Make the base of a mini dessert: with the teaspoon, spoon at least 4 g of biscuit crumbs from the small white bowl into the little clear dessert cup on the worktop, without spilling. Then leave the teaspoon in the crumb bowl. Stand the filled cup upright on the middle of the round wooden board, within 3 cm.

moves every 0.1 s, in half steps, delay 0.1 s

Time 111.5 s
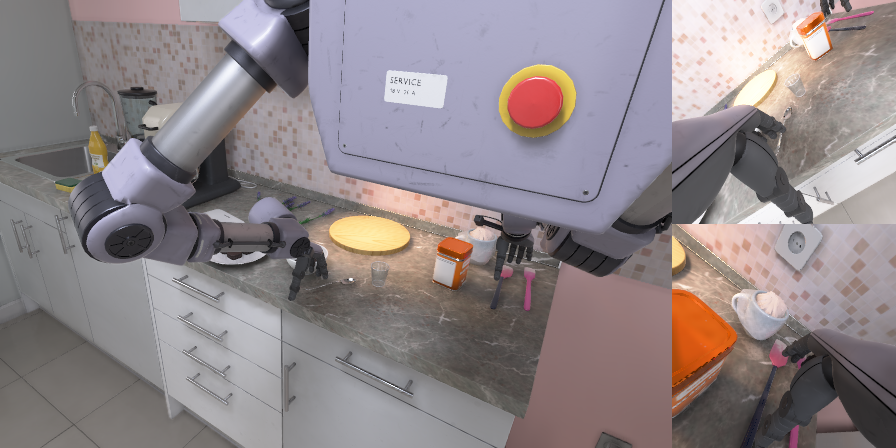C525 R616634477500600500553500585096t515488623i526605624m505606625r484606622l460602603e593564377 L490635447500600500447500415096t515512623i526395624m505394625r484394622l460398603e435558363

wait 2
Rr501490501l500498501
Rr504458494l505476507
Rr505437467l511447495
Rr503451447l512441467
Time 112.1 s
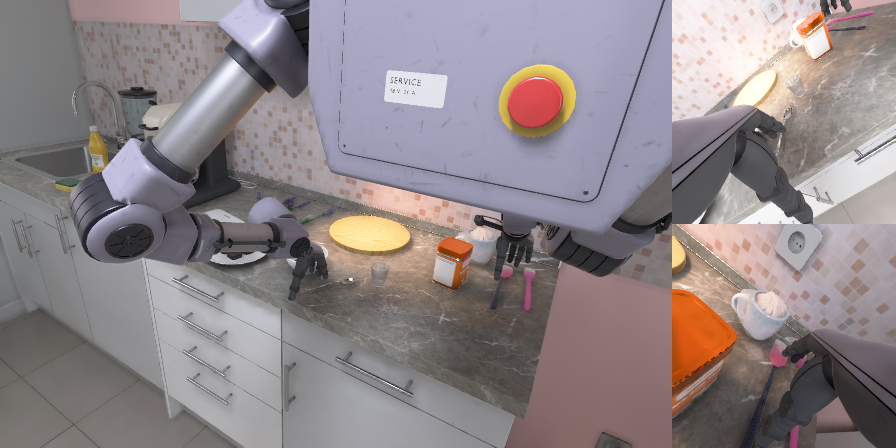C525 R616634477500600500553500585096t515488623i526605624m505606625r487574619l464585609e593564377 L490635447500600500447500415096t515512623i526395624m505394625r484394622l460398603e435558363

Rr501480455l507465454
Rl501492468
Rr500501493l499502486
Rl500501494
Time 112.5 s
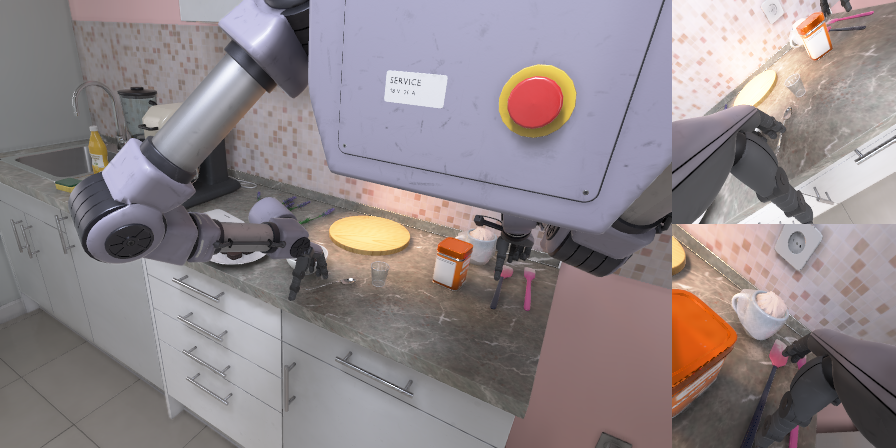C525 R616634477500600500553500585096t515488623i526605624m505606625r489540567l473538564e593564377 L490635447500600500447500415096t515512623i526395624m505394625r484394622l460398603e435558363

R502500499t500504501i500497501m500496500r500500499 L500490500
R505500496t500507501i499493501m500493500 L500472500
R505500496t500509501i499490501m500490500 L500460500
Rt500510500i499490500m500490500 L500458500
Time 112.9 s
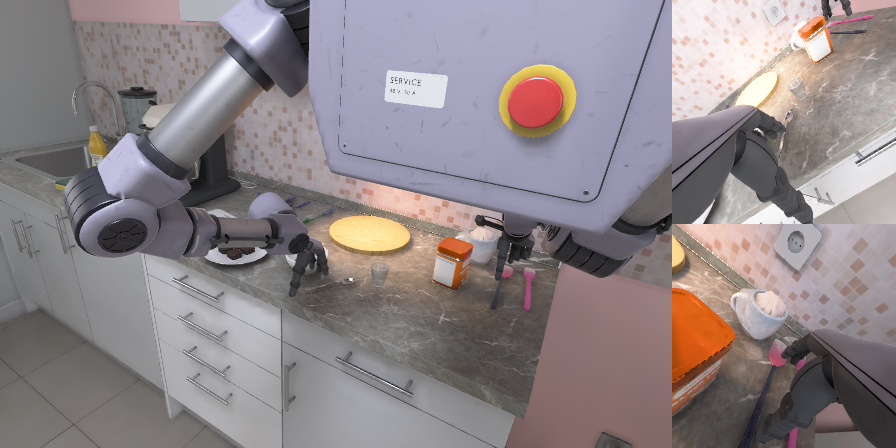C525 R616634477500600500553500585091t515493624i525599626m505601625r489540566l473538560e594565377 L490631447500600500447500415096t515512623i526395624m505394625r484394622l460398603e433557364

Rt500510500i499491500m500490500 L500470500
Rt500510500i499491500m500490500 L500486500
Rt500510500i499490500m500489500
Rt500511500i499490500m500489500
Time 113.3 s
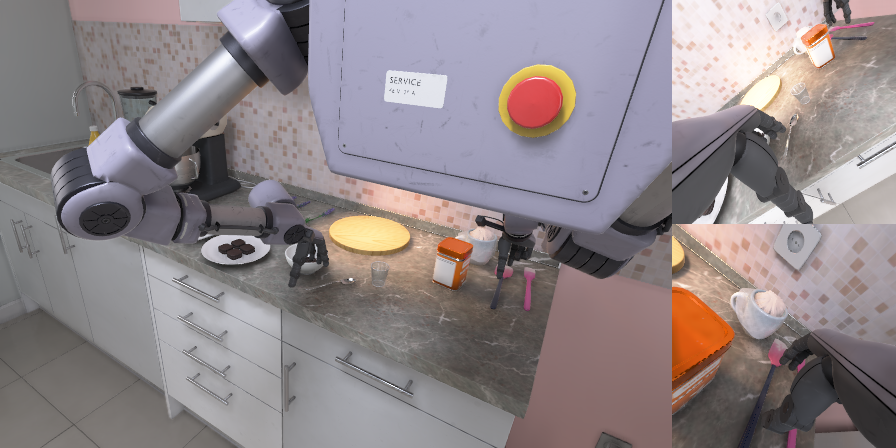C525 R616634477500600500553500585066t515506624i524587626m505587625r489540566l473538560e594565377 L490626447500600500447500415096t515512623i526395624m505394625r484394622l460398603e428552366

Rt500511500i499490500m500489500
Rt500510500i499490500m500489500
Rt500510500i499490500m500489500
Rt500509500m500495500
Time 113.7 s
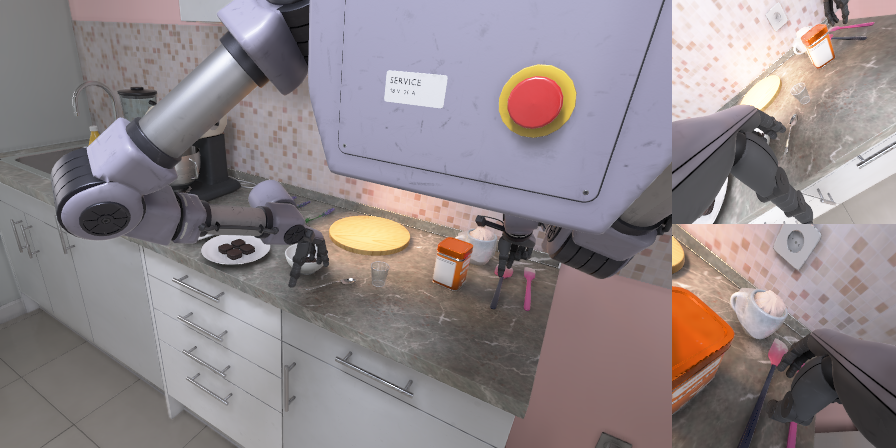C525 R616634477500600500553500585039t515519624i523573626m505573625r489540566l473538560e594565377 L490626447500600500447500415096t515512623i526395624m505394625r484394622l460398603e428552366

Rt500504500i499494500m500495500
R502500499t500503500
R507502497502504499500i500497499m500498499
R516504496504508499500t501513497i499493498m500494498r500500498l500500498
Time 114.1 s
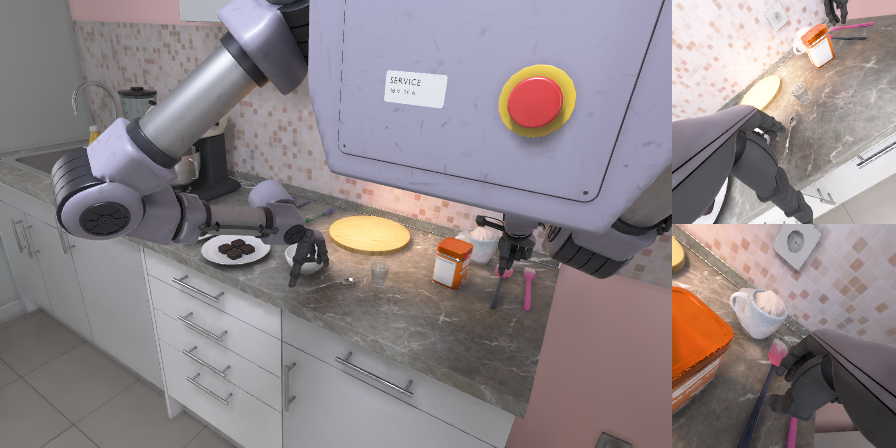C525 R617634477500600500553500585025t515526624i522566626m505566625r489540566l473538560e594565377 L490626447500600500447500415096t515512623i526395624m505394625r484394622l460398603e428552366

R521506494506510498500t500502500i500500499m500499500r500500501l500499500
R529508491507514495500t500505499i500498500m500498500r500501500l500500499
R536508489511516494500t499496501i500503501m500502501r500500501l500500501
R544508488513518495500
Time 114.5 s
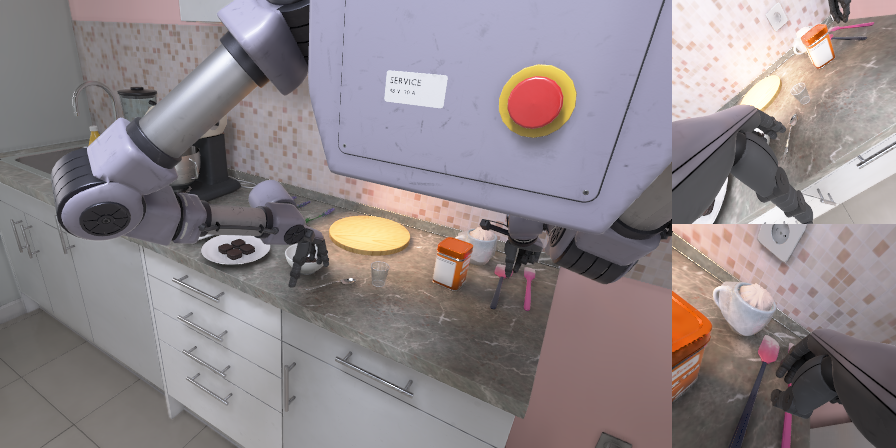C525 R622636475503600504560495580016t515532623i522563625m505564625r489540566l473538559e594566375 L490626447500600500447500415096t515512623i526395624m505394625r484394622l460398603e428552366

R549510484515522494500
R555510482519524493500
R560508478521524492500t500499500
R563506474525524493500
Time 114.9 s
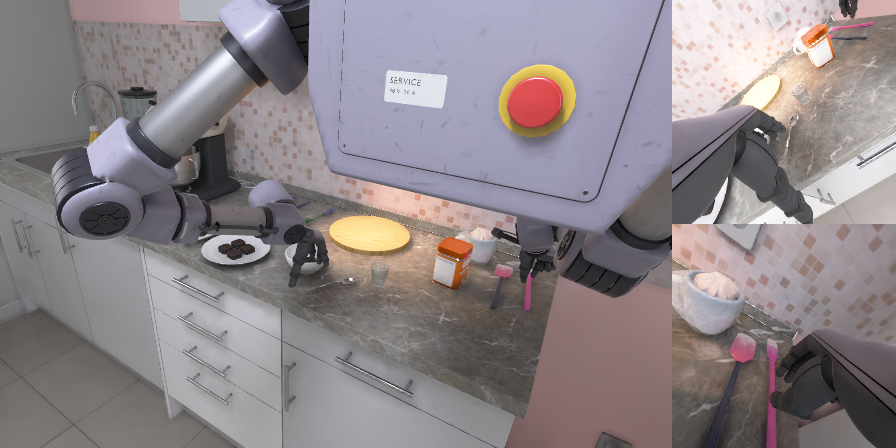C525 R632638472508598516571483568021t515529624i522565625m505565625r489540566l473538560e596569371 L490626447500600500447500415096t515512623i526395624m505394625r484394622l460398603e428552366

R568502470527524492500
R567500467529522491500
R567496467533520492500
R565494463538518492500
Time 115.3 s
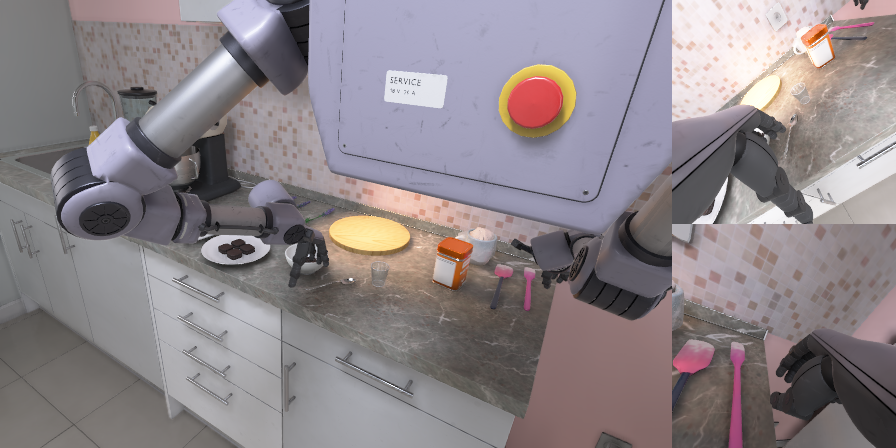C525 R647638467517593533580467551022t515529624i522565625m505565625r489540566l473538560e598573364 L490626447500600500447500415096t515512623i526395624m505394625r484394622l460398603e428552366

R563486462538514492500
R556480462540508493500
R550474462543500495500
R539470462542492497500
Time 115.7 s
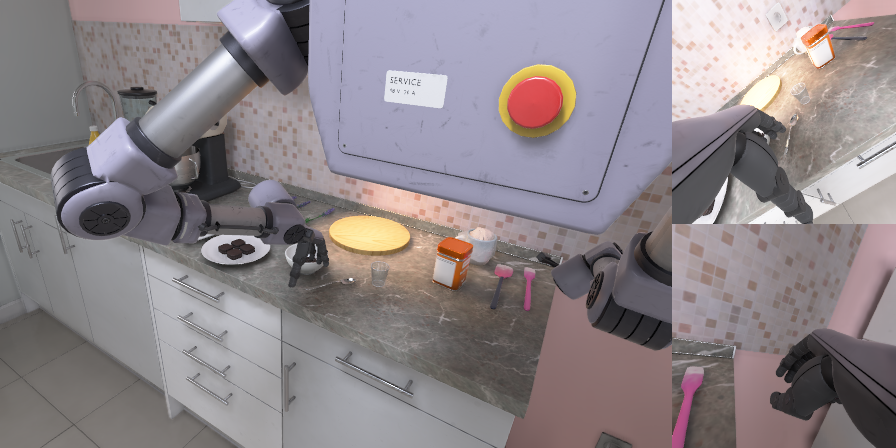C525 R659634460525579555581452533022t515529624i522565625m505565625r489540566l473538560e599577355 L490626447500600500447500415096t515512623i526395624m505394625r484394622l460398603e428552366

R528464462540484500500
R516462462537476503500
R502464459533470509500
R489472455525464514500e512510436
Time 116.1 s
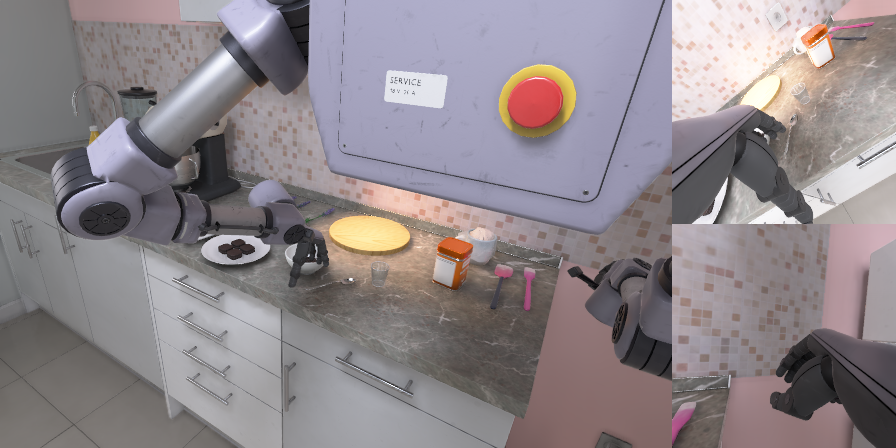C525 R664626453515561578577444529022t515529624i522565625m505565625r489540566l473538560e602580343 L490626447500600500447500415096t515512623i526395624m505394625r484394622l460398603e428552366

R480480448516460520500
R472490442505460526500
R468500433494462530500
R468510426485466533500
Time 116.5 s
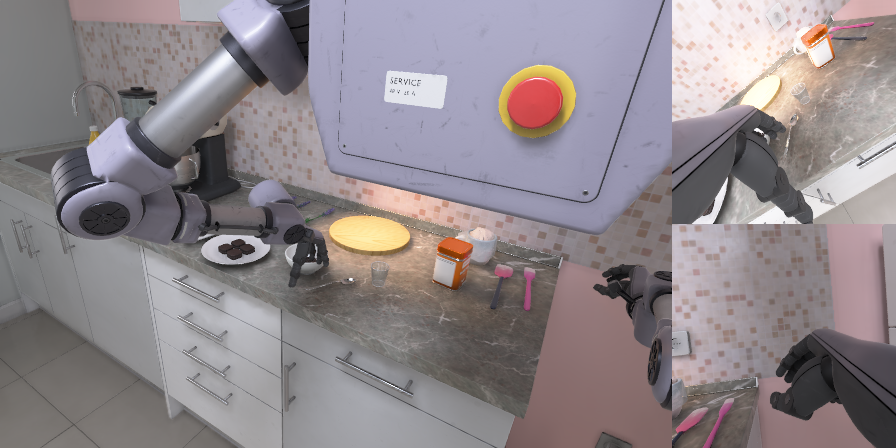C525 R658623442484554583575452546022t515529624i522565625m505565625r489540566l473538560e604582330 L490626447500600500447500415096t515512623i526395624m505394625r484394622l460398603e428552366

R471518417475468537500
R475524411465476537500
R481526403456484538500
R487528398451494535500
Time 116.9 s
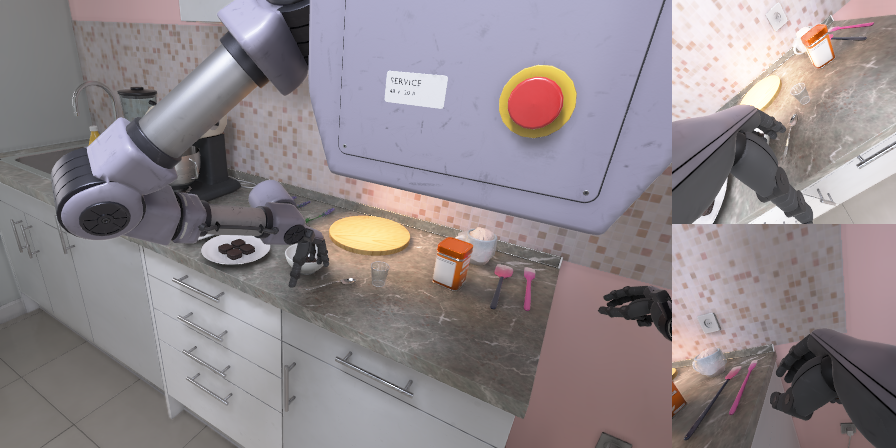C525 R651627423454561564572483568022t515529624i522565625m505565625r489540566l473538560e607581316 L490626447500600500447500415096t515512623i526395624m505394625r484394622l460398603e428552366

R496526393446502533500
R505522389440512529500
R514518388440522522500
R521512390442530517500
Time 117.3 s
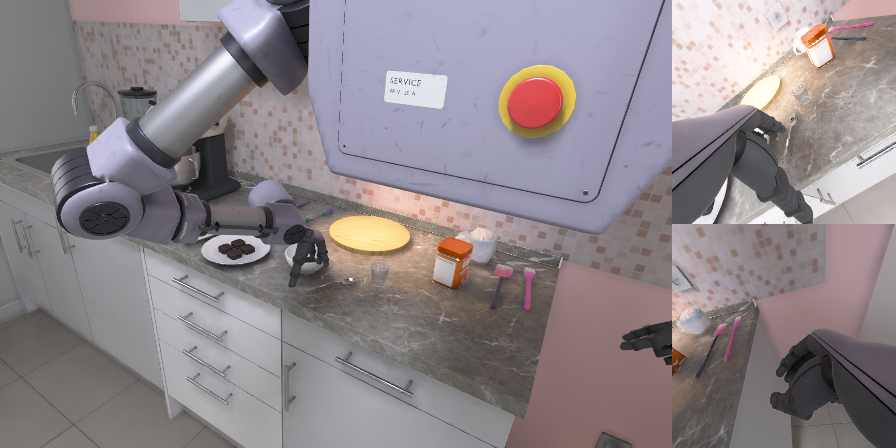C525 R650632400441570541574526562022t515528624i522565625m505565625r489540566l473538560e609579303 L490626447500600500447500415096t515512623i526395624m505394625r484394622l460398603e428552366

R527504394444536510500
R532494396446542503500
R534486402450546497500
R537478405457548493500
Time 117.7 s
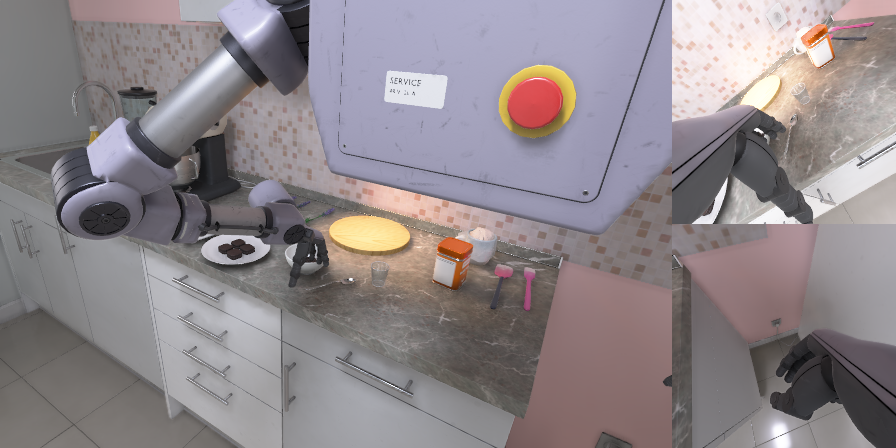C525 R656633376446580527584549524022t515529624i522565625m505565625r489540566l473538560e612574292 L490626447500600500447500415096t515512623i526395624m505394625r484394622l460398603e428552366

R539472411461548487500
R538466418466548483500
R535462427473546478500
R534458432476546477500
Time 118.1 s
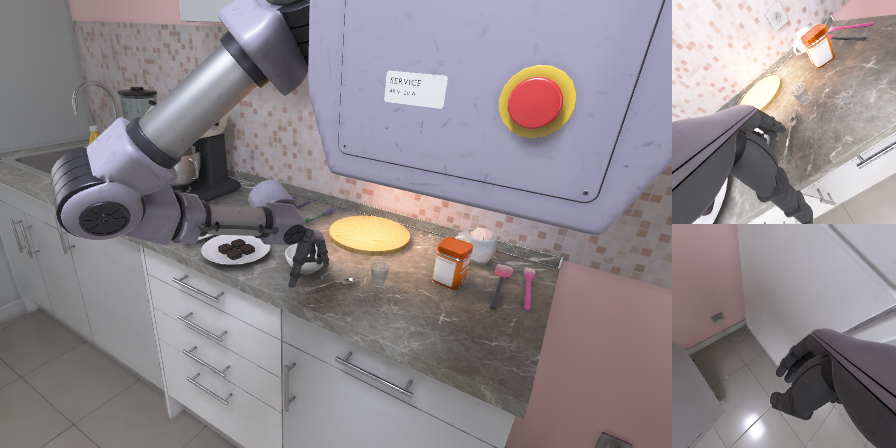C525 R665627358463591520589540481022t515529624i522565625m505565625r489540566l473538560e614570284 L490626447500600500447500415096t515512623i526395624m505394625r484394622l460398603e428552366

R532456437480542475500
R528454445484540474500
R526456454488536474500
R521458460491532476500
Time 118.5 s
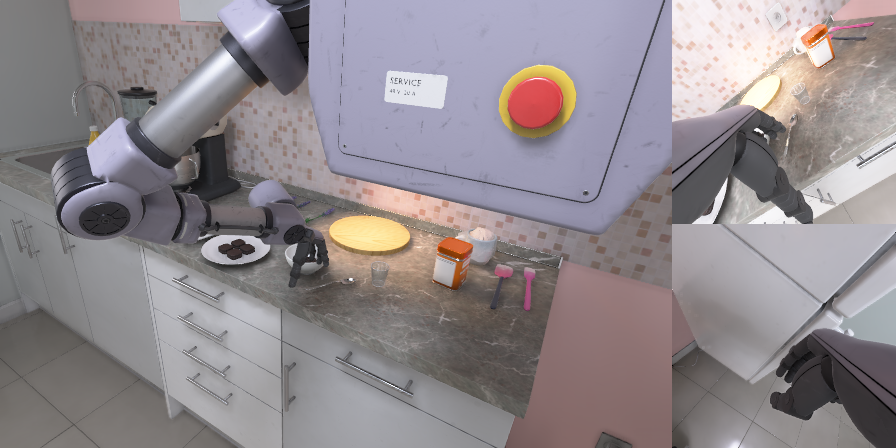C525 R672617345487598516584520450022t515529624i522565625m505565625r489540566l473538560e616565278 L490626447500600500447500415096t515512623i526395624m505394625r484394622l460398603e428552366

R517462466494526479500
R513466472495522481500
R511472477496518484500
R508478482497514486500
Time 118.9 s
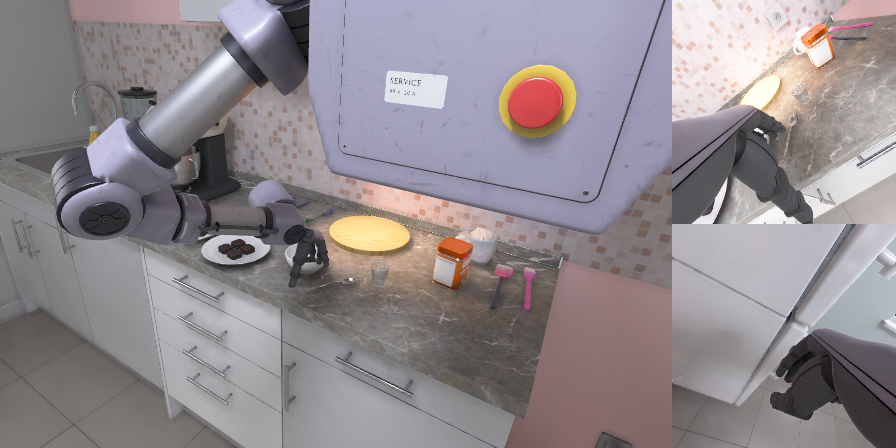C525 R676610338504599513575505434022t515529624i522565625m505565625r489540566l473538560e617563275 L490626447500600500447500415096t515512623i526395624m505394625r484394622l460398603e428552366

R506484487498510490500
R502490495
R501496497
hold
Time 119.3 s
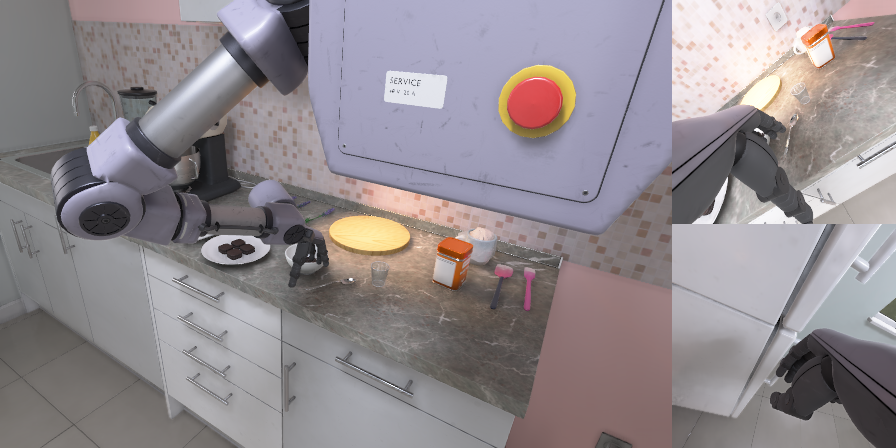C525 R677606336511599511571500430022t515529624i522565625m505565625r489540566l473538560e618562274 L490626447500600500447500415096t515512623i526395624m505394625r484394622l460398603e428552366

hold
hold
B500502500
B500509501
B501518503
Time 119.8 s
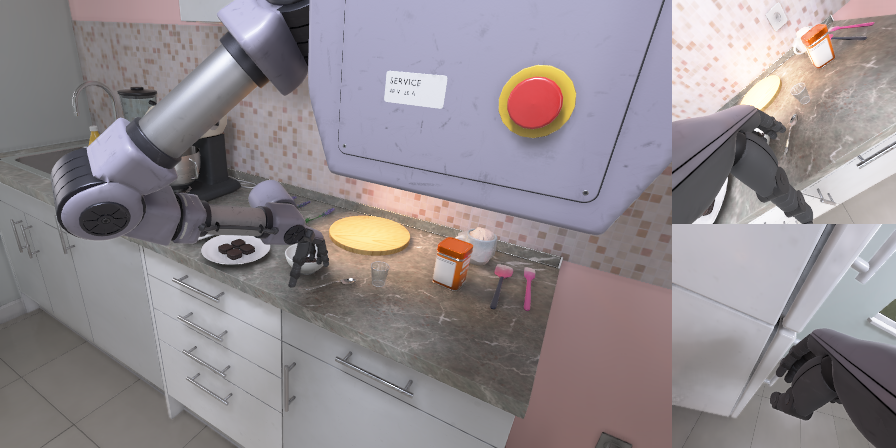C525 R677606335511599511571500430022t515529624i522565625m505565625r489540566l473538560e618561274 L490626447500600500447500415096t515512623i526395624m505394625r484394622l460398603e428552366

B502529505
B502538506
B502547507
B503554508
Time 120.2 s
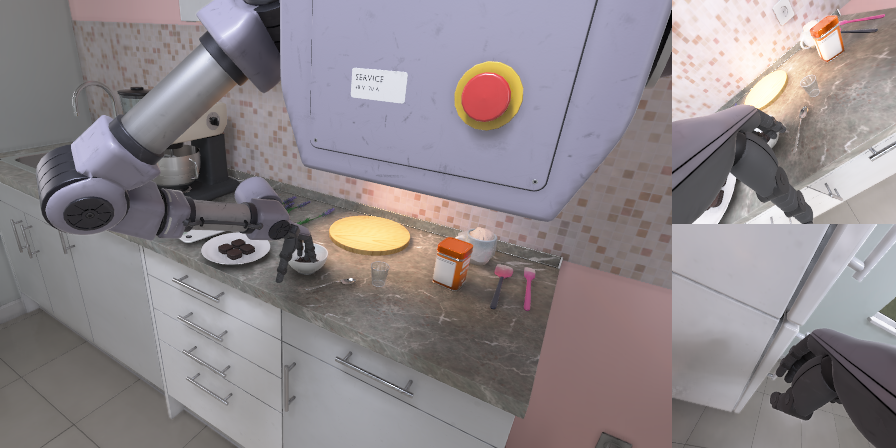C525 R669606343511599511572500431022t515529624i522565625m505565625r489540566l473538560e610561281 L480626453500600500448500415096t515512623i526395624m505394625r484394622l460398603e419552371

B503559509
B503565509
B503568510
B504570510
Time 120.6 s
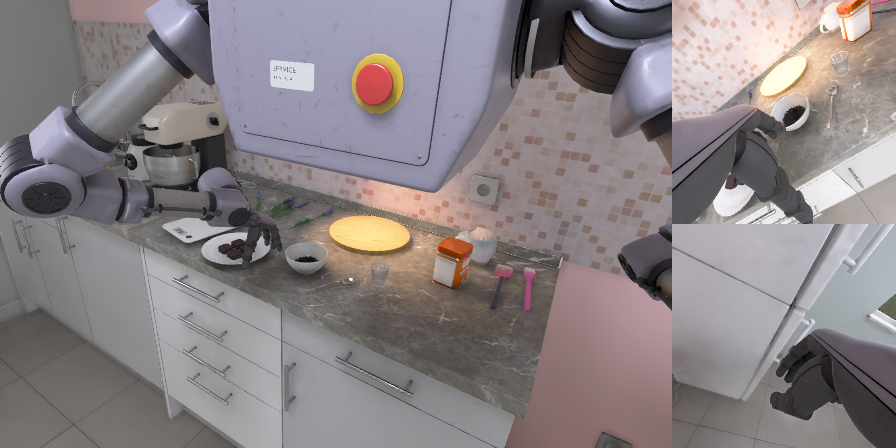C525 R648607360510599512574500433022t515529624i522565625m505565625r489540566l473538560e592561296 L457626465500600500450500413096t515512623i526395624m505394625r484394622l460398603e398552382

B504571511
B503570511
B503569511
B503566510
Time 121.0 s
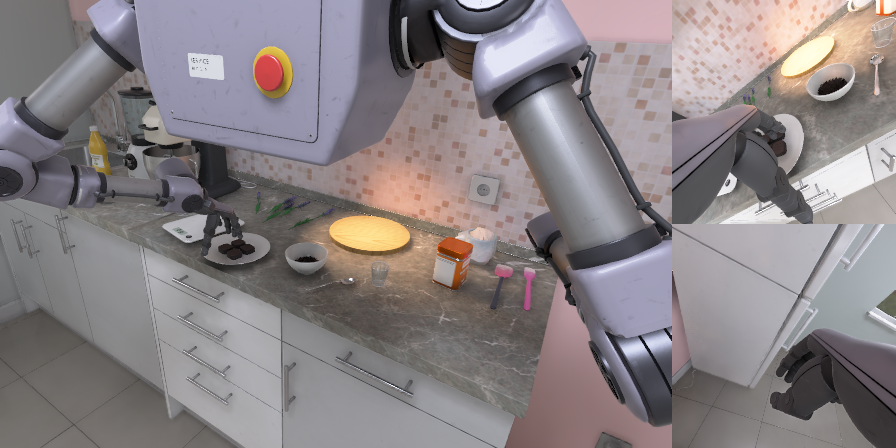C525 R623607381510599512576500435022t515529624i522565625m505565625r489540566l473538560e569561315 L428626479500600500453500412096t515512623i526395624m505394625r484394622l460398603e373552395

B503560509
B503554508
B502547507
B502539506
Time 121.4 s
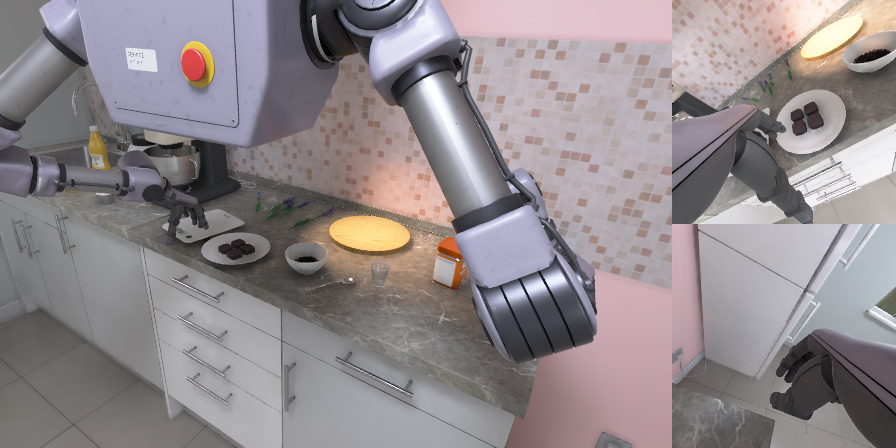C525 R601607398509599512578500437022t515529624i522565625m505565625r489540566l473538560e548561331 L403626491500600500455500410096t515512623i526395624m505394625r484394622l460398603e350552405

B502530504
B501521503
B500511502
B500506501
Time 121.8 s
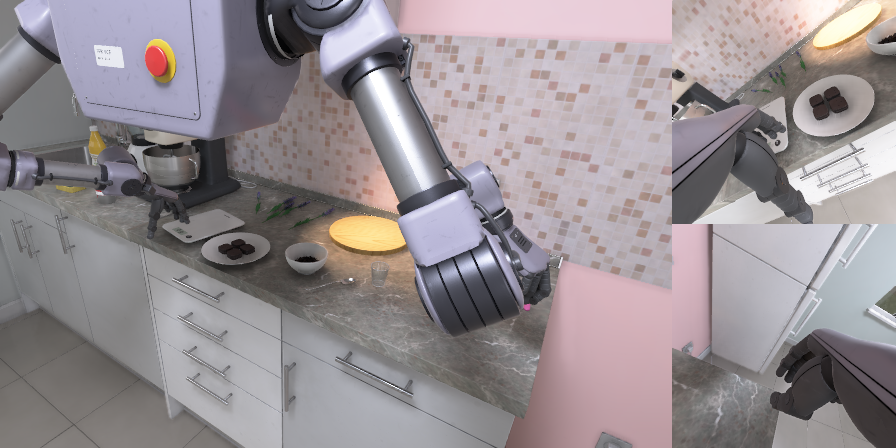C525 R589607407509599512579500438022t515529624i522565625m505565625r489540566l473538560e537561338 L390626497500600500457500410096t515512623i526395624m505394625r484394622l460398603e338552410

B502508501
B504518503
B505529505
B506538506
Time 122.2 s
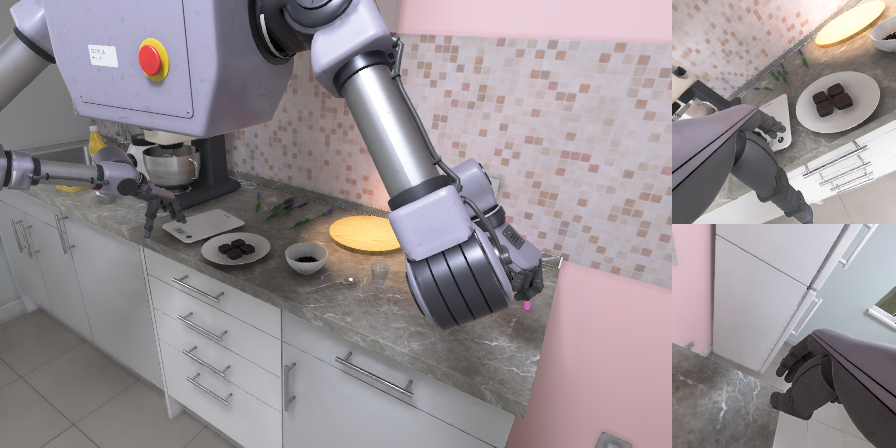C525 R586606409509599512579500439022t515529624i522565625m505565625r489540566l473538560e534561341 L387626499500600500457500410096t515512623i526395624m505394625r484394622l460398603e334552412

B507547507
B508554509
B509560510
B510565511
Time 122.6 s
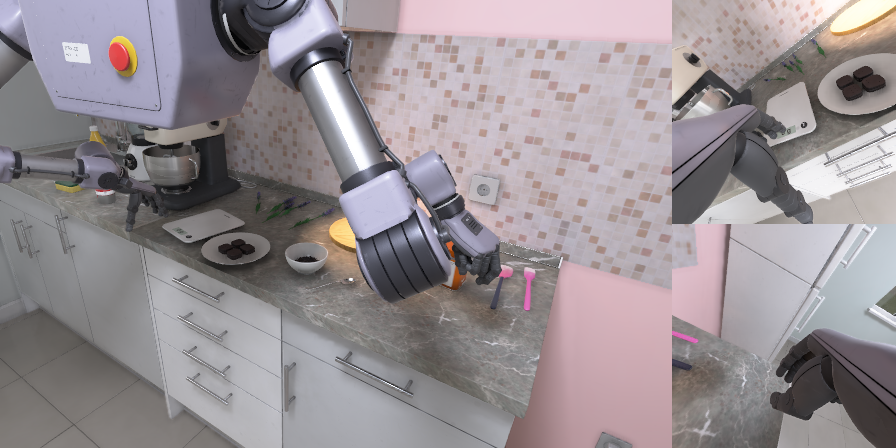C525 R570607423509599513580500440022t515529624i522565625m505565625r489540566l473538560e520561353 L369626508500600500459500409096t515512623i526395624m505394625r484394622l460398603e319552420

B510568511
B510569511
B510570511
B511570512
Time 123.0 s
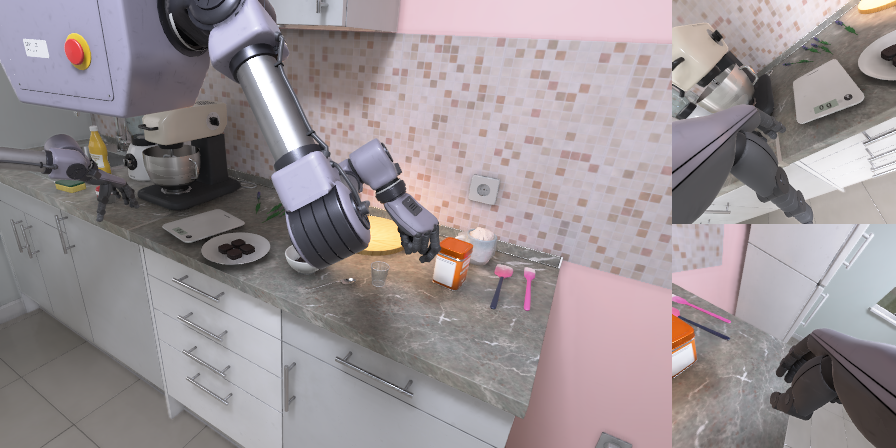C525 R546607443509599513582500443022t515529624i522565625m505565625r489540566l473538560e498561372 L342626521500600500462500408096t515512623i526395624m505394625r484394622l460398603e295552432

B511568512
B510565511
B509561510
B508556509
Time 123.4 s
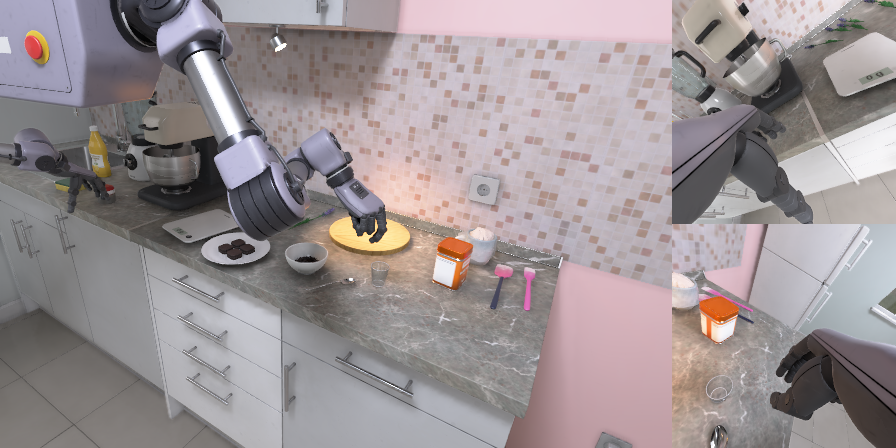C525 R520607462508599513584500446022t515529624i522565625m505565625r489540566l473538560e474561390 L314626534500600500465500406096t515512623i526395624m505394625r484394622l460398603e270552443

B507547507
B506539506
B505533505
B504524504
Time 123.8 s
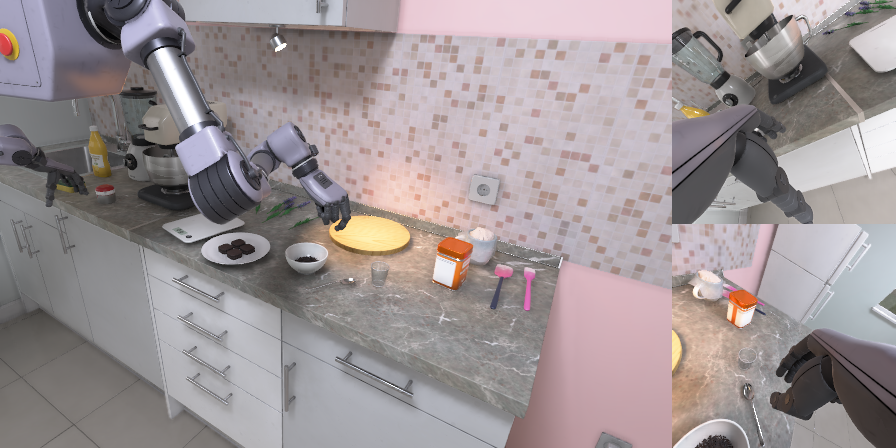C525 R501607475508599513585500448022t515529624i522565625m505565625r489540566l473538560e457561402 L293626543500600500467500406096t515512623i526395624m505394625r484394622l460398603e251552450

B502513503
hold
hold
hold
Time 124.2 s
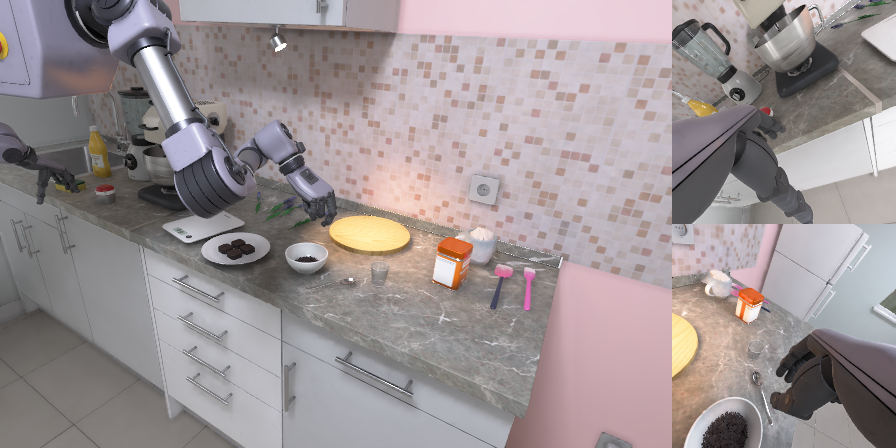C525 R495607480508599513586500448022t515529624i522565625m505565625r489540566l473538560e451561406 L286626545500600500468500405096t515512623i526395624m505394625r484394622l460398603e245552453

hold
hold
hold
R502506499500506500500
R505516496500512500500
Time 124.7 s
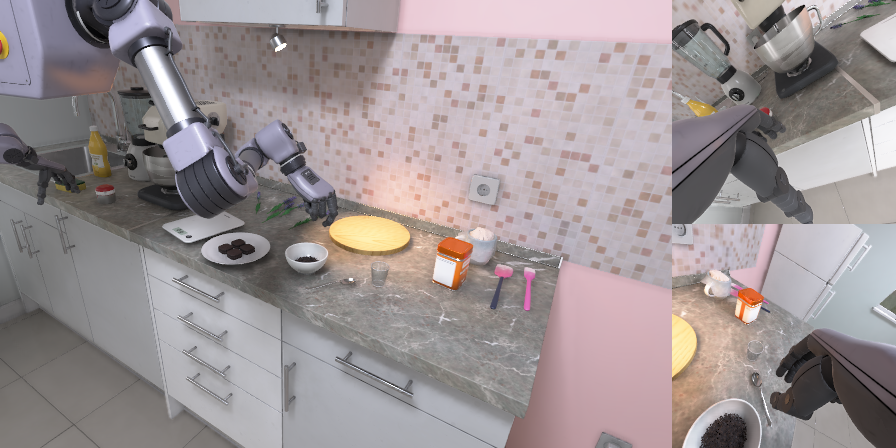C525 R495607480508599513586500448022t515529624i522565625m505565625r489540566l473538560e452561406 L287626545500600500468500405096t515512623i526395624m505394625r484394622l460398603e245552453

R509530495500520500500
R514540491500528500500
R515546490500536500500
R517550487499538498500
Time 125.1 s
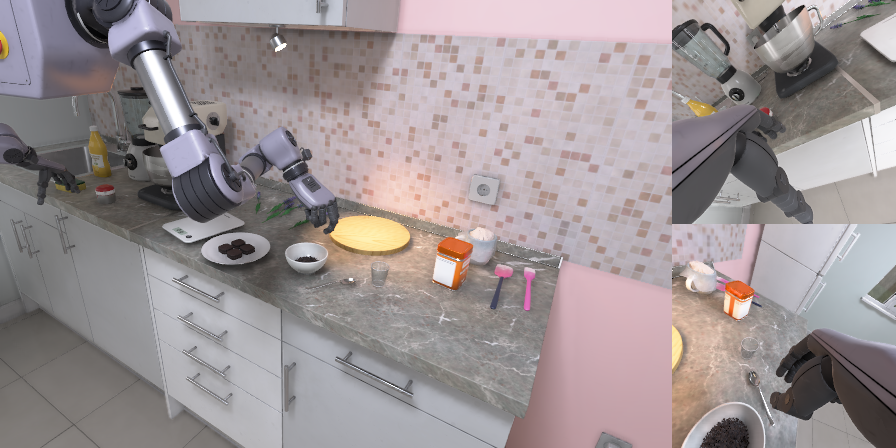C525 R497612478509599512578501437022t515529624i522565625m505565625r489540566l473538560e448566410 L287626545500600500468500405096t515512623i526395624m505394625r484394622l460398603e245552453

R515550488499538498500
R515550488500538500500
R517550489500538500500
R517550489500538500500
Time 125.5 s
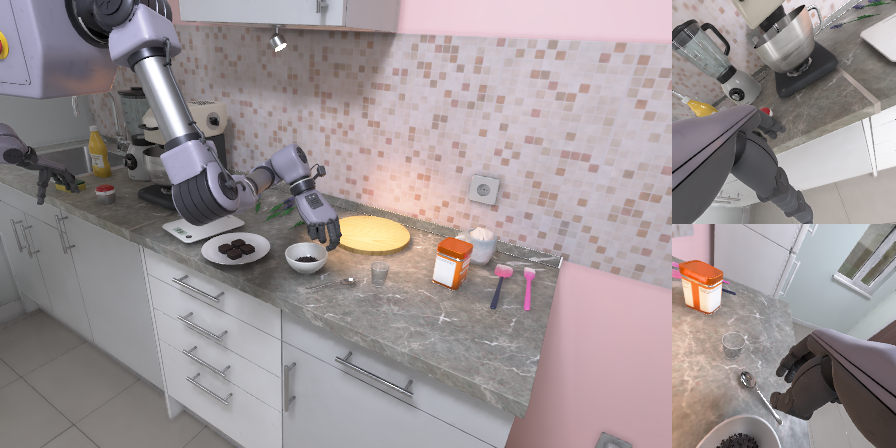C525 R500623476513599509558500418022t515529624i522565625m505565625r489540566l473538560e445571418 L287626545500600500468500405096t515512623i526395624m505394625r484394622l460398603e245552453

R515548488500536500500
R515544488500532500500
R512532491499524498500
R507520495499516498500
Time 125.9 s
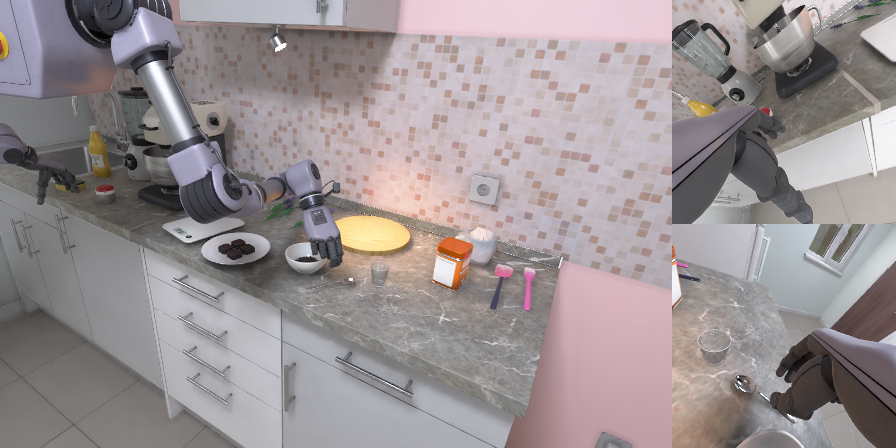C525 R504633473514599506535500406022t515529624i522565625m505565625r489540566l473538560e445573426 L287626545500600500468500405096t515512623i526395624m505394625r484394622l460398603e245552453

R503510497500508500500
R502504499
hold
hold
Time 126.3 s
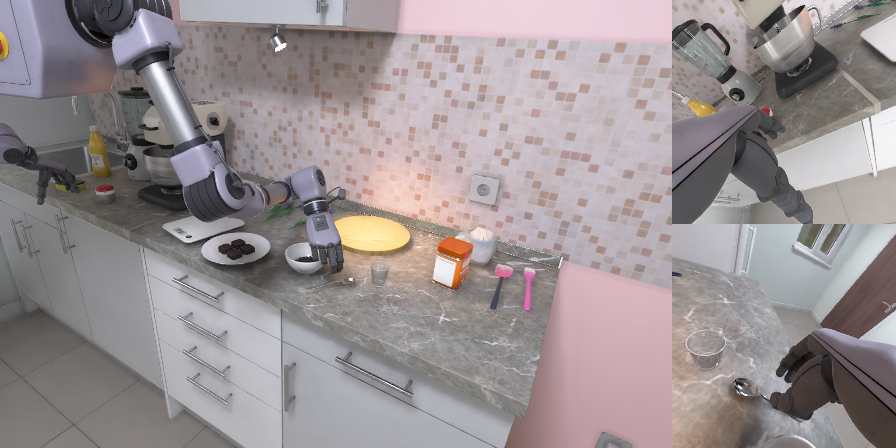C525 R505636473515599505527500404022t515529624i522565625m505565625r489540566l473538560e446574428 L287626545500600500468500405096t515512623i526395624m505394625r484394622l460398603e245552453

R498516501t500501500i500498500m500498500
R497532503t500500501i500499500m500499500
R493544505t500505499i500498499m500498499r500500499l500500499
R495546504t500501500i500499500m500499500r500501500l500500499
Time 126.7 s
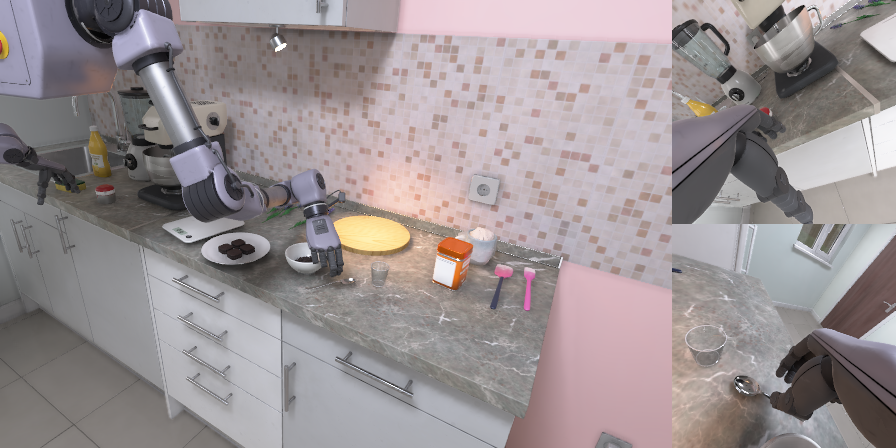C525 R505639473515599504527500404020t515529624i522564625m505564625r489540566l473538560e444575430 L287626545500600500468500405096t515512623i526395624m505394625r484394622l460398603e245552453

R496542501t500501500r500500501l500499500
R498532501t500504499i500498500m500498500r500500499l500500499
R501518502t500500501i500499500m500499500r500499500l500500501
R502510499t500501500i500499500
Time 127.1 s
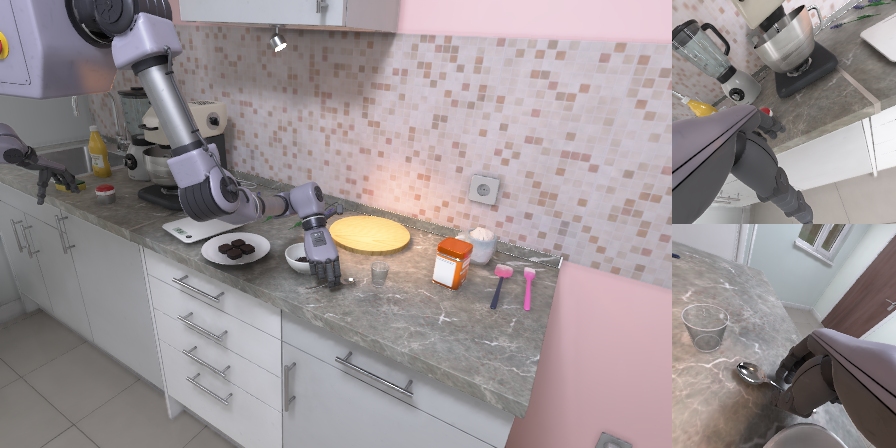C525 R504648473515599504527500404016t515532624i522563625m505563625r489540566l473537559e441577434 L287626545500600500468500405096t515512623i526395624m505394625r484394622l460398603e245552453

Rt501505499i500497499m500497499r500500499l500500499
Rt501500500i500500501m500500501r500501500l500501500
R500500500t500500501i500499500m500499500
Rt499502501i500497501m500497501r500500501l500500501
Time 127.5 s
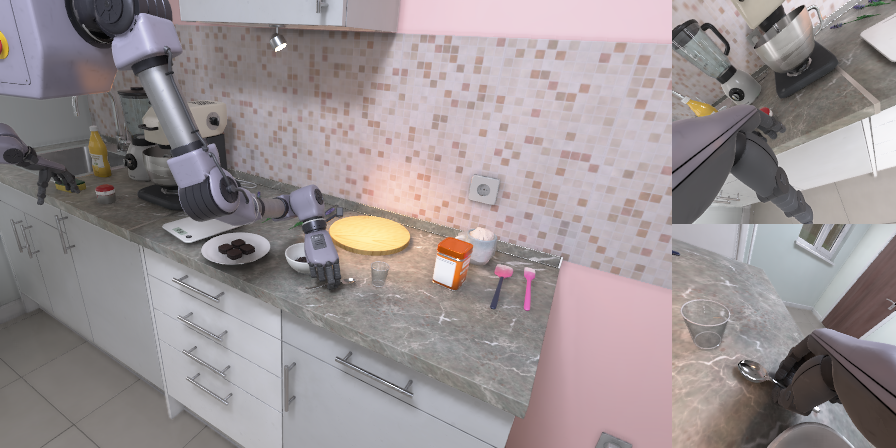C525 R504649473515599505528500404012t516534624i522561626m505561625r489540565l473538559e441577435 L287626545500600500468500405096t515512623i526395624m505394625r484394622l460398603e245552453

Rt500504500i499494500m500495500
Rt500506500i499494500m500495500
Rt500505500i499493500m500495500
Rt500500499i500496500m500497500
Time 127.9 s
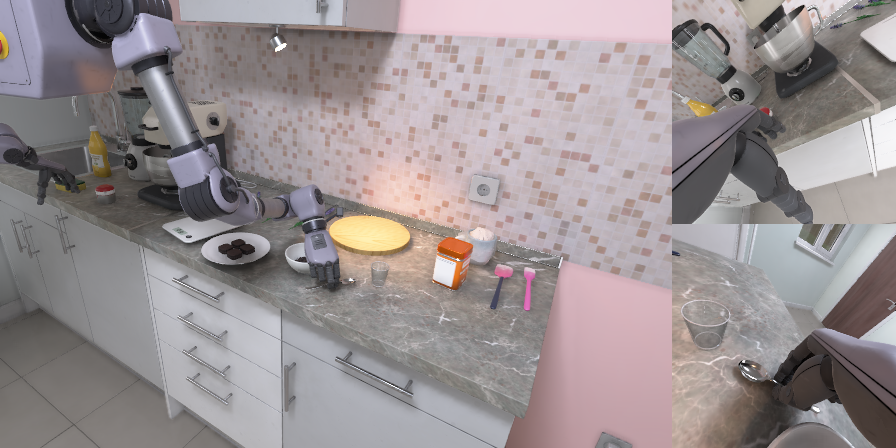C525 R504649473515599505528500404004t515537625i521556626m505556625r489540566l473538560e441577435 L287626545500600500468500405096t515512623i526395624m505394625r484394622l460398603e245552453

Rt501505498i500497498m500499499r500500499l500500499
Rt501510496i500495497m500497498r500500497l500500497
Rt501513496
Ri500495498m500496498r500500497l500500497
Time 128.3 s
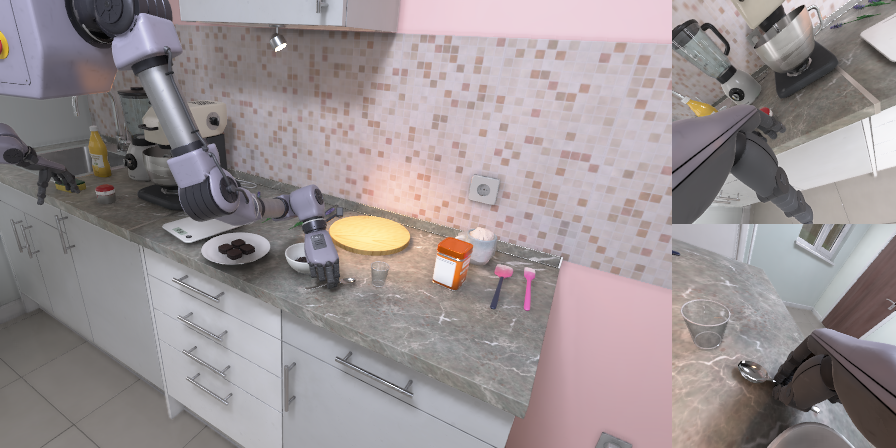C525 R504649473515599505528500404002t515538624i521554626m505555625r489540564l473538558e441577435 L287626545500600500468500405096t515512623i526395624m505394625r484394622l460398603e245552453

Rr500500497
Rt501510497r500500497l500500498
Ri499493497r500500497l500500498
hold
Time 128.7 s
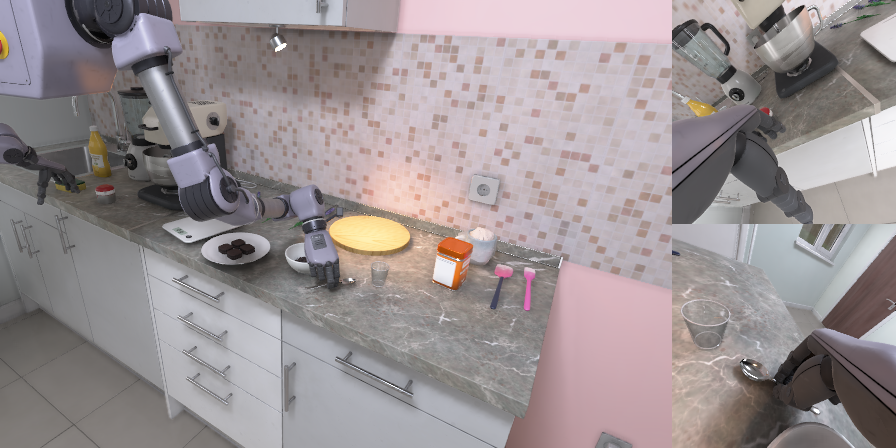C525 R504649473515599505528500404001t515539624i521555626m505555625r489540560l473538555e441577435 L287626545500600500468500405096t515512623i526395624m505394625r484394622l460398603e245552453

R500494500r500501497l500501498
R500486500
R500476500499496503500
R501466502498490505500i500495498r500501499l500501498
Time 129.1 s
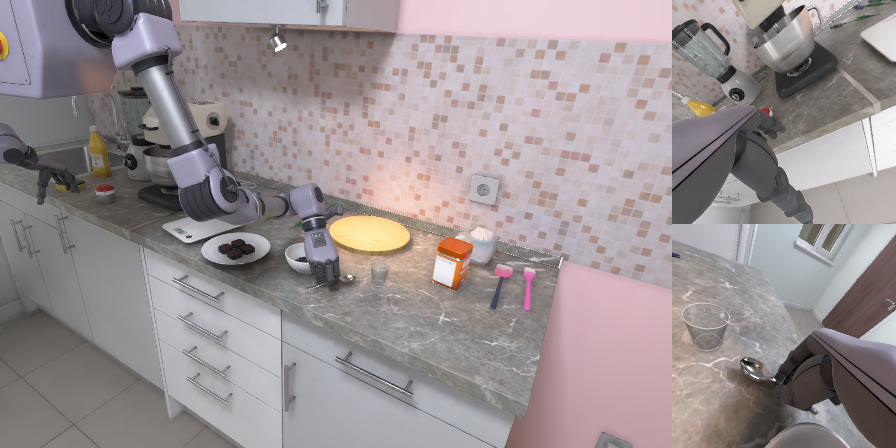C525 R504647473515599505528500404001t515538624i521554625m505555625r488541557l473539553e441577434 L287626545500600500468500405096t515512623i526395624m505394625r484394622l460398603e245552453

R503456503495482510500
R506452504493474515500
R506450504492470518500t502510497r500501499l500501499
R504452505490470519500
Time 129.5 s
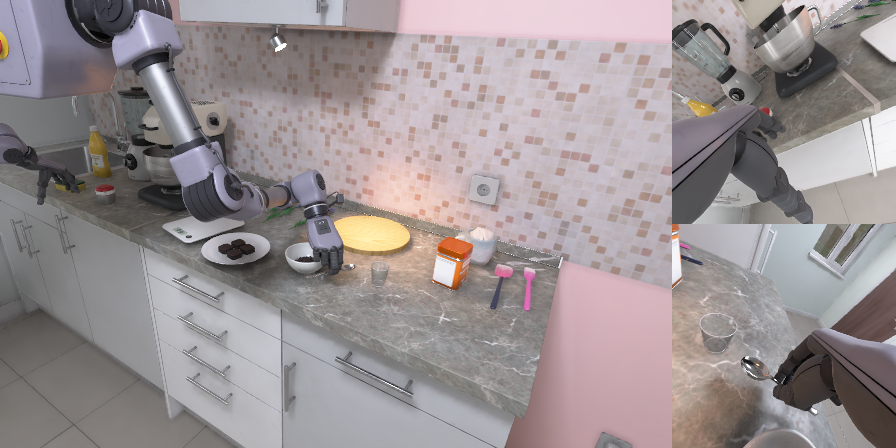C525 R504638474506600502542499409001t515538624i521555625m505555625r488542556l472540551e445575430 L287626545500600500468500405096t515512623i526395624m505394625r484394622l460398603e245552453

R502458506489468517500
R501468508489468515500
R497478510489468515500
R496484512486468514500
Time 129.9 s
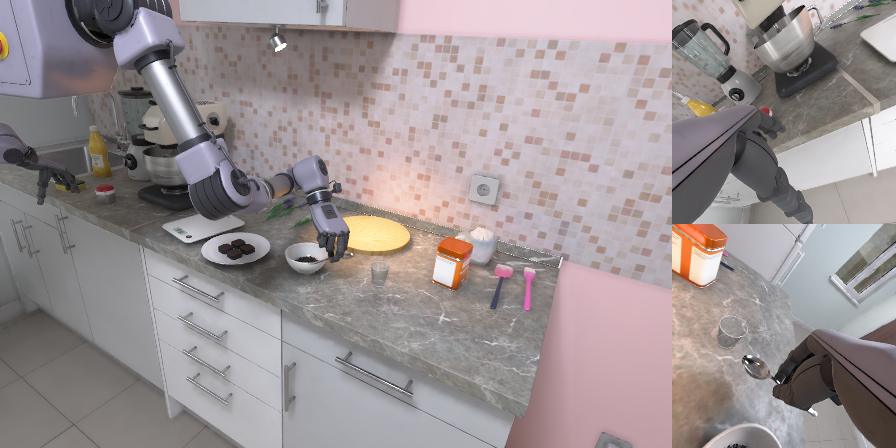C525 R504630475495600494561499421001t515539624i521555625m505555625r488543556l472540550e449572428 L287626545500600500468500405096t515512623i526395624m505394625r484394622l460398603e245552453

R495484510485468512500
R493486511485470512500
R493486511488470513500
R494486513488468513500
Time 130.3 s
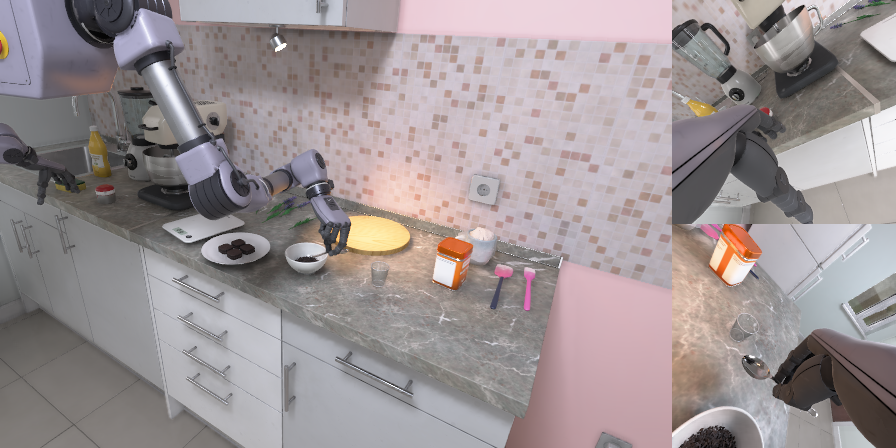C525 R503627477488598482578498437001t516539624i521555625m505555625r488543556l472540550e448573430 L287626545500600500468500405096t515512623i526395624m505394625r484394622l460398603e245552453

R492488512485468510500
R490490512482468509500
R485492512479470506500
R487492511478472504500
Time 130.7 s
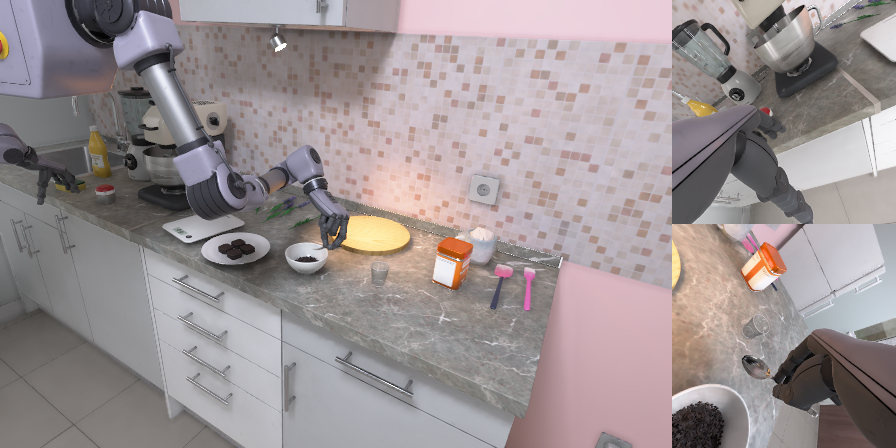C525 R501624479486594468590498457001t516539624i521555625m505555625r488543556l472540550e446575432 L287626545500600500468500405096t515512623i526395624m505394625r484394622l460398603e245552453

R485494510478472504500
R485494510477470502500
R485496510477470502500
R485496512478470504500
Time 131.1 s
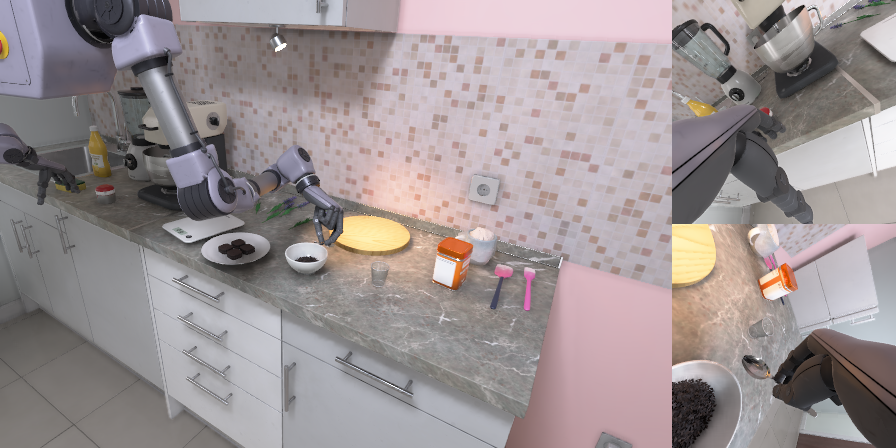C525 R498622480493586450597495478001t516539624i521555625m505555625r488543556l472540550e439578437 L287626545500600500468500405096t515512623i526395624m505394625r484394622l460398603e245552453

R485494510478470504500t500510497
R485494510477470502500
R484496508479472501500
R485496510480472503500
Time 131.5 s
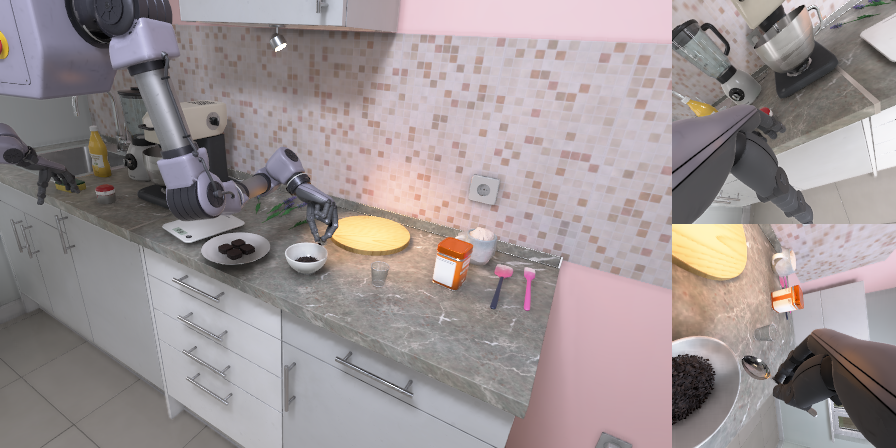C525 R495621482503577437600496500001t515539624i521555625m505555625r488543556l472540550e433581440 L287626545500600500468500405096t515512623i526395624m505394625r484394622l460398603e245552453

R484494508478470504500
R484494508478470504500
R482496509477470502500
R484496508479472501500
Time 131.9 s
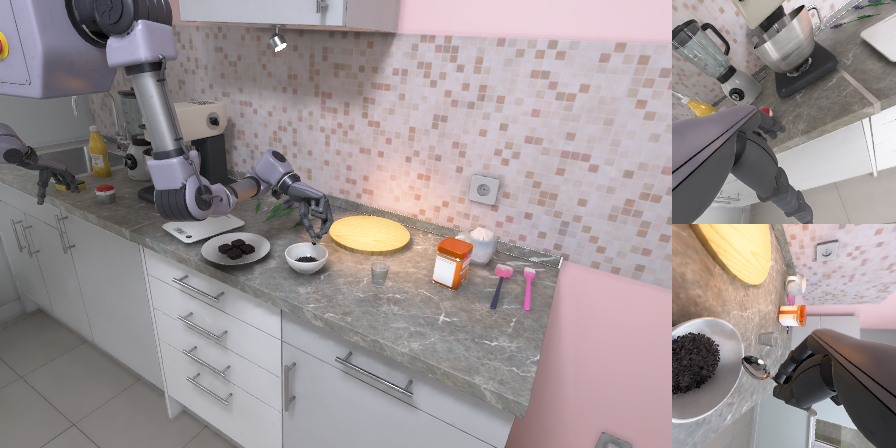C525 R492619483516567427598500521001t515539624i521555625m505555625r488543556l472540550e426582441 L287626545500600500468500405096t515512623i526395624m505394625r484394622l460398603e245552453

R488496507482478503500
R491496505488484502500
R495498504494490502500
R497500499
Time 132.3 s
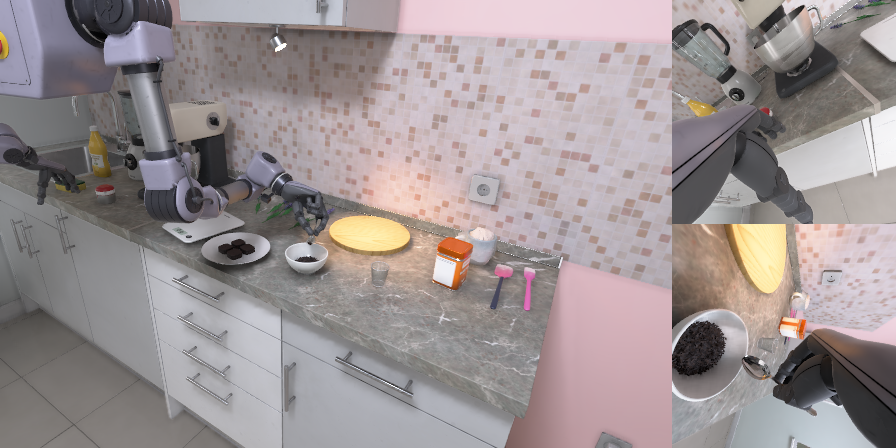C525 R490618485527558423593504536001t515539624i521555625m505555625r488543556l472540550e421583440 L287626545500600500468500405096t515512623i526395624m505394625r484394622l460398603e245552453

hold
hold
hold
hold
R503510501495504498500
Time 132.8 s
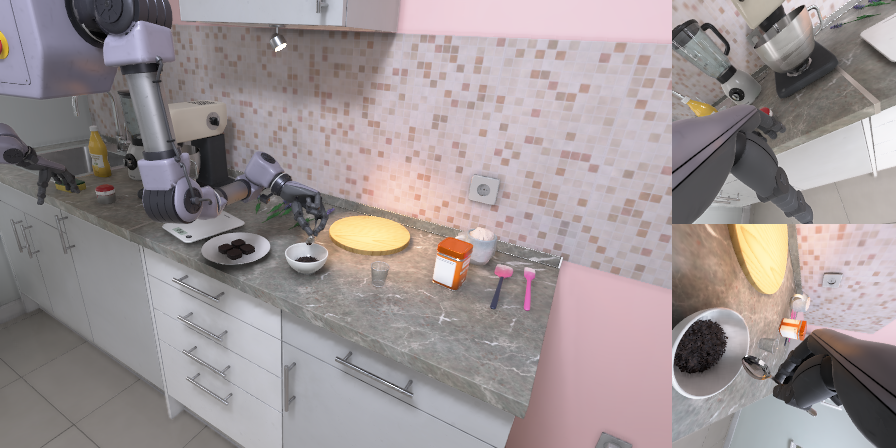C525 R490618485527558423593505536001t515539624i521555625m505555625r488543556l472540550e421583440 L287626545500600500468500405096t515512623i526395624m505394625r484394622l460398603e245552453

R503524503489508498500
R504540505480514499500
R505550507476518498500
R507554506476516498500
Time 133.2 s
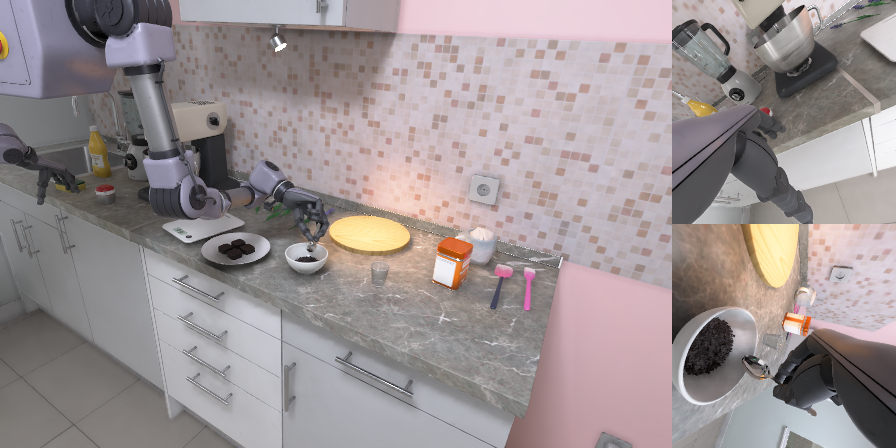C525 R491623485522550416596507529001t515539624i521555625m505555625r488543556l472540550e422583445 L287626545500600500468500405096t515512623i526395624m505394625r484394622l460398603e245552453

R504550505482512498500
R505540502498506501500
R507528502513504506500
R509518501525506510500
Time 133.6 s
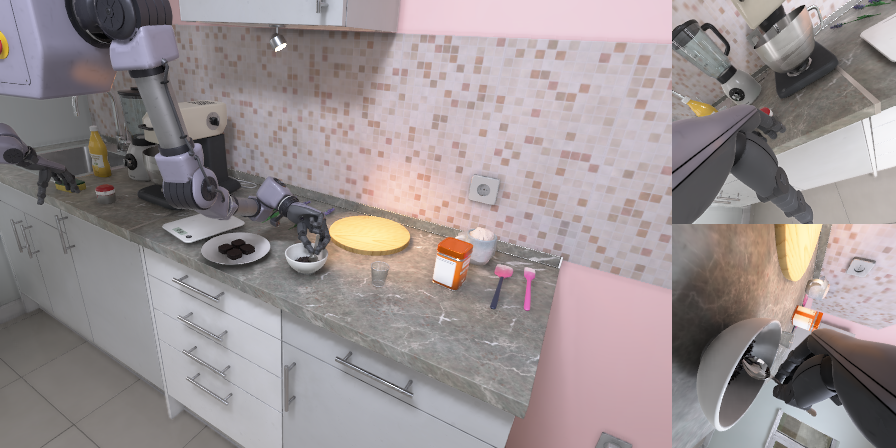C525 R492633486515543411597509521001t515539624i521555625m505555625r488543556l472540550e424582457 L287626545500600500468500405096t515512623i526395624m505394625r484394622l460398603e245552453

R508512504531508514500
R505508507532510516500
R504504509532512518500
R499504509533508515500
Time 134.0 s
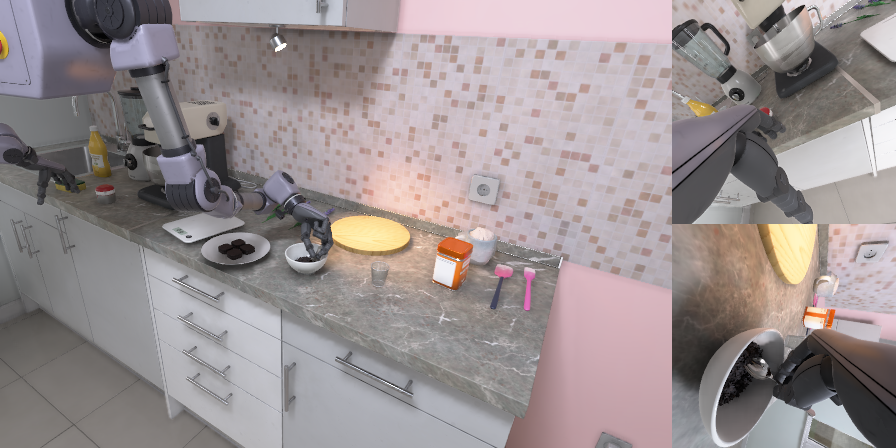C525 R493636487504561421597515517001t515539624i521555625m505555625r488543556l472540550e427582453 L287626545500600500468500405096t515512623i526395624m505394625r484394622l460398603e245552453

R495506504535504513500
R491506499535500508500
R493504498536496506500
R493504498537494503500
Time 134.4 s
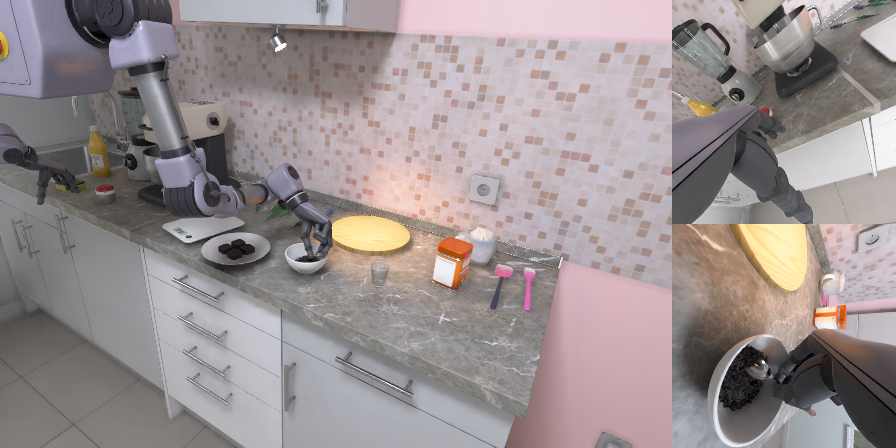C525 R491638488497579439596518519001t515539624i521555625m505555625r488543556l472540550e429582445 L287626545500600500468500405096t515512623i526395624m505394625r484394622l460398603e245552453

R490502497539494500500
R492498496537496501500
R493494494537496503500
R496488491538498505500
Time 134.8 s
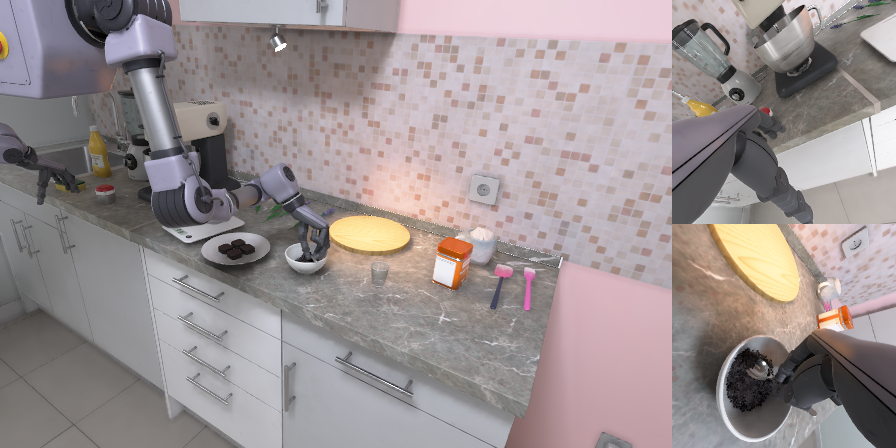C525 R490638489498593462595513527001t515539624i521555625m505555625r488543556l472540550e430580430 L287626545500600500468500405096t515512623i526395624m505394625r484394622l460398603e245552453

R497486486539500507500
R498484484540500509500
R500484478538500509500
R504484475536500510500t502510497
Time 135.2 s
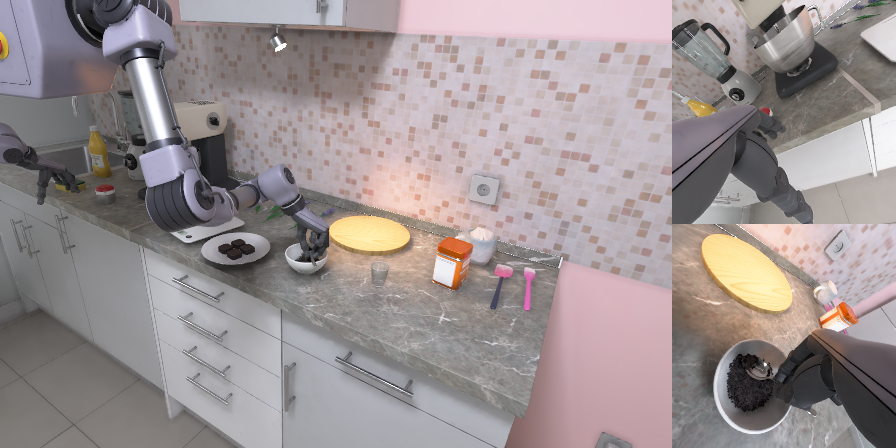C525 R489636487494599489595509531001t515539624i521555625m505555625r488543556l472540550e436572412 L287626545500600500468500405096t515512623i526395624m505394625r484394622l460398603e245552453

R509484478531500510500
R531486474522500507500
R553492471510500505500
R578496469500500500500
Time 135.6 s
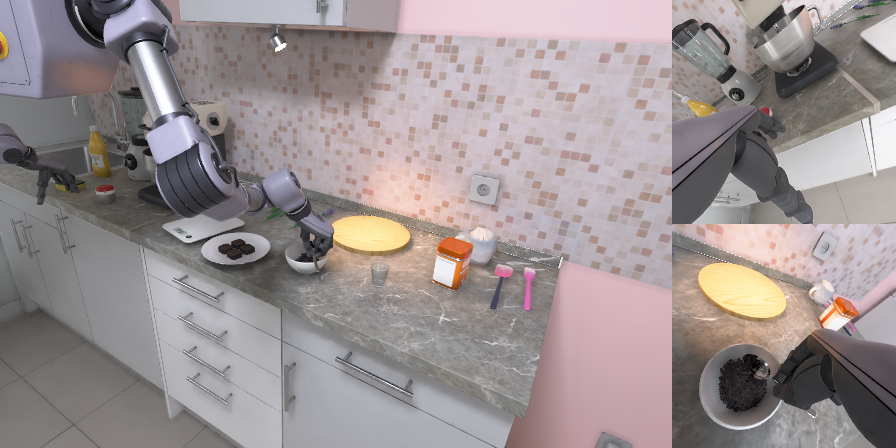C525 R493633483488599508594509533001t515539624i521555625m505555625r488543556l472540550e448557397 L286626545500600500468500405096t515512623i526395624m505394625r484394622l460398603e245552453

R590498466493500498500
R596498466490500495500
R596498466490500495500
R596498466488500496500
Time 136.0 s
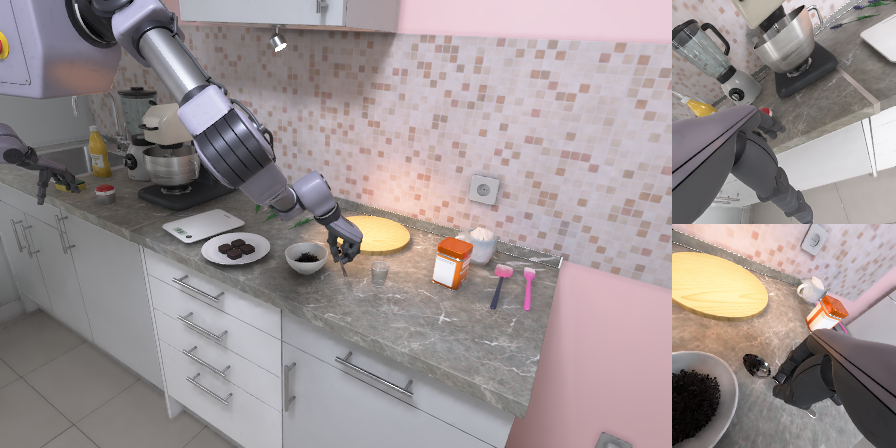C525 R511632475489599503594509533001t515539624i521555625m505555625r488543556l472540550e464544398 L287626545500600500468500405096t515512623i526395624m505394625r484394622l460398603e245552453

R596498466488500496500
R596498466488500496500
R589500469490500497500
R568500477492500496500
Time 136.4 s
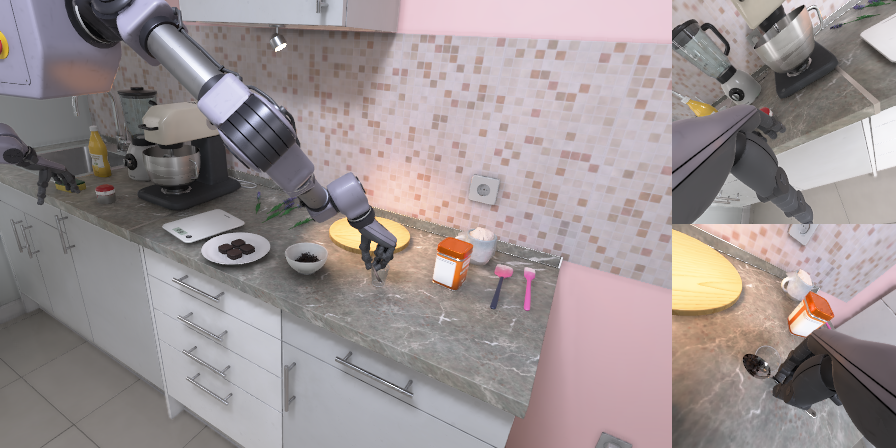C525 R531632468491599495594510532001t516539624i521555625m505555625r488543556l472540550e472539403 L287626545500600500468500405096t515512623i526395624m505394625r484394622l460398603e245552453

R545500483
R521500492497500499500
R507500497
R500500500499500498500
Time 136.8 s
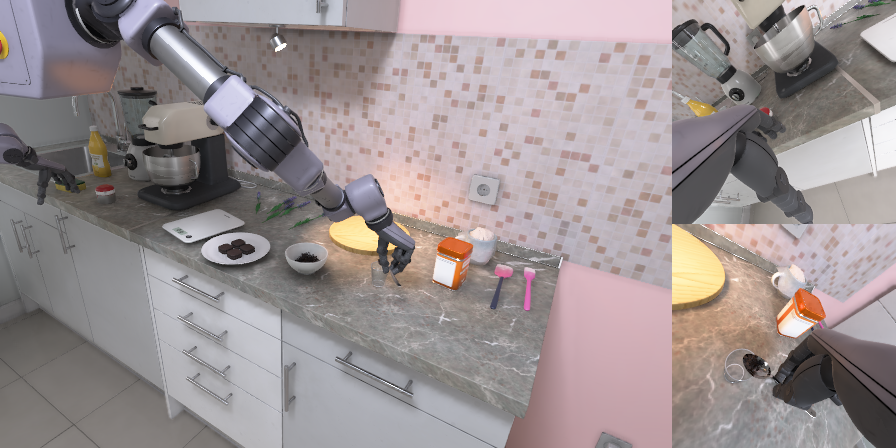C525 R540632465492599492594510532001t516539624i521555625m505555625r488543556l472540550e473540406 L287626545500600500468500405096t515512623i526395624m505394625r484394622l460398603e245552453

hold
hold
R501498502494500500500
R500496504487500499500
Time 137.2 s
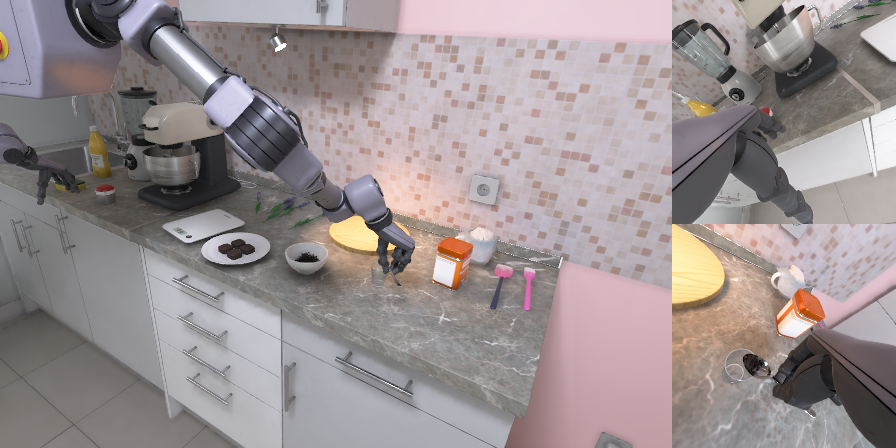C525 R539632465493599492594509532001t516539624i521555625m505555625r488543556l472540550e473540406 L287626545500600500468500405096t515512623i526395624m505394625r484394622l460398603e245552453

R499494509477498496500
R500494511471496496500
R500492511464496496500
R500492511462496495500
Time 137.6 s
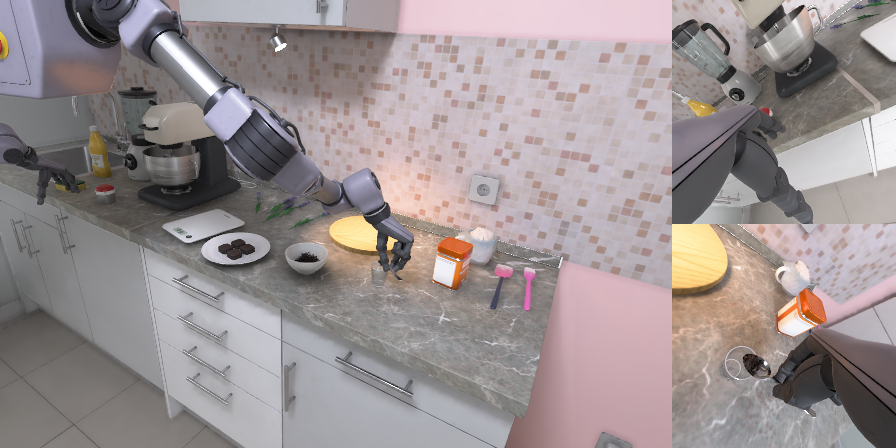C525 R540631466495597475594513531001t516539624i521555625m505555625r488543556l472540550e472546410 L287626545500600500468500405096t515512623i526395624m505394625r484394622l460398603e245552453

R498492511464498494500t500510496
R497494514464498494500
R495494515463498492500
R494496517464500490500
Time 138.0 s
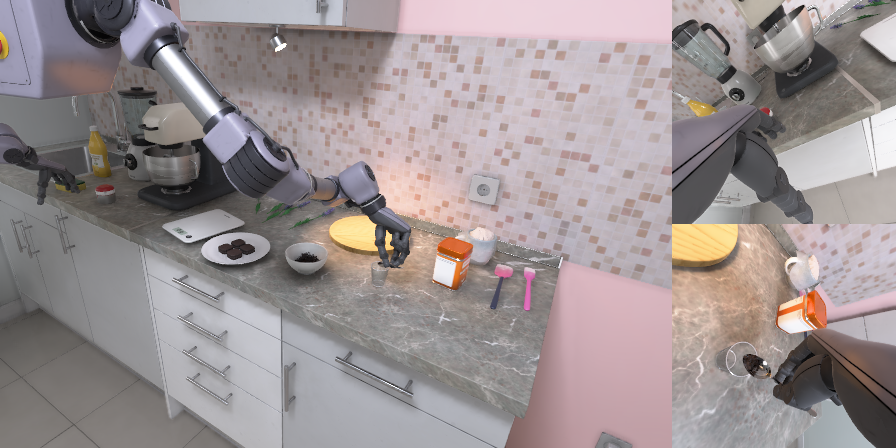C525 R539629467499587450594517529001t515539624i521555625m505555625r488543556l472540550e467557421 L287626545500600500468500405096t515512623i526395624m505394625r484394622l460398603e245552452

R494496519463500488500
R494496519463500488500
R492498520463500488500
R492498520463500488500
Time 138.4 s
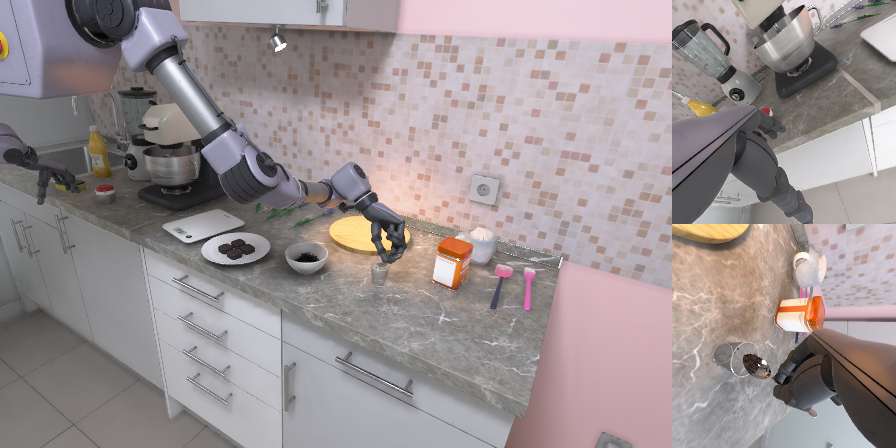C525 R539627470505571430596517524001t515539624i521555625m505555625r488543556l472540550e460567437 L287626545500600500468500405096t515512623i526395624m505394625r484394622l460398603e245552452

R492498520463500488500
R496498517465498487500
R496498517463498488500
R493498515465500487500
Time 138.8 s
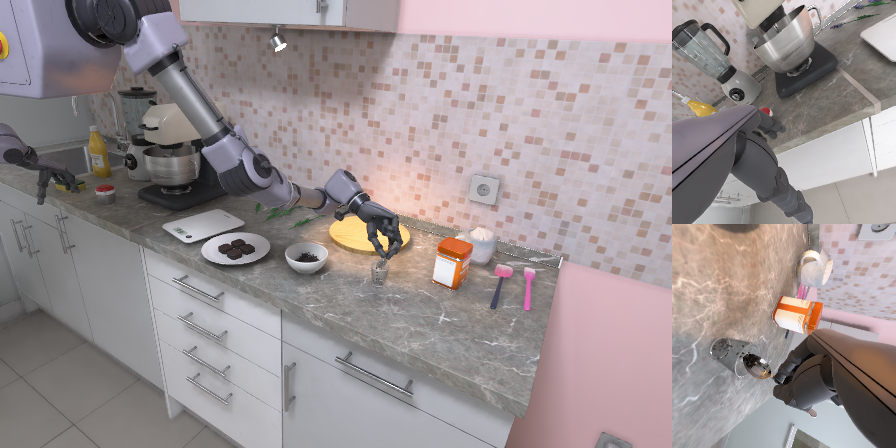C525 R537626473511550414597514520001t515539624i521555625m505555625r488543556l472540550e455571454 L287626545500600500468500405096t515512623i526395624m505394625r484394622l460398603e245552452

R495498515471500490500
R495498510478498493500
R500492504488498496500
R498486501
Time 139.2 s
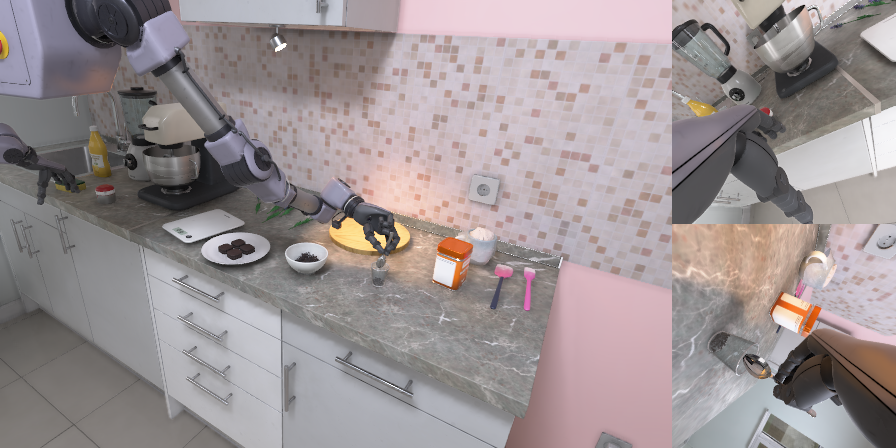C525 R536625476514532406598512518001t515539624i521555625m505555625r488543556l472540550e453570467 L287626545500600500468500405096t515512623i526395624m505394625r484394622l460398603e245552453

R492474501
R478468504503500501500
R447474507505500502500
R421488510508500504500
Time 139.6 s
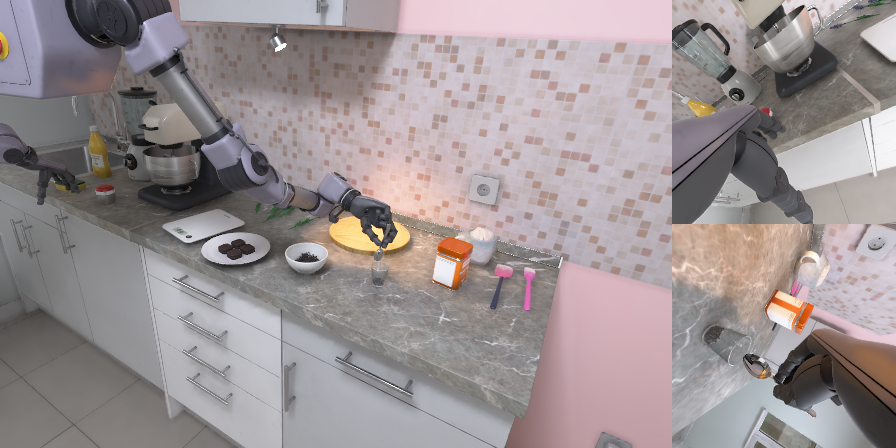C525 R533619477514532406597512519001t515539624i521555625m505555625r488543556l472540550e452571463 L287626545500600500468500405096t515512623i526395624m505394625r484394622l460398603e245552453

R402498513508498504500
R394502514508498504500
R390502515508498504500
R392504515508498504500
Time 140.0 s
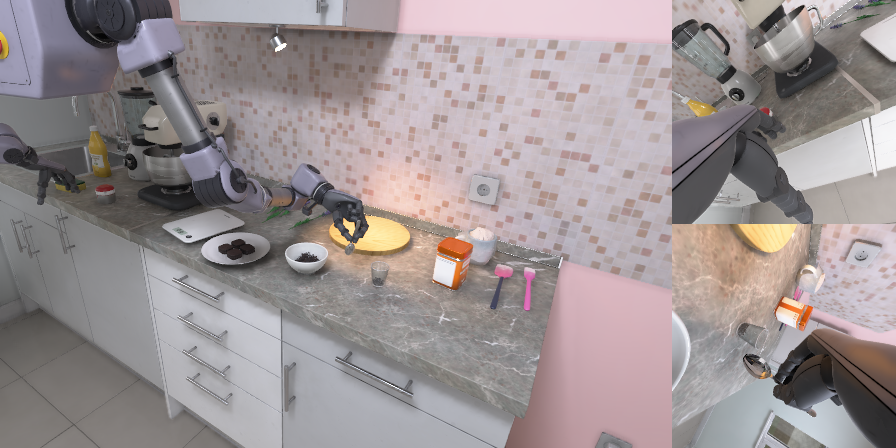C525 R513619479515539409597513522001t515539624i521555625m505555625r488543556l472540550e442578453 L287626545500600500468500405096t515512623i526395624m505394625r484394622l460398603e245552453

R395502516510498503500
R401504514508500504500
R421502512506500504500
R450502508505500502500
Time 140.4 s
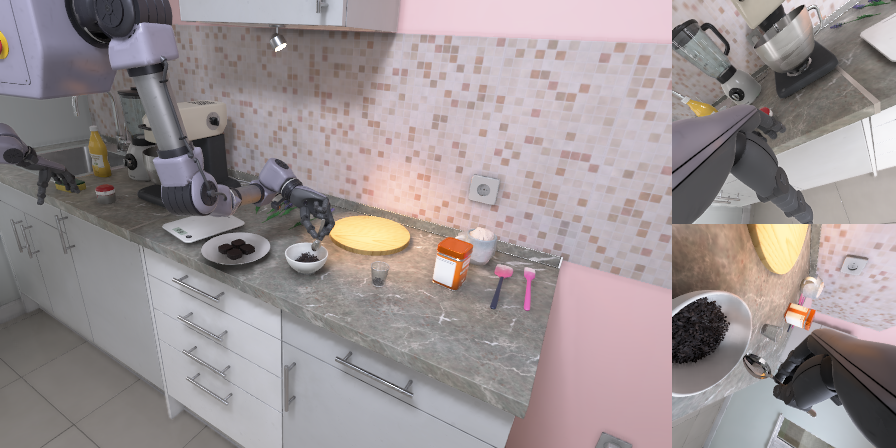C525 R491620483515544412596514524001t515539624i521554625m505555625r488543556l472540550e426582449 L287626545500600500468500405096t515512623i526395624m505394625r484394622l460398603e245552453

R478500504
R492500501
R500500500
hold
hold
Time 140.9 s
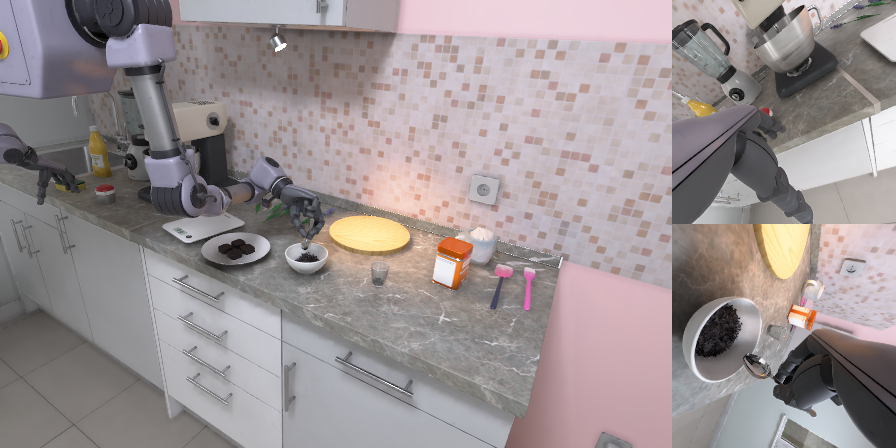C525 R487620483515546413596514524001t515539624i521555625m505555625r488543556l472540550e421583448 L287626545500600500468500405096t515512623i526395624m505394625r484394622l460398603e245552453

hold
hold
R502500499
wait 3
R498514501496500500500t502509497m500495497
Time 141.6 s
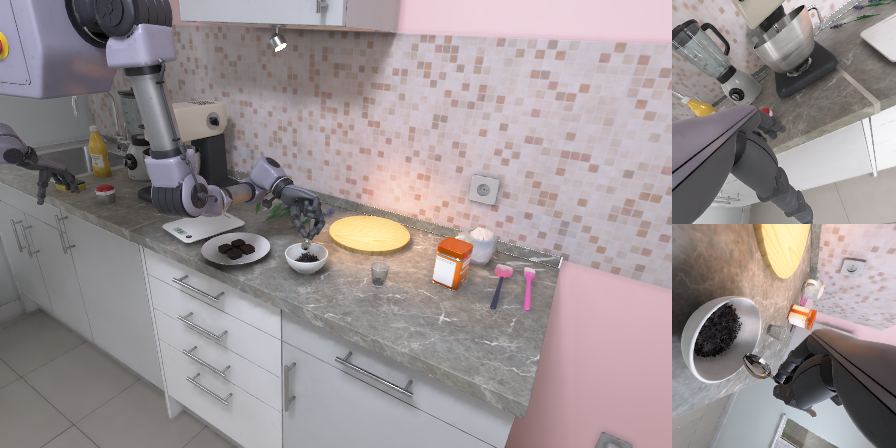C525 R487620483515546413596514524001t515539624i521555625m505555625r488543556l472540550e421583448 L287626545500600500468500405096t515512623i526395624m505394625r484394622l460398603e245552453

R496530501492498496500
R494548502488498496500
R494560500489498498500
R494554500497500499500
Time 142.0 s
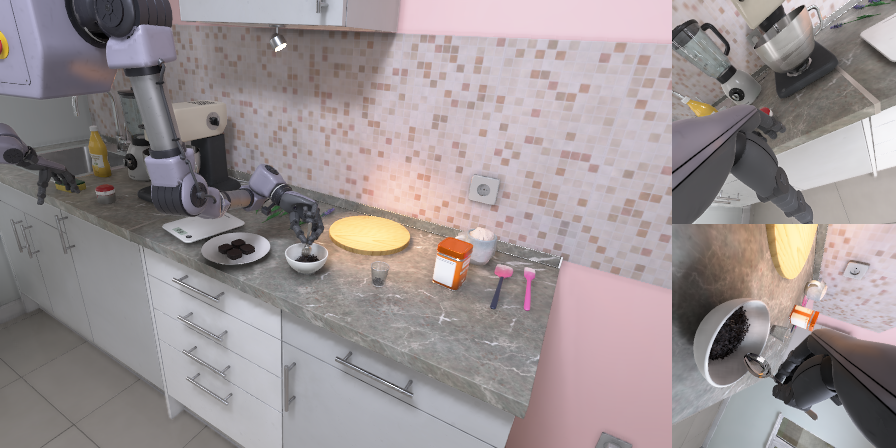C525 R487625483517541410596513524001t516539624i521554625m505554624r488543556l472540550e420583451 L287626545500600500468500405096t515512623i526395624m505394625r484394622l460398603e245552453

R493540498510500503500
R493522498522496507500
R492514496531492508500
R492508496534490506500
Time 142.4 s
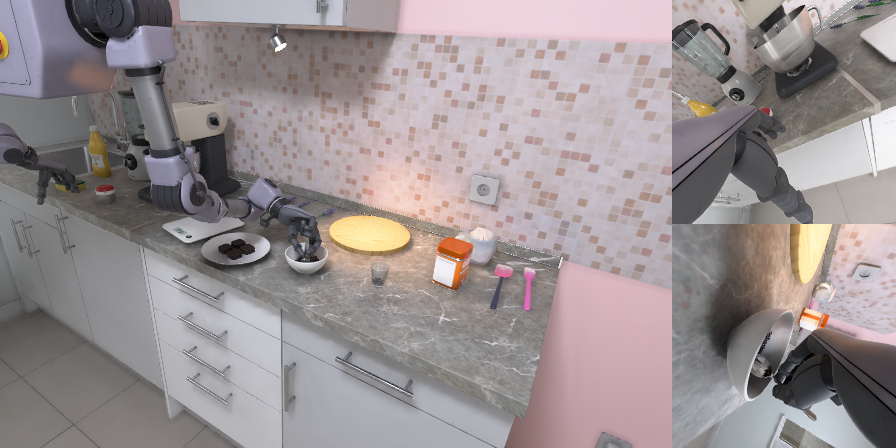C525 R485634483517545412596514525001t516539624i521554625m505554624r488543556l472540550e419583451 L287626545500600500468500405096t515512623i526395624m505394625r484394622l460398603e245552453

R494506500536488506500t500510497i500495499m500497499
R496506506536490506500
R498506505535494508500
R503506503537498512500
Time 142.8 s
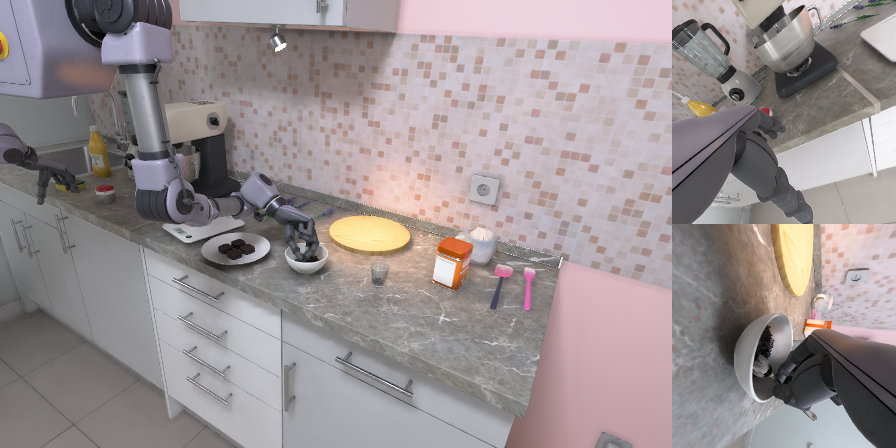C525 R484637484520567428593510536001t516539624i521555626m505554624r488543556l472540550e416583439 L287626545500600500468500405096t515512623i526395624m505394625r484394622l460398603e245552453

R507506502535502515500
R508504504532504518500
R510502509531506520500
R510498509530506523500
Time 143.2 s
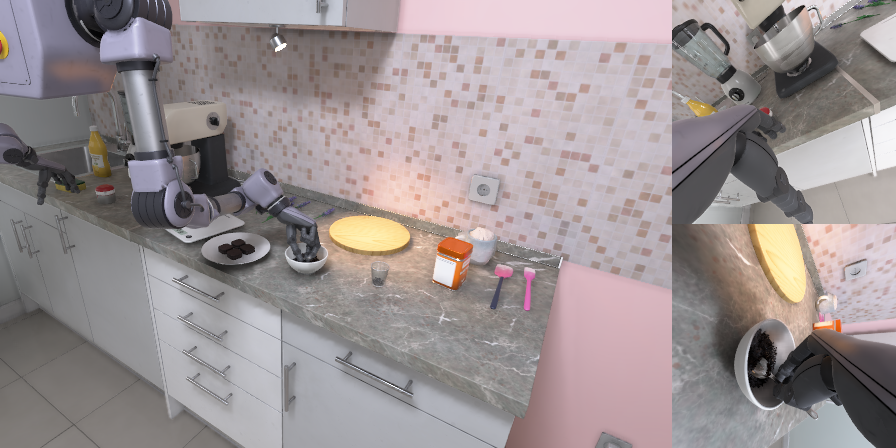C525 R485639486512584447592510538001t515539624i521555626m505555624r488543556l472540550e420581430 L287626545500600500468500405096t515512623i526395624m505394625r484394622l460398603e245552453

R510492505530506523500
R510488498534504522500
R512486493535502519500
R512484487536500516500
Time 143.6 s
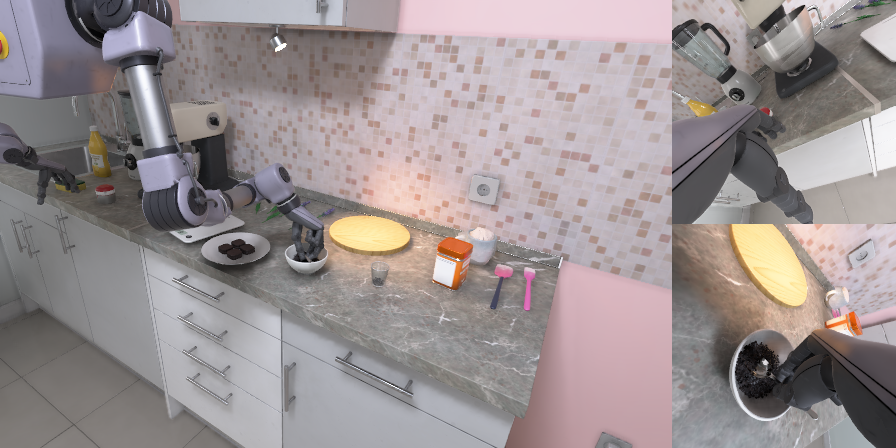C525 R486638488496595468591516538001t515539624i521555626m505555624r488543556l472540550e431577420 L287626545500600500468500405096t515512623i526395624m505394625r484394622l460398603e245552453

R513482484535500515500
R516482481537500514500
R523482481535500513500
R537486478522500509500
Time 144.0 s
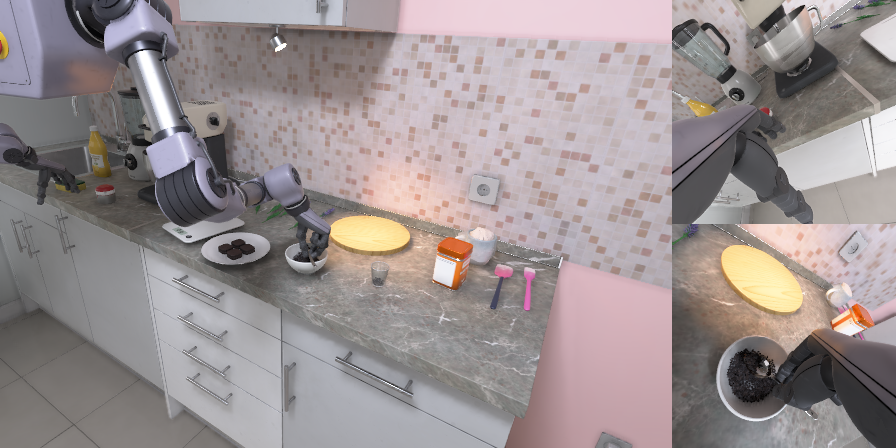C525 R488635486486599493589516542001t515539624i521555626m505555624r488543556l472540550e445563403 L287626545500600500468500405096t515512623i526395624m505394625r484394622l460398603e245552453

R557492475510500505500
R581496470500500500500
R592498466495500498500
R596500466490500495500
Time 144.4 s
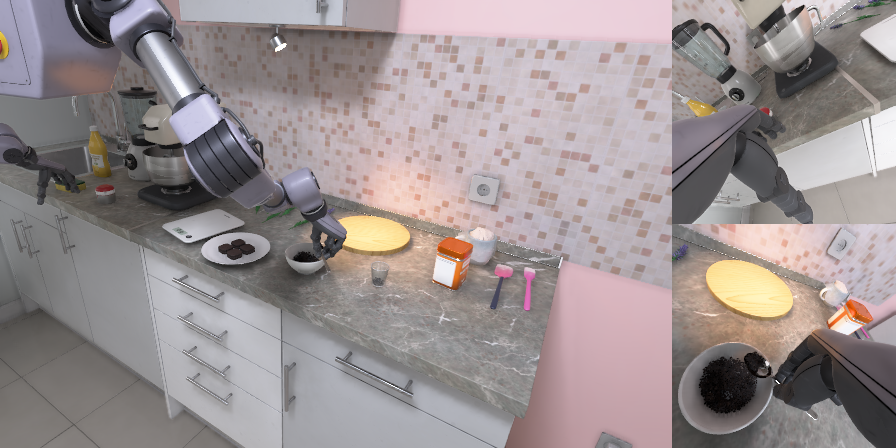C525 R499633481482598502589515544001t515539624i521555626m505555624r488543556l472540550e461547398 L287626545500600500468500405096t515512623i526395624m505394625r484394622l460398603e245552453

R600500465490500495500
R599498467490500495500
R597498464490500495500
R592500468489500493500
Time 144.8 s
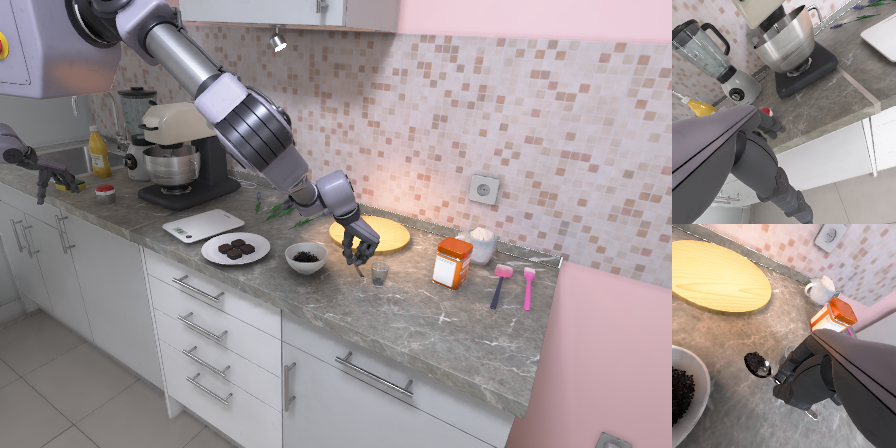C525 R520633473484599496589516543001t515539624i521555626m505555624r488543556l472540550e472538402 L287626545500600500468500405096t515512623i526395624m505394625r484394622l460398603e245552453

R589500469489500493500
R570500476492500496500
R547500482493500498500
R522500492
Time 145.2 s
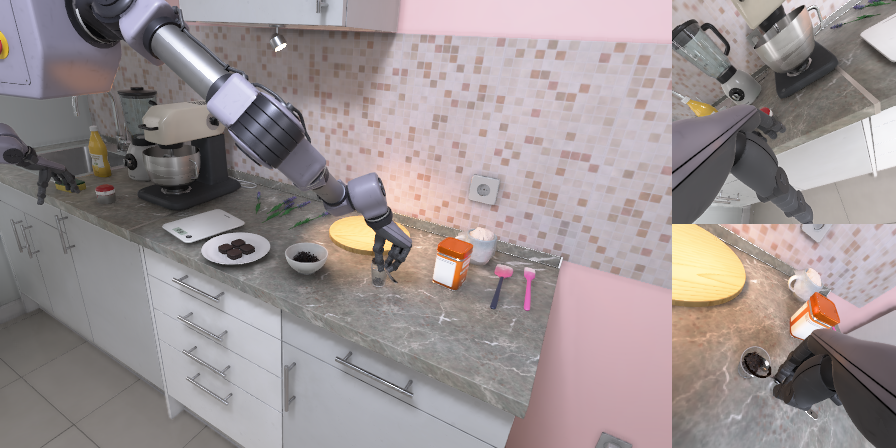C525 R538632467487599489589516542001t515539624i521555626m505555624r488543556l472540550e475539408 L287626545500600500468500405096t515512623i526395624m505394625r484394622l460398603e245552453

hold
R502500499
Rt500509497i500494498m500497499
hold
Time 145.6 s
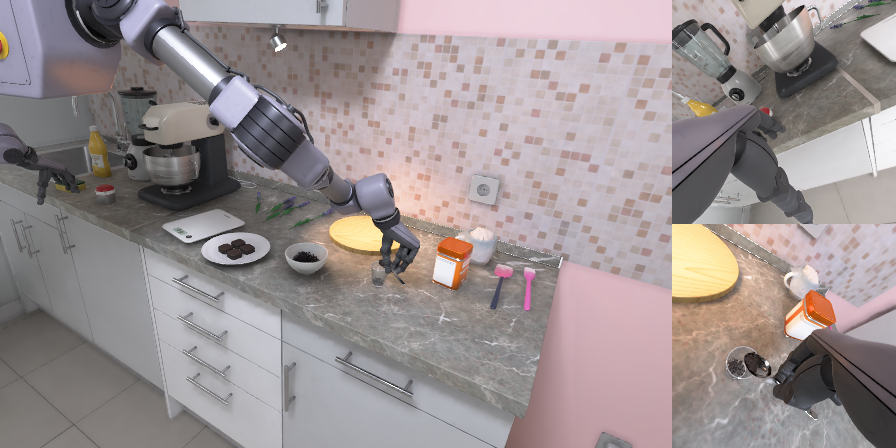C525 R541632465487598487589517541001t515539624i521555626m505555624r488543556l472540550e475540409 L287626545500600500468500405096t515512623i526395624m505394625r484394622l460398603e245552453

R498500501499500498500
R499498503493500498500
R500496504487500500500
R501494508477500500500
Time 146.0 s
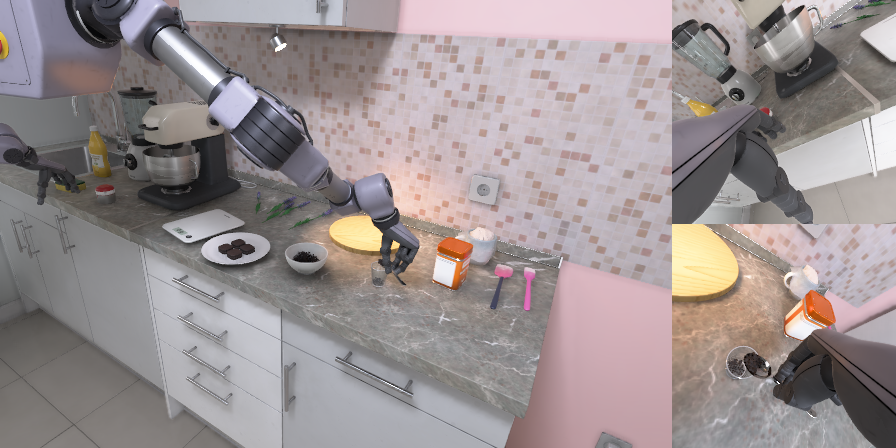C525 R541632465488598485590517541001t515539624i521554626m505555625r488543556l472540550e475541410 L287626545500600500468500405096t515512623i526395624m505394625r484394622l460398603e245552453

R499492509468498501500
R497490514464498501500
R499490513462498501500
R497492514461498498500
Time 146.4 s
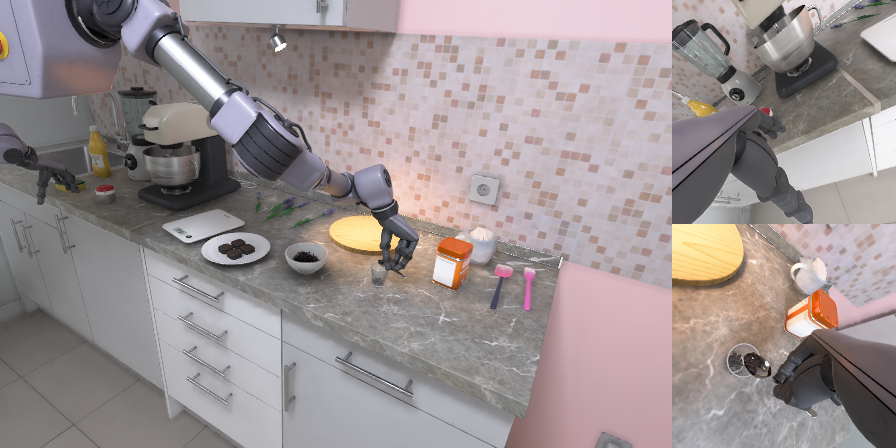C525 R541630466488593466589525537001t515539624i521554626m505555625r488543556l472540550e473548417 L287626545500600500468500405096t515512623i526395624m505394625r484394622l460398603e245552453

R495492515461496493500
R493494515463496488500
R492496518465496485500
R491498521464494484500
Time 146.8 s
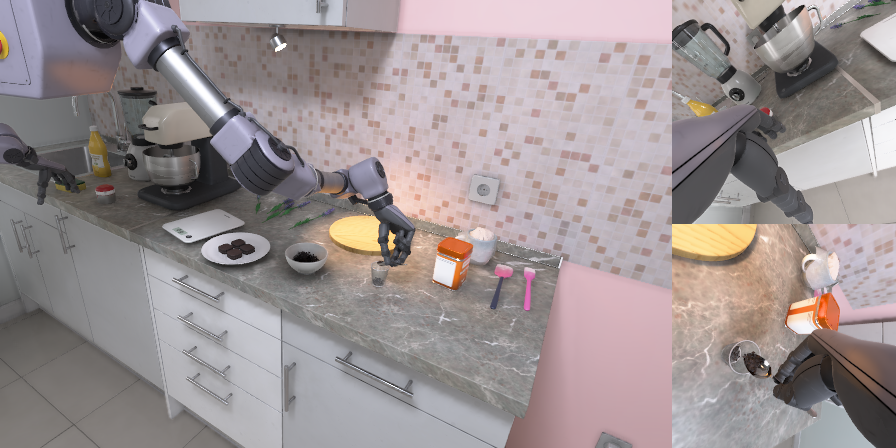C525 R540628468492581442590531531001t515539624i521554626m505555625r488543556l472540550e468560431 L287626545500600500468500405096t515512623i526395624m505394625r484394622l460398603e245552452

R491498521464494484500
R490496519463494482500
R492496518465494481500
R492498518466494483500
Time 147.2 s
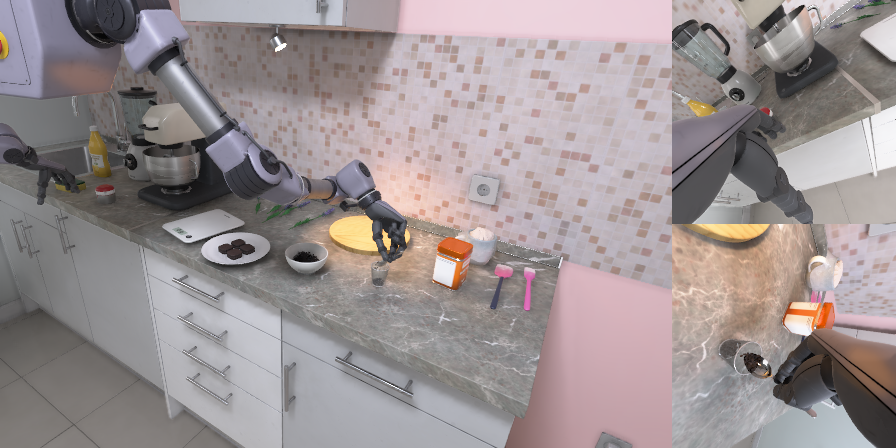C525 R539627472503564423592528527001t515539624i521554626m505555625r488543556l472540550e460568445 L287626545500600500468500405096t515512623i526395624m505394625r484394622l460398603e245552452

R494498517466496483500
R494498517466496483500
R493498515471494485500
R495498508479496491500
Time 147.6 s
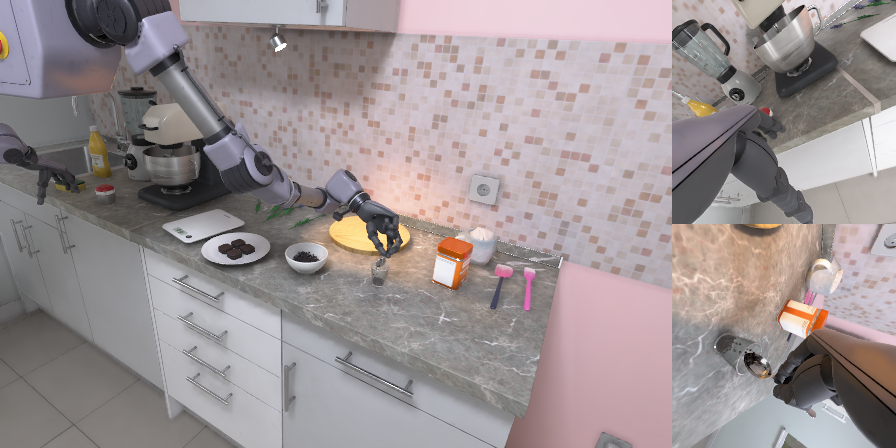C525 R538625475512543410595523523001t515539624i521554626m505555625r488543556l472540550e455571459 L287626545500600500468500405096t515512623i526395624m505394625r484394622l460398603e245552452

R497494503489498493500
R499482503
R492472501
R469470503498502501500
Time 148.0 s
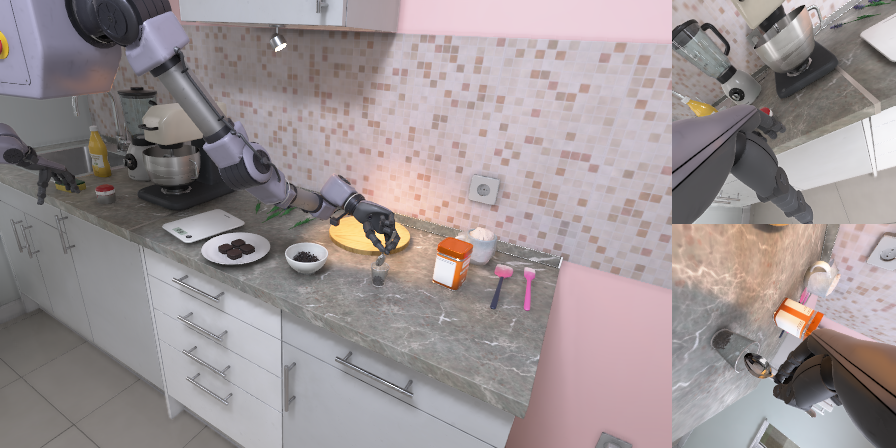C525 R537623476516533407595520523001t515539624i521554626m505555625r488543556l472540550e453571463 L287626545500600500468500405096t515512623i526395624m505394625r484394622l460398603e245552453

R441474509496502501500
R415488517496504501500
R398498519496504501500
R390502520494506502500
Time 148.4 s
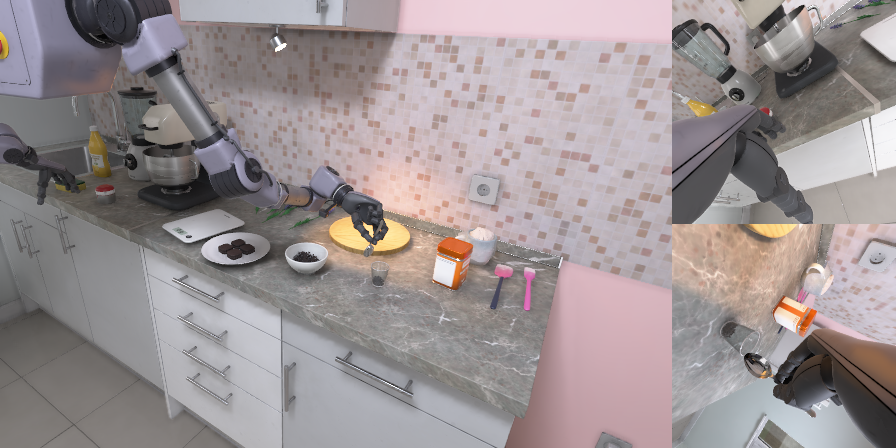C525 R526618478515532406595521522001t515539624i521554626m505555625r488543556l472540550e448575457 L287626545500600500468500405096t515512623i526395624m505394625r484394622l460398603e245552453

R390504520494506502500
R394502520494506500500
R398502519
R418502516496504501500
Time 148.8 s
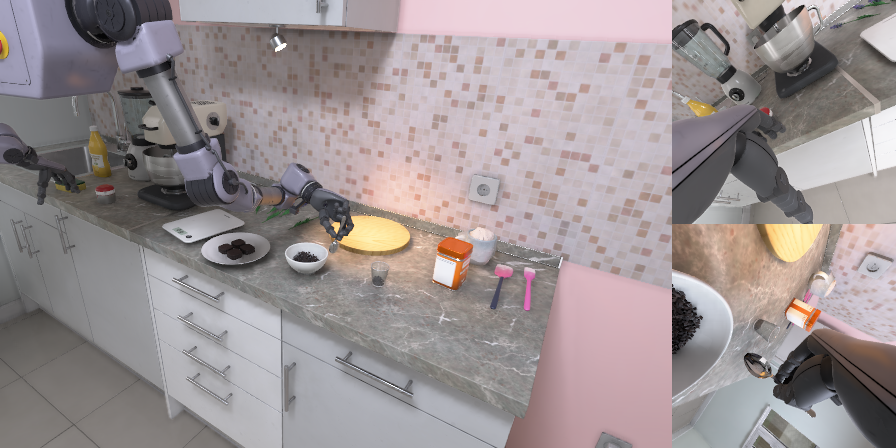C525 R503619482512529405596522518001t515539624i521554626m505555625r488543556l472540550e434580457 L287626545500600500468500405096t515512623i526395624m505394625r484394622l460398603e245552453

R444502510496504501500
R474500505
hold
hold
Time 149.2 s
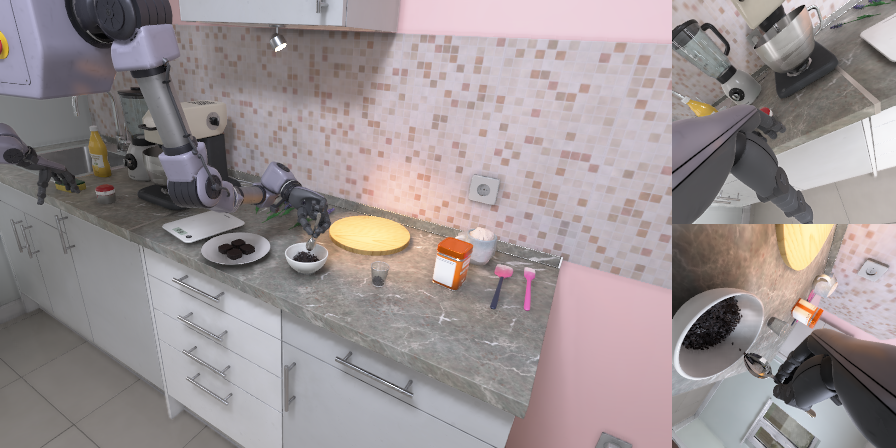C525 R490619485510527404596523516001t515539624i521554626m505555625r488543556l472540550e426582458 L287626545500600500468500405096t515512623i526395624m505394625r484394622l460398603e245552453

hold
hold
hold
hold
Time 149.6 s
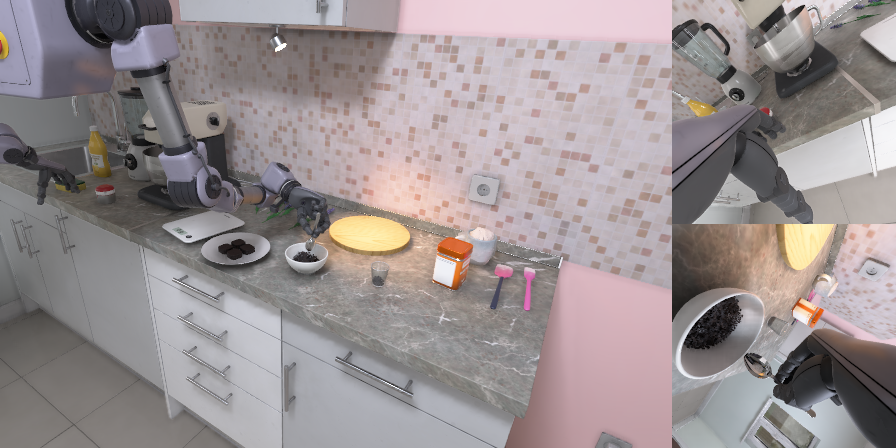C525 R490619485509527404596523516001t515539624i521554626m505555625r488543556l472540550e426582458 L287626545500600500468500405096t515512623i526395624m505394625r484394622l460398603e245552453

R500514500495500498500
R498530501490500495500
R496548501486498492500
R499554503489498493500
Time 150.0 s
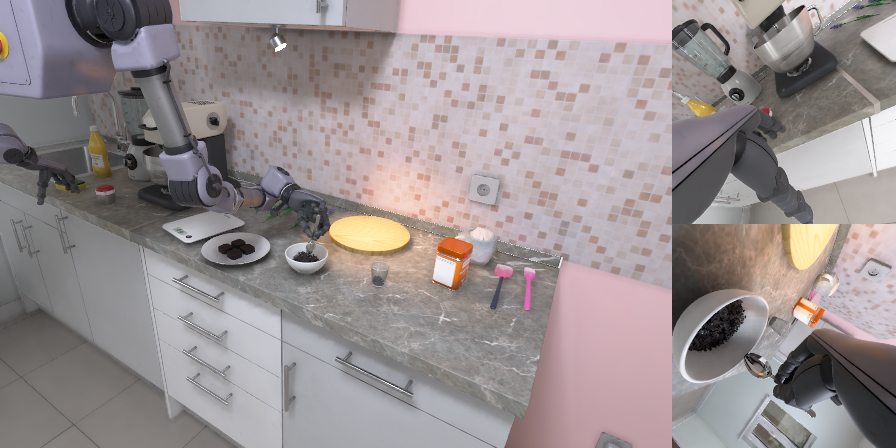C525 R490621485510523403596522515001t515539624i521554626m505555625r488543556l472540550e426581460 L287626545500600500468500405096t515512623i526395624m505394625r484394622l460398603e245552453

R500548500499498498500
R503534497513500506500
R502526493526500512500
R502518495533500515500
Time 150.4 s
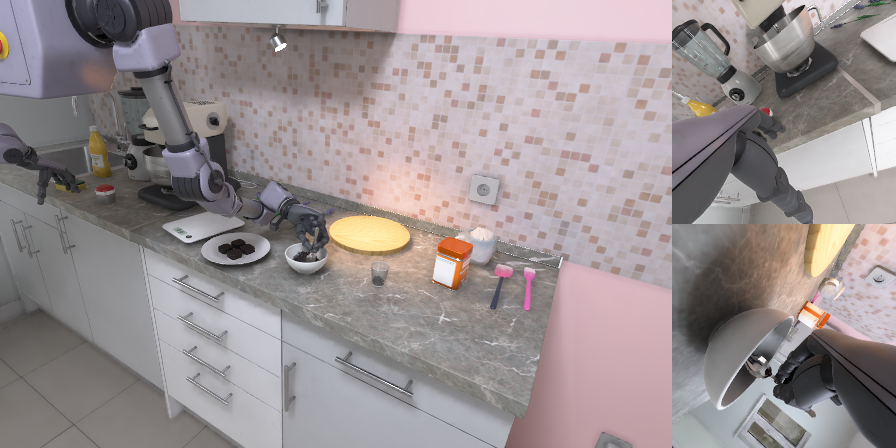C525 R490631485511522403597521515001t515539624i521554626m505555625r488543556l472540550e426581465 L287626545500600500468500405096t515512623i526395624m505394625r484394622l460398603e245552453

R503510497534500517500
R503506497534500517500
R501506497536500516500
R500506500536500516500
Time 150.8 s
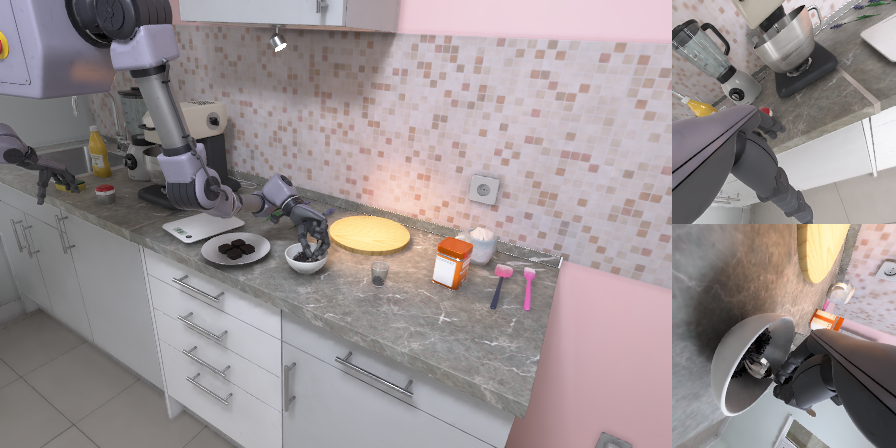C525 R491635484507546411594528521001t515539624i521554626m505555625r488543556l472540550e426582455 L287626545500600500468500405096t515512623i526395624m505394625r484394622l460398603e245552453

R498506505536500516500
R496508508533500515500t502509497i500494497
R496508508533500515500
R496508508534500517500
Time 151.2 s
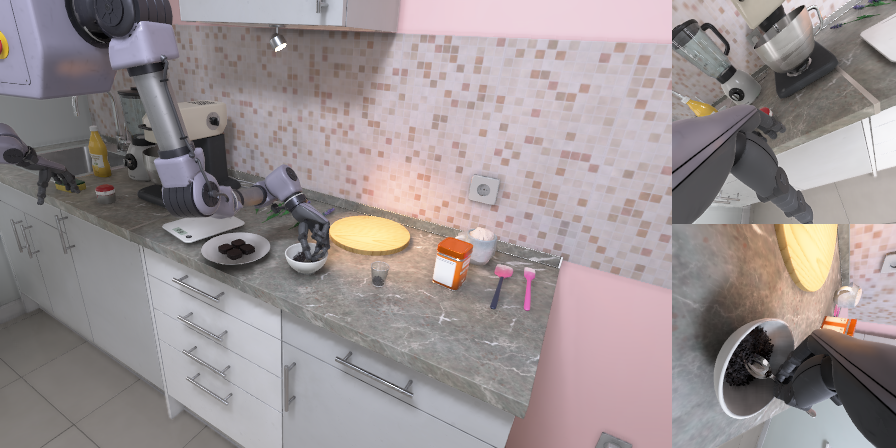C525 R490637485500567426590532529000t515539624i521554625m505555625r488543556l472540550e428582445 L287626545500600500468500405096t515512623i526395624m505394625r484394622l460398603e245552453

R496506508534500517500
R496504508536500516500
R498496505537500518500
R501490502535500519500
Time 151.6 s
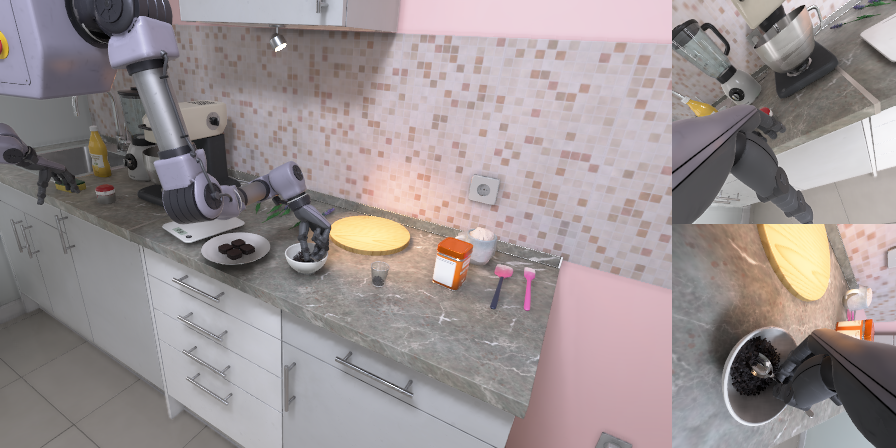C525 R489639488492583445586534538000t516539624i521553625m505555625r488543556l472540550e433580434 L287626545500600500468500405096t515512623i526395624m505394625r484394622l460398603e245552453

R503486497534500517500
R505486492534502517500t500506498i500496499m500497499
R507484485536502516500t500504499i500496499
R513482482536500516500t500504499
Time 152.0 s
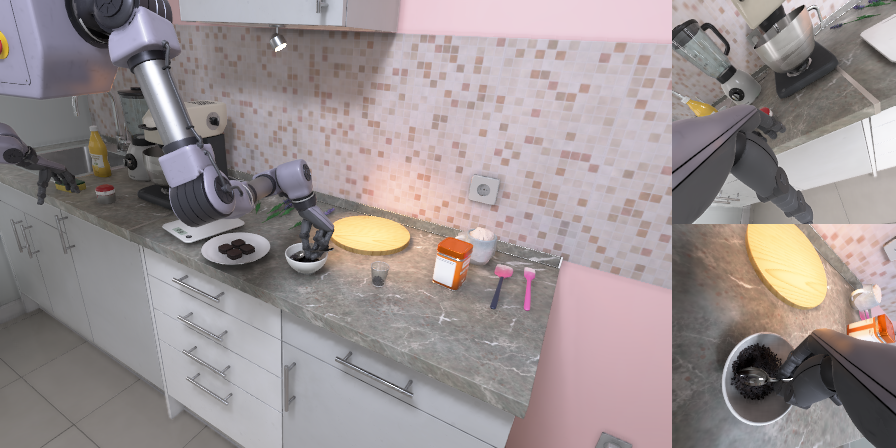C525 R488637488480592467582534546000t516544622i521551624m505552624r488543556l472540550e444572419 L287626545500600500468500405096t515512623i526395624m505394625r484394622l460398603e245552453

R511482479534500517500
R512484481532500518500
R510486486526500514500
R507490491518502508500
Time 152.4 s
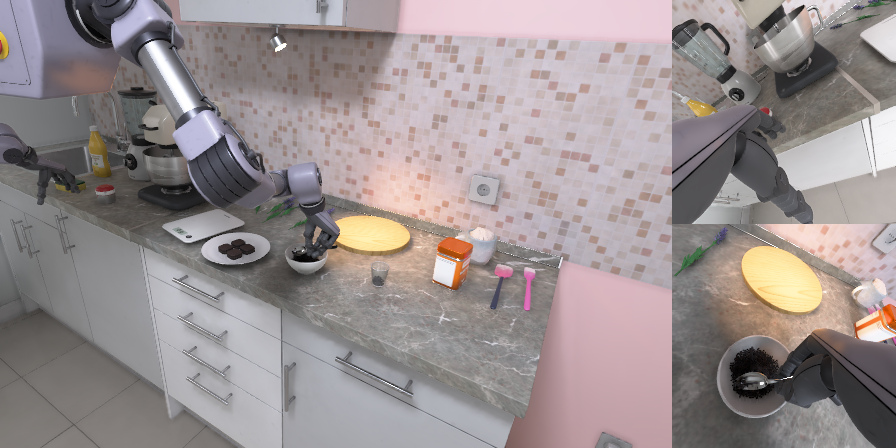C525 R490634486469595490578531555000t516545623i521550624m505552624r488543556l472540550e460553403 L287626545500600500468500405096t515512623i526395624m505394625r484394622l460398603e245552453

R503496497510502505500t500503499
Rt500499500i500500501m500501500r500500501l500500501
Rr500499502l500499502
Rr500499503l500499503
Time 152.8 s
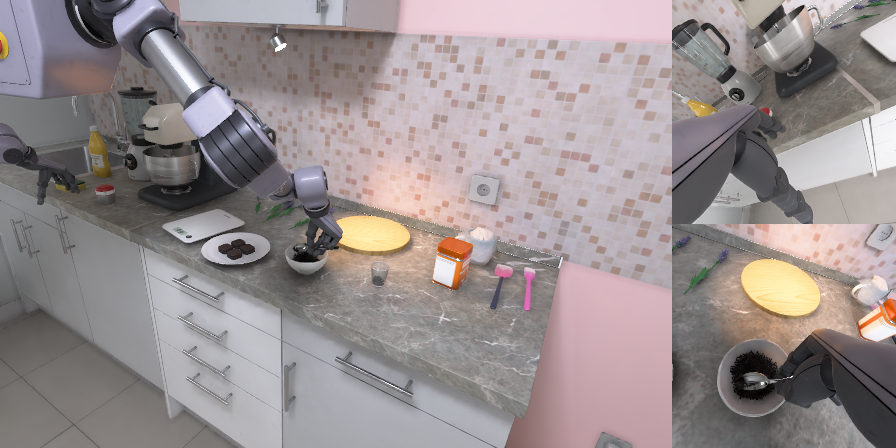C525 R490632485465594499577530557000t515544623i521551625m505552624r488543556l472540551e465545400 L287626545500600500468500405096t515512623i526395624m505394625r484394622l460398603e245552453

Ri500499499r500499503
hold
Rl500499501
hold
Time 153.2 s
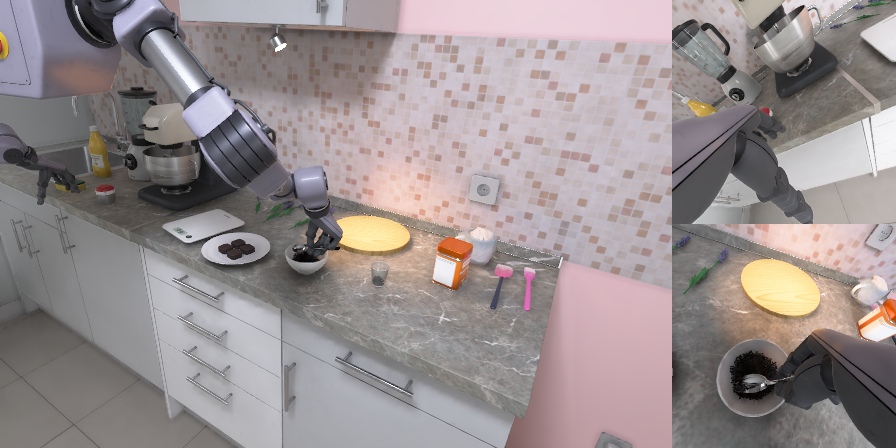C525 R490633485465594498577530557000t515543623i521552625m505553624r488541559l472539553e465545400 L287626545500600500468500405096t515512623i526395624m505394625r484394622l460398603e245552453

hold
Rr500500501
hold
hold
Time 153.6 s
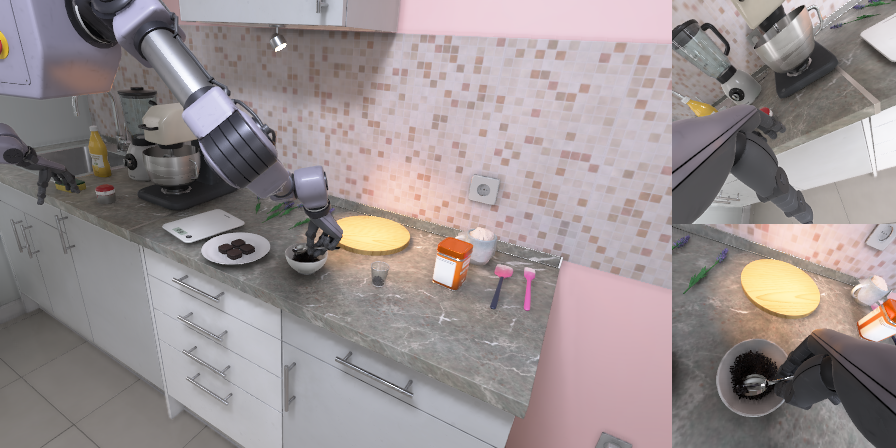C525 R491633485465594498577530557000t515542623i521553625m505553624r488541560l473538554e465545400 L287626545500600500468500405096t515512623i526395624m505394625r484394622l460398603e245552453

hold
hold
hold
hold
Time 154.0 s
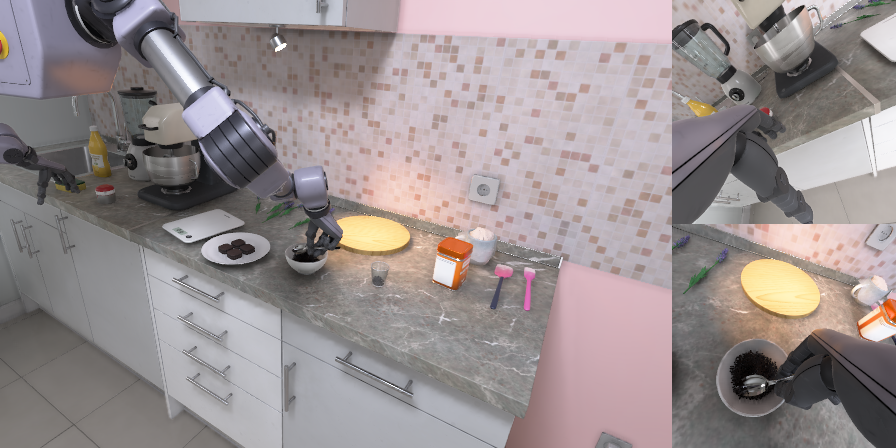C525 R491633485465594498577530557000t515542623i521553625m505553624r488541560l473538554e465545400 L287626545500600500468500405096t515512623i526395624m505394625r484394622l460398603e245552453

hold
R498500501500500496500
R497500503503500490500
R495502504504502483500
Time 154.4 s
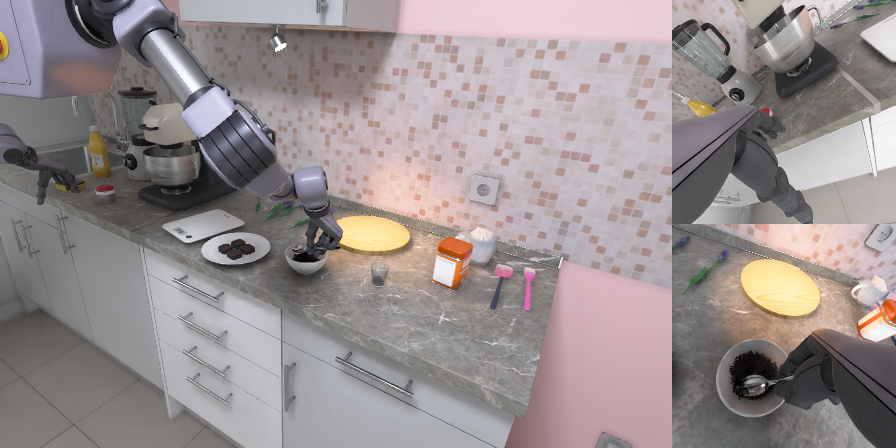C525 R491632485466594498577529557000t515542623i521553625m505553624r488541560l473538554e464545400 L287626545500600500468500405096t515512623i526395624m505394625r484394622l460398603e245552453

R494502507504504477500
R493502509505506473500
R492504512507506472500t501502500i500497499m500499500
R493504511508504471500t501503499r500500499
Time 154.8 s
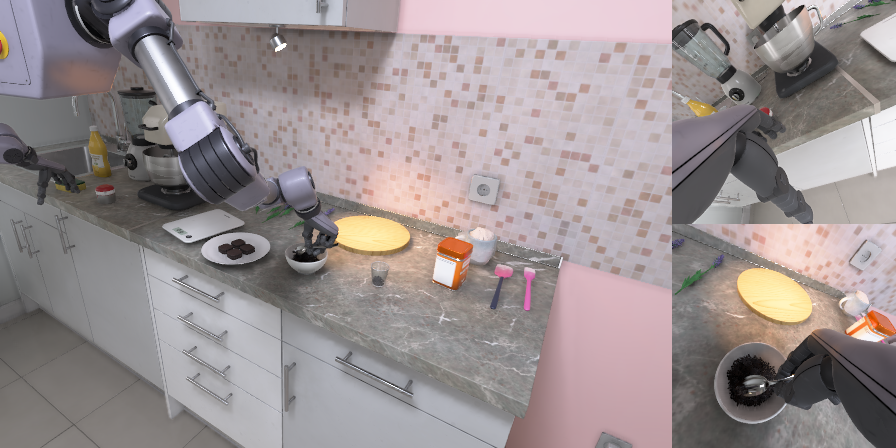C525 R490633486481598502582515555000t515542623i521553625m505553624r488541560l473538554e455553398 L287626545500600500468500405096t515512623i526395624m505394625r484394622l460398603e245552453

R493504511508504469500t501504499r500500498l500501499
R493504511506504470500i500496499m500499500
R491506510506506470500t501505498m500498499r500501498l500501498
R493504509507506472500t501504499m500499500r500501498
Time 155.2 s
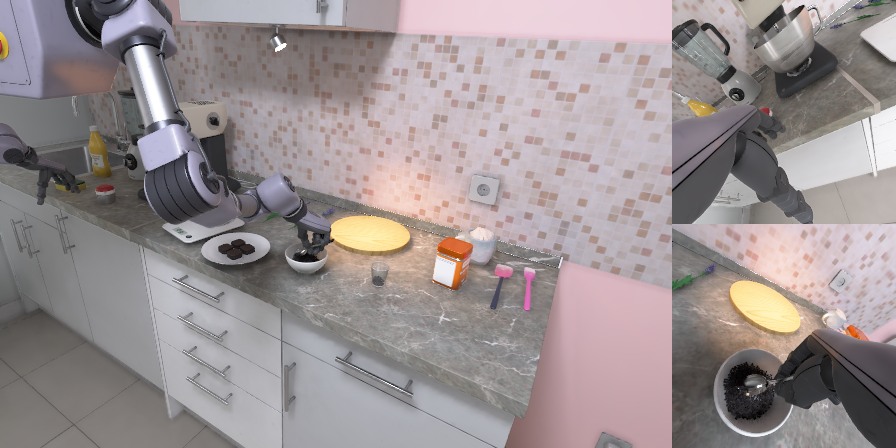C525 R489634489502600507585495553000t515543623i521553625m505552624r488541559l473539553e441562399 L287626545500600500468500405096t515512623i526395624m505394625r484394622l460398603e245552453

R493504509505504474500t501503500i500497499
R496502508505502479500t501502500
R498502505503502486500r500499502l500500501
R499502503502500493500l500499502
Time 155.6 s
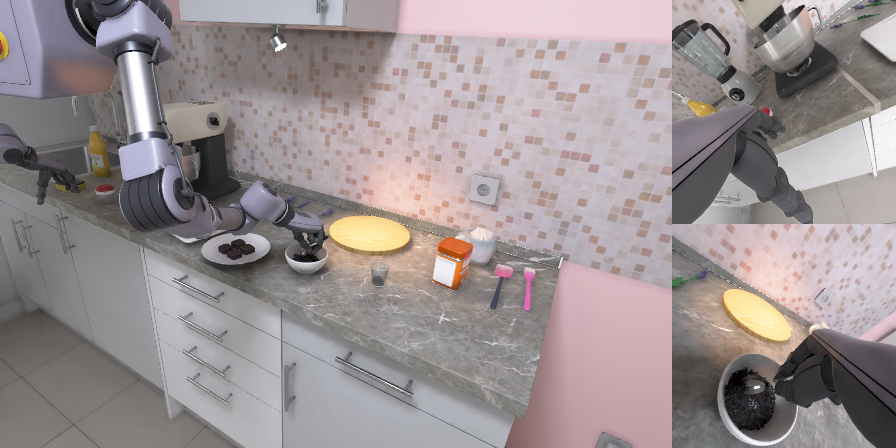C525 R489634491520597510584477550000t515543624i521553625m505552624r488542557l472540552e430568401 L287626545500600500468500405096t515512623i526395624m505394625r484394622l460398603e245552453

Rr500499502
hold
Rr500500501
hold
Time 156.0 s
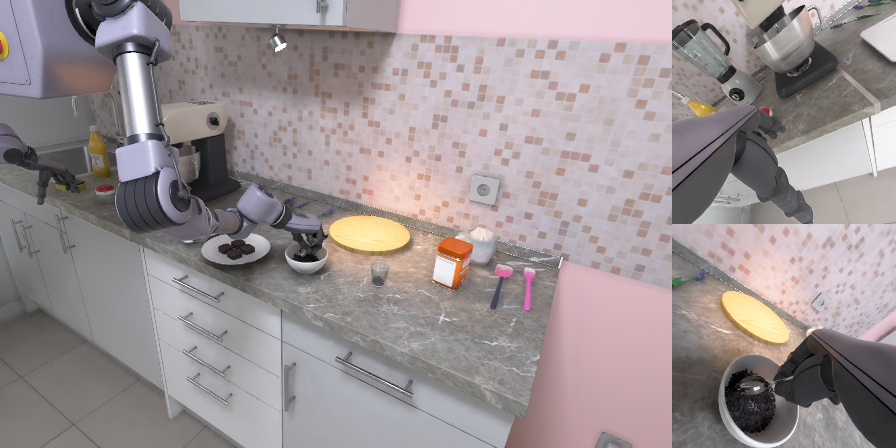C525 R489635491523597511583474549000t515543624i521553625m505552624r488541559l473539554e429569402 L287626545500600500468500405096t515512623i526395624m505394625r484394622l460398603e245552453

hold
hold
hold
Rl500500501
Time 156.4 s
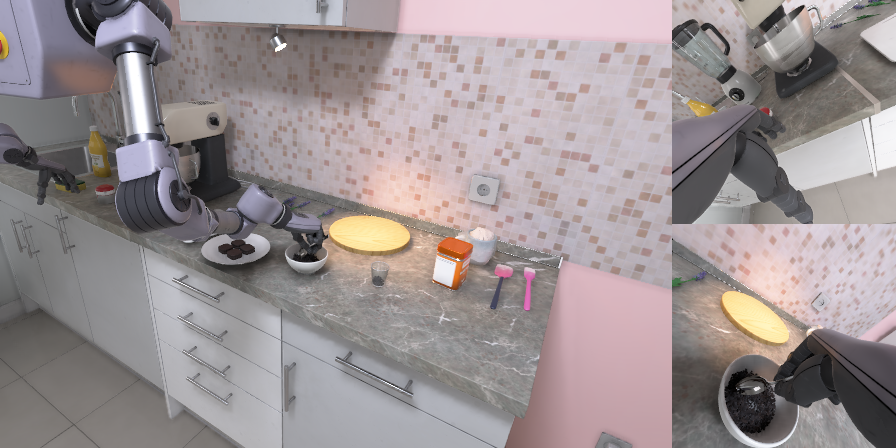C525 R489635491523597511583474549000t515543624i521553625m505552624r488541560l473539554e429568402 L287626545500600500468500405096t515512623i526395624m505394625r484394622l460398603e245552453

hold
R500498500501500497500
R500498500504496494500
R497496499508490486500
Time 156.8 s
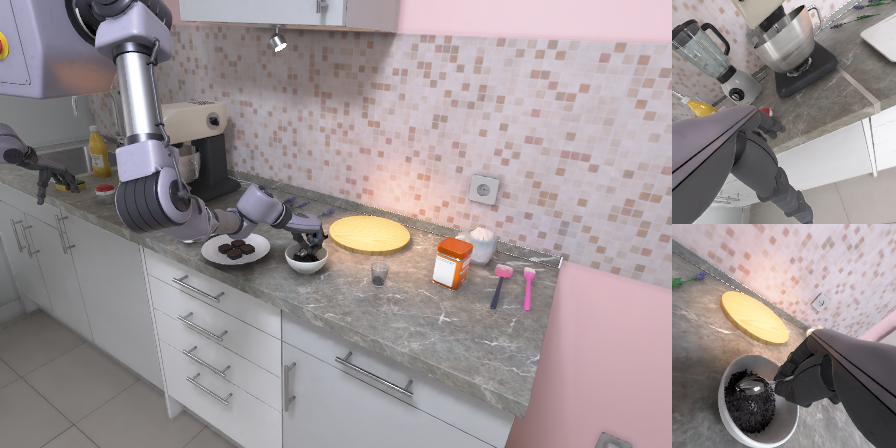C525 R489634491524596511583474549000t515543624i521553625m505552624r488541560l473539555e429568402 L287626545500600500468500405096t515512623i526395624m505394625r484394622l460398603e245552453

R497494499511484479500
R497494499512482476500
R498494501513482478500t501503499i500496499l500500499
R497496499511486483500t501502499
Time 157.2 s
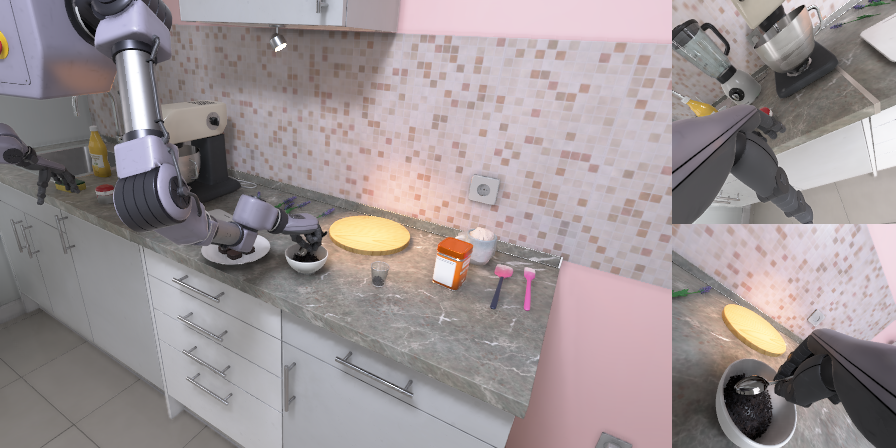C525 R489633492535591521573460555000t515543624i521553625m505552624r488541560l473539555e430566398 L287626545500600500468500405096t515512623i526395624m505394625r484394622l460398603e245552453

R497496499508492493500
R501496497504504505500
R507496495502514516500
R508496493500522523500
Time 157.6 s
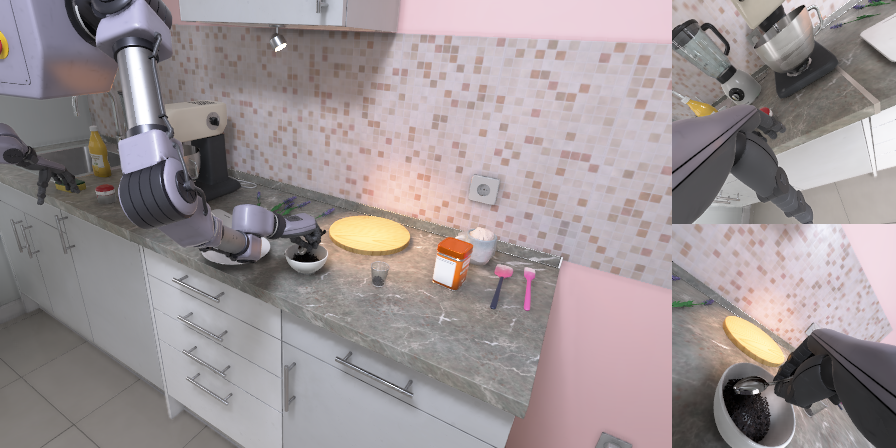C525 R489632491539588527568452556000t514542624i521552626m505552624r488541560l473539554e433563396 L287626545500600500468500405096t515512623i526395624m505394625r484394622l460398603e245552453

R508496493500524528500l500500501
R508496493500526528500t501504499
R507496491500526528500t501505499m500499500l500501500
R507496491500526528500t501506498i500496498m500498499r500500499l500500499
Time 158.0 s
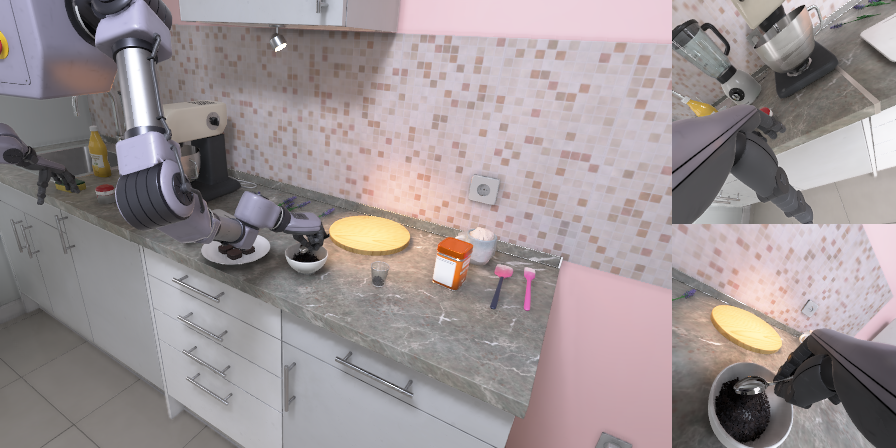C525 R490632490526594522584467543000t514542624i521552626m505552624r488541560l473539555e432564397 L287626545500600500468500405096t515512623i526395624m505394625r484394622l460398603e245552453

R507496489500526528500t501506498i500495498r500501498l500501498
R506494487502526527500t501505498i500496498
R506494487502526527500t501504499i500496499m500499500l500500499
R508494486502528527500t501502499i500497499m500500501r500499501l500499501
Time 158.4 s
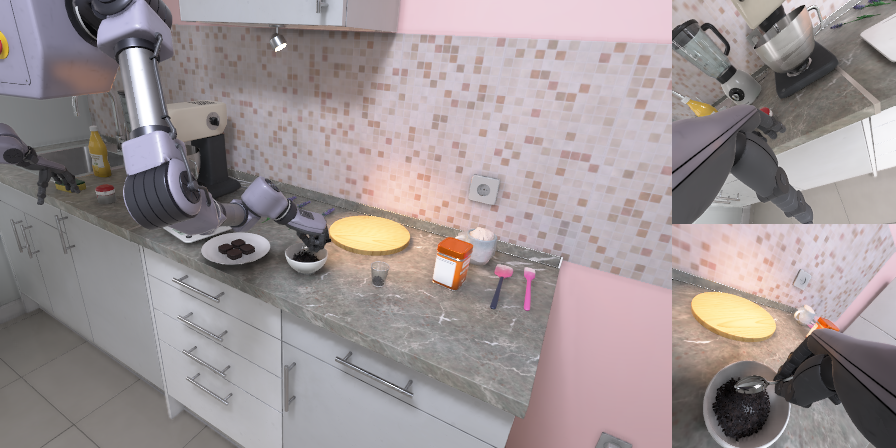C525 R491631487510597520595485526000t514543623i521552625m505551624r488542558l472540553e435564398 L287626545500600500468500405096t515512623i526395624m505394625r484394622l460398603e245552453

R508494488502526527500t501503499m500499500
R506494487500522523500t501502499m500500499
R503496490500516517500r500500501
R500498496499508509500
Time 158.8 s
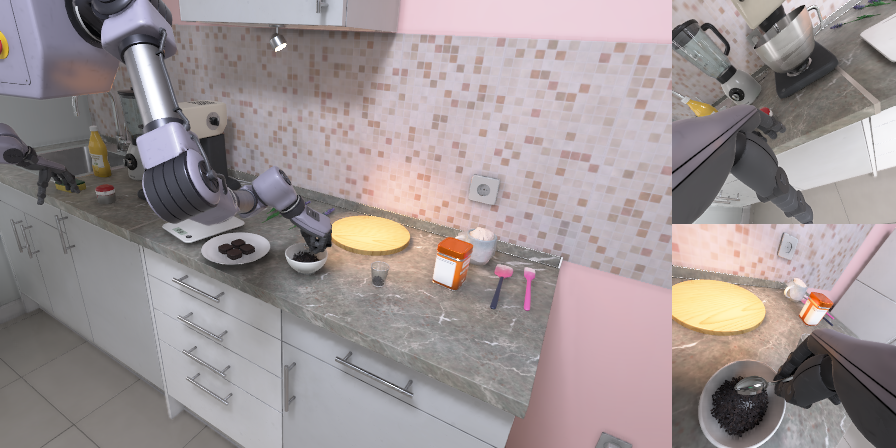C525 R492630484495598521600504508000t514542624i521552625m505552625r488541559l473539554e443560397 L287626545500600500468500405096t515512623i526395624m505394625r484394622l460398603e245552453

R499500498500504504500
Rl500500501
hold
hold
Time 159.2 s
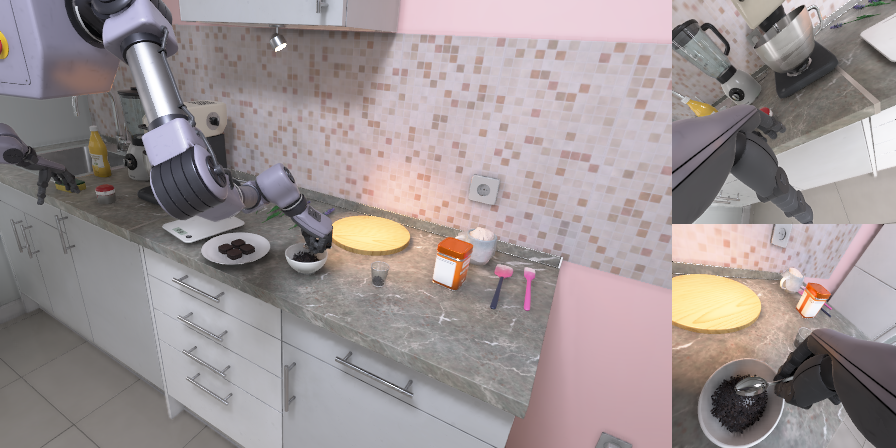C525 R491629484491597521600508503000t514542623i521552625m505552624r488541560l473539554e446558397 L287626545500600500468500405096t515512623i526395624m505394625r484394622l460398603e245552453

R504500499500502500500
R509500496500508500500
R517500494501518502500
R524502489503526503500
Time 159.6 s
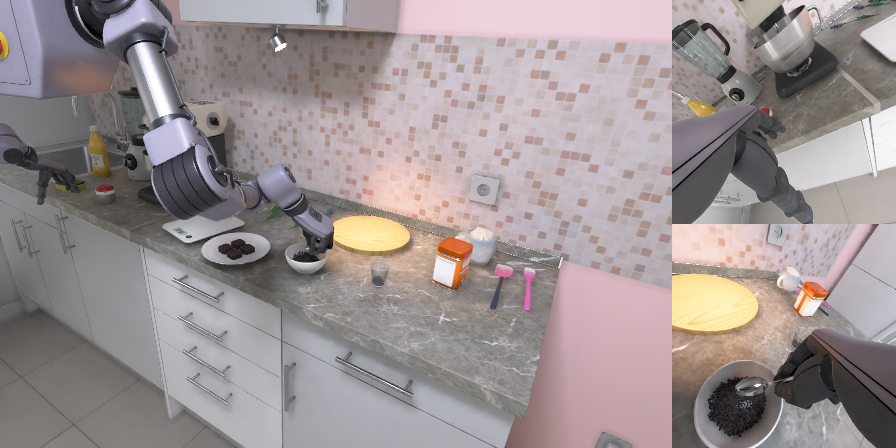C525 R493630483492597522600508499000t514542623i521552625m505552624r488541560l473539555e446558397 L287626545500600500468500405096t515512623i526395624m505394625r484394622l460398603e245552453

R530502484503534503500
R532502484502536506500
R534502483502538506500
R534502483502538506500
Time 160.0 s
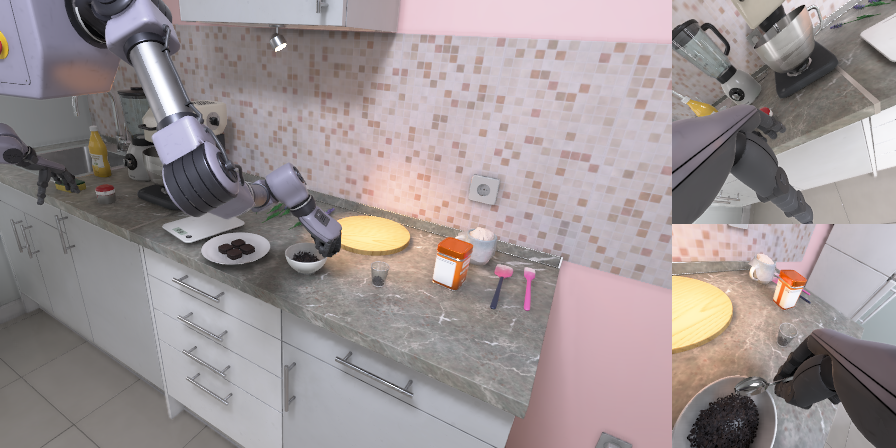C525 R499630481494597526596512476000t514542623i521552625m505552624r488541560l473539555e450558399 L287626545500600500468500405096t515512623i526395624m505394625r484394622l460398603e245552453

R532504484502538506500
R533504486501534504500
R529514487501528504500
R523526487501520502500
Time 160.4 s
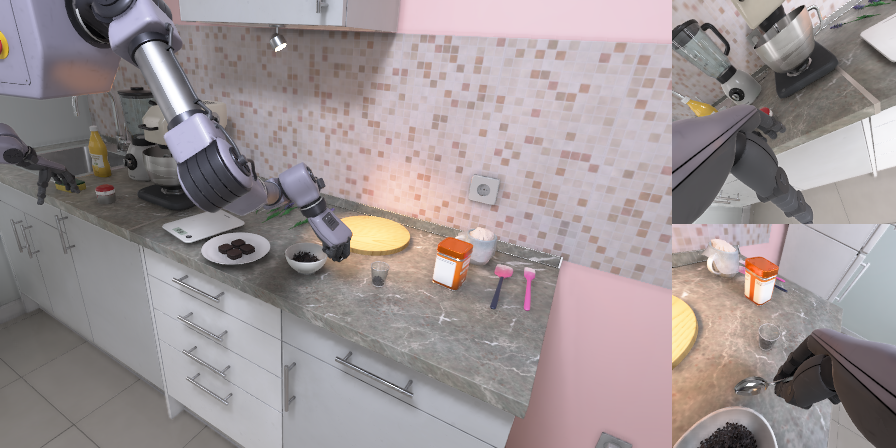C525 R506631477498596528586516452000t514542623i521552625m505552624r488541560l473539555e454557402 L287626545500600500468500405096t515512623i526395624m505394625r484394622l460398603e245552453

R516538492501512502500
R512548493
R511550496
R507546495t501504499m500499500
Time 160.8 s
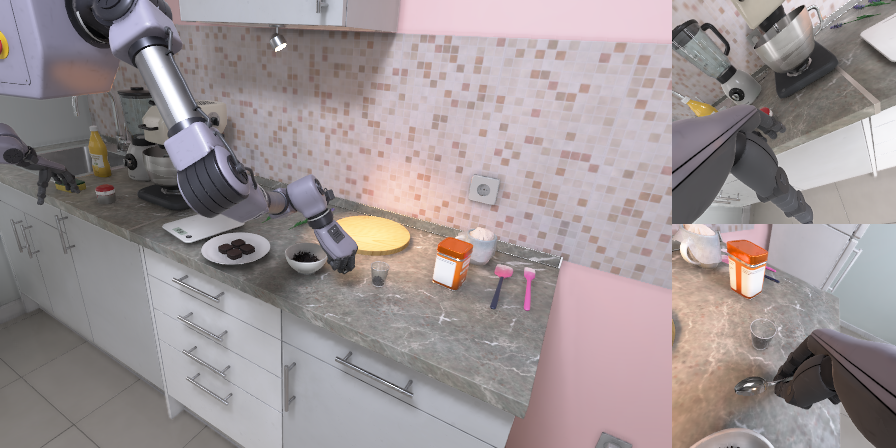C525 R510639475499596529582518446000t514542623i521552625m505552624r488541560l473539555e452561406 L287626545500600500468500405096t515512623i526395624m505394625r484394622l460398603e245552453

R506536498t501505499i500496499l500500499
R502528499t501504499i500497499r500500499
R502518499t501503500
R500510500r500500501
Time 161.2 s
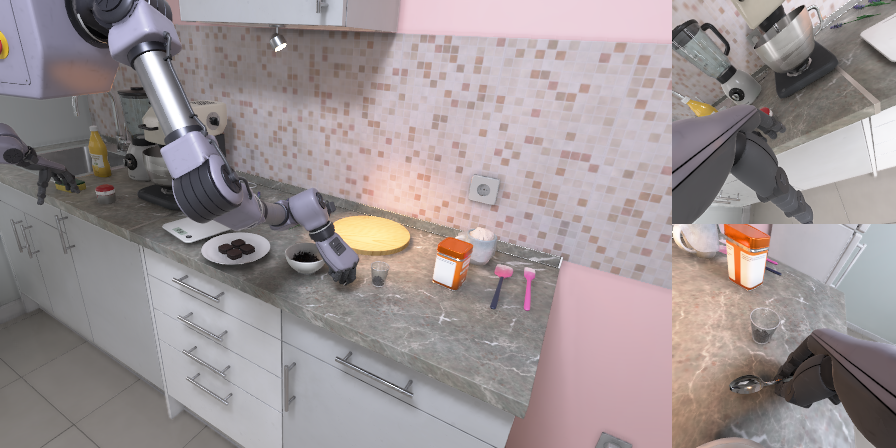C525 R511647475499596529582518446000t514542624i521552626m505552624r488541559l473539554e448566410 L287626545500600500468500405096t515512623i526395624m505394625r484394622l460398603e245552453

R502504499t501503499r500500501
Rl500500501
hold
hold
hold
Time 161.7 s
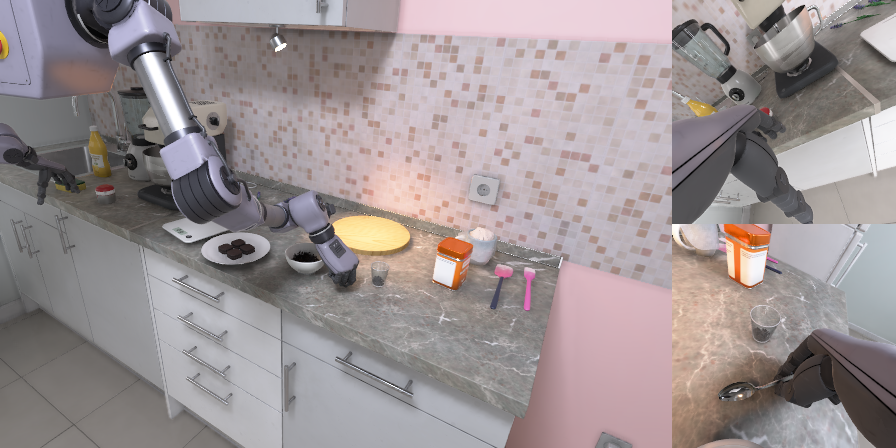C525 R511648475499596529582517446000t514542624i521552625m505552624r488541560l473539555e448566411 L287626545500600500468500405096t515512623i526395624m505394625r484394622l460398603e245552453

Rt501495501i500505501m500507501r500499502l500499501
Rt501482501i501515501m500519501r500499504l500499503
Rt500474501i502523500m500523501r500499505l500499504
Rt500479500i502518499m500518500r500500504l500500504
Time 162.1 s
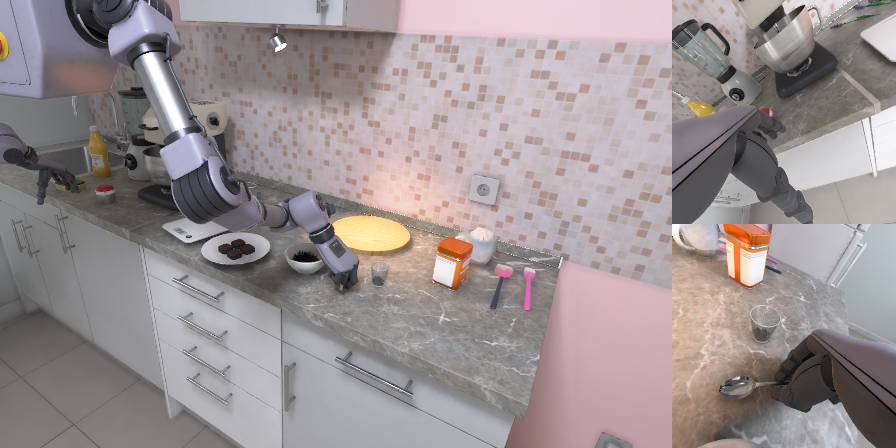C525 R511647475499596529582517446017t515531625i522562626m505565625r489540563l473538557e448566411 L287626545500600500468500405096t515512623i526395624m505394625r484394622l460398603e245552453

Ri501512499l500500502
Rm500505500r500500501
hold
Rm500503500
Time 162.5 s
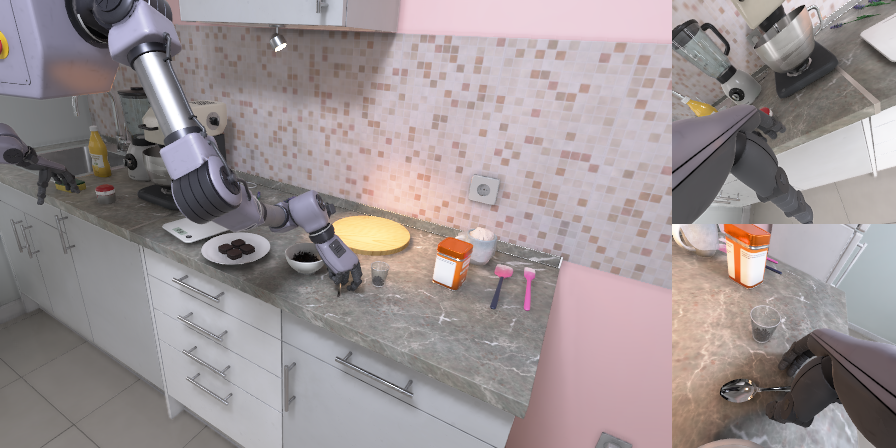C525 R511647475499596529582517446047t515515625i523578625m505578625r489540566l473538560e448566411 L287626545500600500468500405096t515512623i526395624m505394625r484394622l460398603e245552453

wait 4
R500500500499502498500
Rm500501501
R498500501499502496500
R498500501498500494500m500499501
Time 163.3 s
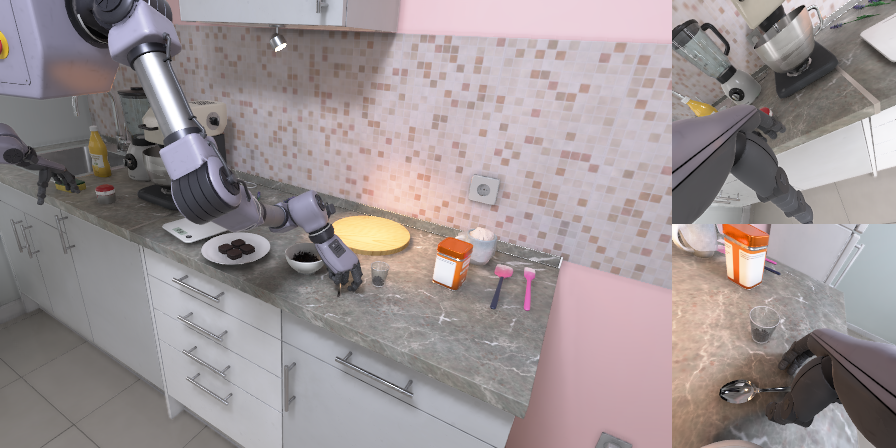C525 R511647475500596528582516445049t515515625i523578625m505580625r489540566l473538560e447567411 L287626545500600500468500405096t515512623i526395624m505394625r484394622l460398603e245552453

R498500501496500495500m500499500
R498500501496502495500
R498500501495502493500
R498500501495502493500
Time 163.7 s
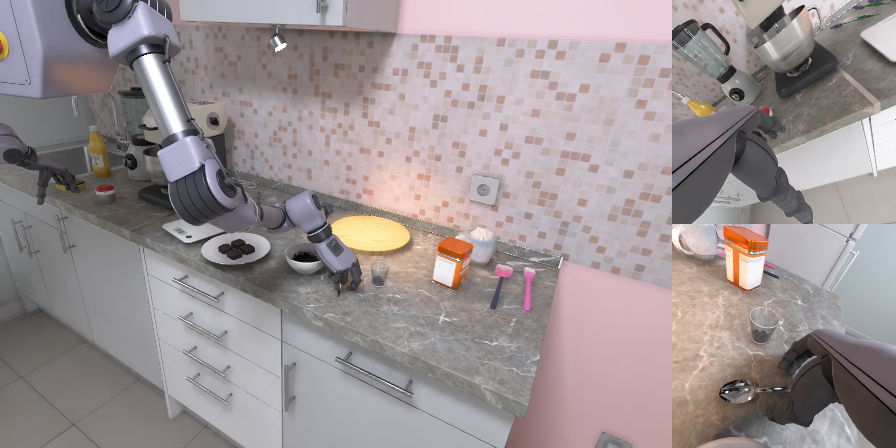C525 R511647475504596526582512444048t515515625i523578625m505579626r489540566l473538560e445568412 L287626545500600500468500405096t515512623i526395624m505394625r484394622l460398603e245552453

R498500501495502493500
R501500502496502495500
R500500500496502495500
R500500500496502495500
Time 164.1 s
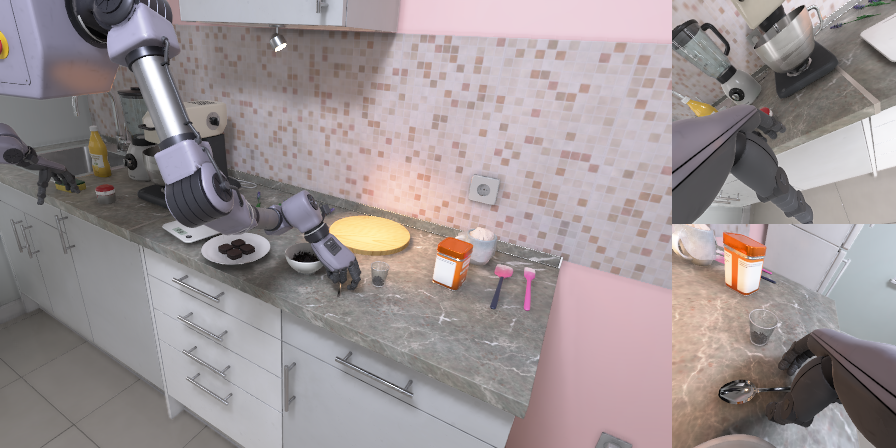C525 R511647475508597523582506443048t515515625i523578625m505579626r489540566l473538560e443570414 L287626545500600500468500405096t515512623i526395624m505394625r484394622l460398603e245552453

R498500501496502495500
hold
R500500500499500498500
hold
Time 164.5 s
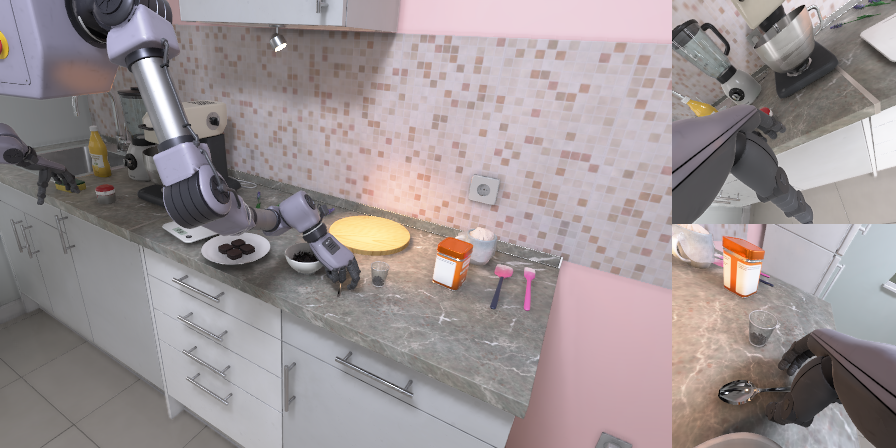C525 R510647475511597520581503442048t515515625i523578625m505579626r489540566l473538560e442572416 L287626545500600500468500405096t515512623i526395624m505394625r484394622l460398603e245552453

hold
Rm500499500
R501500502498494501500t500504500i500496500m500496500
R501502504497486499500t500508500i499493500m500492500
R504502505496476500500t500510500i499490500m500490500
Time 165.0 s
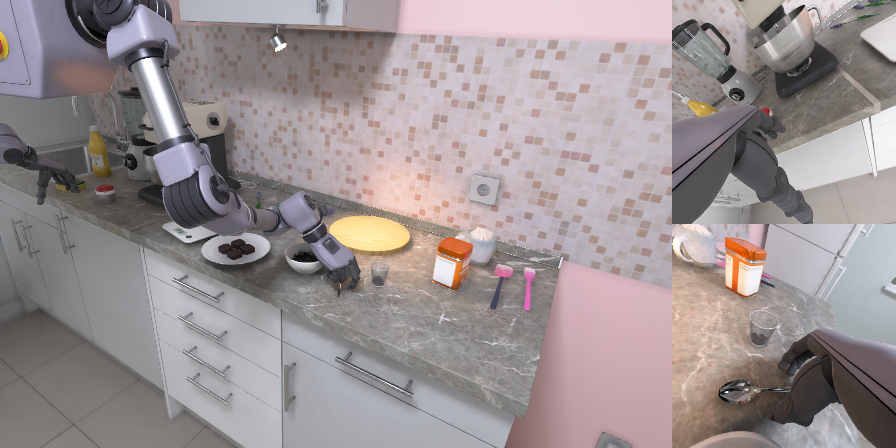C525 R511647475511597520583502444044t515517625i523576625m505576626r489540566l473538560e442572416 L287626545500600500468500405096t515512623i526395624m505394625r484394622l460398603e245552453

R504504505494468500500t500511500i499490500m500489500
R507502506494464500500t500510500i500495500m500494500
R505502507496464501500t500504500i499495500m500494500
R505504507496464501500t500501500i500498500m500499500
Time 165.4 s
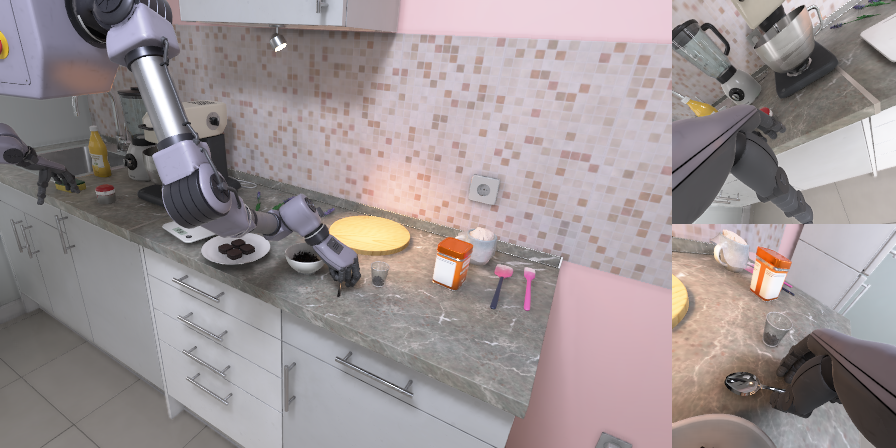C525 R511648476507598518593500464020t515530625i522566625m505565626r489540566l473538560e442570413 L287626545500600500468500405096t515512623i526395624m505394625r484394622l460398603e245552453

R505504507494466500500t500504499i500496500m500496499r500500499
R502502506496472500500t500502500i500498500m500499500r500499500
R502500506498482501500t500504499i500498499m500498499r500499500
Rt500500501i500499500m500501500r500500501
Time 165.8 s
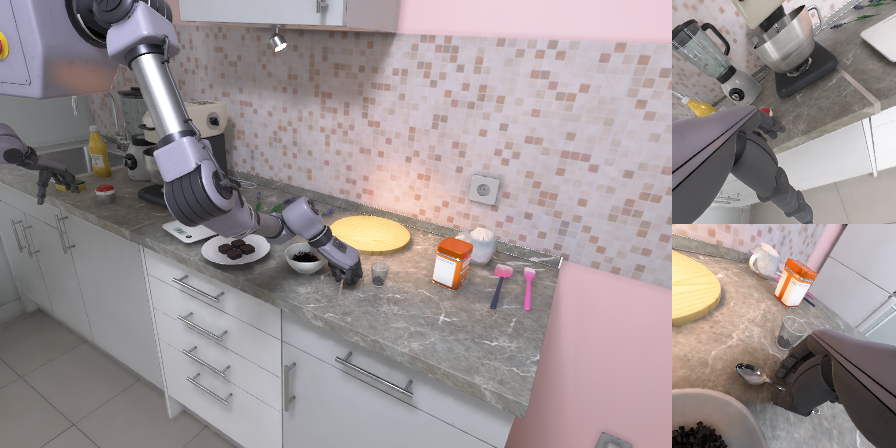C525 R512649478503599516599500486014t515532624i522562625m505561625r489540566l473538560e444568411 L287626545500600500468500405096t515512623i526395624m505394625r484394622l460398603e245552453

Rt500499500m500501500
R500500500500500500500t500499500m500500501
hold
hold
R500500500500500506500
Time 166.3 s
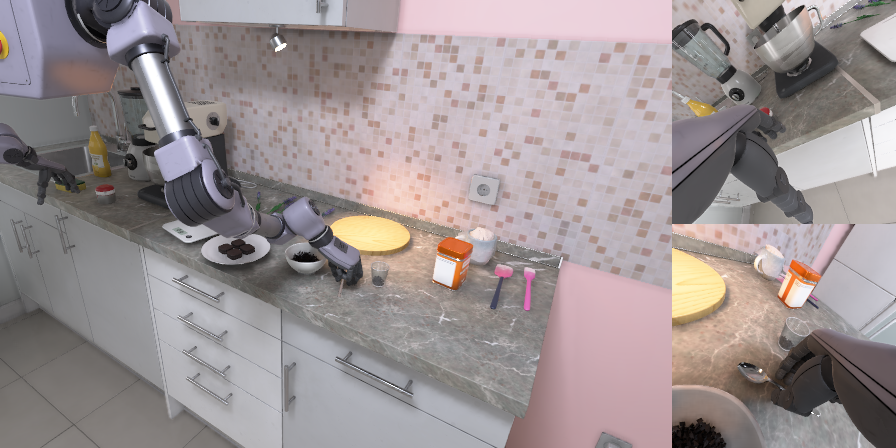C525 R512649478502599515599500488014t515532624i522561626m505561626r489540567l473538560e445568411 L287626545500600500468500405096t515512623i526395624m505394625r484394622l460398603e245552453

R498500501501498515500t500502500i500498500m500497499
R498500501501498515500t500505500i499494500m500494500
R498500501499498509500
Rt500505500i499494500m500495500
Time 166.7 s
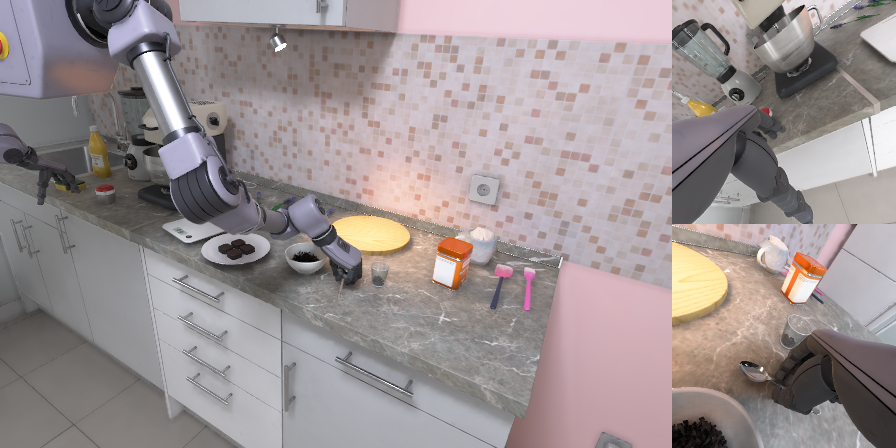C525 R512649478494599516599508489007t515535624i521558626m505557626r489540567l473538560e447566410 L287626545500600500468500405096t515512623i526395624m505394625r484394622l460398603e245552453

Rt500504500i499494500m500494500
Rt500503499i500498499m500498499r500500499
Rt501507497i500497498m500498498r500500498l500500498
Rt501511496i500497497m500497497r500500497
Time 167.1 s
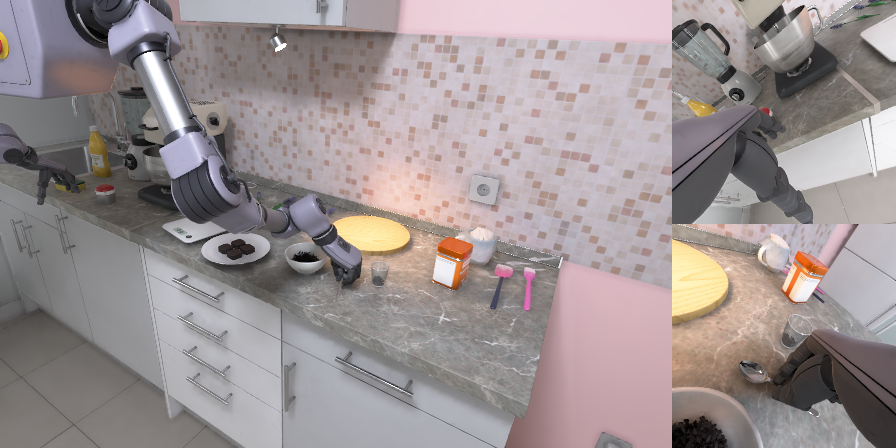C525 R512648478493599515599508489003t515536625i521554626m505554626r489540566l473538559e448566410 L287626545500600500468500405096t515512623i526395624m505394625r484394622l460398603e245552453

Ri500496498r500500497l500500497
R501496502i499494498m500495498r500500497
R500490500r500500497l500500498
R500480500498498501500r500500497l500500498
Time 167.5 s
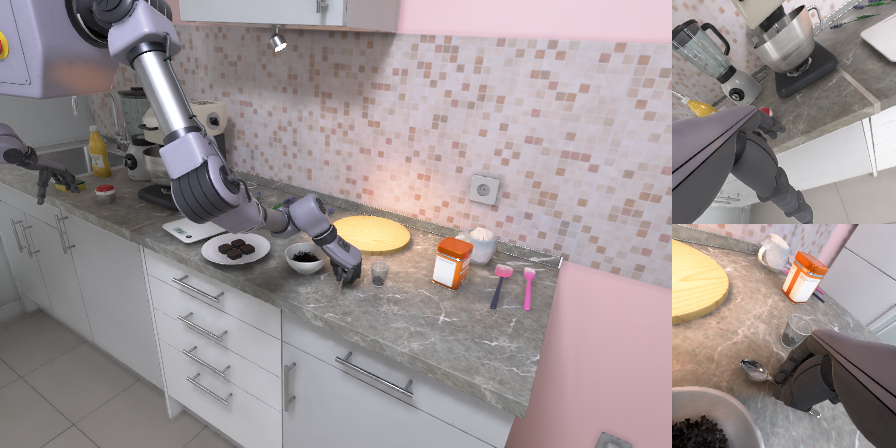C525 R511648478493599515599508489001t515538624i521555625m505554625r489540562l473538556e448566410 L287626545500600500468500405096t515512623i526395624m505394625r484394622l460398603e245552453

R498466501494496500500
R497452503485492501500t501510497r500501497l500501498
R496438506477486500500
R495434508470480500500r500501498l500501498
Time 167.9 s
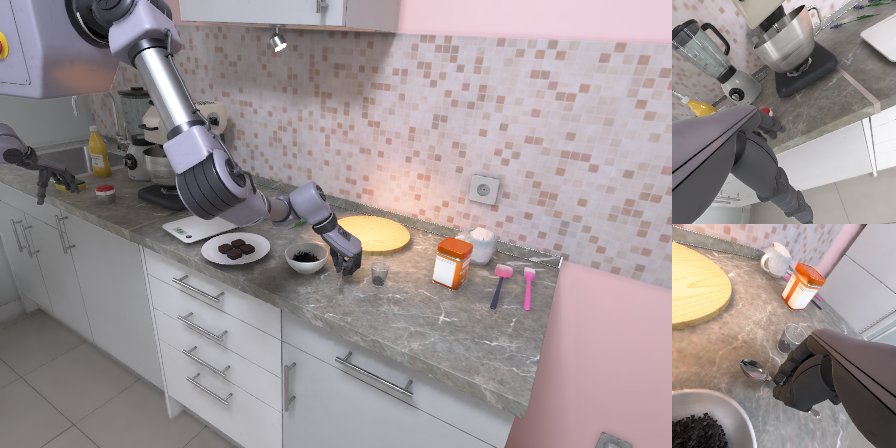C525 R511640478493599508599508493001t515538624i521554625m505554625r488541558l473538554e451563408 L287626545500600500468500405096t515512623i526395624m505394625r484394622l460398603e245552453

R493432509468480501500
R491438510466482500500r500501499l500501498
R485452510465482498500
R477470513466484496500
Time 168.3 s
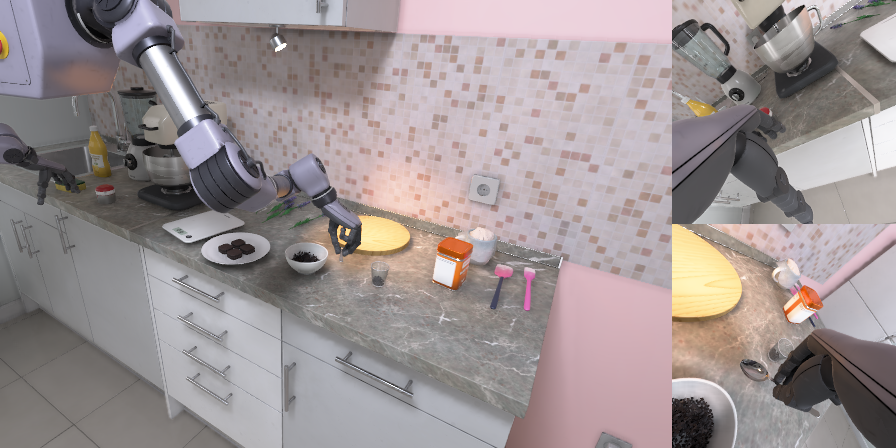C525 R509627479494598484600507505001t515538624i521554625m505554625r488542557l472539552e457560409 L287626545500600500468500405096t515512623i526395624m505394625r484394622l460398603e245552453

R471482513465488492500r500501499l500501499
R470488516464490490500
R469492514464488490500
R469492514464488490500
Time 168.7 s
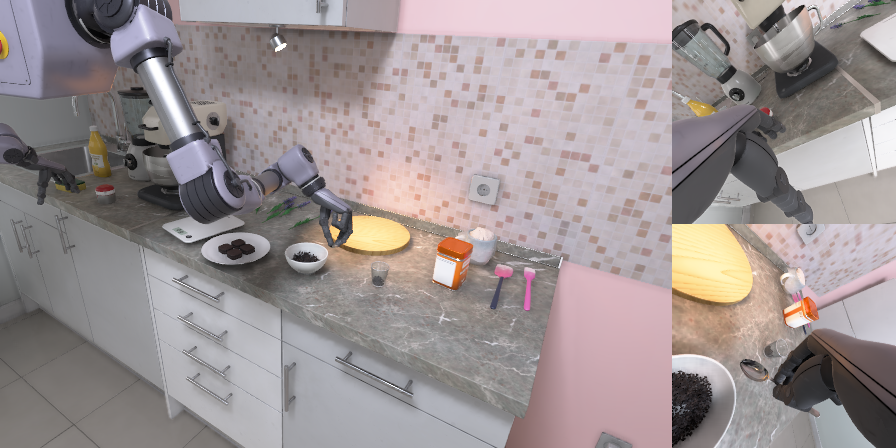C525 R504622481502592460599504512001t515538624i521554625m505554625r488543556l472541550e447571420 L287626545500600500468500405096t515512623i526395624m505394625r484394622l460398603e245552452

R469492514464488490500
R469492514464488490500
R469494514464488490500
R468494512464488490500
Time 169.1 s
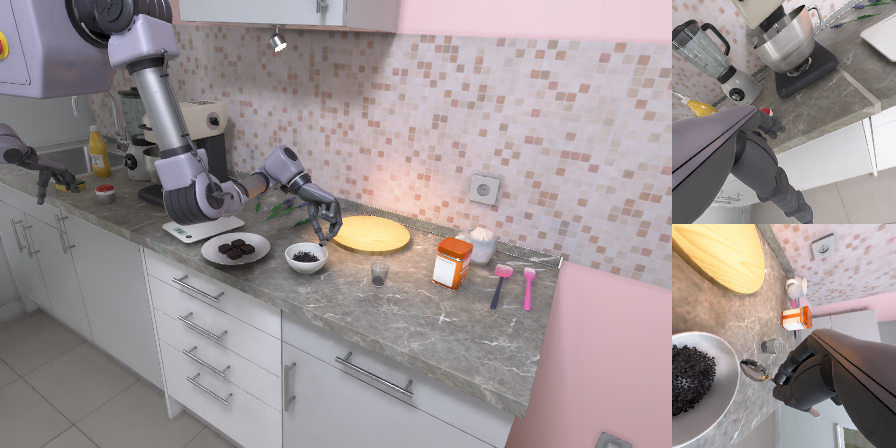C525 R498620483512578439598501520001t515538624i521554625m505554625r488543556l472541550e434579432 L287626545500600500468500405096t515512623i526395624m505394625r484394622l460398603e245552452

R468492512464488490500
R474492510469490490500
R479496508476492492500
R487498505485494495500
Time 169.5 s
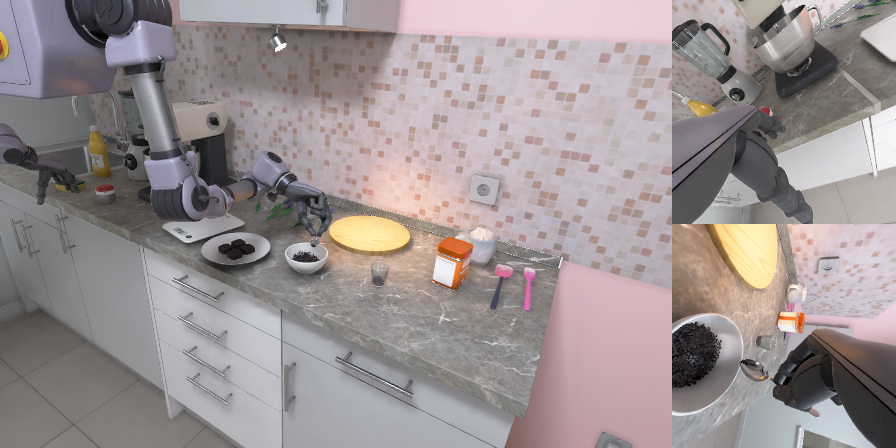C525 R492618484522560423596500528001t515538624i521554625m505554625r488543556l472541550e424583441 L287626545500600500468500405096t515512623i526395624m505394625r484394622l460398603e245552452

hold
hold
R502500499
hold
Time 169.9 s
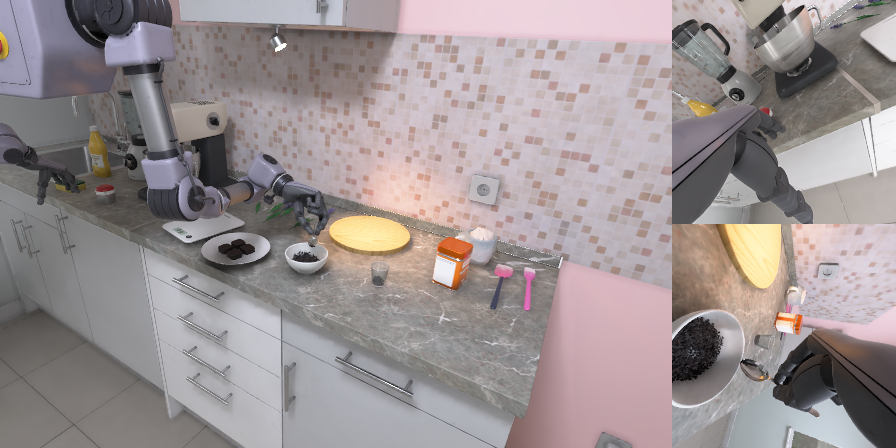C525 R491618485525556421595500530001t515538624i521554625m505554625r488543556l472541550e422583443 L287626545500600500468500405096t515512623i526395624m505394625r484394622l460398603e245552453

R500508500498500501500
R501520502496498500500
R501540504492498501500
R501560504488496502500
R501564504
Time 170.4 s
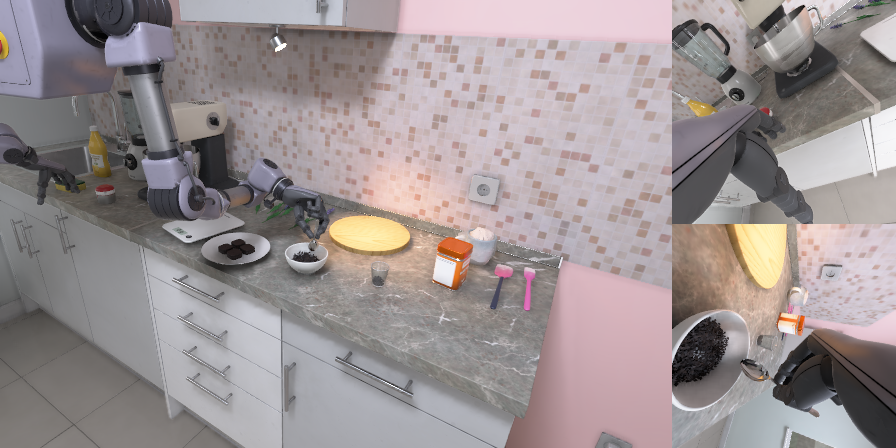C525 R491622485525554420595501531001t515538624i521554625m505554625r488543556l472541550e421583445 L287626545500600500468500405096t515512623i526395624m505394625r484394622l460398603e245552453

R503552501499498503500
R505536502511500507500
R510522503522502509500
R510512503530506512500
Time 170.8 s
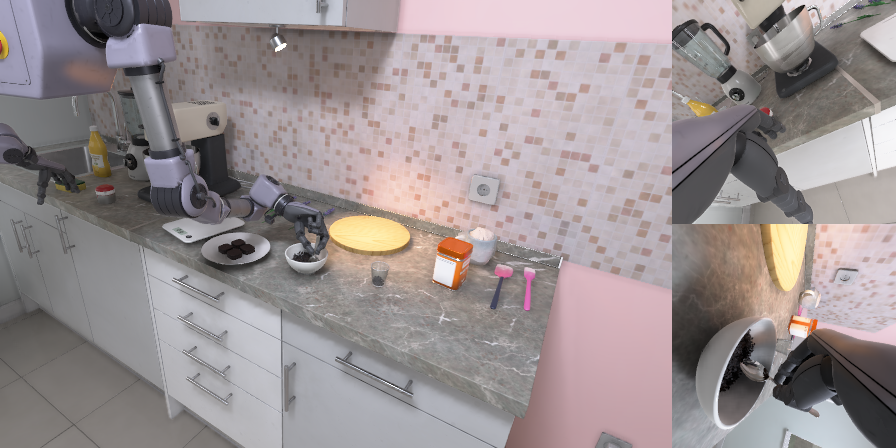C525 R492633486525553419595504532001t515538624i521554625m505554625r488543556l472541550e421583448 L287626545500600500468500405096t515512623i526395624m505394625r484394622l460398603e245552453

R507508502533510515500
R505506502534510517500
R501506504534510517500
R497506503535506515500
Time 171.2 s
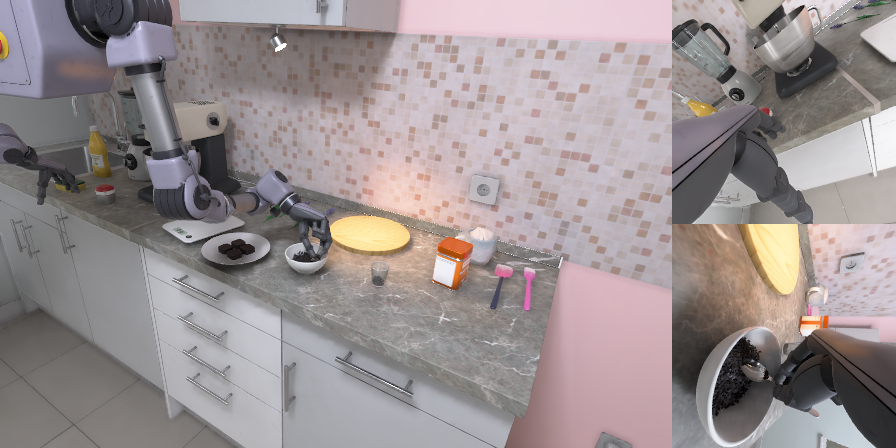C525 R493636487514572433596507527001t515538624i521554625m505554625r488543556l472541550e425582442 L287626545500600500468500405096t515512623i526395624m505394625r484394622l460398603e245552453

R493506503538502511500
R492506501537498508500
R491504499537496503500
R491502499539494500500
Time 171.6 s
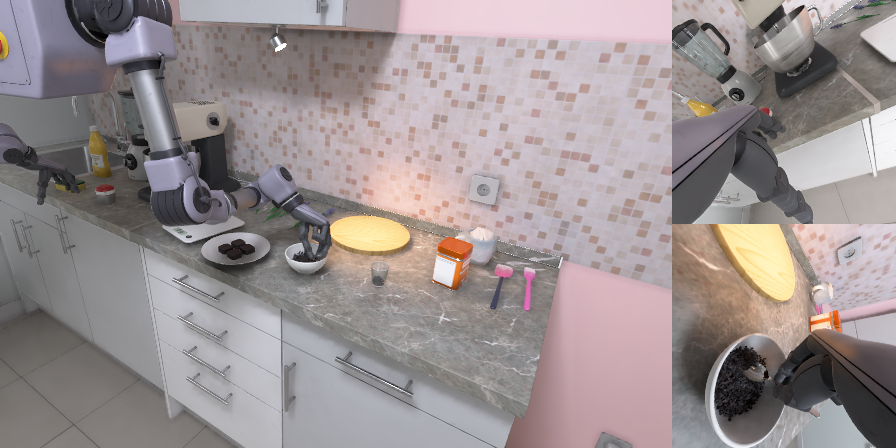C525 R492638488506588454596508528001t515538624i521554625m505554625r488543556l472541550e428581432 L287626545500600500468500405096t515512623i526395624m505394625r484394622l460398603e245552453

R490498497539494500500
R492494495539496502500
R495490491538498505500
R497486486539498507500
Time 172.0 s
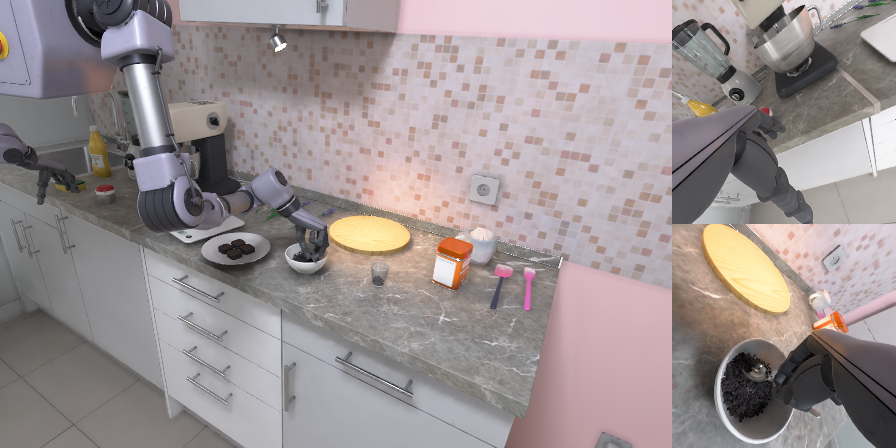C525 R490638489507598480595500532001t515538624i521554625m505554625r488543556l472541550e429576417 L287626545500600500468500405096t515512623i526395624m505394625r484394622l460398603e245552453

R499484481540500509500
R500484477538500509500
R500482477536500510500
R499484479533500509500
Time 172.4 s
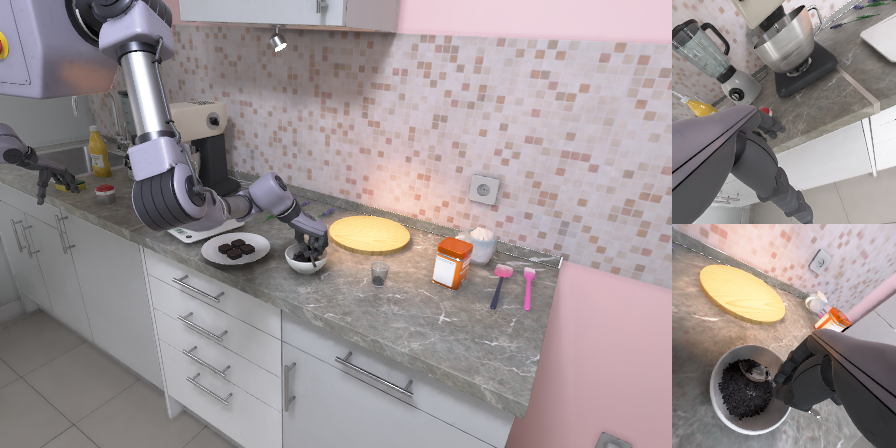C525 R489635486501600507595497532001t515538624i521554625m505554625r488543556l472541550e436566401 L287626545500600500468500405096t515512623i526395624m505394625r484394622l460398603e245552453

R499490485524500508500
R499496492515500505500
hold
hold
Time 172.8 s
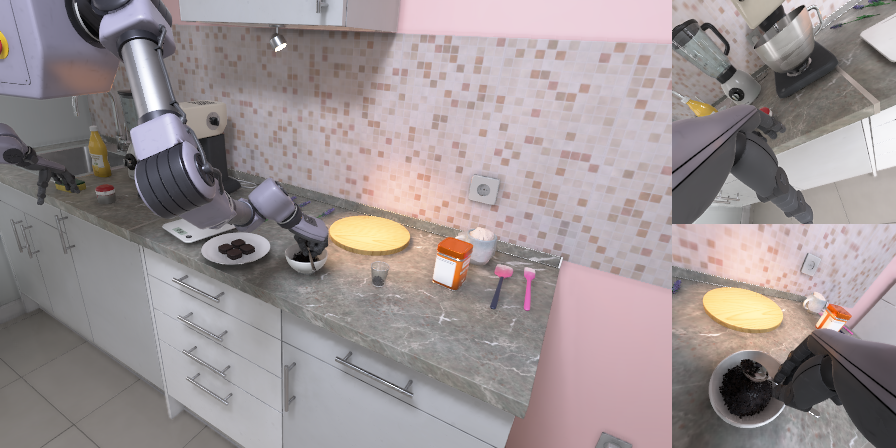C525 R488632484496597525595496532001t515538624i521554625m505554625r488543556l472541550e443556392 L287626545500600500468500405096t515512623i526395624m505394625r484394622l460398603e245552453

hold
hold
hold
R511498496
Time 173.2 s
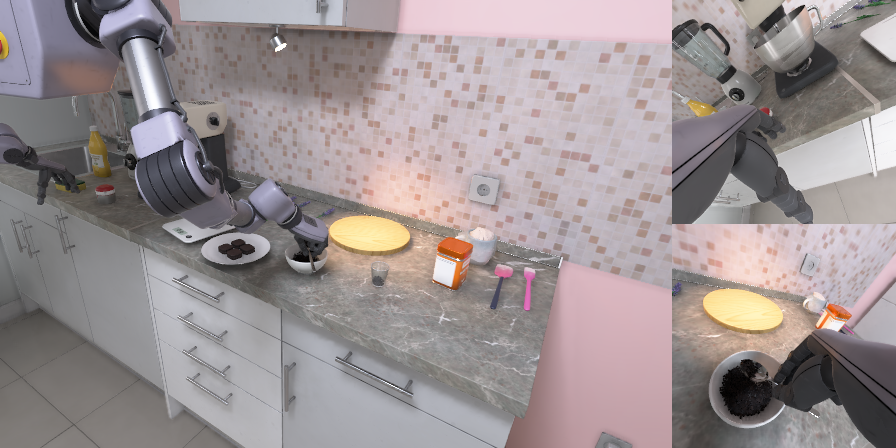C525 R488632484496597526595496532001t515538624i521554625m505554625r488543556l472541550e443555392 L287626545500600500468500405096t515512623i526395624m505394625r484394622l460398603e245552453

R526498490497500499500
R551498483495500498500
R570500476491502499500
R582500469491504499500
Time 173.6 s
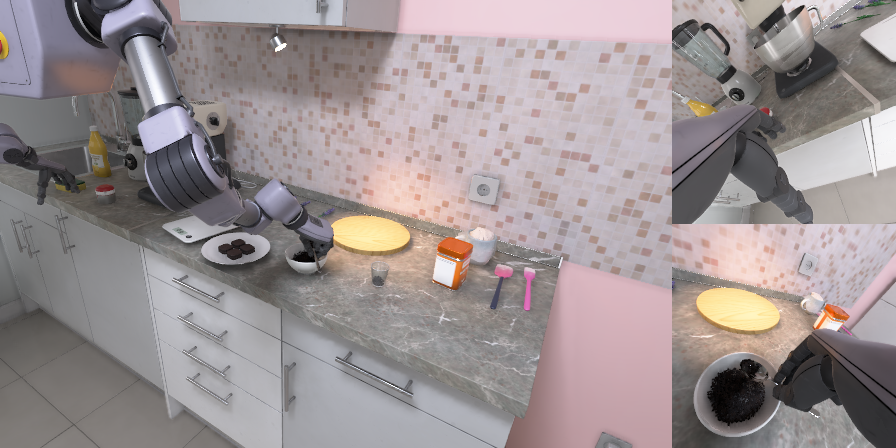C525 R494632482496597524595496532001t515538624i521554625m505554625r488543556l472541550e448552392 L287626545500600500468500405096t515512623i526395624m505394625r484394622l460398603e245552453

R588498467491504499500
R588498467489502498500
R591498470489502498500
R591500468489502498500
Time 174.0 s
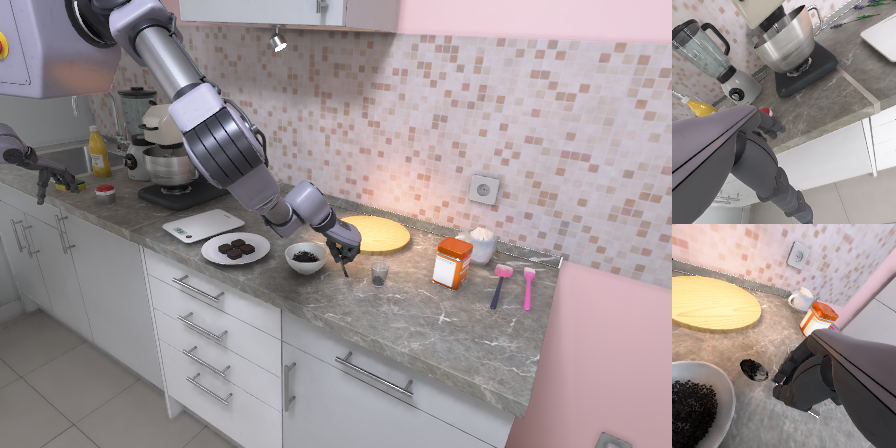C525 R512632475497598517595498530001t515538624i521554625m505554625r488543556l472541550e462542395 L287626545500600500468500405096t515512623i526395624m505394625r484394622l460398603e245552453

R589498469490502497500
R585498470490502497500
R576500474490502497500
R558500478493502498500
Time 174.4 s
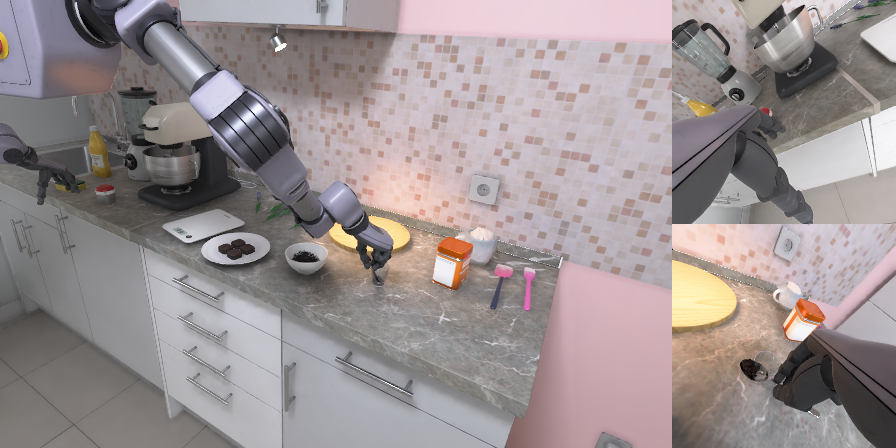C525 R530632468498599510596499529001t515538624i521554625m505554625r488543556l472541550e470538400 L287626545500600500468500405096t515512623i526395624m505394625r484394622l460398603e245552453

R537500486495502498500
R517500494
hold
hold
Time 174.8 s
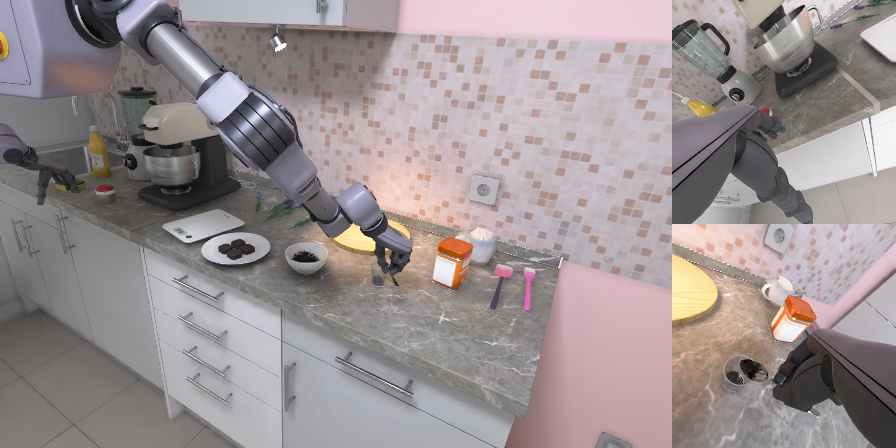C525 R539632465499600506596499528001t515538624i521554625m505554625r488543556l472541550e472539402 L287626545500600500468500405096t515512623i526395624m505394625r484394622l460398603e245552453

hold
hold
hold
R501498502493500498500
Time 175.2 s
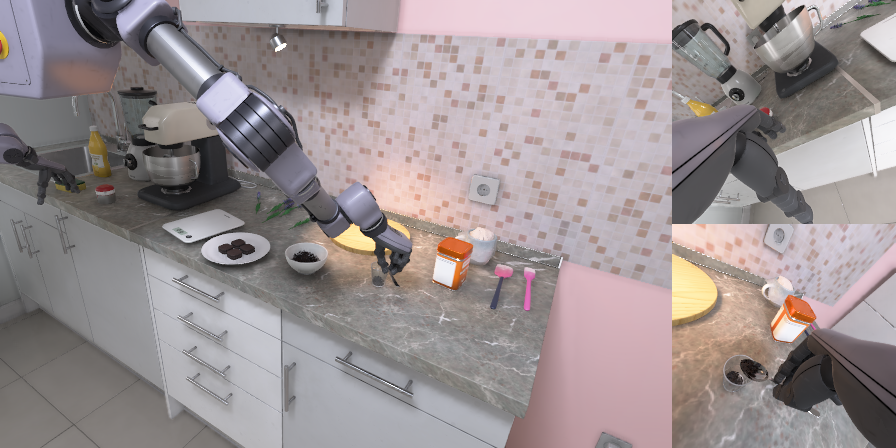C525 R539632465500600506596499528001t515538624i521554625m505554625r488543556l472541550e471539402 L287626545500600500468500405096t515512623i526395624m505394625r484394622l460398603e245552453

R500496504486500497500
R499492509476500494500
R497490510469500492500
R496488512462498491500
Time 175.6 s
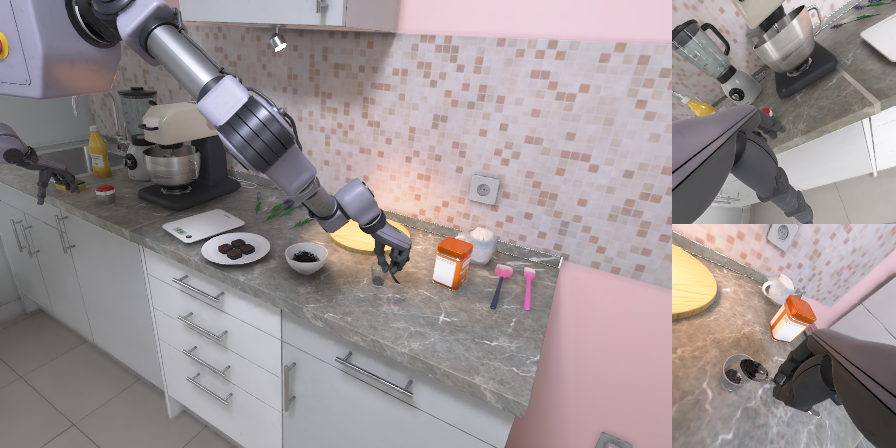C525 R539631465502600497596499528001t515538624i521554625m505554625r488543556l472541550e471541404 L287626545500600500468500405096t515512623i526395624m505394625r484394622l460398603e245552453

R495490510462498491500
R495492515462500491500
R496494517460500491500
R494494519460500491500
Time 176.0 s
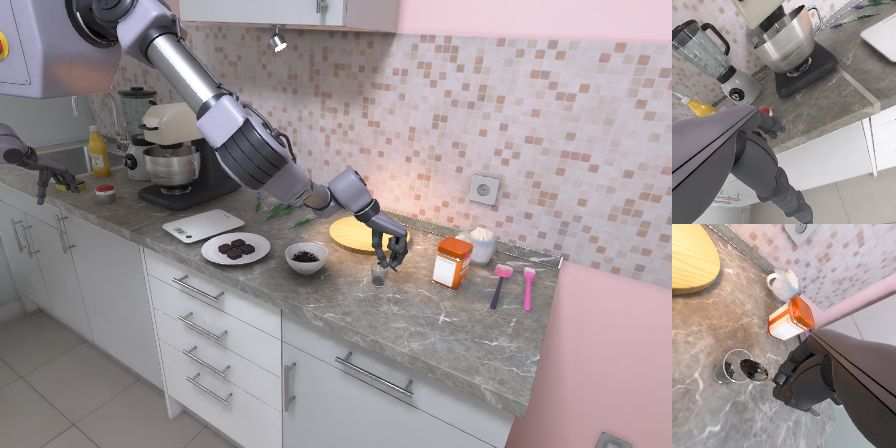C525 R539629466509595471596500529001t515538624i521554625m505554625r488543556l472541550e467551410 L287626545500600500468500405096t515512623i526395624m505394625r484394622l460398603e245552453

R497494520462500491500
R495496521460502491500
R495498521460502491500
R493498522460502491500
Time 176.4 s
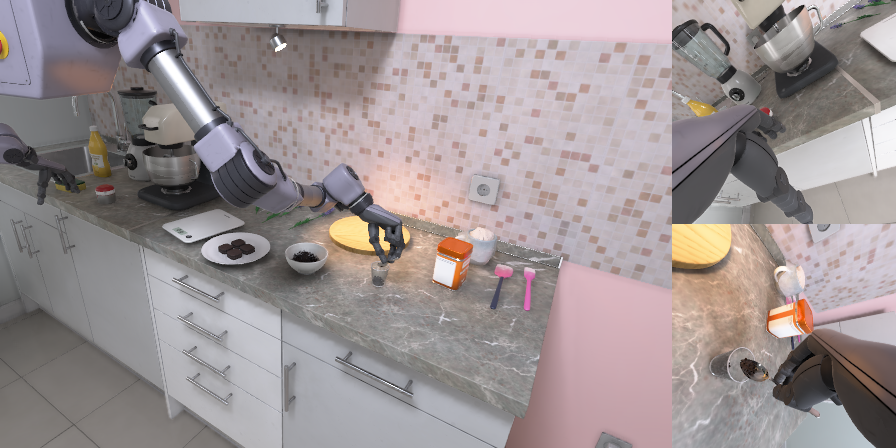C525 R538627470514583446596502528001t515538624i521554625m505554625r488543556l472541550e461564425 L287626545500600500468500405096t515512623i526395624m505394625r484394622l460398603e245552452

R495498521462502491500
R495496521460502491500
R495496521460500491500
R496498518465500492500
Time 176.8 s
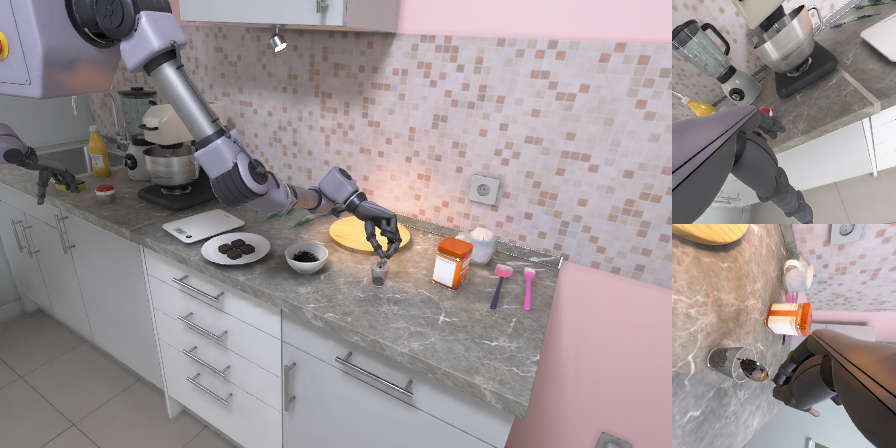C525 R537626473517564425597504525001t515538624i521554625m505554625r488543556l472541550e455572443 L287626545500600500468500405096t515512623i526395624m505394625r484394622l460398603e245552452

R497500514470500494500
R497496510480500497500
R498492505490500497500
R496480500497500499500
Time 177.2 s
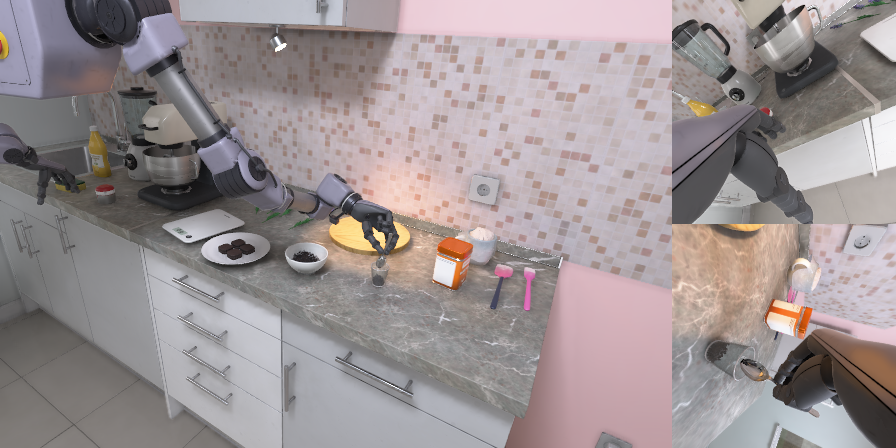C525 R536624476519545413597506524001t515538624i521554625m505554625r488543556l472541550e452573456 L287626545500600500468500405096t515512623i526395624m505394625r484394622l460398603e245552453

R485468501
R460470507504500500500
R429480510507498502500
R402494513508498504500
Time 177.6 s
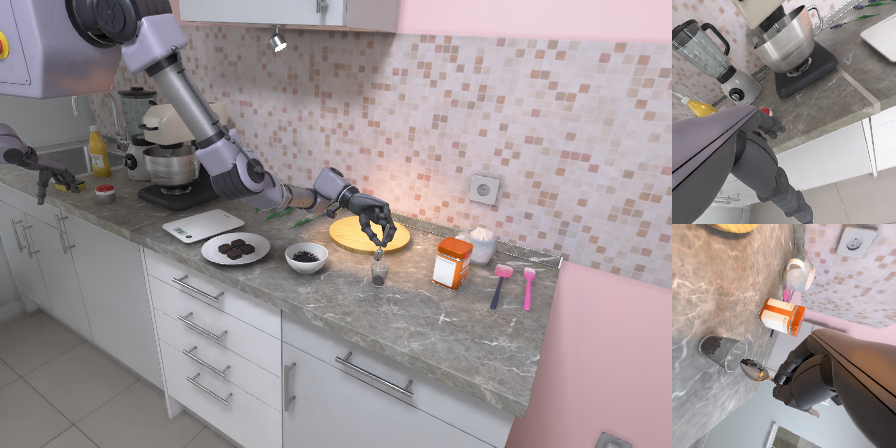C525 R533619477519545413597505524001t515538624i521554625m505554625r488543556l472541550e451574452 L287626545500600500468500405096t515512623i526395624m505394625r484394622l460398603e245552453

R392500513508498504500
R384502516510498503500
R384504516510498503500
R389504516510498503500
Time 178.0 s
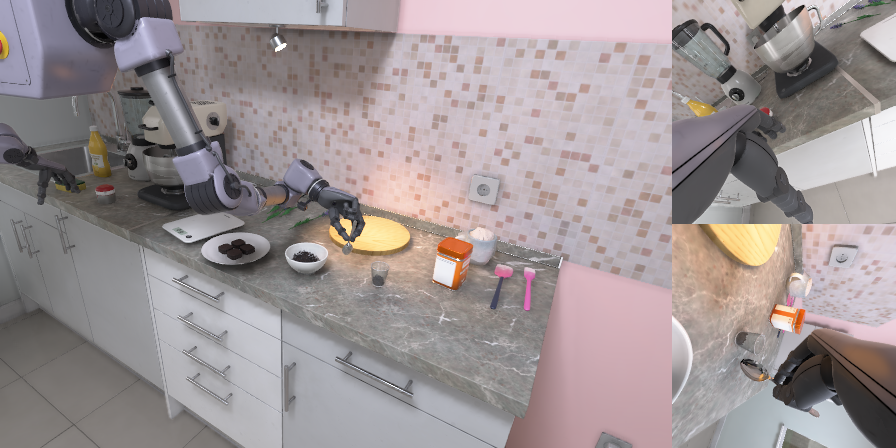C525 R511618480521551417596505527001t515538624i521554625m505554625r488543556l472541550e438579444 L287626545500600500468500405096t515512623i526395624m505394625r484394622l460398603e245552453

R394504514510498503500
R416504510508500504500
R443502507505500502500
R474500505
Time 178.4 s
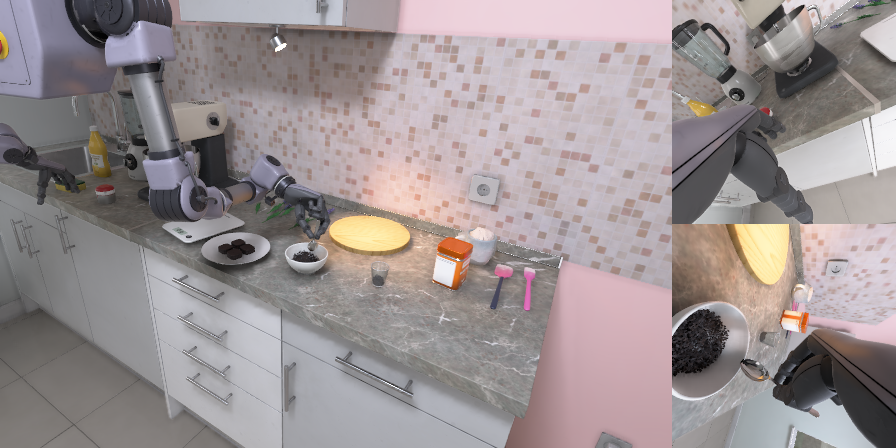C525 R490619483521557421596505529001t515538624i521554625m505554625r488543556l472541550e422583441 L286626545500600500468500405096t515512623i526395624m505394625r484394622l460398603e245552453

R492500501
hold
hold
R498514501496500500500
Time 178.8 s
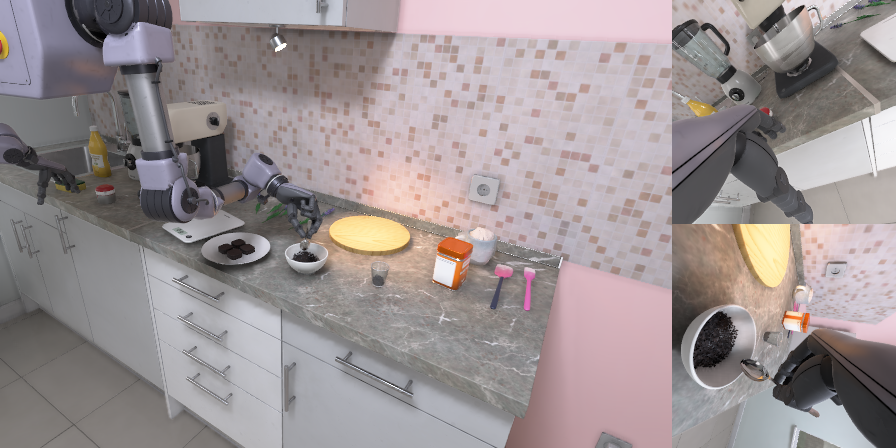C525 R486619483521558421596505529001t515538624i521554625m505554625r488543556l472541550e419583441 L287626545500600500468500405096t515512623i526395624m505394625r484394622l460398603e245552453

R497530503493500498500
R494550502488500496500
R494560502488498496500
R494554500497498499500
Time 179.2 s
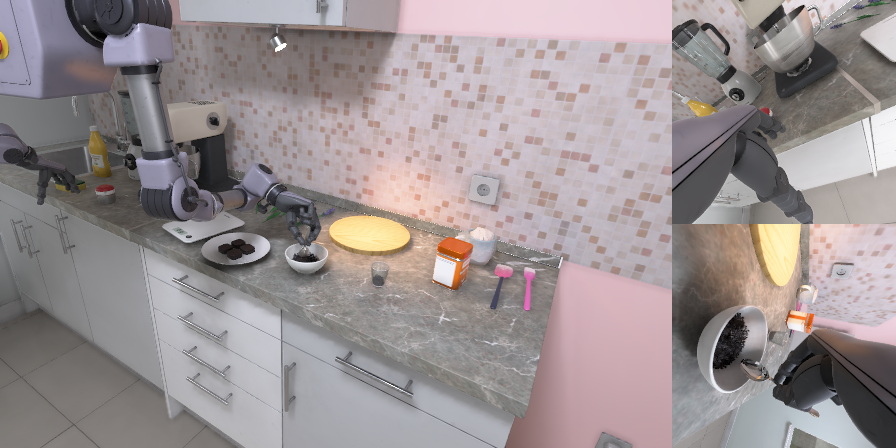C525 R485626484522552418596505529001t515538624i521554625m505554625r488543556l472541550e418583444 L287626545500600500468500405096t515512623i526395624m505394625r484394622l460398603e245552453

R495538498509498501500
R494524496522496502500
R490514497532494505500
R490508497536490504500
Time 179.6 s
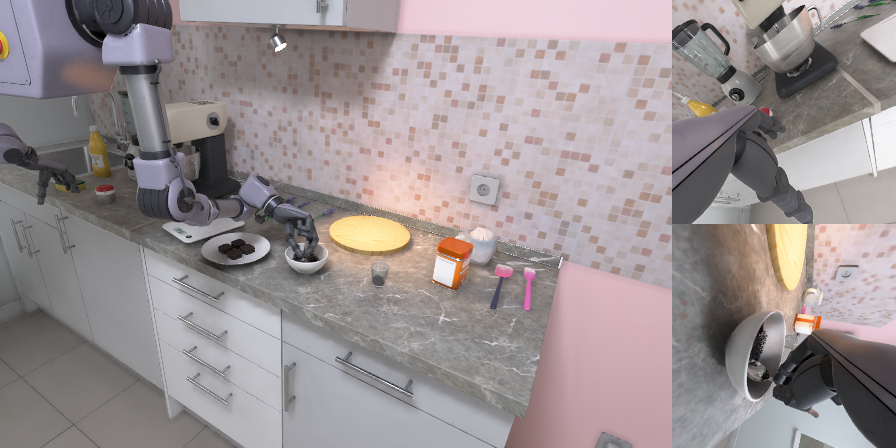C525 R484634484523560423595503531001t515538624i521554625m505554625r488543556l472541550e416584444 L287626545500600500468500405096t515512623i526395624m505394625r484394622l460398603e245552453

R494506500536488504500
R498506501536490504500m500497499
R501506502536494506500
R503508501537498508500
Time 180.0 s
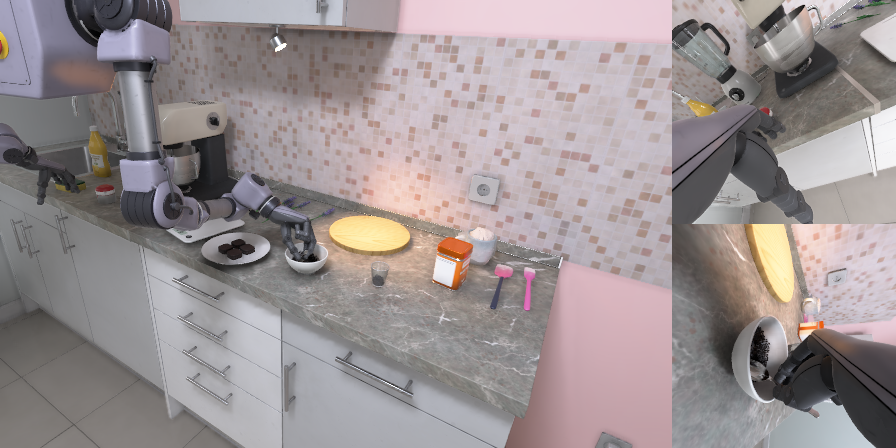C525 R483636484526578443592497538001t515538624i521554625m505554626r488543556l472541550e414582432 L287626545500600500468500405096t515512623i526395624m505394625r484394622l460398603e245552453

R505508502537502512500
R508504505533504515500
R512500508532506518500
R511498507533506520500
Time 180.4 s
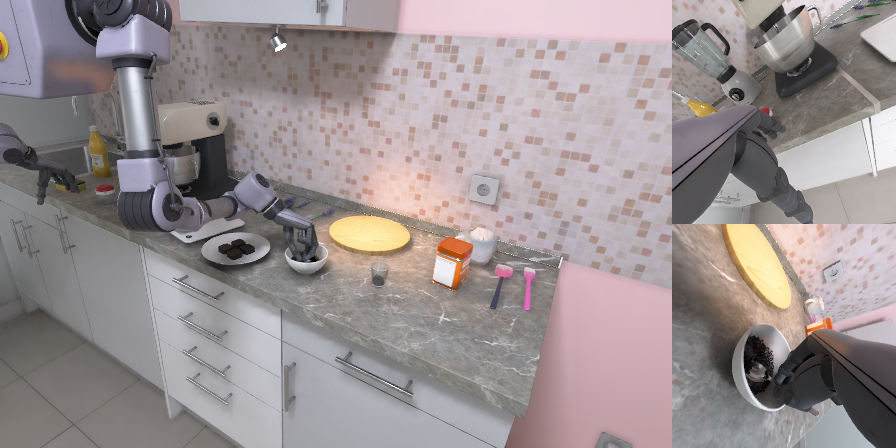C525 R484638486518592464593496536001t515538624i521554625m505554626r488543556l472541550e417580423 L287626545500600500468500405096t515512623i526395624m505394625r484394622l460398603e245552453

R510494505533506520500
R509490496534504517500
R510488492535502515500m500495498
R511486485537500514500
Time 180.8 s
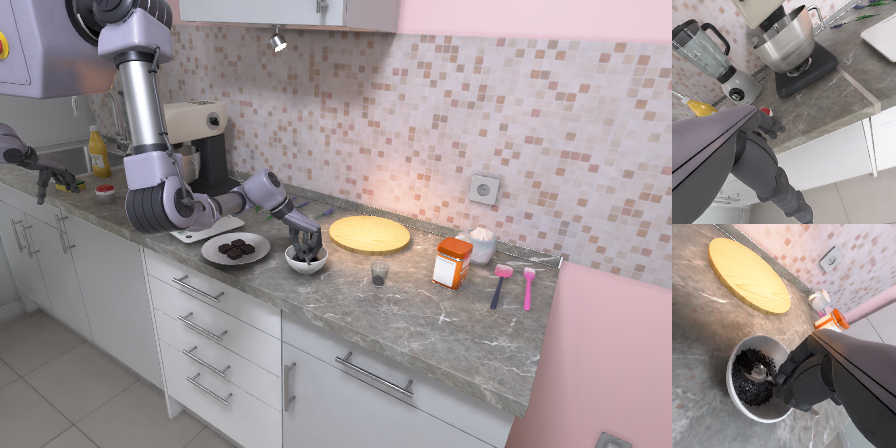C525 R486637487504599488595500532001t515538624i521554625m505554626r488543556l472541550e426575413 L287626545500600500468500405096t515512623i526395624m505394625r484394622l460398603e245552453

R513484484538500511500
R515482482536500510500
R518482478534500511500
R534486477524500508500
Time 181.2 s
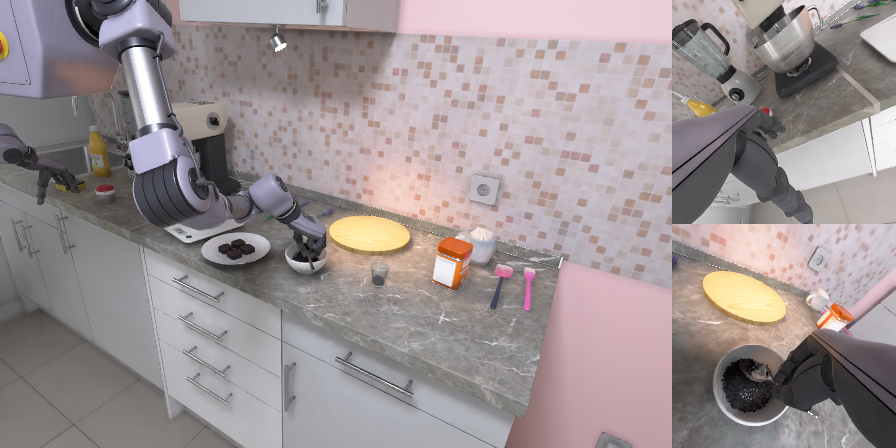C525 R488634485496599513595499532001t515538624i521554625m505554626r488543556l472541550e438563398 L287626545500600500468500405096t515512623i526395624m505394625r484394622l460398603e245552453

R553490471515502505500
R574496470503502501500
R590498466495502498500
R596498466490502495500
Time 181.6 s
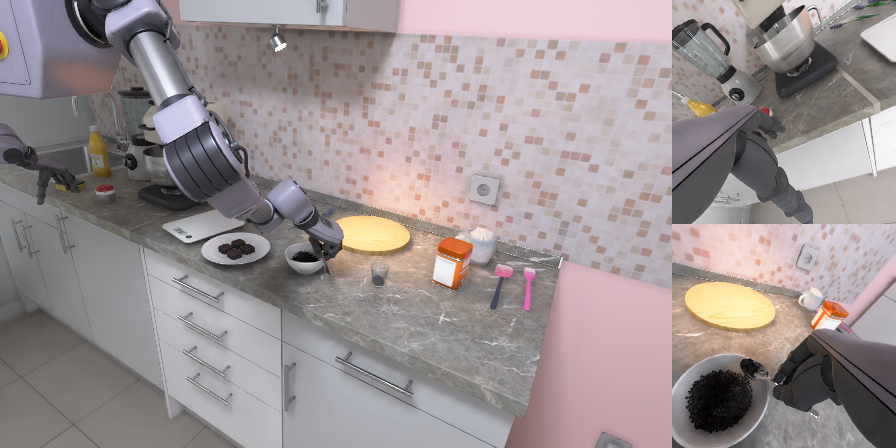C525 R500632479493597521595500532001t515538624i521554625m505554626r488543556l472541550e454548392 L287626545500600500468500405096t515512623i526395624m505394625r484394622l460398603e245552453

R596498466488504496500
R596500466488504496500
R596500466488502496500
R596498466488502496500
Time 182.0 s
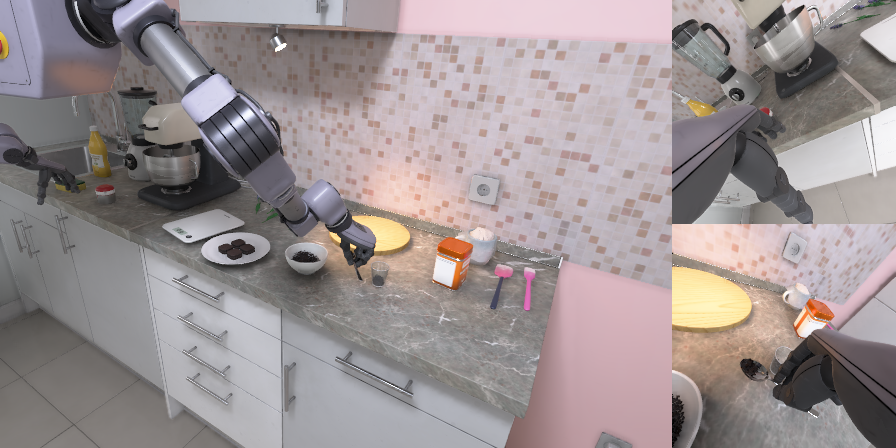C525 R520632472496599513596500530001t515538624i521554625m505554626r488543556l472541550e466540397 L287626545500600500468500405096t515512623i526395624m505394625r484394622l460398603e245552453

R589498469490502495500
R571500473492502496500
R547500482493502498500
R522500492
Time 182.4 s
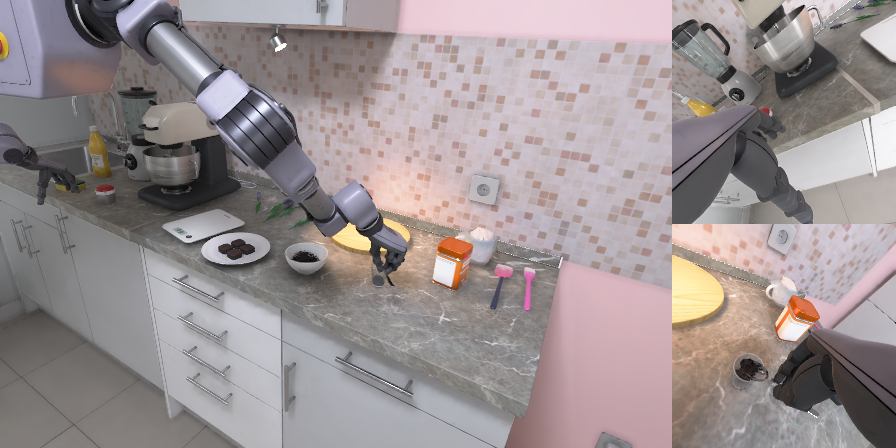C525 R537632465498600507596500529001t515538624i521554625m505554626r488543556l472541550e471538401 L287626545500600500468500405096t515512623i526395624m505394625r484394622l460398603e245552453

hold
hold
hold
hold
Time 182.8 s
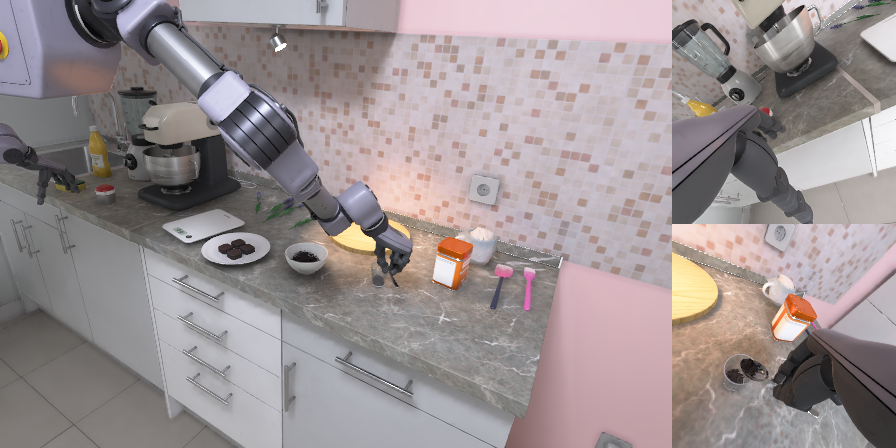C525 R539632465498600506596500528001t515538624i521554625m505554626r488543556l472541550e472538403 L287626545500600500468500405096t515512623i526395624m505394625r484394622l460398603e245552453

hold
R499498503495500498500
R500496504487500494500
R498494507476500492500
R497492510469498490500
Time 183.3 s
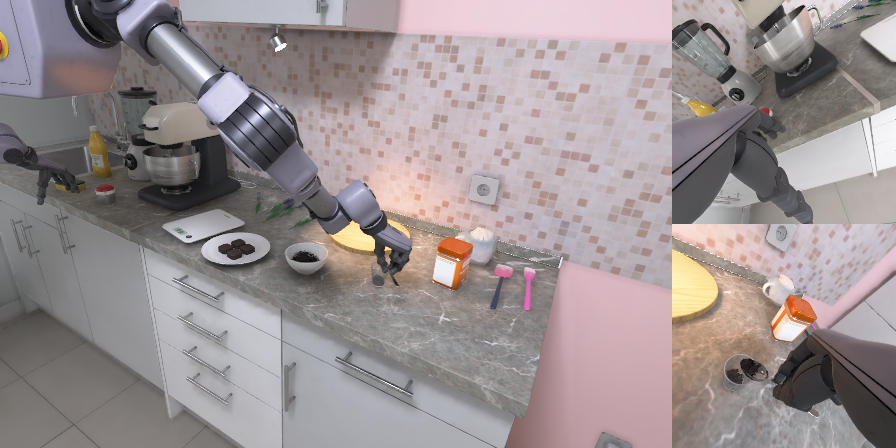C525 R539631465500600502596500528001t515538624i521554625m505554626r488543556l472541550e472539403 L287626545500600500468500405096t515512623i526395624m505394625r484394622l460398603e245552453

R496488512464498490500
R496490512463498488500
R495490515462500489500
R495492515462500489500
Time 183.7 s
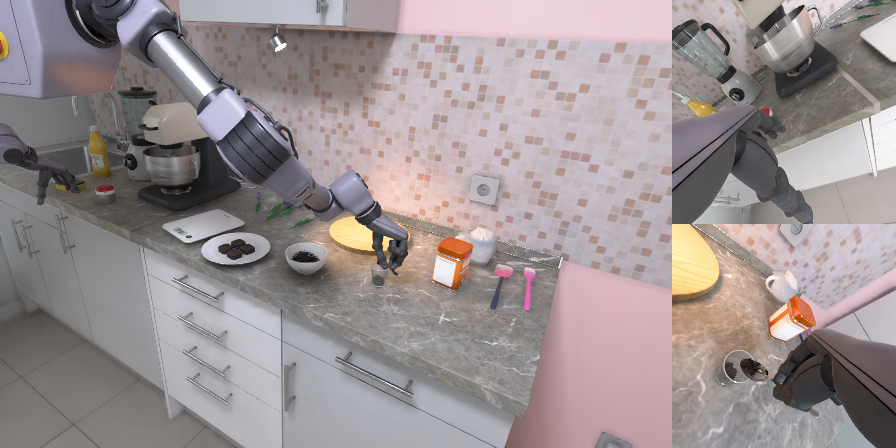C525 R539629466508597478596499529001t515538624i521554625m505554626r488543556l472541550e469548408 L287626545500600500468500405096t515512623i526395624m505394625r484394622l460398603e245552453

R496494518462500491500
R496496518462500491500
R495496521460502491500
R495496521460502491500
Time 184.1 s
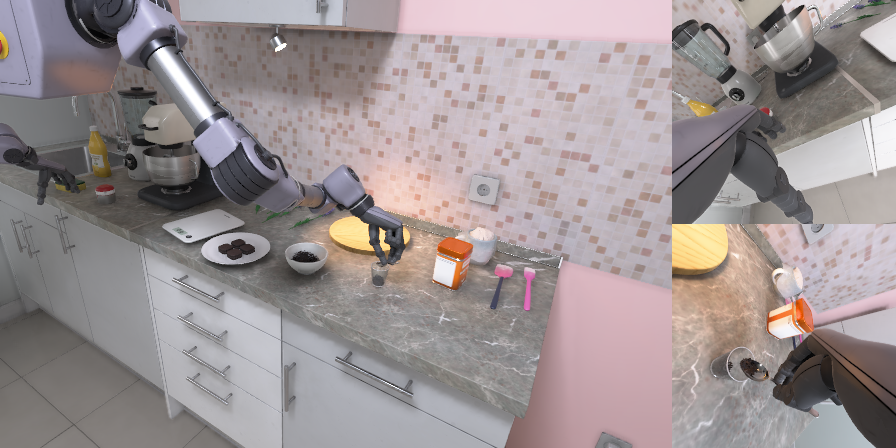C525 R538627469514587452596501529001t515538624i521554625m505554626r488543556l472541550e462561420 L287626545500600500468500405096t515512623i526395624m505394625r484394622l460398603e245552452

R494496524463502492500
R494498519462502491500
R495498521460500491500
R494498519461500493500
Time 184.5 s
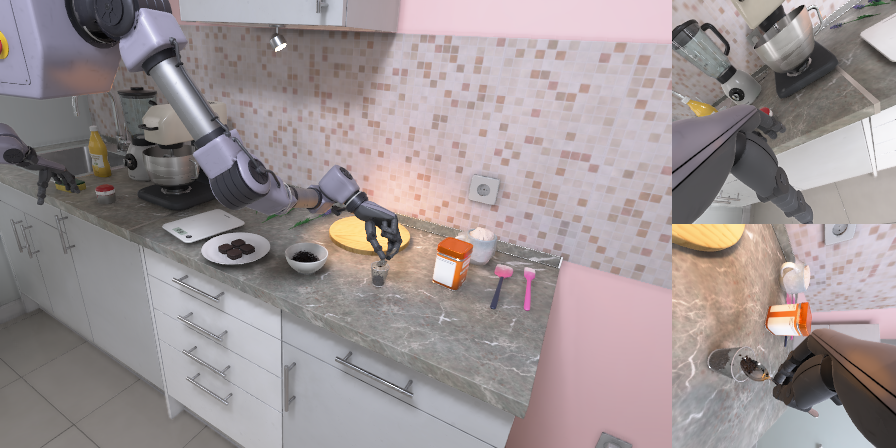C525 R537626472517569430596503527001t515538624i521554625m505554626r488543556l472541550e456570438 L287626545500600500468500405096t515512623i526395624m505394625r484394622l460398603e245552452

R496498518463500492500
R497498516467502493500
R498498511479500495500
R498494507488500496500
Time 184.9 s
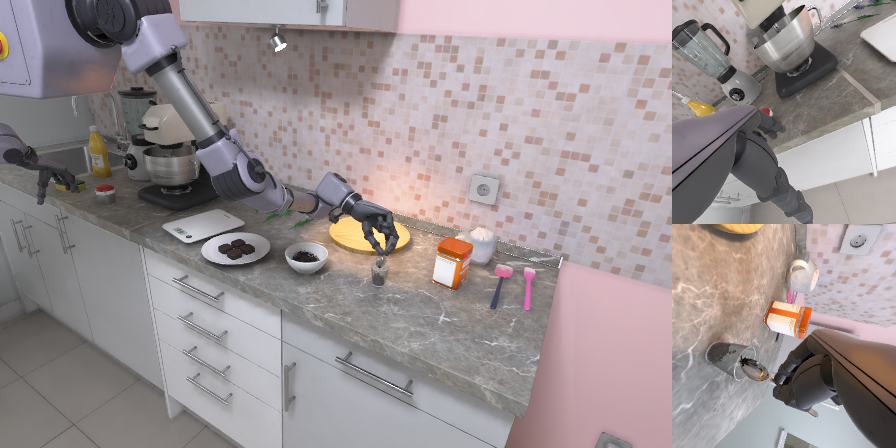C525 R536625475520548414597505525001t515538624i521554625m505554626r488543556l472541550e452573454 L287626545500600500468500405096t515512623i526395624m505394625r484394622l460398603e245552452

R496482501
R490470502
R467470504503500501500
R439478508
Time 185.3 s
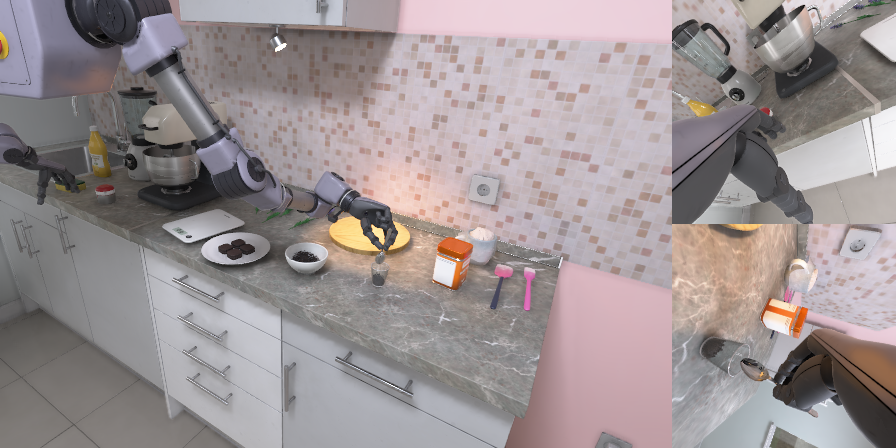C525 R535621476521543412597505525001t515538624i521554625m505554626r488543556l472541550e451573455 L287626545500600500468500405096t515512623i526395624m505394625r484394622l460398603e245552453

R411490512505500502500
R396498513507500502500
R386502515508500504500
R389504516507502502500
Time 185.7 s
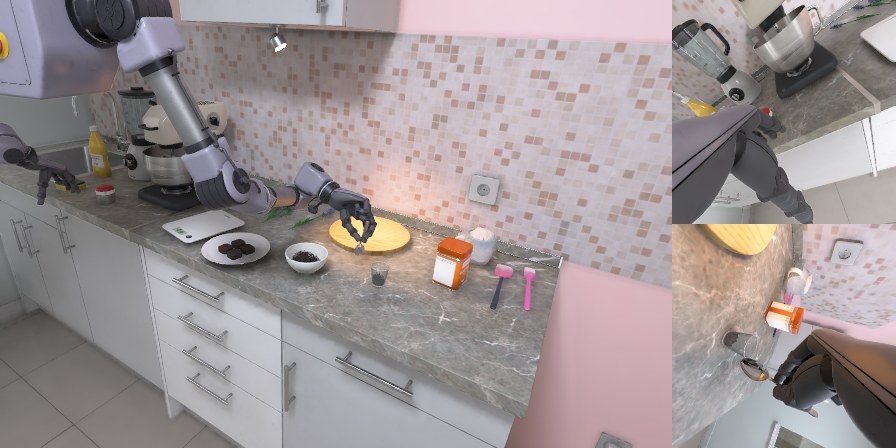C525 R519618479521547414596505526001t515538624i521554625m505554626r488543556l472541550e443578447 L287626545500600500468500405096t515512623i526395624m505394625r484394622l460398603e245552453

R389504516507502502500
R392504515507502502500t502509497m500495497
R414502511505500502500
R443500508
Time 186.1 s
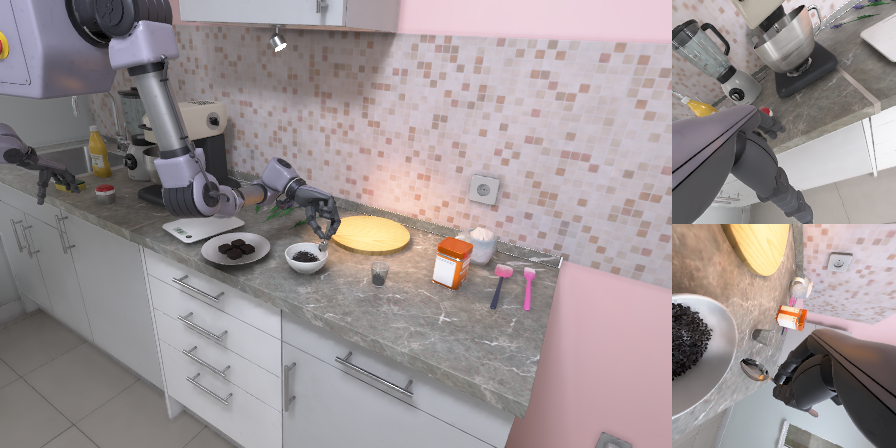C525 R496619482520552417596505526001t515538624i521554625m505554626r488543556l472541550e427582444 L287626545500600500468500405096t515512623i526395624m505394625r484394622l460398603e245552453

R474500505
R493500503500502500500
hold
hold
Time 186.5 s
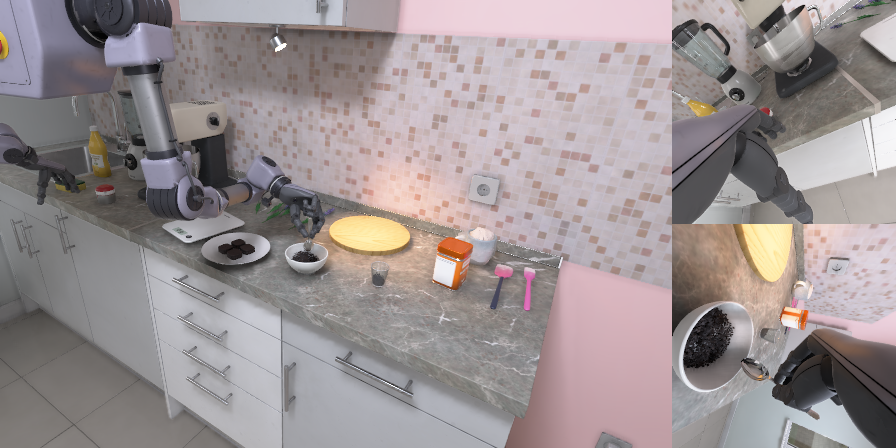C525 R488619483520553417596505526001t516538624i521554625m505553625r488543556l472541550e420583445 L287626545500600500468500405096t515512623i526395624m505394625r484394622l460398603e245552453

R500516500498500501500
R499532503494498500500
R499548503489498500500
R499558503490498502500
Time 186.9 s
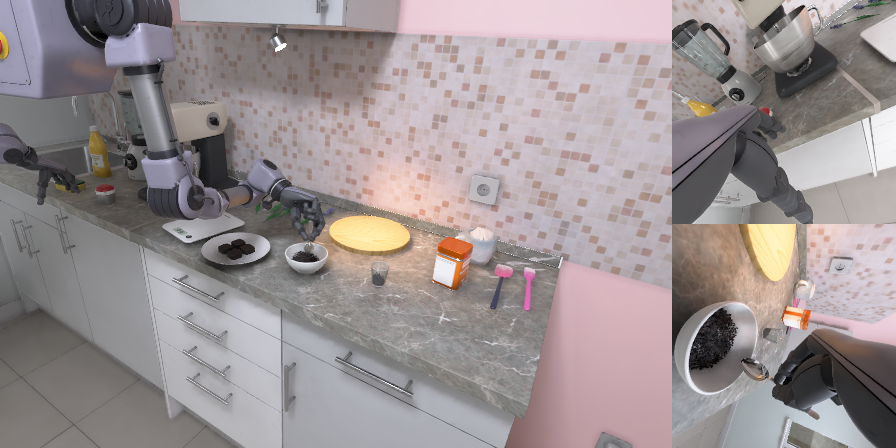C525 R488622483520551416596505526001t516538624i521554625m505553625r488543556l472541550e420583446 L287626545500600500468500405096t515512623i526395624m505394625r484394622l460398603e245552453

R500552500499498503500
R501536497510498503500t500510497
R502522495521500505500
R502514493533500507500
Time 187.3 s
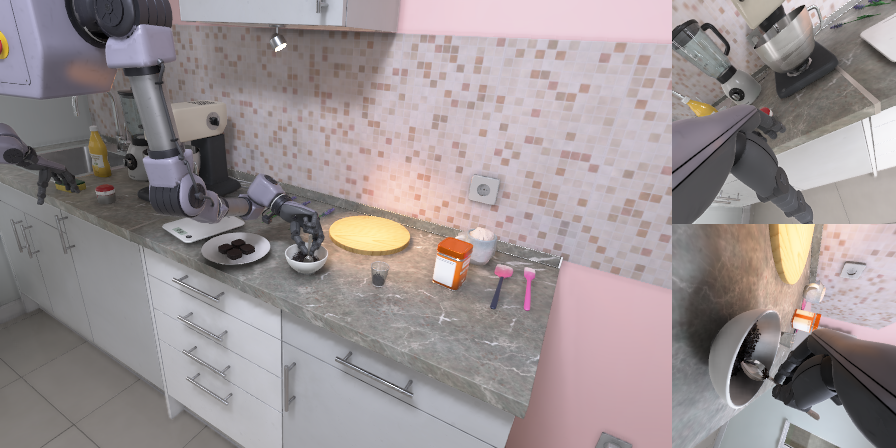C525 R488632484520550416596507527001t516538624i521554625m505553625r488543556l472541550e420583448 L287626545500600500468500405096t515512623i526395624m505394625r484394622l460398603e245552453

R500508496537500508500
R499508498538500509500
R501508502538498509500
R500508504538498509500
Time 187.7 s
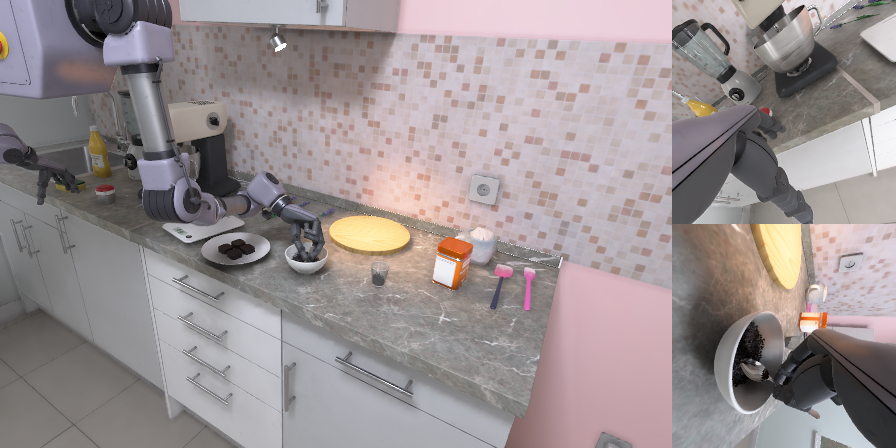C525 R488635483516570431596506528001t515538624i521554625m505553625r488543556l472541550e420583439 L287626545500600500468500405096t515512623i526395624m505394625r484394622l460398603e245552453

R498508505537500508500
R497508510537500508500
R498506511538500509500
R498504511538500509500
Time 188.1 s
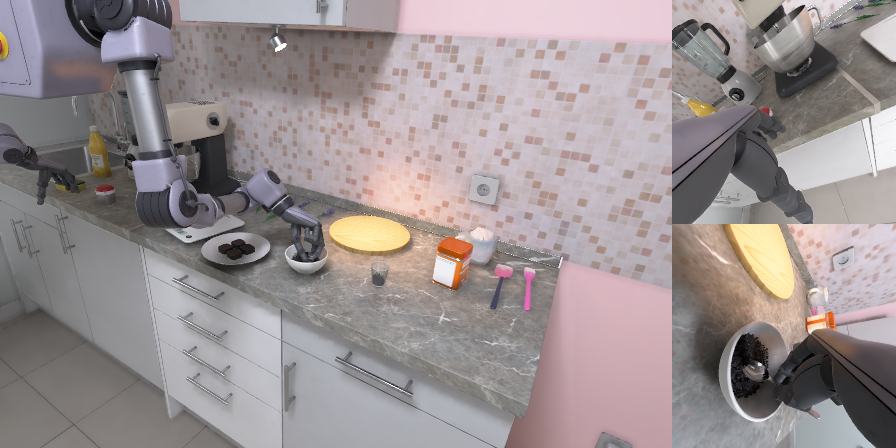C525 R488638486512587452595503530001t515538624i521554625m505553625r488543556l472541550e422581429 L287626545500600500468500405096t515512623i526395624m505394625r484394622l460398603e245552453

R500498506538500509500
R501492502538500509500
R502488495538500509500
R505486490538500509500
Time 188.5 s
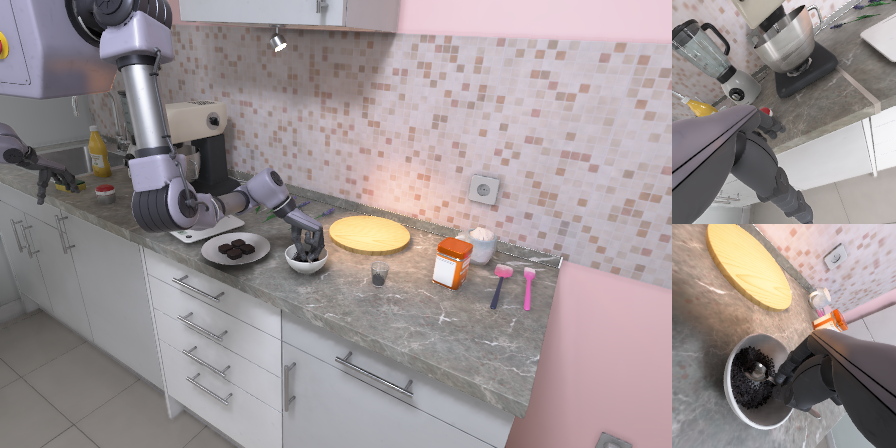C525 R487638488506597478595501531001t515538624i521554625m505553625r488543556l472541550e426577418 L287626545500600500468500405096t515512623i526395624m505394625r484394622l460398603e245552453

R504484483538500509500
R506482481538500509500
R509482478538500509500
R513484478535500508500m500497498
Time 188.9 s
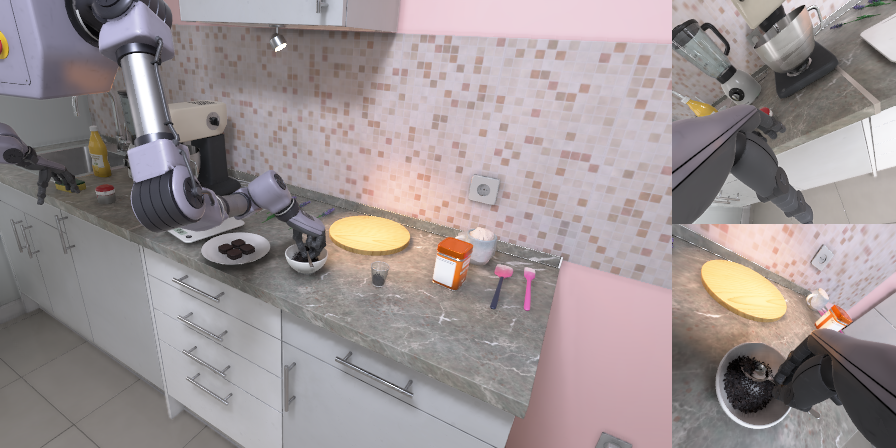C525 R488635486499600505595499531001t515538624i521554625m505553625r488543556l472541550e435567402 L287626545500600500468500405096t515512623i526395624m505394625r484394622l460398603e245552453

R529488474524500506500
R551492470512500504500
R576494469502502499500
R591498468495502498500
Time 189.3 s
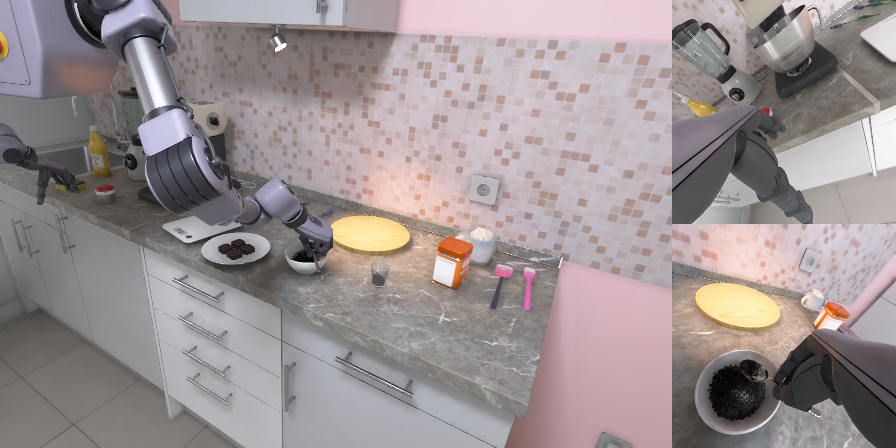C525 R493632482495597522595498531001t515538624i521554625m505554625r488543556l472541550e449552392 L287626545500600500468500405096t515512623i526395624m505394625r484394622l460398603e245552453

R596500466490500497500
R596498466488500496500
R596498466488500496500
R594498467489500498500
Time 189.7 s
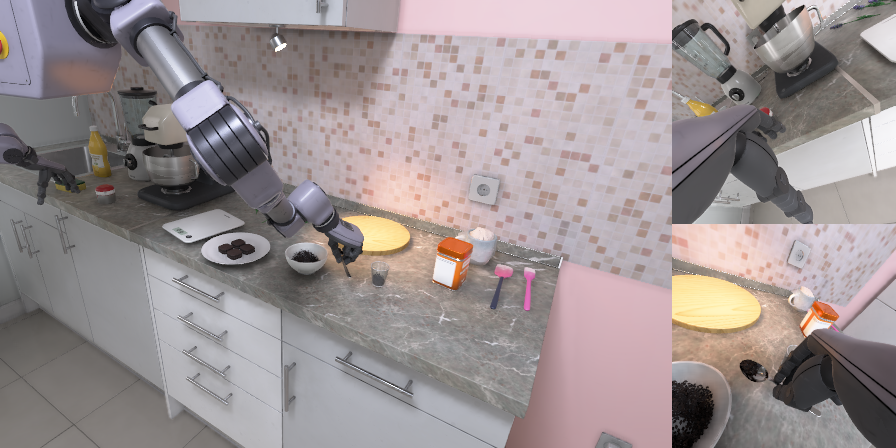C525 R513632474496599517595498531001t515538624i521554625m505554625r488543556l472541550e464541395 L287626545500600500468500405096t515512623i526395624m505394625r484394622l460398603e245552453

R592498468489500498500
R589498469488500496500
R572500475
R547500482495500498500
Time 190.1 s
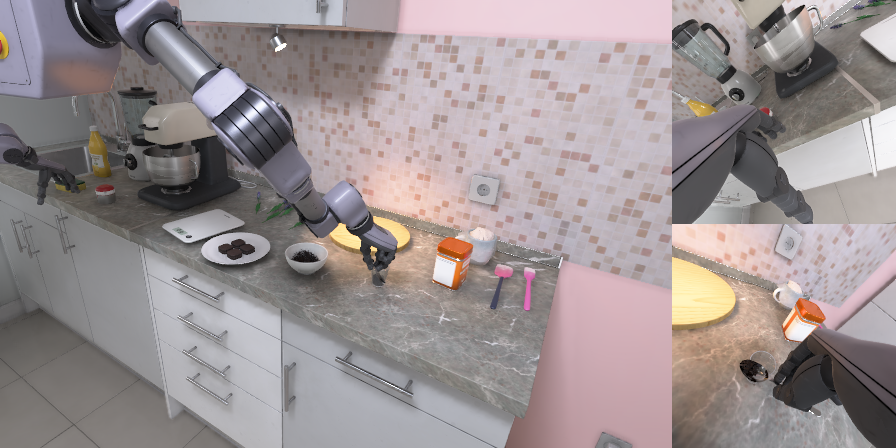C525 R533632467498600509595500531001t515538624i521554625m505554625r488543556l472541550e471537400 L287626545500600500468500405096t515512623i526395624m505394625r484394622l460398603e245552453

R522500490
R507500497
hold
R500502500499502498500
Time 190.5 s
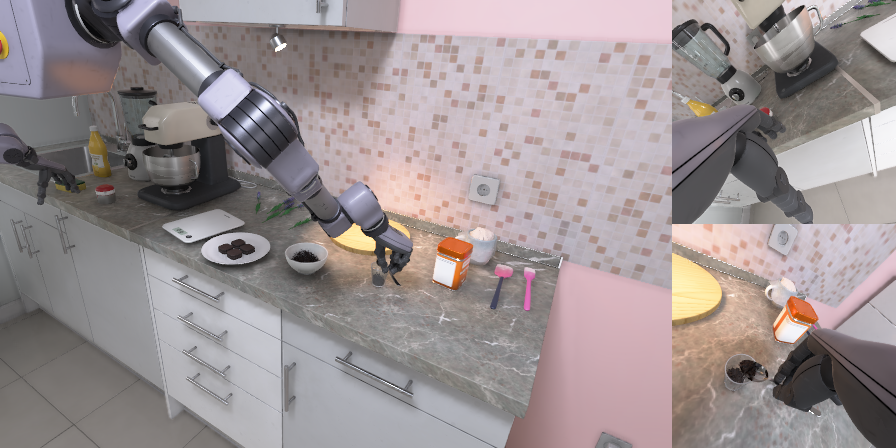C525 R539632465498600506595500531001t515538624i521554625m505554625r488543556l472541550e472538402 L287626545500600500468500405096t515512623i526395624m505394625r484394622l460398603e245552453

R500500500
R498500501500500500500
hold
hold
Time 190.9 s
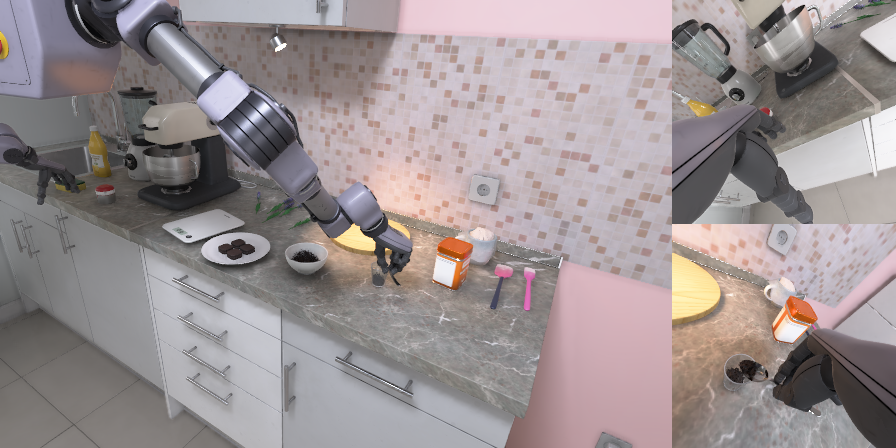C525 R539632465499600506595499531001t515538624i521554625m505554625r488543556l472541550e472538402 L287626545500600500468500405096t515512623i526395624m505394625r484394622l460398603e245552453

hold
R501498502493500498500
R500496504486500497500
R499492509477502496500
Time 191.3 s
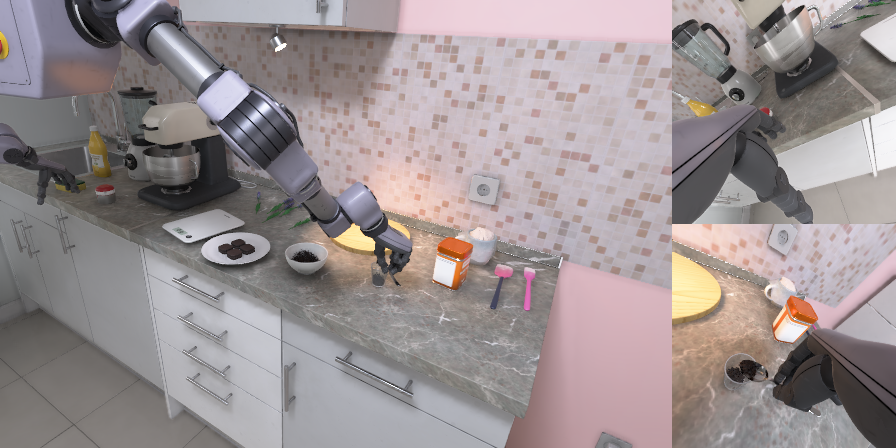C525 R539632465499600504595499531001t515538624i521554625m505554625r488543556l472541550e472538402 L287626545500600500468500405096t515512623i526395624m505394625r484394622l460398603e245552453

R497492510470502494500
R498490511466502494500
R498490511463502492500
R497490514463502492500
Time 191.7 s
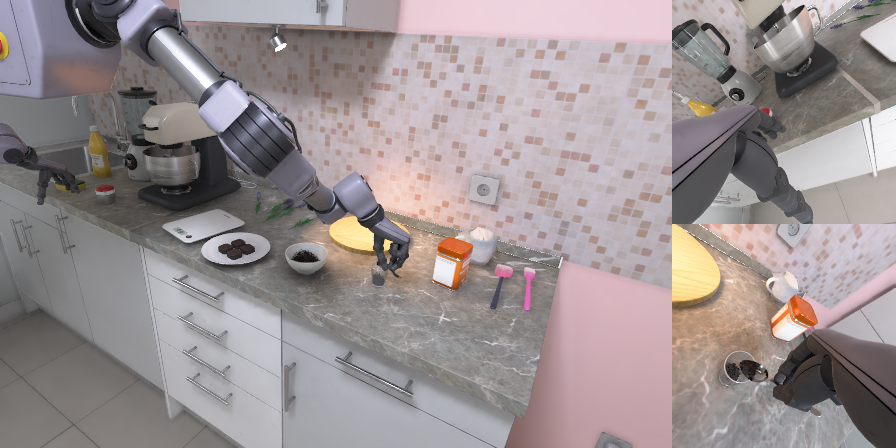C525 R539630466503599485596502530001t515538624i521554625m505554625r488543556l472541550e471544406 L287626545500600500468500405096t515512623i526395624m505394625r484394622l460398603e245552453

R496492517463500492500
R496494517463500492500m500497499
R496494518463502492500
R495496521465502492500
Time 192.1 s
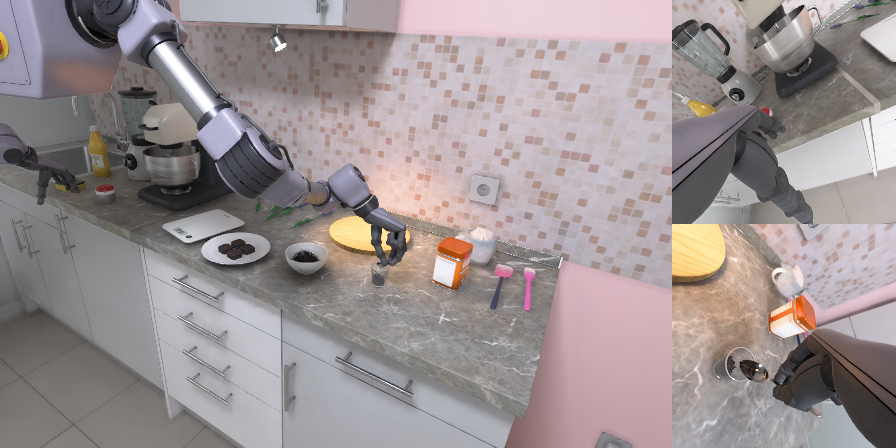C525 R538628468508591459596504528001t515538624i521554625m505554625r488543556l472541550e465557417 L287626545500600500468500405096t515512623i526395624m505394625r484394622l460398603e245552452

R495496521463502492500
R494498519463502492500
R497498520462500491500
R497498520462500491500
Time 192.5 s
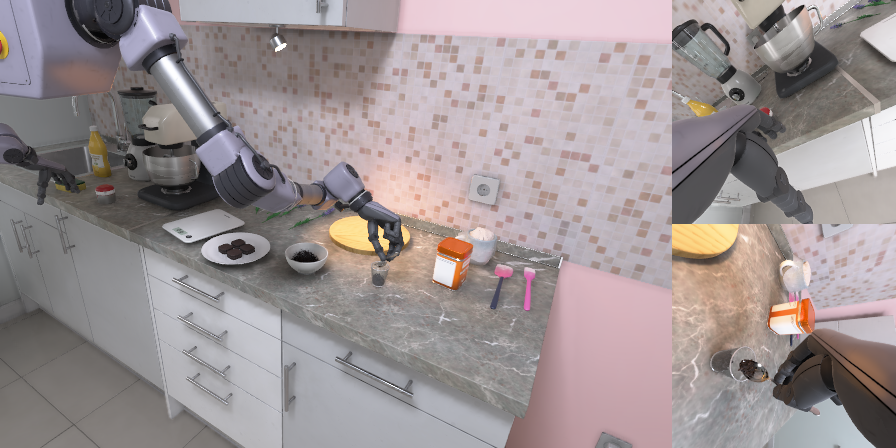C525 R537626471511577437597506525001t515538624i521554625m505555625r488543556l472541550e459568433 L287626545500600500468500405096t515512623i526395624m505394625r484394622l460398603e245552452

R494498519463502492500
R494498519466502494500
R496498517466500494500
R499498513474500495500
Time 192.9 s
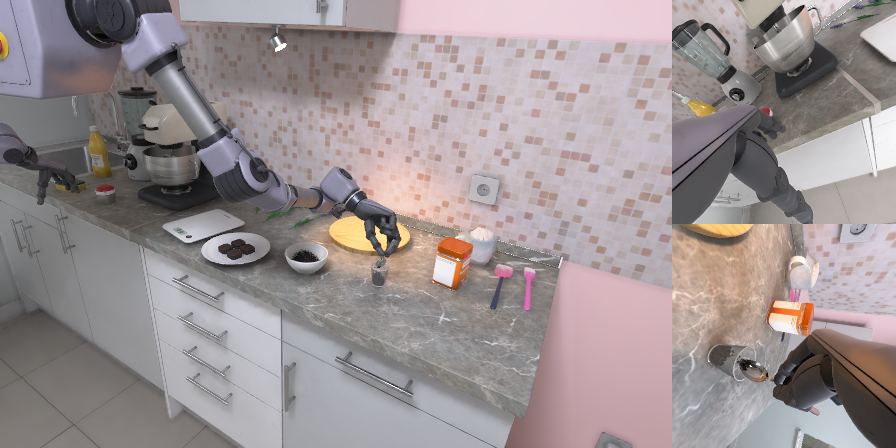C525 R537625474514557419597507522001t515538624i521554625m505555625r488543556l472541550e454572450 L287626545500600500468500405096t515512623i526395624m505394625r484394622l460398603e245552452

R498496507483500496500
R499486503
R496478501
R484472504507500502500
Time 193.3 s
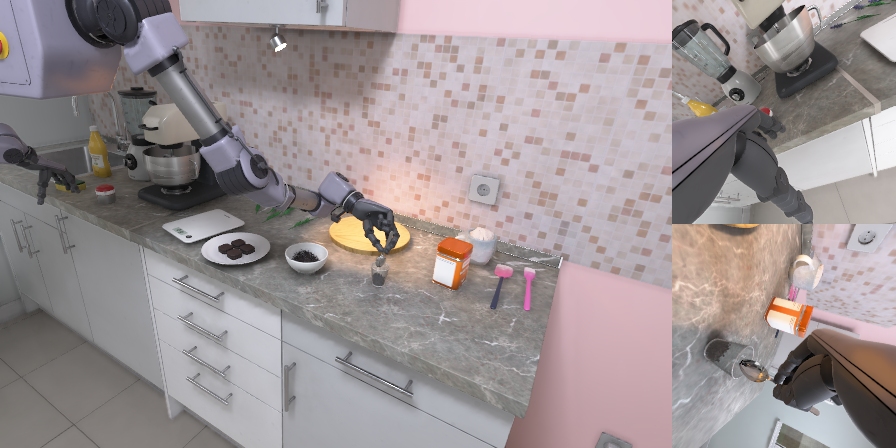C525 R536623476516545412597507521001t515538624i521554625m505555625r488543556l472541550e453572457 L287626545500600500468500405096t515512623i526395624m505394625r484394622l460398603e245552453

R464472507514500503500
R436486511524498506500
R416500514531498508500
R406508516534498511500
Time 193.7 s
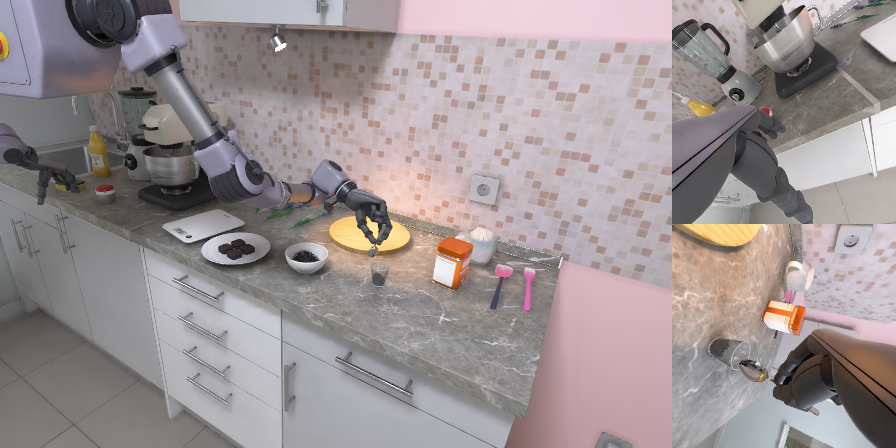C525 R529619478516554417597507523001t515538624i521554625m505555625r488543556l472541550e450574448 L287626545500600500468500405096t515512623i526395624m505394625r484394622l460398603e245552453

R402508517536498510500
R402510517536498510500
R402510517537500512500
R406510518536500510500
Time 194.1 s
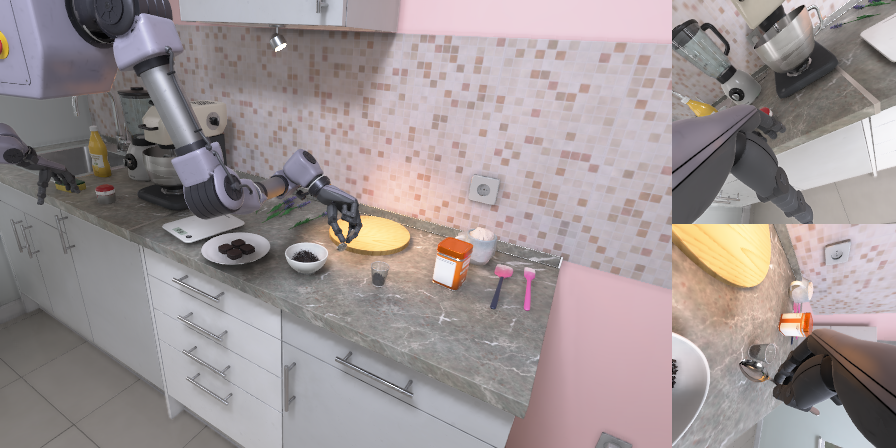C525 R509621482513574434596507527001t515538624i521554625m505555625r488543556l472541550e441577436 L287626545500600500468500405096t515512623i526395624m505394625r484394622l460398603e245552453

R410510517533498509500
R430510511526498507500
R454506509519500506500
R481502505
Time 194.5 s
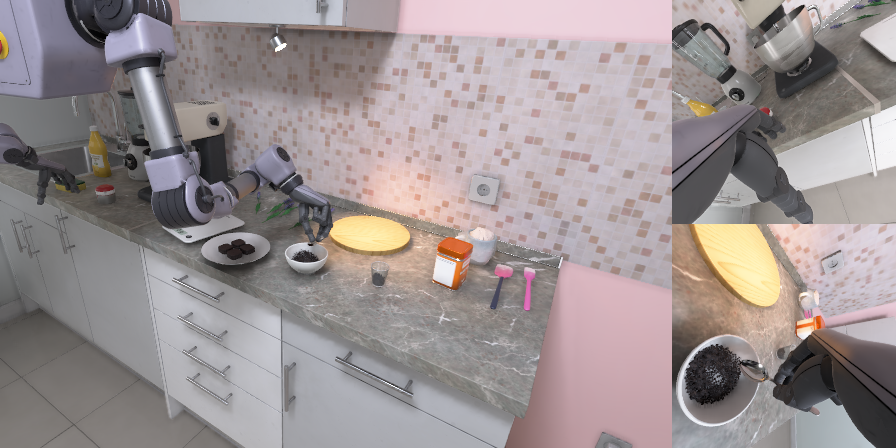C525 R491623486509588453595506530001t515538624i521554625m505555625r488543556l472541550e430579427 L286626545500600500468500405096t515512623i526395624m505394625r484394622l460398603e245552453

R493500503
R498500501501500502500t502510497m500496499
hold
hold
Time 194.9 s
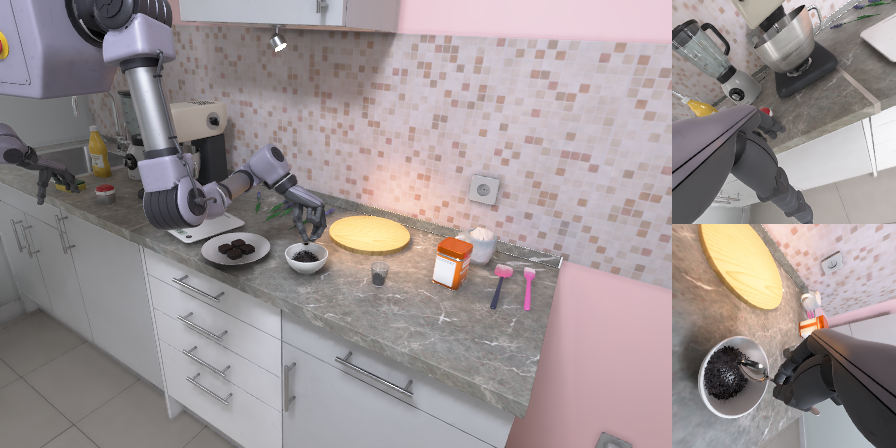C525 R488624487508590456595507530001t515538624i521554625m505555626r488543556l472541550e428579426 L287626545500600500468500405096t515512623i526395624m505394625r484394622l460398603e245552453

R500512500503500501500
R500526500504502500500
R499542498507502502500
R499550498511502502500
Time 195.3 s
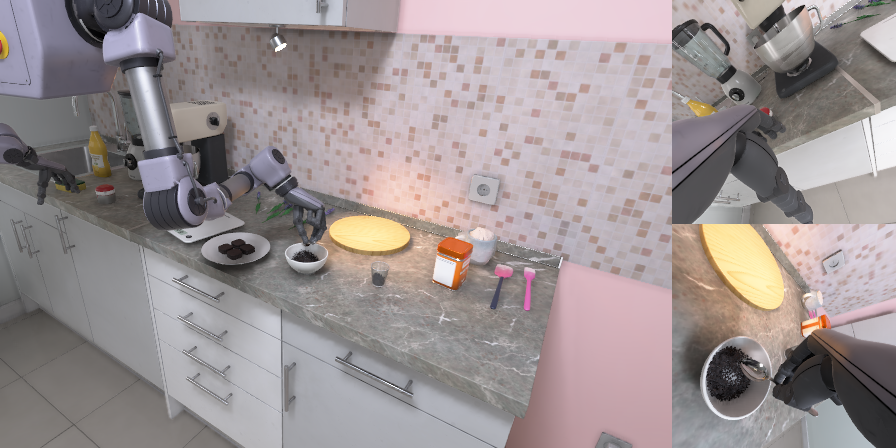C525 R488626487507590458595507530001t515538624i521554625m505554626r488543556l472541550e428579425 L287626545500600500468500405096t515512623i526395624m505394625r484394622l460398603e245552453

R499546498511502502500
R501536497510502503500
R501526502507500502500
R500520500507500502500
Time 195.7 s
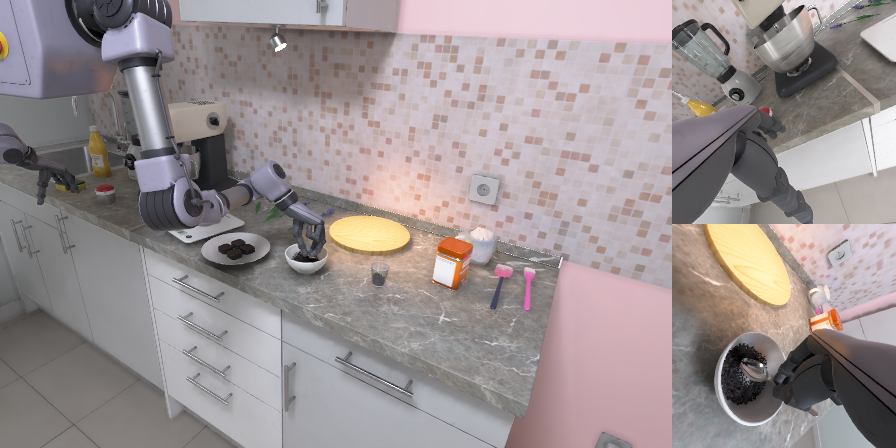C525 R488636487505593464596506529001t515538624i521554625m505554626r488543556l472541550e427579424 L287626545500600500468500405096t515512623i526395624m505394625r484394622l460398603e245552453

R500514500
R502508499504500500500t501508497i500496498m500497498
R501504502t500503499i500499499m500499499
Rt500499500i500501500m500501500
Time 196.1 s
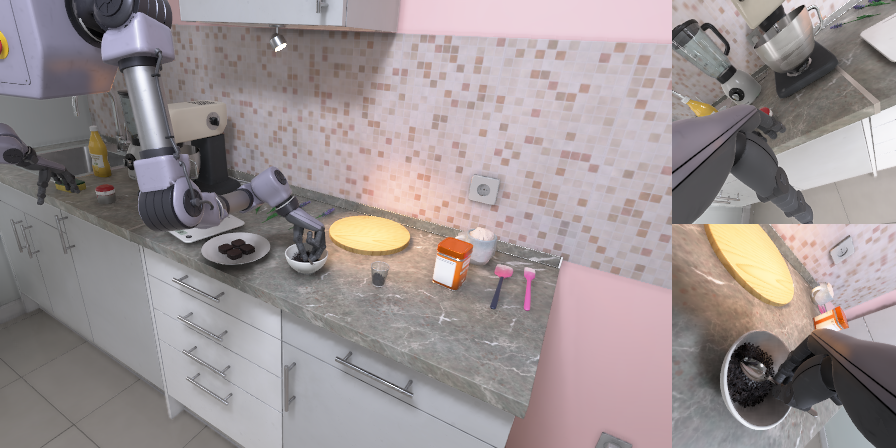C525 R488639487504595468595506529001t515538624i521555625m505554626r488543556l472541550e427579423 L287626545500600500468500405096t515512623i526395624m505394625r484394622l460398603e245552453

hold
Rt500499500m500501500
Rt500499500i500501500m500501500
Rt500497500i500503500m500503500
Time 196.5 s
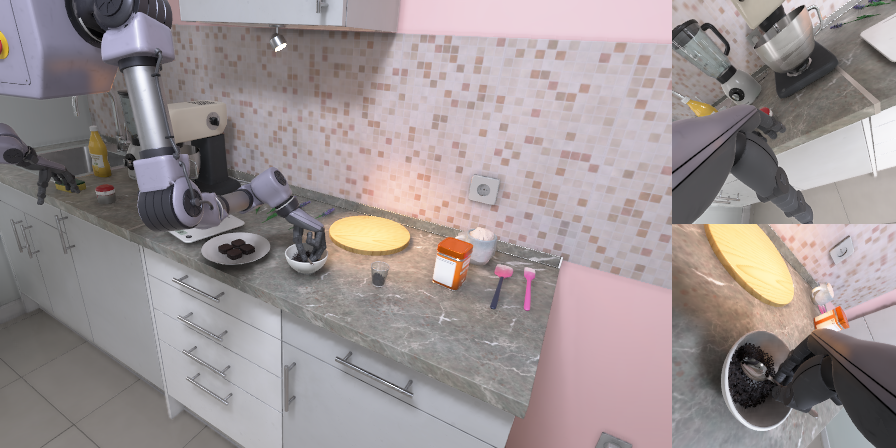C525 R488639487504595468595506529005t515536624i521556626m505556626r488543556l472541550e426579423 L287626545500600500468500405096t515512623i526395624m505394625r484394622l460398603e245552453

Rt500494500i501507500m500507500r500499503l500499502
Rt500496500i501505500r500499505l500499504
Rr500499505l500499504
Rr500499505l500499505
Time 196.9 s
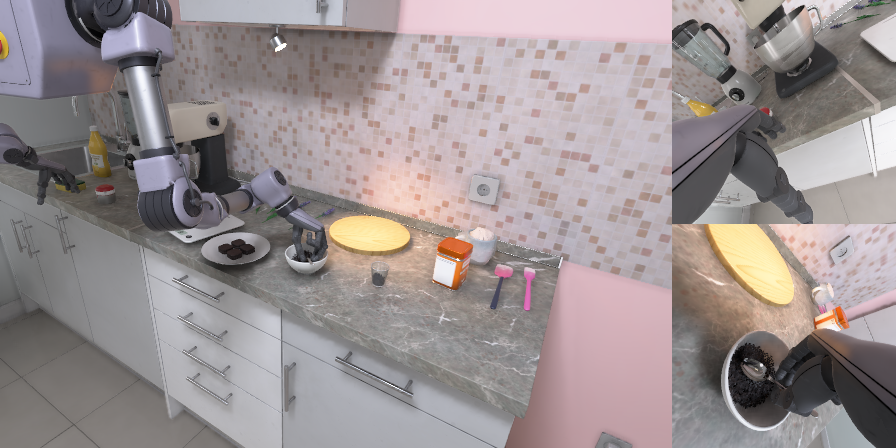C525 R488639487504595468595506529015t515531624i522562625m505562626r488542559l472540552e426579423 L287626545500600500468500405096t515512623i526395624m505394625r484394622l460398603e245552453

Rr500499505l500499504
Rr500499504l500499504
hold
Rl500499501
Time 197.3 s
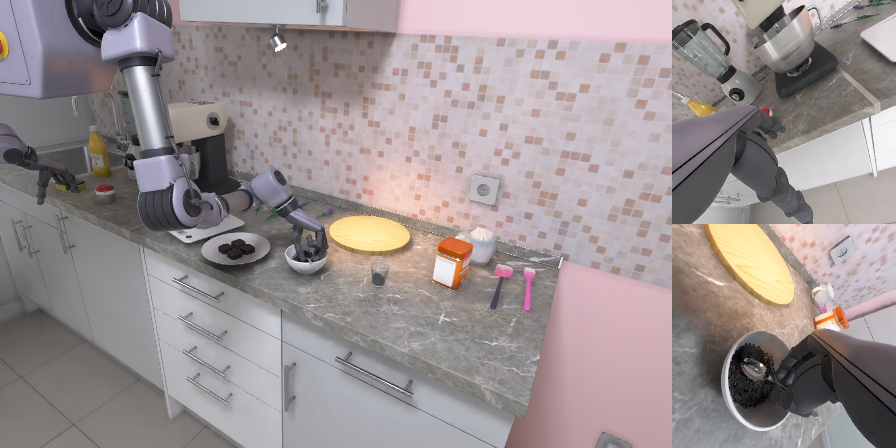C525 R488639487504595468595506529016t515531624i522562625m505563626r489540565l473538558e426579423 L287626545500600500468500405096t515512623i526395624m505394625r484394622l460398603e245552453

hold
hold
hold
hold
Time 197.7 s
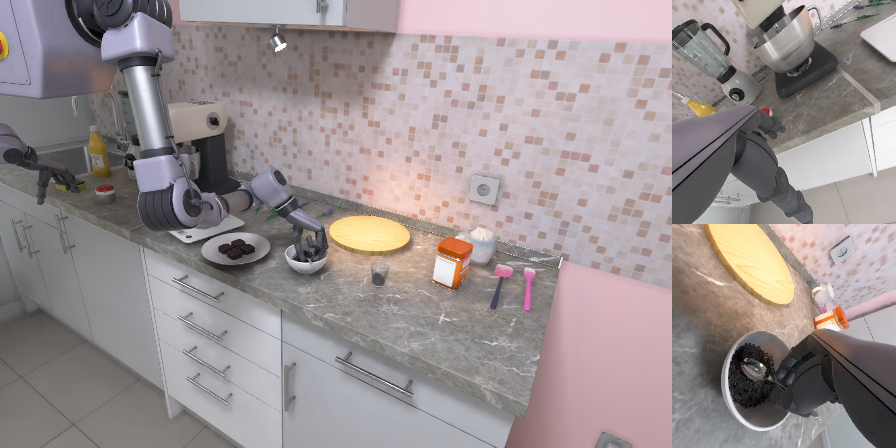C525 R488639487504595468595506529016t515531624i522562625m505563626r489540566l473537559e426579423 L287626545500600500468500405096t515512623i526395624m505394625r484394622l460398603e245552453

hold
hold
hold
hold
hold
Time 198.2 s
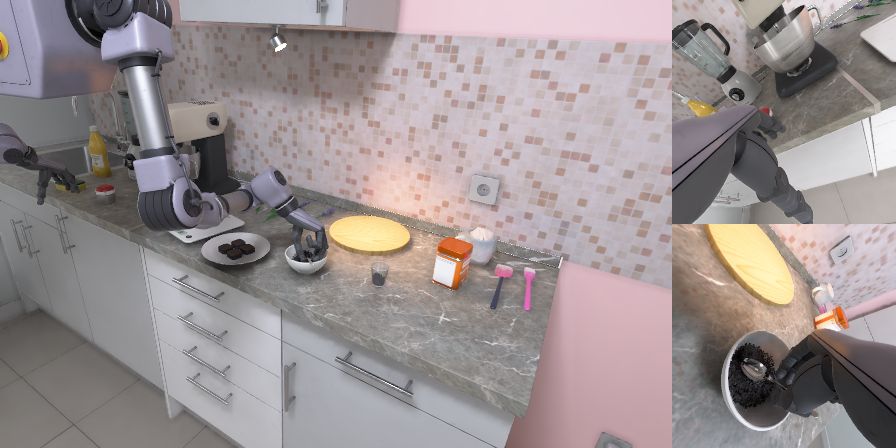C525 R488639487504595468595506529016t515531624i522562625m505563626r489540566l473537559e426579423 L287626545500600500468500405096t515512623i526395624m505394625r484394622l460398603e245552453

R500492500t500498500i500503500m500502500
R500484500t500494500i501506500m500505499
R500472500t500491500i501509500m500508500
R503462501t500489500i501510500m500510500
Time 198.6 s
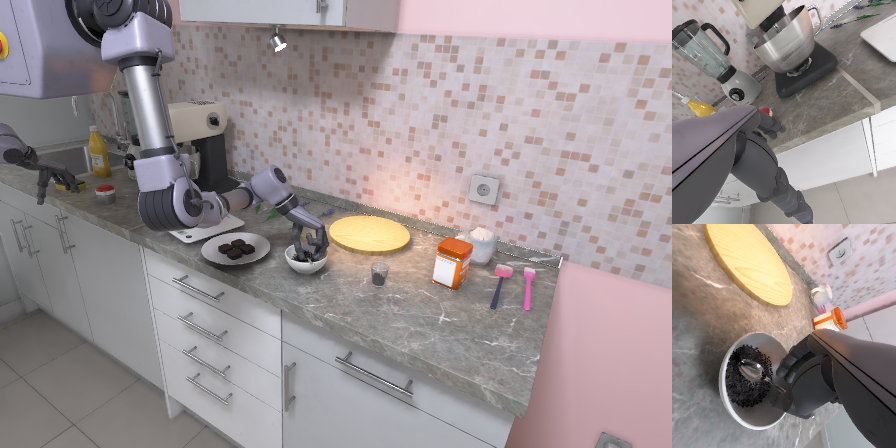C525 R488637487504595468595506529024t515527624i522567625m505566625r489540566l473537559e427578422 L287626545500600500468500405096t515512623i526395624m505394625r484394622l460398603e245552453

R517460500504500499500t500489500i501511500m500511500
R537466497507500497500t500489500i501511500m500511500
R563478487513500495500t500489500i501511500m500511500
R583490482519500493500t500491500i501508500m500509500
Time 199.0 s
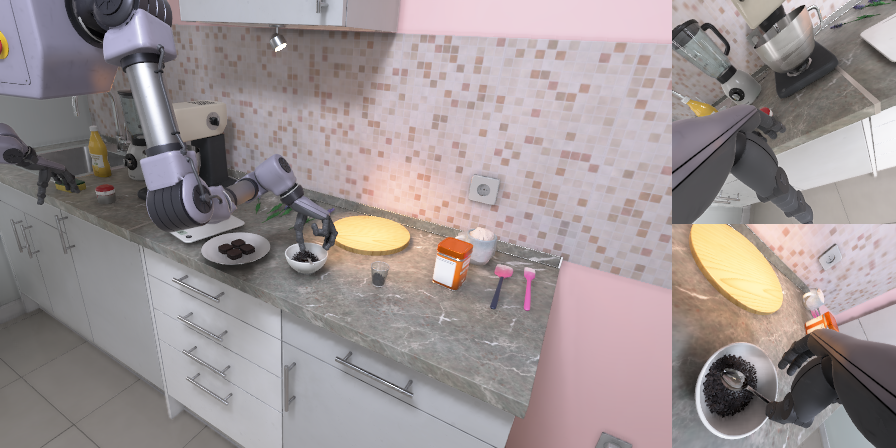C525 R493629487505596472596503529052t515514624i524581626m505580626r489540566l473537559e432576419 L287626545500600500468500405096t515512623i526395624m505394625r484394622l460398603e245552453

R597496479522500492500m500505500
R599500480523500493500
R599502480523500493500
R601502479522500492500
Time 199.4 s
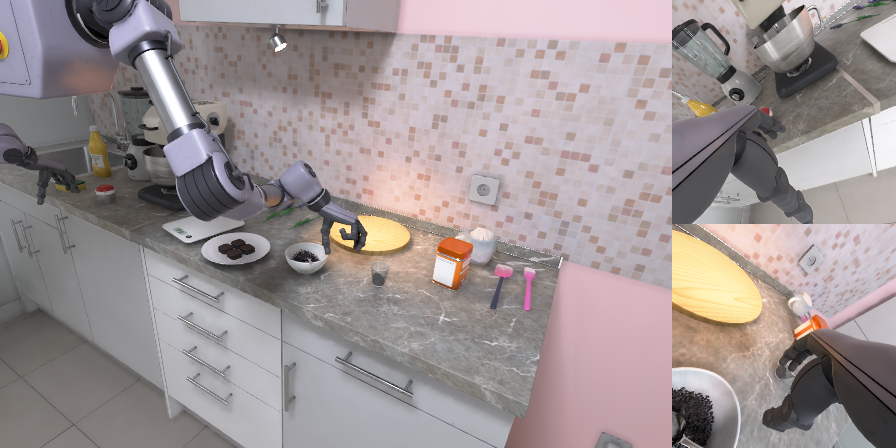C525 R513629484510599487595494529065t515507624i524587626m505587626r489540566l473537559e450564410 L287626545500600500468500405096t515512623i526395624m505394625r484394622l460398603e245552453

R595502479522500492500
R587500480521500492500
R563502485517500494500
R541502491511500494500
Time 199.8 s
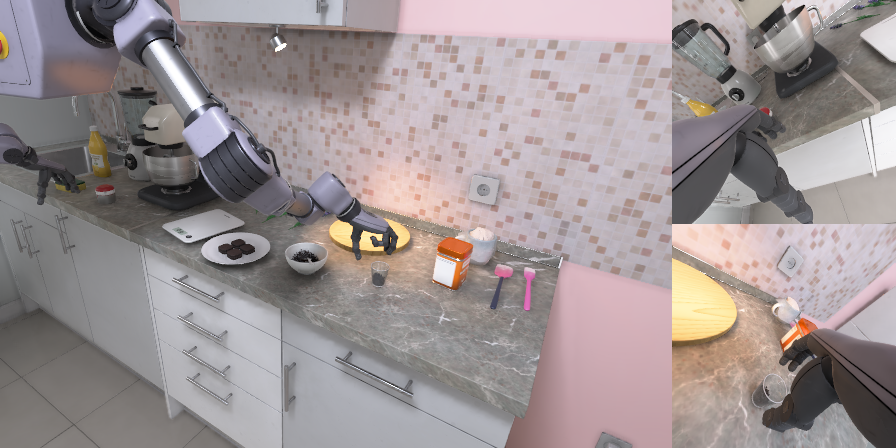C525 R532629480515599501595485528065t515507624i524587626m505587626r489540566l473537559e462554407 L287626545500600500468500405096t515512623i526395624m505394625r484394622l460398603e245552453

R519502495
hold
R500500500500500500500
R498500501
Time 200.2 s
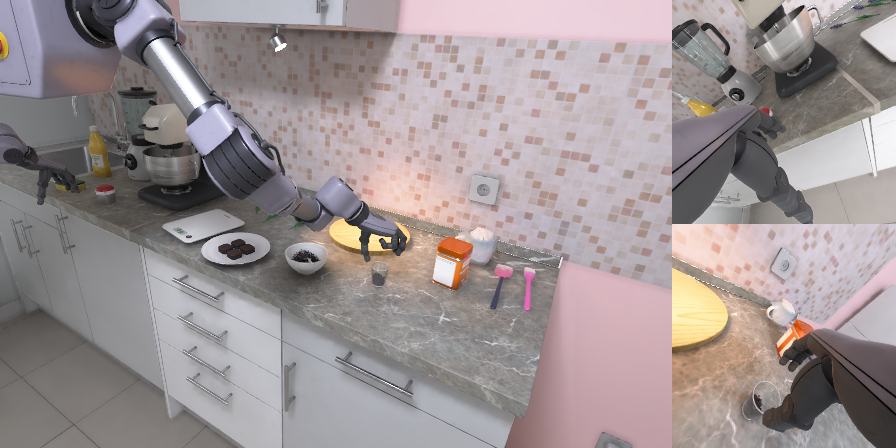C525 R536629479517598505595482527065t515507624i524587626m505587626r489540566l473537559e463553407 L287626545500600500468500405096t515512623i526395624m505394625r484394622l460398603e245552453

hold
hold
hold
hold
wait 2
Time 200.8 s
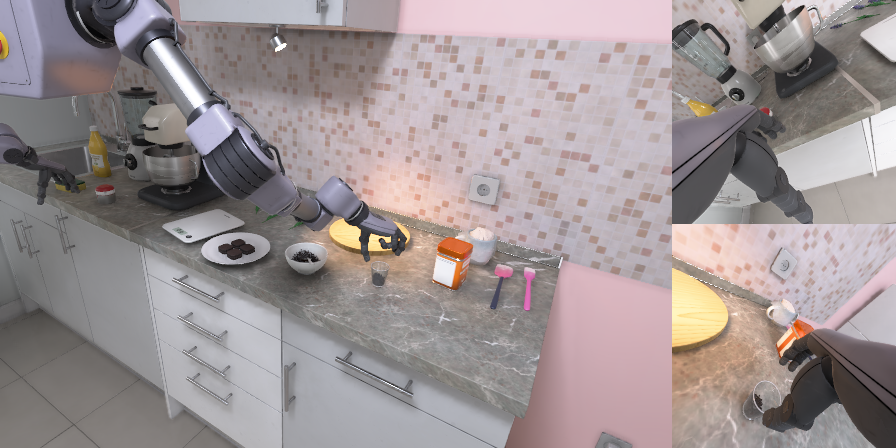C525 R536629479517598504595483527065t515507624i524587626m505587626r489540566l473537559e463553407 L287626545500600500468500405096t515512623i526395624m505394625r484394622l460398603e245552453

hold
R500512500
R502524499t500502500i500499500m500498500
R500536500t500503500m500499500
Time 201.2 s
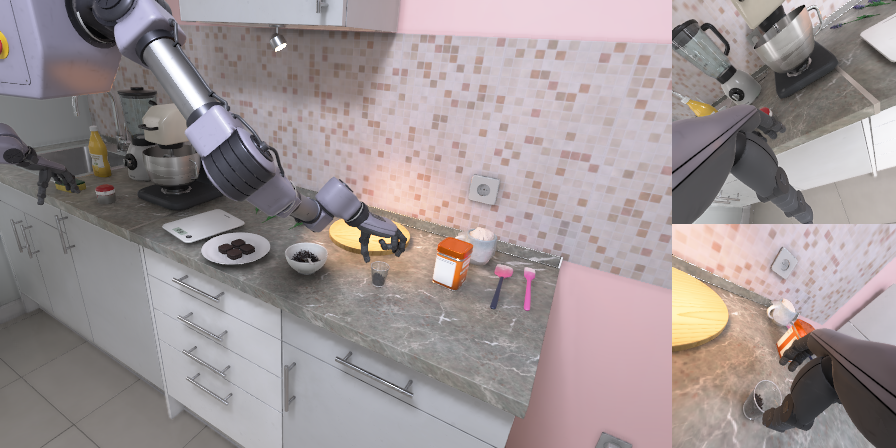C525 R536631479517598505595483527065t515507624i524587626m505587626r489540566l473537559e463553408 L287626545500600500468500405096t515512623i526395624m505394625r484394622l460398603e245552453

R500542500t500506500i500497500m500497500r500500498l500500499
R498542501t500501500i500498500m500498500r500500501l500500501
R498536501t500504500i500498500m500497500r500499500l500501500
R500524500t500499500i500499500m500500499r500500501l500500501
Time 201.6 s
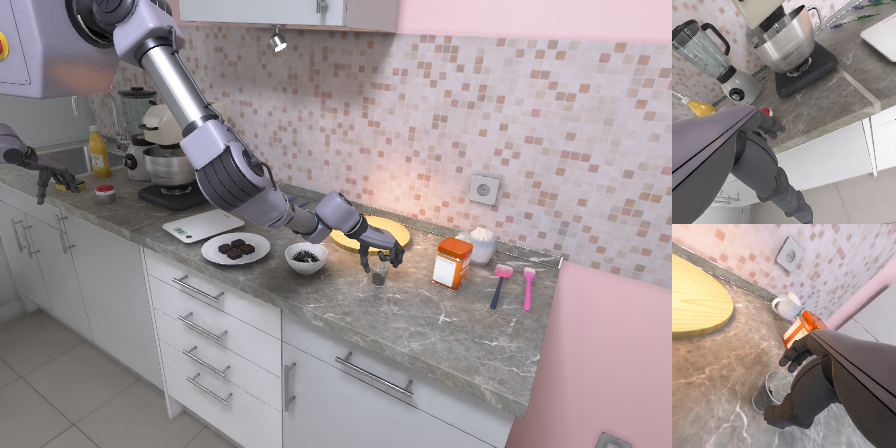C525 R536639479517598504595483527059t515511625i524584626m505584626r489540566l473537559e458560412 L287626545500600500468500405096t515512623i526395624m505394625r484394622l460398603e245552453

R502514499i500500499
Rt500498500i500501500m500501500
R500502500i500501500
hold
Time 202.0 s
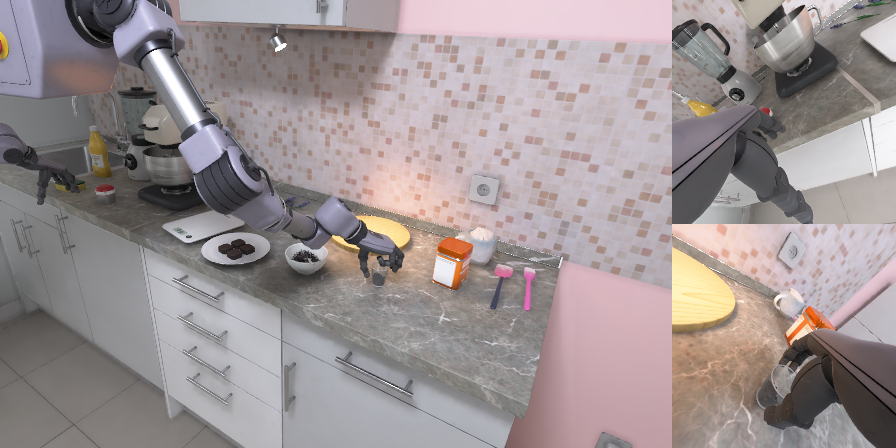C525 R536642479517598504595483527059t515510625i524584625m505584625r489540566l473537560e457563415 L287626545500600500468500405096t515512623i526395624m505394625r484394622l460398603e245552453

Rt500503500i500496500m500497500
Rt500505500i499495500m500495500
Ri500495500m500495500
Rt500504500i500495500m500495500
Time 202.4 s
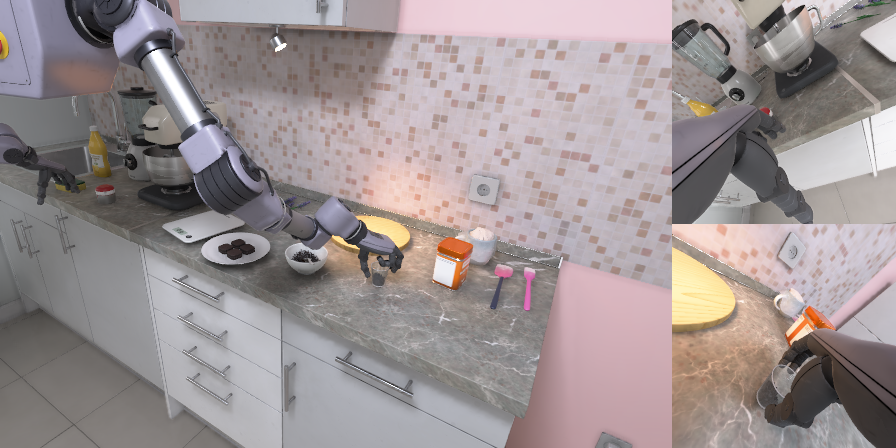C525 R536642479517598504595483527052t515513625i524581625m505581625r489540566l473537560e456563415 L287626545500600500468500405096t515512623i526395624m505394625r484394622l460398603e245552453

Rt500504500i500495500m500495500
Rt500504500i500495500m500495500
Rt500504500i500495500m500495500
Rt500504500i500495500m500495500
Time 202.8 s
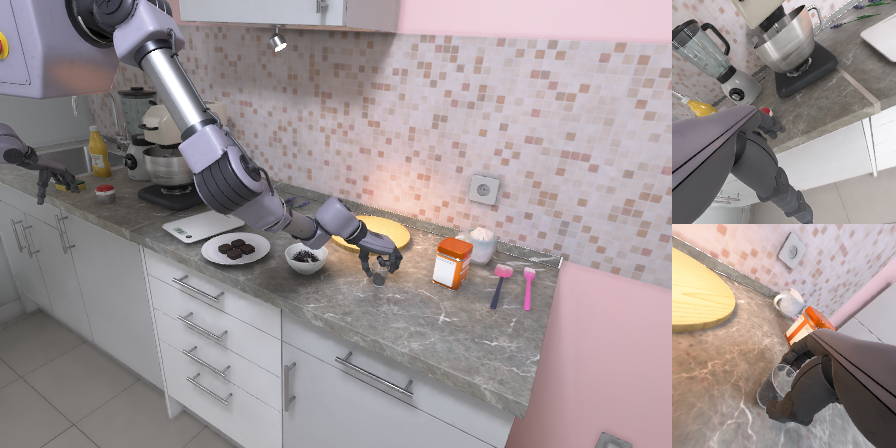C525 R536642479517598504595483527042t515517625i523575625m505574625r489540566l473537560e456563415 L287626545500600500468500405096t515512623i526395624m505394625r484394622l460398603e245552453

Rt500499500i500501500m500495500
Rt500504499i500499499m500499499l500500499
Rt501508499i500498499m500499499r500500497l500500498
Rt501507499m500500499l500500497
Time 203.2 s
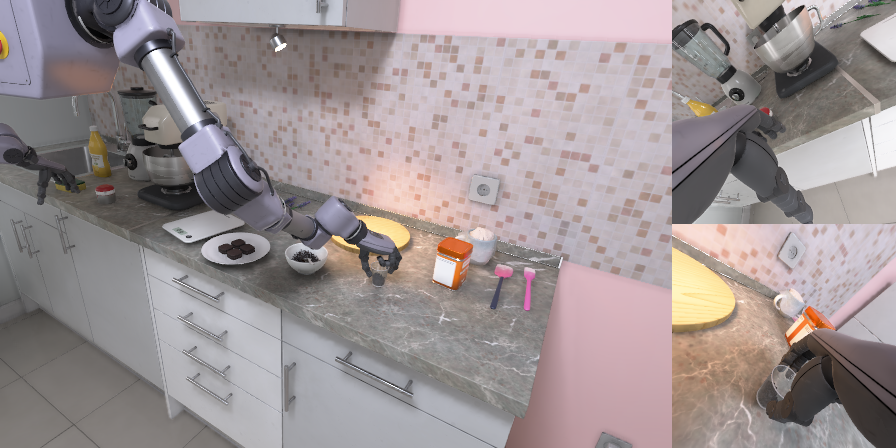C525 R536642479517598504595483527040t515518624i523574625m505572625r489540566l473537559e456563415 L287626545500600500468500405096t515512623i526395624m505394625r484394622l460398603e245552453

Ri500497500m500498499r500500497
Rr500500497l500500498
Rt500505499m500497500l500500498
Rr500501498
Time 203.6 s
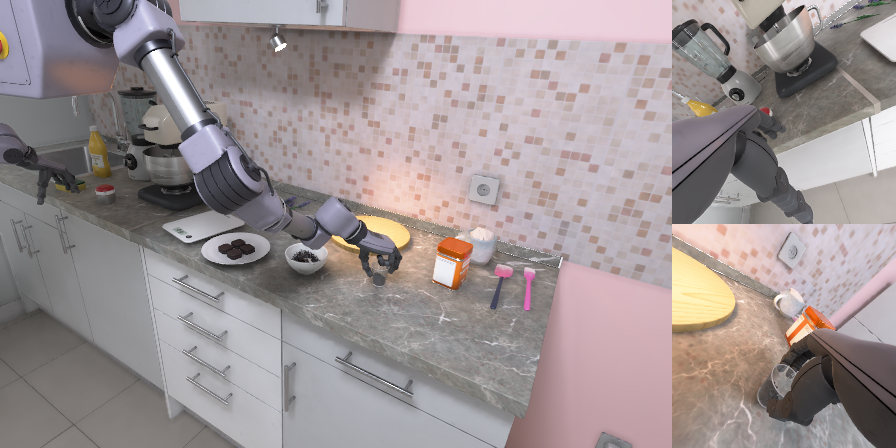C525 R536642479517598504595483527040t515519624i523574625m505573625r489540561l473537556e456563415 L287626545500600500468500405096t515512623i526395624m505394625r484394622l460398603e245552453

hold
Rr500501498l500501499
hold
hold
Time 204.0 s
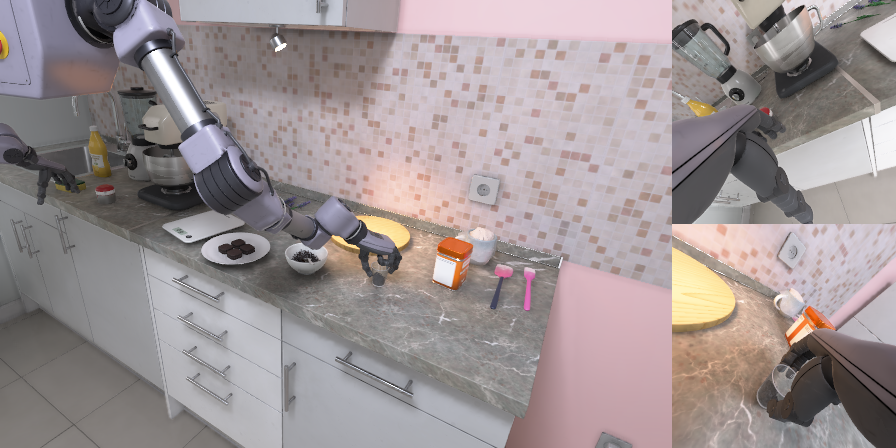C525 R536642479517598504595483527040t515518624i523573625m505573625r488541559l473538555e456563415 L287626545500600500468500405096t515512623i526395624m505394625r484394622l460398603e245552453

hold
hold
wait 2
R500494500
R501488502
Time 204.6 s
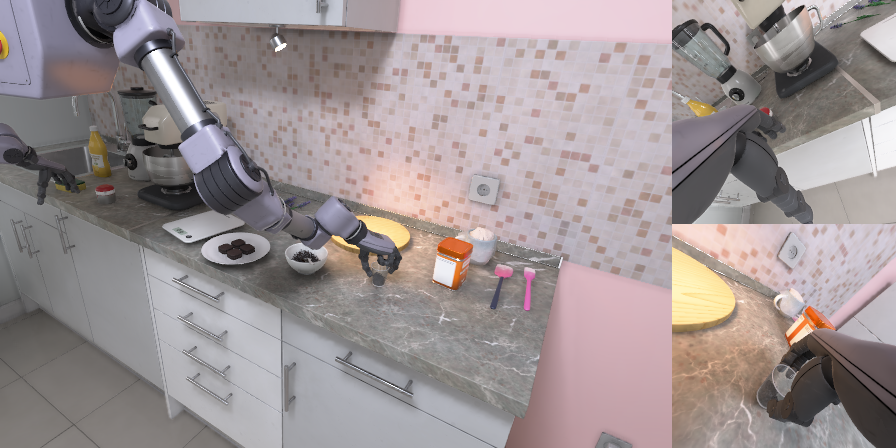C525 R536642479517598504595483527040t515518624i523573625m505573625r488541559l473538554e456563415 L287626545500600500468500405096t515512623i526395624m505394625r484394622l460398603e245552453

R500478506
R499470515
R499462532
R500462551
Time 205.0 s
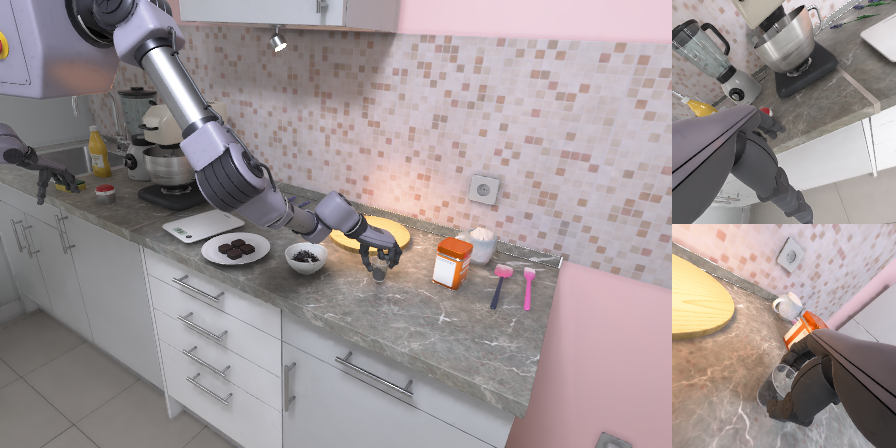C525 R536638481517598505595482527040t515518624i523573625m505573625r488541559l473538554e458561413 L287626545500600500468500405096t515512623i526395624m505394625r484394622l460398603e245552453

R499470573
R498480591
R497488601
R498494608500498500500
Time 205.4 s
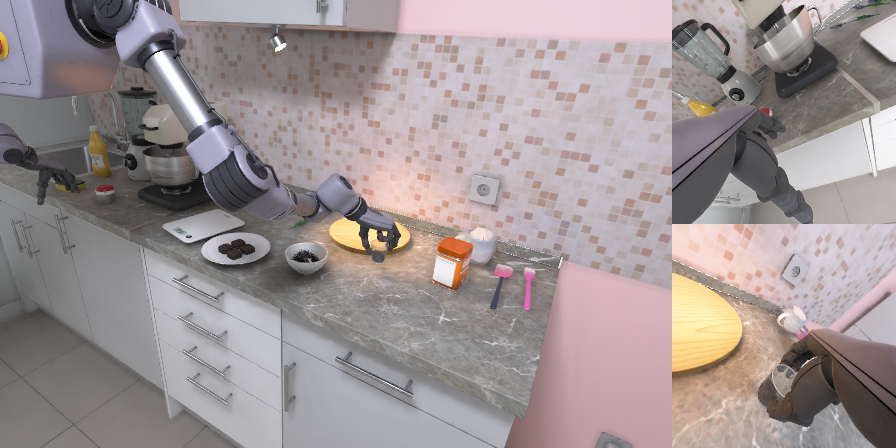C525 R536631495517598505595483527040t515518624i523573625m505573625r488541559l473538554e458565422 L287626545500600500468500405096t515512623i526395624m505394625r484394622l460398603e245552453

R498498608500496500500
R497498612500492500500
R498498610500488500500
R498500610500486500500
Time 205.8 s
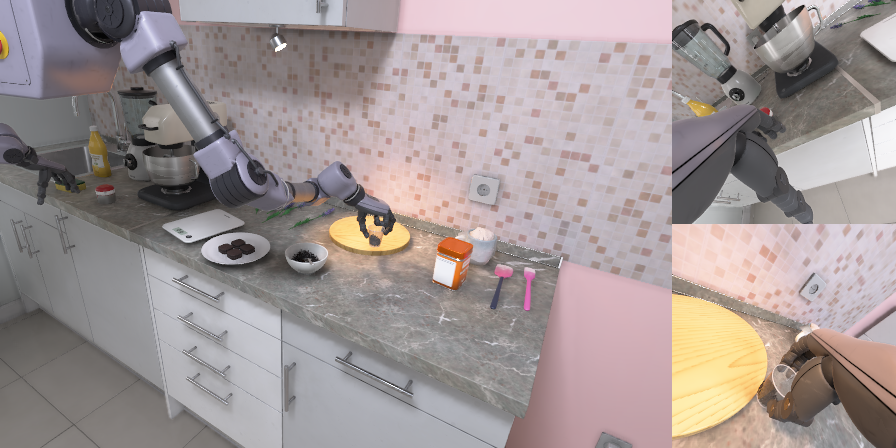C525 R535631517516599505594483530040t515518624i523573625m505573625r488541559l473538554e454572444 L287626545500600500468500405096t515512623i526395624m505394625r484394622l460398603e245552452

R497500606499484498500
R496500604501482497500
R499506588502484499500
R499514573500488500500
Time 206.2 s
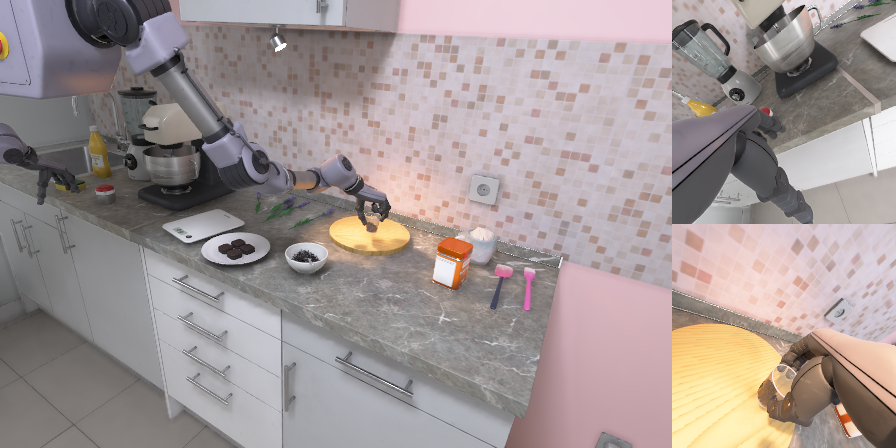C525 R535631540516598507590483541040t515518624i523573625m505573625r488541559l473538554e452570467 L287626545500600500468500405096t515512623i526395624m505394625r484394622l460398603e245552452

R500520547500492500500
R499524526
R500524506
R499520503
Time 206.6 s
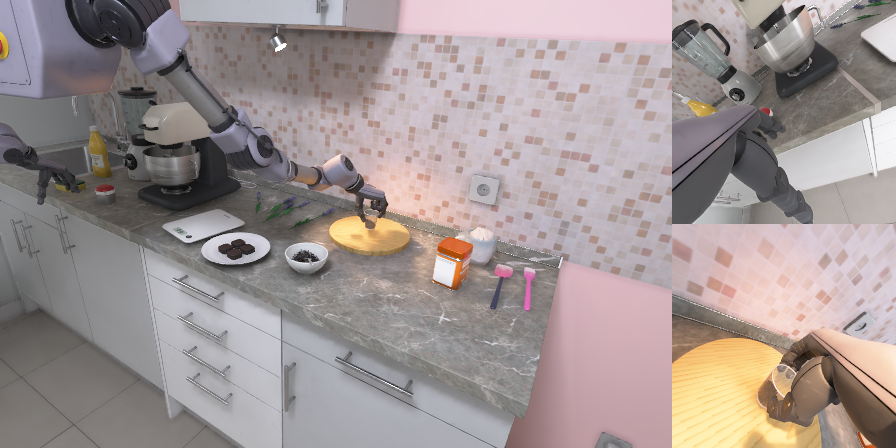C525 R535634551515599508587483546040t515518624i523573625m505573625r488541559l473538554e452565481 L287626545500600500468500405096t515512623i526395624m505394625r484394622l460398603e245552453

R500512500
R500506500
hold
hold
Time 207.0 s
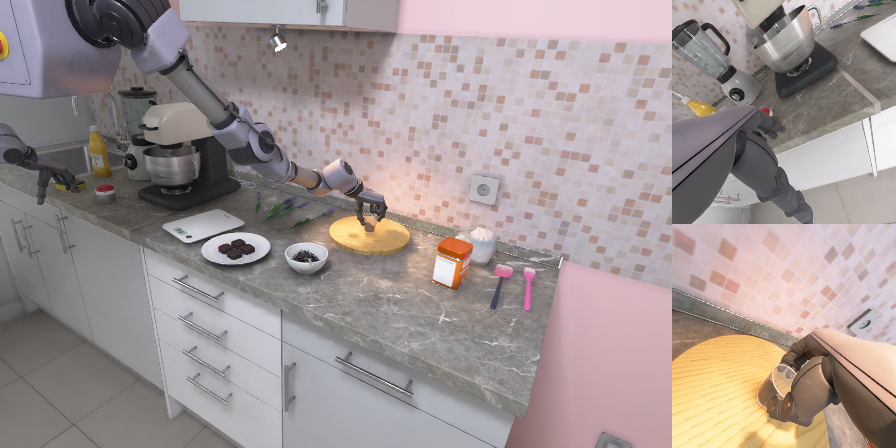C525 R535637552516598508587483546040t515518624i523573625m505573625r488541559l473538554e453563484 L287626545500600500468500405096t515512623i526395624m505394625r484394622l460398603e245552453

hold
hold
hold
hold
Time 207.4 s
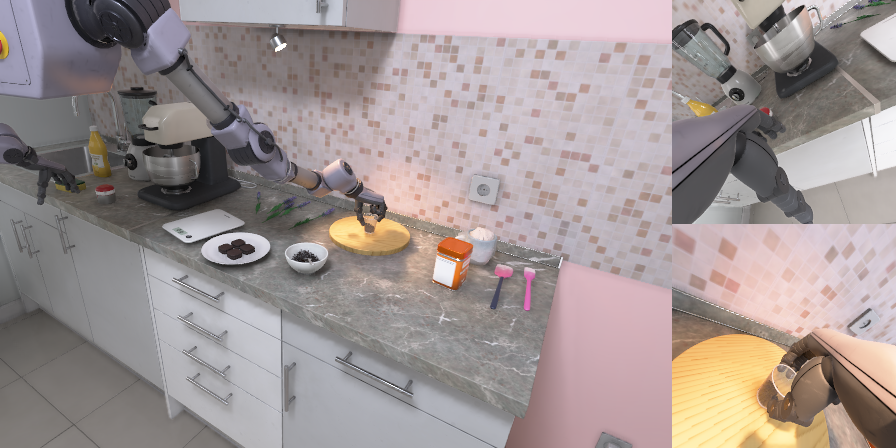C525 R535637552516598508587483546040t515518624i523573625m505573625r488541559l473538554e453563484 L287626545500600500468500405096t515512623i526395624m505394625r484394622l460398603e245552453

hold
Rl500501499
Rt500503500i500499500m500499500
Rt500499500i500501500m500501500l500499500
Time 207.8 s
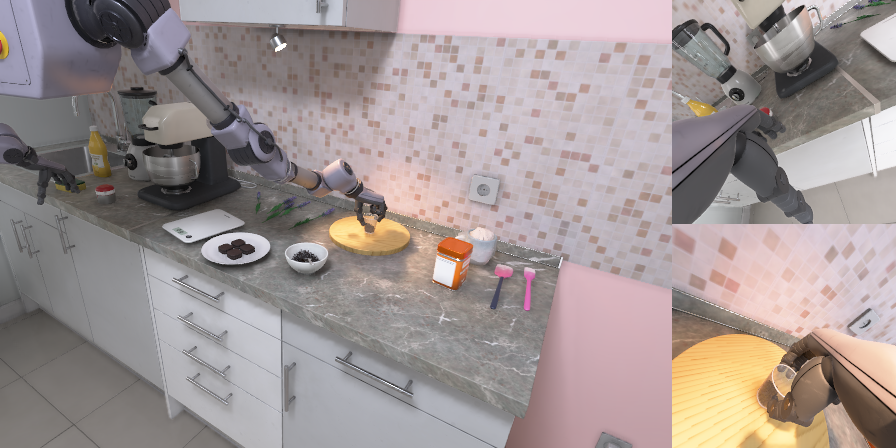C525 R535637552516598508587483546040t515518624i523574625m505573625r488541559l473539554e453563484 L287626545500600500468500405096t515512623i526395624m505394625r484394622l460398603e245552453

Rl500499501
Rt500499500i500501500m500501500
Rt500499500i500501500m500501500
Rt500498500i500502500m500502500
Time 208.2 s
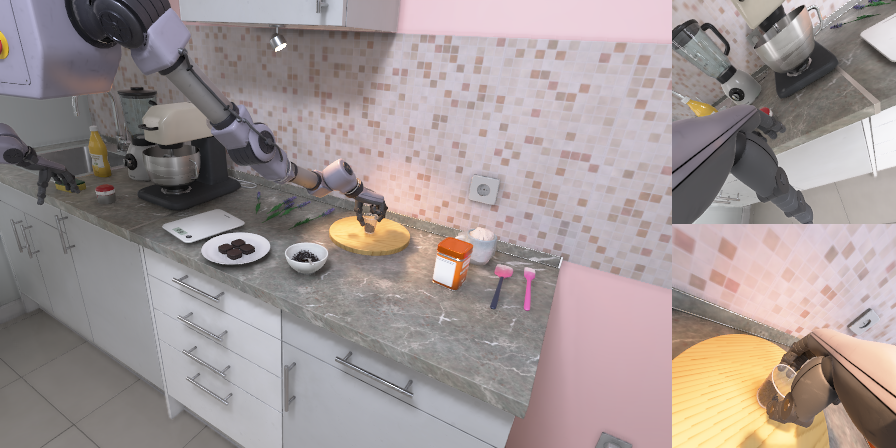C525 R535637551516598508587483546043t515517624i523575625m505574625r488541559l473538554e453563484 L287626545500600500468500405096t515512623i526395624m505394625r484394622l460398603e245552453

Rt500495500i500505500m500506500r500500501
Rt500492500i501508500m500510500r500499504l500500503
Ri501508500m500509500r500499505l500499504
Rr500499505
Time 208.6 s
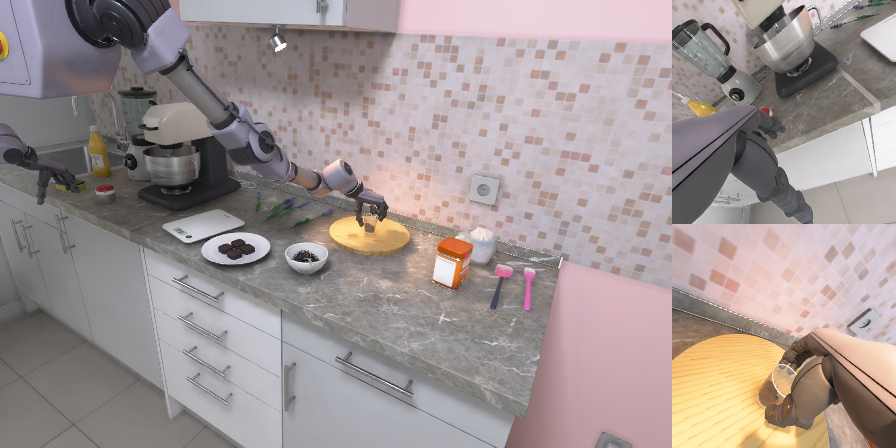C525 R535637551516598508587483546056t515511624i524582625m505582626r489541561l473538556e453563484 L287626545500600500468500405096t515512623i526395624m505394625r484394622l460398603e245552453

Rl500500502
Rr500500502
Rl500500501
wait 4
R500498500
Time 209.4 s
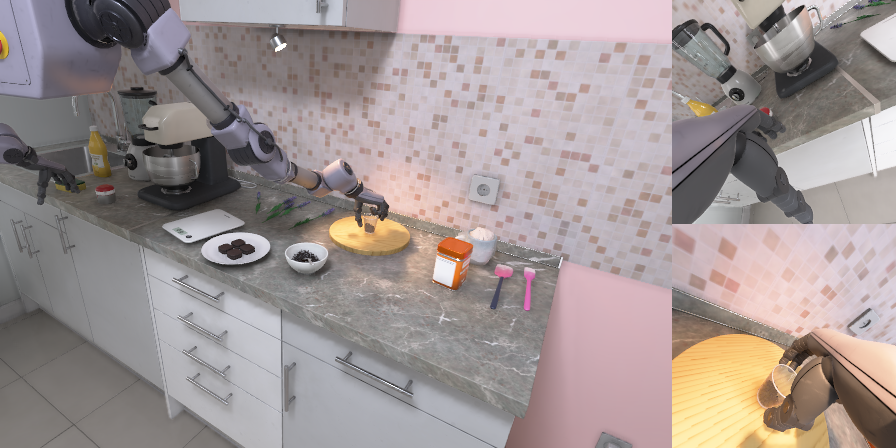C525 R535637552516598508587483546062t515508624i524585625m505585625r489540566l473538559e453563484 L287626545500600500468500405096t515512623i526395624m505394625r484394622l460398603e245552453

hold
hold
R502494499
R502488499
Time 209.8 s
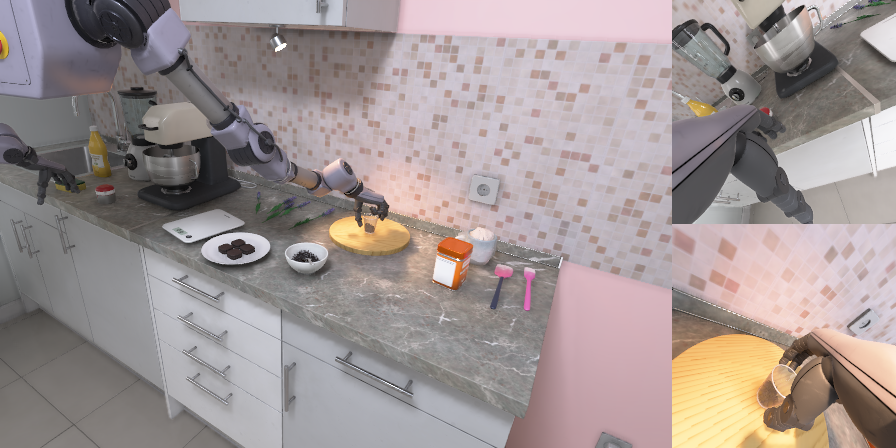C525 R535637551515598508587483546062t515508624i524585625m505585625r489540566l473538559e452563484 L287626545500600500468500405096t515512623i526395624m505394625r484394622l460398603e245552453

R500474500
R498462501
R488452496
R474448486
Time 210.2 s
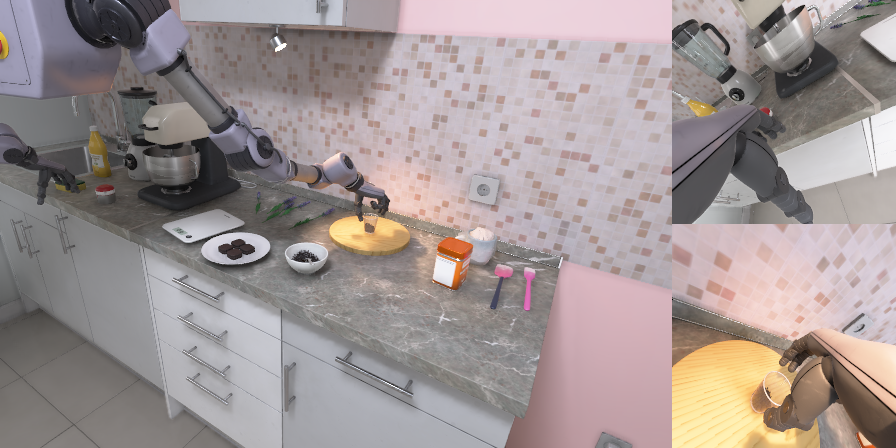C525 R535631551516598508587482546062t515508624i524585625m505585625r489540566l473538559e452566480 L287626545500600500468500405096t515512623i526395624m505394625r484394622l460398603e245552453

R452450475
R438452466
R430450462
R430454462
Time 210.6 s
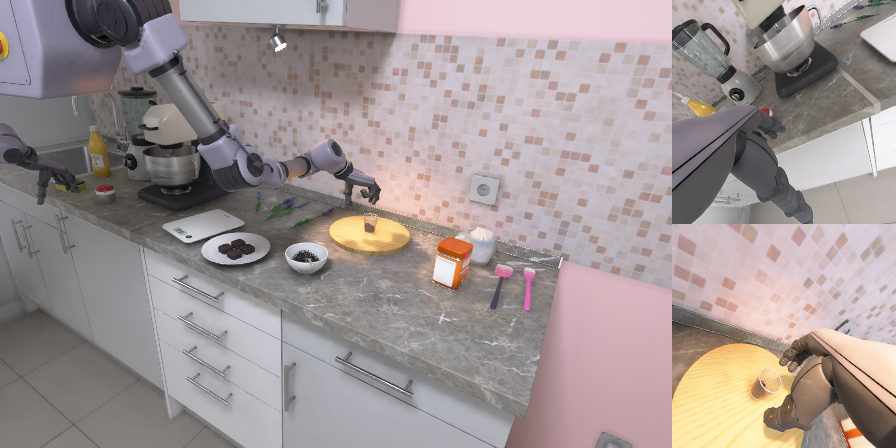C525 R524620546516598508587482546062t515508624i524585625m505585625r489540566l473538559e449573466 L287626545500600500468500405096t515512623i526395624m505394625r484394622l460398603e245552453

R442460470
R460472479
R479484491
hold
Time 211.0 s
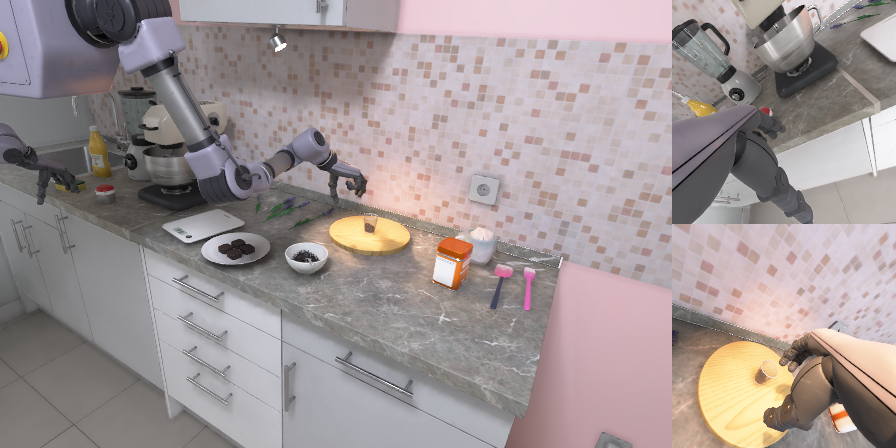C525 R513613540516598508587482546062t515508624i524585625m505585625r489540566l473538559e444577454 L287626545500600500468500405096t515512623i526395624m505394625r484394622l460398603e245552453

R497500499
R500500500
hold
hold
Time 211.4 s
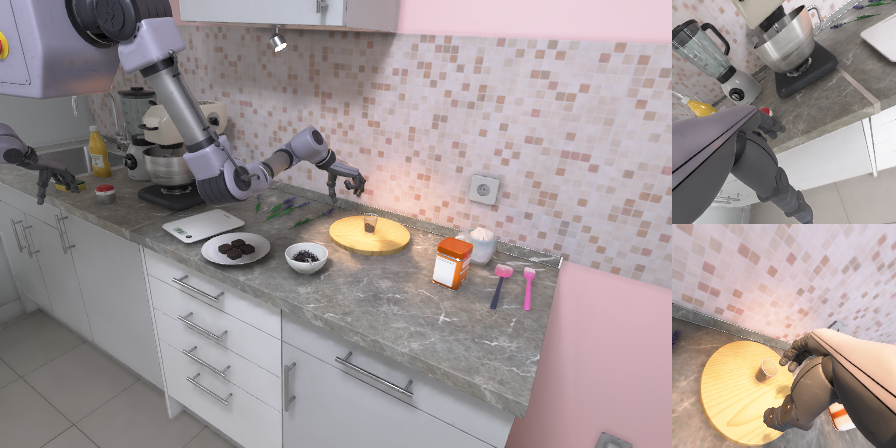C525 R513613540516598508587483546062t515508624i524585625m505585625r489540566l473538559e444577453 L287626545500600500468500405096t515512623i526395624m505394625r484394622l460398603e245552453

hold
hold
hold
hold
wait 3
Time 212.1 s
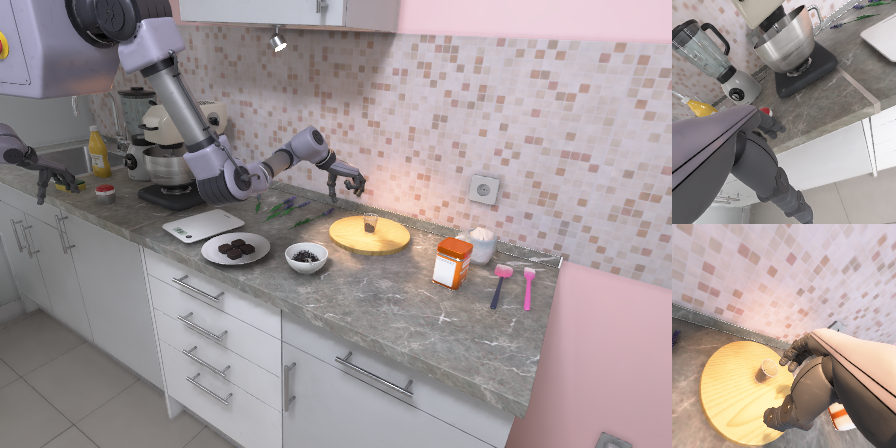C525 R513613540516598508587483546062t515508624i524585625m505585625r489540566l473538559e444577453 L287626545500600500468500405096t515512623i526395624m505394625r484394622l460398603e245552453

hold
hold
hold
hold
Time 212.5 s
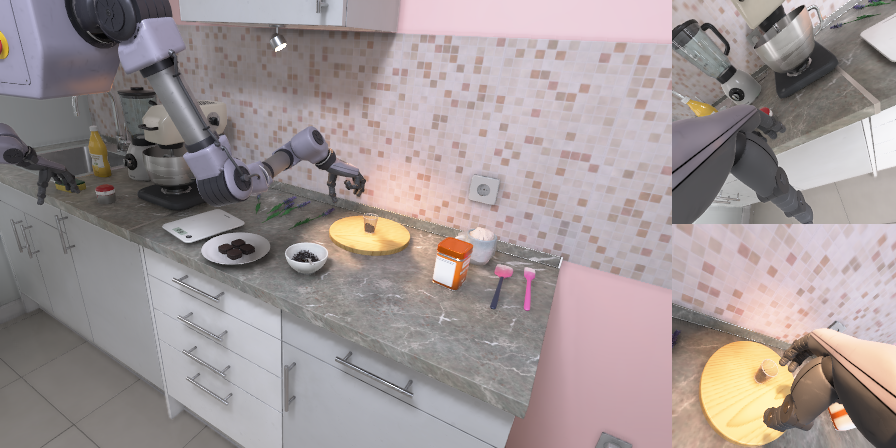C525 R513613540516598508587483546062t515508624i524585625m505585625r489540566l473538559e444577453 L287626545500600500468500405096t515512623i526395624m505394625r484394622l460398603e245552453

hold
hold
hold
hold
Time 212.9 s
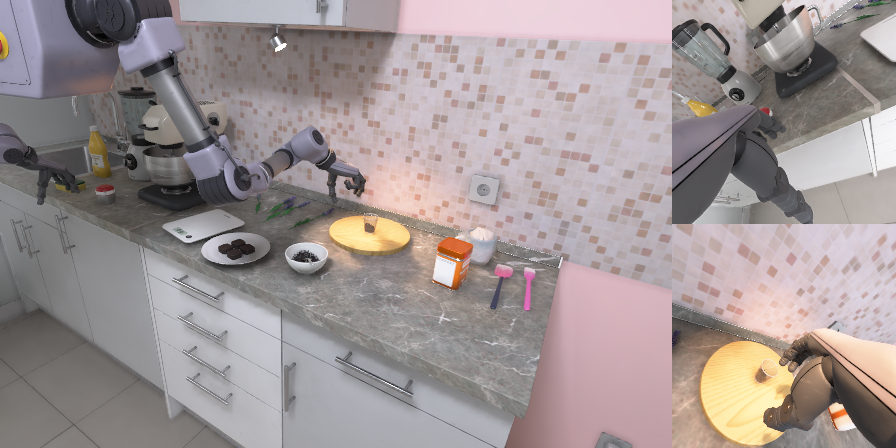C525 R513613540516598508587483546062t515508624i524585625m505585625r489540566l473538559e444577453 L287626545500600500468500405096t515512623i526395624m505394625r484394622l460398603e245552453

done
